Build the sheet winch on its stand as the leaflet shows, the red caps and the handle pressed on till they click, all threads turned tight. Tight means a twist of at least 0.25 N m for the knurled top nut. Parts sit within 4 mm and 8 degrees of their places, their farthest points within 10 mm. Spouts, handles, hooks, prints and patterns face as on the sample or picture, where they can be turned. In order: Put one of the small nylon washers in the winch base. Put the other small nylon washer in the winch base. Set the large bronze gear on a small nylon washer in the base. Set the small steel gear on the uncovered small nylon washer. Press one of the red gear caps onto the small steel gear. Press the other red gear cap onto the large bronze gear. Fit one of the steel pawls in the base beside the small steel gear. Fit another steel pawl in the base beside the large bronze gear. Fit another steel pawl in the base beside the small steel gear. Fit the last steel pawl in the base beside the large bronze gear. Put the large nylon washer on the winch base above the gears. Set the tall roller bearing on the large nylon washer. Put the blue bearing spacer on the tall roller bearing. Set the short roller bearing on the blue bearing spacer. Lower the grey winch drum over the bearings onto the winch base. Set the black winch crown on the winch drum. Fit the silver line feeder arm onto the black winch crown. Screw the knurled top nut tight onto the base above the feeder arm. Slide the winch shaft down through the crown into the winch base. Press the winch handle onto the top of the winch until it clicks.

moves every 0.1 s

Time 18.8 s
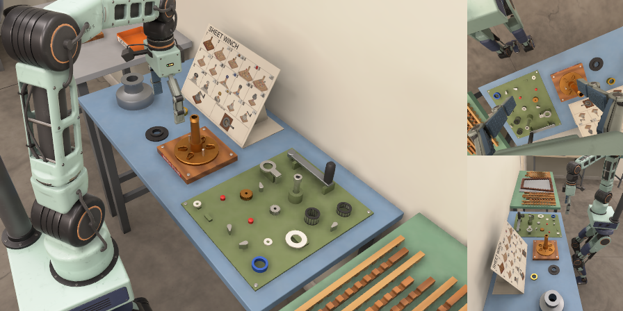C543 R456682490500600499452501588138e422591411

hold
R505504497
R512511491501500500460
R522520485501502500460
R530527479500504500460
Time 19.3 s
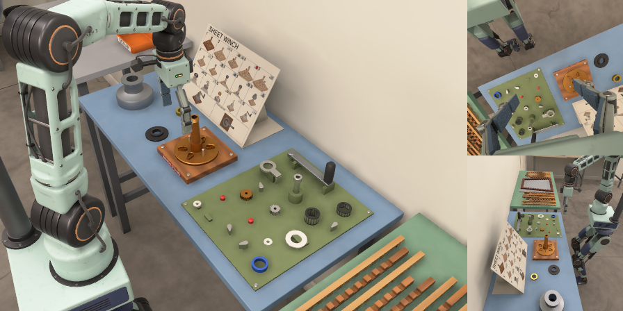C543 R463688485500600500454500589119e422591411

R534531476500506500460
R535531475500508500460
R535531475500509500460
R536532475500510499460
R536532475500511499473
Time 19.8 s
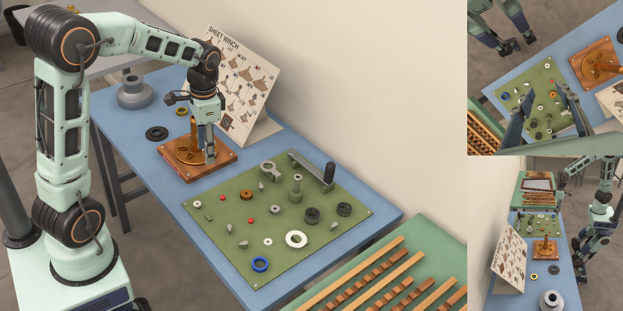C543 R482706471500600500469500595047e429593414

R536532474500512500500
R536532475500511499500
R536533474499511499500
R536533474500511499500
R537533475500511499500
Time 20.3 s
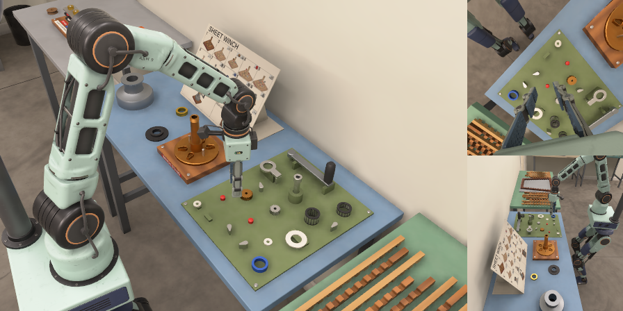C543 R502724457500600500490500599042e441597421

R536533475500511499500
R535534476500511499500
R533536477500509499500
R530538478500506499500
R523535484500504499500
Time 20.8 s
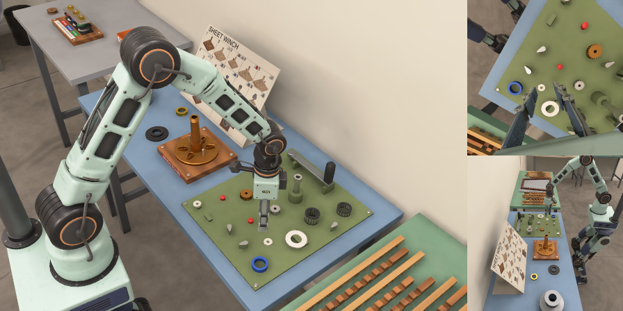C543 R519744445499600500506500600042e460608426

R516531490
R508522495
hold
hold
R499499500
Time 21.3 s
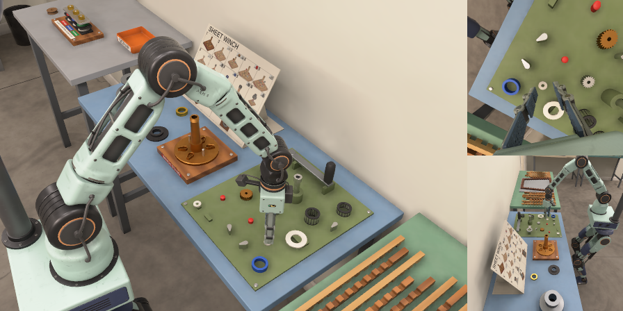C543 R522751443500600500507500600042e467614428

hold
R500502499
R500503499
R500505498
R499505498
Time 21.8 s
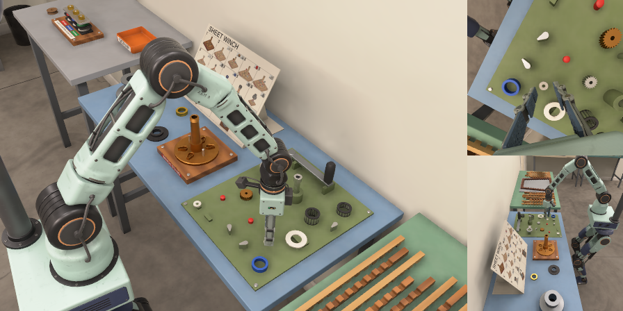C543 R522752442500600500507500600042e468614428

R499505498
R500505499
R500506499
R500506499
R500505499
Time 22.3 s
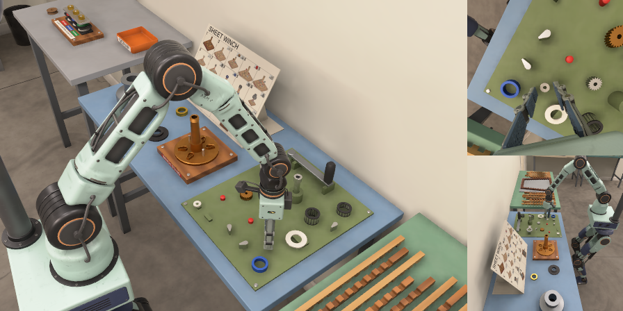C543 R522756441500600500507500600042e470616428

R500504500
R500503500
R500503500
R500504500
R500504500
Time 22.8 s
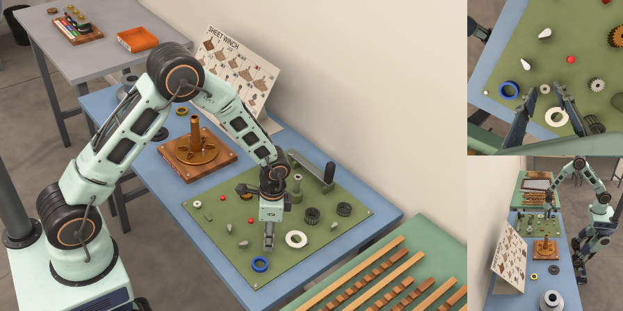C543 R522757441500600500507500600042e471617428

R500500500
hold
hold
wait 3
R500500500500500500474
R500501500
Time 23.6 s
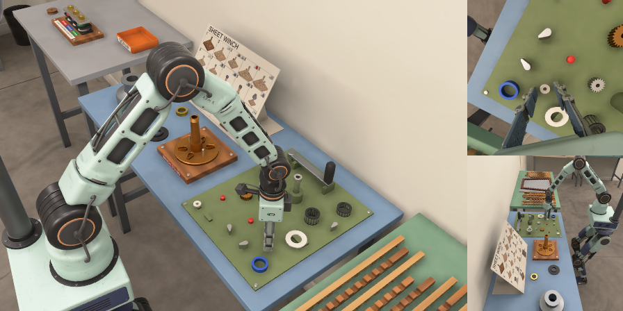C543 R522757441500600500507500600039e471617428

R500502500
hold
hold
hold
R499495502
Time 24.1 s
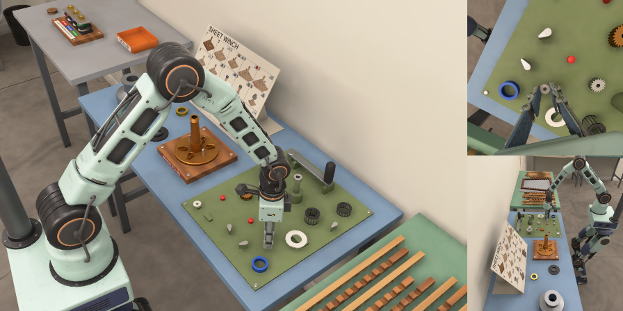C543 R522758441500600500507500600022e471617428

R497488504499501500490
R488485511
R478488521500501500500
R470490529500502500500
R465492533500503500500
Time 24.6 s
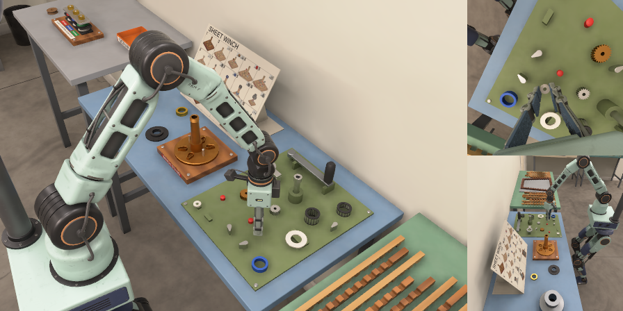C543 R515752448501600499509500600022e462612432

R463493536500504500500
R463494536500506501500
R463495536500507501500
R463495536501507501500
R461494538501507501500
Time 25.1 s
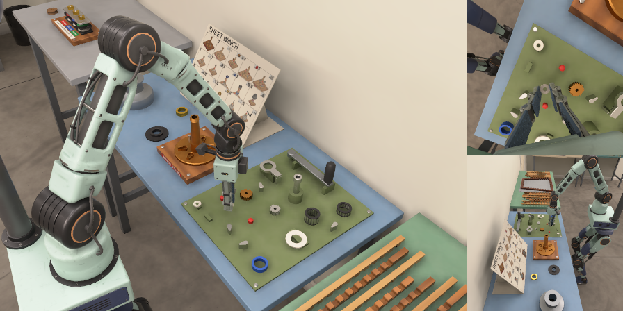C543 R493748470501600499520501598022e447608440

R462495536500507500500
R463495536500508500500
R464495536500507500500
R462495537501507501500
R462495537501507501500
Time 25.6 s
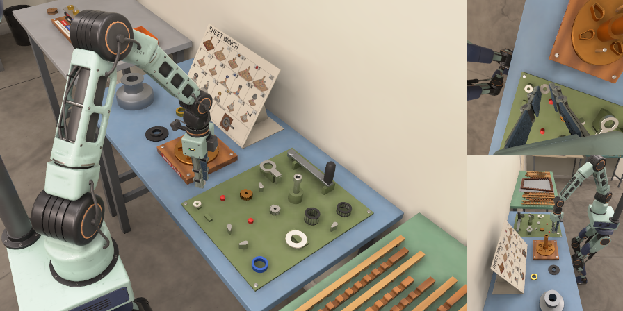C543 R472745490501600499534501594022e433608447

R463495536500508501500
R463495537500507500500
R467495538501506500500
R472494540501506500500
R481494540500505501500
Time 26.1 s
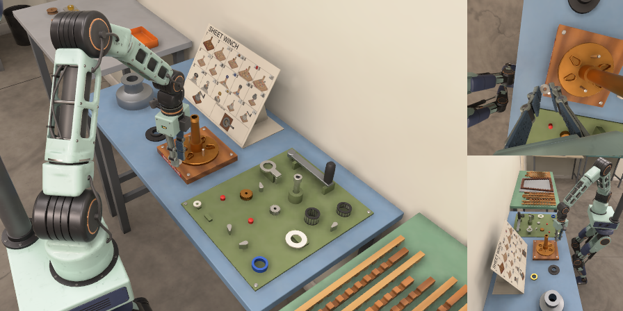C543 R454742510501600499546500589022e422612455

R488494541500503501500
R498495539501502500500
R506495537
R514496536
R520497536
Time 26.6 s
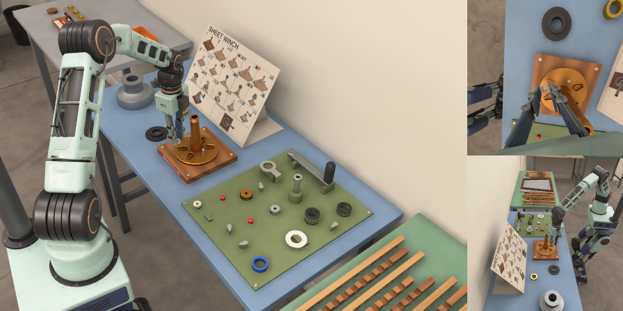C543 R454739532501600499549501587022e421622465

R522500532
R519504527
R512509517
R505513508
R501509502
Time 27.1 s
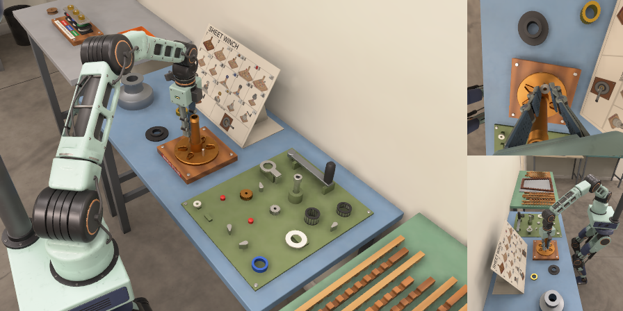C543 R462742544501600499549501587022e427633473

hold
hold
hold
hold
R500501499
R499502498
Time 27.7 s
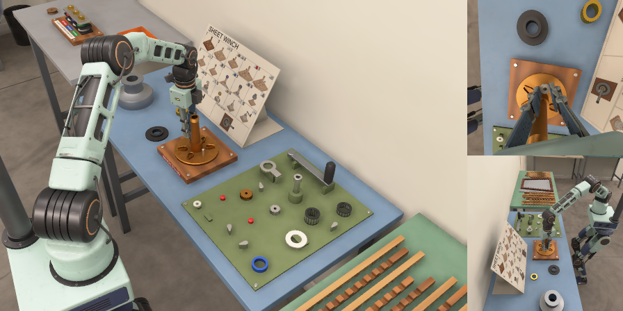C543 R462743543501600499549500587022e427634473

R499503498
R499504499
R500505499
R500506500
R500505500
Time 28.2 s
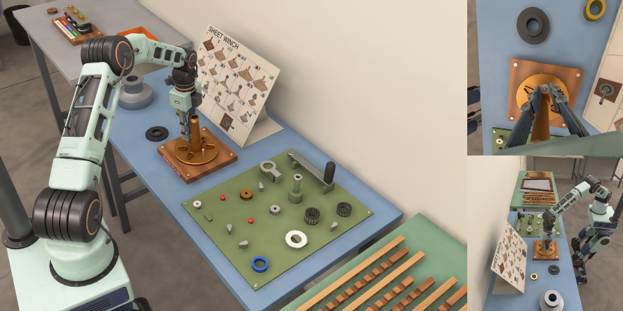C543 R461745543501600499549500587022e427634473

R500505500
R501505500
R501505500
R500505500
R500506500
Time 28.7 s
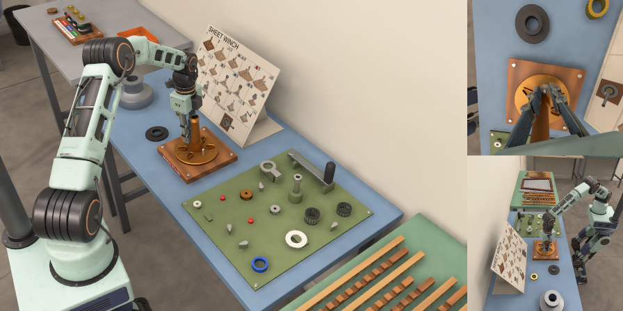C543 R461748543501600499549500587022e427635474

R500506500
R500505500
R500503500
hold
hold
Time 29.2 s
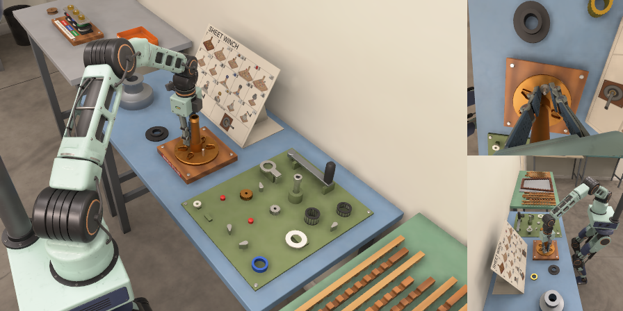C543 R461751543501600499549500587022e428636474

R500500500500500500510
R500500500500500500508
hold
hold
hold
hold
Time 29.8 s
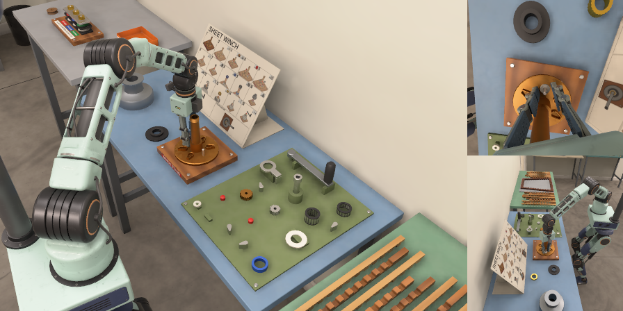C543 R461751543501600499549500587030e428636474

R500489500
R499478499
R496476496
R492482492500500501500
R485491484
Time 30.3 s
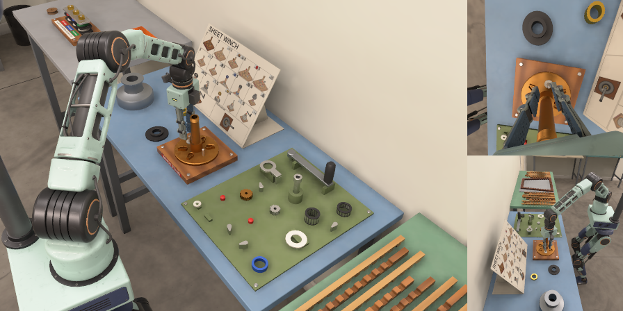C543 R459741540500600500549500587030e426630471

R480498476500500500511
R482503468
R490505462500501500500
R500507454500505500500
R508507449499509500500
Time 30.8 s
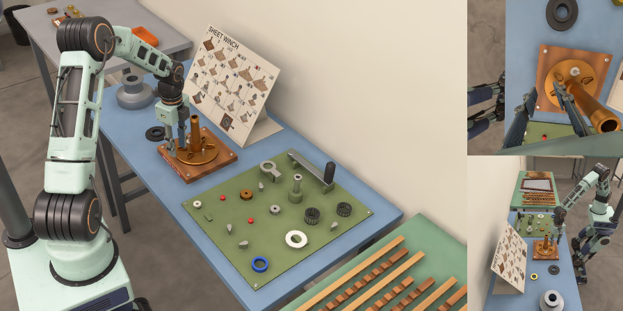C543 R454743520501600501553499585041e422617461

R515507449499512501500
R520507448499515501500
R521506449499516500500
R521506450499515500500
R522507451499514500500
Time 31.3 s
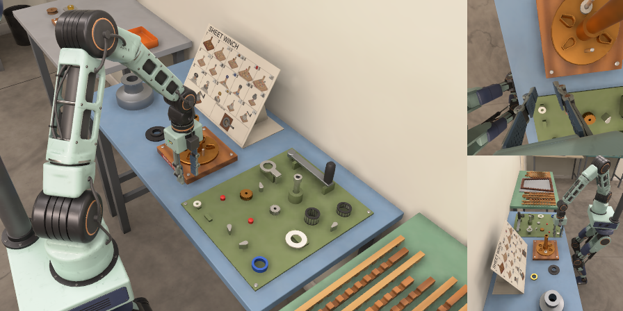C543 R464747492500600500574500567041e426609451

R522507451499513500500
R517505460500508500500
R513504468500504500500
R507502483
hold
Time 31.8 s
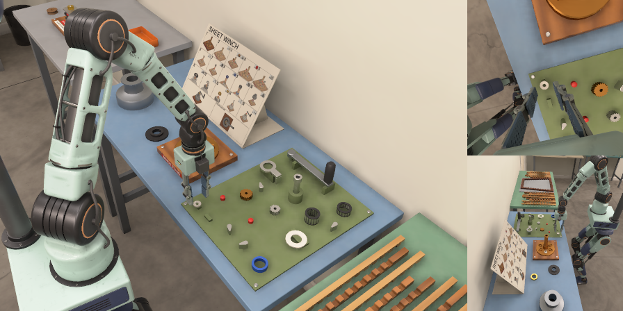C543 R472749475500600501581500559041e433606444

hold
hold
R499508500
R499515500
R499517500
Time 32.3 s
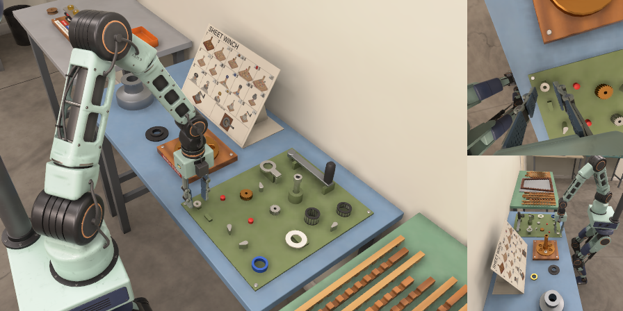C543 R471753475500600500581500559041e434608447

R500513500
R500507499
R500502500
hold
R500500500500500500474
hold
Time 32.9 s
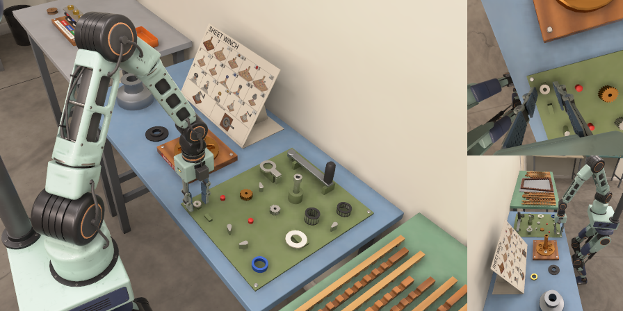C543 R471756475500600500581500559041e436610449

hold
hold
hold
hold
hold
R500500500500500500490
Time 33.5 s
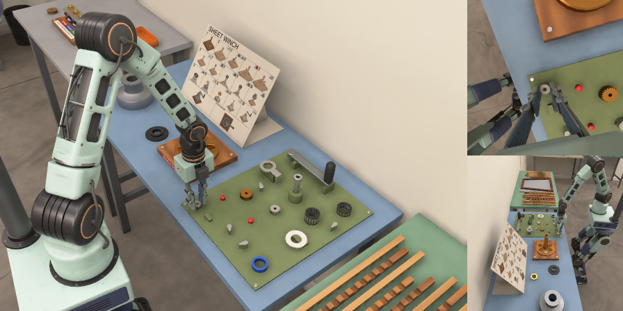C543 R471756475500600500581500559023e436610449

hold
hold
hold
hold
R500493502
R500486505500501500500
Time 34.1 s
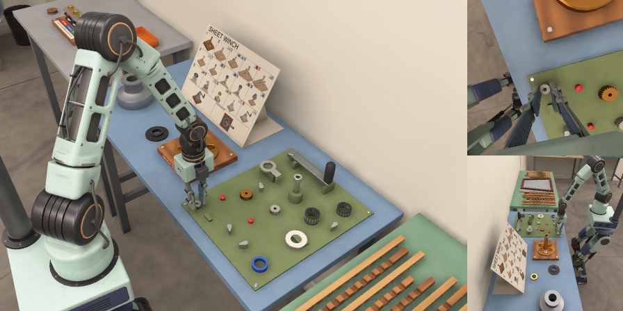C543 R471755475500600500581500559022e435609448

R501483514500503500500
R502485524499507500500
R502487533499511500500
R501488537500515500500
R502489538501517500500
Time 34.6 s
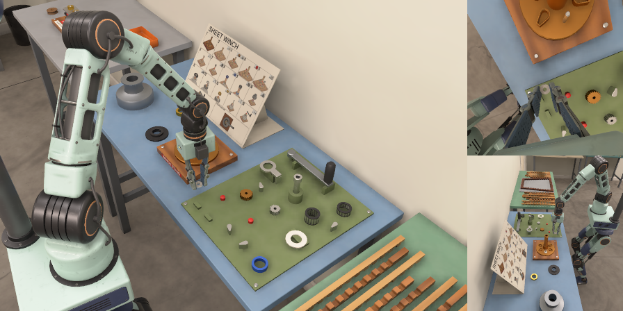C543 R472747489500600499590500544022e428610452

R502490537501516500500
R502490540500516500500
R502490542500514500500
R502491544501509500500
R503491544
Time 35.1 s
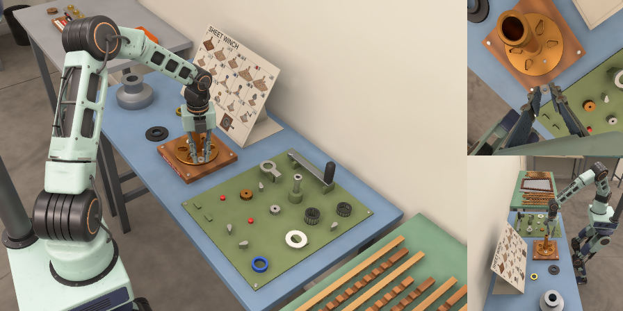C543 R473741512500600499598500519022e425618461

R502495538
R501500530
R501506518
R501510508
R501507502
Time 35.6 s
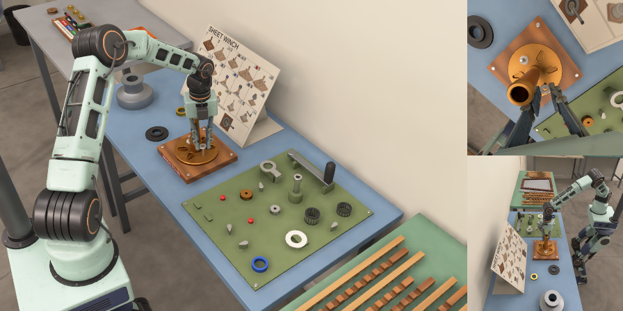C543 R474742525500600500598500519022e426626468

hold
hold
R500500500
hold
R500501500
R500503500499500500500
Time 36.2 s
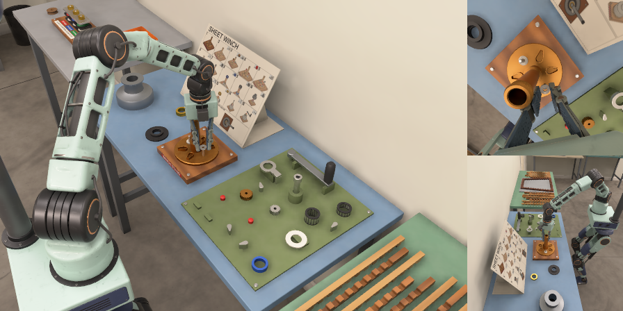C543 R474743525500600500598500519022e426626468

R500504500
R500505500e497504503
R500505499
R500506499
R500506500
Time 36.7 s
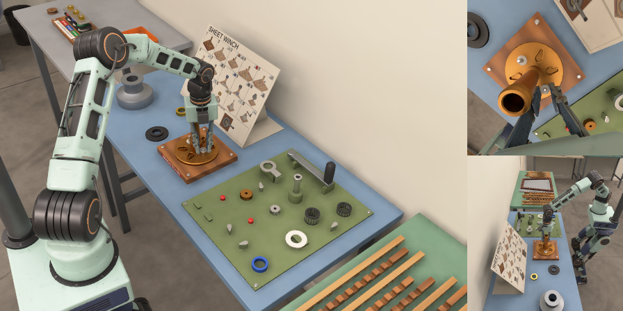C543 R474746525500600499598500519022e425628469

R500506500
R500505500
R500505500
R500505500
R500506500
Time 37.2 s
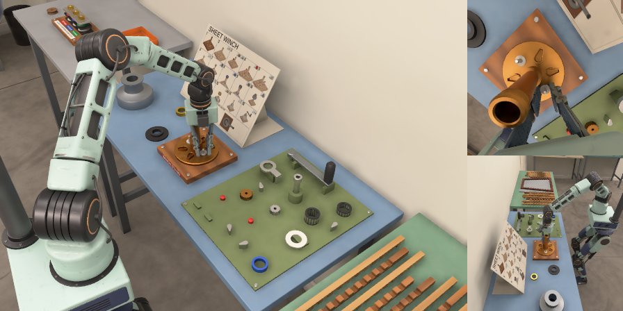C543 R474749525500600499598500519022e426629470

R500506500
R500505500
R500503500
hold
hold
R500500500500500500510
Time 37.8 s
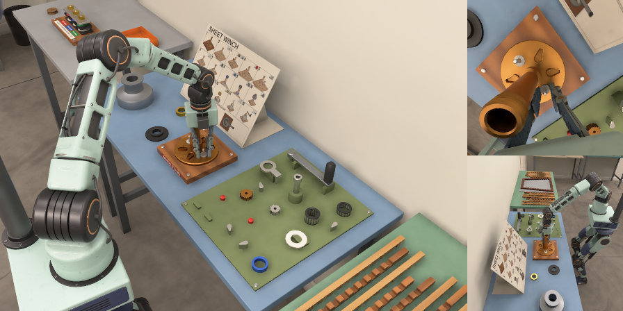C543 R474751525500600499598500519022e426630471

R500500500500500500508
hold
hold
hold
hold
R500490500
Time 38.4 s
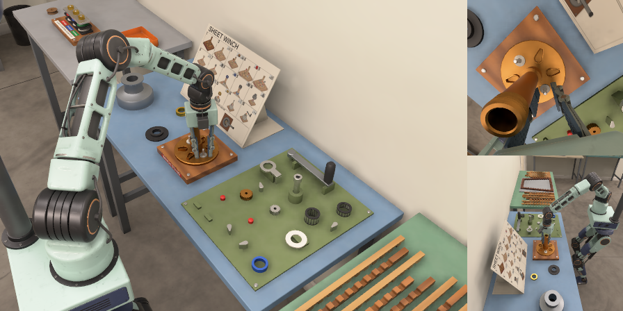C543 R474751525500600499598500519030e426630471

R500480499
R502477497
R506483493
R514492484
R523498474500500500526
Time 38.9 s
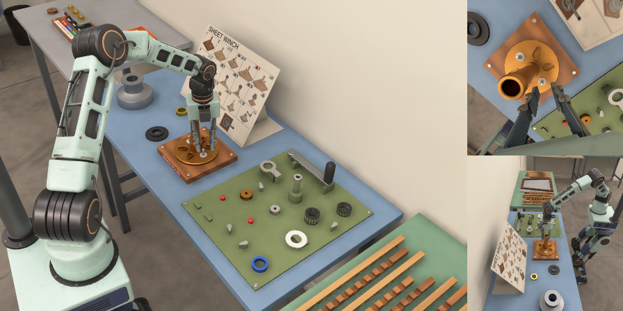C543 R477742522500600499598500519031e426625467

R530504465500502500500
R534507462500504500500
R535509460500508500500
R534508460500512500500
R534508461500514500500
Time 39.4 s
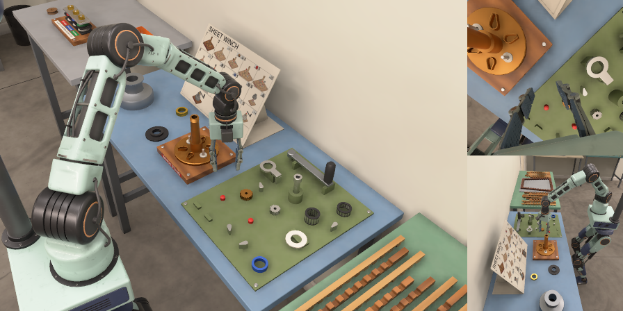C543 R494745501500600500600500507057e437622461

R534509461499513500500
R528508468499509500500
R521506475500505500500
R512503486
R504501495
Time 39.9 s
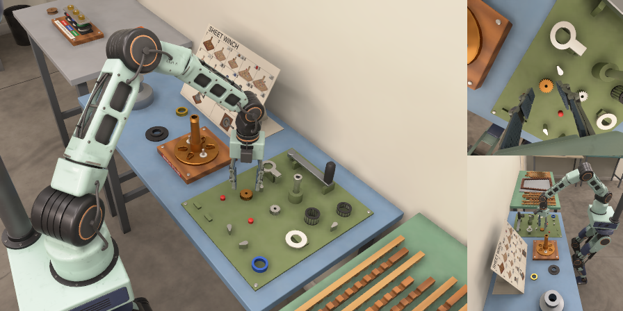C543 R508749486499600500600501493057e446622458

hold
hold
R500508499
R500516499
R501518499
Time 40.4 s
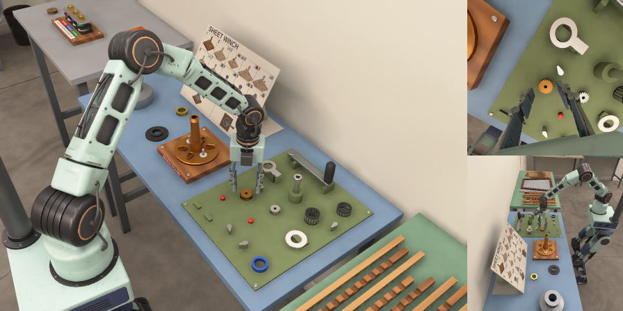C543 R508752485499600500600501493057e447624459

R501514500
R500508500
hold
hold
R500500500500500500474
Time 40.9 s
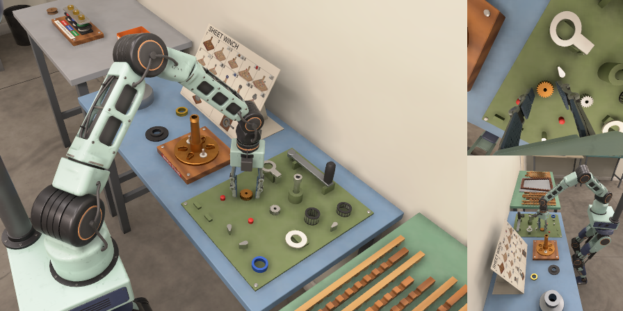C543 R508756485500600500600500493057e448626461

hold
hold
hold
hold
hold
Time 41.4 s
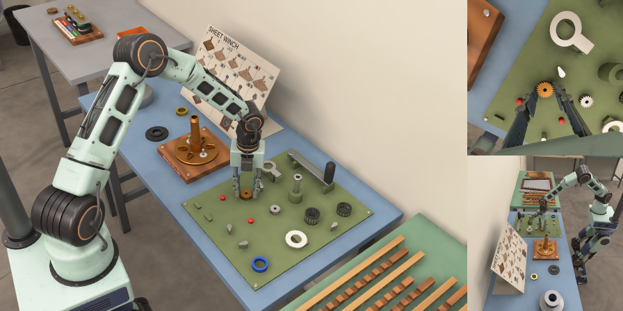C543 R508756485500600500600500493038e448626461

hold
R500500500500500500490
hold
hold
hold
hold
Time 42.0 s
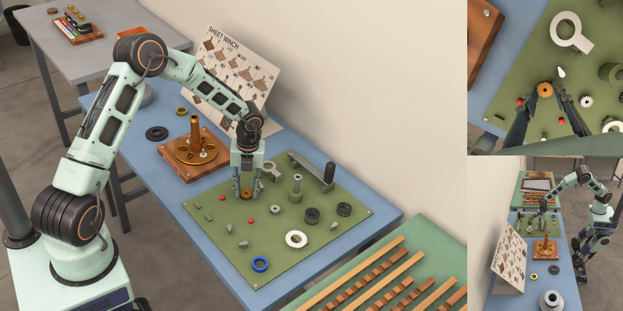C543 R508756485500600500600500493038e448626461

R499491501
R499481504
R496477514
R492478525500499500500
R488483536500498500500
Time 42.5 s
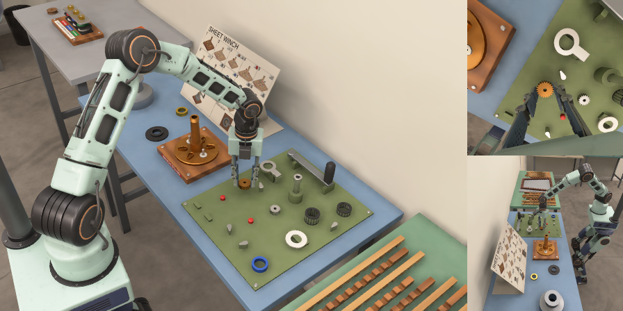C543 R506748491500600500600500493038e444623460

R485486544500497500500
R484490548500496500500
R483492551500496500500
R483494550500496500500
R484495550501495500500
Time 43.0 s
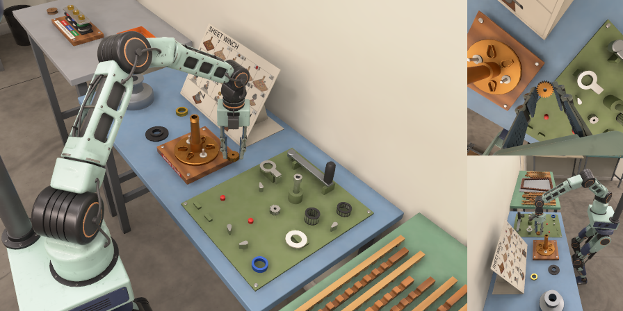C543 R497742517500600498600500500038e438630468

R483495550501495500500
R483495550501496500500
R482495548501496500500
R480495545501496500500
R478495538501497500500
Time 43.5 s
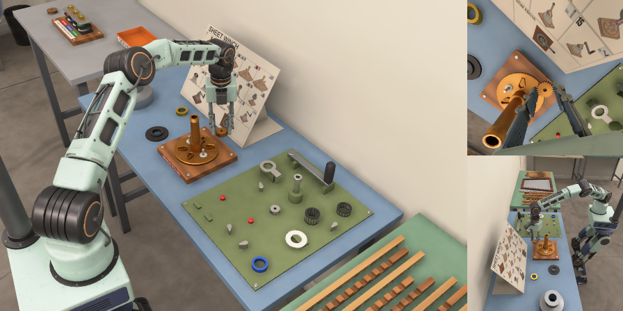C543 R487739544500600499600500508038e437645476

R477495528
R475495517501499500500
R472495506
R469495494
R468496484e469471492
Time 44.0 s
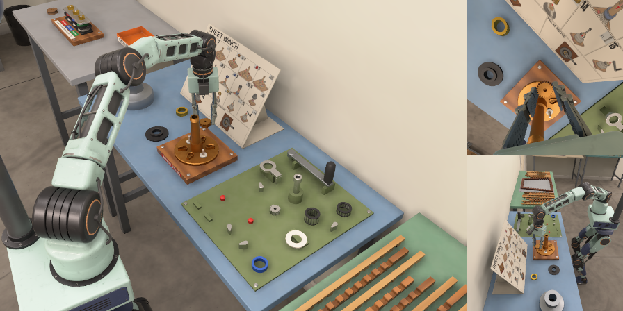C543 R473737551500600500599500510038e430644478

R469499480
R474503481
R484509487
R494513495
R498510498
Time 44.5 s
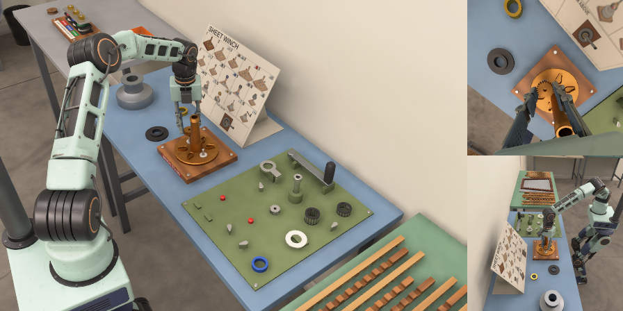C543 R462740543500600500599500510038e419635474

hold
R500499500
hold
hold
R500500500
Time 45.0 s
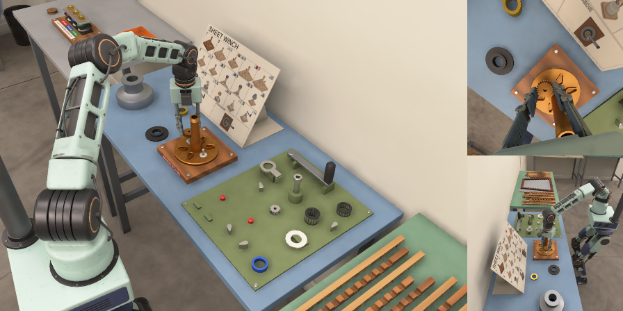C543 R461741543500600499599500510038e419635474

R500502500
R500504500
R500504500
R500504500
R500505500
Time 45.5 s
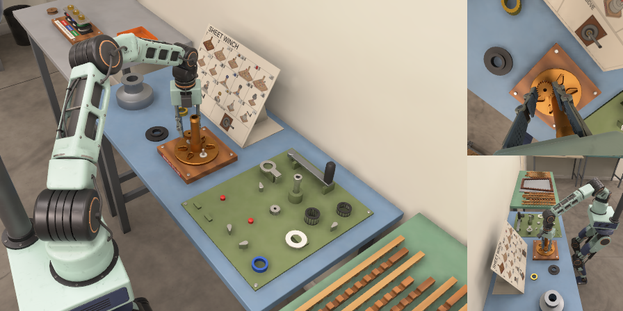C543 R461744543500600499599500510038e420636475

R500505500
R500504500
R500504500
R500505500
R500505500
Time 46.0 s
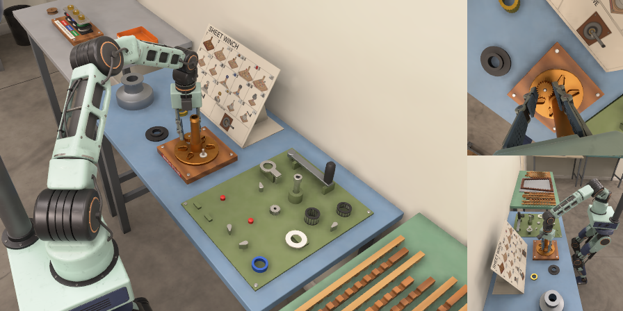C543 R461746543500600499599500510038e420637476

R500504500
R500504500
R500504500
R500503500
hold
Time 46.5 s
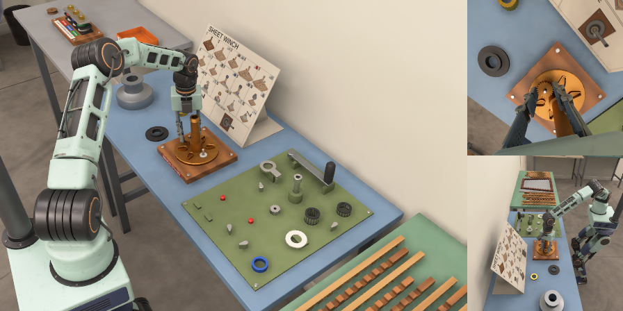C543 R461748543500600499599500510038e420638476

hold
R500500500500500500510
R500500500500500500508
hold
hold
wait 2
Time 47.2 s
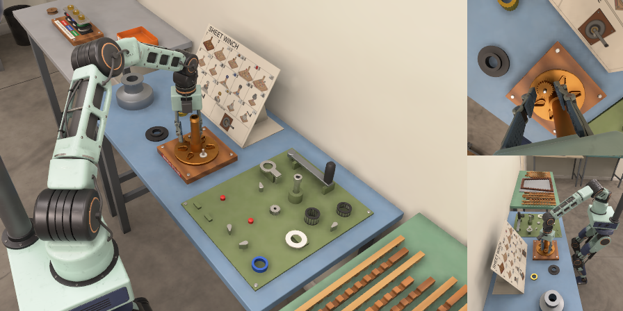C543 R461748543500600499599500510046e420638476

R500492501
R502484504
R508484515
R515491525500500500503
R519498527
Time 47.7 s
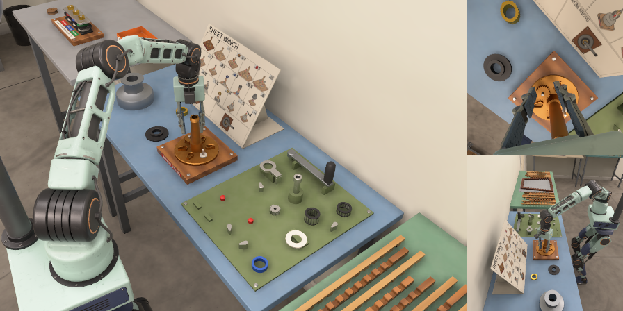C543 R465743549500600500599500510046e423642478

R521500523
R524501510
R528501496
R530501480
R530501468
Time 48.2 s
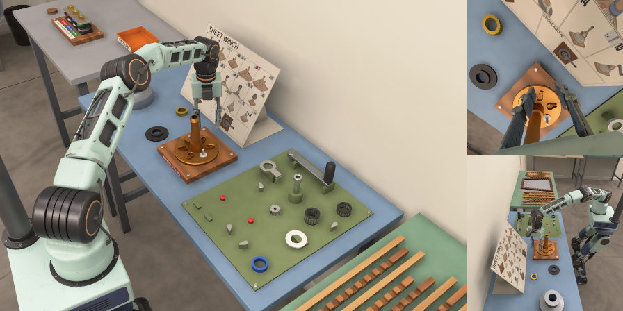C543 R479743551500600499599500510049e434649479

R529501460
R529501455
R529501453
R529501453
R528501454e508482487
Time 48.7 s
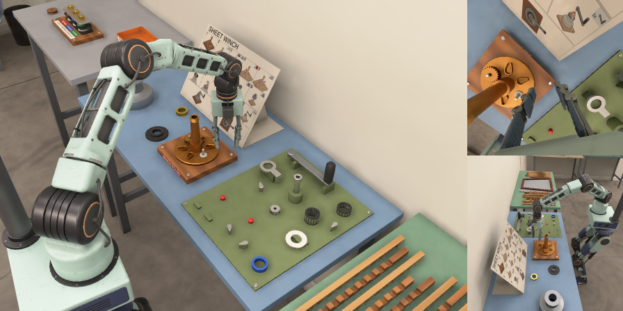C543 R493744529500600500599500510049e438635471

R528501452
R528501453499500499500
R529501454
R529501453
R528501453
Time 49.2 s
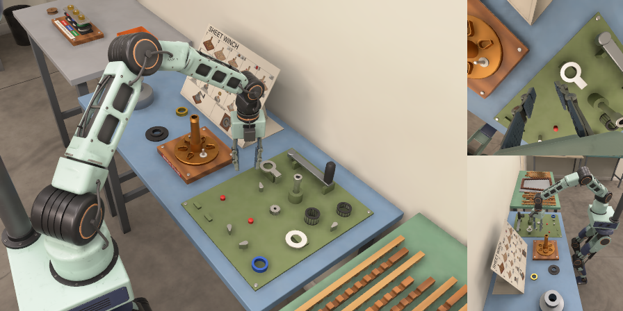C543 R510744501500600500599500510049e446627463

R529502452
R528502455
R528504454
R525506458
R519508467
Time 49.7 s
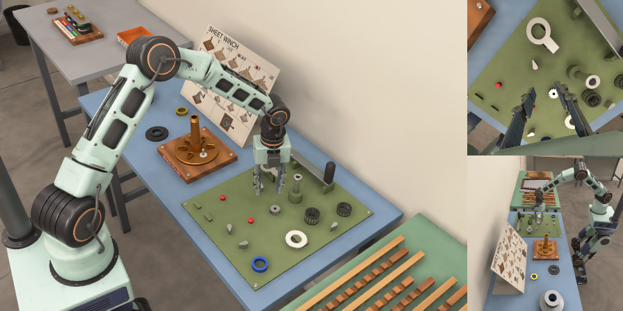C543 R525746476500600500599500510049e457624454

R513509479
R507506489
hold
hold
hold
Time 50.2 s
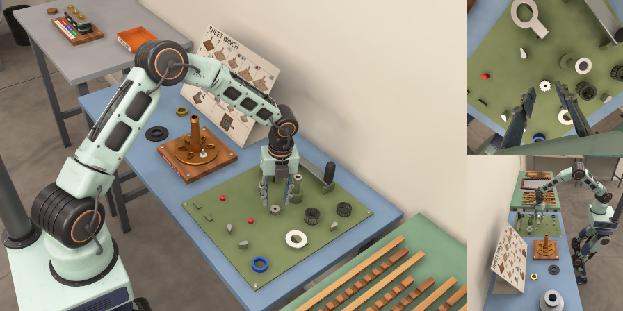C543 R529749470500600500599500510049e460625452

R500508499
R500516498
R500519498
R500515500
R500509500
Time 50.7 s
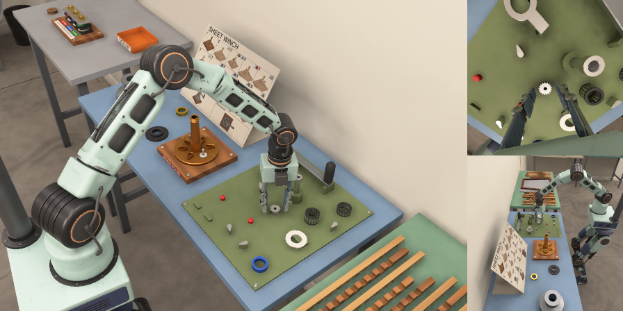C543 R529756469500600499599500510049e463629453

R500503500
hold
R500500500500500500474
hold
hold
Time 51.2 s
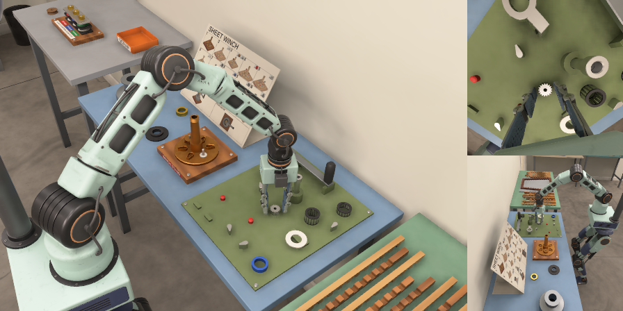C543 R529756469500600499599500510044e463629454

hold
hold
hold
hold
R500500500500500500490
hold
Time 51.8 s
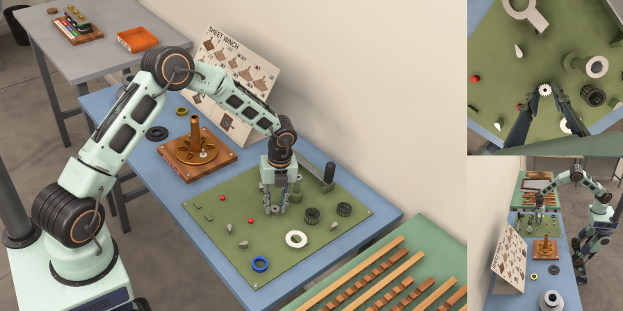C543 R529756469500600499599500510030e463629454

hold
hold
hold
R498493501
R495486504
R487483514
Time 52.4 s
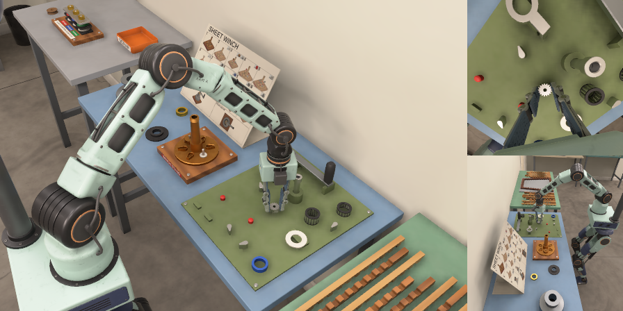C543 R528753470500600500599500510030e461627453

R478484524
R469486532
R463487536
R461488538500500501500
R462488539
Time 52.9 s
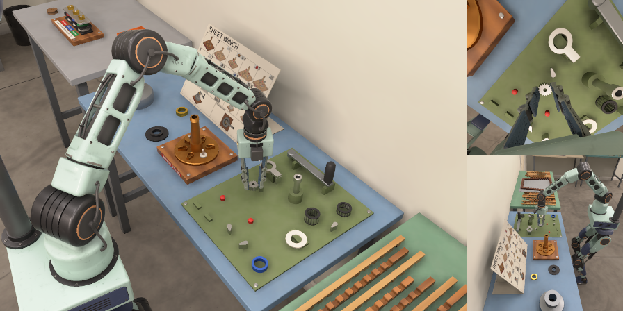C543 R511746487500600499599500510030e447622458

R462489540
R462490539
R462490538
R461490539
R461491539
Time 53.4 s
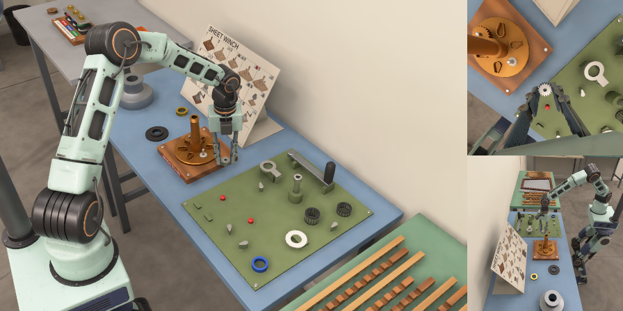C543 R490740508500600499599500510030e433621462

R462493538
R468496533
R473500527
R484506517
R493510508
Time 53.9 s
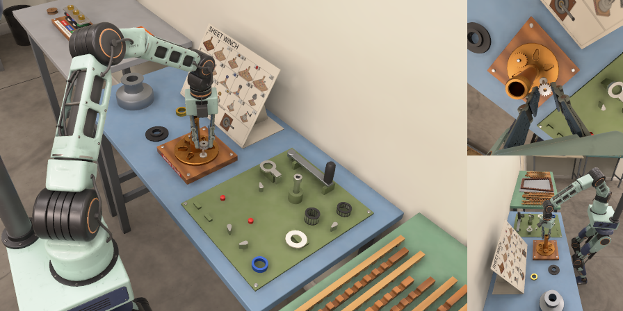C543 R474739524500600499599500510030e424625467

R498508503
hold
hold
hold
R500500500
R500502500
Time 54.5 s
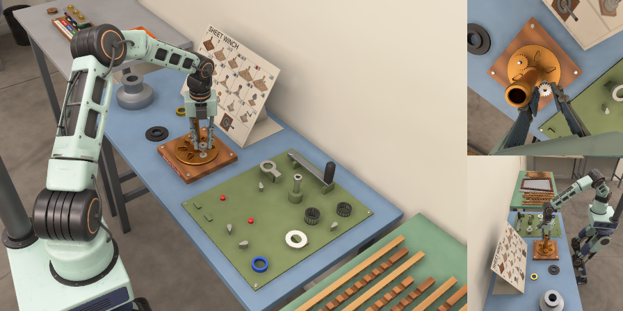C543 R474741525500600499599500510030e425626468

R500503500
R500504500
R500505500
R500505500
R500505500
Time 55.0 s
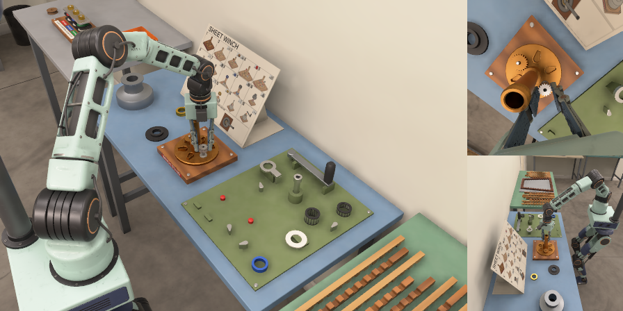C543 R474744525500600499599500510030e425627469

R500505500
R500505500
R500505500
R500505500
R500504500
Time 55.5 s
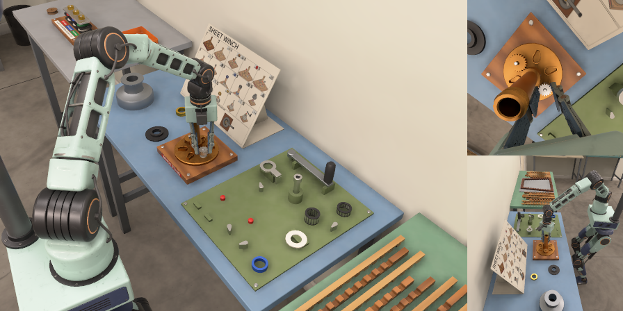C543 R474747525500600499599500510030e425628470

R500504500
R500504500
R500503500
hold
hold
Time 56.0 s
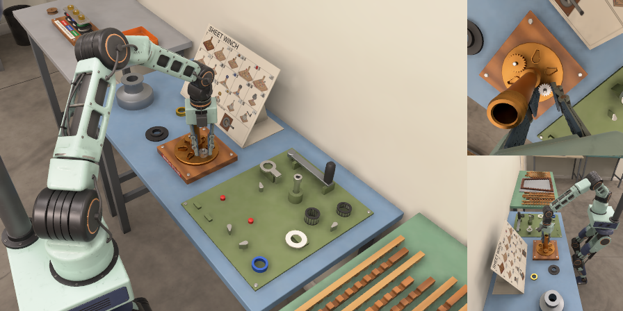C543 R474748525500600500599500510030e426629470

R500501500500500500510
R500501500500500500508
hold
hold
hold
hold
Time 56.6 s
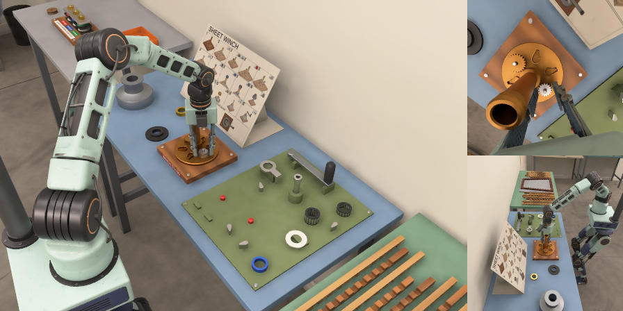C543 R474749525500600500599500510038e426629470

R500493499e495498499
R501487497e495494496
R503488487
R509494476500500500496
R514499465
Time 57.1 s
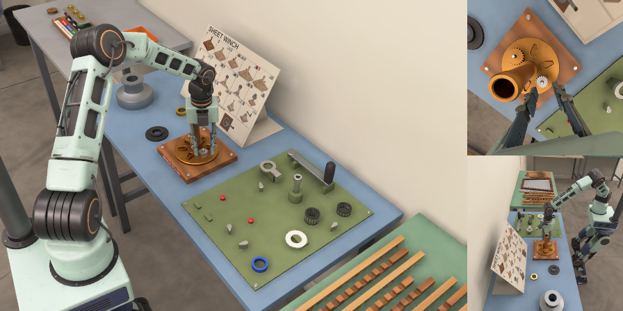C543 R476744520500600500599500510038e425625467

R517503457
R518505453
R518507453
R518507454
R517507455
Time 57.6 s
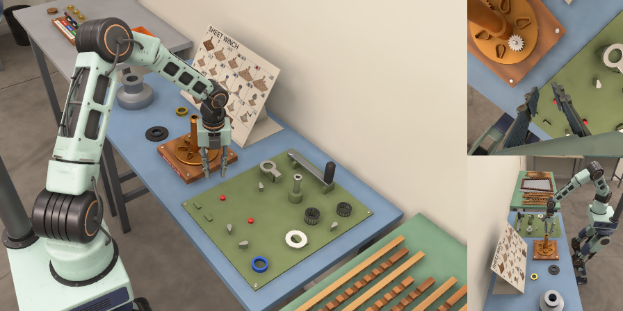C543 R485747495500600500599500510034e432617458

R514505462
R511504471
R506503485
R502502495
hold
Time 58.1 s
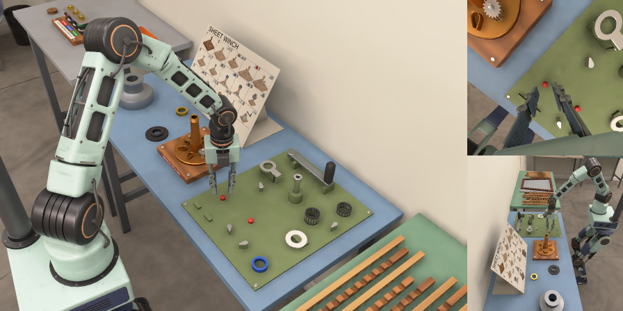C543 R490749482500600500599500510034e437614454

hold
R500509500
R500518500
R500519500
R501516500
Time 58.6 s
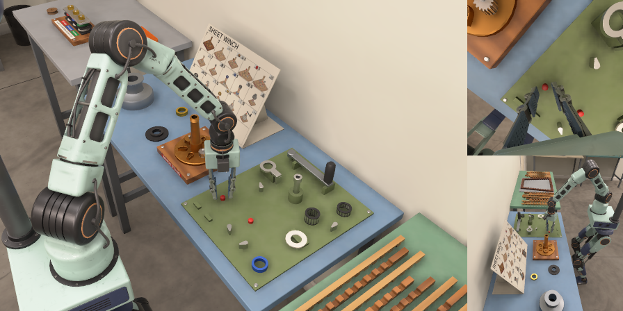C543 R490755482500600499599500510034e439618457

R500509500
hold
hold
R500500500500500500466
hold
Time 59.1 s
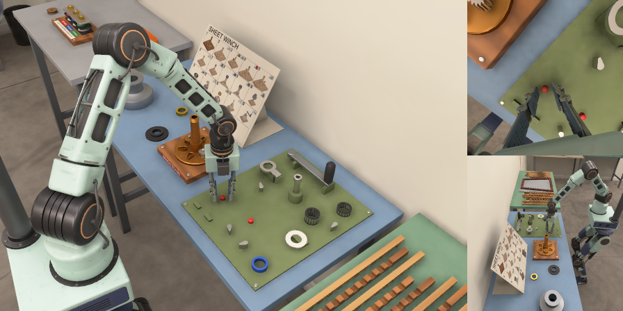C543 R490757482500600500599500510031e440619458

hold
hold
hold
hold
hold
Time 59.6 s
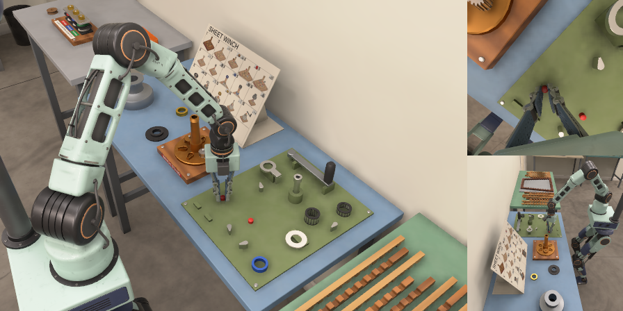C543 R490757482500600500599500510014e440619458

hold
R500493501
R498485504
R494482514
R490483525
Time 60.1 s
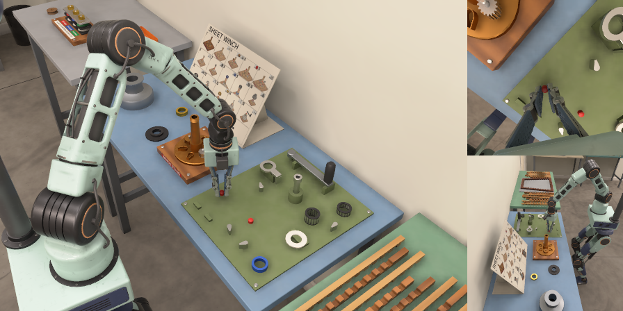C543 R489752485500600500599500510014e437617457

R486483535
R484483541
R483483545
R483485545
R483487543
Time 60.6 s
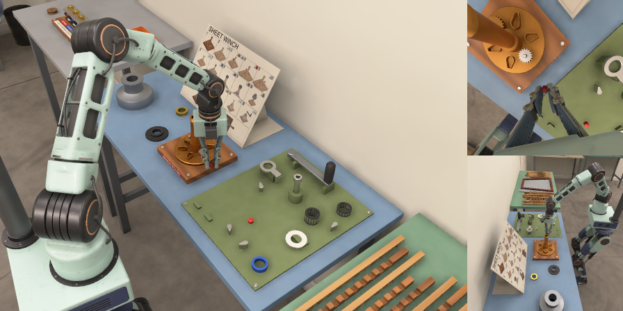C543 R481743507500600499599500510014e428619462

R483488543
R486492537
R489497529
R494505517
R497510508
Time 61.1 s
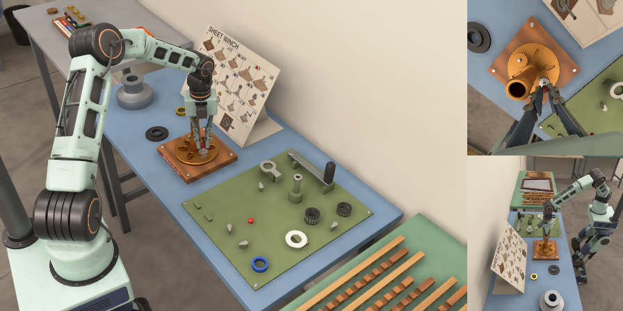C543 R474740524500600499599500510014e424625467

R499508503
hold
hold
hold
hold
R501501500
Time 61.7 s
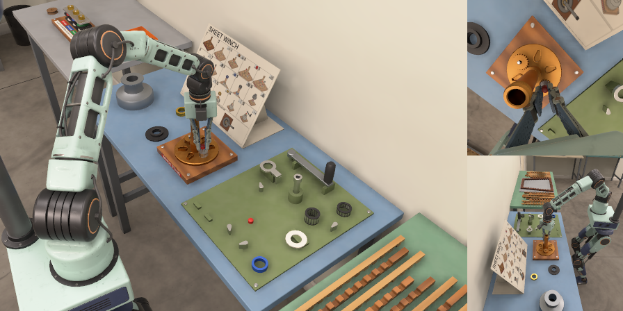C543 R474742525500600499599500510014e424626468

R501503500
R500504500
R500505500
R500505499
R500505500
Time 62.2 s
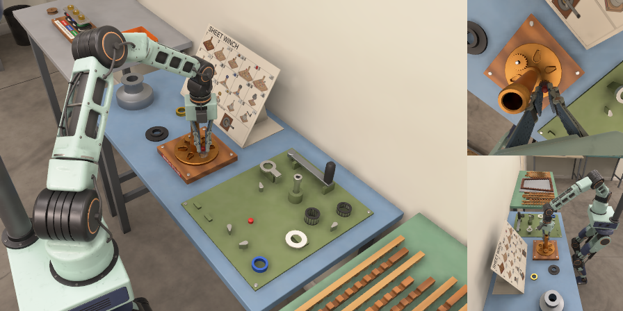C543 R474744525500600499599500510014e425627469

R500505500
R500505500
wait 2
R500504500
R500506500
R500508500
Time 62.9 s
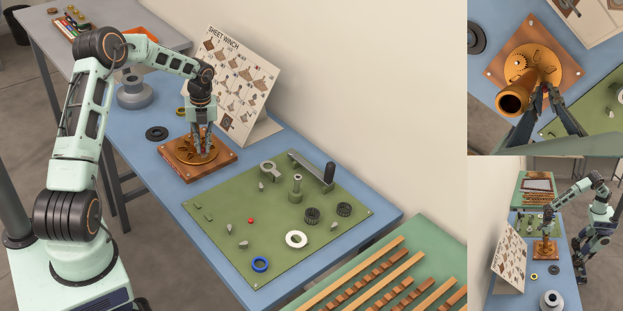C543 R474746525500600500599500510014e425628469

R500509500
R500511500
R500513500
hold
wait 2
R500510500
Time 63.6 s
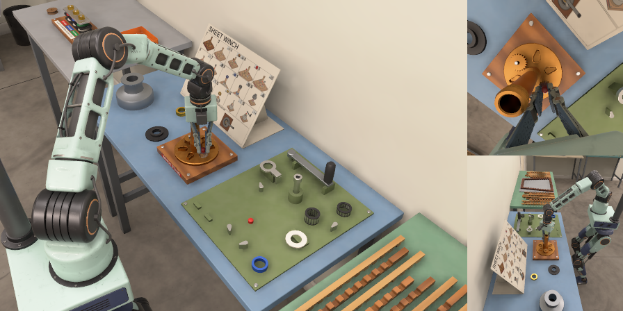C543 R474746525500600500599500510014e425628469

R500507500
R500503500
R500501500499500500510
R500500500500500500509
hold
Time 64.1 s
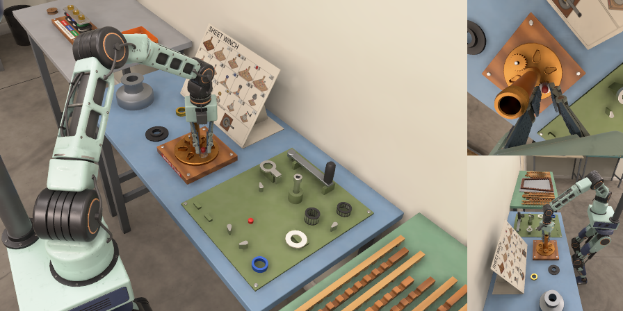C543 R474746525500600499599500510023e425628469

hold
R500500500
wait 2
R500493500
R500486500500500500477
R500489500
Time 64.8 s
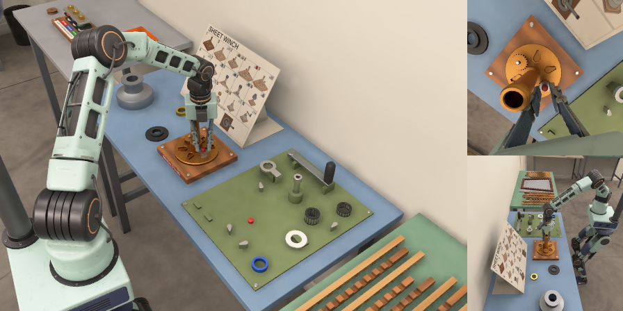C543 R474743525500600500599500510022e425626468

hold
hold
hold
hold
hold
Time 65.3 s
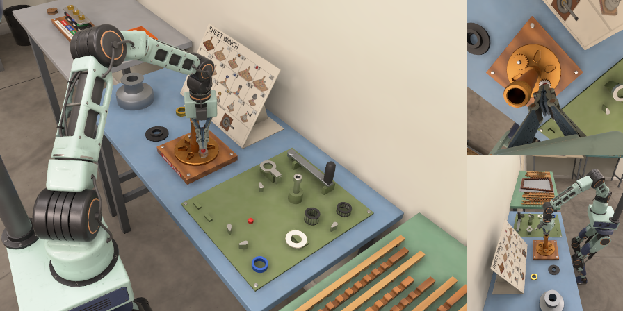C543 R474742525500600500599500510000e424626468

R500501500
R500502500
R500504500
R500506500
R500507500
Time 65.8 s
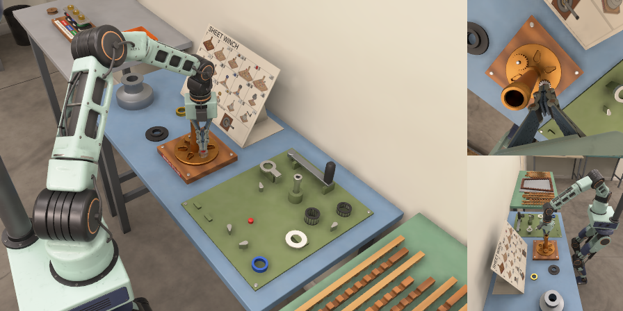C543 R474743525500600500599500510000e425627468

R500507500
R500510500
R500513500
R500516500499500500500
R500518500
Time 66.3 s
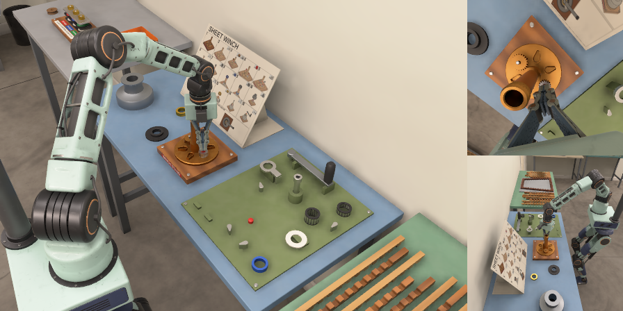C543 R474744525500600500599500510000e425627469

R500519500
hold
hold
R500520500
R500521500
R500522500
R500523500
hold
hold
hold
R500524500
R500525500
R500526500
R500527500
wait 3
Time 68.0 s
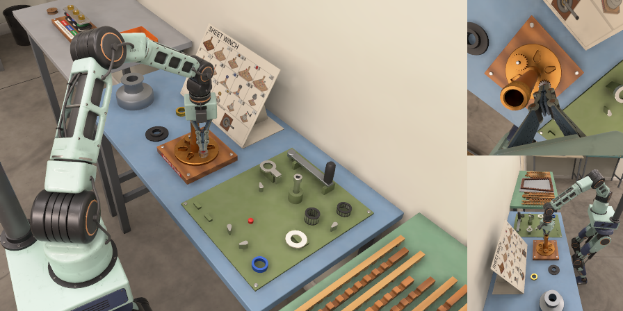C543 R474744525500600501599500510000e425627469

R502509496
R504493491
R512490478
R518492468500500500534
R523500460
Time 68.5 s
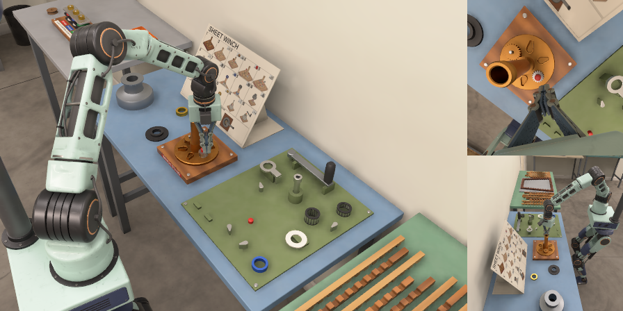C543 R479741516500600500599500510000e427622464

R524505457
R525506455
R526506454
R526507455
R526508454
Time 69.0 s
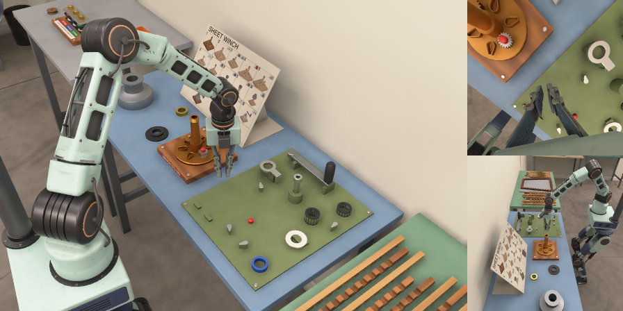C543 R492744492500600500599500510019e436616456

R525508455e516497490
R526507454
R526507455
R525508456
R520507463
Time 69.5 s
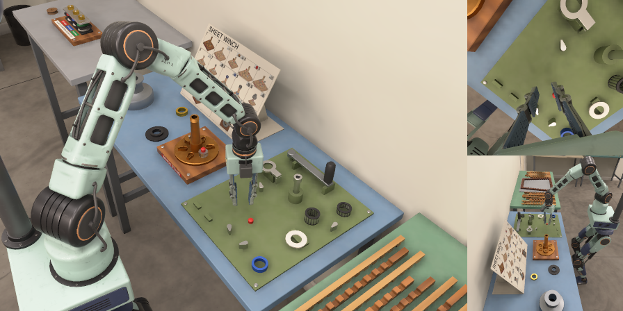C543 R506748467499600500599501510034e447615449

R516505472
R509502484499500499500
hold
hold
hold
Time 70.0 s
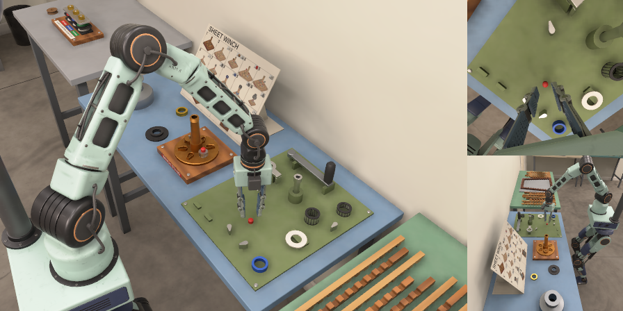C543 R510749459500600499599500510034e451615447

R500510500
R500518500
R500520500
R500517500
R500510500
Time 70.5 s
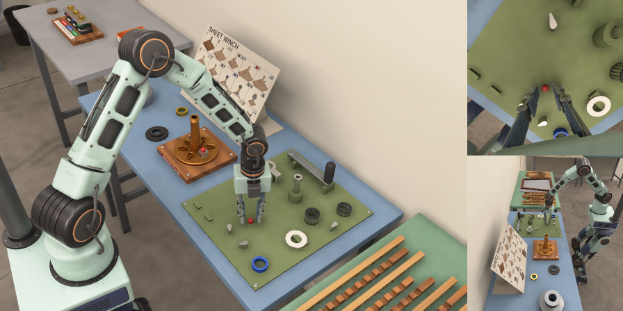C543 R510756459500600499599500510034e454619449

hold
hold
R500500500500500500466
hold
hold
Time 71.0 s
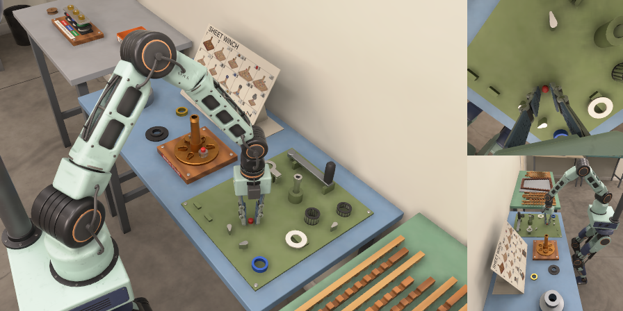C543 R510757459500600499599500510020e455619450

hold
hold
hold
hold
hold
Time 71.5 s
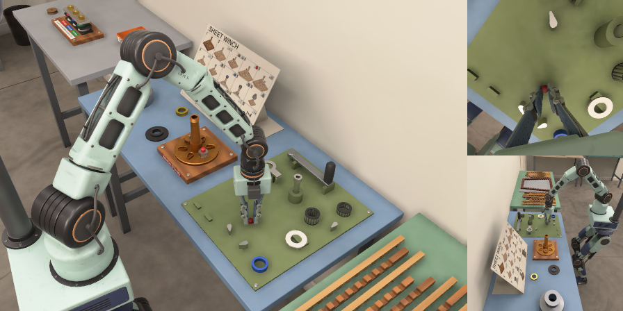C543 R510757459500600499599500510014e455619450

R500493502
R499486506
R496484519
R493487533
R490490545
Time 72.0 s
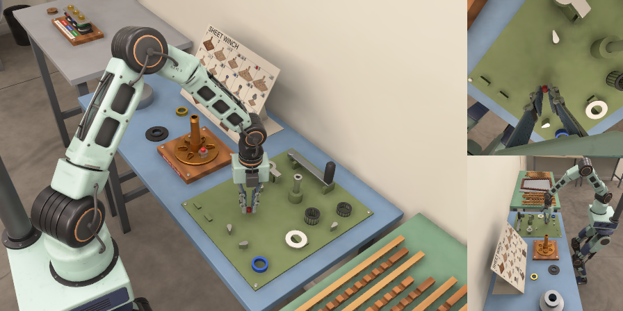C543 R509751468500600499599500510014e450618451

R489491551
R489492554501500500500
R489493555
R489494553
R489494553
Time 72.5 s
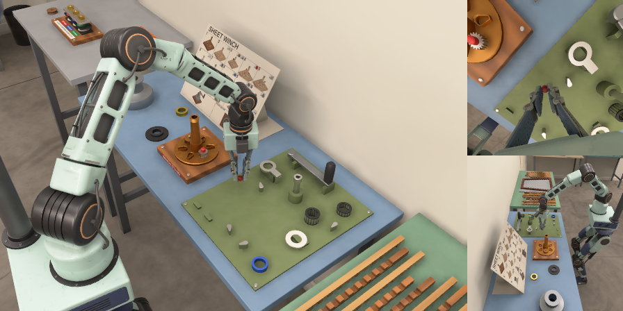C543 R503747496500600499599500510014e442624461

R489493554
R490494553
R489494554
R489494555
R487494550
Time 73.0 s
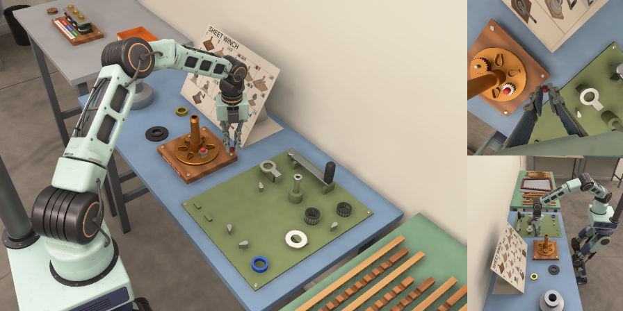C543 R497744523500600499599500510014e439636471

R484493547501500501500
R480493539
R478494530
R473494520
R467494513
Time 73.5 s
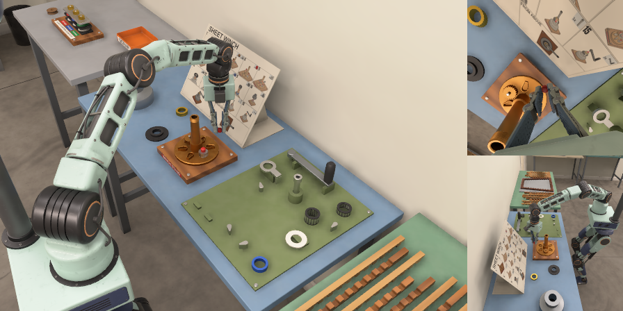C543 R485740545500600499599500510014e436645477

R461494503
R457495495
R460498491
R465502490
R478509493
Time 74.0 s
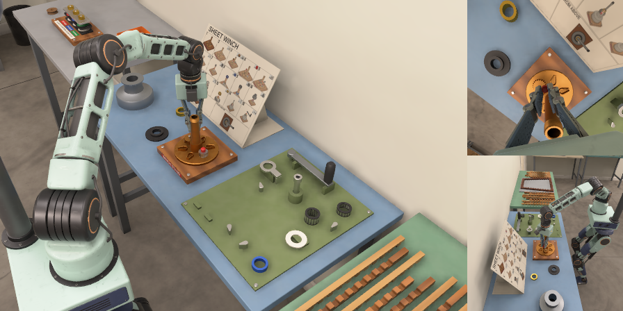C543 R464738543500600500599500510014e421634474

R490513497
R498510499
R499503500
R499500500
hold
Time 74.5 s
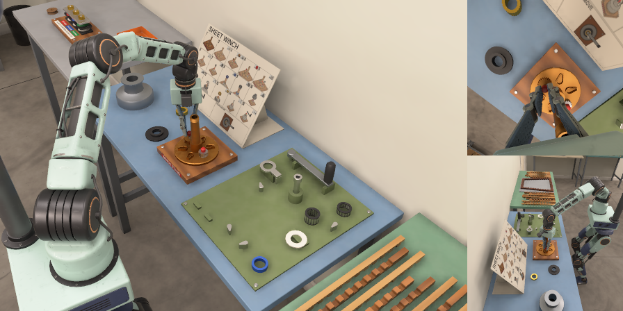C543 R461742542500600500599500510014e420635474

hold
R500501500
R500502500
R500504500
R500505500
R500505500
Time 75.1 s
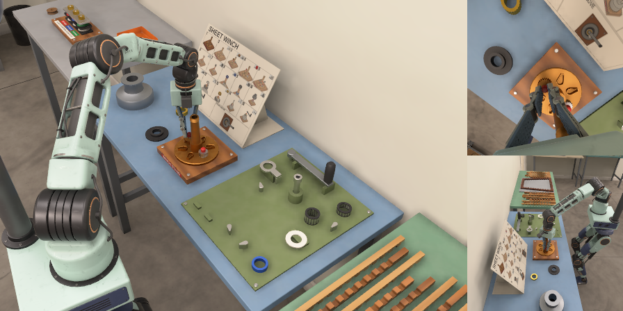C543 R461744542500600499599500510014e420636475

R500505500
R500505500
R500505500
hold
hold
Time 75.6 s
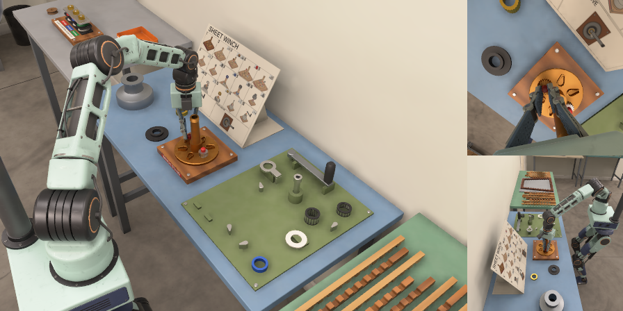C543 R461745542500600500599500510014e420636475

R500504500
R500506500
R500508500
R500509500
R500510500
R500512500
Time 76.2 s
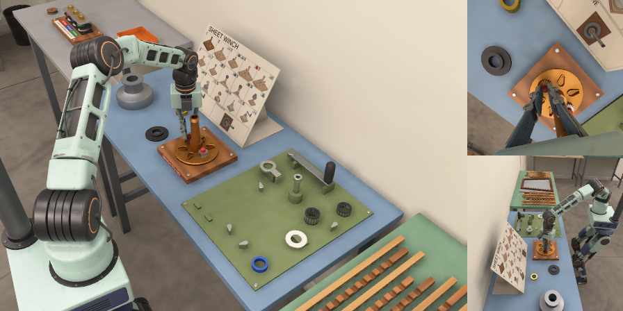C543 R461746542500600500599500510014e420637475

hold
hold
hold
R500509500
R500506500
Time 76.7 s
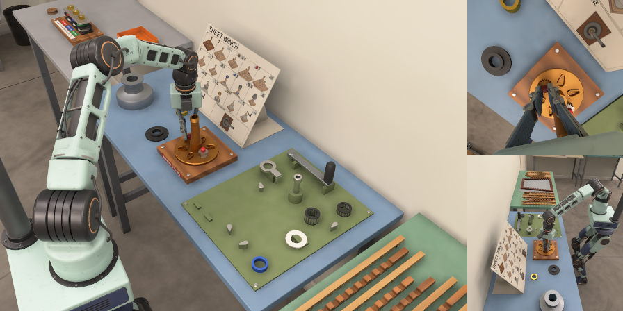C543 R461746542500600500599500510014e420637475

R500503500
R500501500499500500510
R500500500500500500509
hold
hold
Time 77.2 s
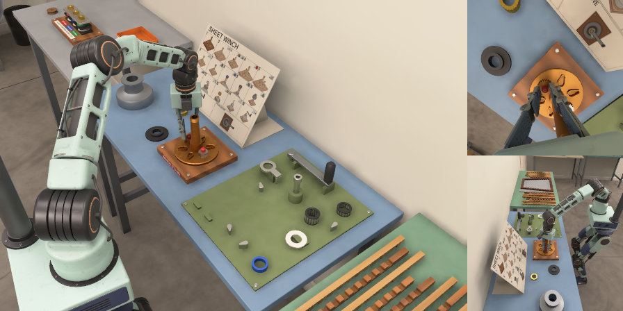C543 R461746542500600500599500510023e420637475

hold
hold
R501492500
R503484500
R514484504
R527490508500500500509
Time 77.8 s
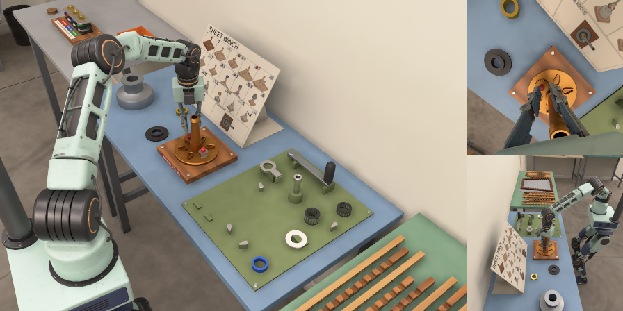C543 R465740544500600500599500510023e421635474

R539498510
R543501509
R539503502
R534503494
R528503484e509499497
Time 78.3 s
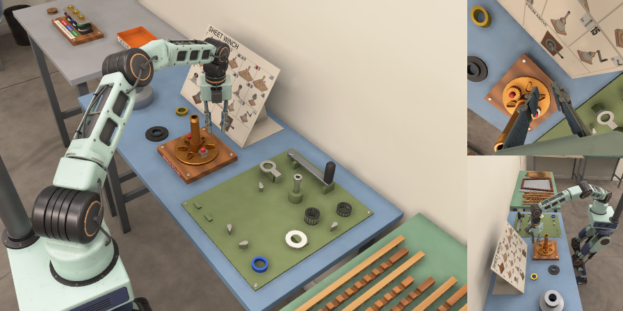C543 R486741544499600499599501510032e436645477

R522503475500500499500e503489494
R516503465e499478489
R512503457
R507503452
R503503448
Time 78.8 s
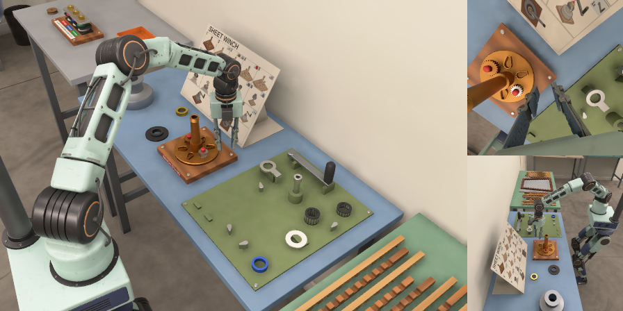C543 R493743522500600500599500510032e436633470

R501503445
R501503444499499500500
R502504445499499500500
R502504446
R502503446
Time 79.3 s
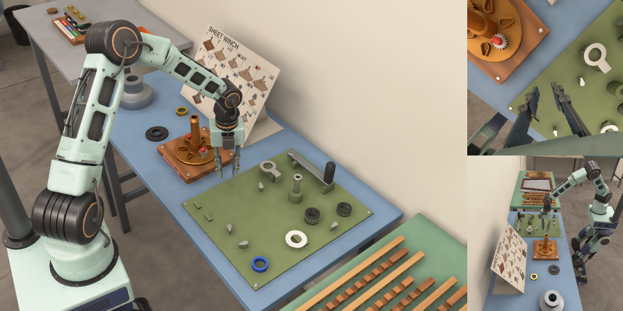C543 R494745492500600500599500511032e436618458

R502503446
R502503445
R502503446
R502504447
R502504447
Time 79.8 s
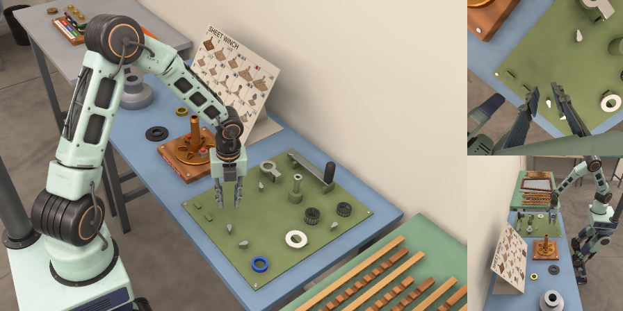C543 R495746462500600500599500511032e440609446

R501503455
R501502466
R501501481
hold
hold
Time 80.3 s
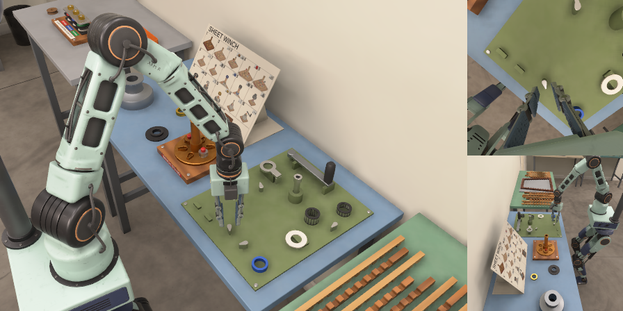C543 R495747450500600500599500511032e444606439

hold
R500509500500501500500
R500517500500503500500
R500519500
R500517500500501500500
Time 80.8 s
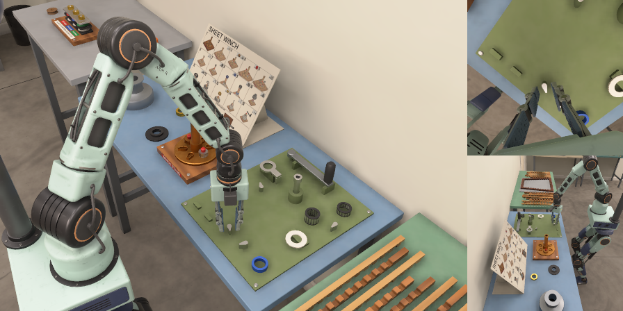C543 R495754450500600499600500509032e447609442

R500510500
hold
hold
R501500499500500500476
R501500500
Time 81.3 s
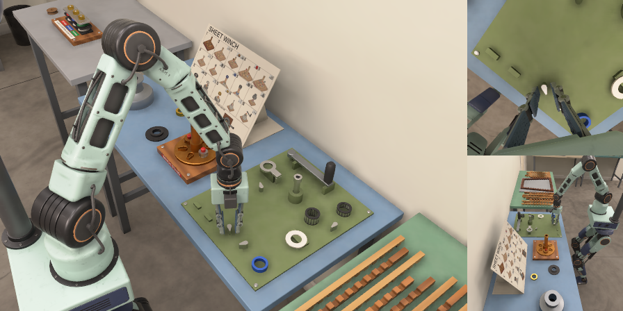C543 R495755450500600499600500508025e449611443

hold
hold
hold
hold
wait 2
R500493501
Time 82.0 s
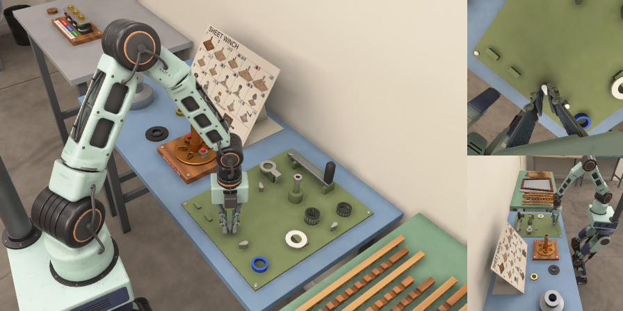C543 R495755450500600499600500508012e449611443

R499486505500499500500
R496484517500496500500
R495486527500492500500
R494489531500488500500
R494492531500484500500
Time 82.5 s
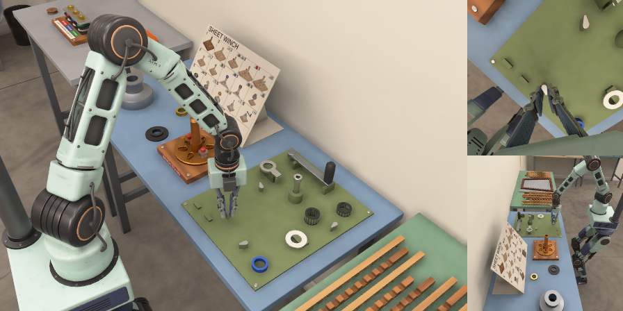C543 R493748460500600499598500519012e442608444

R495494527500482500500
R495495523500482500500
R496495522501482500500
R496496522501481500500
R496496520500482500500
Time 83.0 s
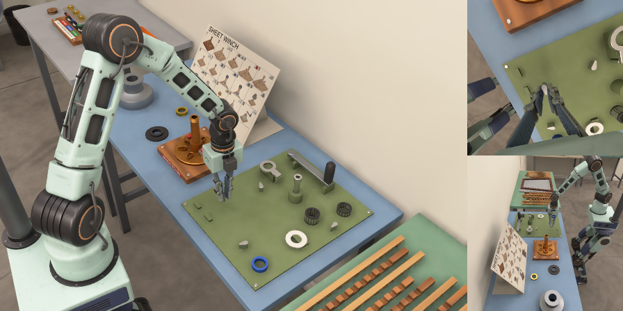C543 R491745473500600499585500552012e440609446

R496496521500482500500
R496496521501482500500
R496496521501482501500
R496496521500482500500
R496497521500482500500
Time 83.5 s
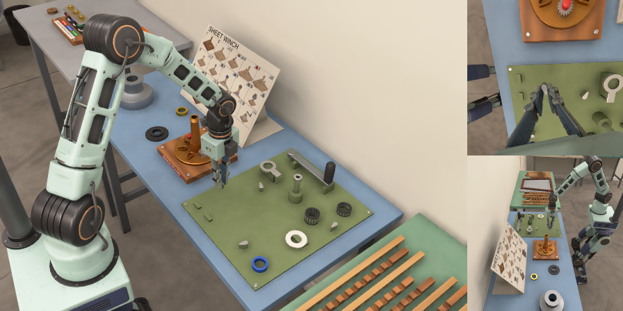C543 R489743485500600500563500578012e439610448

R496497521500482500500
R497496521501482500500
R496496522501482500500
R496496521500482500500
R496496521500482500500
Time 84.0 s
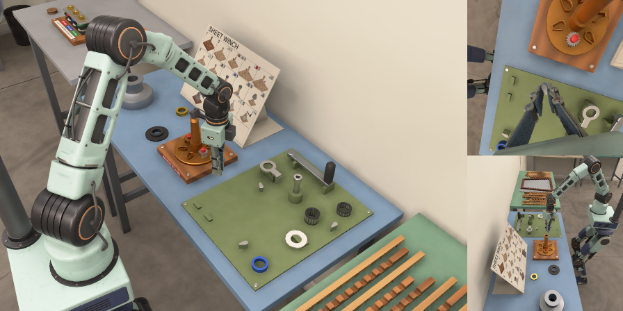C543 R487741497500600500532500595012e440612450

R496496521500482500500
R496496523500482500500
R495496525501483500500
R494495532501483500500
R493495538500485500500
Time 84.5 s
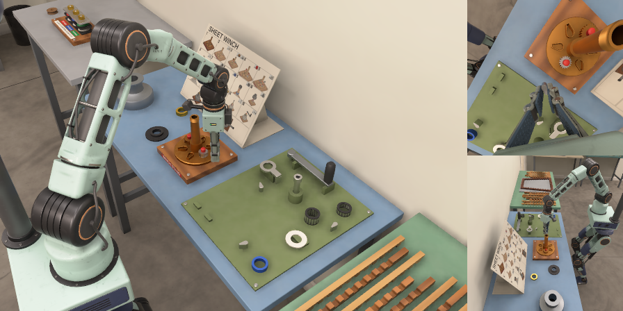C543 R484739510500600500499500600012e441616454

R491497546500490500500
R490500548
R492505542501499500500
R495511531
R497516518
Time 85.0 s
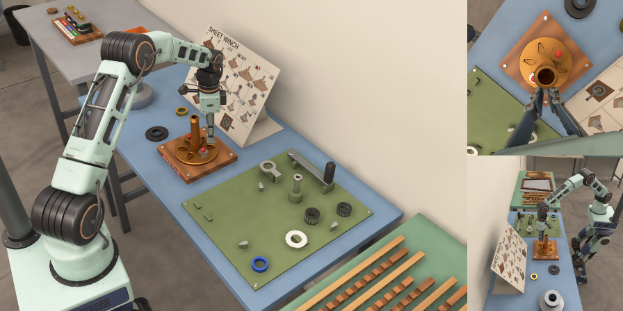C543 R480740533500600499490501599012e441629466

R498517508
R500511503
hold
hold
hold
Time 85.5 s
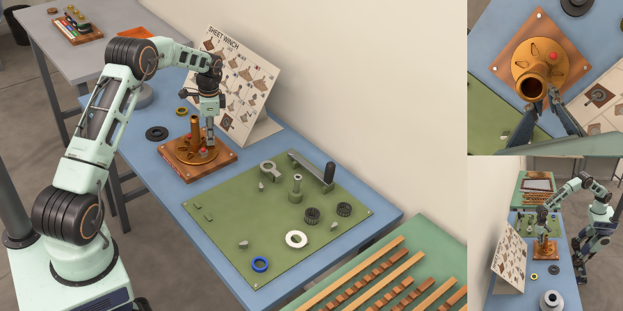C543 R479745535500600500490500600012e442632468

hold
R500501500
R500503500
R500504500500500499500
R500505500
R500505500
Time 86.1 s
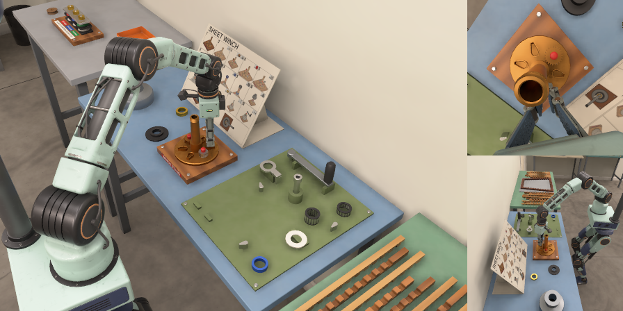C543 R479747535500600500490500599012e441633468

R500505500
R500503500
hold
hold
R500500500499500500510
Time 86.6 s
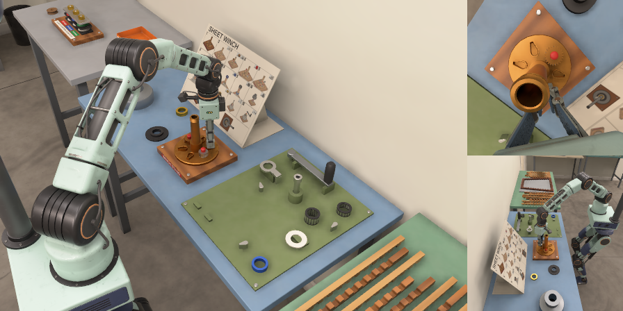C543 R479748535501600500490500600012e442633469

R500500500499500500506
hold
hold
hold
hold
R500491499
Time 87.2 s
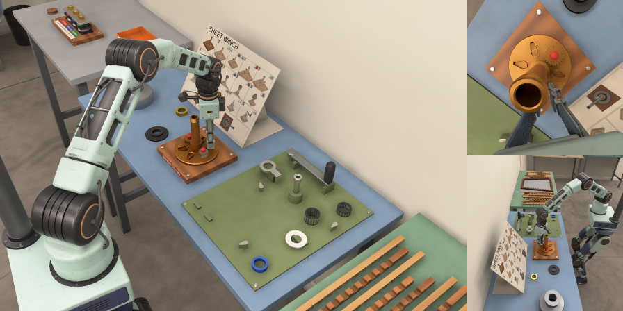C543 R479748535500600499490501599018e442634469

R501482497
R503480489
R505484479500500500514
R508488467
R511493458
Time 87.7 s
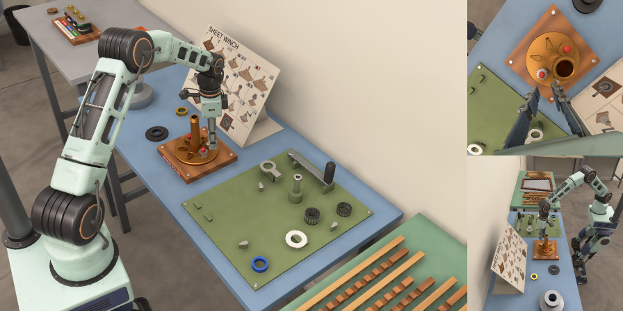C543 R482739524501600500490500599032e441624462

R512498453500499501500
R513501450500498501500
R512503450499496500500
R512505451499495500500
R513506451499494500500e505487481
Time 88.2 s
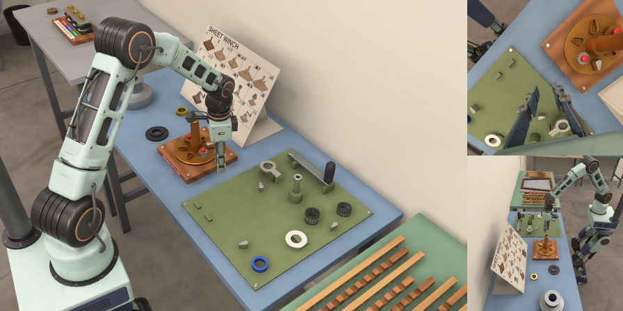C543 R489741497500600500483500599032e445613448

R514505450499493500500
R512505451499492500500
R512505451499493500500
R513506450499493500500
R513505449499493500500
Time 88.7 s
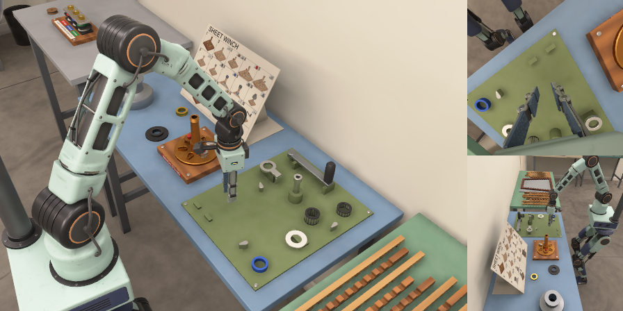C543 R496744469500600500470500595032e449607437

R513505450500493500500
R513505451500493500500
R513506450499494500500
R512505453499496500500
R510504460
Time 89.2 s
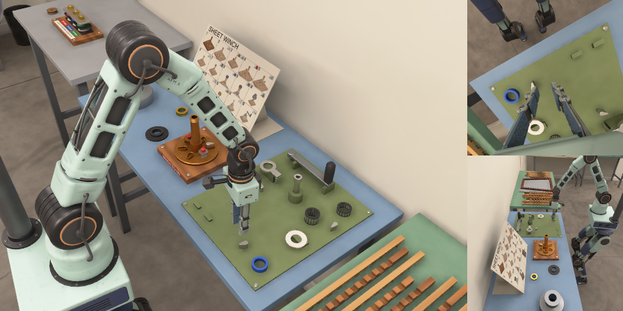C543 R503746443500600500460500592032e456604424

R507503469499499500500
R504502484
hold
R500500500
hold
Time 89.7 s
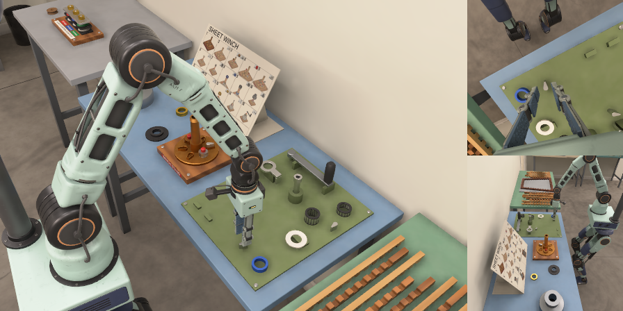C543 R504747437500600499459500591032e457604420

R500501500
R501509500
R501517501
R501519501
R500516501
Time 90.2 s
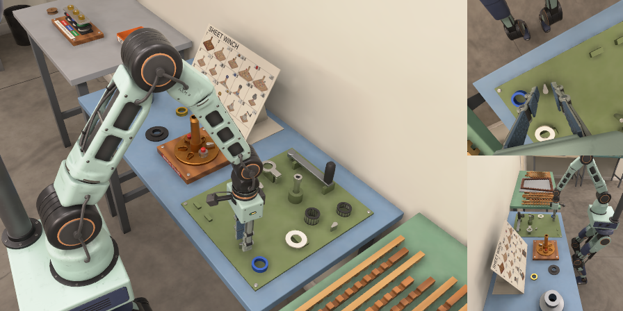C543 R505753437500600499459501591032e461607423

R500509500
hold
R500500500
R500500500500501500475
hold
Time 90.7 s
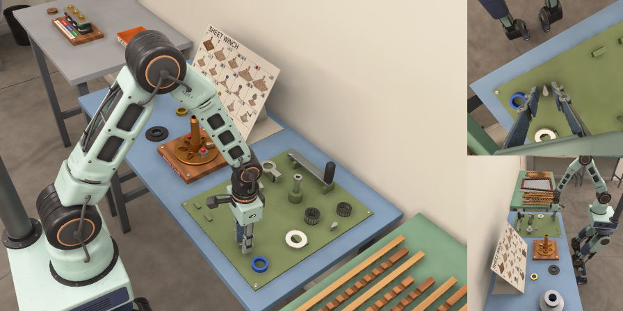C543 R505755437500600499460501592029e463609423

hold
hold
hold
hold
hold
hold
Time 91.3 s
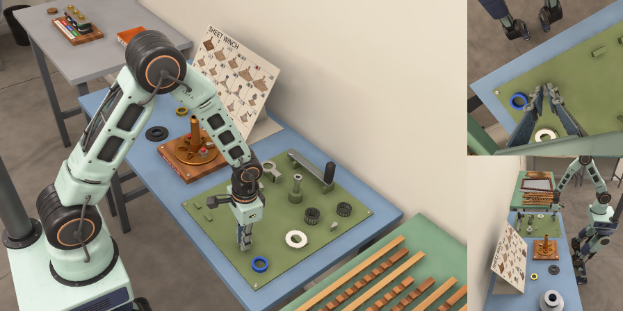C543 R505755437500600499460501592012e463609423

R499493501
R497486505
R491486514
R485489525500501500500
R478491536500502500500
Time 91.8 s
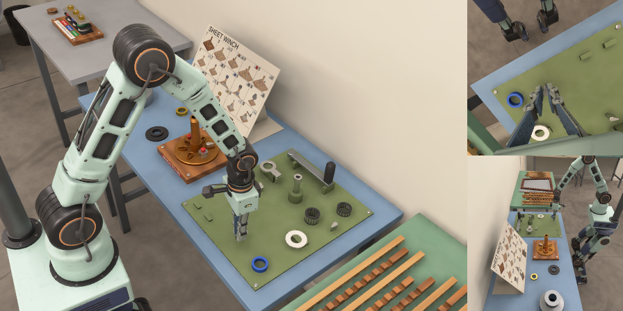C543 R501750443500600499461501592012e457606425

R474492542501503500500
R473493543501504500500
R472494544500504501500
R472495544500504501500
R472496545501505500500
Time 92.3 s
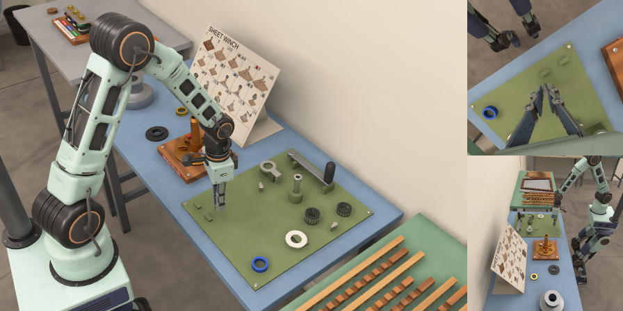C543 R486746467500600499467501594012e446605435

R472496544501505500500
R473495544501505500500
R473495544500505501500
R473495545500504501500
R475496545501504500500
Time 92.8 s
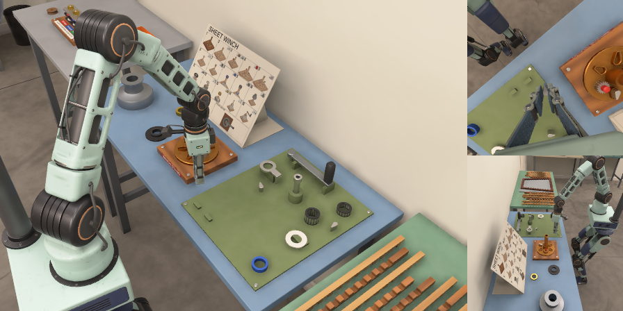C543 R471744491500600499476501597012e436607445

R477495546501504500500
R479495546500503500500
R481495548501502500500
R483496549
R486497547
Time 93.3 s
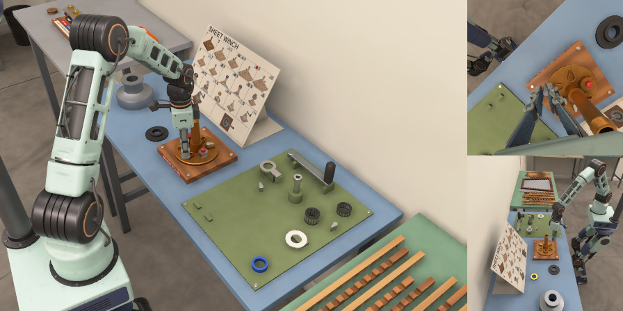C543 R460741517500600499481501598012e430615457

R489500542
R492503534
R496509520
R498513509
R500510502
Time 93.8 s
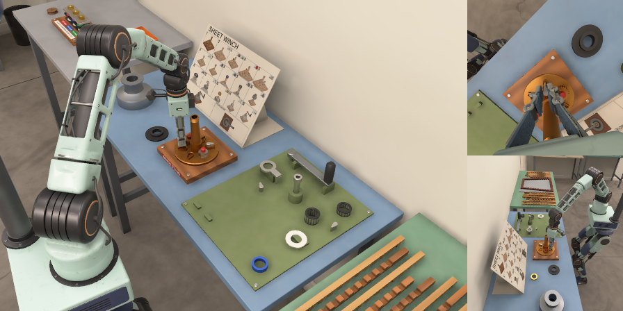C543 R456744533500600500481500598012e429624466

hold
hold
R500499500
hold
R500501500
R500503500
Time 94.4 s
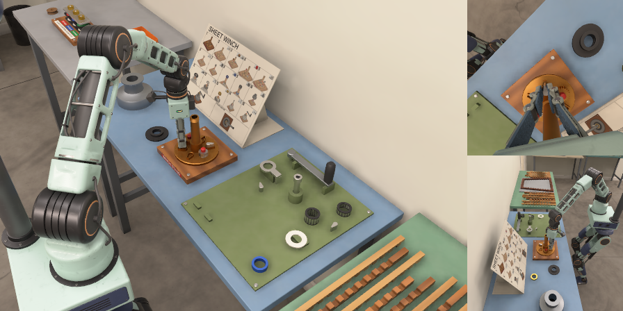C543 R456746533500600500481500598012e429624466

R500505500
R500505500
R500505500
R500505500
hold
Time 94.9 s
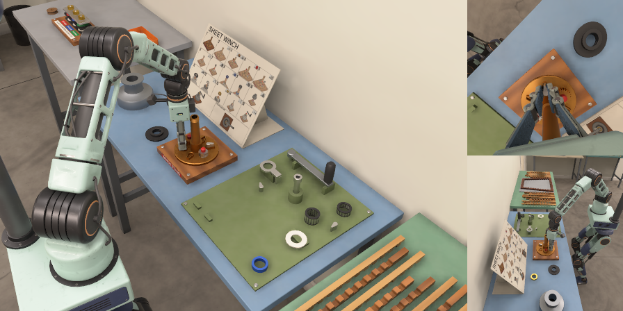C543 R456748533500600500481500598012e429625467

hold
hold
R500500500500500500510
R500500500500500500506
hold
hold
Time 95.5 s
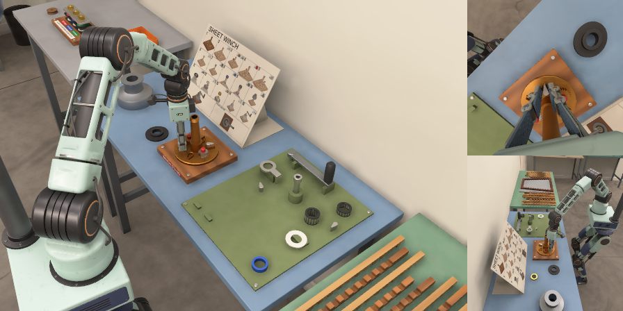C543 R456748533500600500481500598018e429626467

hold
hold
R500491499
R500483496
R501484485
R503490474499500500514
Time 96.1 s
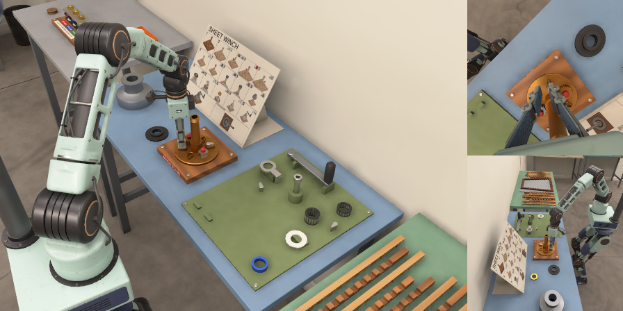C543 R456743528500600500481500598018e429621463

R511496467
R519500465
R530502464500499500500
R538502465500498500500
R544502467499497500500
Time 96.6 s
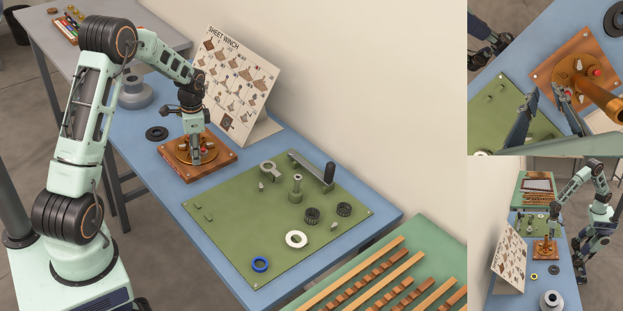C543 R468743511500600500480500598032e435614454

R547502470499495500500
R547502472500493500500
R546503473500492500500
R547502473500492499500
R547502473500491499500e523505491
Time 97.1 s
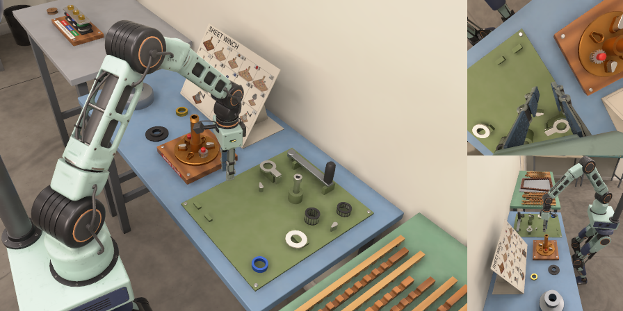C543 R497744494500600500466500594032e450614448

R548501473500491500500
R547502473499491500500
R547502473499491499500
R547502473500491499500
R547502472500491499500
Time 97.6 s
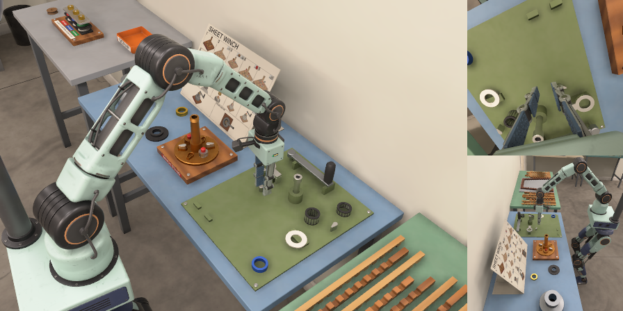C543 R523745479500600500450500586032e464619441

R547502473500491499500
R547502473500491500500
R547502473500491500500
R547502473500491499500
R548502473500492499500
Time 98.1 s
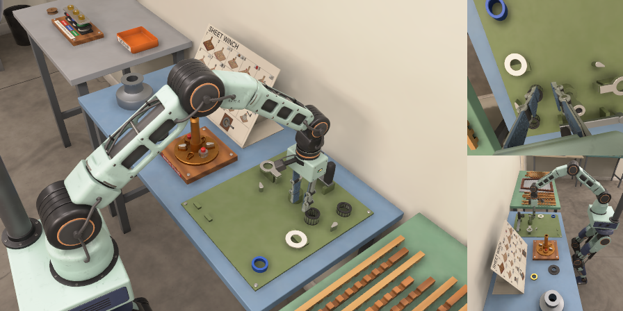C543 R549746464500600499436500577032e479629433

R546502474500495499500
R545502474500496499500
R538501478
R530501483
R517501491
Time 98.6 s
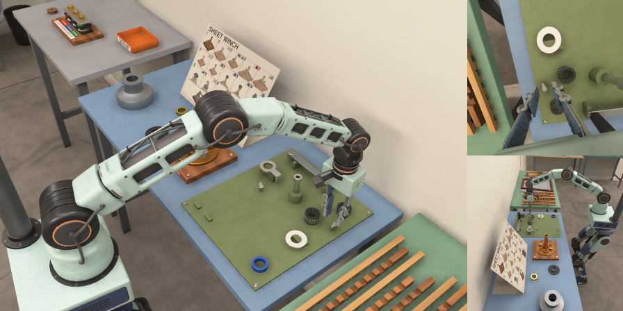C543 R569747453500600500432500573032e491643427

hold
hold
hold
R500509501500498500500
R500517501500497500500
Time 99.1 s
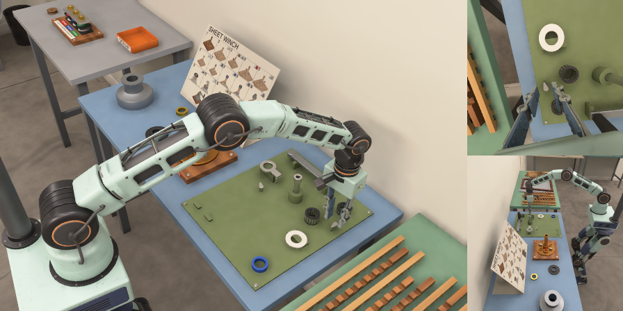C543 R569750453500600500431500572032e492644426

R501520501500498500500
R500517501
R500510500
hold
hold
R500500500500500500475
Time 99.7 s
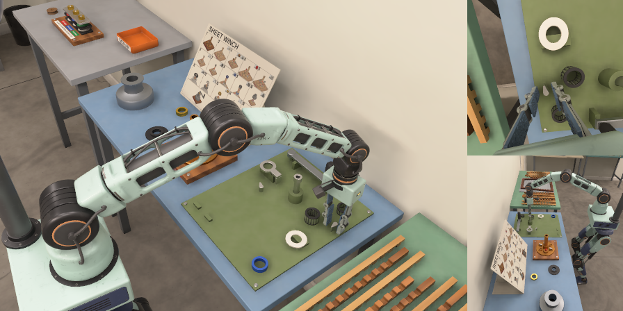C543 R570755453500600500430501571032e494648427

hold
hold
hold
hold
hold
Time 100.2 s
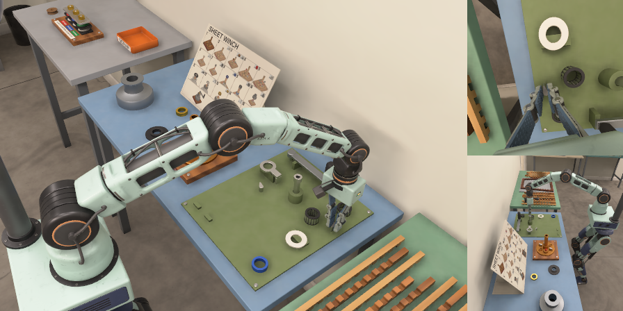C543 R570755453500600500430501571012e494648427

hold
hold
R499490501
R496481503
R488477508
R479479514500499501500
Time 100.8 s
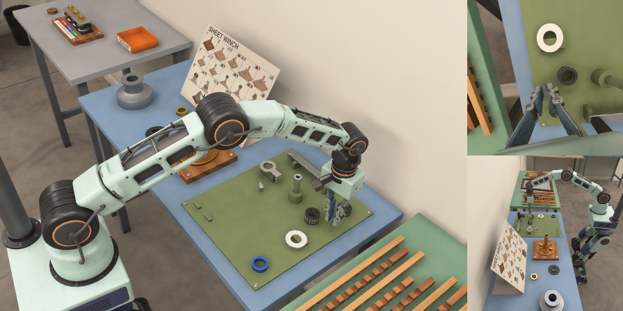C543 R567749454500600500430501571012e491643427

R469483521500498501500
R461486526500497500500
R457490528499495500500
R455492529500494501500
R455495529500494501500
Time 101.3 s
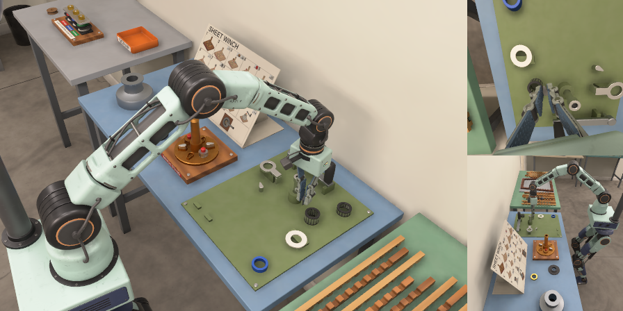C543 R549742467501600499425501567012e479627432

R457495528500494501500
R457496529500494501500
R456496529500494501500
R456496530500494500500
R456496529500494500500
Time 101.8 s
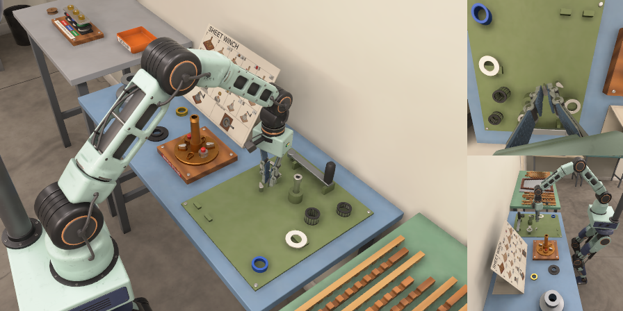C543 R522740484501600500418501557012e466619438

R457496528500494501500
R457496528500493501500
R457496529500493501500
R456496529500494501500
R456496529500495500500
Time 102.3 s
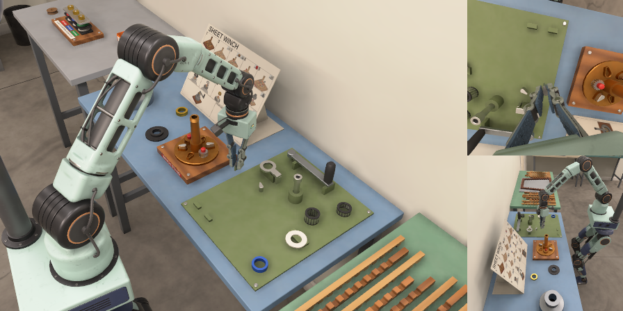C543 R498737500500600500411500546012e455615444

R457496528500496500500
R457497528500497501500
R456498529500497501500
R456501529
R459505527
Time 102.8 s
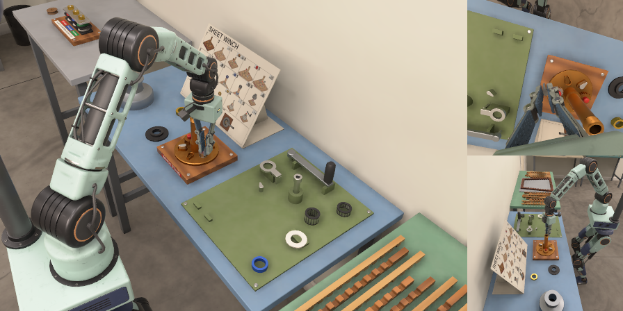C543 R474736515500600499409500541012e445615451

R467509523
R476513517
R486517509
R494518504
R499511501
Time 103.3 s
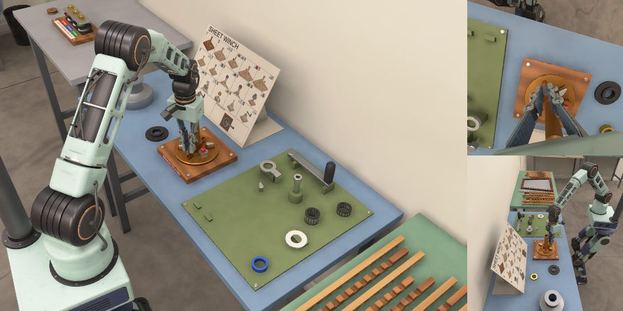C543 R463744523500600499409500541012e441619458

hold
hold
hold
hold
R500501500
R500502500
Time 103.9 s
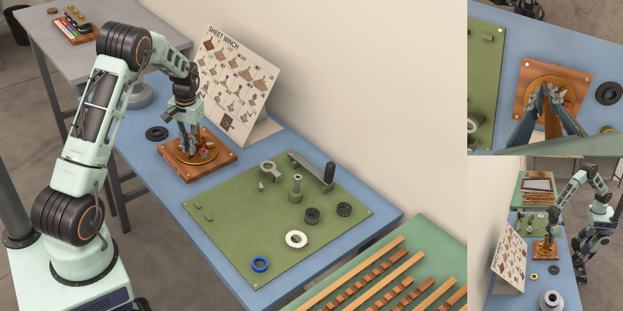C543 R462745523500600499409500541012e441620458

R500504500500500499500
R500504500
R500504500
R500504500
R500504500
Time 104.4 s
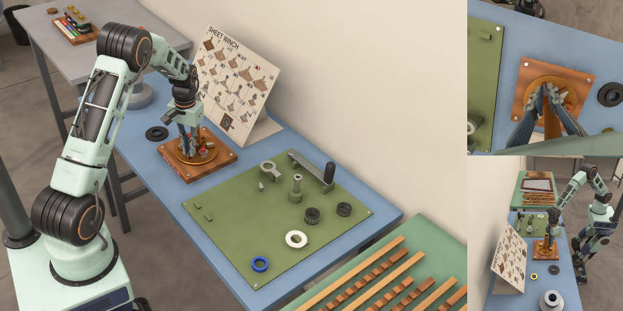C543 R463747523500600500409501541012e441621459

R500503500
R500502500
hold
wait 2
R500500500500500500510
R500500500500500500506
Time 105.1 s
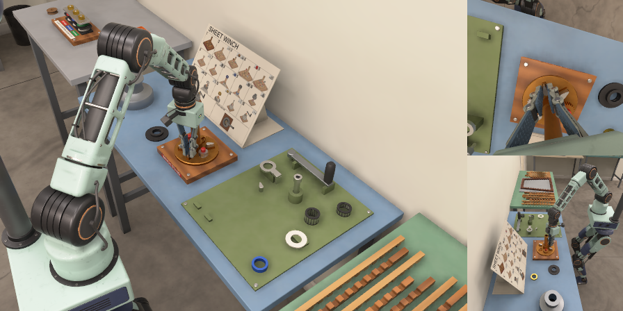C543 R463748523500600499409501541012e441621459

hold
hold
hold
hold
R500491500
R502482499
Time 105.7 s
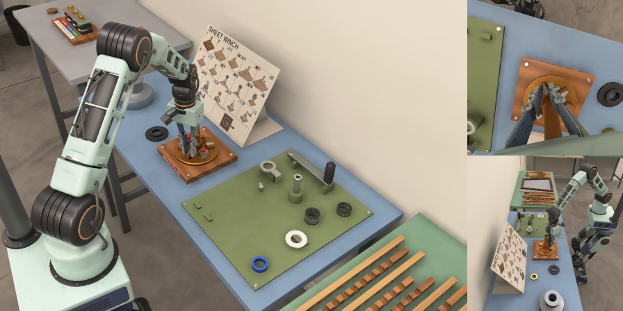C543 R463746523500600499409501541018e441621459

R510480495
R518485490500500500514
R529491485
R538496480
R542501477500496500500
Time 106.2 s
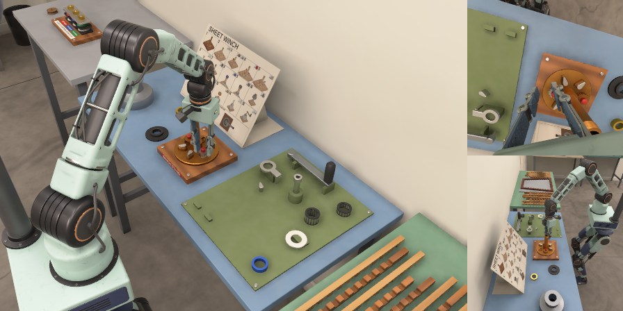C543 R477740516500600500408500540032e446617453

R544504477500492500500e520502490
R544506477500488500500
R543508477500485500500
R543508477500483500500
R542508478500483500500
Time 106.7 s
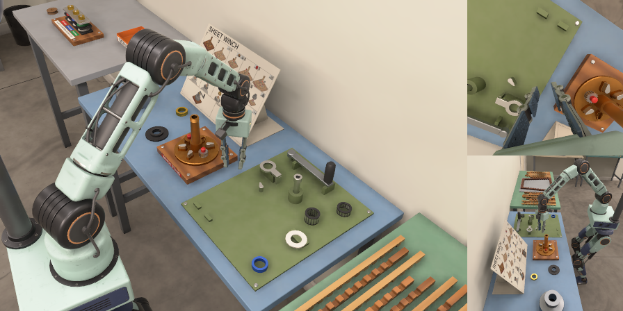C543 R501743503500600500401500515032e459619447

R543508477500484499500
R540508478500486499500
R534506482500490500500
R527505486500495500500
R514503492
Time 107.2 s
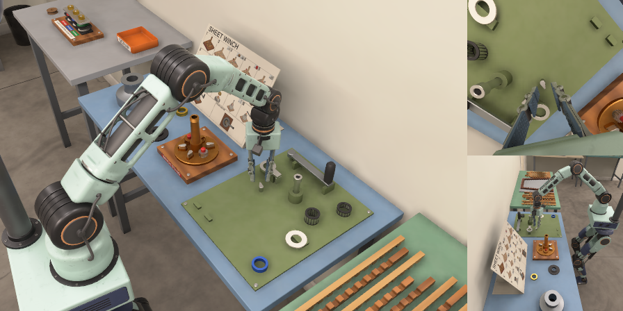C543 R519747494499600500400499496032e471625441

R503500498500500499500
hold
hold
R500509501500501500500
R500517502500502500500
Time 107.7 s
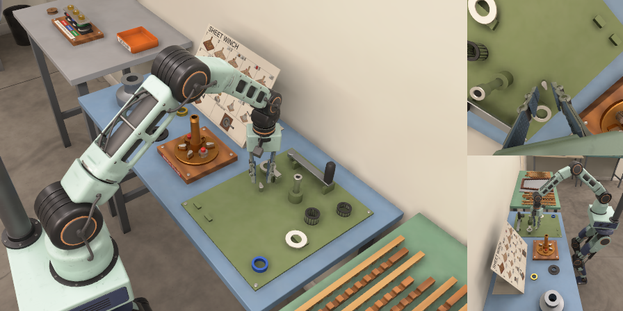C543 R519748493500600500400500497032e472626441

R500520501500502500500
R501516501
R500510500
hold
hold
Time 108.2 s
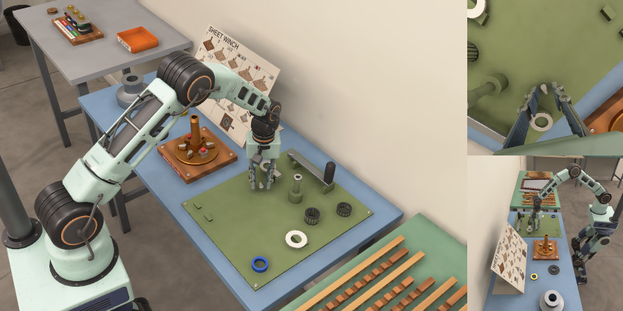C543 R519755494500600500400500498032e474630443

R500499500500500500476
hold
R500500500
hold
hold
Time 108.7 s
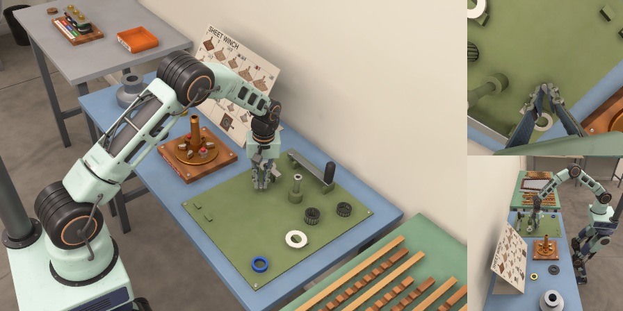C543 R519755494500600500400500498012e474630443

hold
hold
R500500500500500500490
hold
hold
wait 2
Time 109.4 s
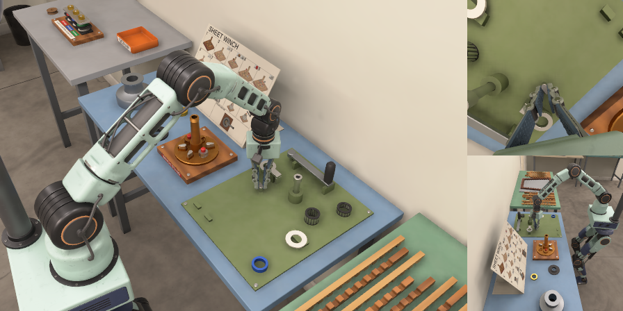C543 R519755494500600500400500498012e474630443

R500490501
R498479504500501500500
R493474511500503500500
R487477520500505500500
R481483531499510500500
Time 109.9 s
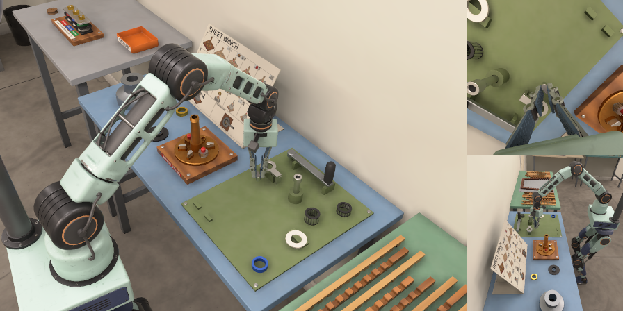C543 R517746498500600500400500503012e469625443

R475489539499514500500
R472494542500516500500
R471496543501518500500
R470497541501518500500
R467497541501517500500
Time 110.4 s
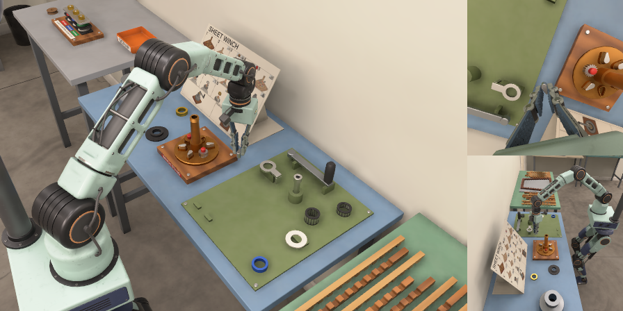C543 R501742521500600500406500533012e459629456

R466497537500514500500
R464497535500511500500
R461498533500506500500
R461498530
R466501524501500501500
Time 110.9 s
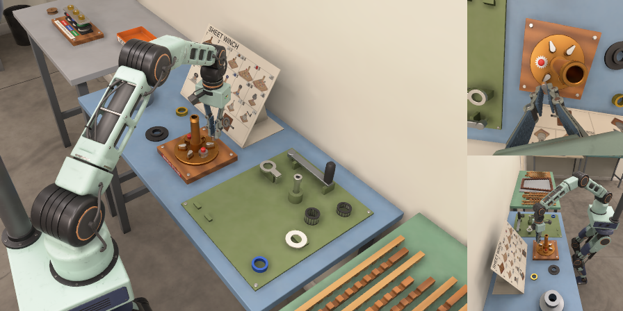C543 R481740540501600499413501549012e448634467

R472504518
R483510510
R493513505
R499510502
hold
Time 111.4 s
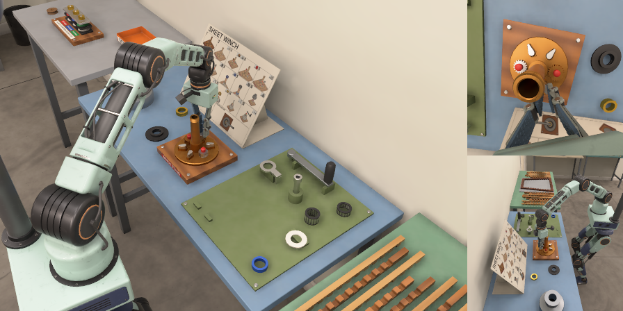C543 R473745545500600500413500549012e445638470

hold
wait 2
R500501499
R500502500
R501504500
R501505500
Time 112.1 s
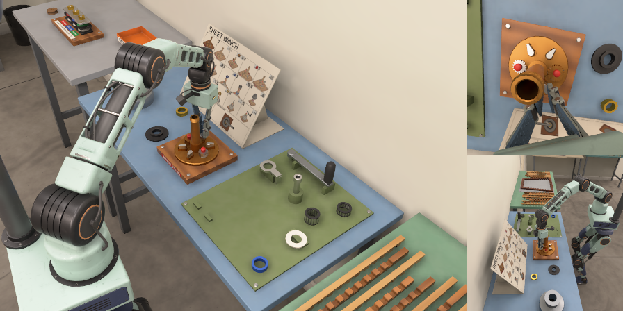C543 R473746545500600500413500549012e445638470

R500506500
R500505500500500499500
R500503500
hold
hold
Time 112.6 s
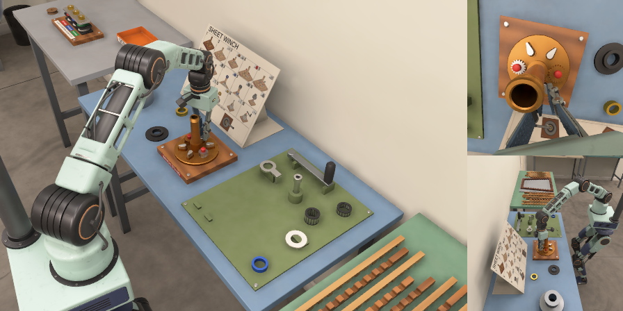C543 R473748545500600500413500549012e445639471

R500500500500500500510
R500500500500500500506
hold
hold
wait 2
R500491500
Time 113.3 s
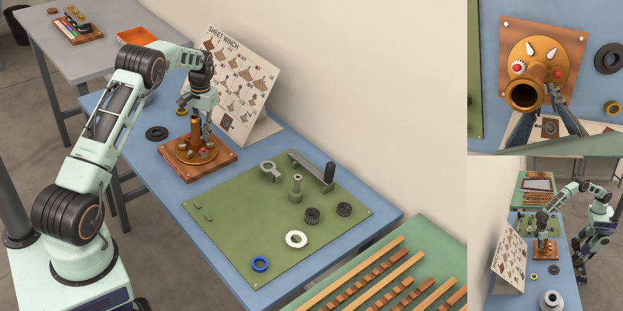C543 R473748545500600500413500549018e445639471

R503483499
R511484494
R521491488500500500540
R530498480500500500540
R534501473500500500540
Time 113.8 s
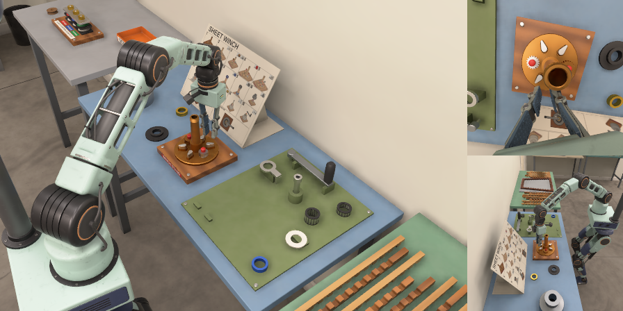C543 R481742540501600500413500548025e449635467

R535503464499499500540
R531503461499497500540
R529504458500494500527
R528503456500491500500
R526503456500489500500
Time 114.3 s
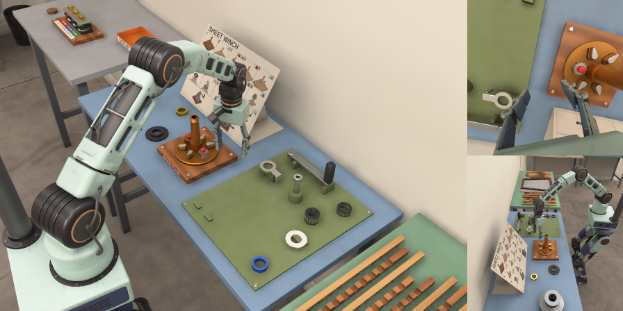C543 R498744518500600500409500541077e458627455

R525503456499487500500
R525503456499486500500
R526503455500486500500
R526504455500486500500
R526503455499486500500
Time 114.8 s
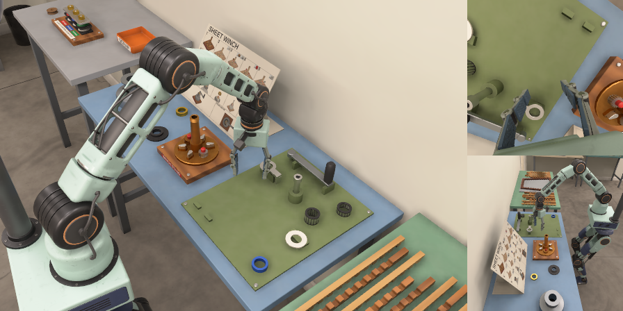C543 R513746494500600500401500515077e467621441

R525503456499486500500
R525503456500486500500
R525503455500486500500
R526503455499486500500
R525503456499487500500
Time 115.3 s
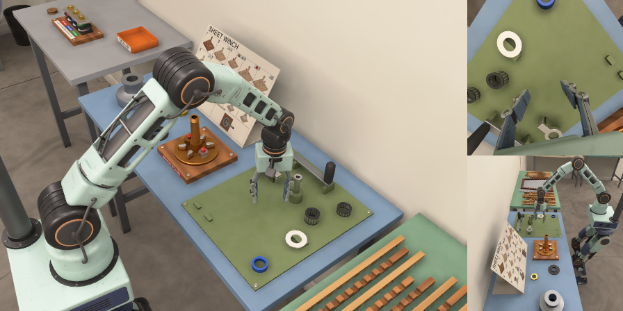C543 R527747469500600500401500488077e475620427

R525504456500489500500
R525503455500491499500
R524503458500493499500
R520502465
R516502473499499500500
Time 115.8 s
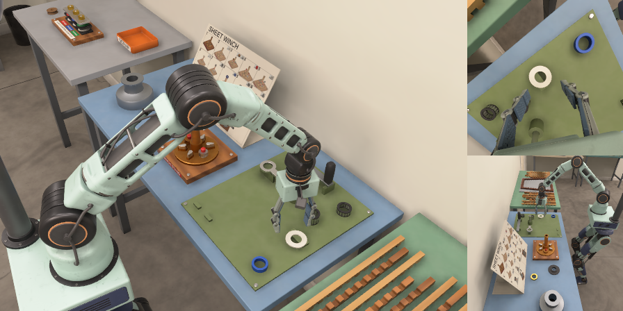C543 R540749446500600500404500473077e481621413

R508501485
R503501495
R500500500500500500500
hold
hold
R500507500
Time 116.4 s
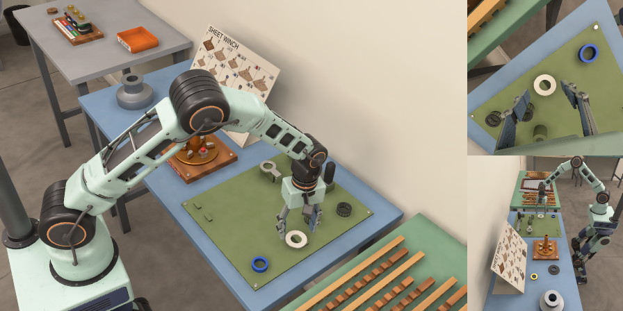C543 R542750443500600500404500473077e483622411

R500514500
R500516500
R500513500
R500507500
hold
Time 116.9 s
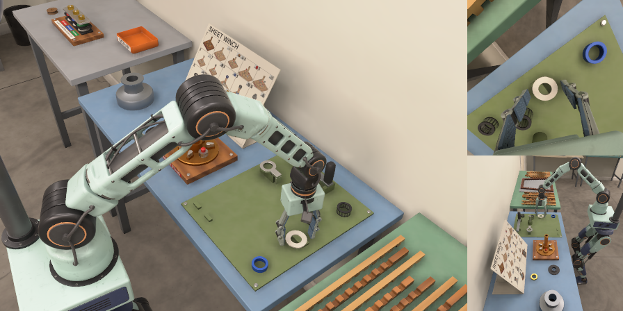C543 R542756443500600500404500473077e485626412

hold
R500500500500500500474
hold
hold
hold
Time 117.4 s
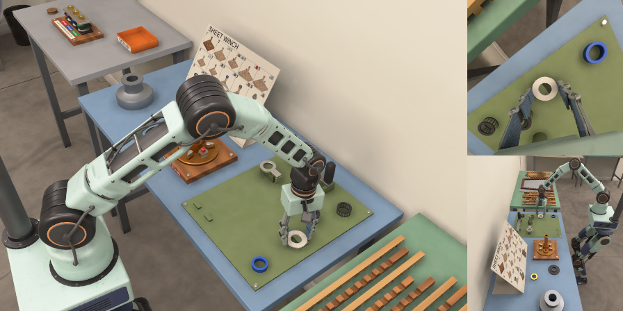C543 R542756443500600500404500473058e485626412

hold
hold
R500500500500500500492
hold
hold
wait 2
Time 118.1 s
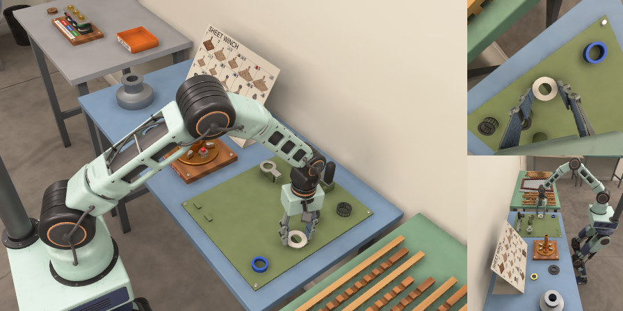C543 R542756443500600500404500473057e485626412

R499492502
R496484505
R489481514
R481482523500499500500
R474481533
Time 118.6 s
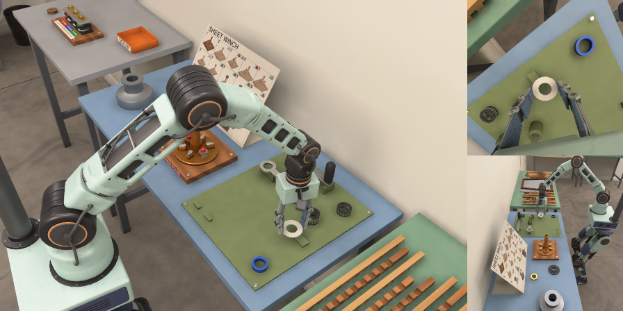C543 R537749448500600500404500472057e480620414

R470480537500498501500
R468481539500497501500
R468482540500496501500
R468484539500496500500
R469484539500496500500
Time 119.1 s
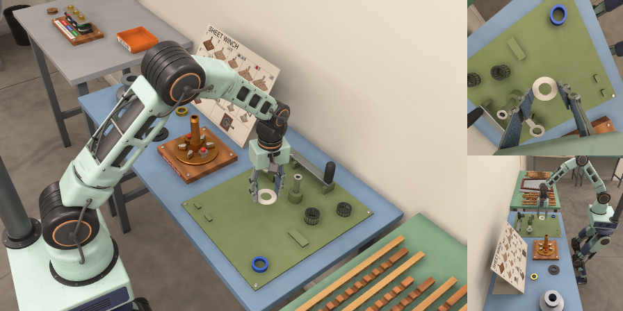C543 R520738470500600500406500467057e470613423

R468483539500496501500
R468483539500496501500
R469483540501495500500
R468483540501495500500
R468484538500496501500
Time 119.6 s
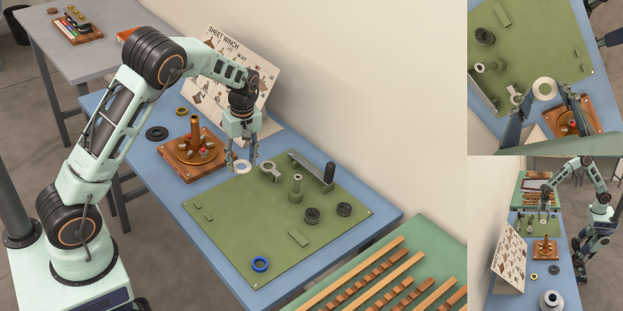C543 R502729491500600500409500459057e461610430

R468483540500496501500
R468483540500496500500
R468484539500496500500
R467484540500496500500
R469485539500496500500
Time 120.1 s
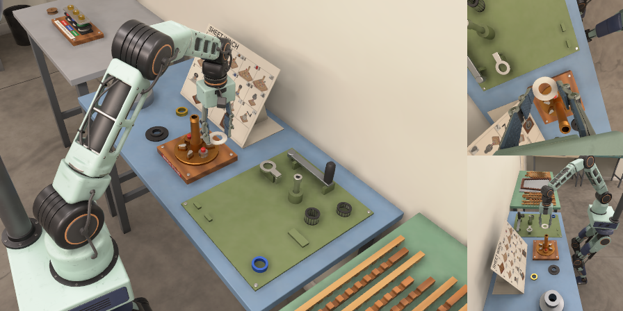C543 R486721511500600499412500453057e454612440

R468485539501497500500
R468486539501498501500
R473490533500498501500
R479495527
R486503517
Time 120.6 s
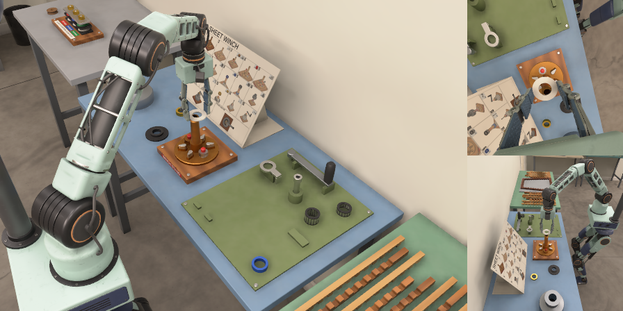C543 R469714532499600499414499449057e450617451

R494509508
R499507503501500500500
R500503501
hold
hold
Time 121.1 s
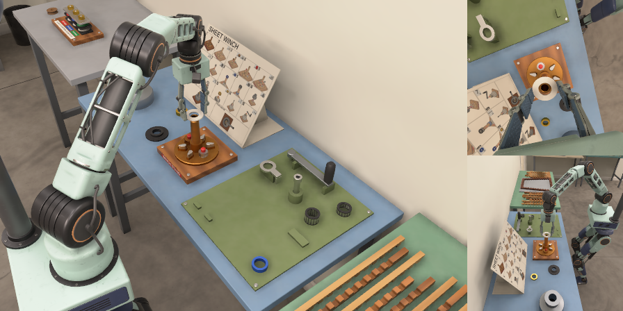C543 R467716534500600500414500449057e449619453

R500501500
R501503500
R501506500500500499500
R500508500
R499513500
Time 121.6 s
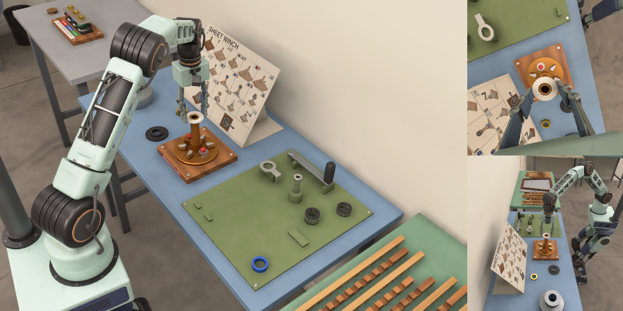C543 R467719534501600500414500449057e449619454

R501520500
R501529500
R501536500
R500538500
R500534500
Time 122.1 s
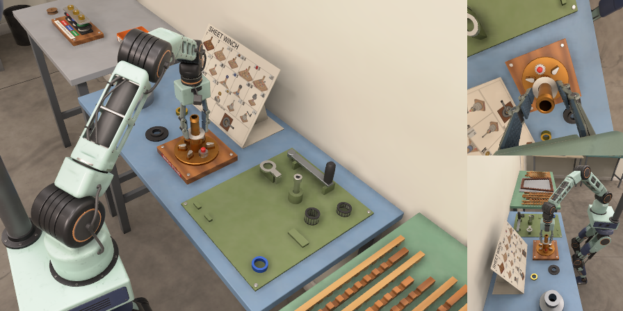C543 R467737534500600499414500448057e451625458

R500526500
R500517500
R500508500
hold
hold
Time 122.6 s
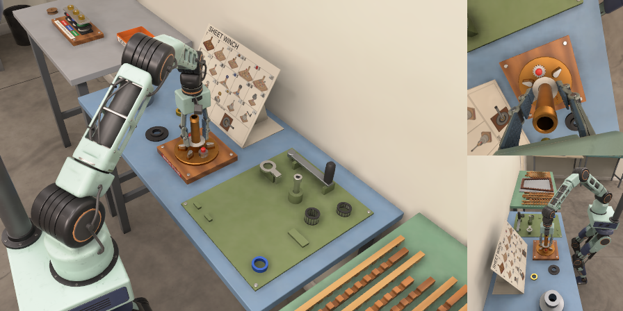C543 R467743534501600500414500448057e452628460

R500500500500500500510
hold
hold
hold
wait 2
R502493499
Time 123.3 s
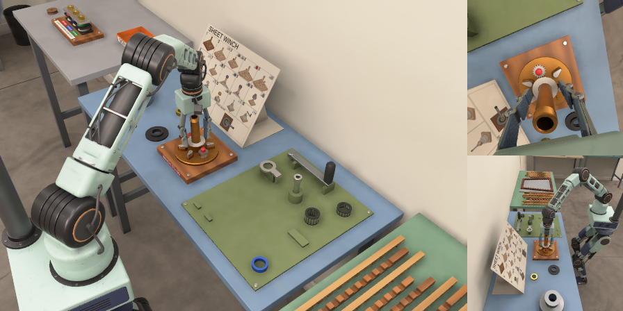C543 R467743534501600500414500448067e452628460

R504487496
R512486489
R522489481500500501495
R533491473
R538492469
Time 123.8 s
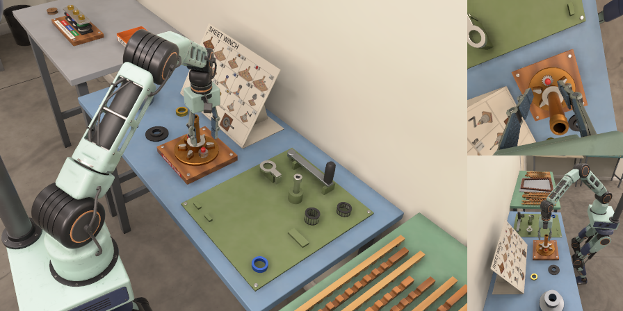C543 R477737527500600500414500448062e456623453

R540493467
R540494467
R540495467499499499500
R541496466
R541496466500498500500
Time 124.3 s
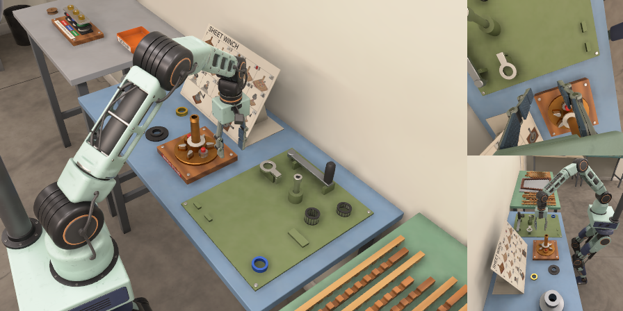C543 R499733509500600500415500448062e464619441

R541496466
R541495466500499500500
R541495466499498499500
R540495467
R541496466500499500500
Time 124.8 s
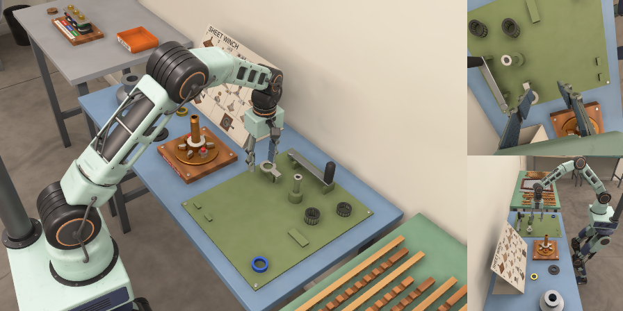C543 R519731492500600500417500445062e472619430

R541496466500498500500
R541497466
R540499468500499499500
R537503470500499500500
R533508473
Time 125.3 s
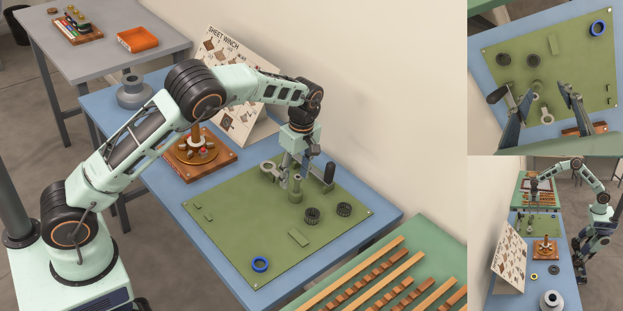C543 R543730472500600500418500443062e481624421

R529513476500499499500
R522517482
R518521485
R511526491
R507526495
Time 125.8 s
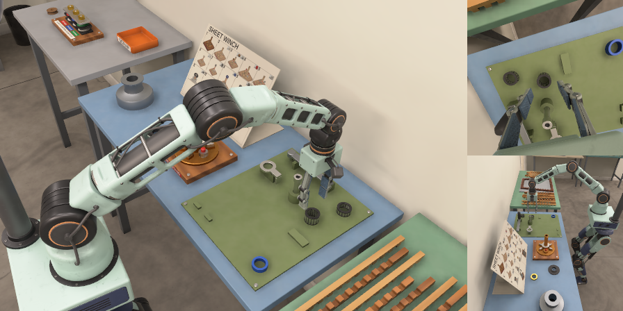C543 R555741462500600500419500442062e489633418

R503515498
R501505499
hold
R499500500499499500500
hold
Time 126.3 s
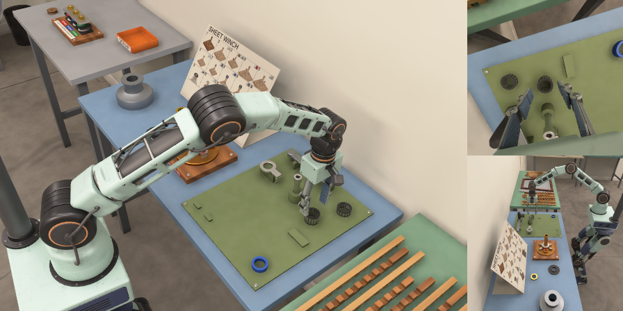C543 R555745462500600500419500441062e490635419

R500500501500500500500
R500501500
R500507500
R500514500
R500518501
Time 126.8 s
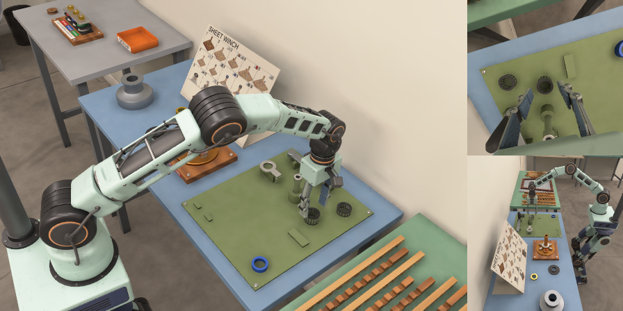C543 R555748462500600500419500441062e491636419

R500519501
R500516501
R500513500
R500507500500500500500
hold
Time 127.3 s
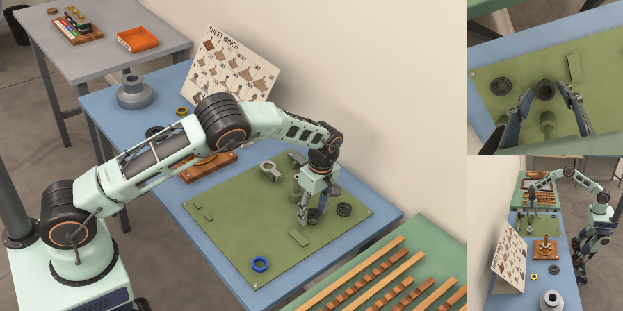C543 R555756462500600500419500441062e492640420

hold
R500500500500500500474
R500500500
hold
hold
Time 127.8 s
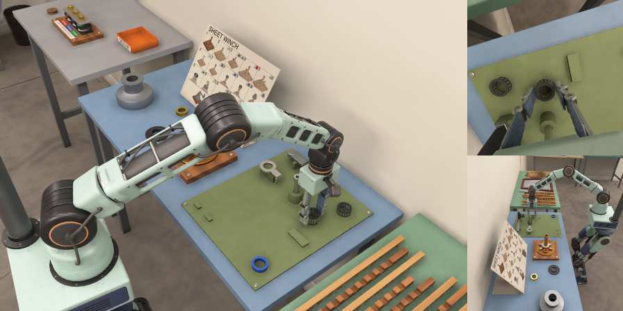C543 R555756462500600499419500441043e492640420

hold
hold
hold
R500500500500500500490
hold
hold
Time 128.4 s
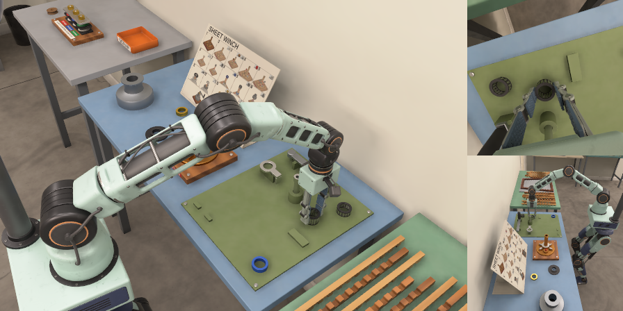C543 R555756462500600500419500441042e492640420

hold
hold
R500488500
R499476501
R497467503
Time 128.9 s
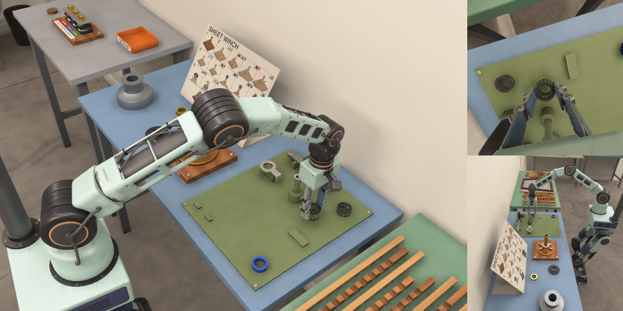C543 R555749463500600500419500441042e491638420

R494463505
R489462509
R484464513
R480469516500501501500
R477475519
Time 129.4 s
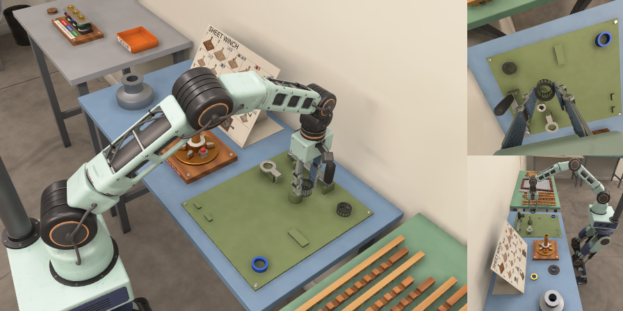C543 R547730469500600500418500442042e484626420

R473478523500501500500
R468480526500501500500
R464484529500501500500
R462488531500501501500
R461490532500502501500
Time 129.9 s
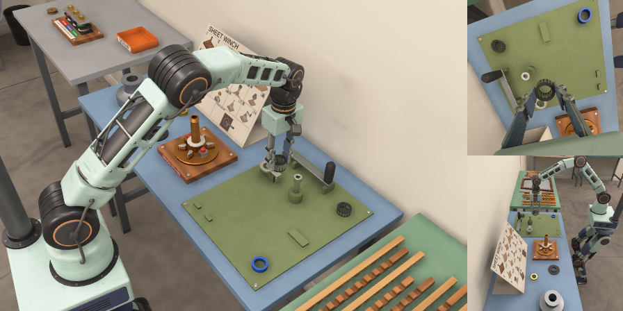C543 R528721484500600500417500444042e473617425

R460491534
R459491534500501500500
R459491533500501500500
R458491534500501501500
R459492534500501501500
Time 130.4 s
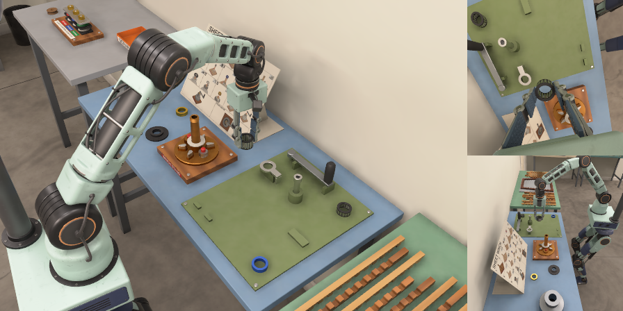C543 R505716503500600499416500446042e463613433

R460492534500502501500
R459491534
R459491533500501500500
R458492534501501500500
R459493534501501500500
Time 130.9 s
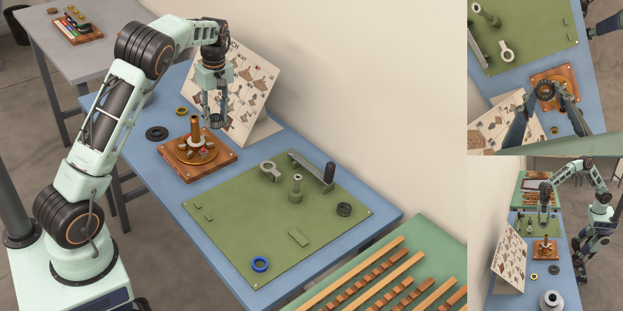C543 R483712522500600500415500448042e455614442

R460494533
R464497530
R471501524
R483506514
R493510506
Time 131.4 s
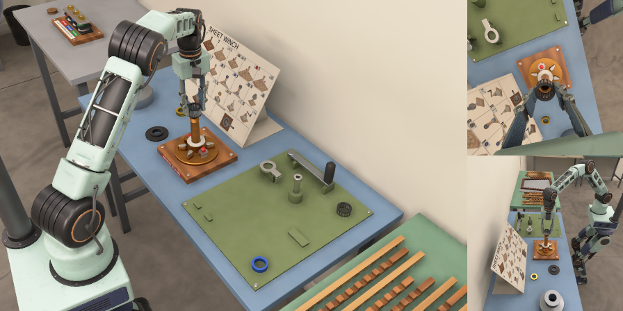C543 R468712534500600500414500448042e449617451

R498508502
hold
hold
hold
R500501500
R500503500
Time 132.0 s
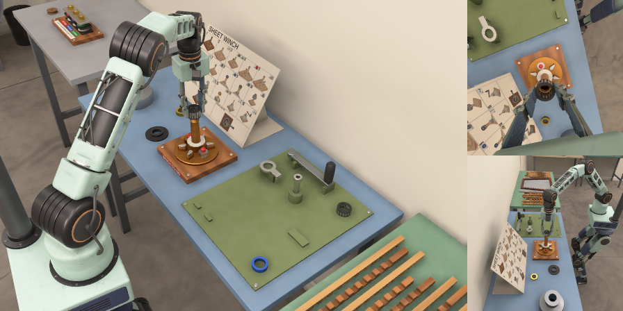C543 R467714534500600500414500448042e449618452

R500505500
R500507500
R500512500
R500519500
R501528500
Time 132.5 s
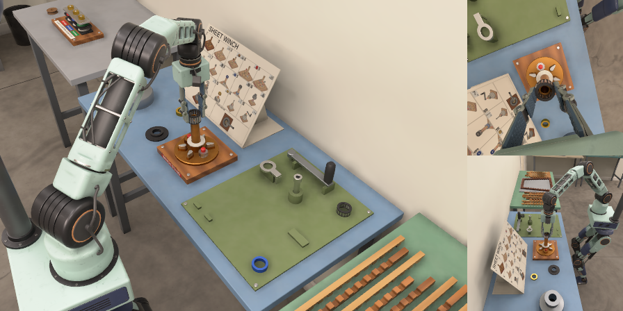C543 R467719534500600500414500448042e450620453

R501534500
R500536500500501500500
R500533500
R500525500
R500515500
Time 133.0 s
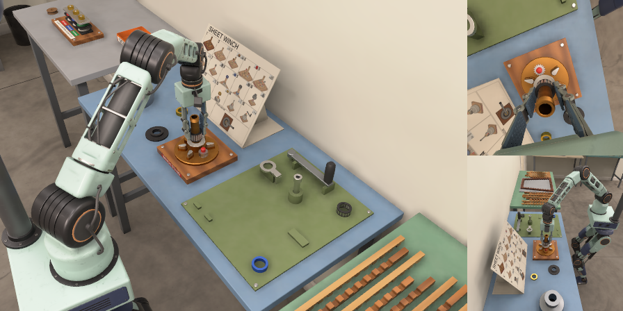C543 R467737534500600500414500449042e453626458

R500507500
R500502500
hold
hold
R501500500500500500510
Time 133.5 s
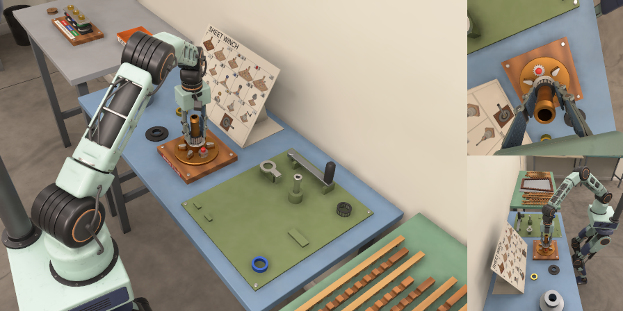C543 R467739534500600500414500449042e453627459

R501500500500500500508
hold
hold
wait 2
R500489500
R500476500
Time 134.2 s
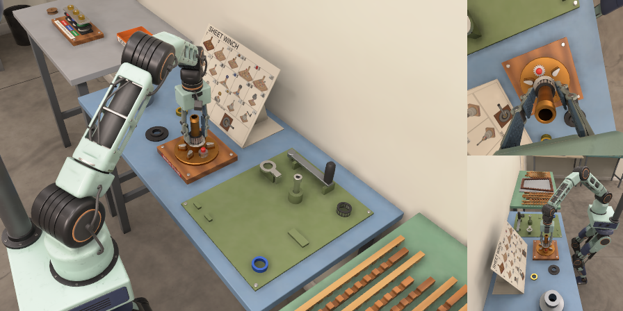C543 R468738534500600500414500449050e453626458

R500463500
R499457498
R500456495
R501462491499500500511
R503475484
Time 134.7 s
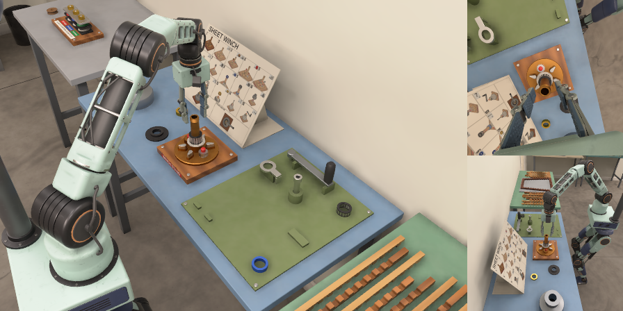C543 R468716532500600500414500449052e450617451

R505489477500500500500
R509502468
R512510460
R515514456
R517515454499499500500
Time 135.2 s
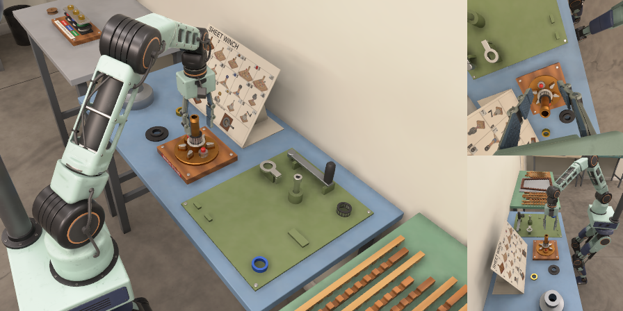C543 R473717514500600500414500449061e450608438

R518516454
R520516454500499500500
R520515455500498500500
R521515454
R521516455499499500500
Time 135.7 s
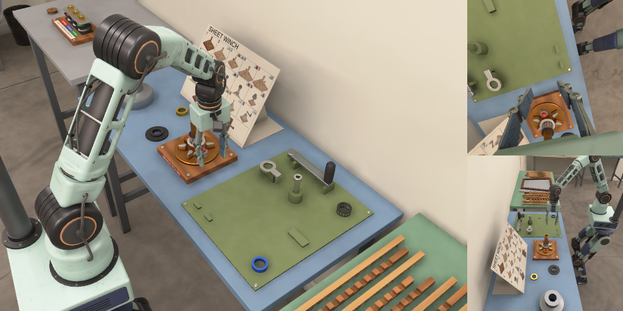C543 R483725491500600500415500447061e451603425

R522516455499499500500
R522516454499498500500
R521515454
R521515454500499500500
R521515456500498499500
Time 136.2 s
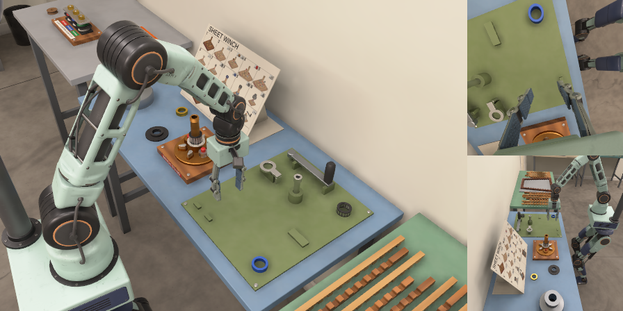C543 R496734464500600500417500444061e456602416

R521515456
R521515455499499500500
R521515455499499500500
R521516455
R521516455500499500500
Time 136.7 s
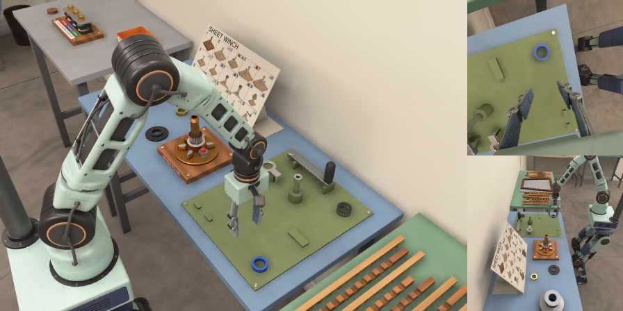C543 R507743439500600500418500442061e463604407

R520514456
R517512464
R512509473499500499500
R507505485
R503501495
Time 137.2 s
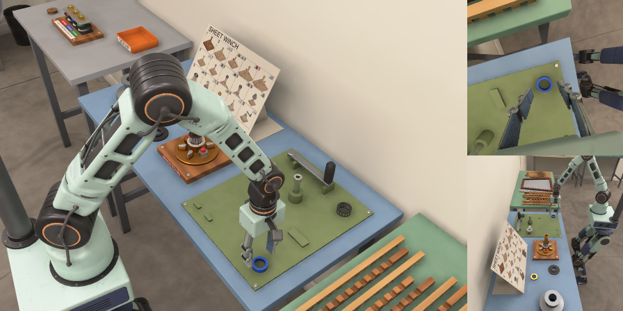C543 R515748422500600500419500441061e468607399

hold
hold
R500509501
R501517501
R501519500
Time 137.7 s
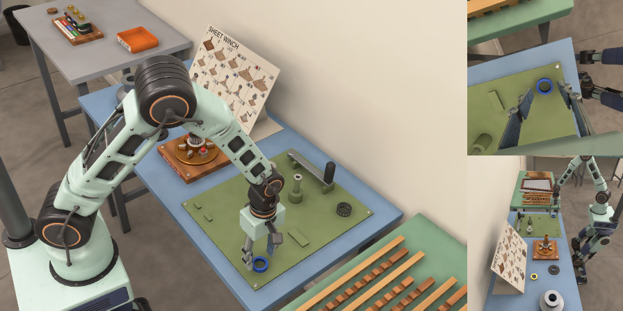C543 R515752422500600500419500441061e471609400

R500516500
R500509500
hold
R500500500
R499500500500500500474
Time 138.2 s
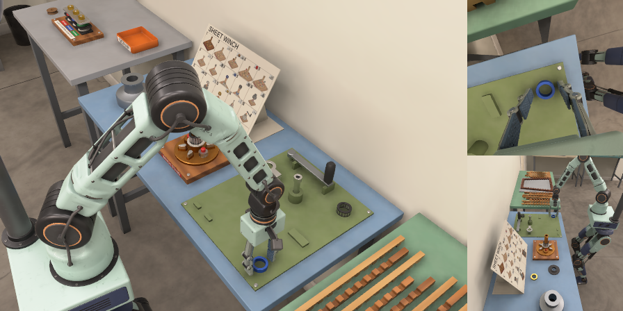C543 R516757422500600500419500441061e474612401

hold
hold
hold
hold
hold
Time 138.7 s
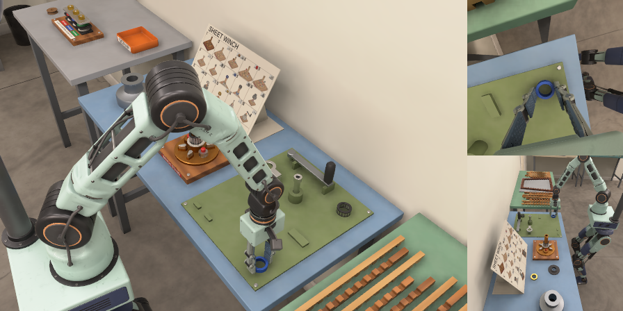C543 R515757422500600500419500441043e474612401

hold
R500500500500500500490
hold
hold
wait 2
R499492502
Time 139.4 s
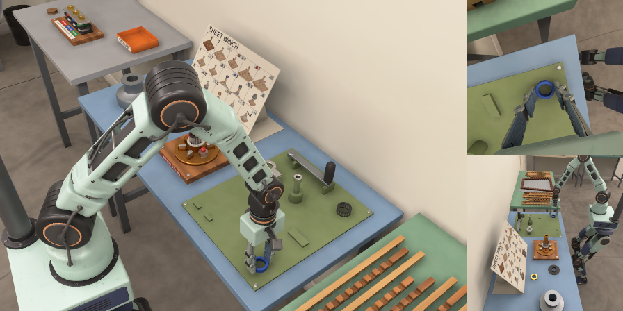C543 R515757422500600500419500441042e474612401

R498484506
R493480517
R487481529500499501500
R483480540
R480480546500498500500
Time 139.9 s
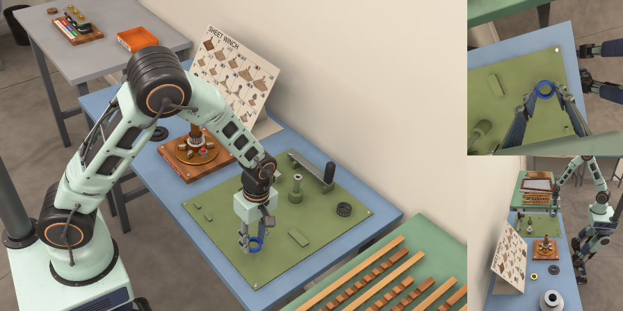C543 R510747434500600500419500441042e466606405

R480481548500497500500
R480482548501496501500
R480483548501496501500
R480483548500496500500
R479482549500496500500
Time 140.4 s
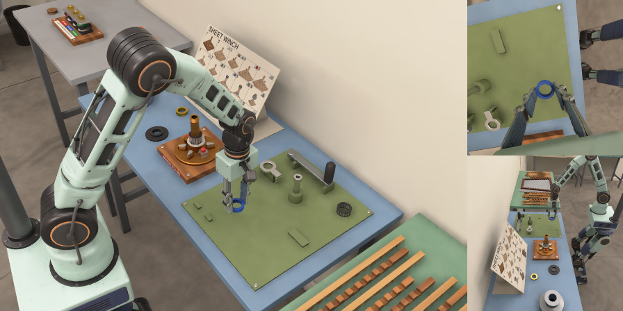C543 R499737460500600499424500435042e458603415

R479483548501495500500
R480483549501495501500
R480483549500496501500
R480483547500496500500
R479482547501495500500
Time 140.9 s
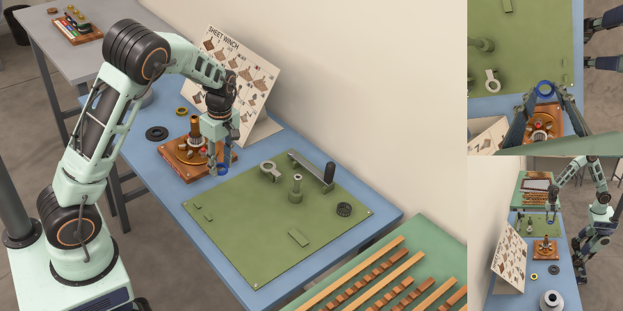C543 R488727487500600499429499429042e455604425

R479482548501495500500
R480483547501496500500
R480484548501496500500
R479483549500496500500
R479484549500497500500
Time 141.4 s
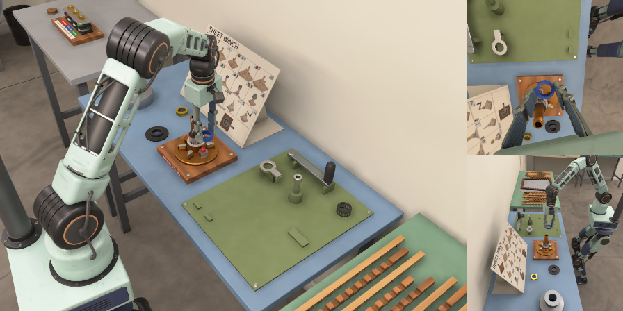C543 R476717513500600499435499424042e454610437

R480485548501498500500
R483490541
R486495533
R492503521
R497508510
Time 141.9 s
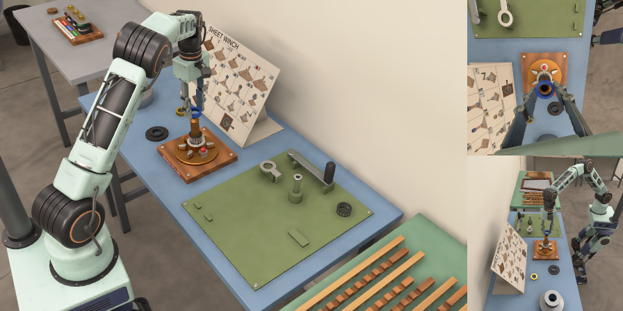C543 R468713533500600499436499423042e452618451

R499507503
hold
R500500500500499500500
hold
hold
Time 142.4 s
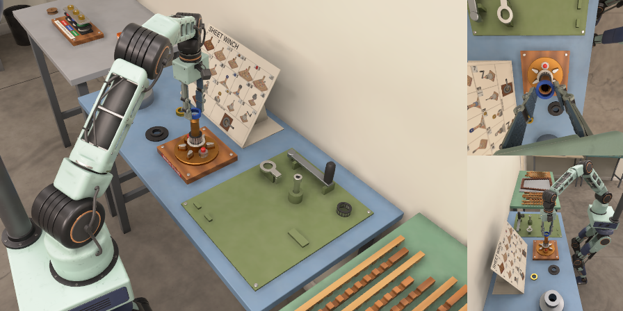C543 R468715534500600500437500422042e452619452

R500502500
R500503500
R500506500
R500508500
R500514500
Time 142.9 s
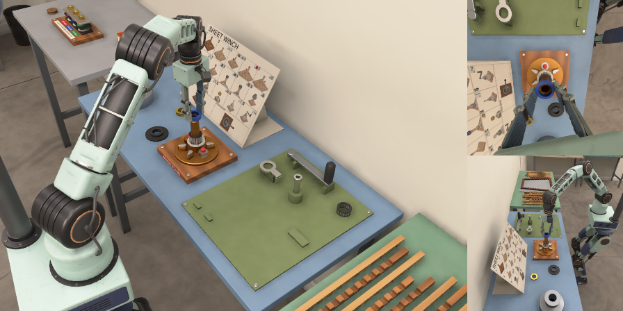C543 R468717534500600500437500422042e452620452

R501520500
R501527500
R501530500
R501526500
R501518500
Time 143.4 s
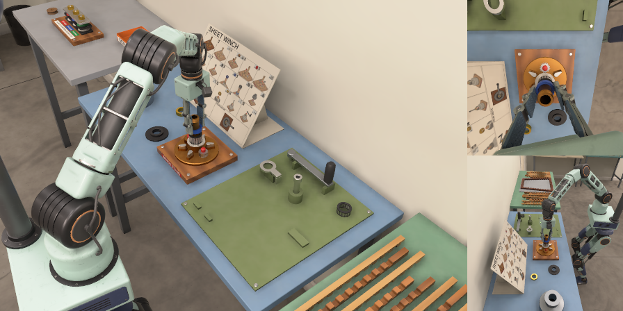C543 R468731534500600499437500422042e454624456

R501509500
hold
hold
hold
R501500500500501500510
R501500500500501500508
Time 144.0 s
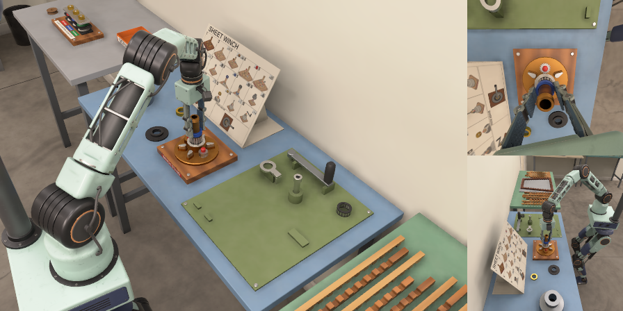C543 R468733534500600500437500422043e454625456

hold
hold
hold
hold
R500492499
R502484497
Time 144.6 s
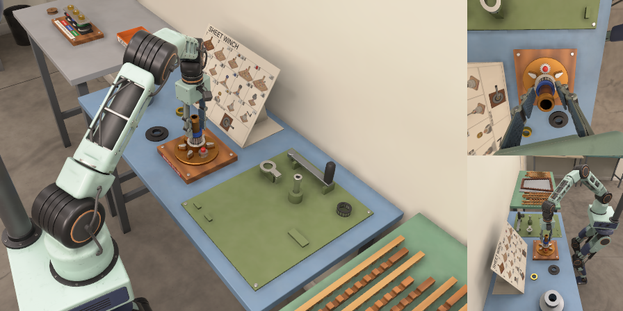C543 R468732534500600500437500423050e454625456

R509485489
R517491479500500500511
R526497468
R530499461
R533501457
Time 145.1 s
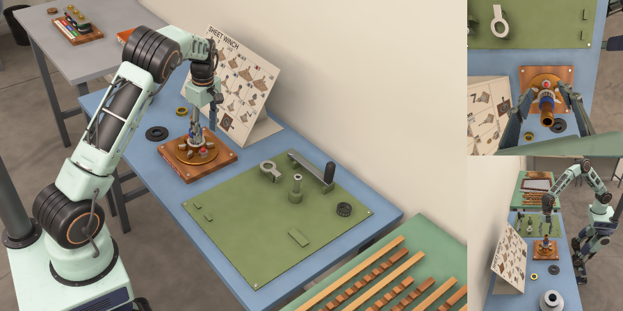C543 R478728521500600500437500423061e458617445

R534502456
R534503457
R533503457
R533503457499501499500
R533503457
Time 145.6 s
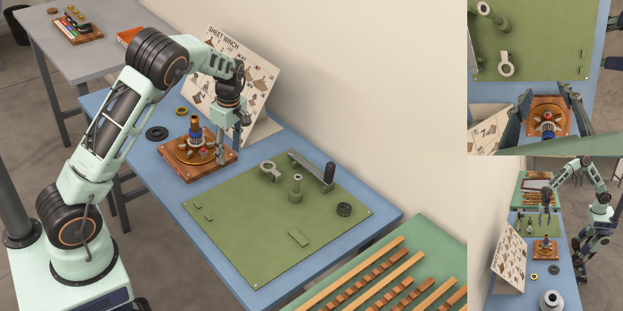C543 R497729497500600500436500423061e463612431

R533504457
R533504457
R533503458
R533503458
R532504458500501500500
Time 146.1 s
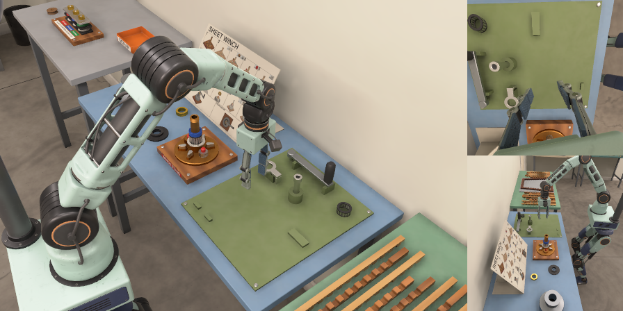C543 R515731474500600500436500423061e468611419

R533504457
R534503456
R534503456
R533504457
R532504458499501500500
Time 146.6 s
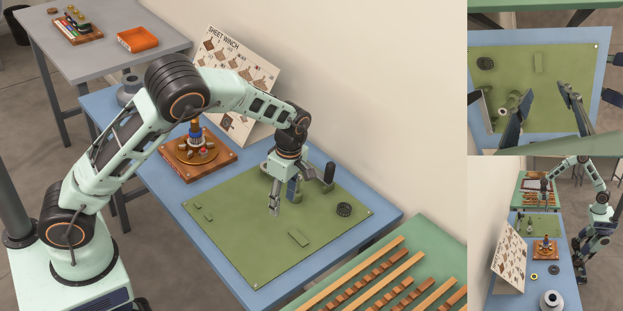C543 R533733450500600500435500424061e475613407

R533503457
R533503458
R533504457
R533504458
R533503457500501499500
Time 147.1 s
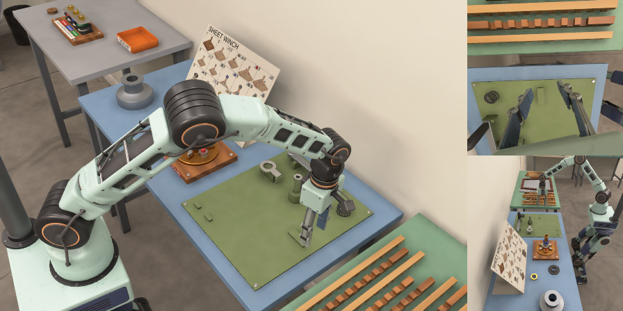C543 R551735427499600500435499424061e482620397

R533503457
R533503458
R533504458
R534504456
R532503458
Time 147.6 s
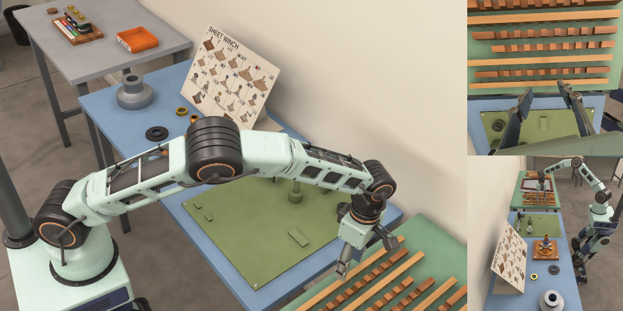C543 R570737403499600500434500425061e491632387

R529503463
R524503470
R513502483
R504500495
hold
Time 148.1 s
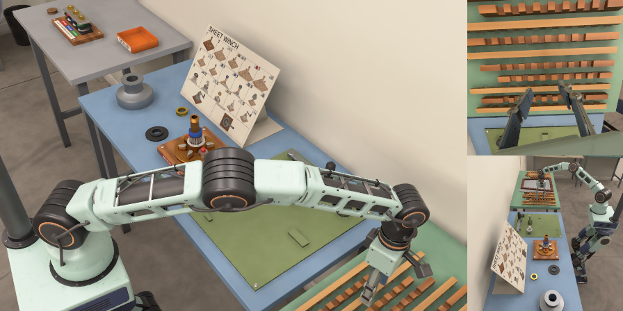C543 R580738390500600500434500425061e496642383

hold
hold
B502503501
B505508503
B508513505
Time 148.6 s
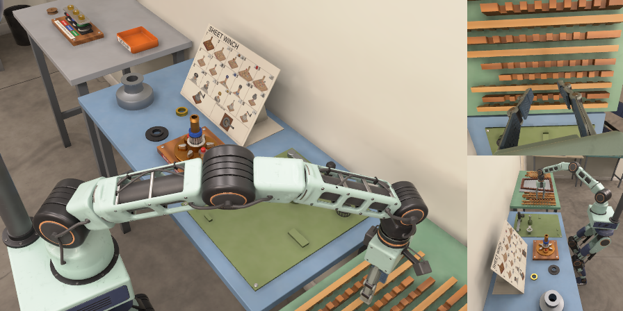C543 R580738392500600500434500425061e496642385

B511518506
B514523508
B516528510
B518531511
B520533511
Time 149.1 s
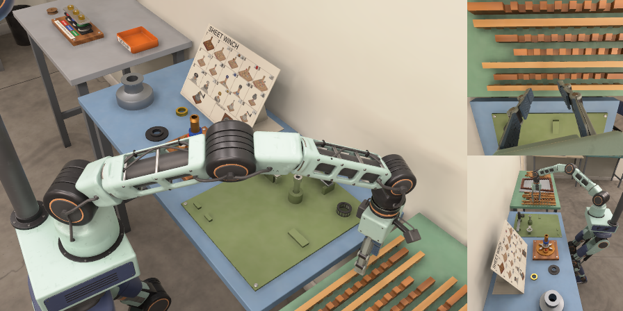C543 R580738413500600500437500422061e497642404

B521534512
B521536513
B521536513
B520536512
B520534512
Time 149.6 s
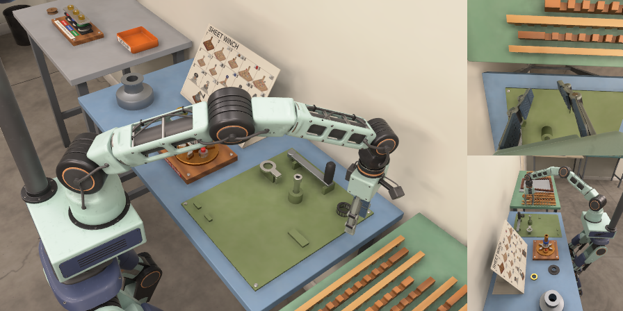C543 R579738444500600500441500420061e496642430

B518530511
B517527510
B514523508
B511519507
B508514505
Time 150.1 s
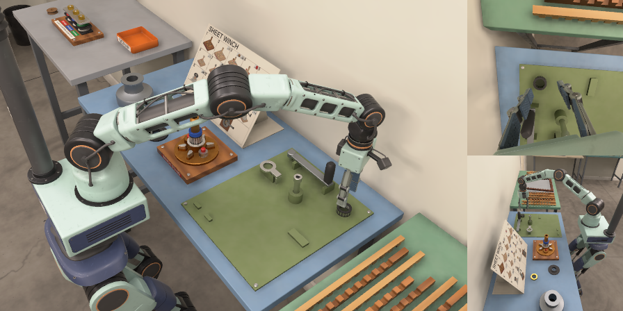C543 R578738466500600500443500418061e496642450

B505509503
hold
hold
hold
hold
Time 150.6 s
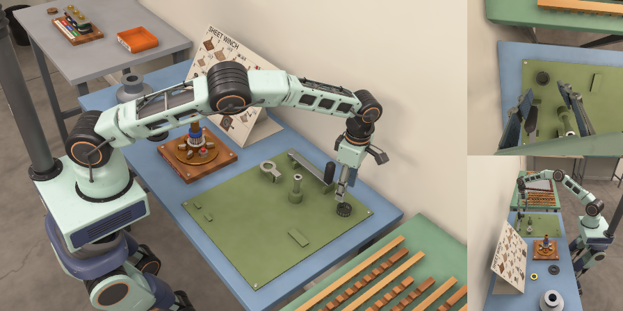C543 R578738470500600500444500417061e495642453

hold
R502509499
R504518499
R506523499
R506521499
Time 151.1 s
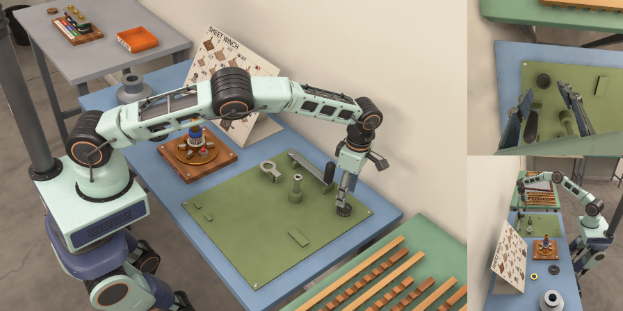C543 R579744470500600500444500417061e497647453

R504513499
R501505500
hold
hold
R500509501
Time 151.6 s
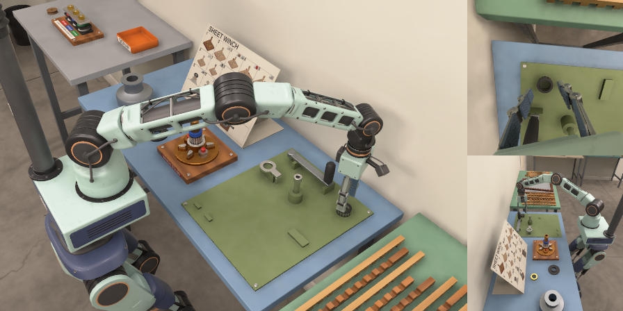C543 R580748470500600500444500417061e498649454

R499518501
R499522501
R500518500
R500510500
R500503500
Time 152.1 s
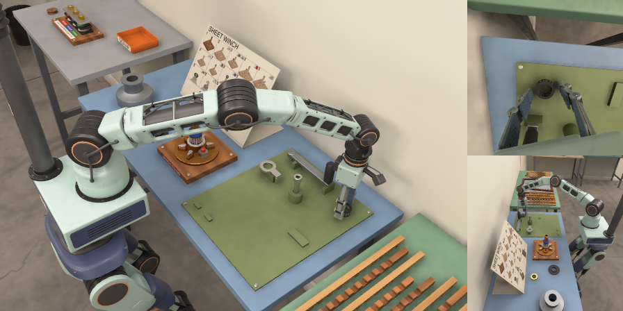C543 R580756470500600500444500417061e500654454

hold
R500500500500500500474
hold
hold
hold
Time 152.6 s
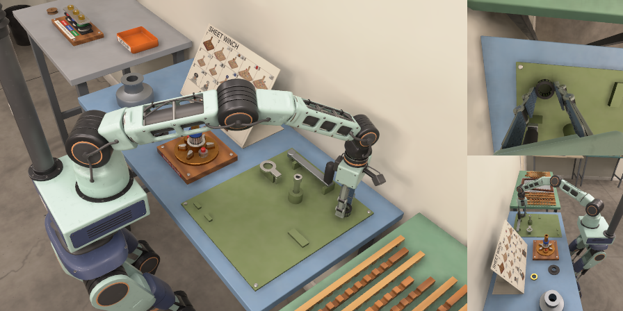C543 R580757470500600500444500417043e500654454

hold
hold
hold
R500500500499500500490
hold
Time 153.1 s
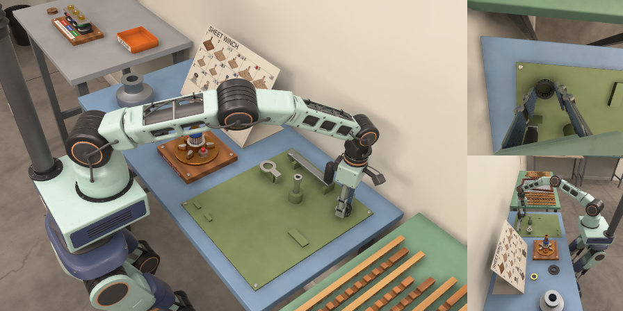C543 R580756470500600499444499417042e500654454

hold
hold
hold
R500489500
R498477501
R493468505
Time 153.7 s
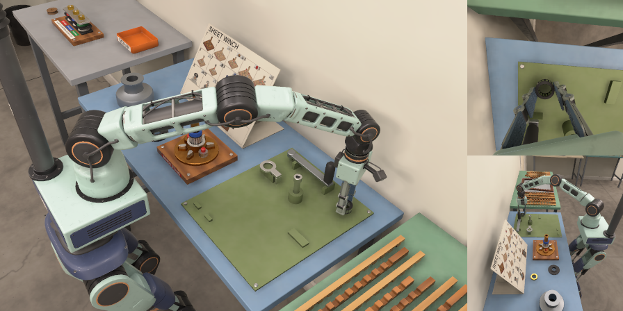C543 R580752470500600499444499417042e499650454

R486465508501501501500
R479466512
R473470515500501501500
R467475519500502501500
R462477523500503501500
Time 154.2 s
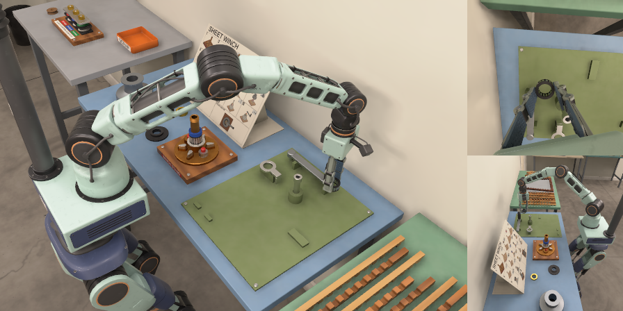C543 R567735478500600500442500418042e489631455

R458480524500503501500
R456484525500503501500
R455486526500504501500
R456487525500504501500
R455487526500504501500
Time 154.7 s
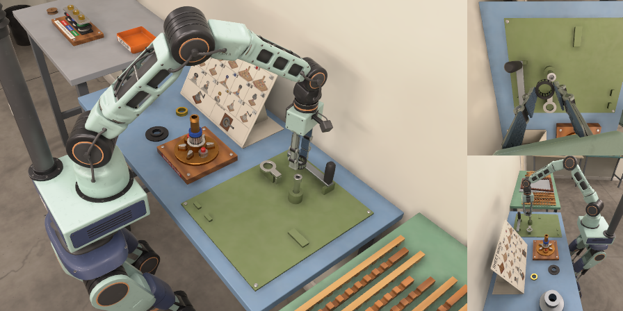C543 R543726491500600499437500423042e473613459

R456487526500503501500
R456487525500503501500
R456487525500504501500
R455487526500504501500
R456487526500503501500
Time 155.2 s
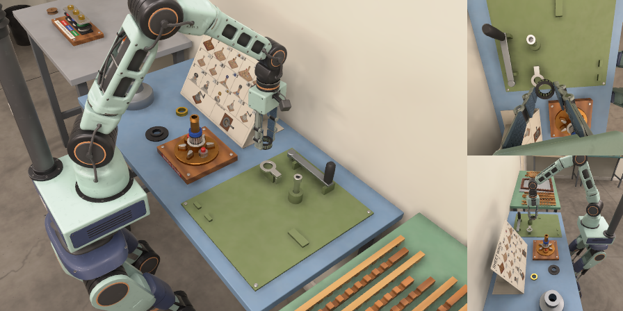C543 R519719505500600499431500427042e457601464

R456487525500503501500
R455487525500504501500
R455487526500504501500
R455487526500503501500
R457488525500503500500
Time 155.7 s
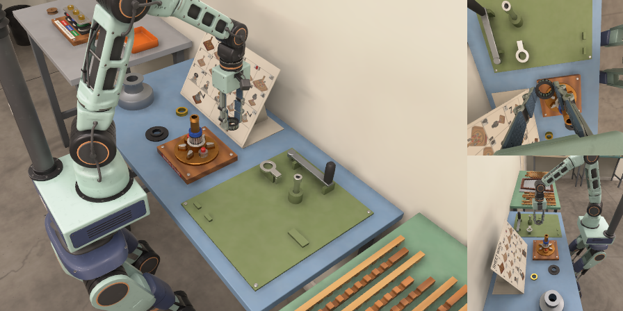C543 R496712518500600499427499432042e441595467

R456489525501503501500
R456492525500502501500
R458496524500501501500
R466503520
R474508515
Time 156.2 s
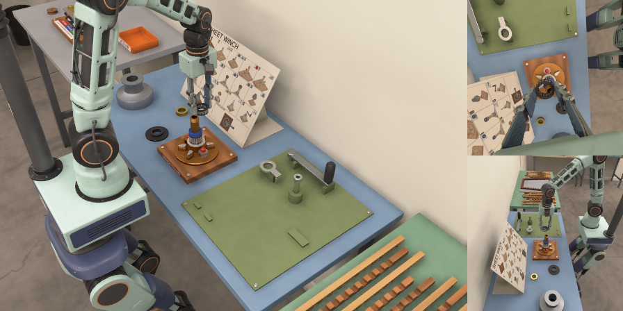C543 R471708532500600499425500434042e432593469

R485514509
R493517505
R498511501
R500504500500501500500
hold
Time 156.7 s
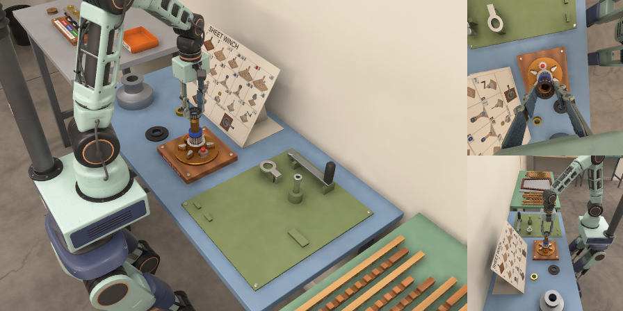C543 R467714534499600499424499434042e434593471

hold
R500501500
R500502500
R500505500
R500508500
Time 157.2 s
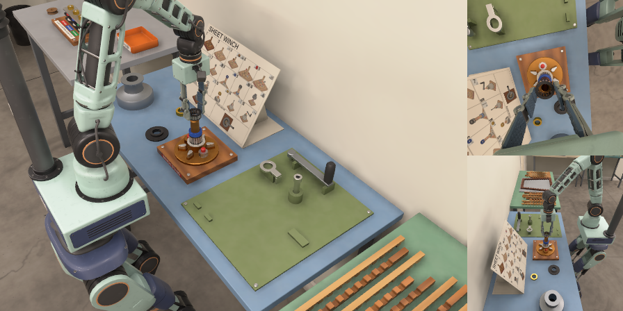C543 R467716534499600499424499435042e435594471

R500512500
R501516499
R501520500
R501523499
R501520499
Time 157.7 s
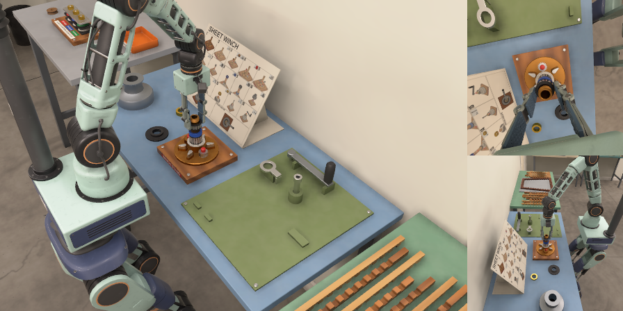C543 R467725535499600499424499435042e441596475

R501514499
R501507499
R501502499500500499500
hold
hold
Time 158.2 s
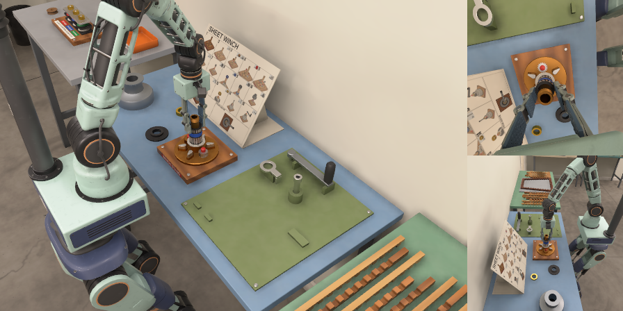C543 R467729535500600500424500435042e443597477

R501500499500500500510
R501500499500500500508
hold
hold
hold
hold
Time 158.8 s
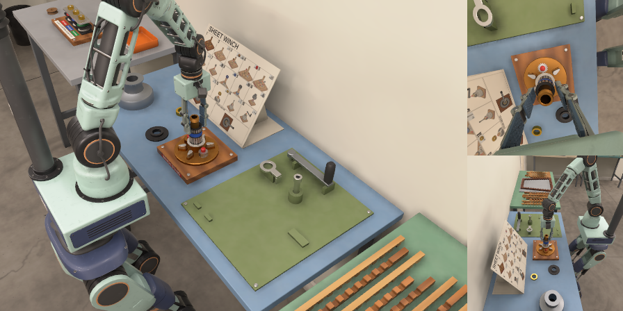C543 R467729534500600500424500435050e443597477

R500488500
R500476500
R499471501
R497473504
R491479513
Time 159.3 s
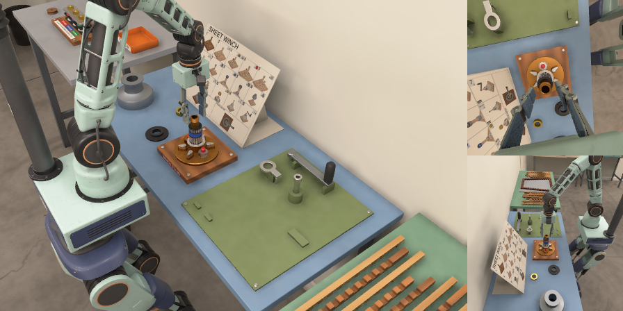C543 R467718535500600500424500435050e436594472

R483487522500500500540
R476494532500500500540
R471500539500500500540
R468505542500500500540
R468508542500501500540
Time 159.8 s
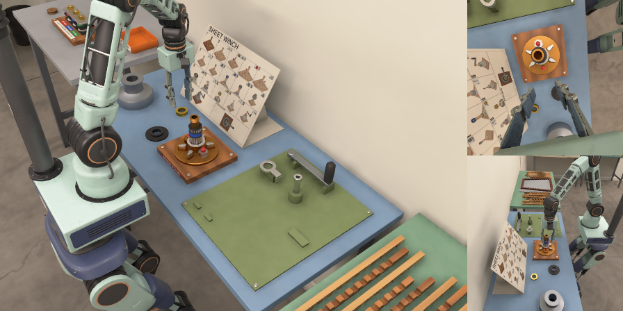C543 R455715550500600500424500435050e438597481

R468509541500501501540
R468510542501501501540
R468510542501502500533
R468510542501502500500
R468510542501502500500
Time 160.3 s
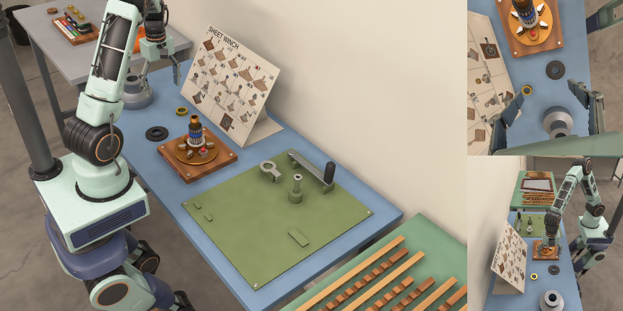C543 R436720576500600499422500437106e439606500

R469510542
R469509541501501500500
R469509541501502501500
R469510541501502500500
R468510542501502500500
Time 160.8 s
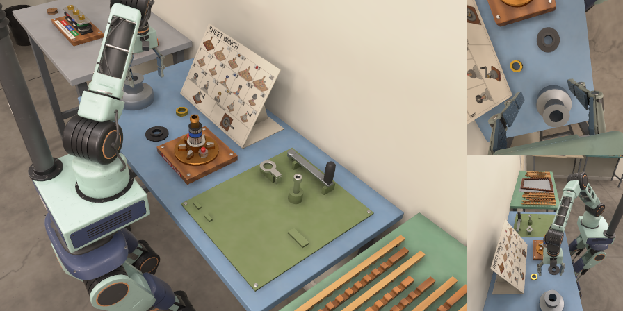C543 R418726599500600499420499440106e433620521

R468510541
R470510540
R475508534
R481506526
R490503515
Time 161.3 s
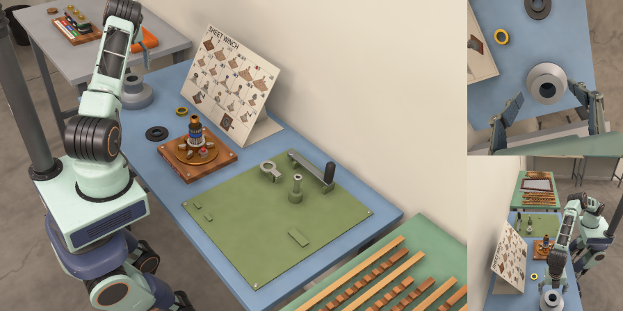C543 R403731618500600499419499441106e422638536

R497501505
hold
hold
R498508500
R497516500500501500500
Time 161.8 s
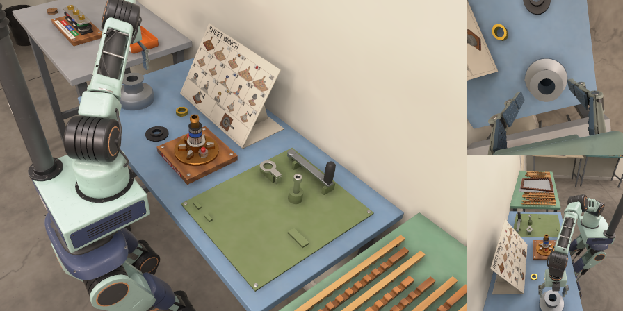C543 R402732619500600500419500441106e421640537

R498519500
R499517500
R499509500
hold
R500500500
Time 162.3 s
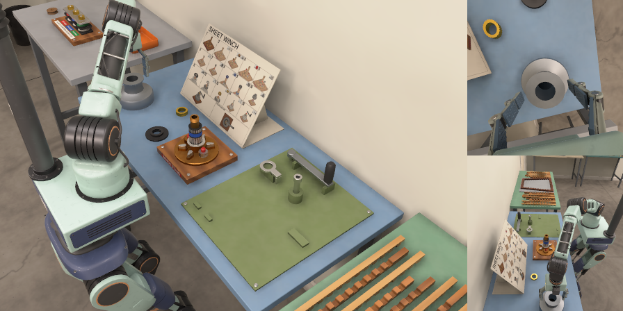C543 R401739619500600500419500442106e421643538

R500500500500500500460
R500500500500500500460
R500500500500500500460
R500500500500500500460
R501500500500500500460
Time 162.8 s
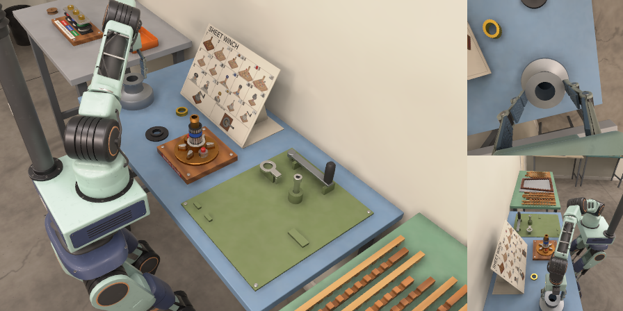C543 R401739619500600500419500442087e421643538

R501500500500500500490
R500500500500500500490
R500500500500500500490
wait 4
R501489499
R504478496
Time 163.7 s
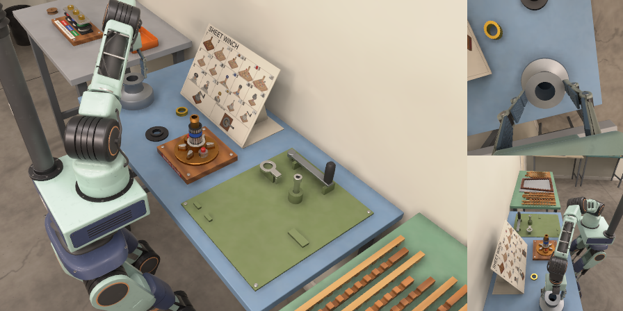C543 R402737619500600499419500442086e421642538

R510466487501500500500e512474485
R518459476
R525462468
R528467463
R529473461
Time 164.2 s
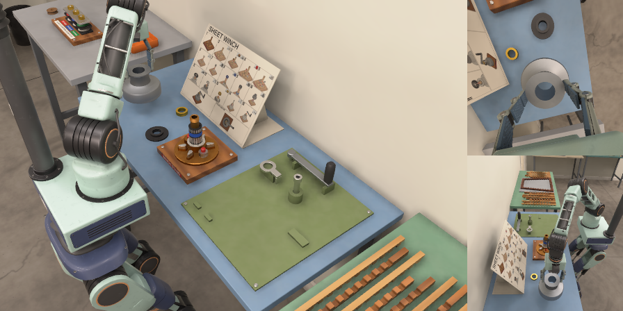C543 R414720604500600500419500442086e430623524

R531474459
R531475459
R532475458
R531475459
R532476459
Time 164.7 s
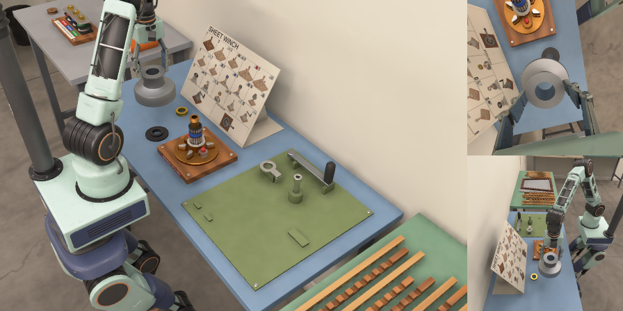C543 R431708581500600500419500442086e436606502

R532476459
R532476459
R531476460
R531477460
R532477459
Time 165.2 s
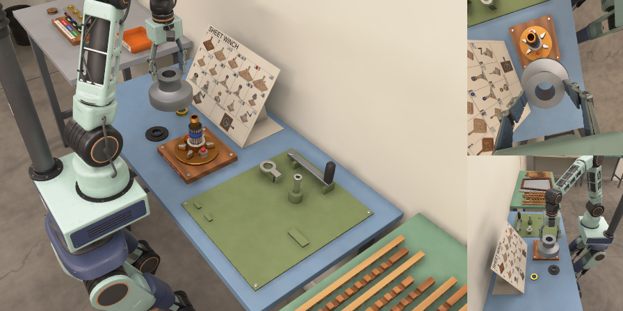C543 R448697559499600500419500442086e432595480

R532477459
R532479459
R531483460
R528490463
R522498472
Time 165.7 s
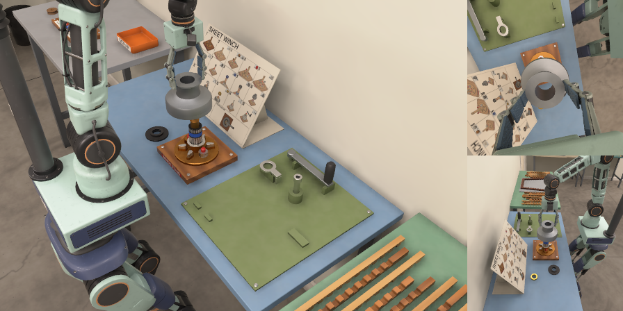C543 R464690538499600500419500442086e423591466

R514510482
R507521491500500499500
R502534497
R500540500
R500535500
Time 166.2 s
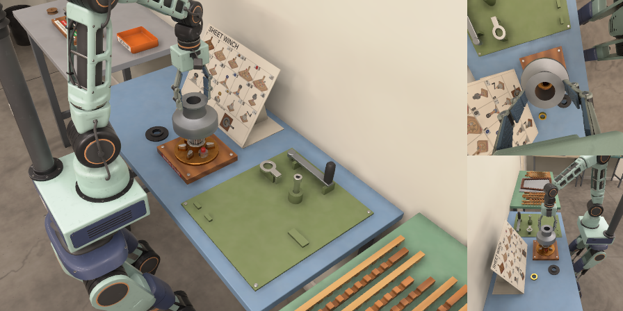C543 R467705534501600500419501442086e427592468

R499525500
R499511500
hold
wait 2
R500497499
hold
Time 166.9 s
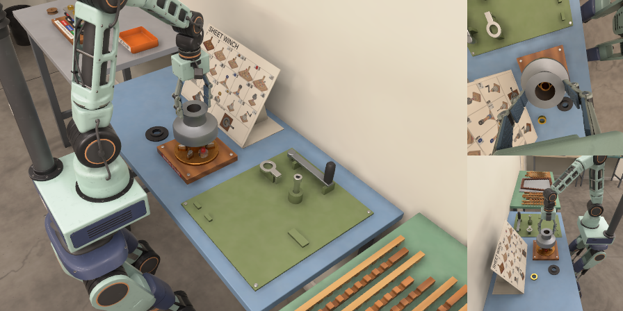C543 R467713534500600500419500442086e431593471

R500497498
hold
hold
hold
R500497500
R500498500499500500500
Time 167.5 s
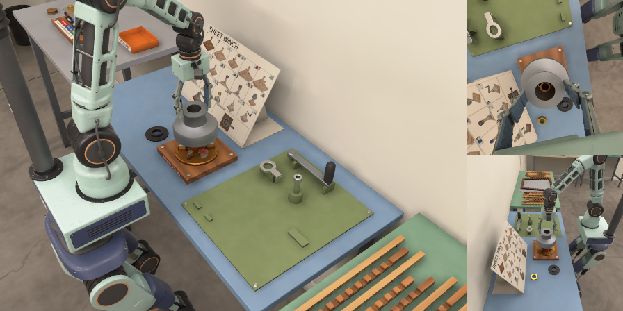C543 R467713534500600500419500442086e431593470

R500500500
R499501500
R499501499
R500501499
R500501500
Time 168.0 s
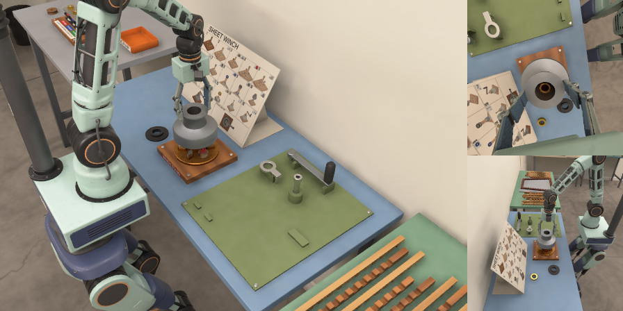C543 R467715534500600499419500442086e432593471

R500501500
R500499500
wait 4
R499497500
hold
hold
hold
R500506500
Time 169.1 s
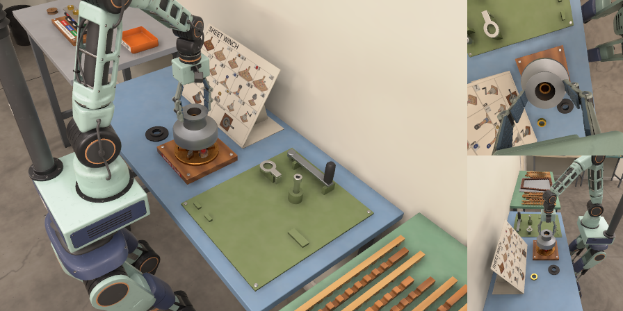C543 R467716534500600499419500442086e433594472

R500516500
R500522500
R500523499
R499519499
R499512500
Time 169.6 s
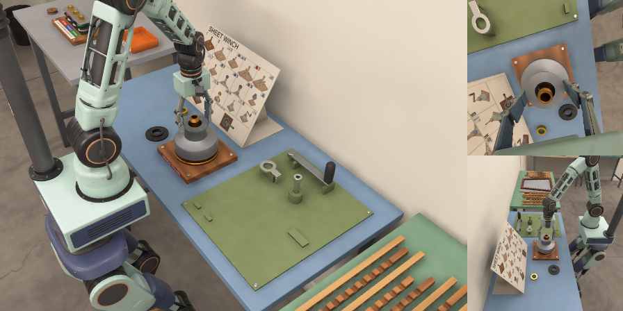C543 R467728534500600499419500442086e440597477

R500504500
R500499500
hold
R500498499
R500497500
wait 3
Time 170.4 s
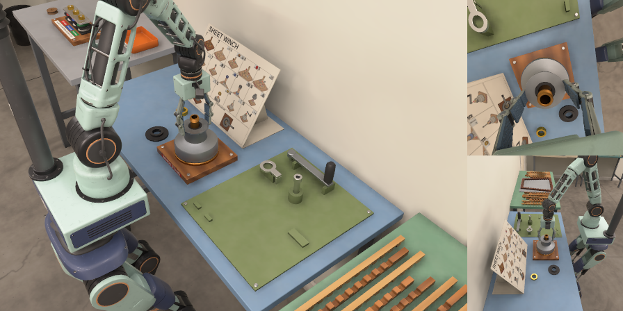C543 R467730534500600499419500442086e441597478

R500500500500500500510
R500500500500500500508
hold
hold
hold
hold
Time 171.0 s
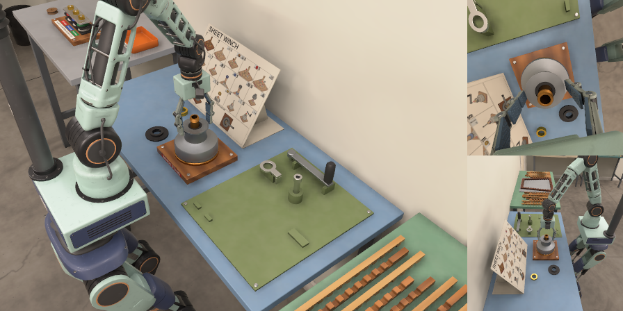C543 R467730534500600499419500442094e441597478

R500491500
R499483500
R493485504501500500500
R486493511
R475500520
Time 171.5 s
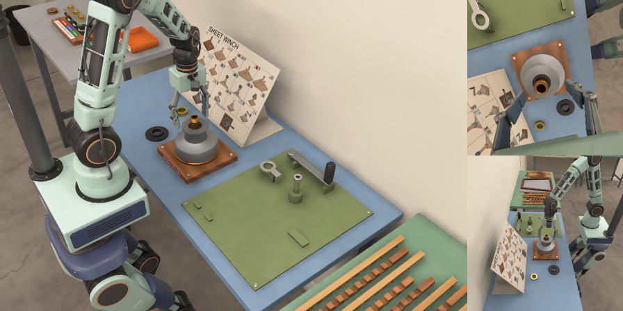C543 R463724538500600500419500442094e437595476

R467504526499500500471
R463507529
R463510530
R462513530
R463516529
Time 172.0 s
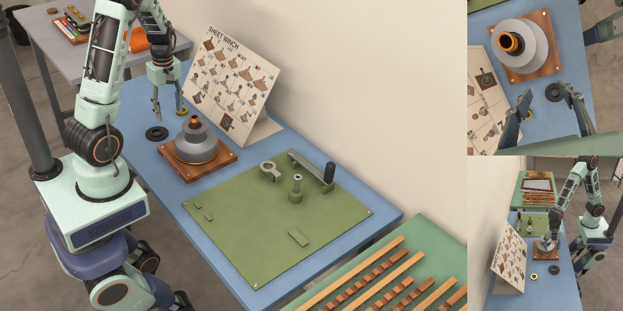C543 R442729554501600499419500442065e437599488

R468520525
R473524521
R479527517
R484531513
R491530508
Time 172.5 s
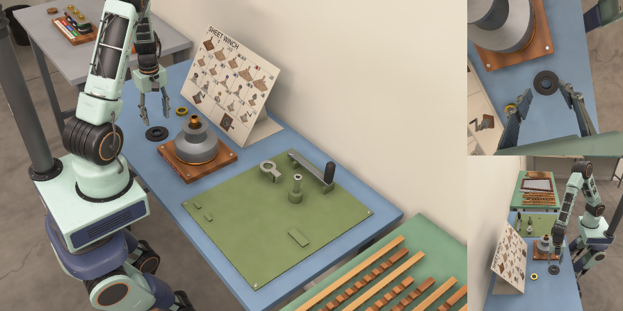C543 R430744563500600499419500442065e437608504

R495527504
R498515501
R499505500
hold
hold
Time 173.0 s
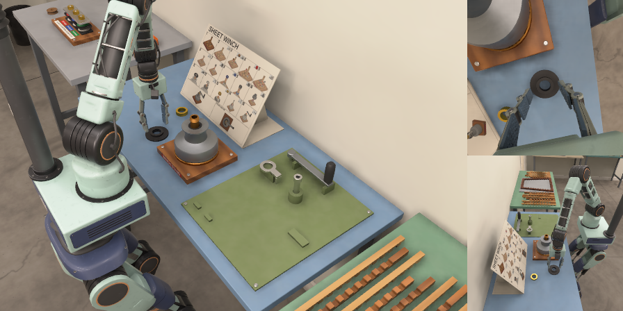C543 R429750564500600499419500442065e437611510

R501507500
R500514500
R500517501
R500514501
R500507500
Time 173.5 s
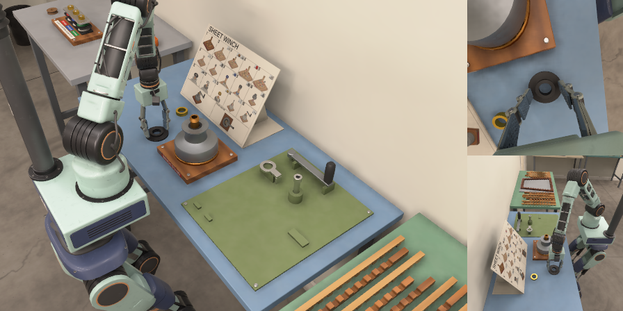C543 R429757564500600499419500442065e437615514

R500502500
hold
R500500500501500500474
hold
hold
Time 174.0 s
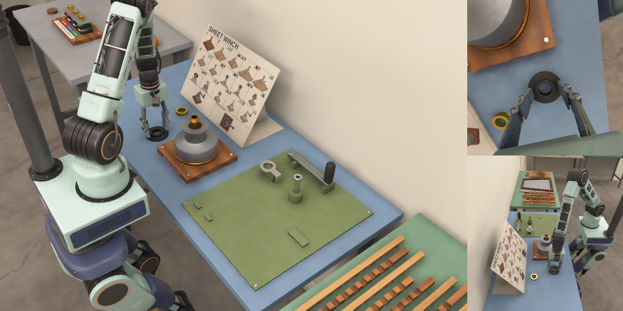C543 R429757564500600500419500442054e437615514

hold
hold
hold
hold
R500500500499500500492
hold
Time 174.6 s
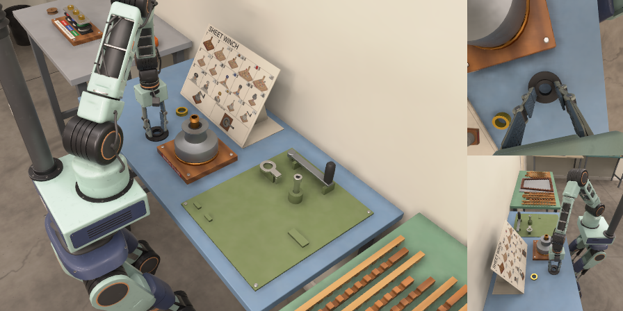C543 R429757564500600500419500442045e437615514

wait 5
R500501500
hold
hold
R500490500
R501477499
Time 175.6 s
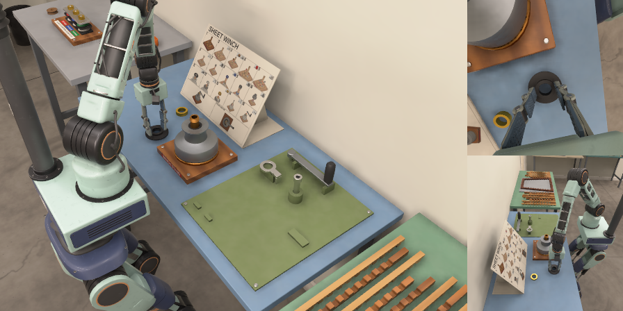C543 R429754564500600500419500442045e437614513

R503464497
R506456495500501500500
R511453491500502500500
R515455488500502501500
R520458484500502501500
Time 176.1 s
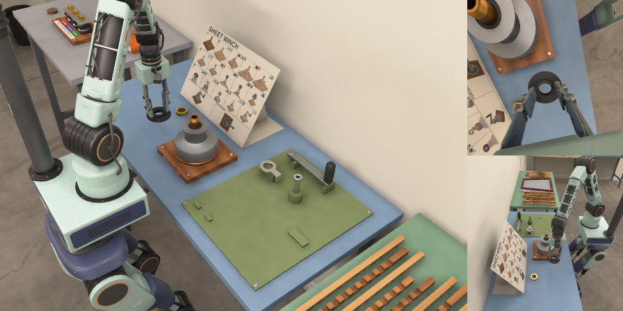C543 R435730559500600501417500444045e436602496

R524462481499502500500
R527467478499502500500
R531471476499502500500
R534475473499502500500
R535477473499502500500
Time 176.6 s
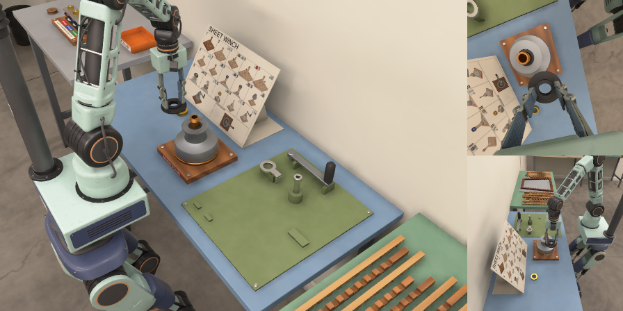C543 R452713546500600500415500447045e431594478

R535481473500502500500
R534486473500502499500
R528494477
R521502483
R513511491
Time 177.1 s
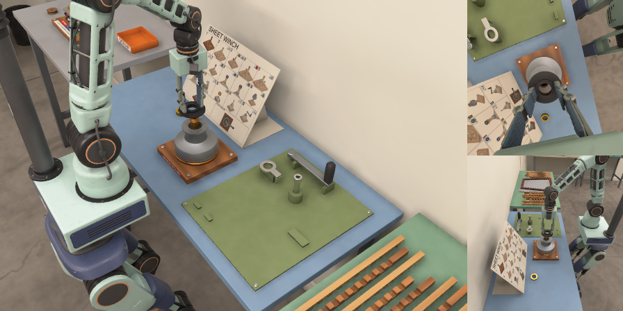C543 R466710534500600500414500449045e428592470

R506516496
R501512499
hold
hold
hold
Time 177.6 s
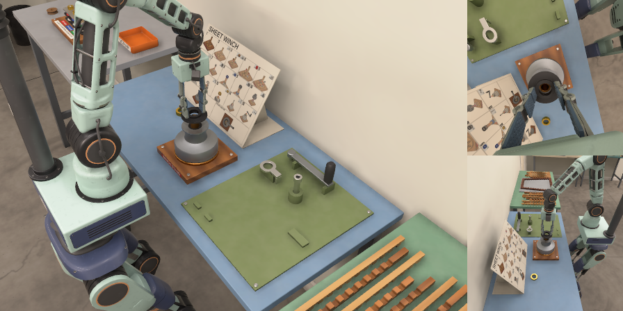C543 R467714534500600500414500449045e431593471

R500501501
R500503501
R500505501
R500507500
R501512500
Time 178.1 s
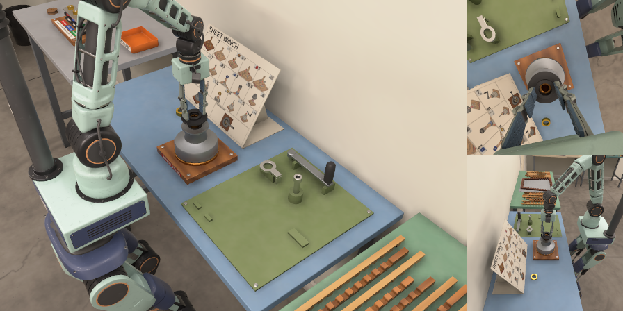C543 R467717534500600500414500449045e432593472

R501516500
R500516500
R500514499
R500508499
hold
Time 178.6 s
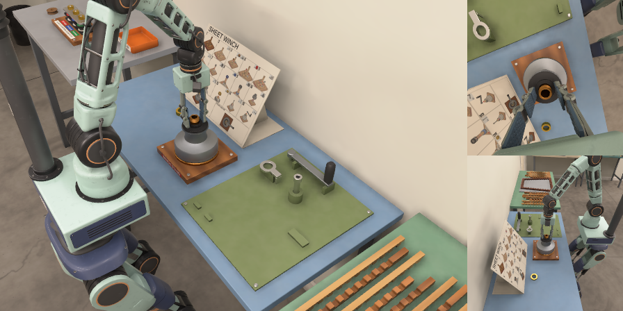C543 R467723534500600500414500449045e436595475

hold
hold
hold
R500500500499500500510
hold
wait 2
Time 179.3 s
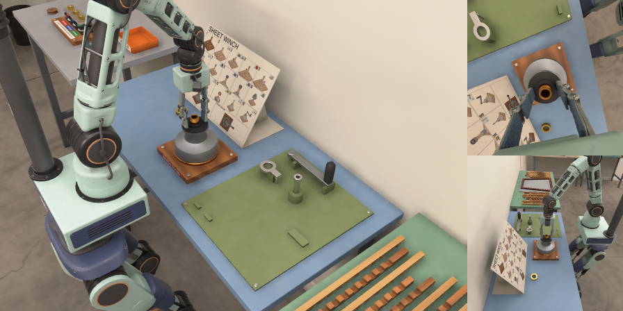C543 R467723534500600499414500449055e436595476

hold
hold
R501492499
R502486496
R508491488
R515500480500500500514
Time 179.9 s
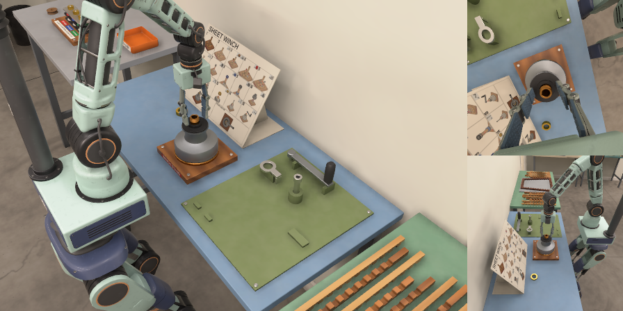C543 R469719532500600499414500449055e434594473

R523509474
R529515471
R536518474
R543519478500499500500
R546520483500498500500
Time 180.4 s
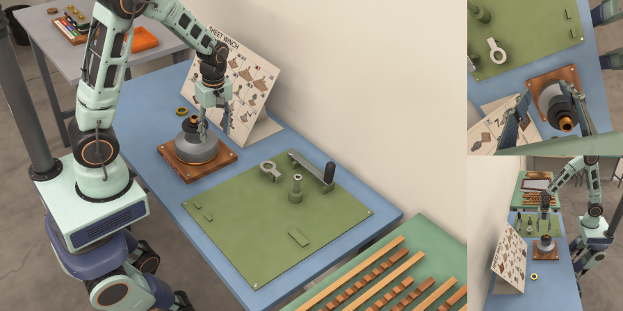C543 R486727518500600500414499448069e443596472

R546519487500497499500
R548518489500497499500
R548518491500497499500
R548518491500497499500
R545517492500497499500
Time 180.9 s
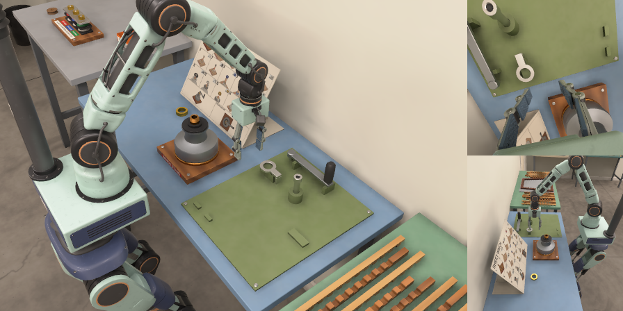C543 R512738512499600500418499443069e463607473

R538514494
R530511495500499499500
R517506497
hold
hold
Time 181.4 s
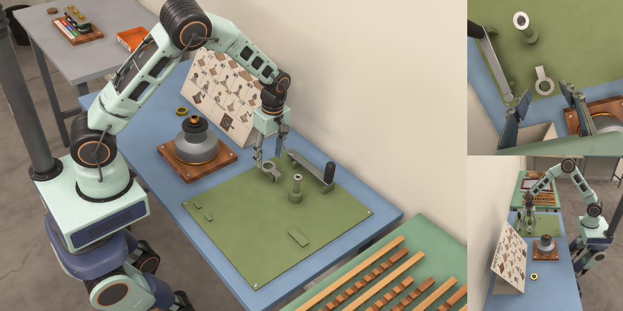C543 R525743510499600500419499442069e472614473

hold
R500500500
hold
R500505501
R501512501
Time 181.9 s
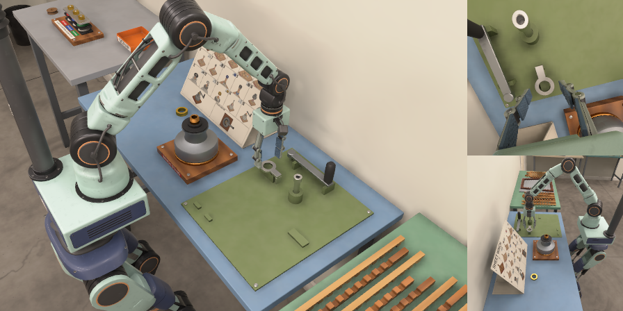C543 R525744510500600500419500442069e472614473

R501517501
R501517501
R500512500
R500505500
hold
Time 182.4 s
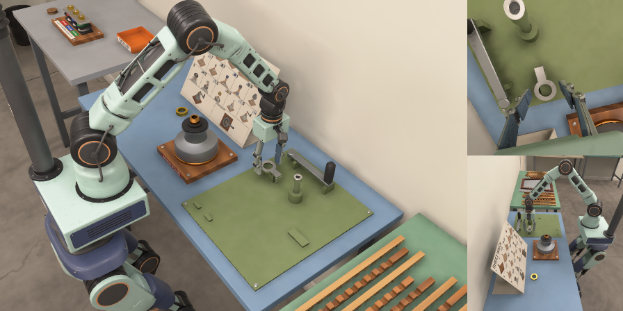C543 R526750510500600500419500442069e475617475

hold
R500500500500500500472
hold
hold
hold
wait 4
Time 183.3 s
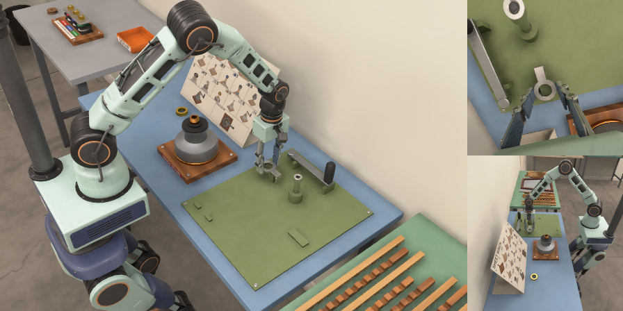C543 R526751510500600500419500442051e475617475

hold
hold
hold
hold
R500491500
R497482501
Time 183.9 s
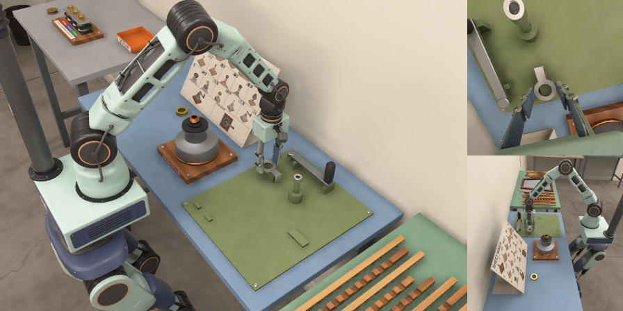C543 R525750510500600500419500442051e475617474

R488477505500501500500
R478475509500503500500
R468472514500506500500
R462470516499510500500
R459471517500512501500
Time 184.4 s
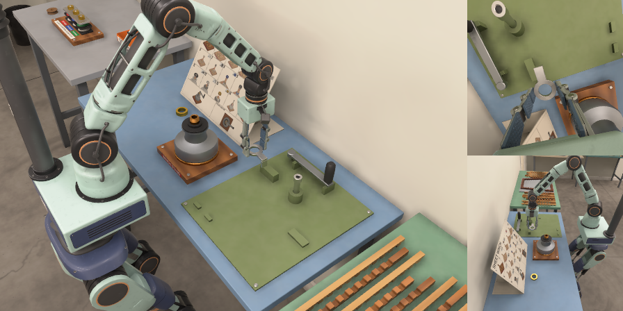C543 R512735516501600500414500450051e461606475

R458472517500513501500
R458472517500514501500
R457472518500514501500
R457473518500514501500
R457474518500514500500
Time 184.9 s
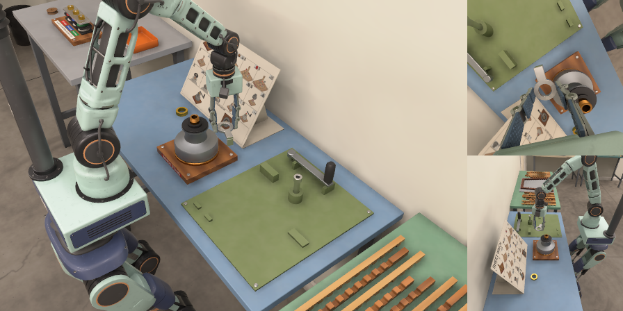C543 R489720525500600500403500474051e441596474

R458477517500512501500
R459481517500510501500
R465490515500507501500
R473499511
R485509506500501501500
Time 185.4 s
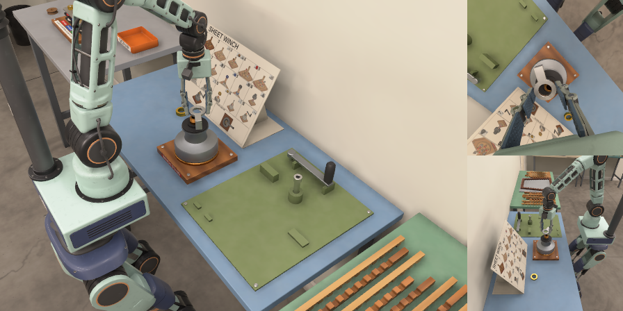C543 R469712533500600500401500490051e430593472

R494514503
R498510501
R500504501
hold
R500499500
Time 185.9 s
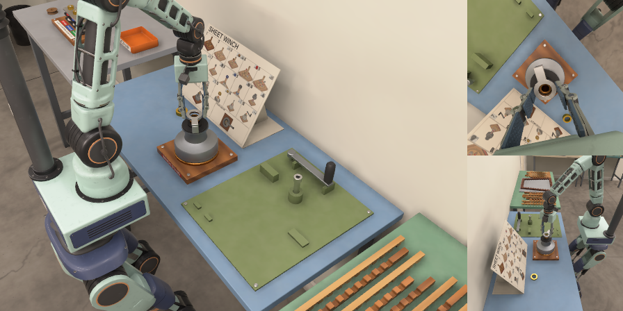C543 R467716534500600500400500490051e432594474

R500499500
R500501500
R500503500
R500505500
R500506500
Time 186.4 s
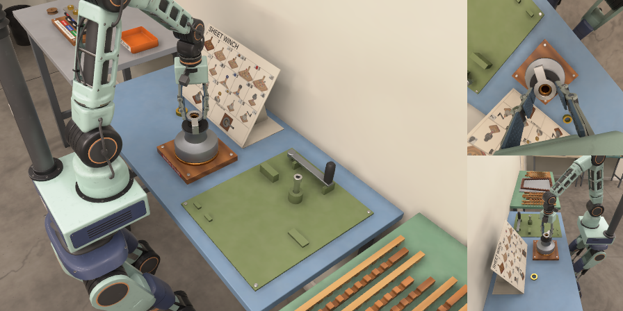C543 R467718534500600500401500490051e432594474

R500508500
R500509500
R500508500
R500506500500501499500
R500503499
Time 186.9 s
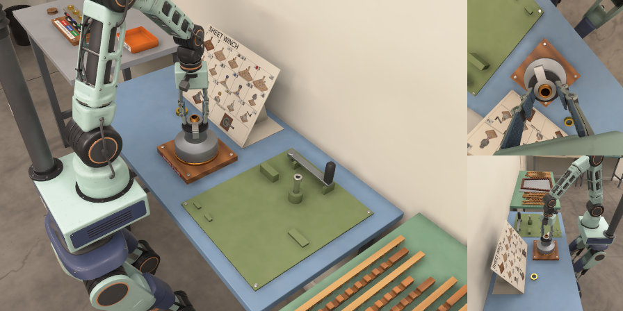C543 R467722534500600500400500491051e434595476

hold
R501500500
hold
R500500500500500500510
R500500500500500500508
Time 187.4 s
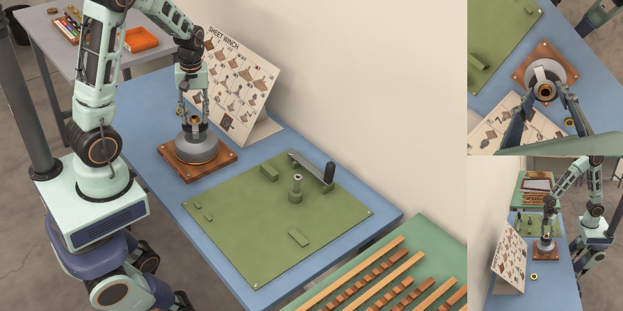C543 R467722534500600500400500491053e434595476

hold
hold
hold
hold
R500493501
R500486503
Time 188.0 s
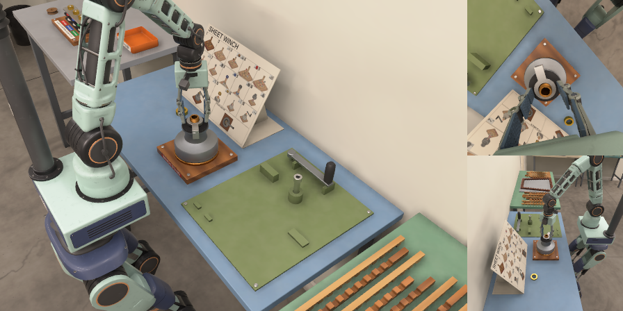C543 R467720535500600500400500491059e434595476

R497489513
R493497525500500500505
R489504537
R486508544500499500500
R486510545500494500500
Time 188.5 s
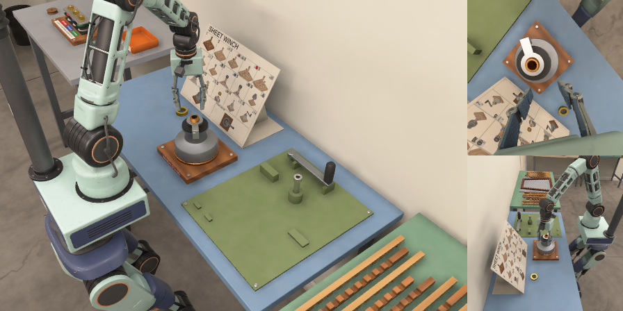C543 R462721552500600499401500489064e437598484

R489510540500488500500
R491508532501484500500
R493507525501482500500
R494506521501482500500
R495506519500482500500
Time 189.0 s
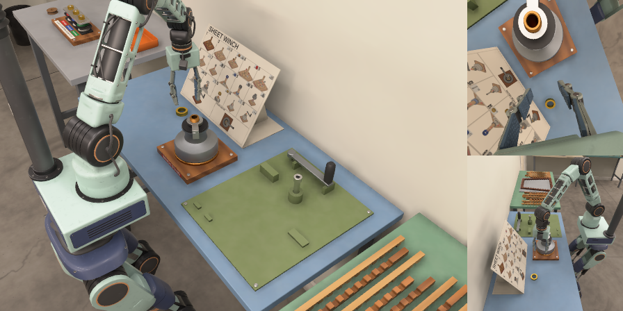C543 R458725567500600499409500459064e443605496

R494505519500482500500
R494506519501482500500
R494507518501482500500
R495507518500482500500
R495507518500482500500
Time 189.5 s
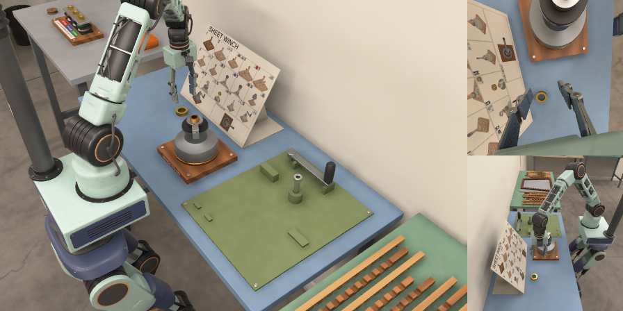C543 R455728578500600499428500430064e446611503

R495508518501482500500
R495509517501482500500
R495510517500482500500
R495511517500482500500
R496512517500482500500
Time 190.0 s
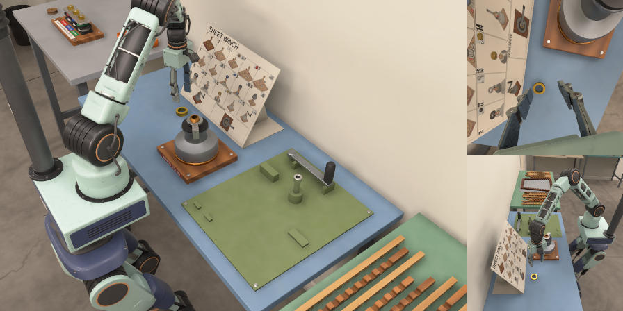C543 R452734587500600499456499410064e450619511

R496513515501482500500
R495515515501482500500
R496518515500482500500
R496524515500483500500
R497528511501488500500
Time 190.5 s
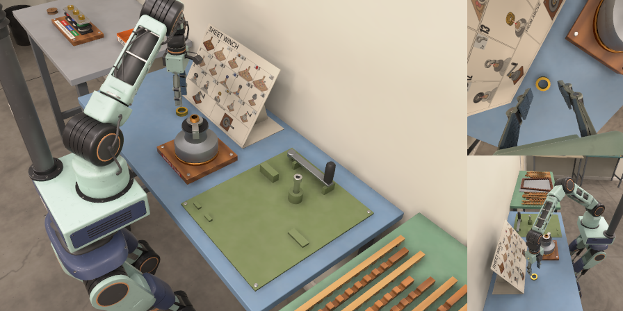C543 R450745595500600499488499401064e452629519

R498527507501492500500
R499515503
R500505501
hold
hold
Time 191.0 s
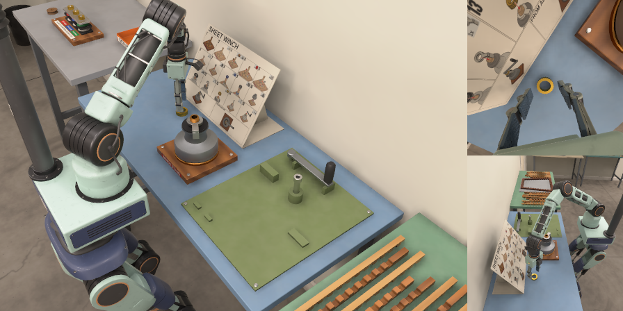C543 R449750596500600500493500400064e453633522

R500509500
R499517500
R499519500
R500516500
R500509500
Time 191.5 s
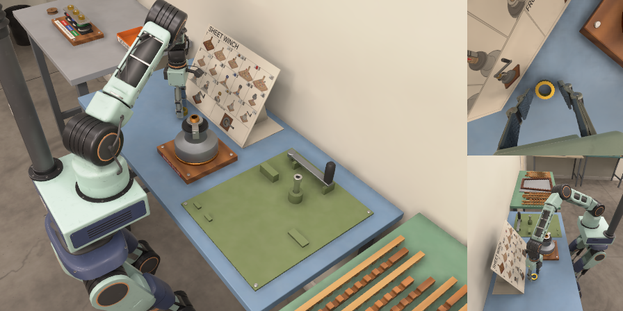C543 R449758596500600499493499400064e453637525

hold
R500500500
R500500500500500500471
hold
hold
hold
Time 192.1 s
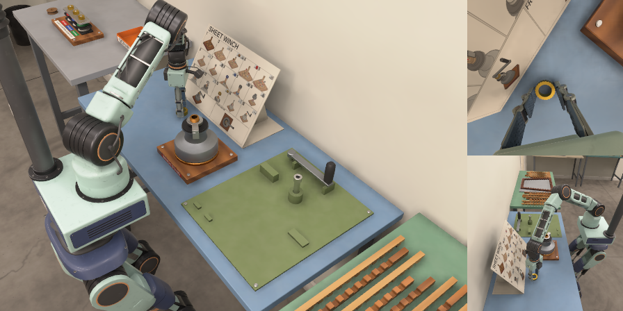C543 R449758596500600500493500400045e453638525

hold
hold
hold
hold
R501489498
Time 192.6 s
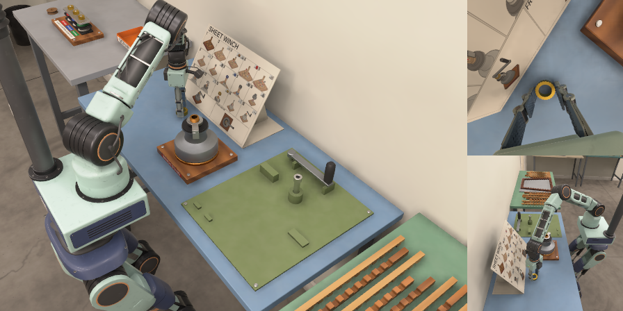C543 R449758596500600500493500400044e453638525

R502477495
R504467486500501500500
R507464475500502500500
R510463466500504500500
R511463460499505501500
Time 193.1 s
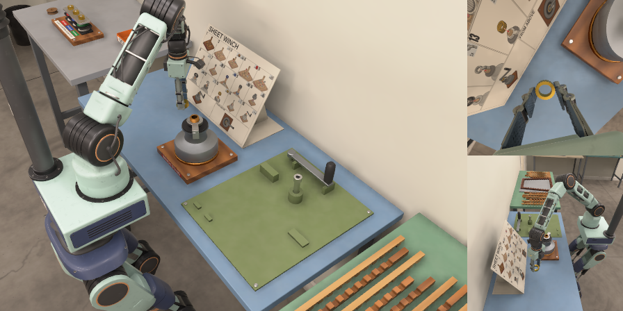C543 R452742586501600501489501401044e454623513

R512465457499506501500
R513467456499506500500
R513469457499506500500
R513469455499506500500
R513470455499507501500
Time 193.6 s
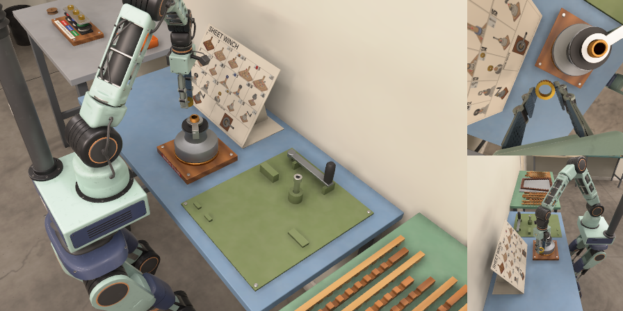C543 R459724563501600501478501402044e449605490

R513471455499506501500
R513473454499505500500
R513477455499505500500
R511486462
R509495471
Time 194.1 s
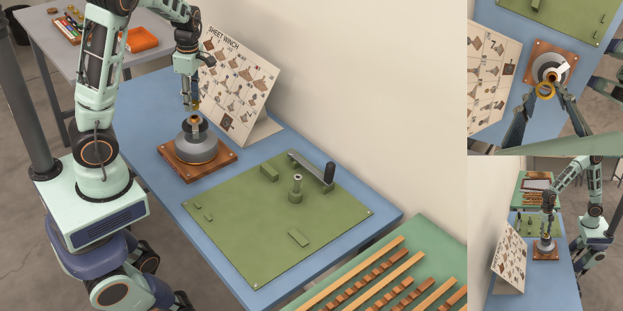C543 R466711539500600501469501405044e436594470

R506507482499501500500
R502514492
R501511498499500500500
hold
hold
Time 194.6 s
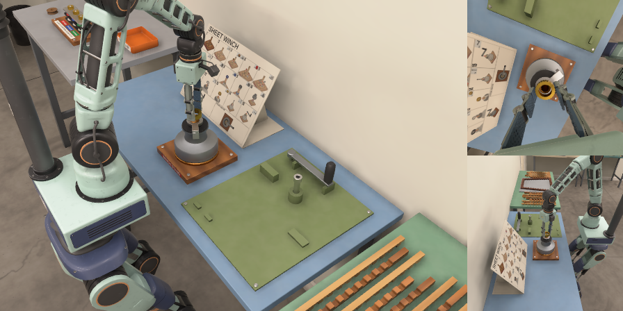C543 R467715534500600499469499405044e436594470

hold
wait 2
R500500500
R500501500
R500503501
R500504501
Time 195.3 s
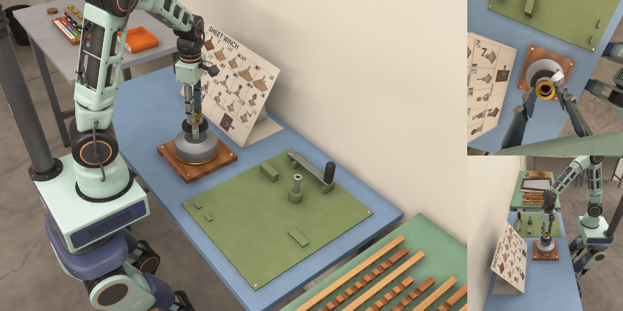C543 R467716534500600499469500405044e437594470

R500503500
R500503499
R500503500
R500504500
R501503500
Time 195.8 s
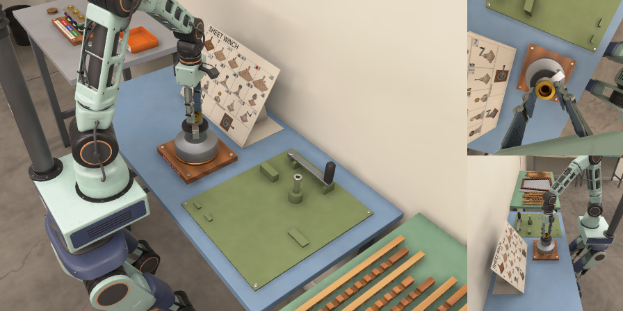C543 R467717534500600500469500405044e438595471

R501501500
hold
hold
R501501500500513500500
R501501500500528500500
R501501500500541500500
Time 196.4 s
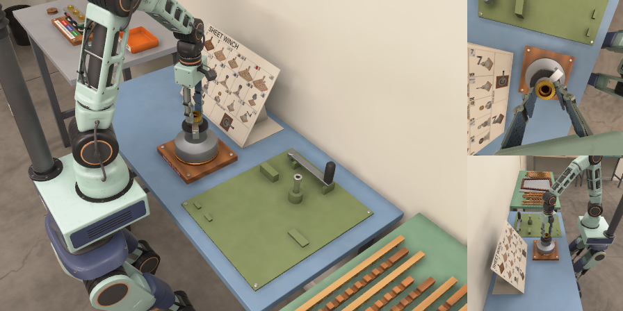C543 R467718534500600499451499413044e437595471

R501501500500549500500
R501501500500552500500
R501501500500553500500
R501501500500553500500
R501501500500553500500
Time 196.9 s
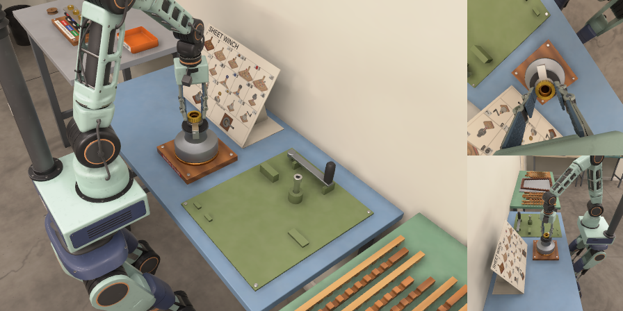C543 R467718534500600500401500490044e434594473

R502501500500553500500
R502501500500553500500
R502501500500553500500
R502501500500553500500
R502501500500553500500
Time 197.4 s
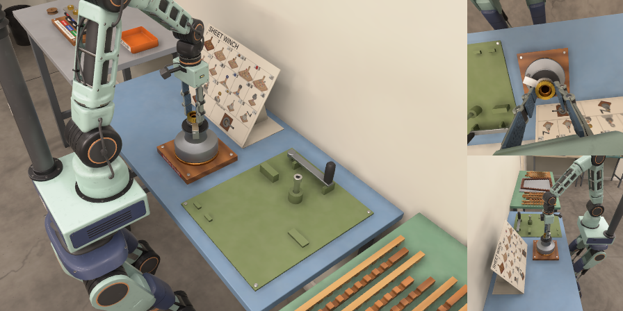C543 R467718534500600500430500571044e432594474

R502501500500552500500
R502501500500553499500
R502501500500553499500
R502501500500553500500
R502501500500553500500
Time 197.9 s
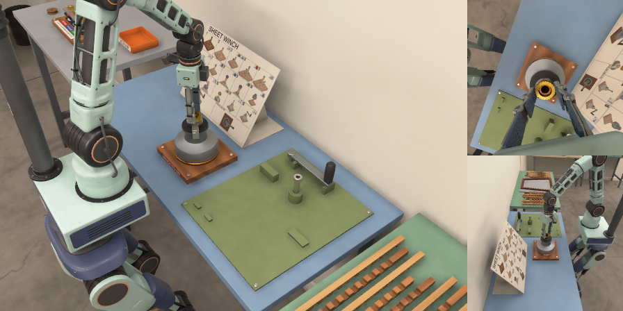C543 R467718534500600500530500595044e430594476

R502501500500553500500
R502501500500554500500
R502501499500553500500
R502501499500552500500
R502501499500544500500
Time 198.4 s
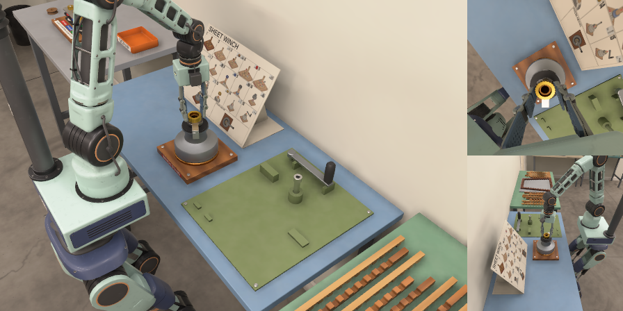C543 R467718534500600500596500528044e429594477

R502501499499534500500
R502500499499519500500
R502500499500507500500
hold
hold
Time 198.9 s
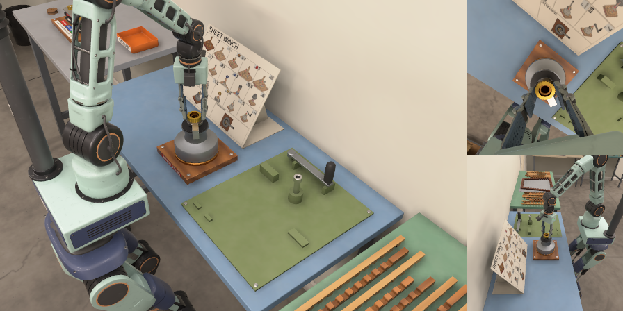C543 R467718534500600500600500496044e428594477

R500500500500500500500
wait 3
R501500500500500500510
R501500500500500500509
hold
hold
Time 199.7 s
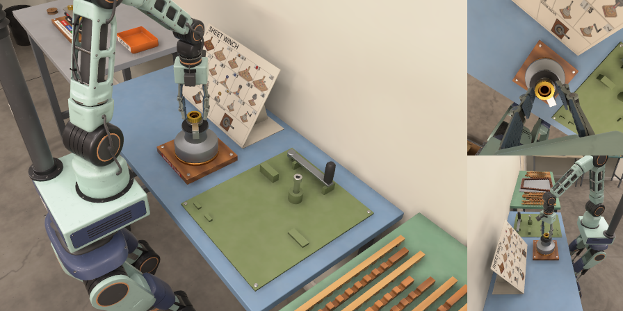C543 R467718534500600500600500496054e428594477

R499500500500495500500
R500501499500483500500
R501501499500469500500
R501500500500456500500
R500500500500447500500
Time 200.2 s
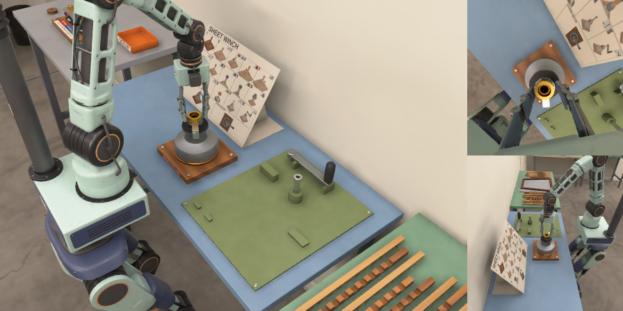C543 R467718534500600500595500530053e429594477

R500500500500444500500
R500500500500446500500
R500500500500446500500
R500500500500445500500
R500500500500446500500
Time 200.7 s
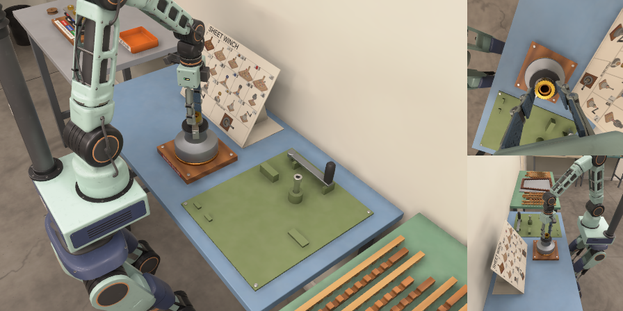C543 R467718534500600500513500599053e430594476

R500500500500444499500
R500500500500445499500
R500500500500444500500
R500500500499445500500
R500500500499446500500
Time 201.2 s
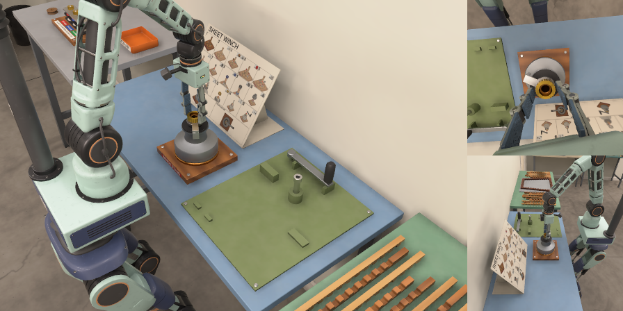C543 R468718534500600500421501561053e432594475

R500500500500445500500
R501500499500445500500
R500500499500445500500
R500501500500445500500
R500501500500445500500
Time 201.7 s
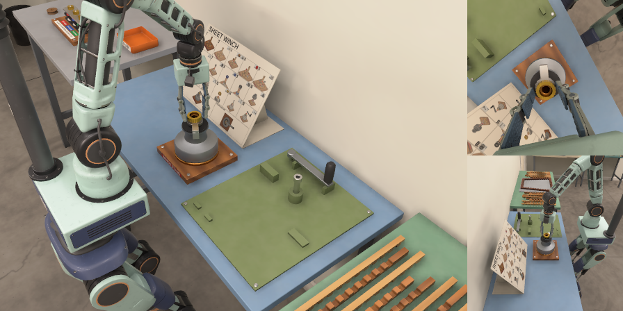C543 R468718534500600500407500462053e434594473

R500500500500445500500e508501496
R500500500499445500500
R500500500500444500500
R500500500500444500500
R500500500500448500500
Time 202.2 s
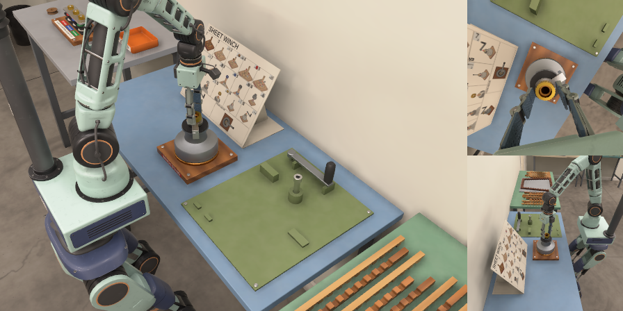C543 R467718534500600500476500403053e438595471

R500500500500458500500
R500500500500470500482
R500500500500485500500
hold
hold
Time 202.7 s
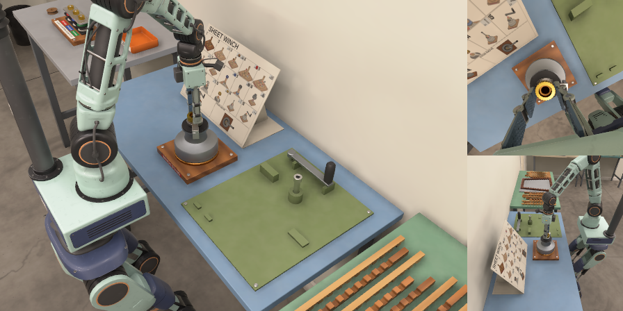C543 R467718535500600500533500406044e440595470

hold
hold
R500500499500505500500
R500500499500518500500
R500500499500533500500
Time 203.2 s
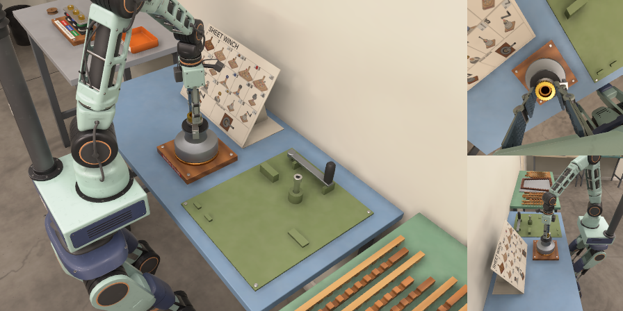C543 R467718534500600500522500402043e439595470

R500500499500545500500
R500500499500553500500
R500500500500555500500
R500500500500555500500
R501500500500554500500
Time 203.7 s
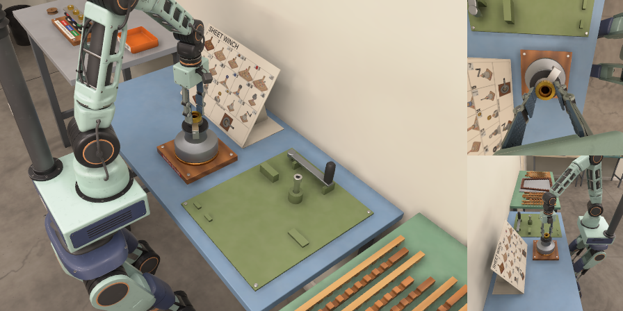C543 R467718534500600500441500419043e436594472

R501500500500555500500
R501500501500556500500
R501500501500555500500
R501500501500556500500
R502500501500556500500
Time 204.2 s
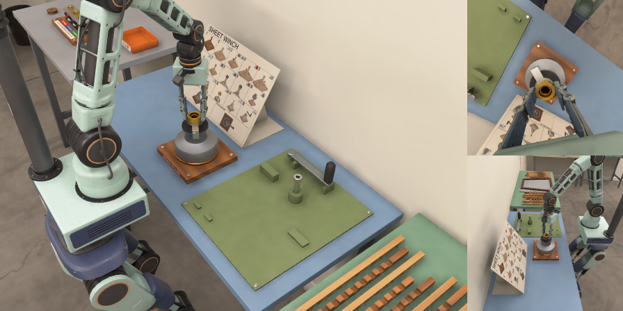C543 R467719534500600499402500521043e433594474

R502500501500554500500
R502500501500554500500
R502500501500555500500
R503500501500555500500
R503500500500556500500
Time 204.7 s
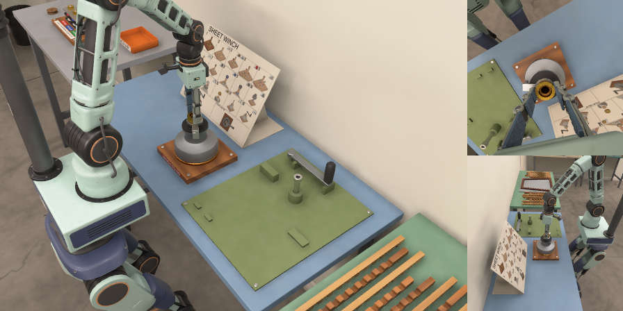C543 R467719534500600499468501595043e431594476

R503500500500556499500
R503500500500555499500
R503499500500555499500
R503499499500555499500
R503499499500555500500
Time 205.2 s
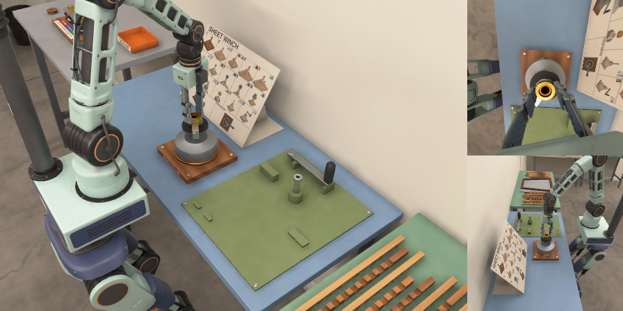C543 R467719534500600500558500582043e429594477

R503499499500556500500
R502499499500553500500
R502499499500544500500
R502499499500531500500
R502499499500515500500
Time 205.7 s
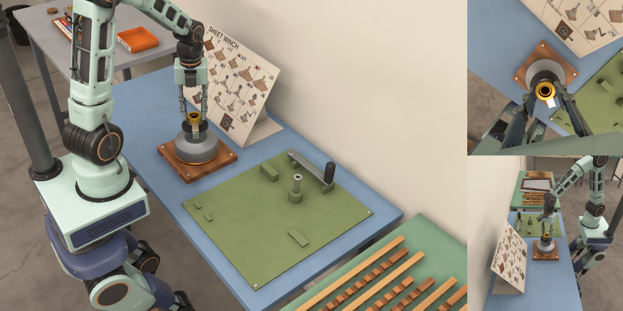C543 R467719535500600500600500499043e428594478

hold
hold
R500500500500500500500
hold
hold
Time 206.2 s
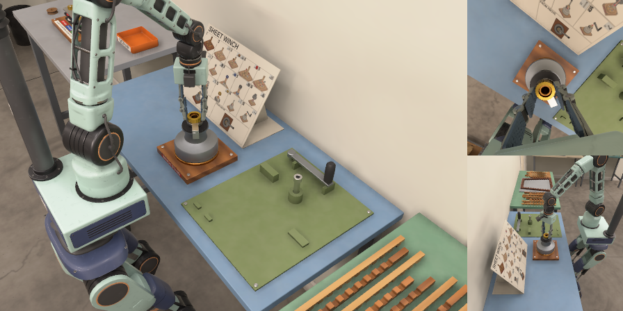C543 R467719535500600500600500495043e428594478

hold
R500500500500500500510
hold
hold
hold
hold
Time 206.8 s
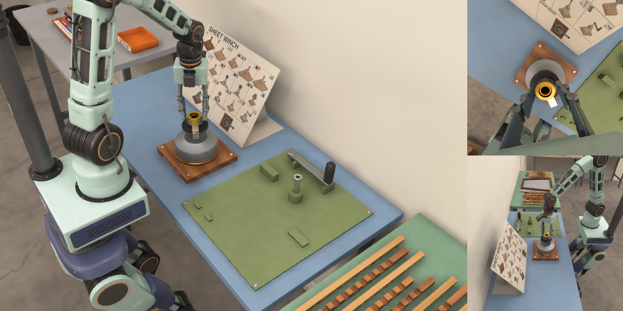C543 R467719535500600500600500495054e428594478

R501500499500490500500
R501499499500477500500
R501499499500463500500
R500500500500452500500
R500500500500447500500
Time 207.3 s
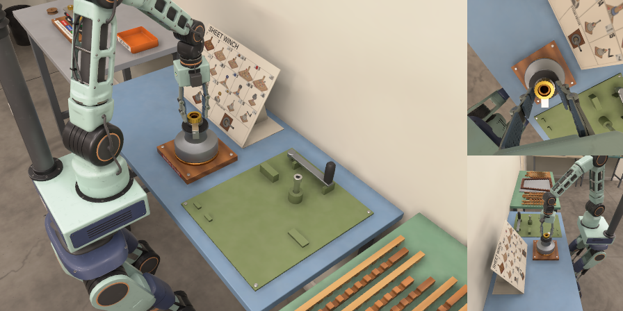C543 R467719534500600500590500545054e428594477

R500500500500445499500
R500500500500445499500
R500500500499445500500
R500500500499445500500
R500500500500446500500
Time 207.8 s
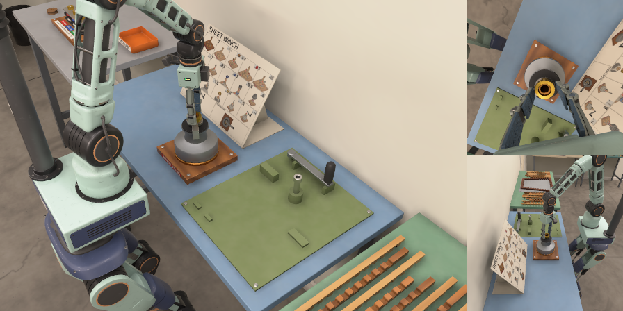C543 R467719534500600499516501599054e430594476

R500500499500445500500
R500500500500445500500
R500500500500445500500
R500500500500445500500
R500500500499444500500
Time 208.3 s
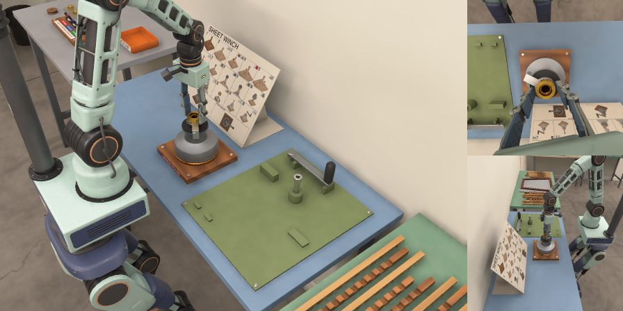C543 R467718534500600500417500556054e432594475

R500501500499444500500
R500501500500446500500
R500500500500446500500
R500499500500444500500
R500500500500444500500
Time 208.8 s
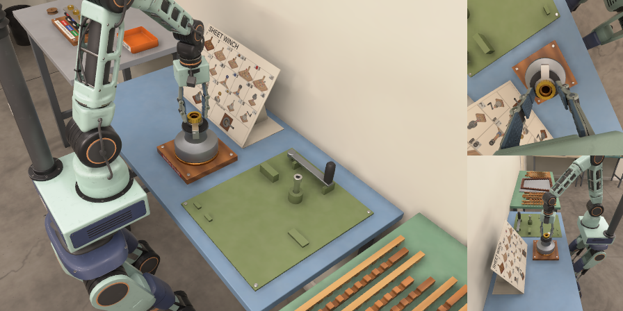C543 R467719534500600500410500456054e434594474

R500500499500445500500
R500500500500445500500
R500500500500444500500e509501495
R500500500500445500500
R501500499500451500500
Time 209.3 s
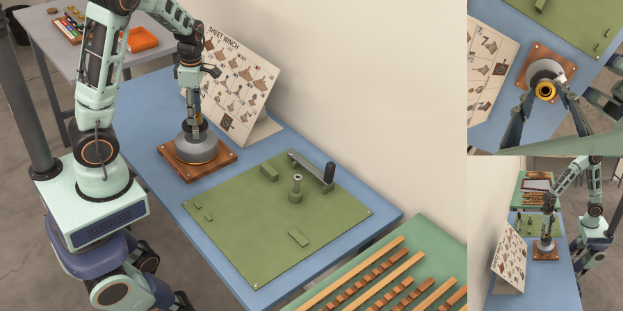C543 R467719534500600500494500400054e438594471

R500500500500460500482
R500500500500475500500
R500500500500490500500
hold
hold
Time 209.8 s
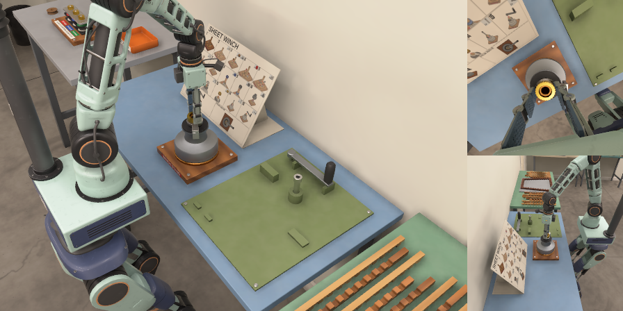C543 R468719535500600500534500406045e439595471

hold
hold
R500500499499509500500
R500500499499522500500
R500500499500537500500
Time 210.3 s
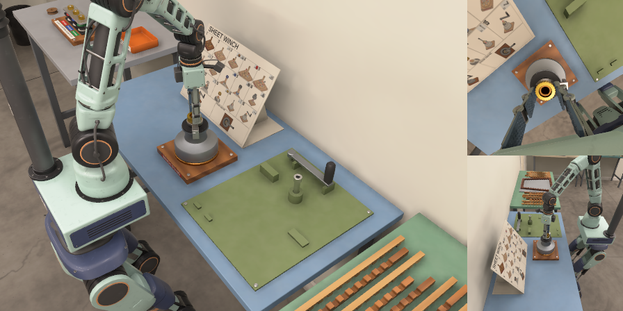C543 R468719534500600500520500402044e439595471

R500500499500549500500
R500500500500553500500
R500500500500555500500
R500500500500554500500
R500500501500556500500
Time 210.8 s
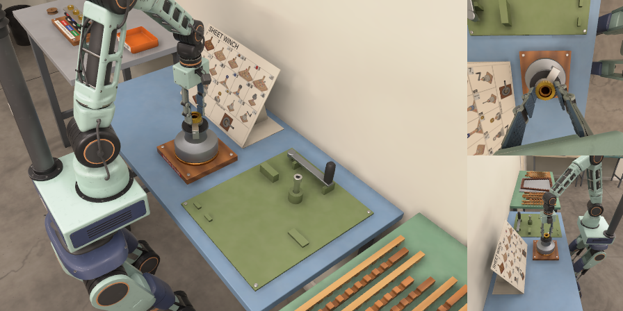C543 R467719534500600500429500430044e435594473

R500500501500555500500
R501500501500555500500
R501500502500554500500
R501500502500555500500
R502500502501555500500
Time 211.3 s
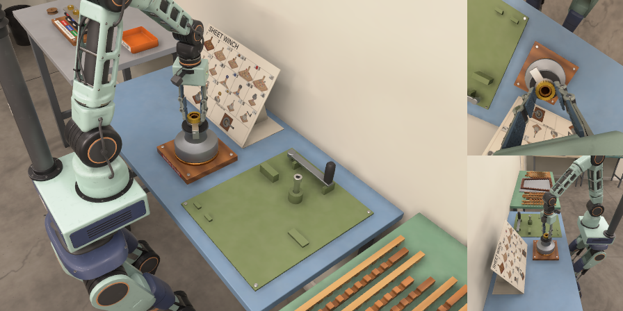C543 R467719534500600499403500526044e433594475

R502500502501554500500
R502500502501556500500
R503500501501555499500
R503500501501555499500
R503500501501554499500
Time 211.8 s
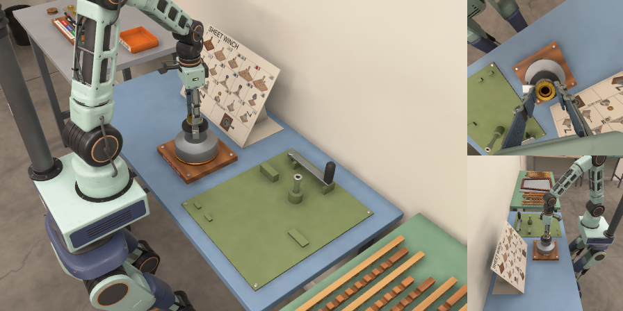C543 R467719534500600499473501596044e431594476

R503500500501556500500
R504500500500555499500
R503500500500555499500
R503500499500555499500
R503500499500555499500
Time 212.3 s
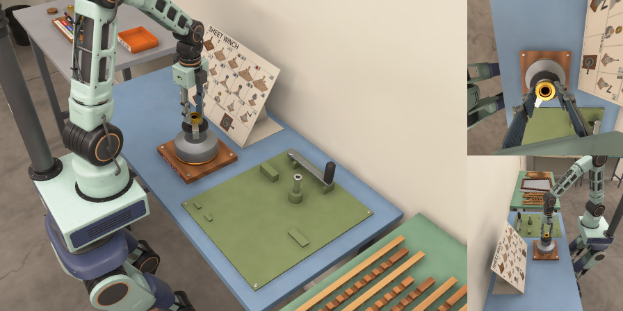C543 R467719535500600499570501572044e429594478

R503500499500556499500
R503500498500550500500
R502500498500540500500
R502500498500526500500
R502500498499512500500
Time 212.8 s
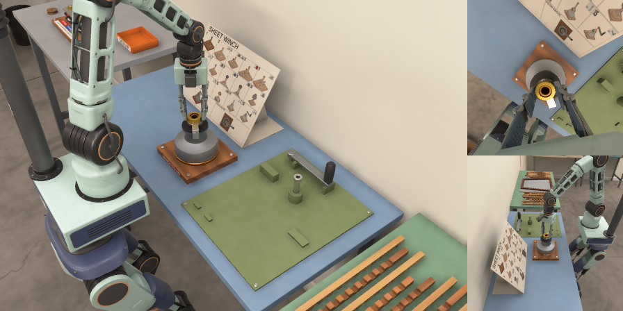C543 R467719535500600500600500499044e427594478

hold
hold
R500500500500500500500
hold
hold
hold
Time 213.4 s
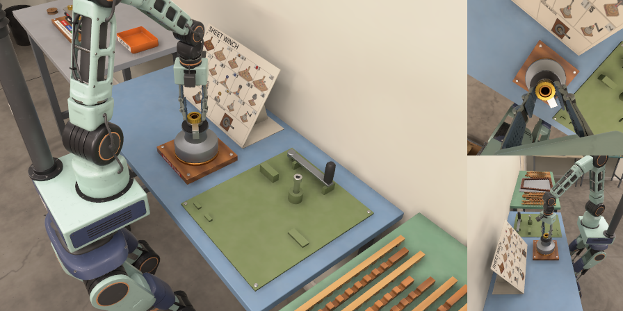C543 R467719535500600500600500496044e428594479

R500500499500499500510
R500500500500500500509
R500500500500500500500
hold
R500500500500498500500
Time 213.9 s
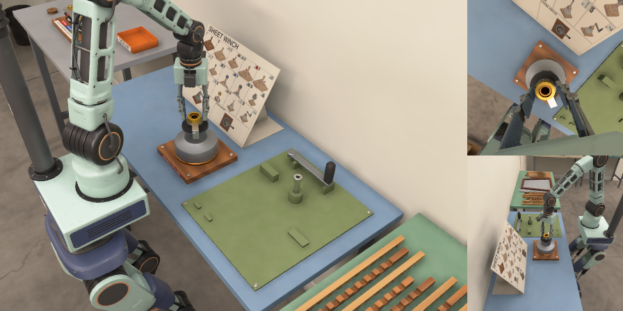C543 R467719535500600500600500496054e427594479

R501500499500487500500
R501500498500473500500
R501500499500460499500
R501500499500450499500
R500500500500446500500
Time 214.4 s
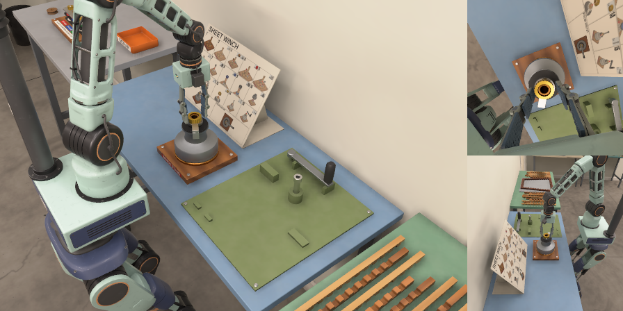C543 R468719534500600500580500560053e428594478

R500500500499445500500
R500500500500445500500
R500500500500445500500
R500500500500444500500
R500500500500444500500
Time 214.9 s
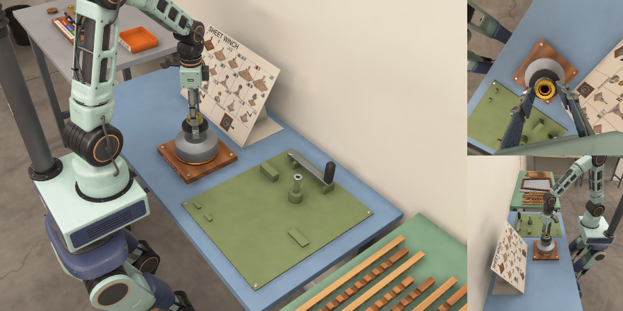C543 R467719534500600500488500599053e430594477

R500500500500444500500
R500500500500446500500
R500500500500446500500
R500500500500445500500
R500500500500446500500
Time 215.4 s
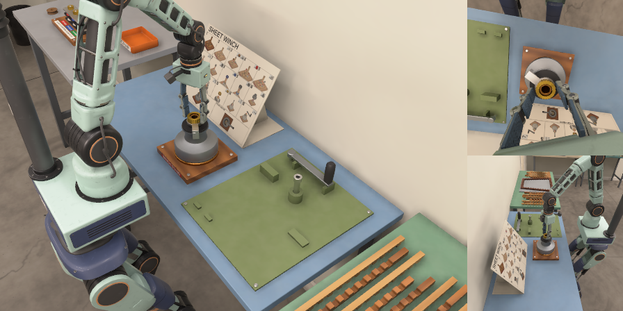C543 R467719534500600500408500540053e432594475

R500500500500445499500
R500500500500446499500
R500500500499446500500
R500500500499445500500
R500500500500444500500
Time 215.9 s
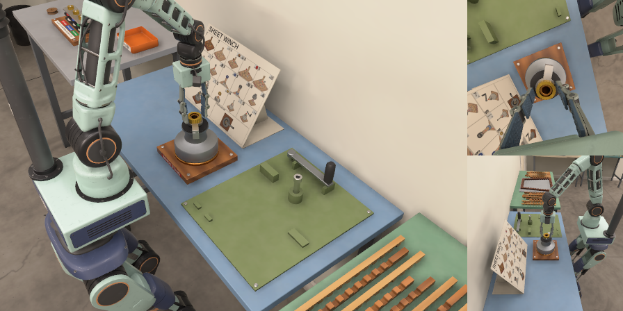C543 R467719534500600499419500441054e434594474

R500500499500445500500
R500500500500444500500
R500500500500445500500
R500500500500446500500
R500500499500454500500e509502495
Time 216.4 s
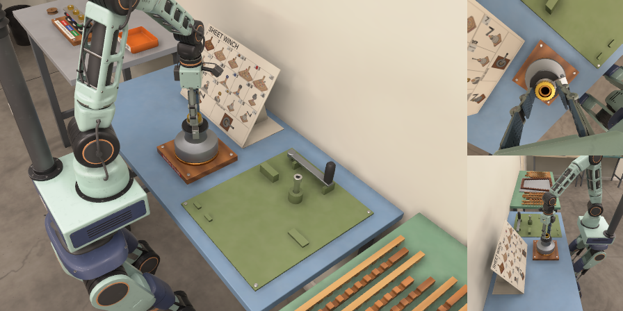C543 R467719534500600500508500400054e437594472

R500500500500463500482
R500500500500478500500
hold
hold
hold
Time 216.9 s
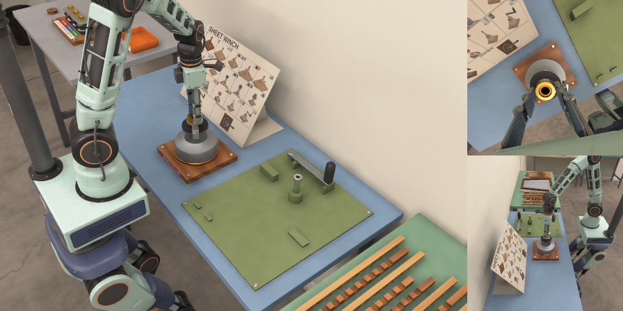C543 R467719535500600500535500406045e439595471

hold
R500500499500502500500
R500500499500513500500
R500500499500527500500
R500500499500540500500
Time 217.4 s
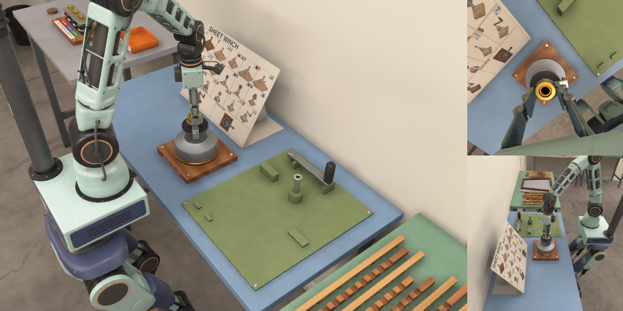C543 R468719534500600500507500400045e438595471

R500500499500549500500
R500500500500553500500
R500500500500555500500
R500500500500555500500
R500500501500554500500
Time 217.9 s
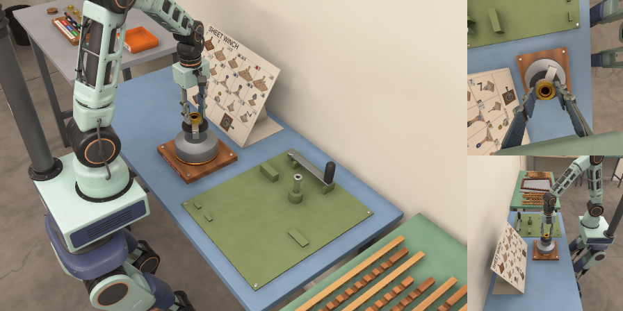C543 R467719534500600499419500441045e435594473

R500500501500554500500
R501500501500555500500
R501500501501554500500
R501500502501555500500
R502500502500554500500
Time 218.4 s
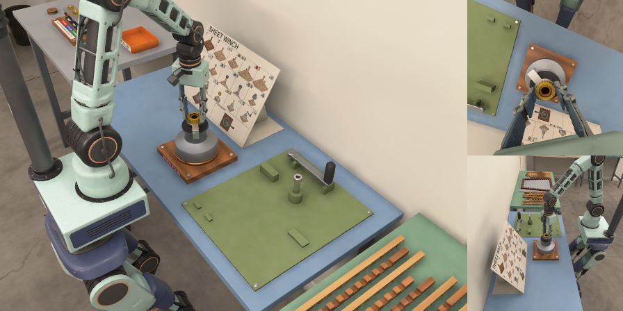C543 R467719534500600499408500540045e432594475

R502500502500554500500
R503500501501555500500
R503500501501554499500
R503500501501555499500
R503500501501554499500
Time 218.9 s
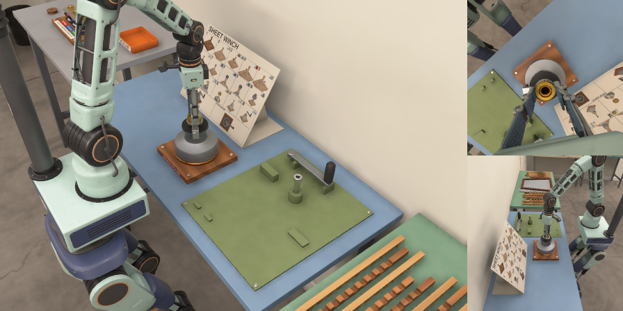C543 R467719534499600499486501599045e431594477

R503500500500555499500
R504500500500553499500
R504500500500540499500
R503500499500523499500
R503500499500516499500
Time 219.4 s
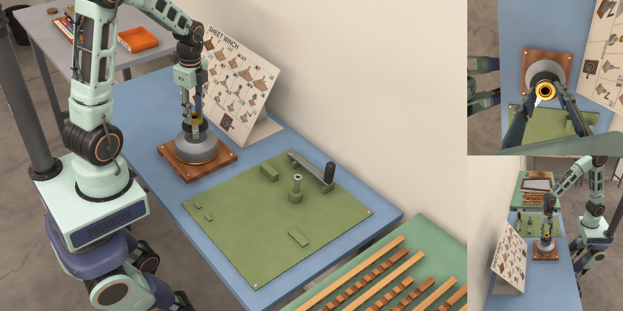C543 R467719535500600500556501583045e429594478

R503500499500514499500
R503500499500513499500
R503500499500513499500
R503500499500514499500
R503500498500514499500
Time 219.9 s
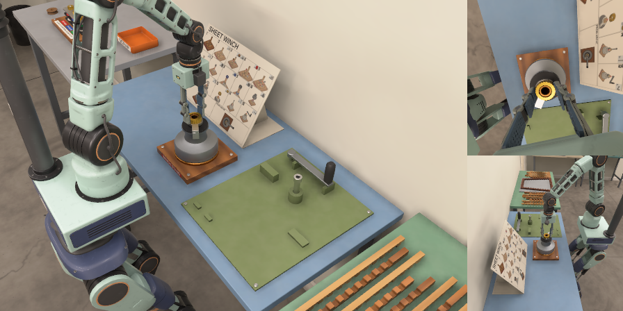C543 R467719535500600500573501568045e429594478

R503500498500514500500
R503500499500514500500
R502500499500511499500
R501500500500508499500
R501500500500506500500
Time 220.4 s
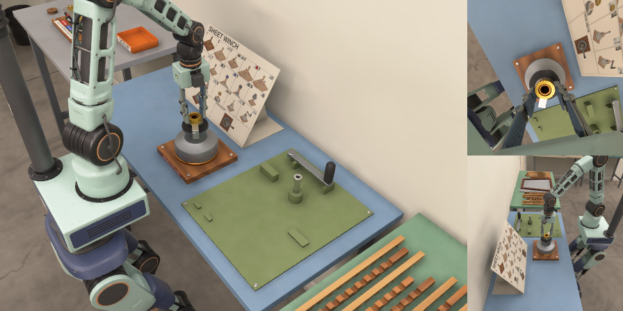C543 R467719534500600500587500550044e428594478

R501500501500505500500
R501500501500504500500
R501500501500504500500
R501500501500508500500
R501500501500512500500
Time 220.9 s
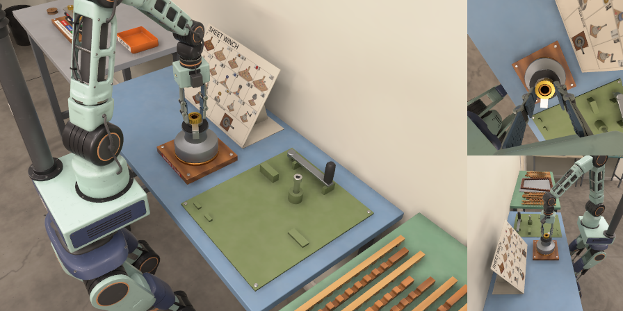C543 R467719534500600499591500541044e428594478

R501500501500512500500
R500500500500500500500
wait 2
R500500500500497500500
hold
R500500500500497500510
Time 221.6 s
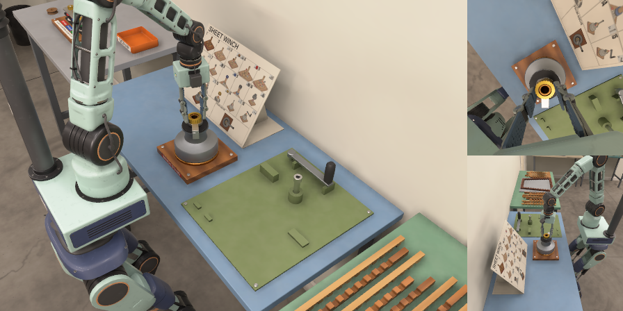C543 R467719534500600499593500537043e428594478

R500500500500498500509
R500500500500498500500
hold
hold
hold
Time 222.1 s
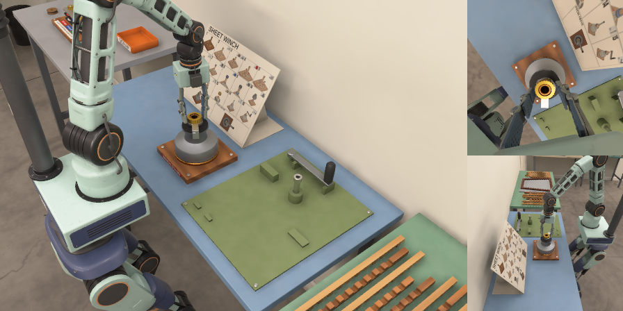C543 R467719534500600499592500539053e428594478

R500492500500499500500
R502486498500498500500
R511487493
R522494487500500500490
R533500480500500500500
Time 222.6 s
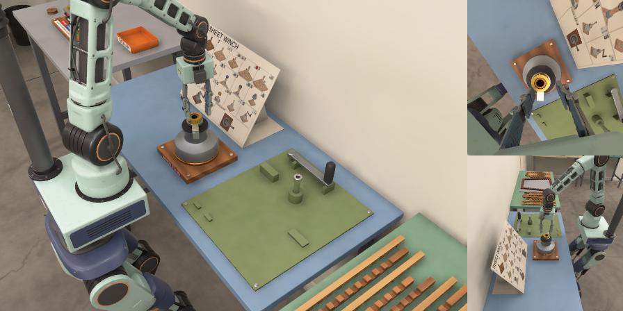C543 R472715531500600499591500541052e428593475

R540504474
R543506472
R545507472
R544508473500499499500
R544509472
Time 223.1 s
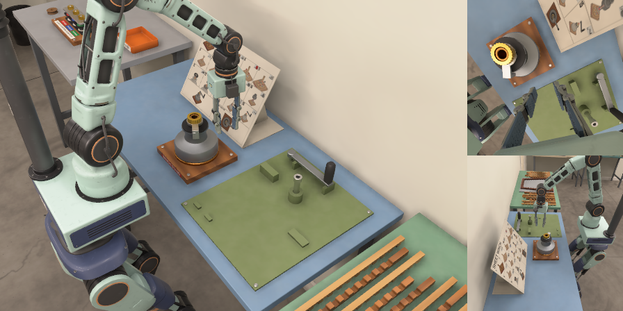C543 R495718516500600500591500541043e437595477

R544509472500499499500
R544509472500498500500
R544508472
R544508472499499499500
R544508473
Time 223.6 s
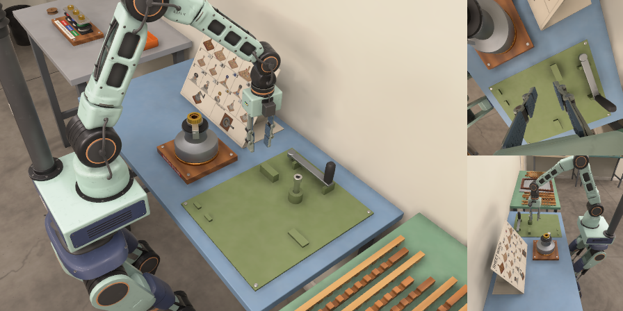C543 R517722502499600500590501543043e452601478

R545509472500499499500
R543509473500498499500
R541508474
R535507478
R527506482
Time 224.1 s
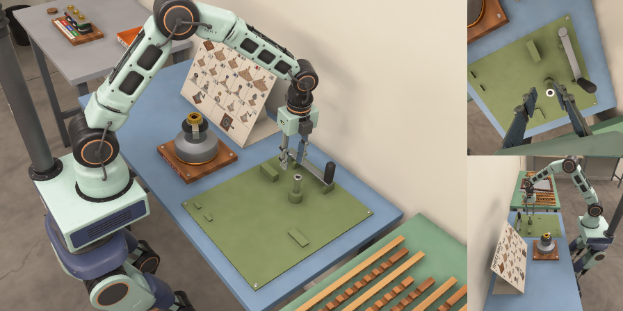C543 R542727487499600499589501546043e468611476

R515503490
R505500497
hold
hold
R499506498
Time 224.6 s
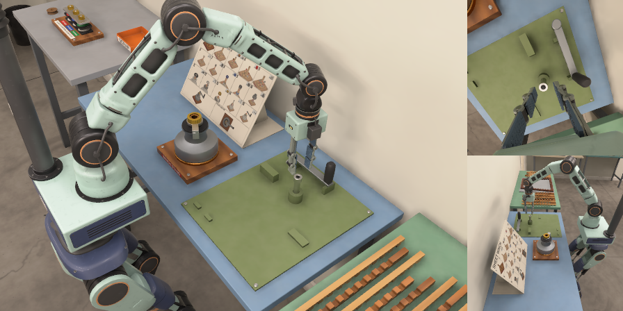C543 R546728484500600499589500545043e471613475

R498512497500501500500
R498515496500502500500
R499515497
R499513498
R499511500
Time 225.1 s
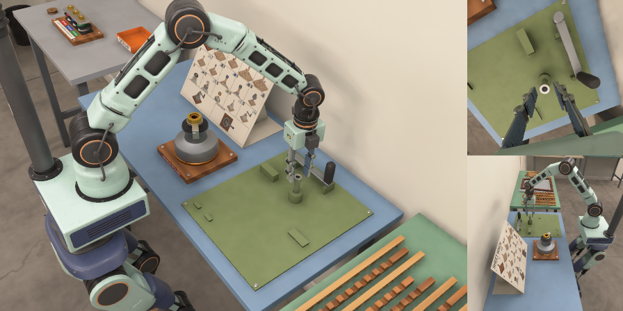C543 R545735483500600499590500544043e473615476

R499507500
hold
hold
R500499500500500500471
hold
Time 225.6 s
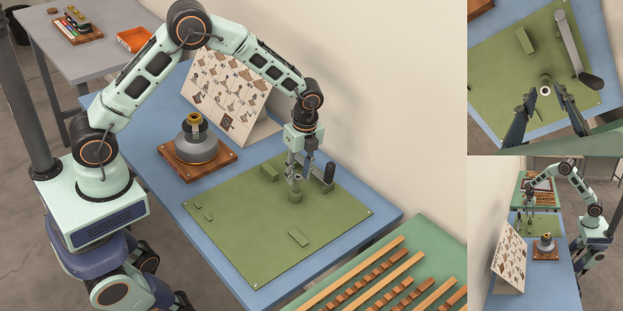C543 R545737483500600499590500544040e473616476

hold
hold
hold
hold
hold
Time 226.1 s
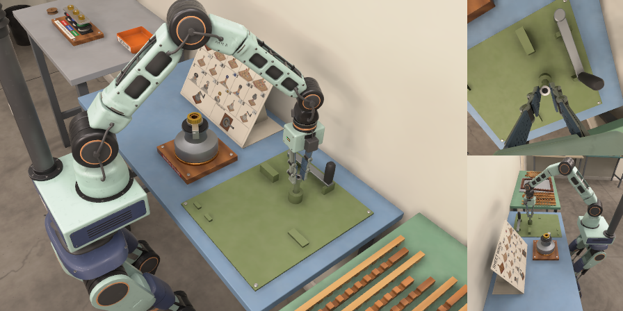C543 R545737483500600499590500544024e473616476

hold
R500489501
R500477501
R500472500
R498474501
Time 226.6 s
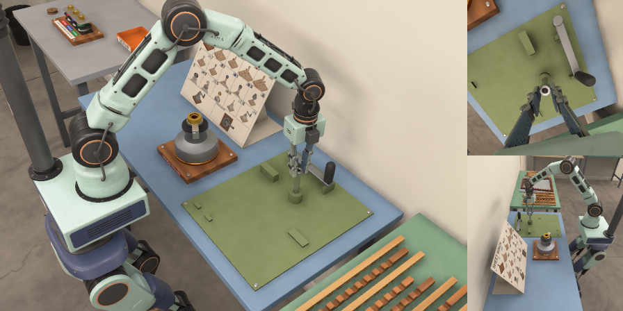C543 R545729483500600499590500544024e470613475

R489478507
R478479515
R467479522500499500500
R461479526
R458480527501499501500
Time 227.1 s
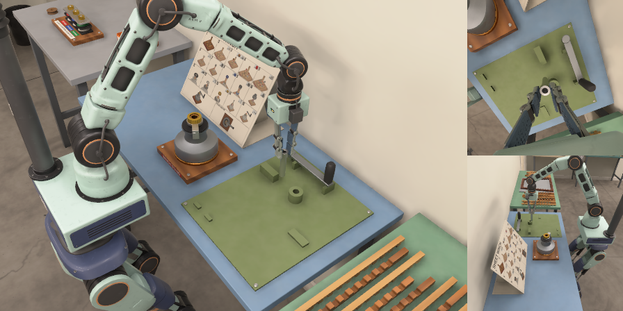C543 R532718492501600499590499545024e457603476

R457480528
R458481528500498501500
R458482528
R458482528500498501500
R459482528500498501500
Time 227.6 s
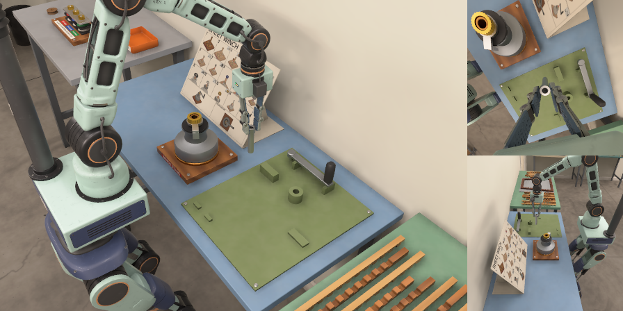C543 R511708505501600499588500547024e438595473

R458481528500498501500
R458482528
R457482528500498501500
R457482528
R457483528
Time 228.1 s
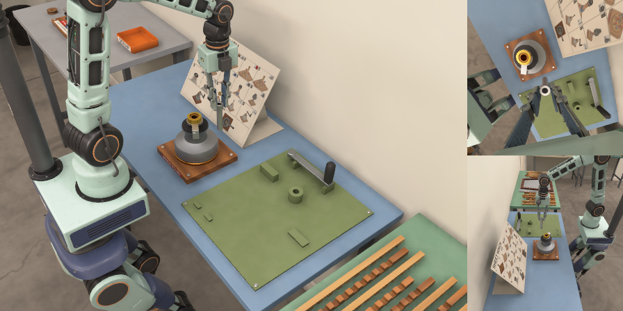C543 R485697522501600499587500550024e425591468

R459485527501499501500
R464489524
R472494519
R482502512
R491508506
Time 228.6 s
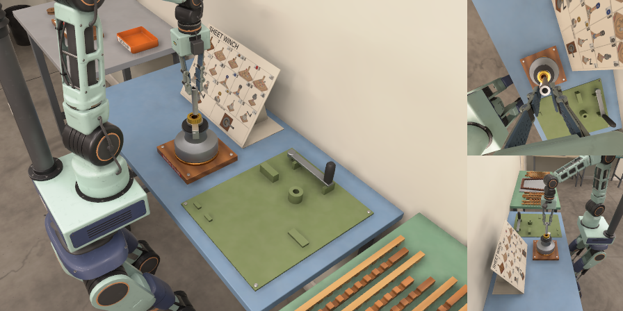C543 R468693533500600500586500551024e421591467

R497507502
hold
hold
hold
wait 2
R500501500
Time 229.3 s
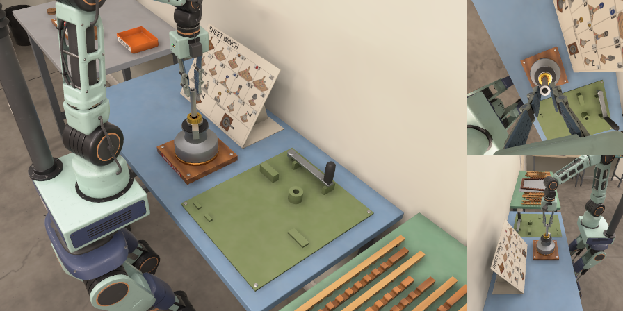C543 R467695534500600500586500551024e421591467

R500502500
R500503500
R500503500
R500503500
R500503500
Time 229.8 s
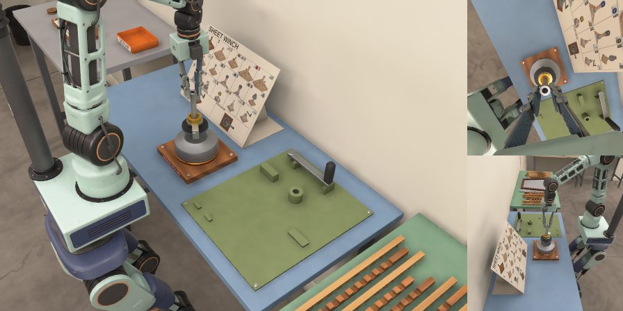C543 R467697534500600500586500551024e422591468

R500504500
R500504500
hold
hold
hold
R500507500
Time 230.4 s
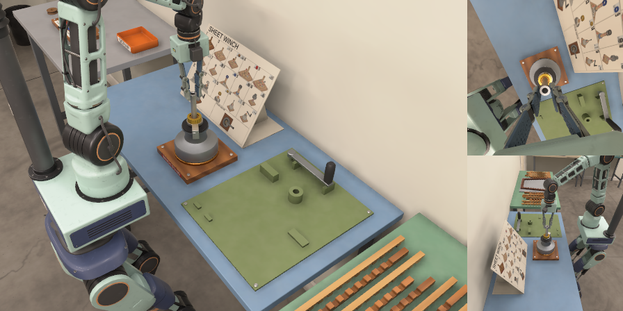C543 R467698534500600500586500551024e422591469

R500516500
R500523500
R500526500
R500526500
R500523500
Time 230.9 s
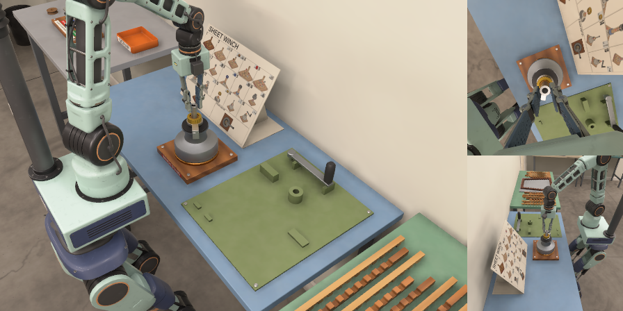C543 R467711534500600500586500551024e426592474

R500516500
R500511500
R500505500
hold
hold
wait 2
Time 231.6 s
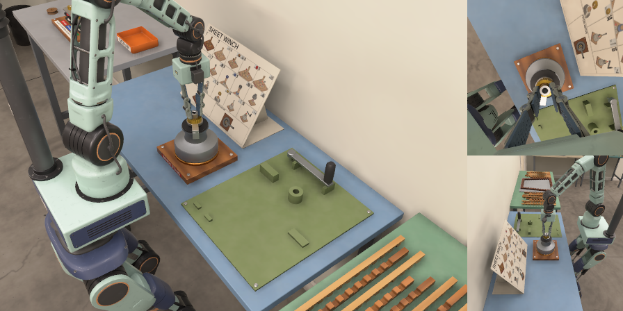C543 R467716534500600500586500551023e427593476

R500500500500500499510
R500500500500500499508
hold
hold
hold
hold
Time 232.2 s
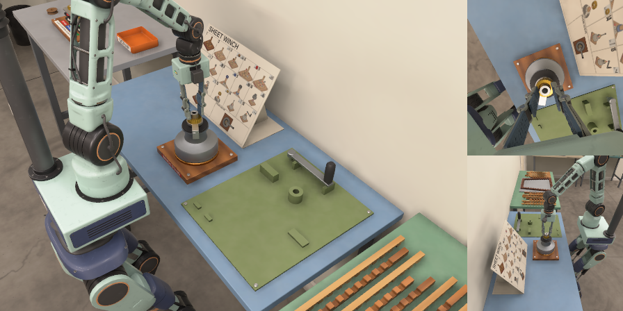C543 R467716534501600500586499551032e427593476

R500491500
R502481499
R509481497
R518487495500500500511
R529497493
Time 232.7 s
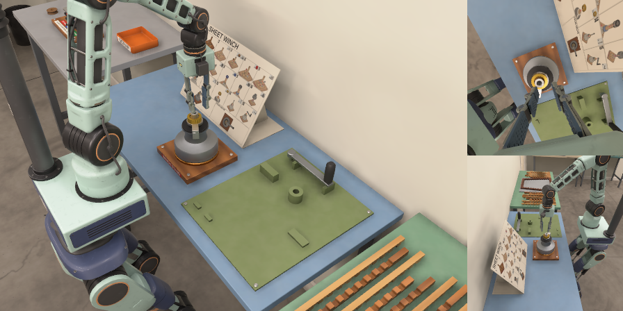C543 R473709533501600500586499551038e426592473

R538505491499499501500
R544511490
R547515489500499500500
R548517488500498499500e529511510
R546518488e531512509
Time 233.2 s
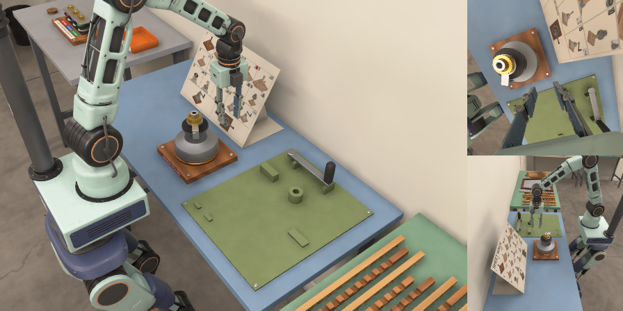C543 R497716527499600499585501553043e439597480

R546519488500498499500
R545519489
R547519489500498499500
R546519489
R545519489501499499500
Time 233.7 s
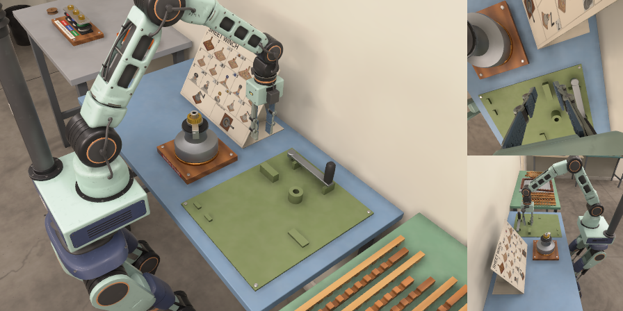C543 R523727521499600499583501556043e457607485

R545519489501498499500
R546519489
R545519489500499499500
R546519489500499499500
R543518490500499499500
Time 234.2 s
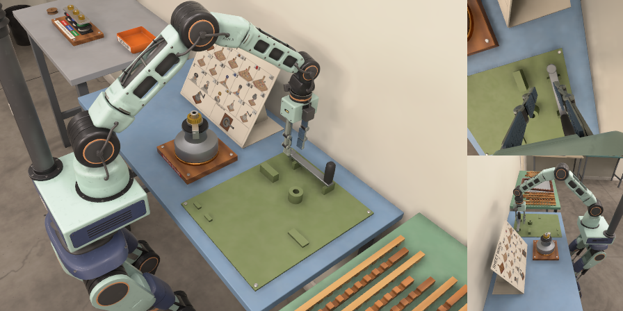C543 R548737515499600499582501558043e476622486

R536515491
R527511493
R515506496
hold
hold
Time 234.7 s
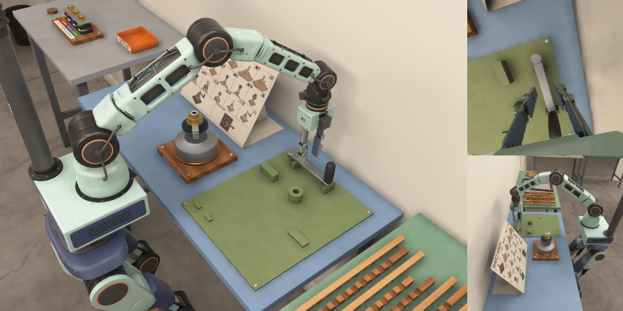C543 R557742512500600499581501558043e484632486

R500499501
R500501500
R500506498
R500512496500499500500
R500517496
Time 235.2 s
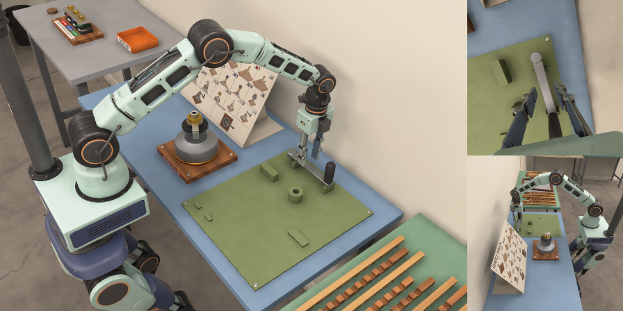C543 R558745511500600499581500559043e484632486

R500518498
R499516500
R500512500
R500506500
R500502500
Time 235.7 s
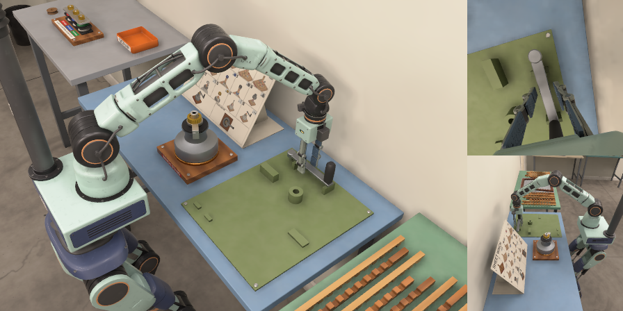C543 R557752511500600499581500559043e486636486

hold
R500500500500500500460
R500500500500500500460
R500500500500500500460
hold
hold
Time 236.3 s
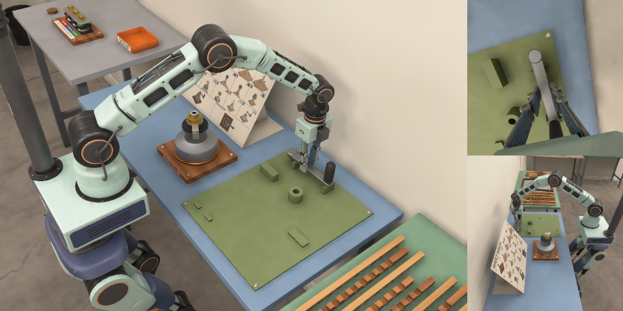C543 R557752511500600499581500559023e486636486

hold
hold
hold
R500489500
R500478501
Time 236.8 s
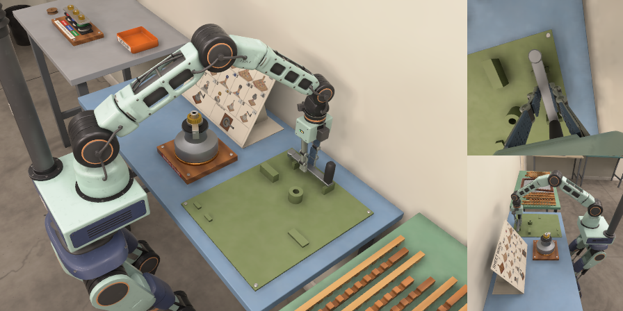C543 R557750511500600499581500559023e486635486

R497474501
R492477501
R481477502
R470475503
R461475503
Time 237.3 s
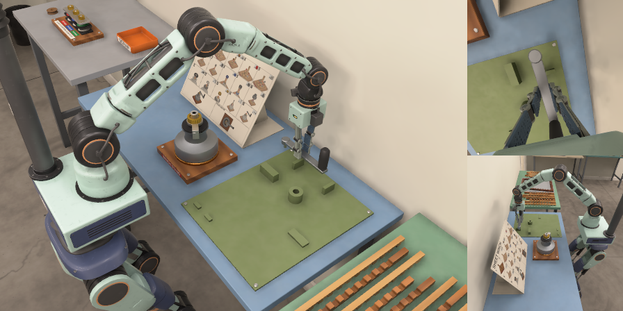C543 R550737512500600500581500559023e477623485

R456475504e468466493
R454475504
R453475505
R452476505
R453477505
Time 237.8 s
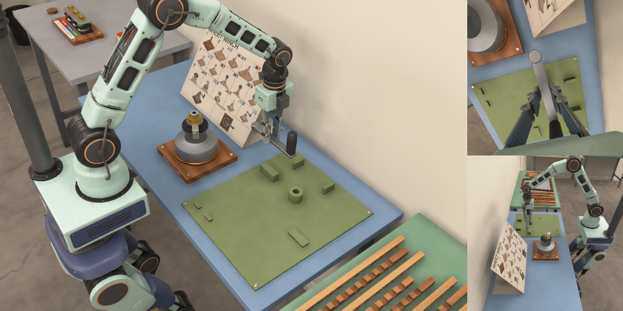C543 R524723514501600500581499559023e457605481

R454477504
R453477505
R453477505
R453478505
R453478504
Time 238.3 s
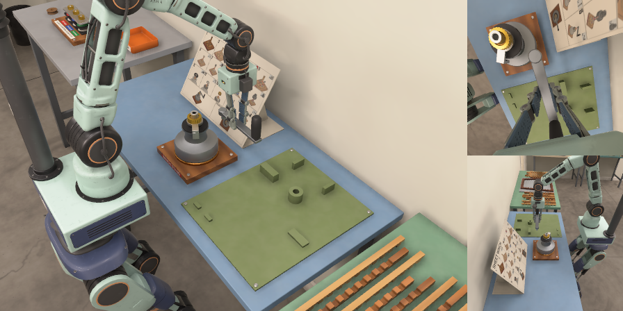C543 R498711517501600500581499559023e436595473

R454480504
R459484505
R468490504
R481500503
R491507501
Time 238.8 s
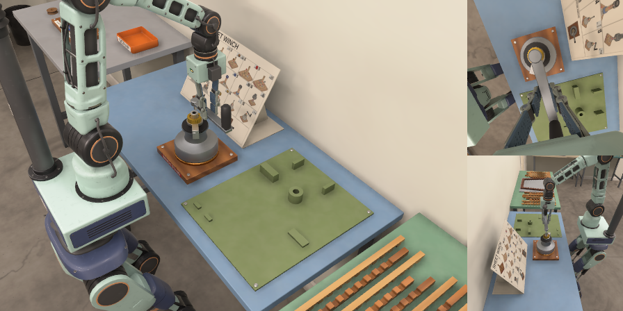C543 R479705518501600499581500559023e424591466

R497506501
R499502500
hold
hold
hold
R500500500
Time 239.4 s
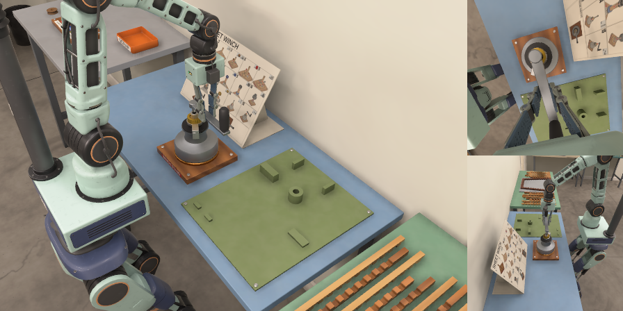C543 R478707518500600500581500559023e424591466

R500502500
R500504500
R501505500
R500505500
R500504500
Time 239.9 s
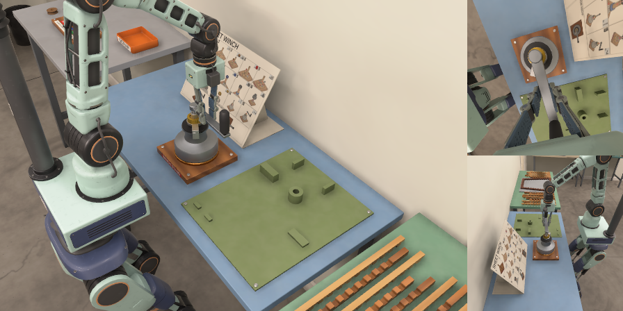C543 R479709518500600499581500559023e425591467

R500504500
R500505500
R500505500
R500504500
R500504500
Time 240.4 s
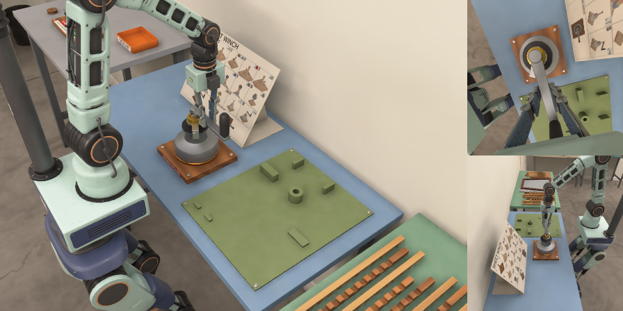C543 R478712519500600500581500559023e426592468

R500504499
R500503499
R500499500
hold
hold
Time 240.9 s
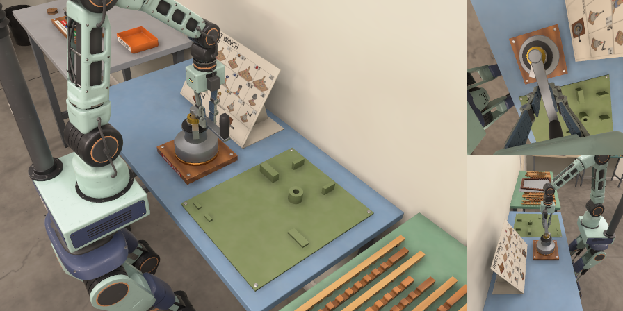C543 R478712518500600499581500559023e427592469

hold
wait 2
R500500500500500500510
R500500500500500500508
hold
hold
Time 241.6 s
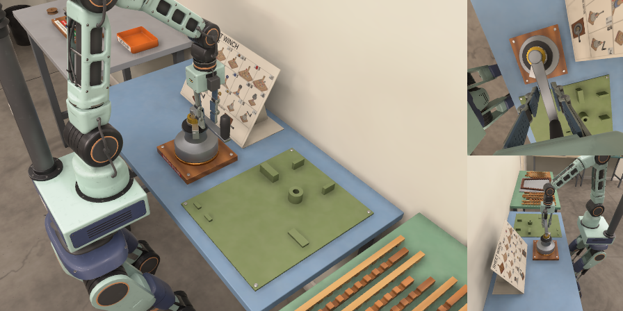C543 R479712518500600500581500559031e427592469

hold
hold
R500492500
R499485501500500500469
R495484506
R491487513
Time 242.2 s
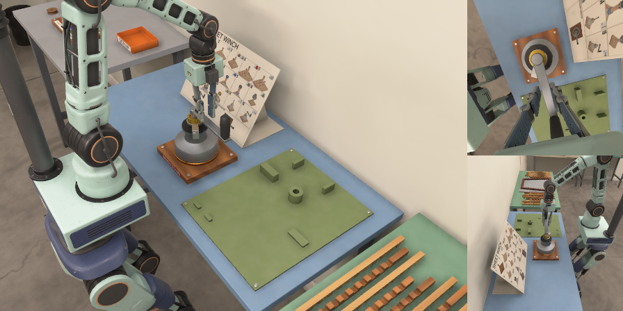C543 R477707520500600500581500559019e424591467

R485493521
R480497527
R480501527
R484503523
R491506514
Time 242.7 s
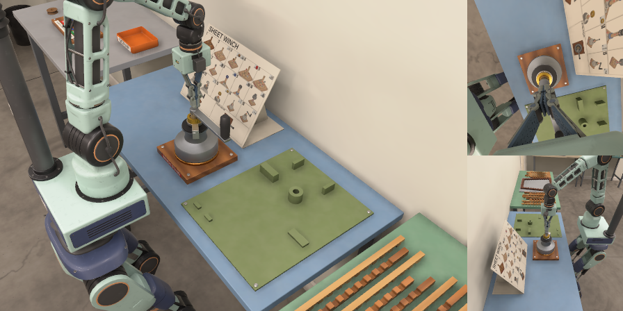C543 R468706533501600499581500559000e425592470

R495508507
R497508502
R499506501
R500504500
R501504500
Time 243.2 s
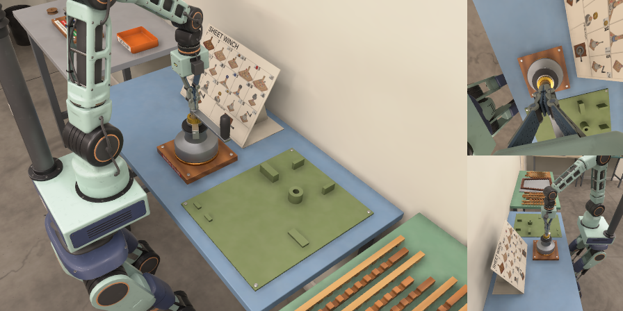C543 R467709534500600500581500559000e426592472

R501506500
R501508500
R501510499
R501511499
R501511500
hold
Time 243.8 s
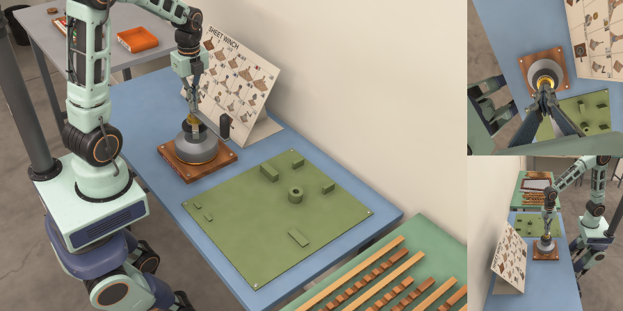C543 R467710534500600500581500559000e426592473

hold
R501496499500500500540
R501481497500500500540
R500466494500500500540
R500460490500500500540
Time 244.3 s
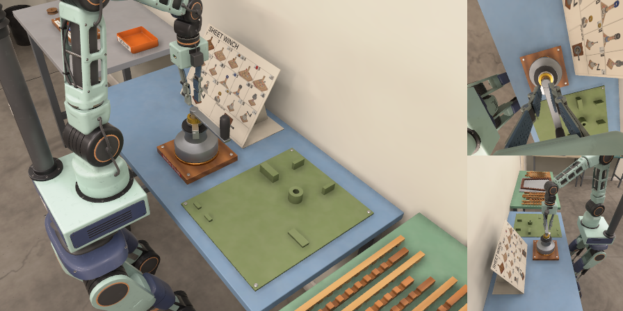C543 R467700532500600500581500559027e423591468

R502461490500500500540
R502461490500500500540
R501468493500500500540
R500476496499500500540
R500488499499500501540
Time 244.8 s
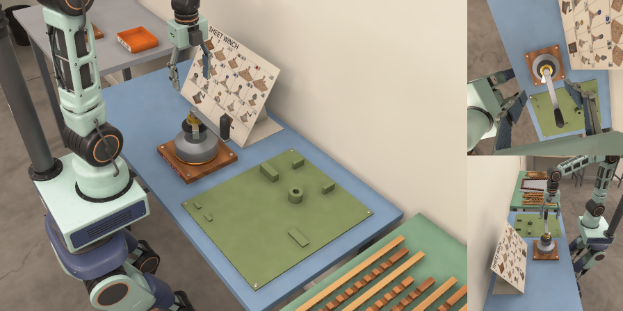C543 R468683529501600500581500559099e416590461

R500497500500500501540
R500500500500500500532
R500500500
hold
hold
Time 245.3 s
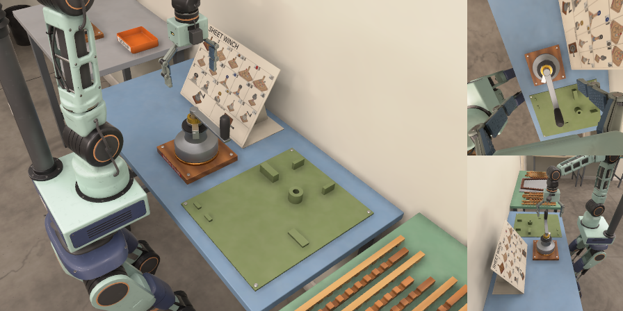C543 R468683529500600500581500559138e416590460

hold
hold
hold
hold
hold
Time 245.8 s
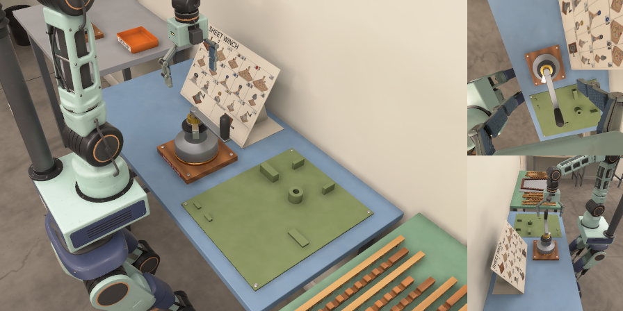C543 R468683529500600500581500559138e416590461

done
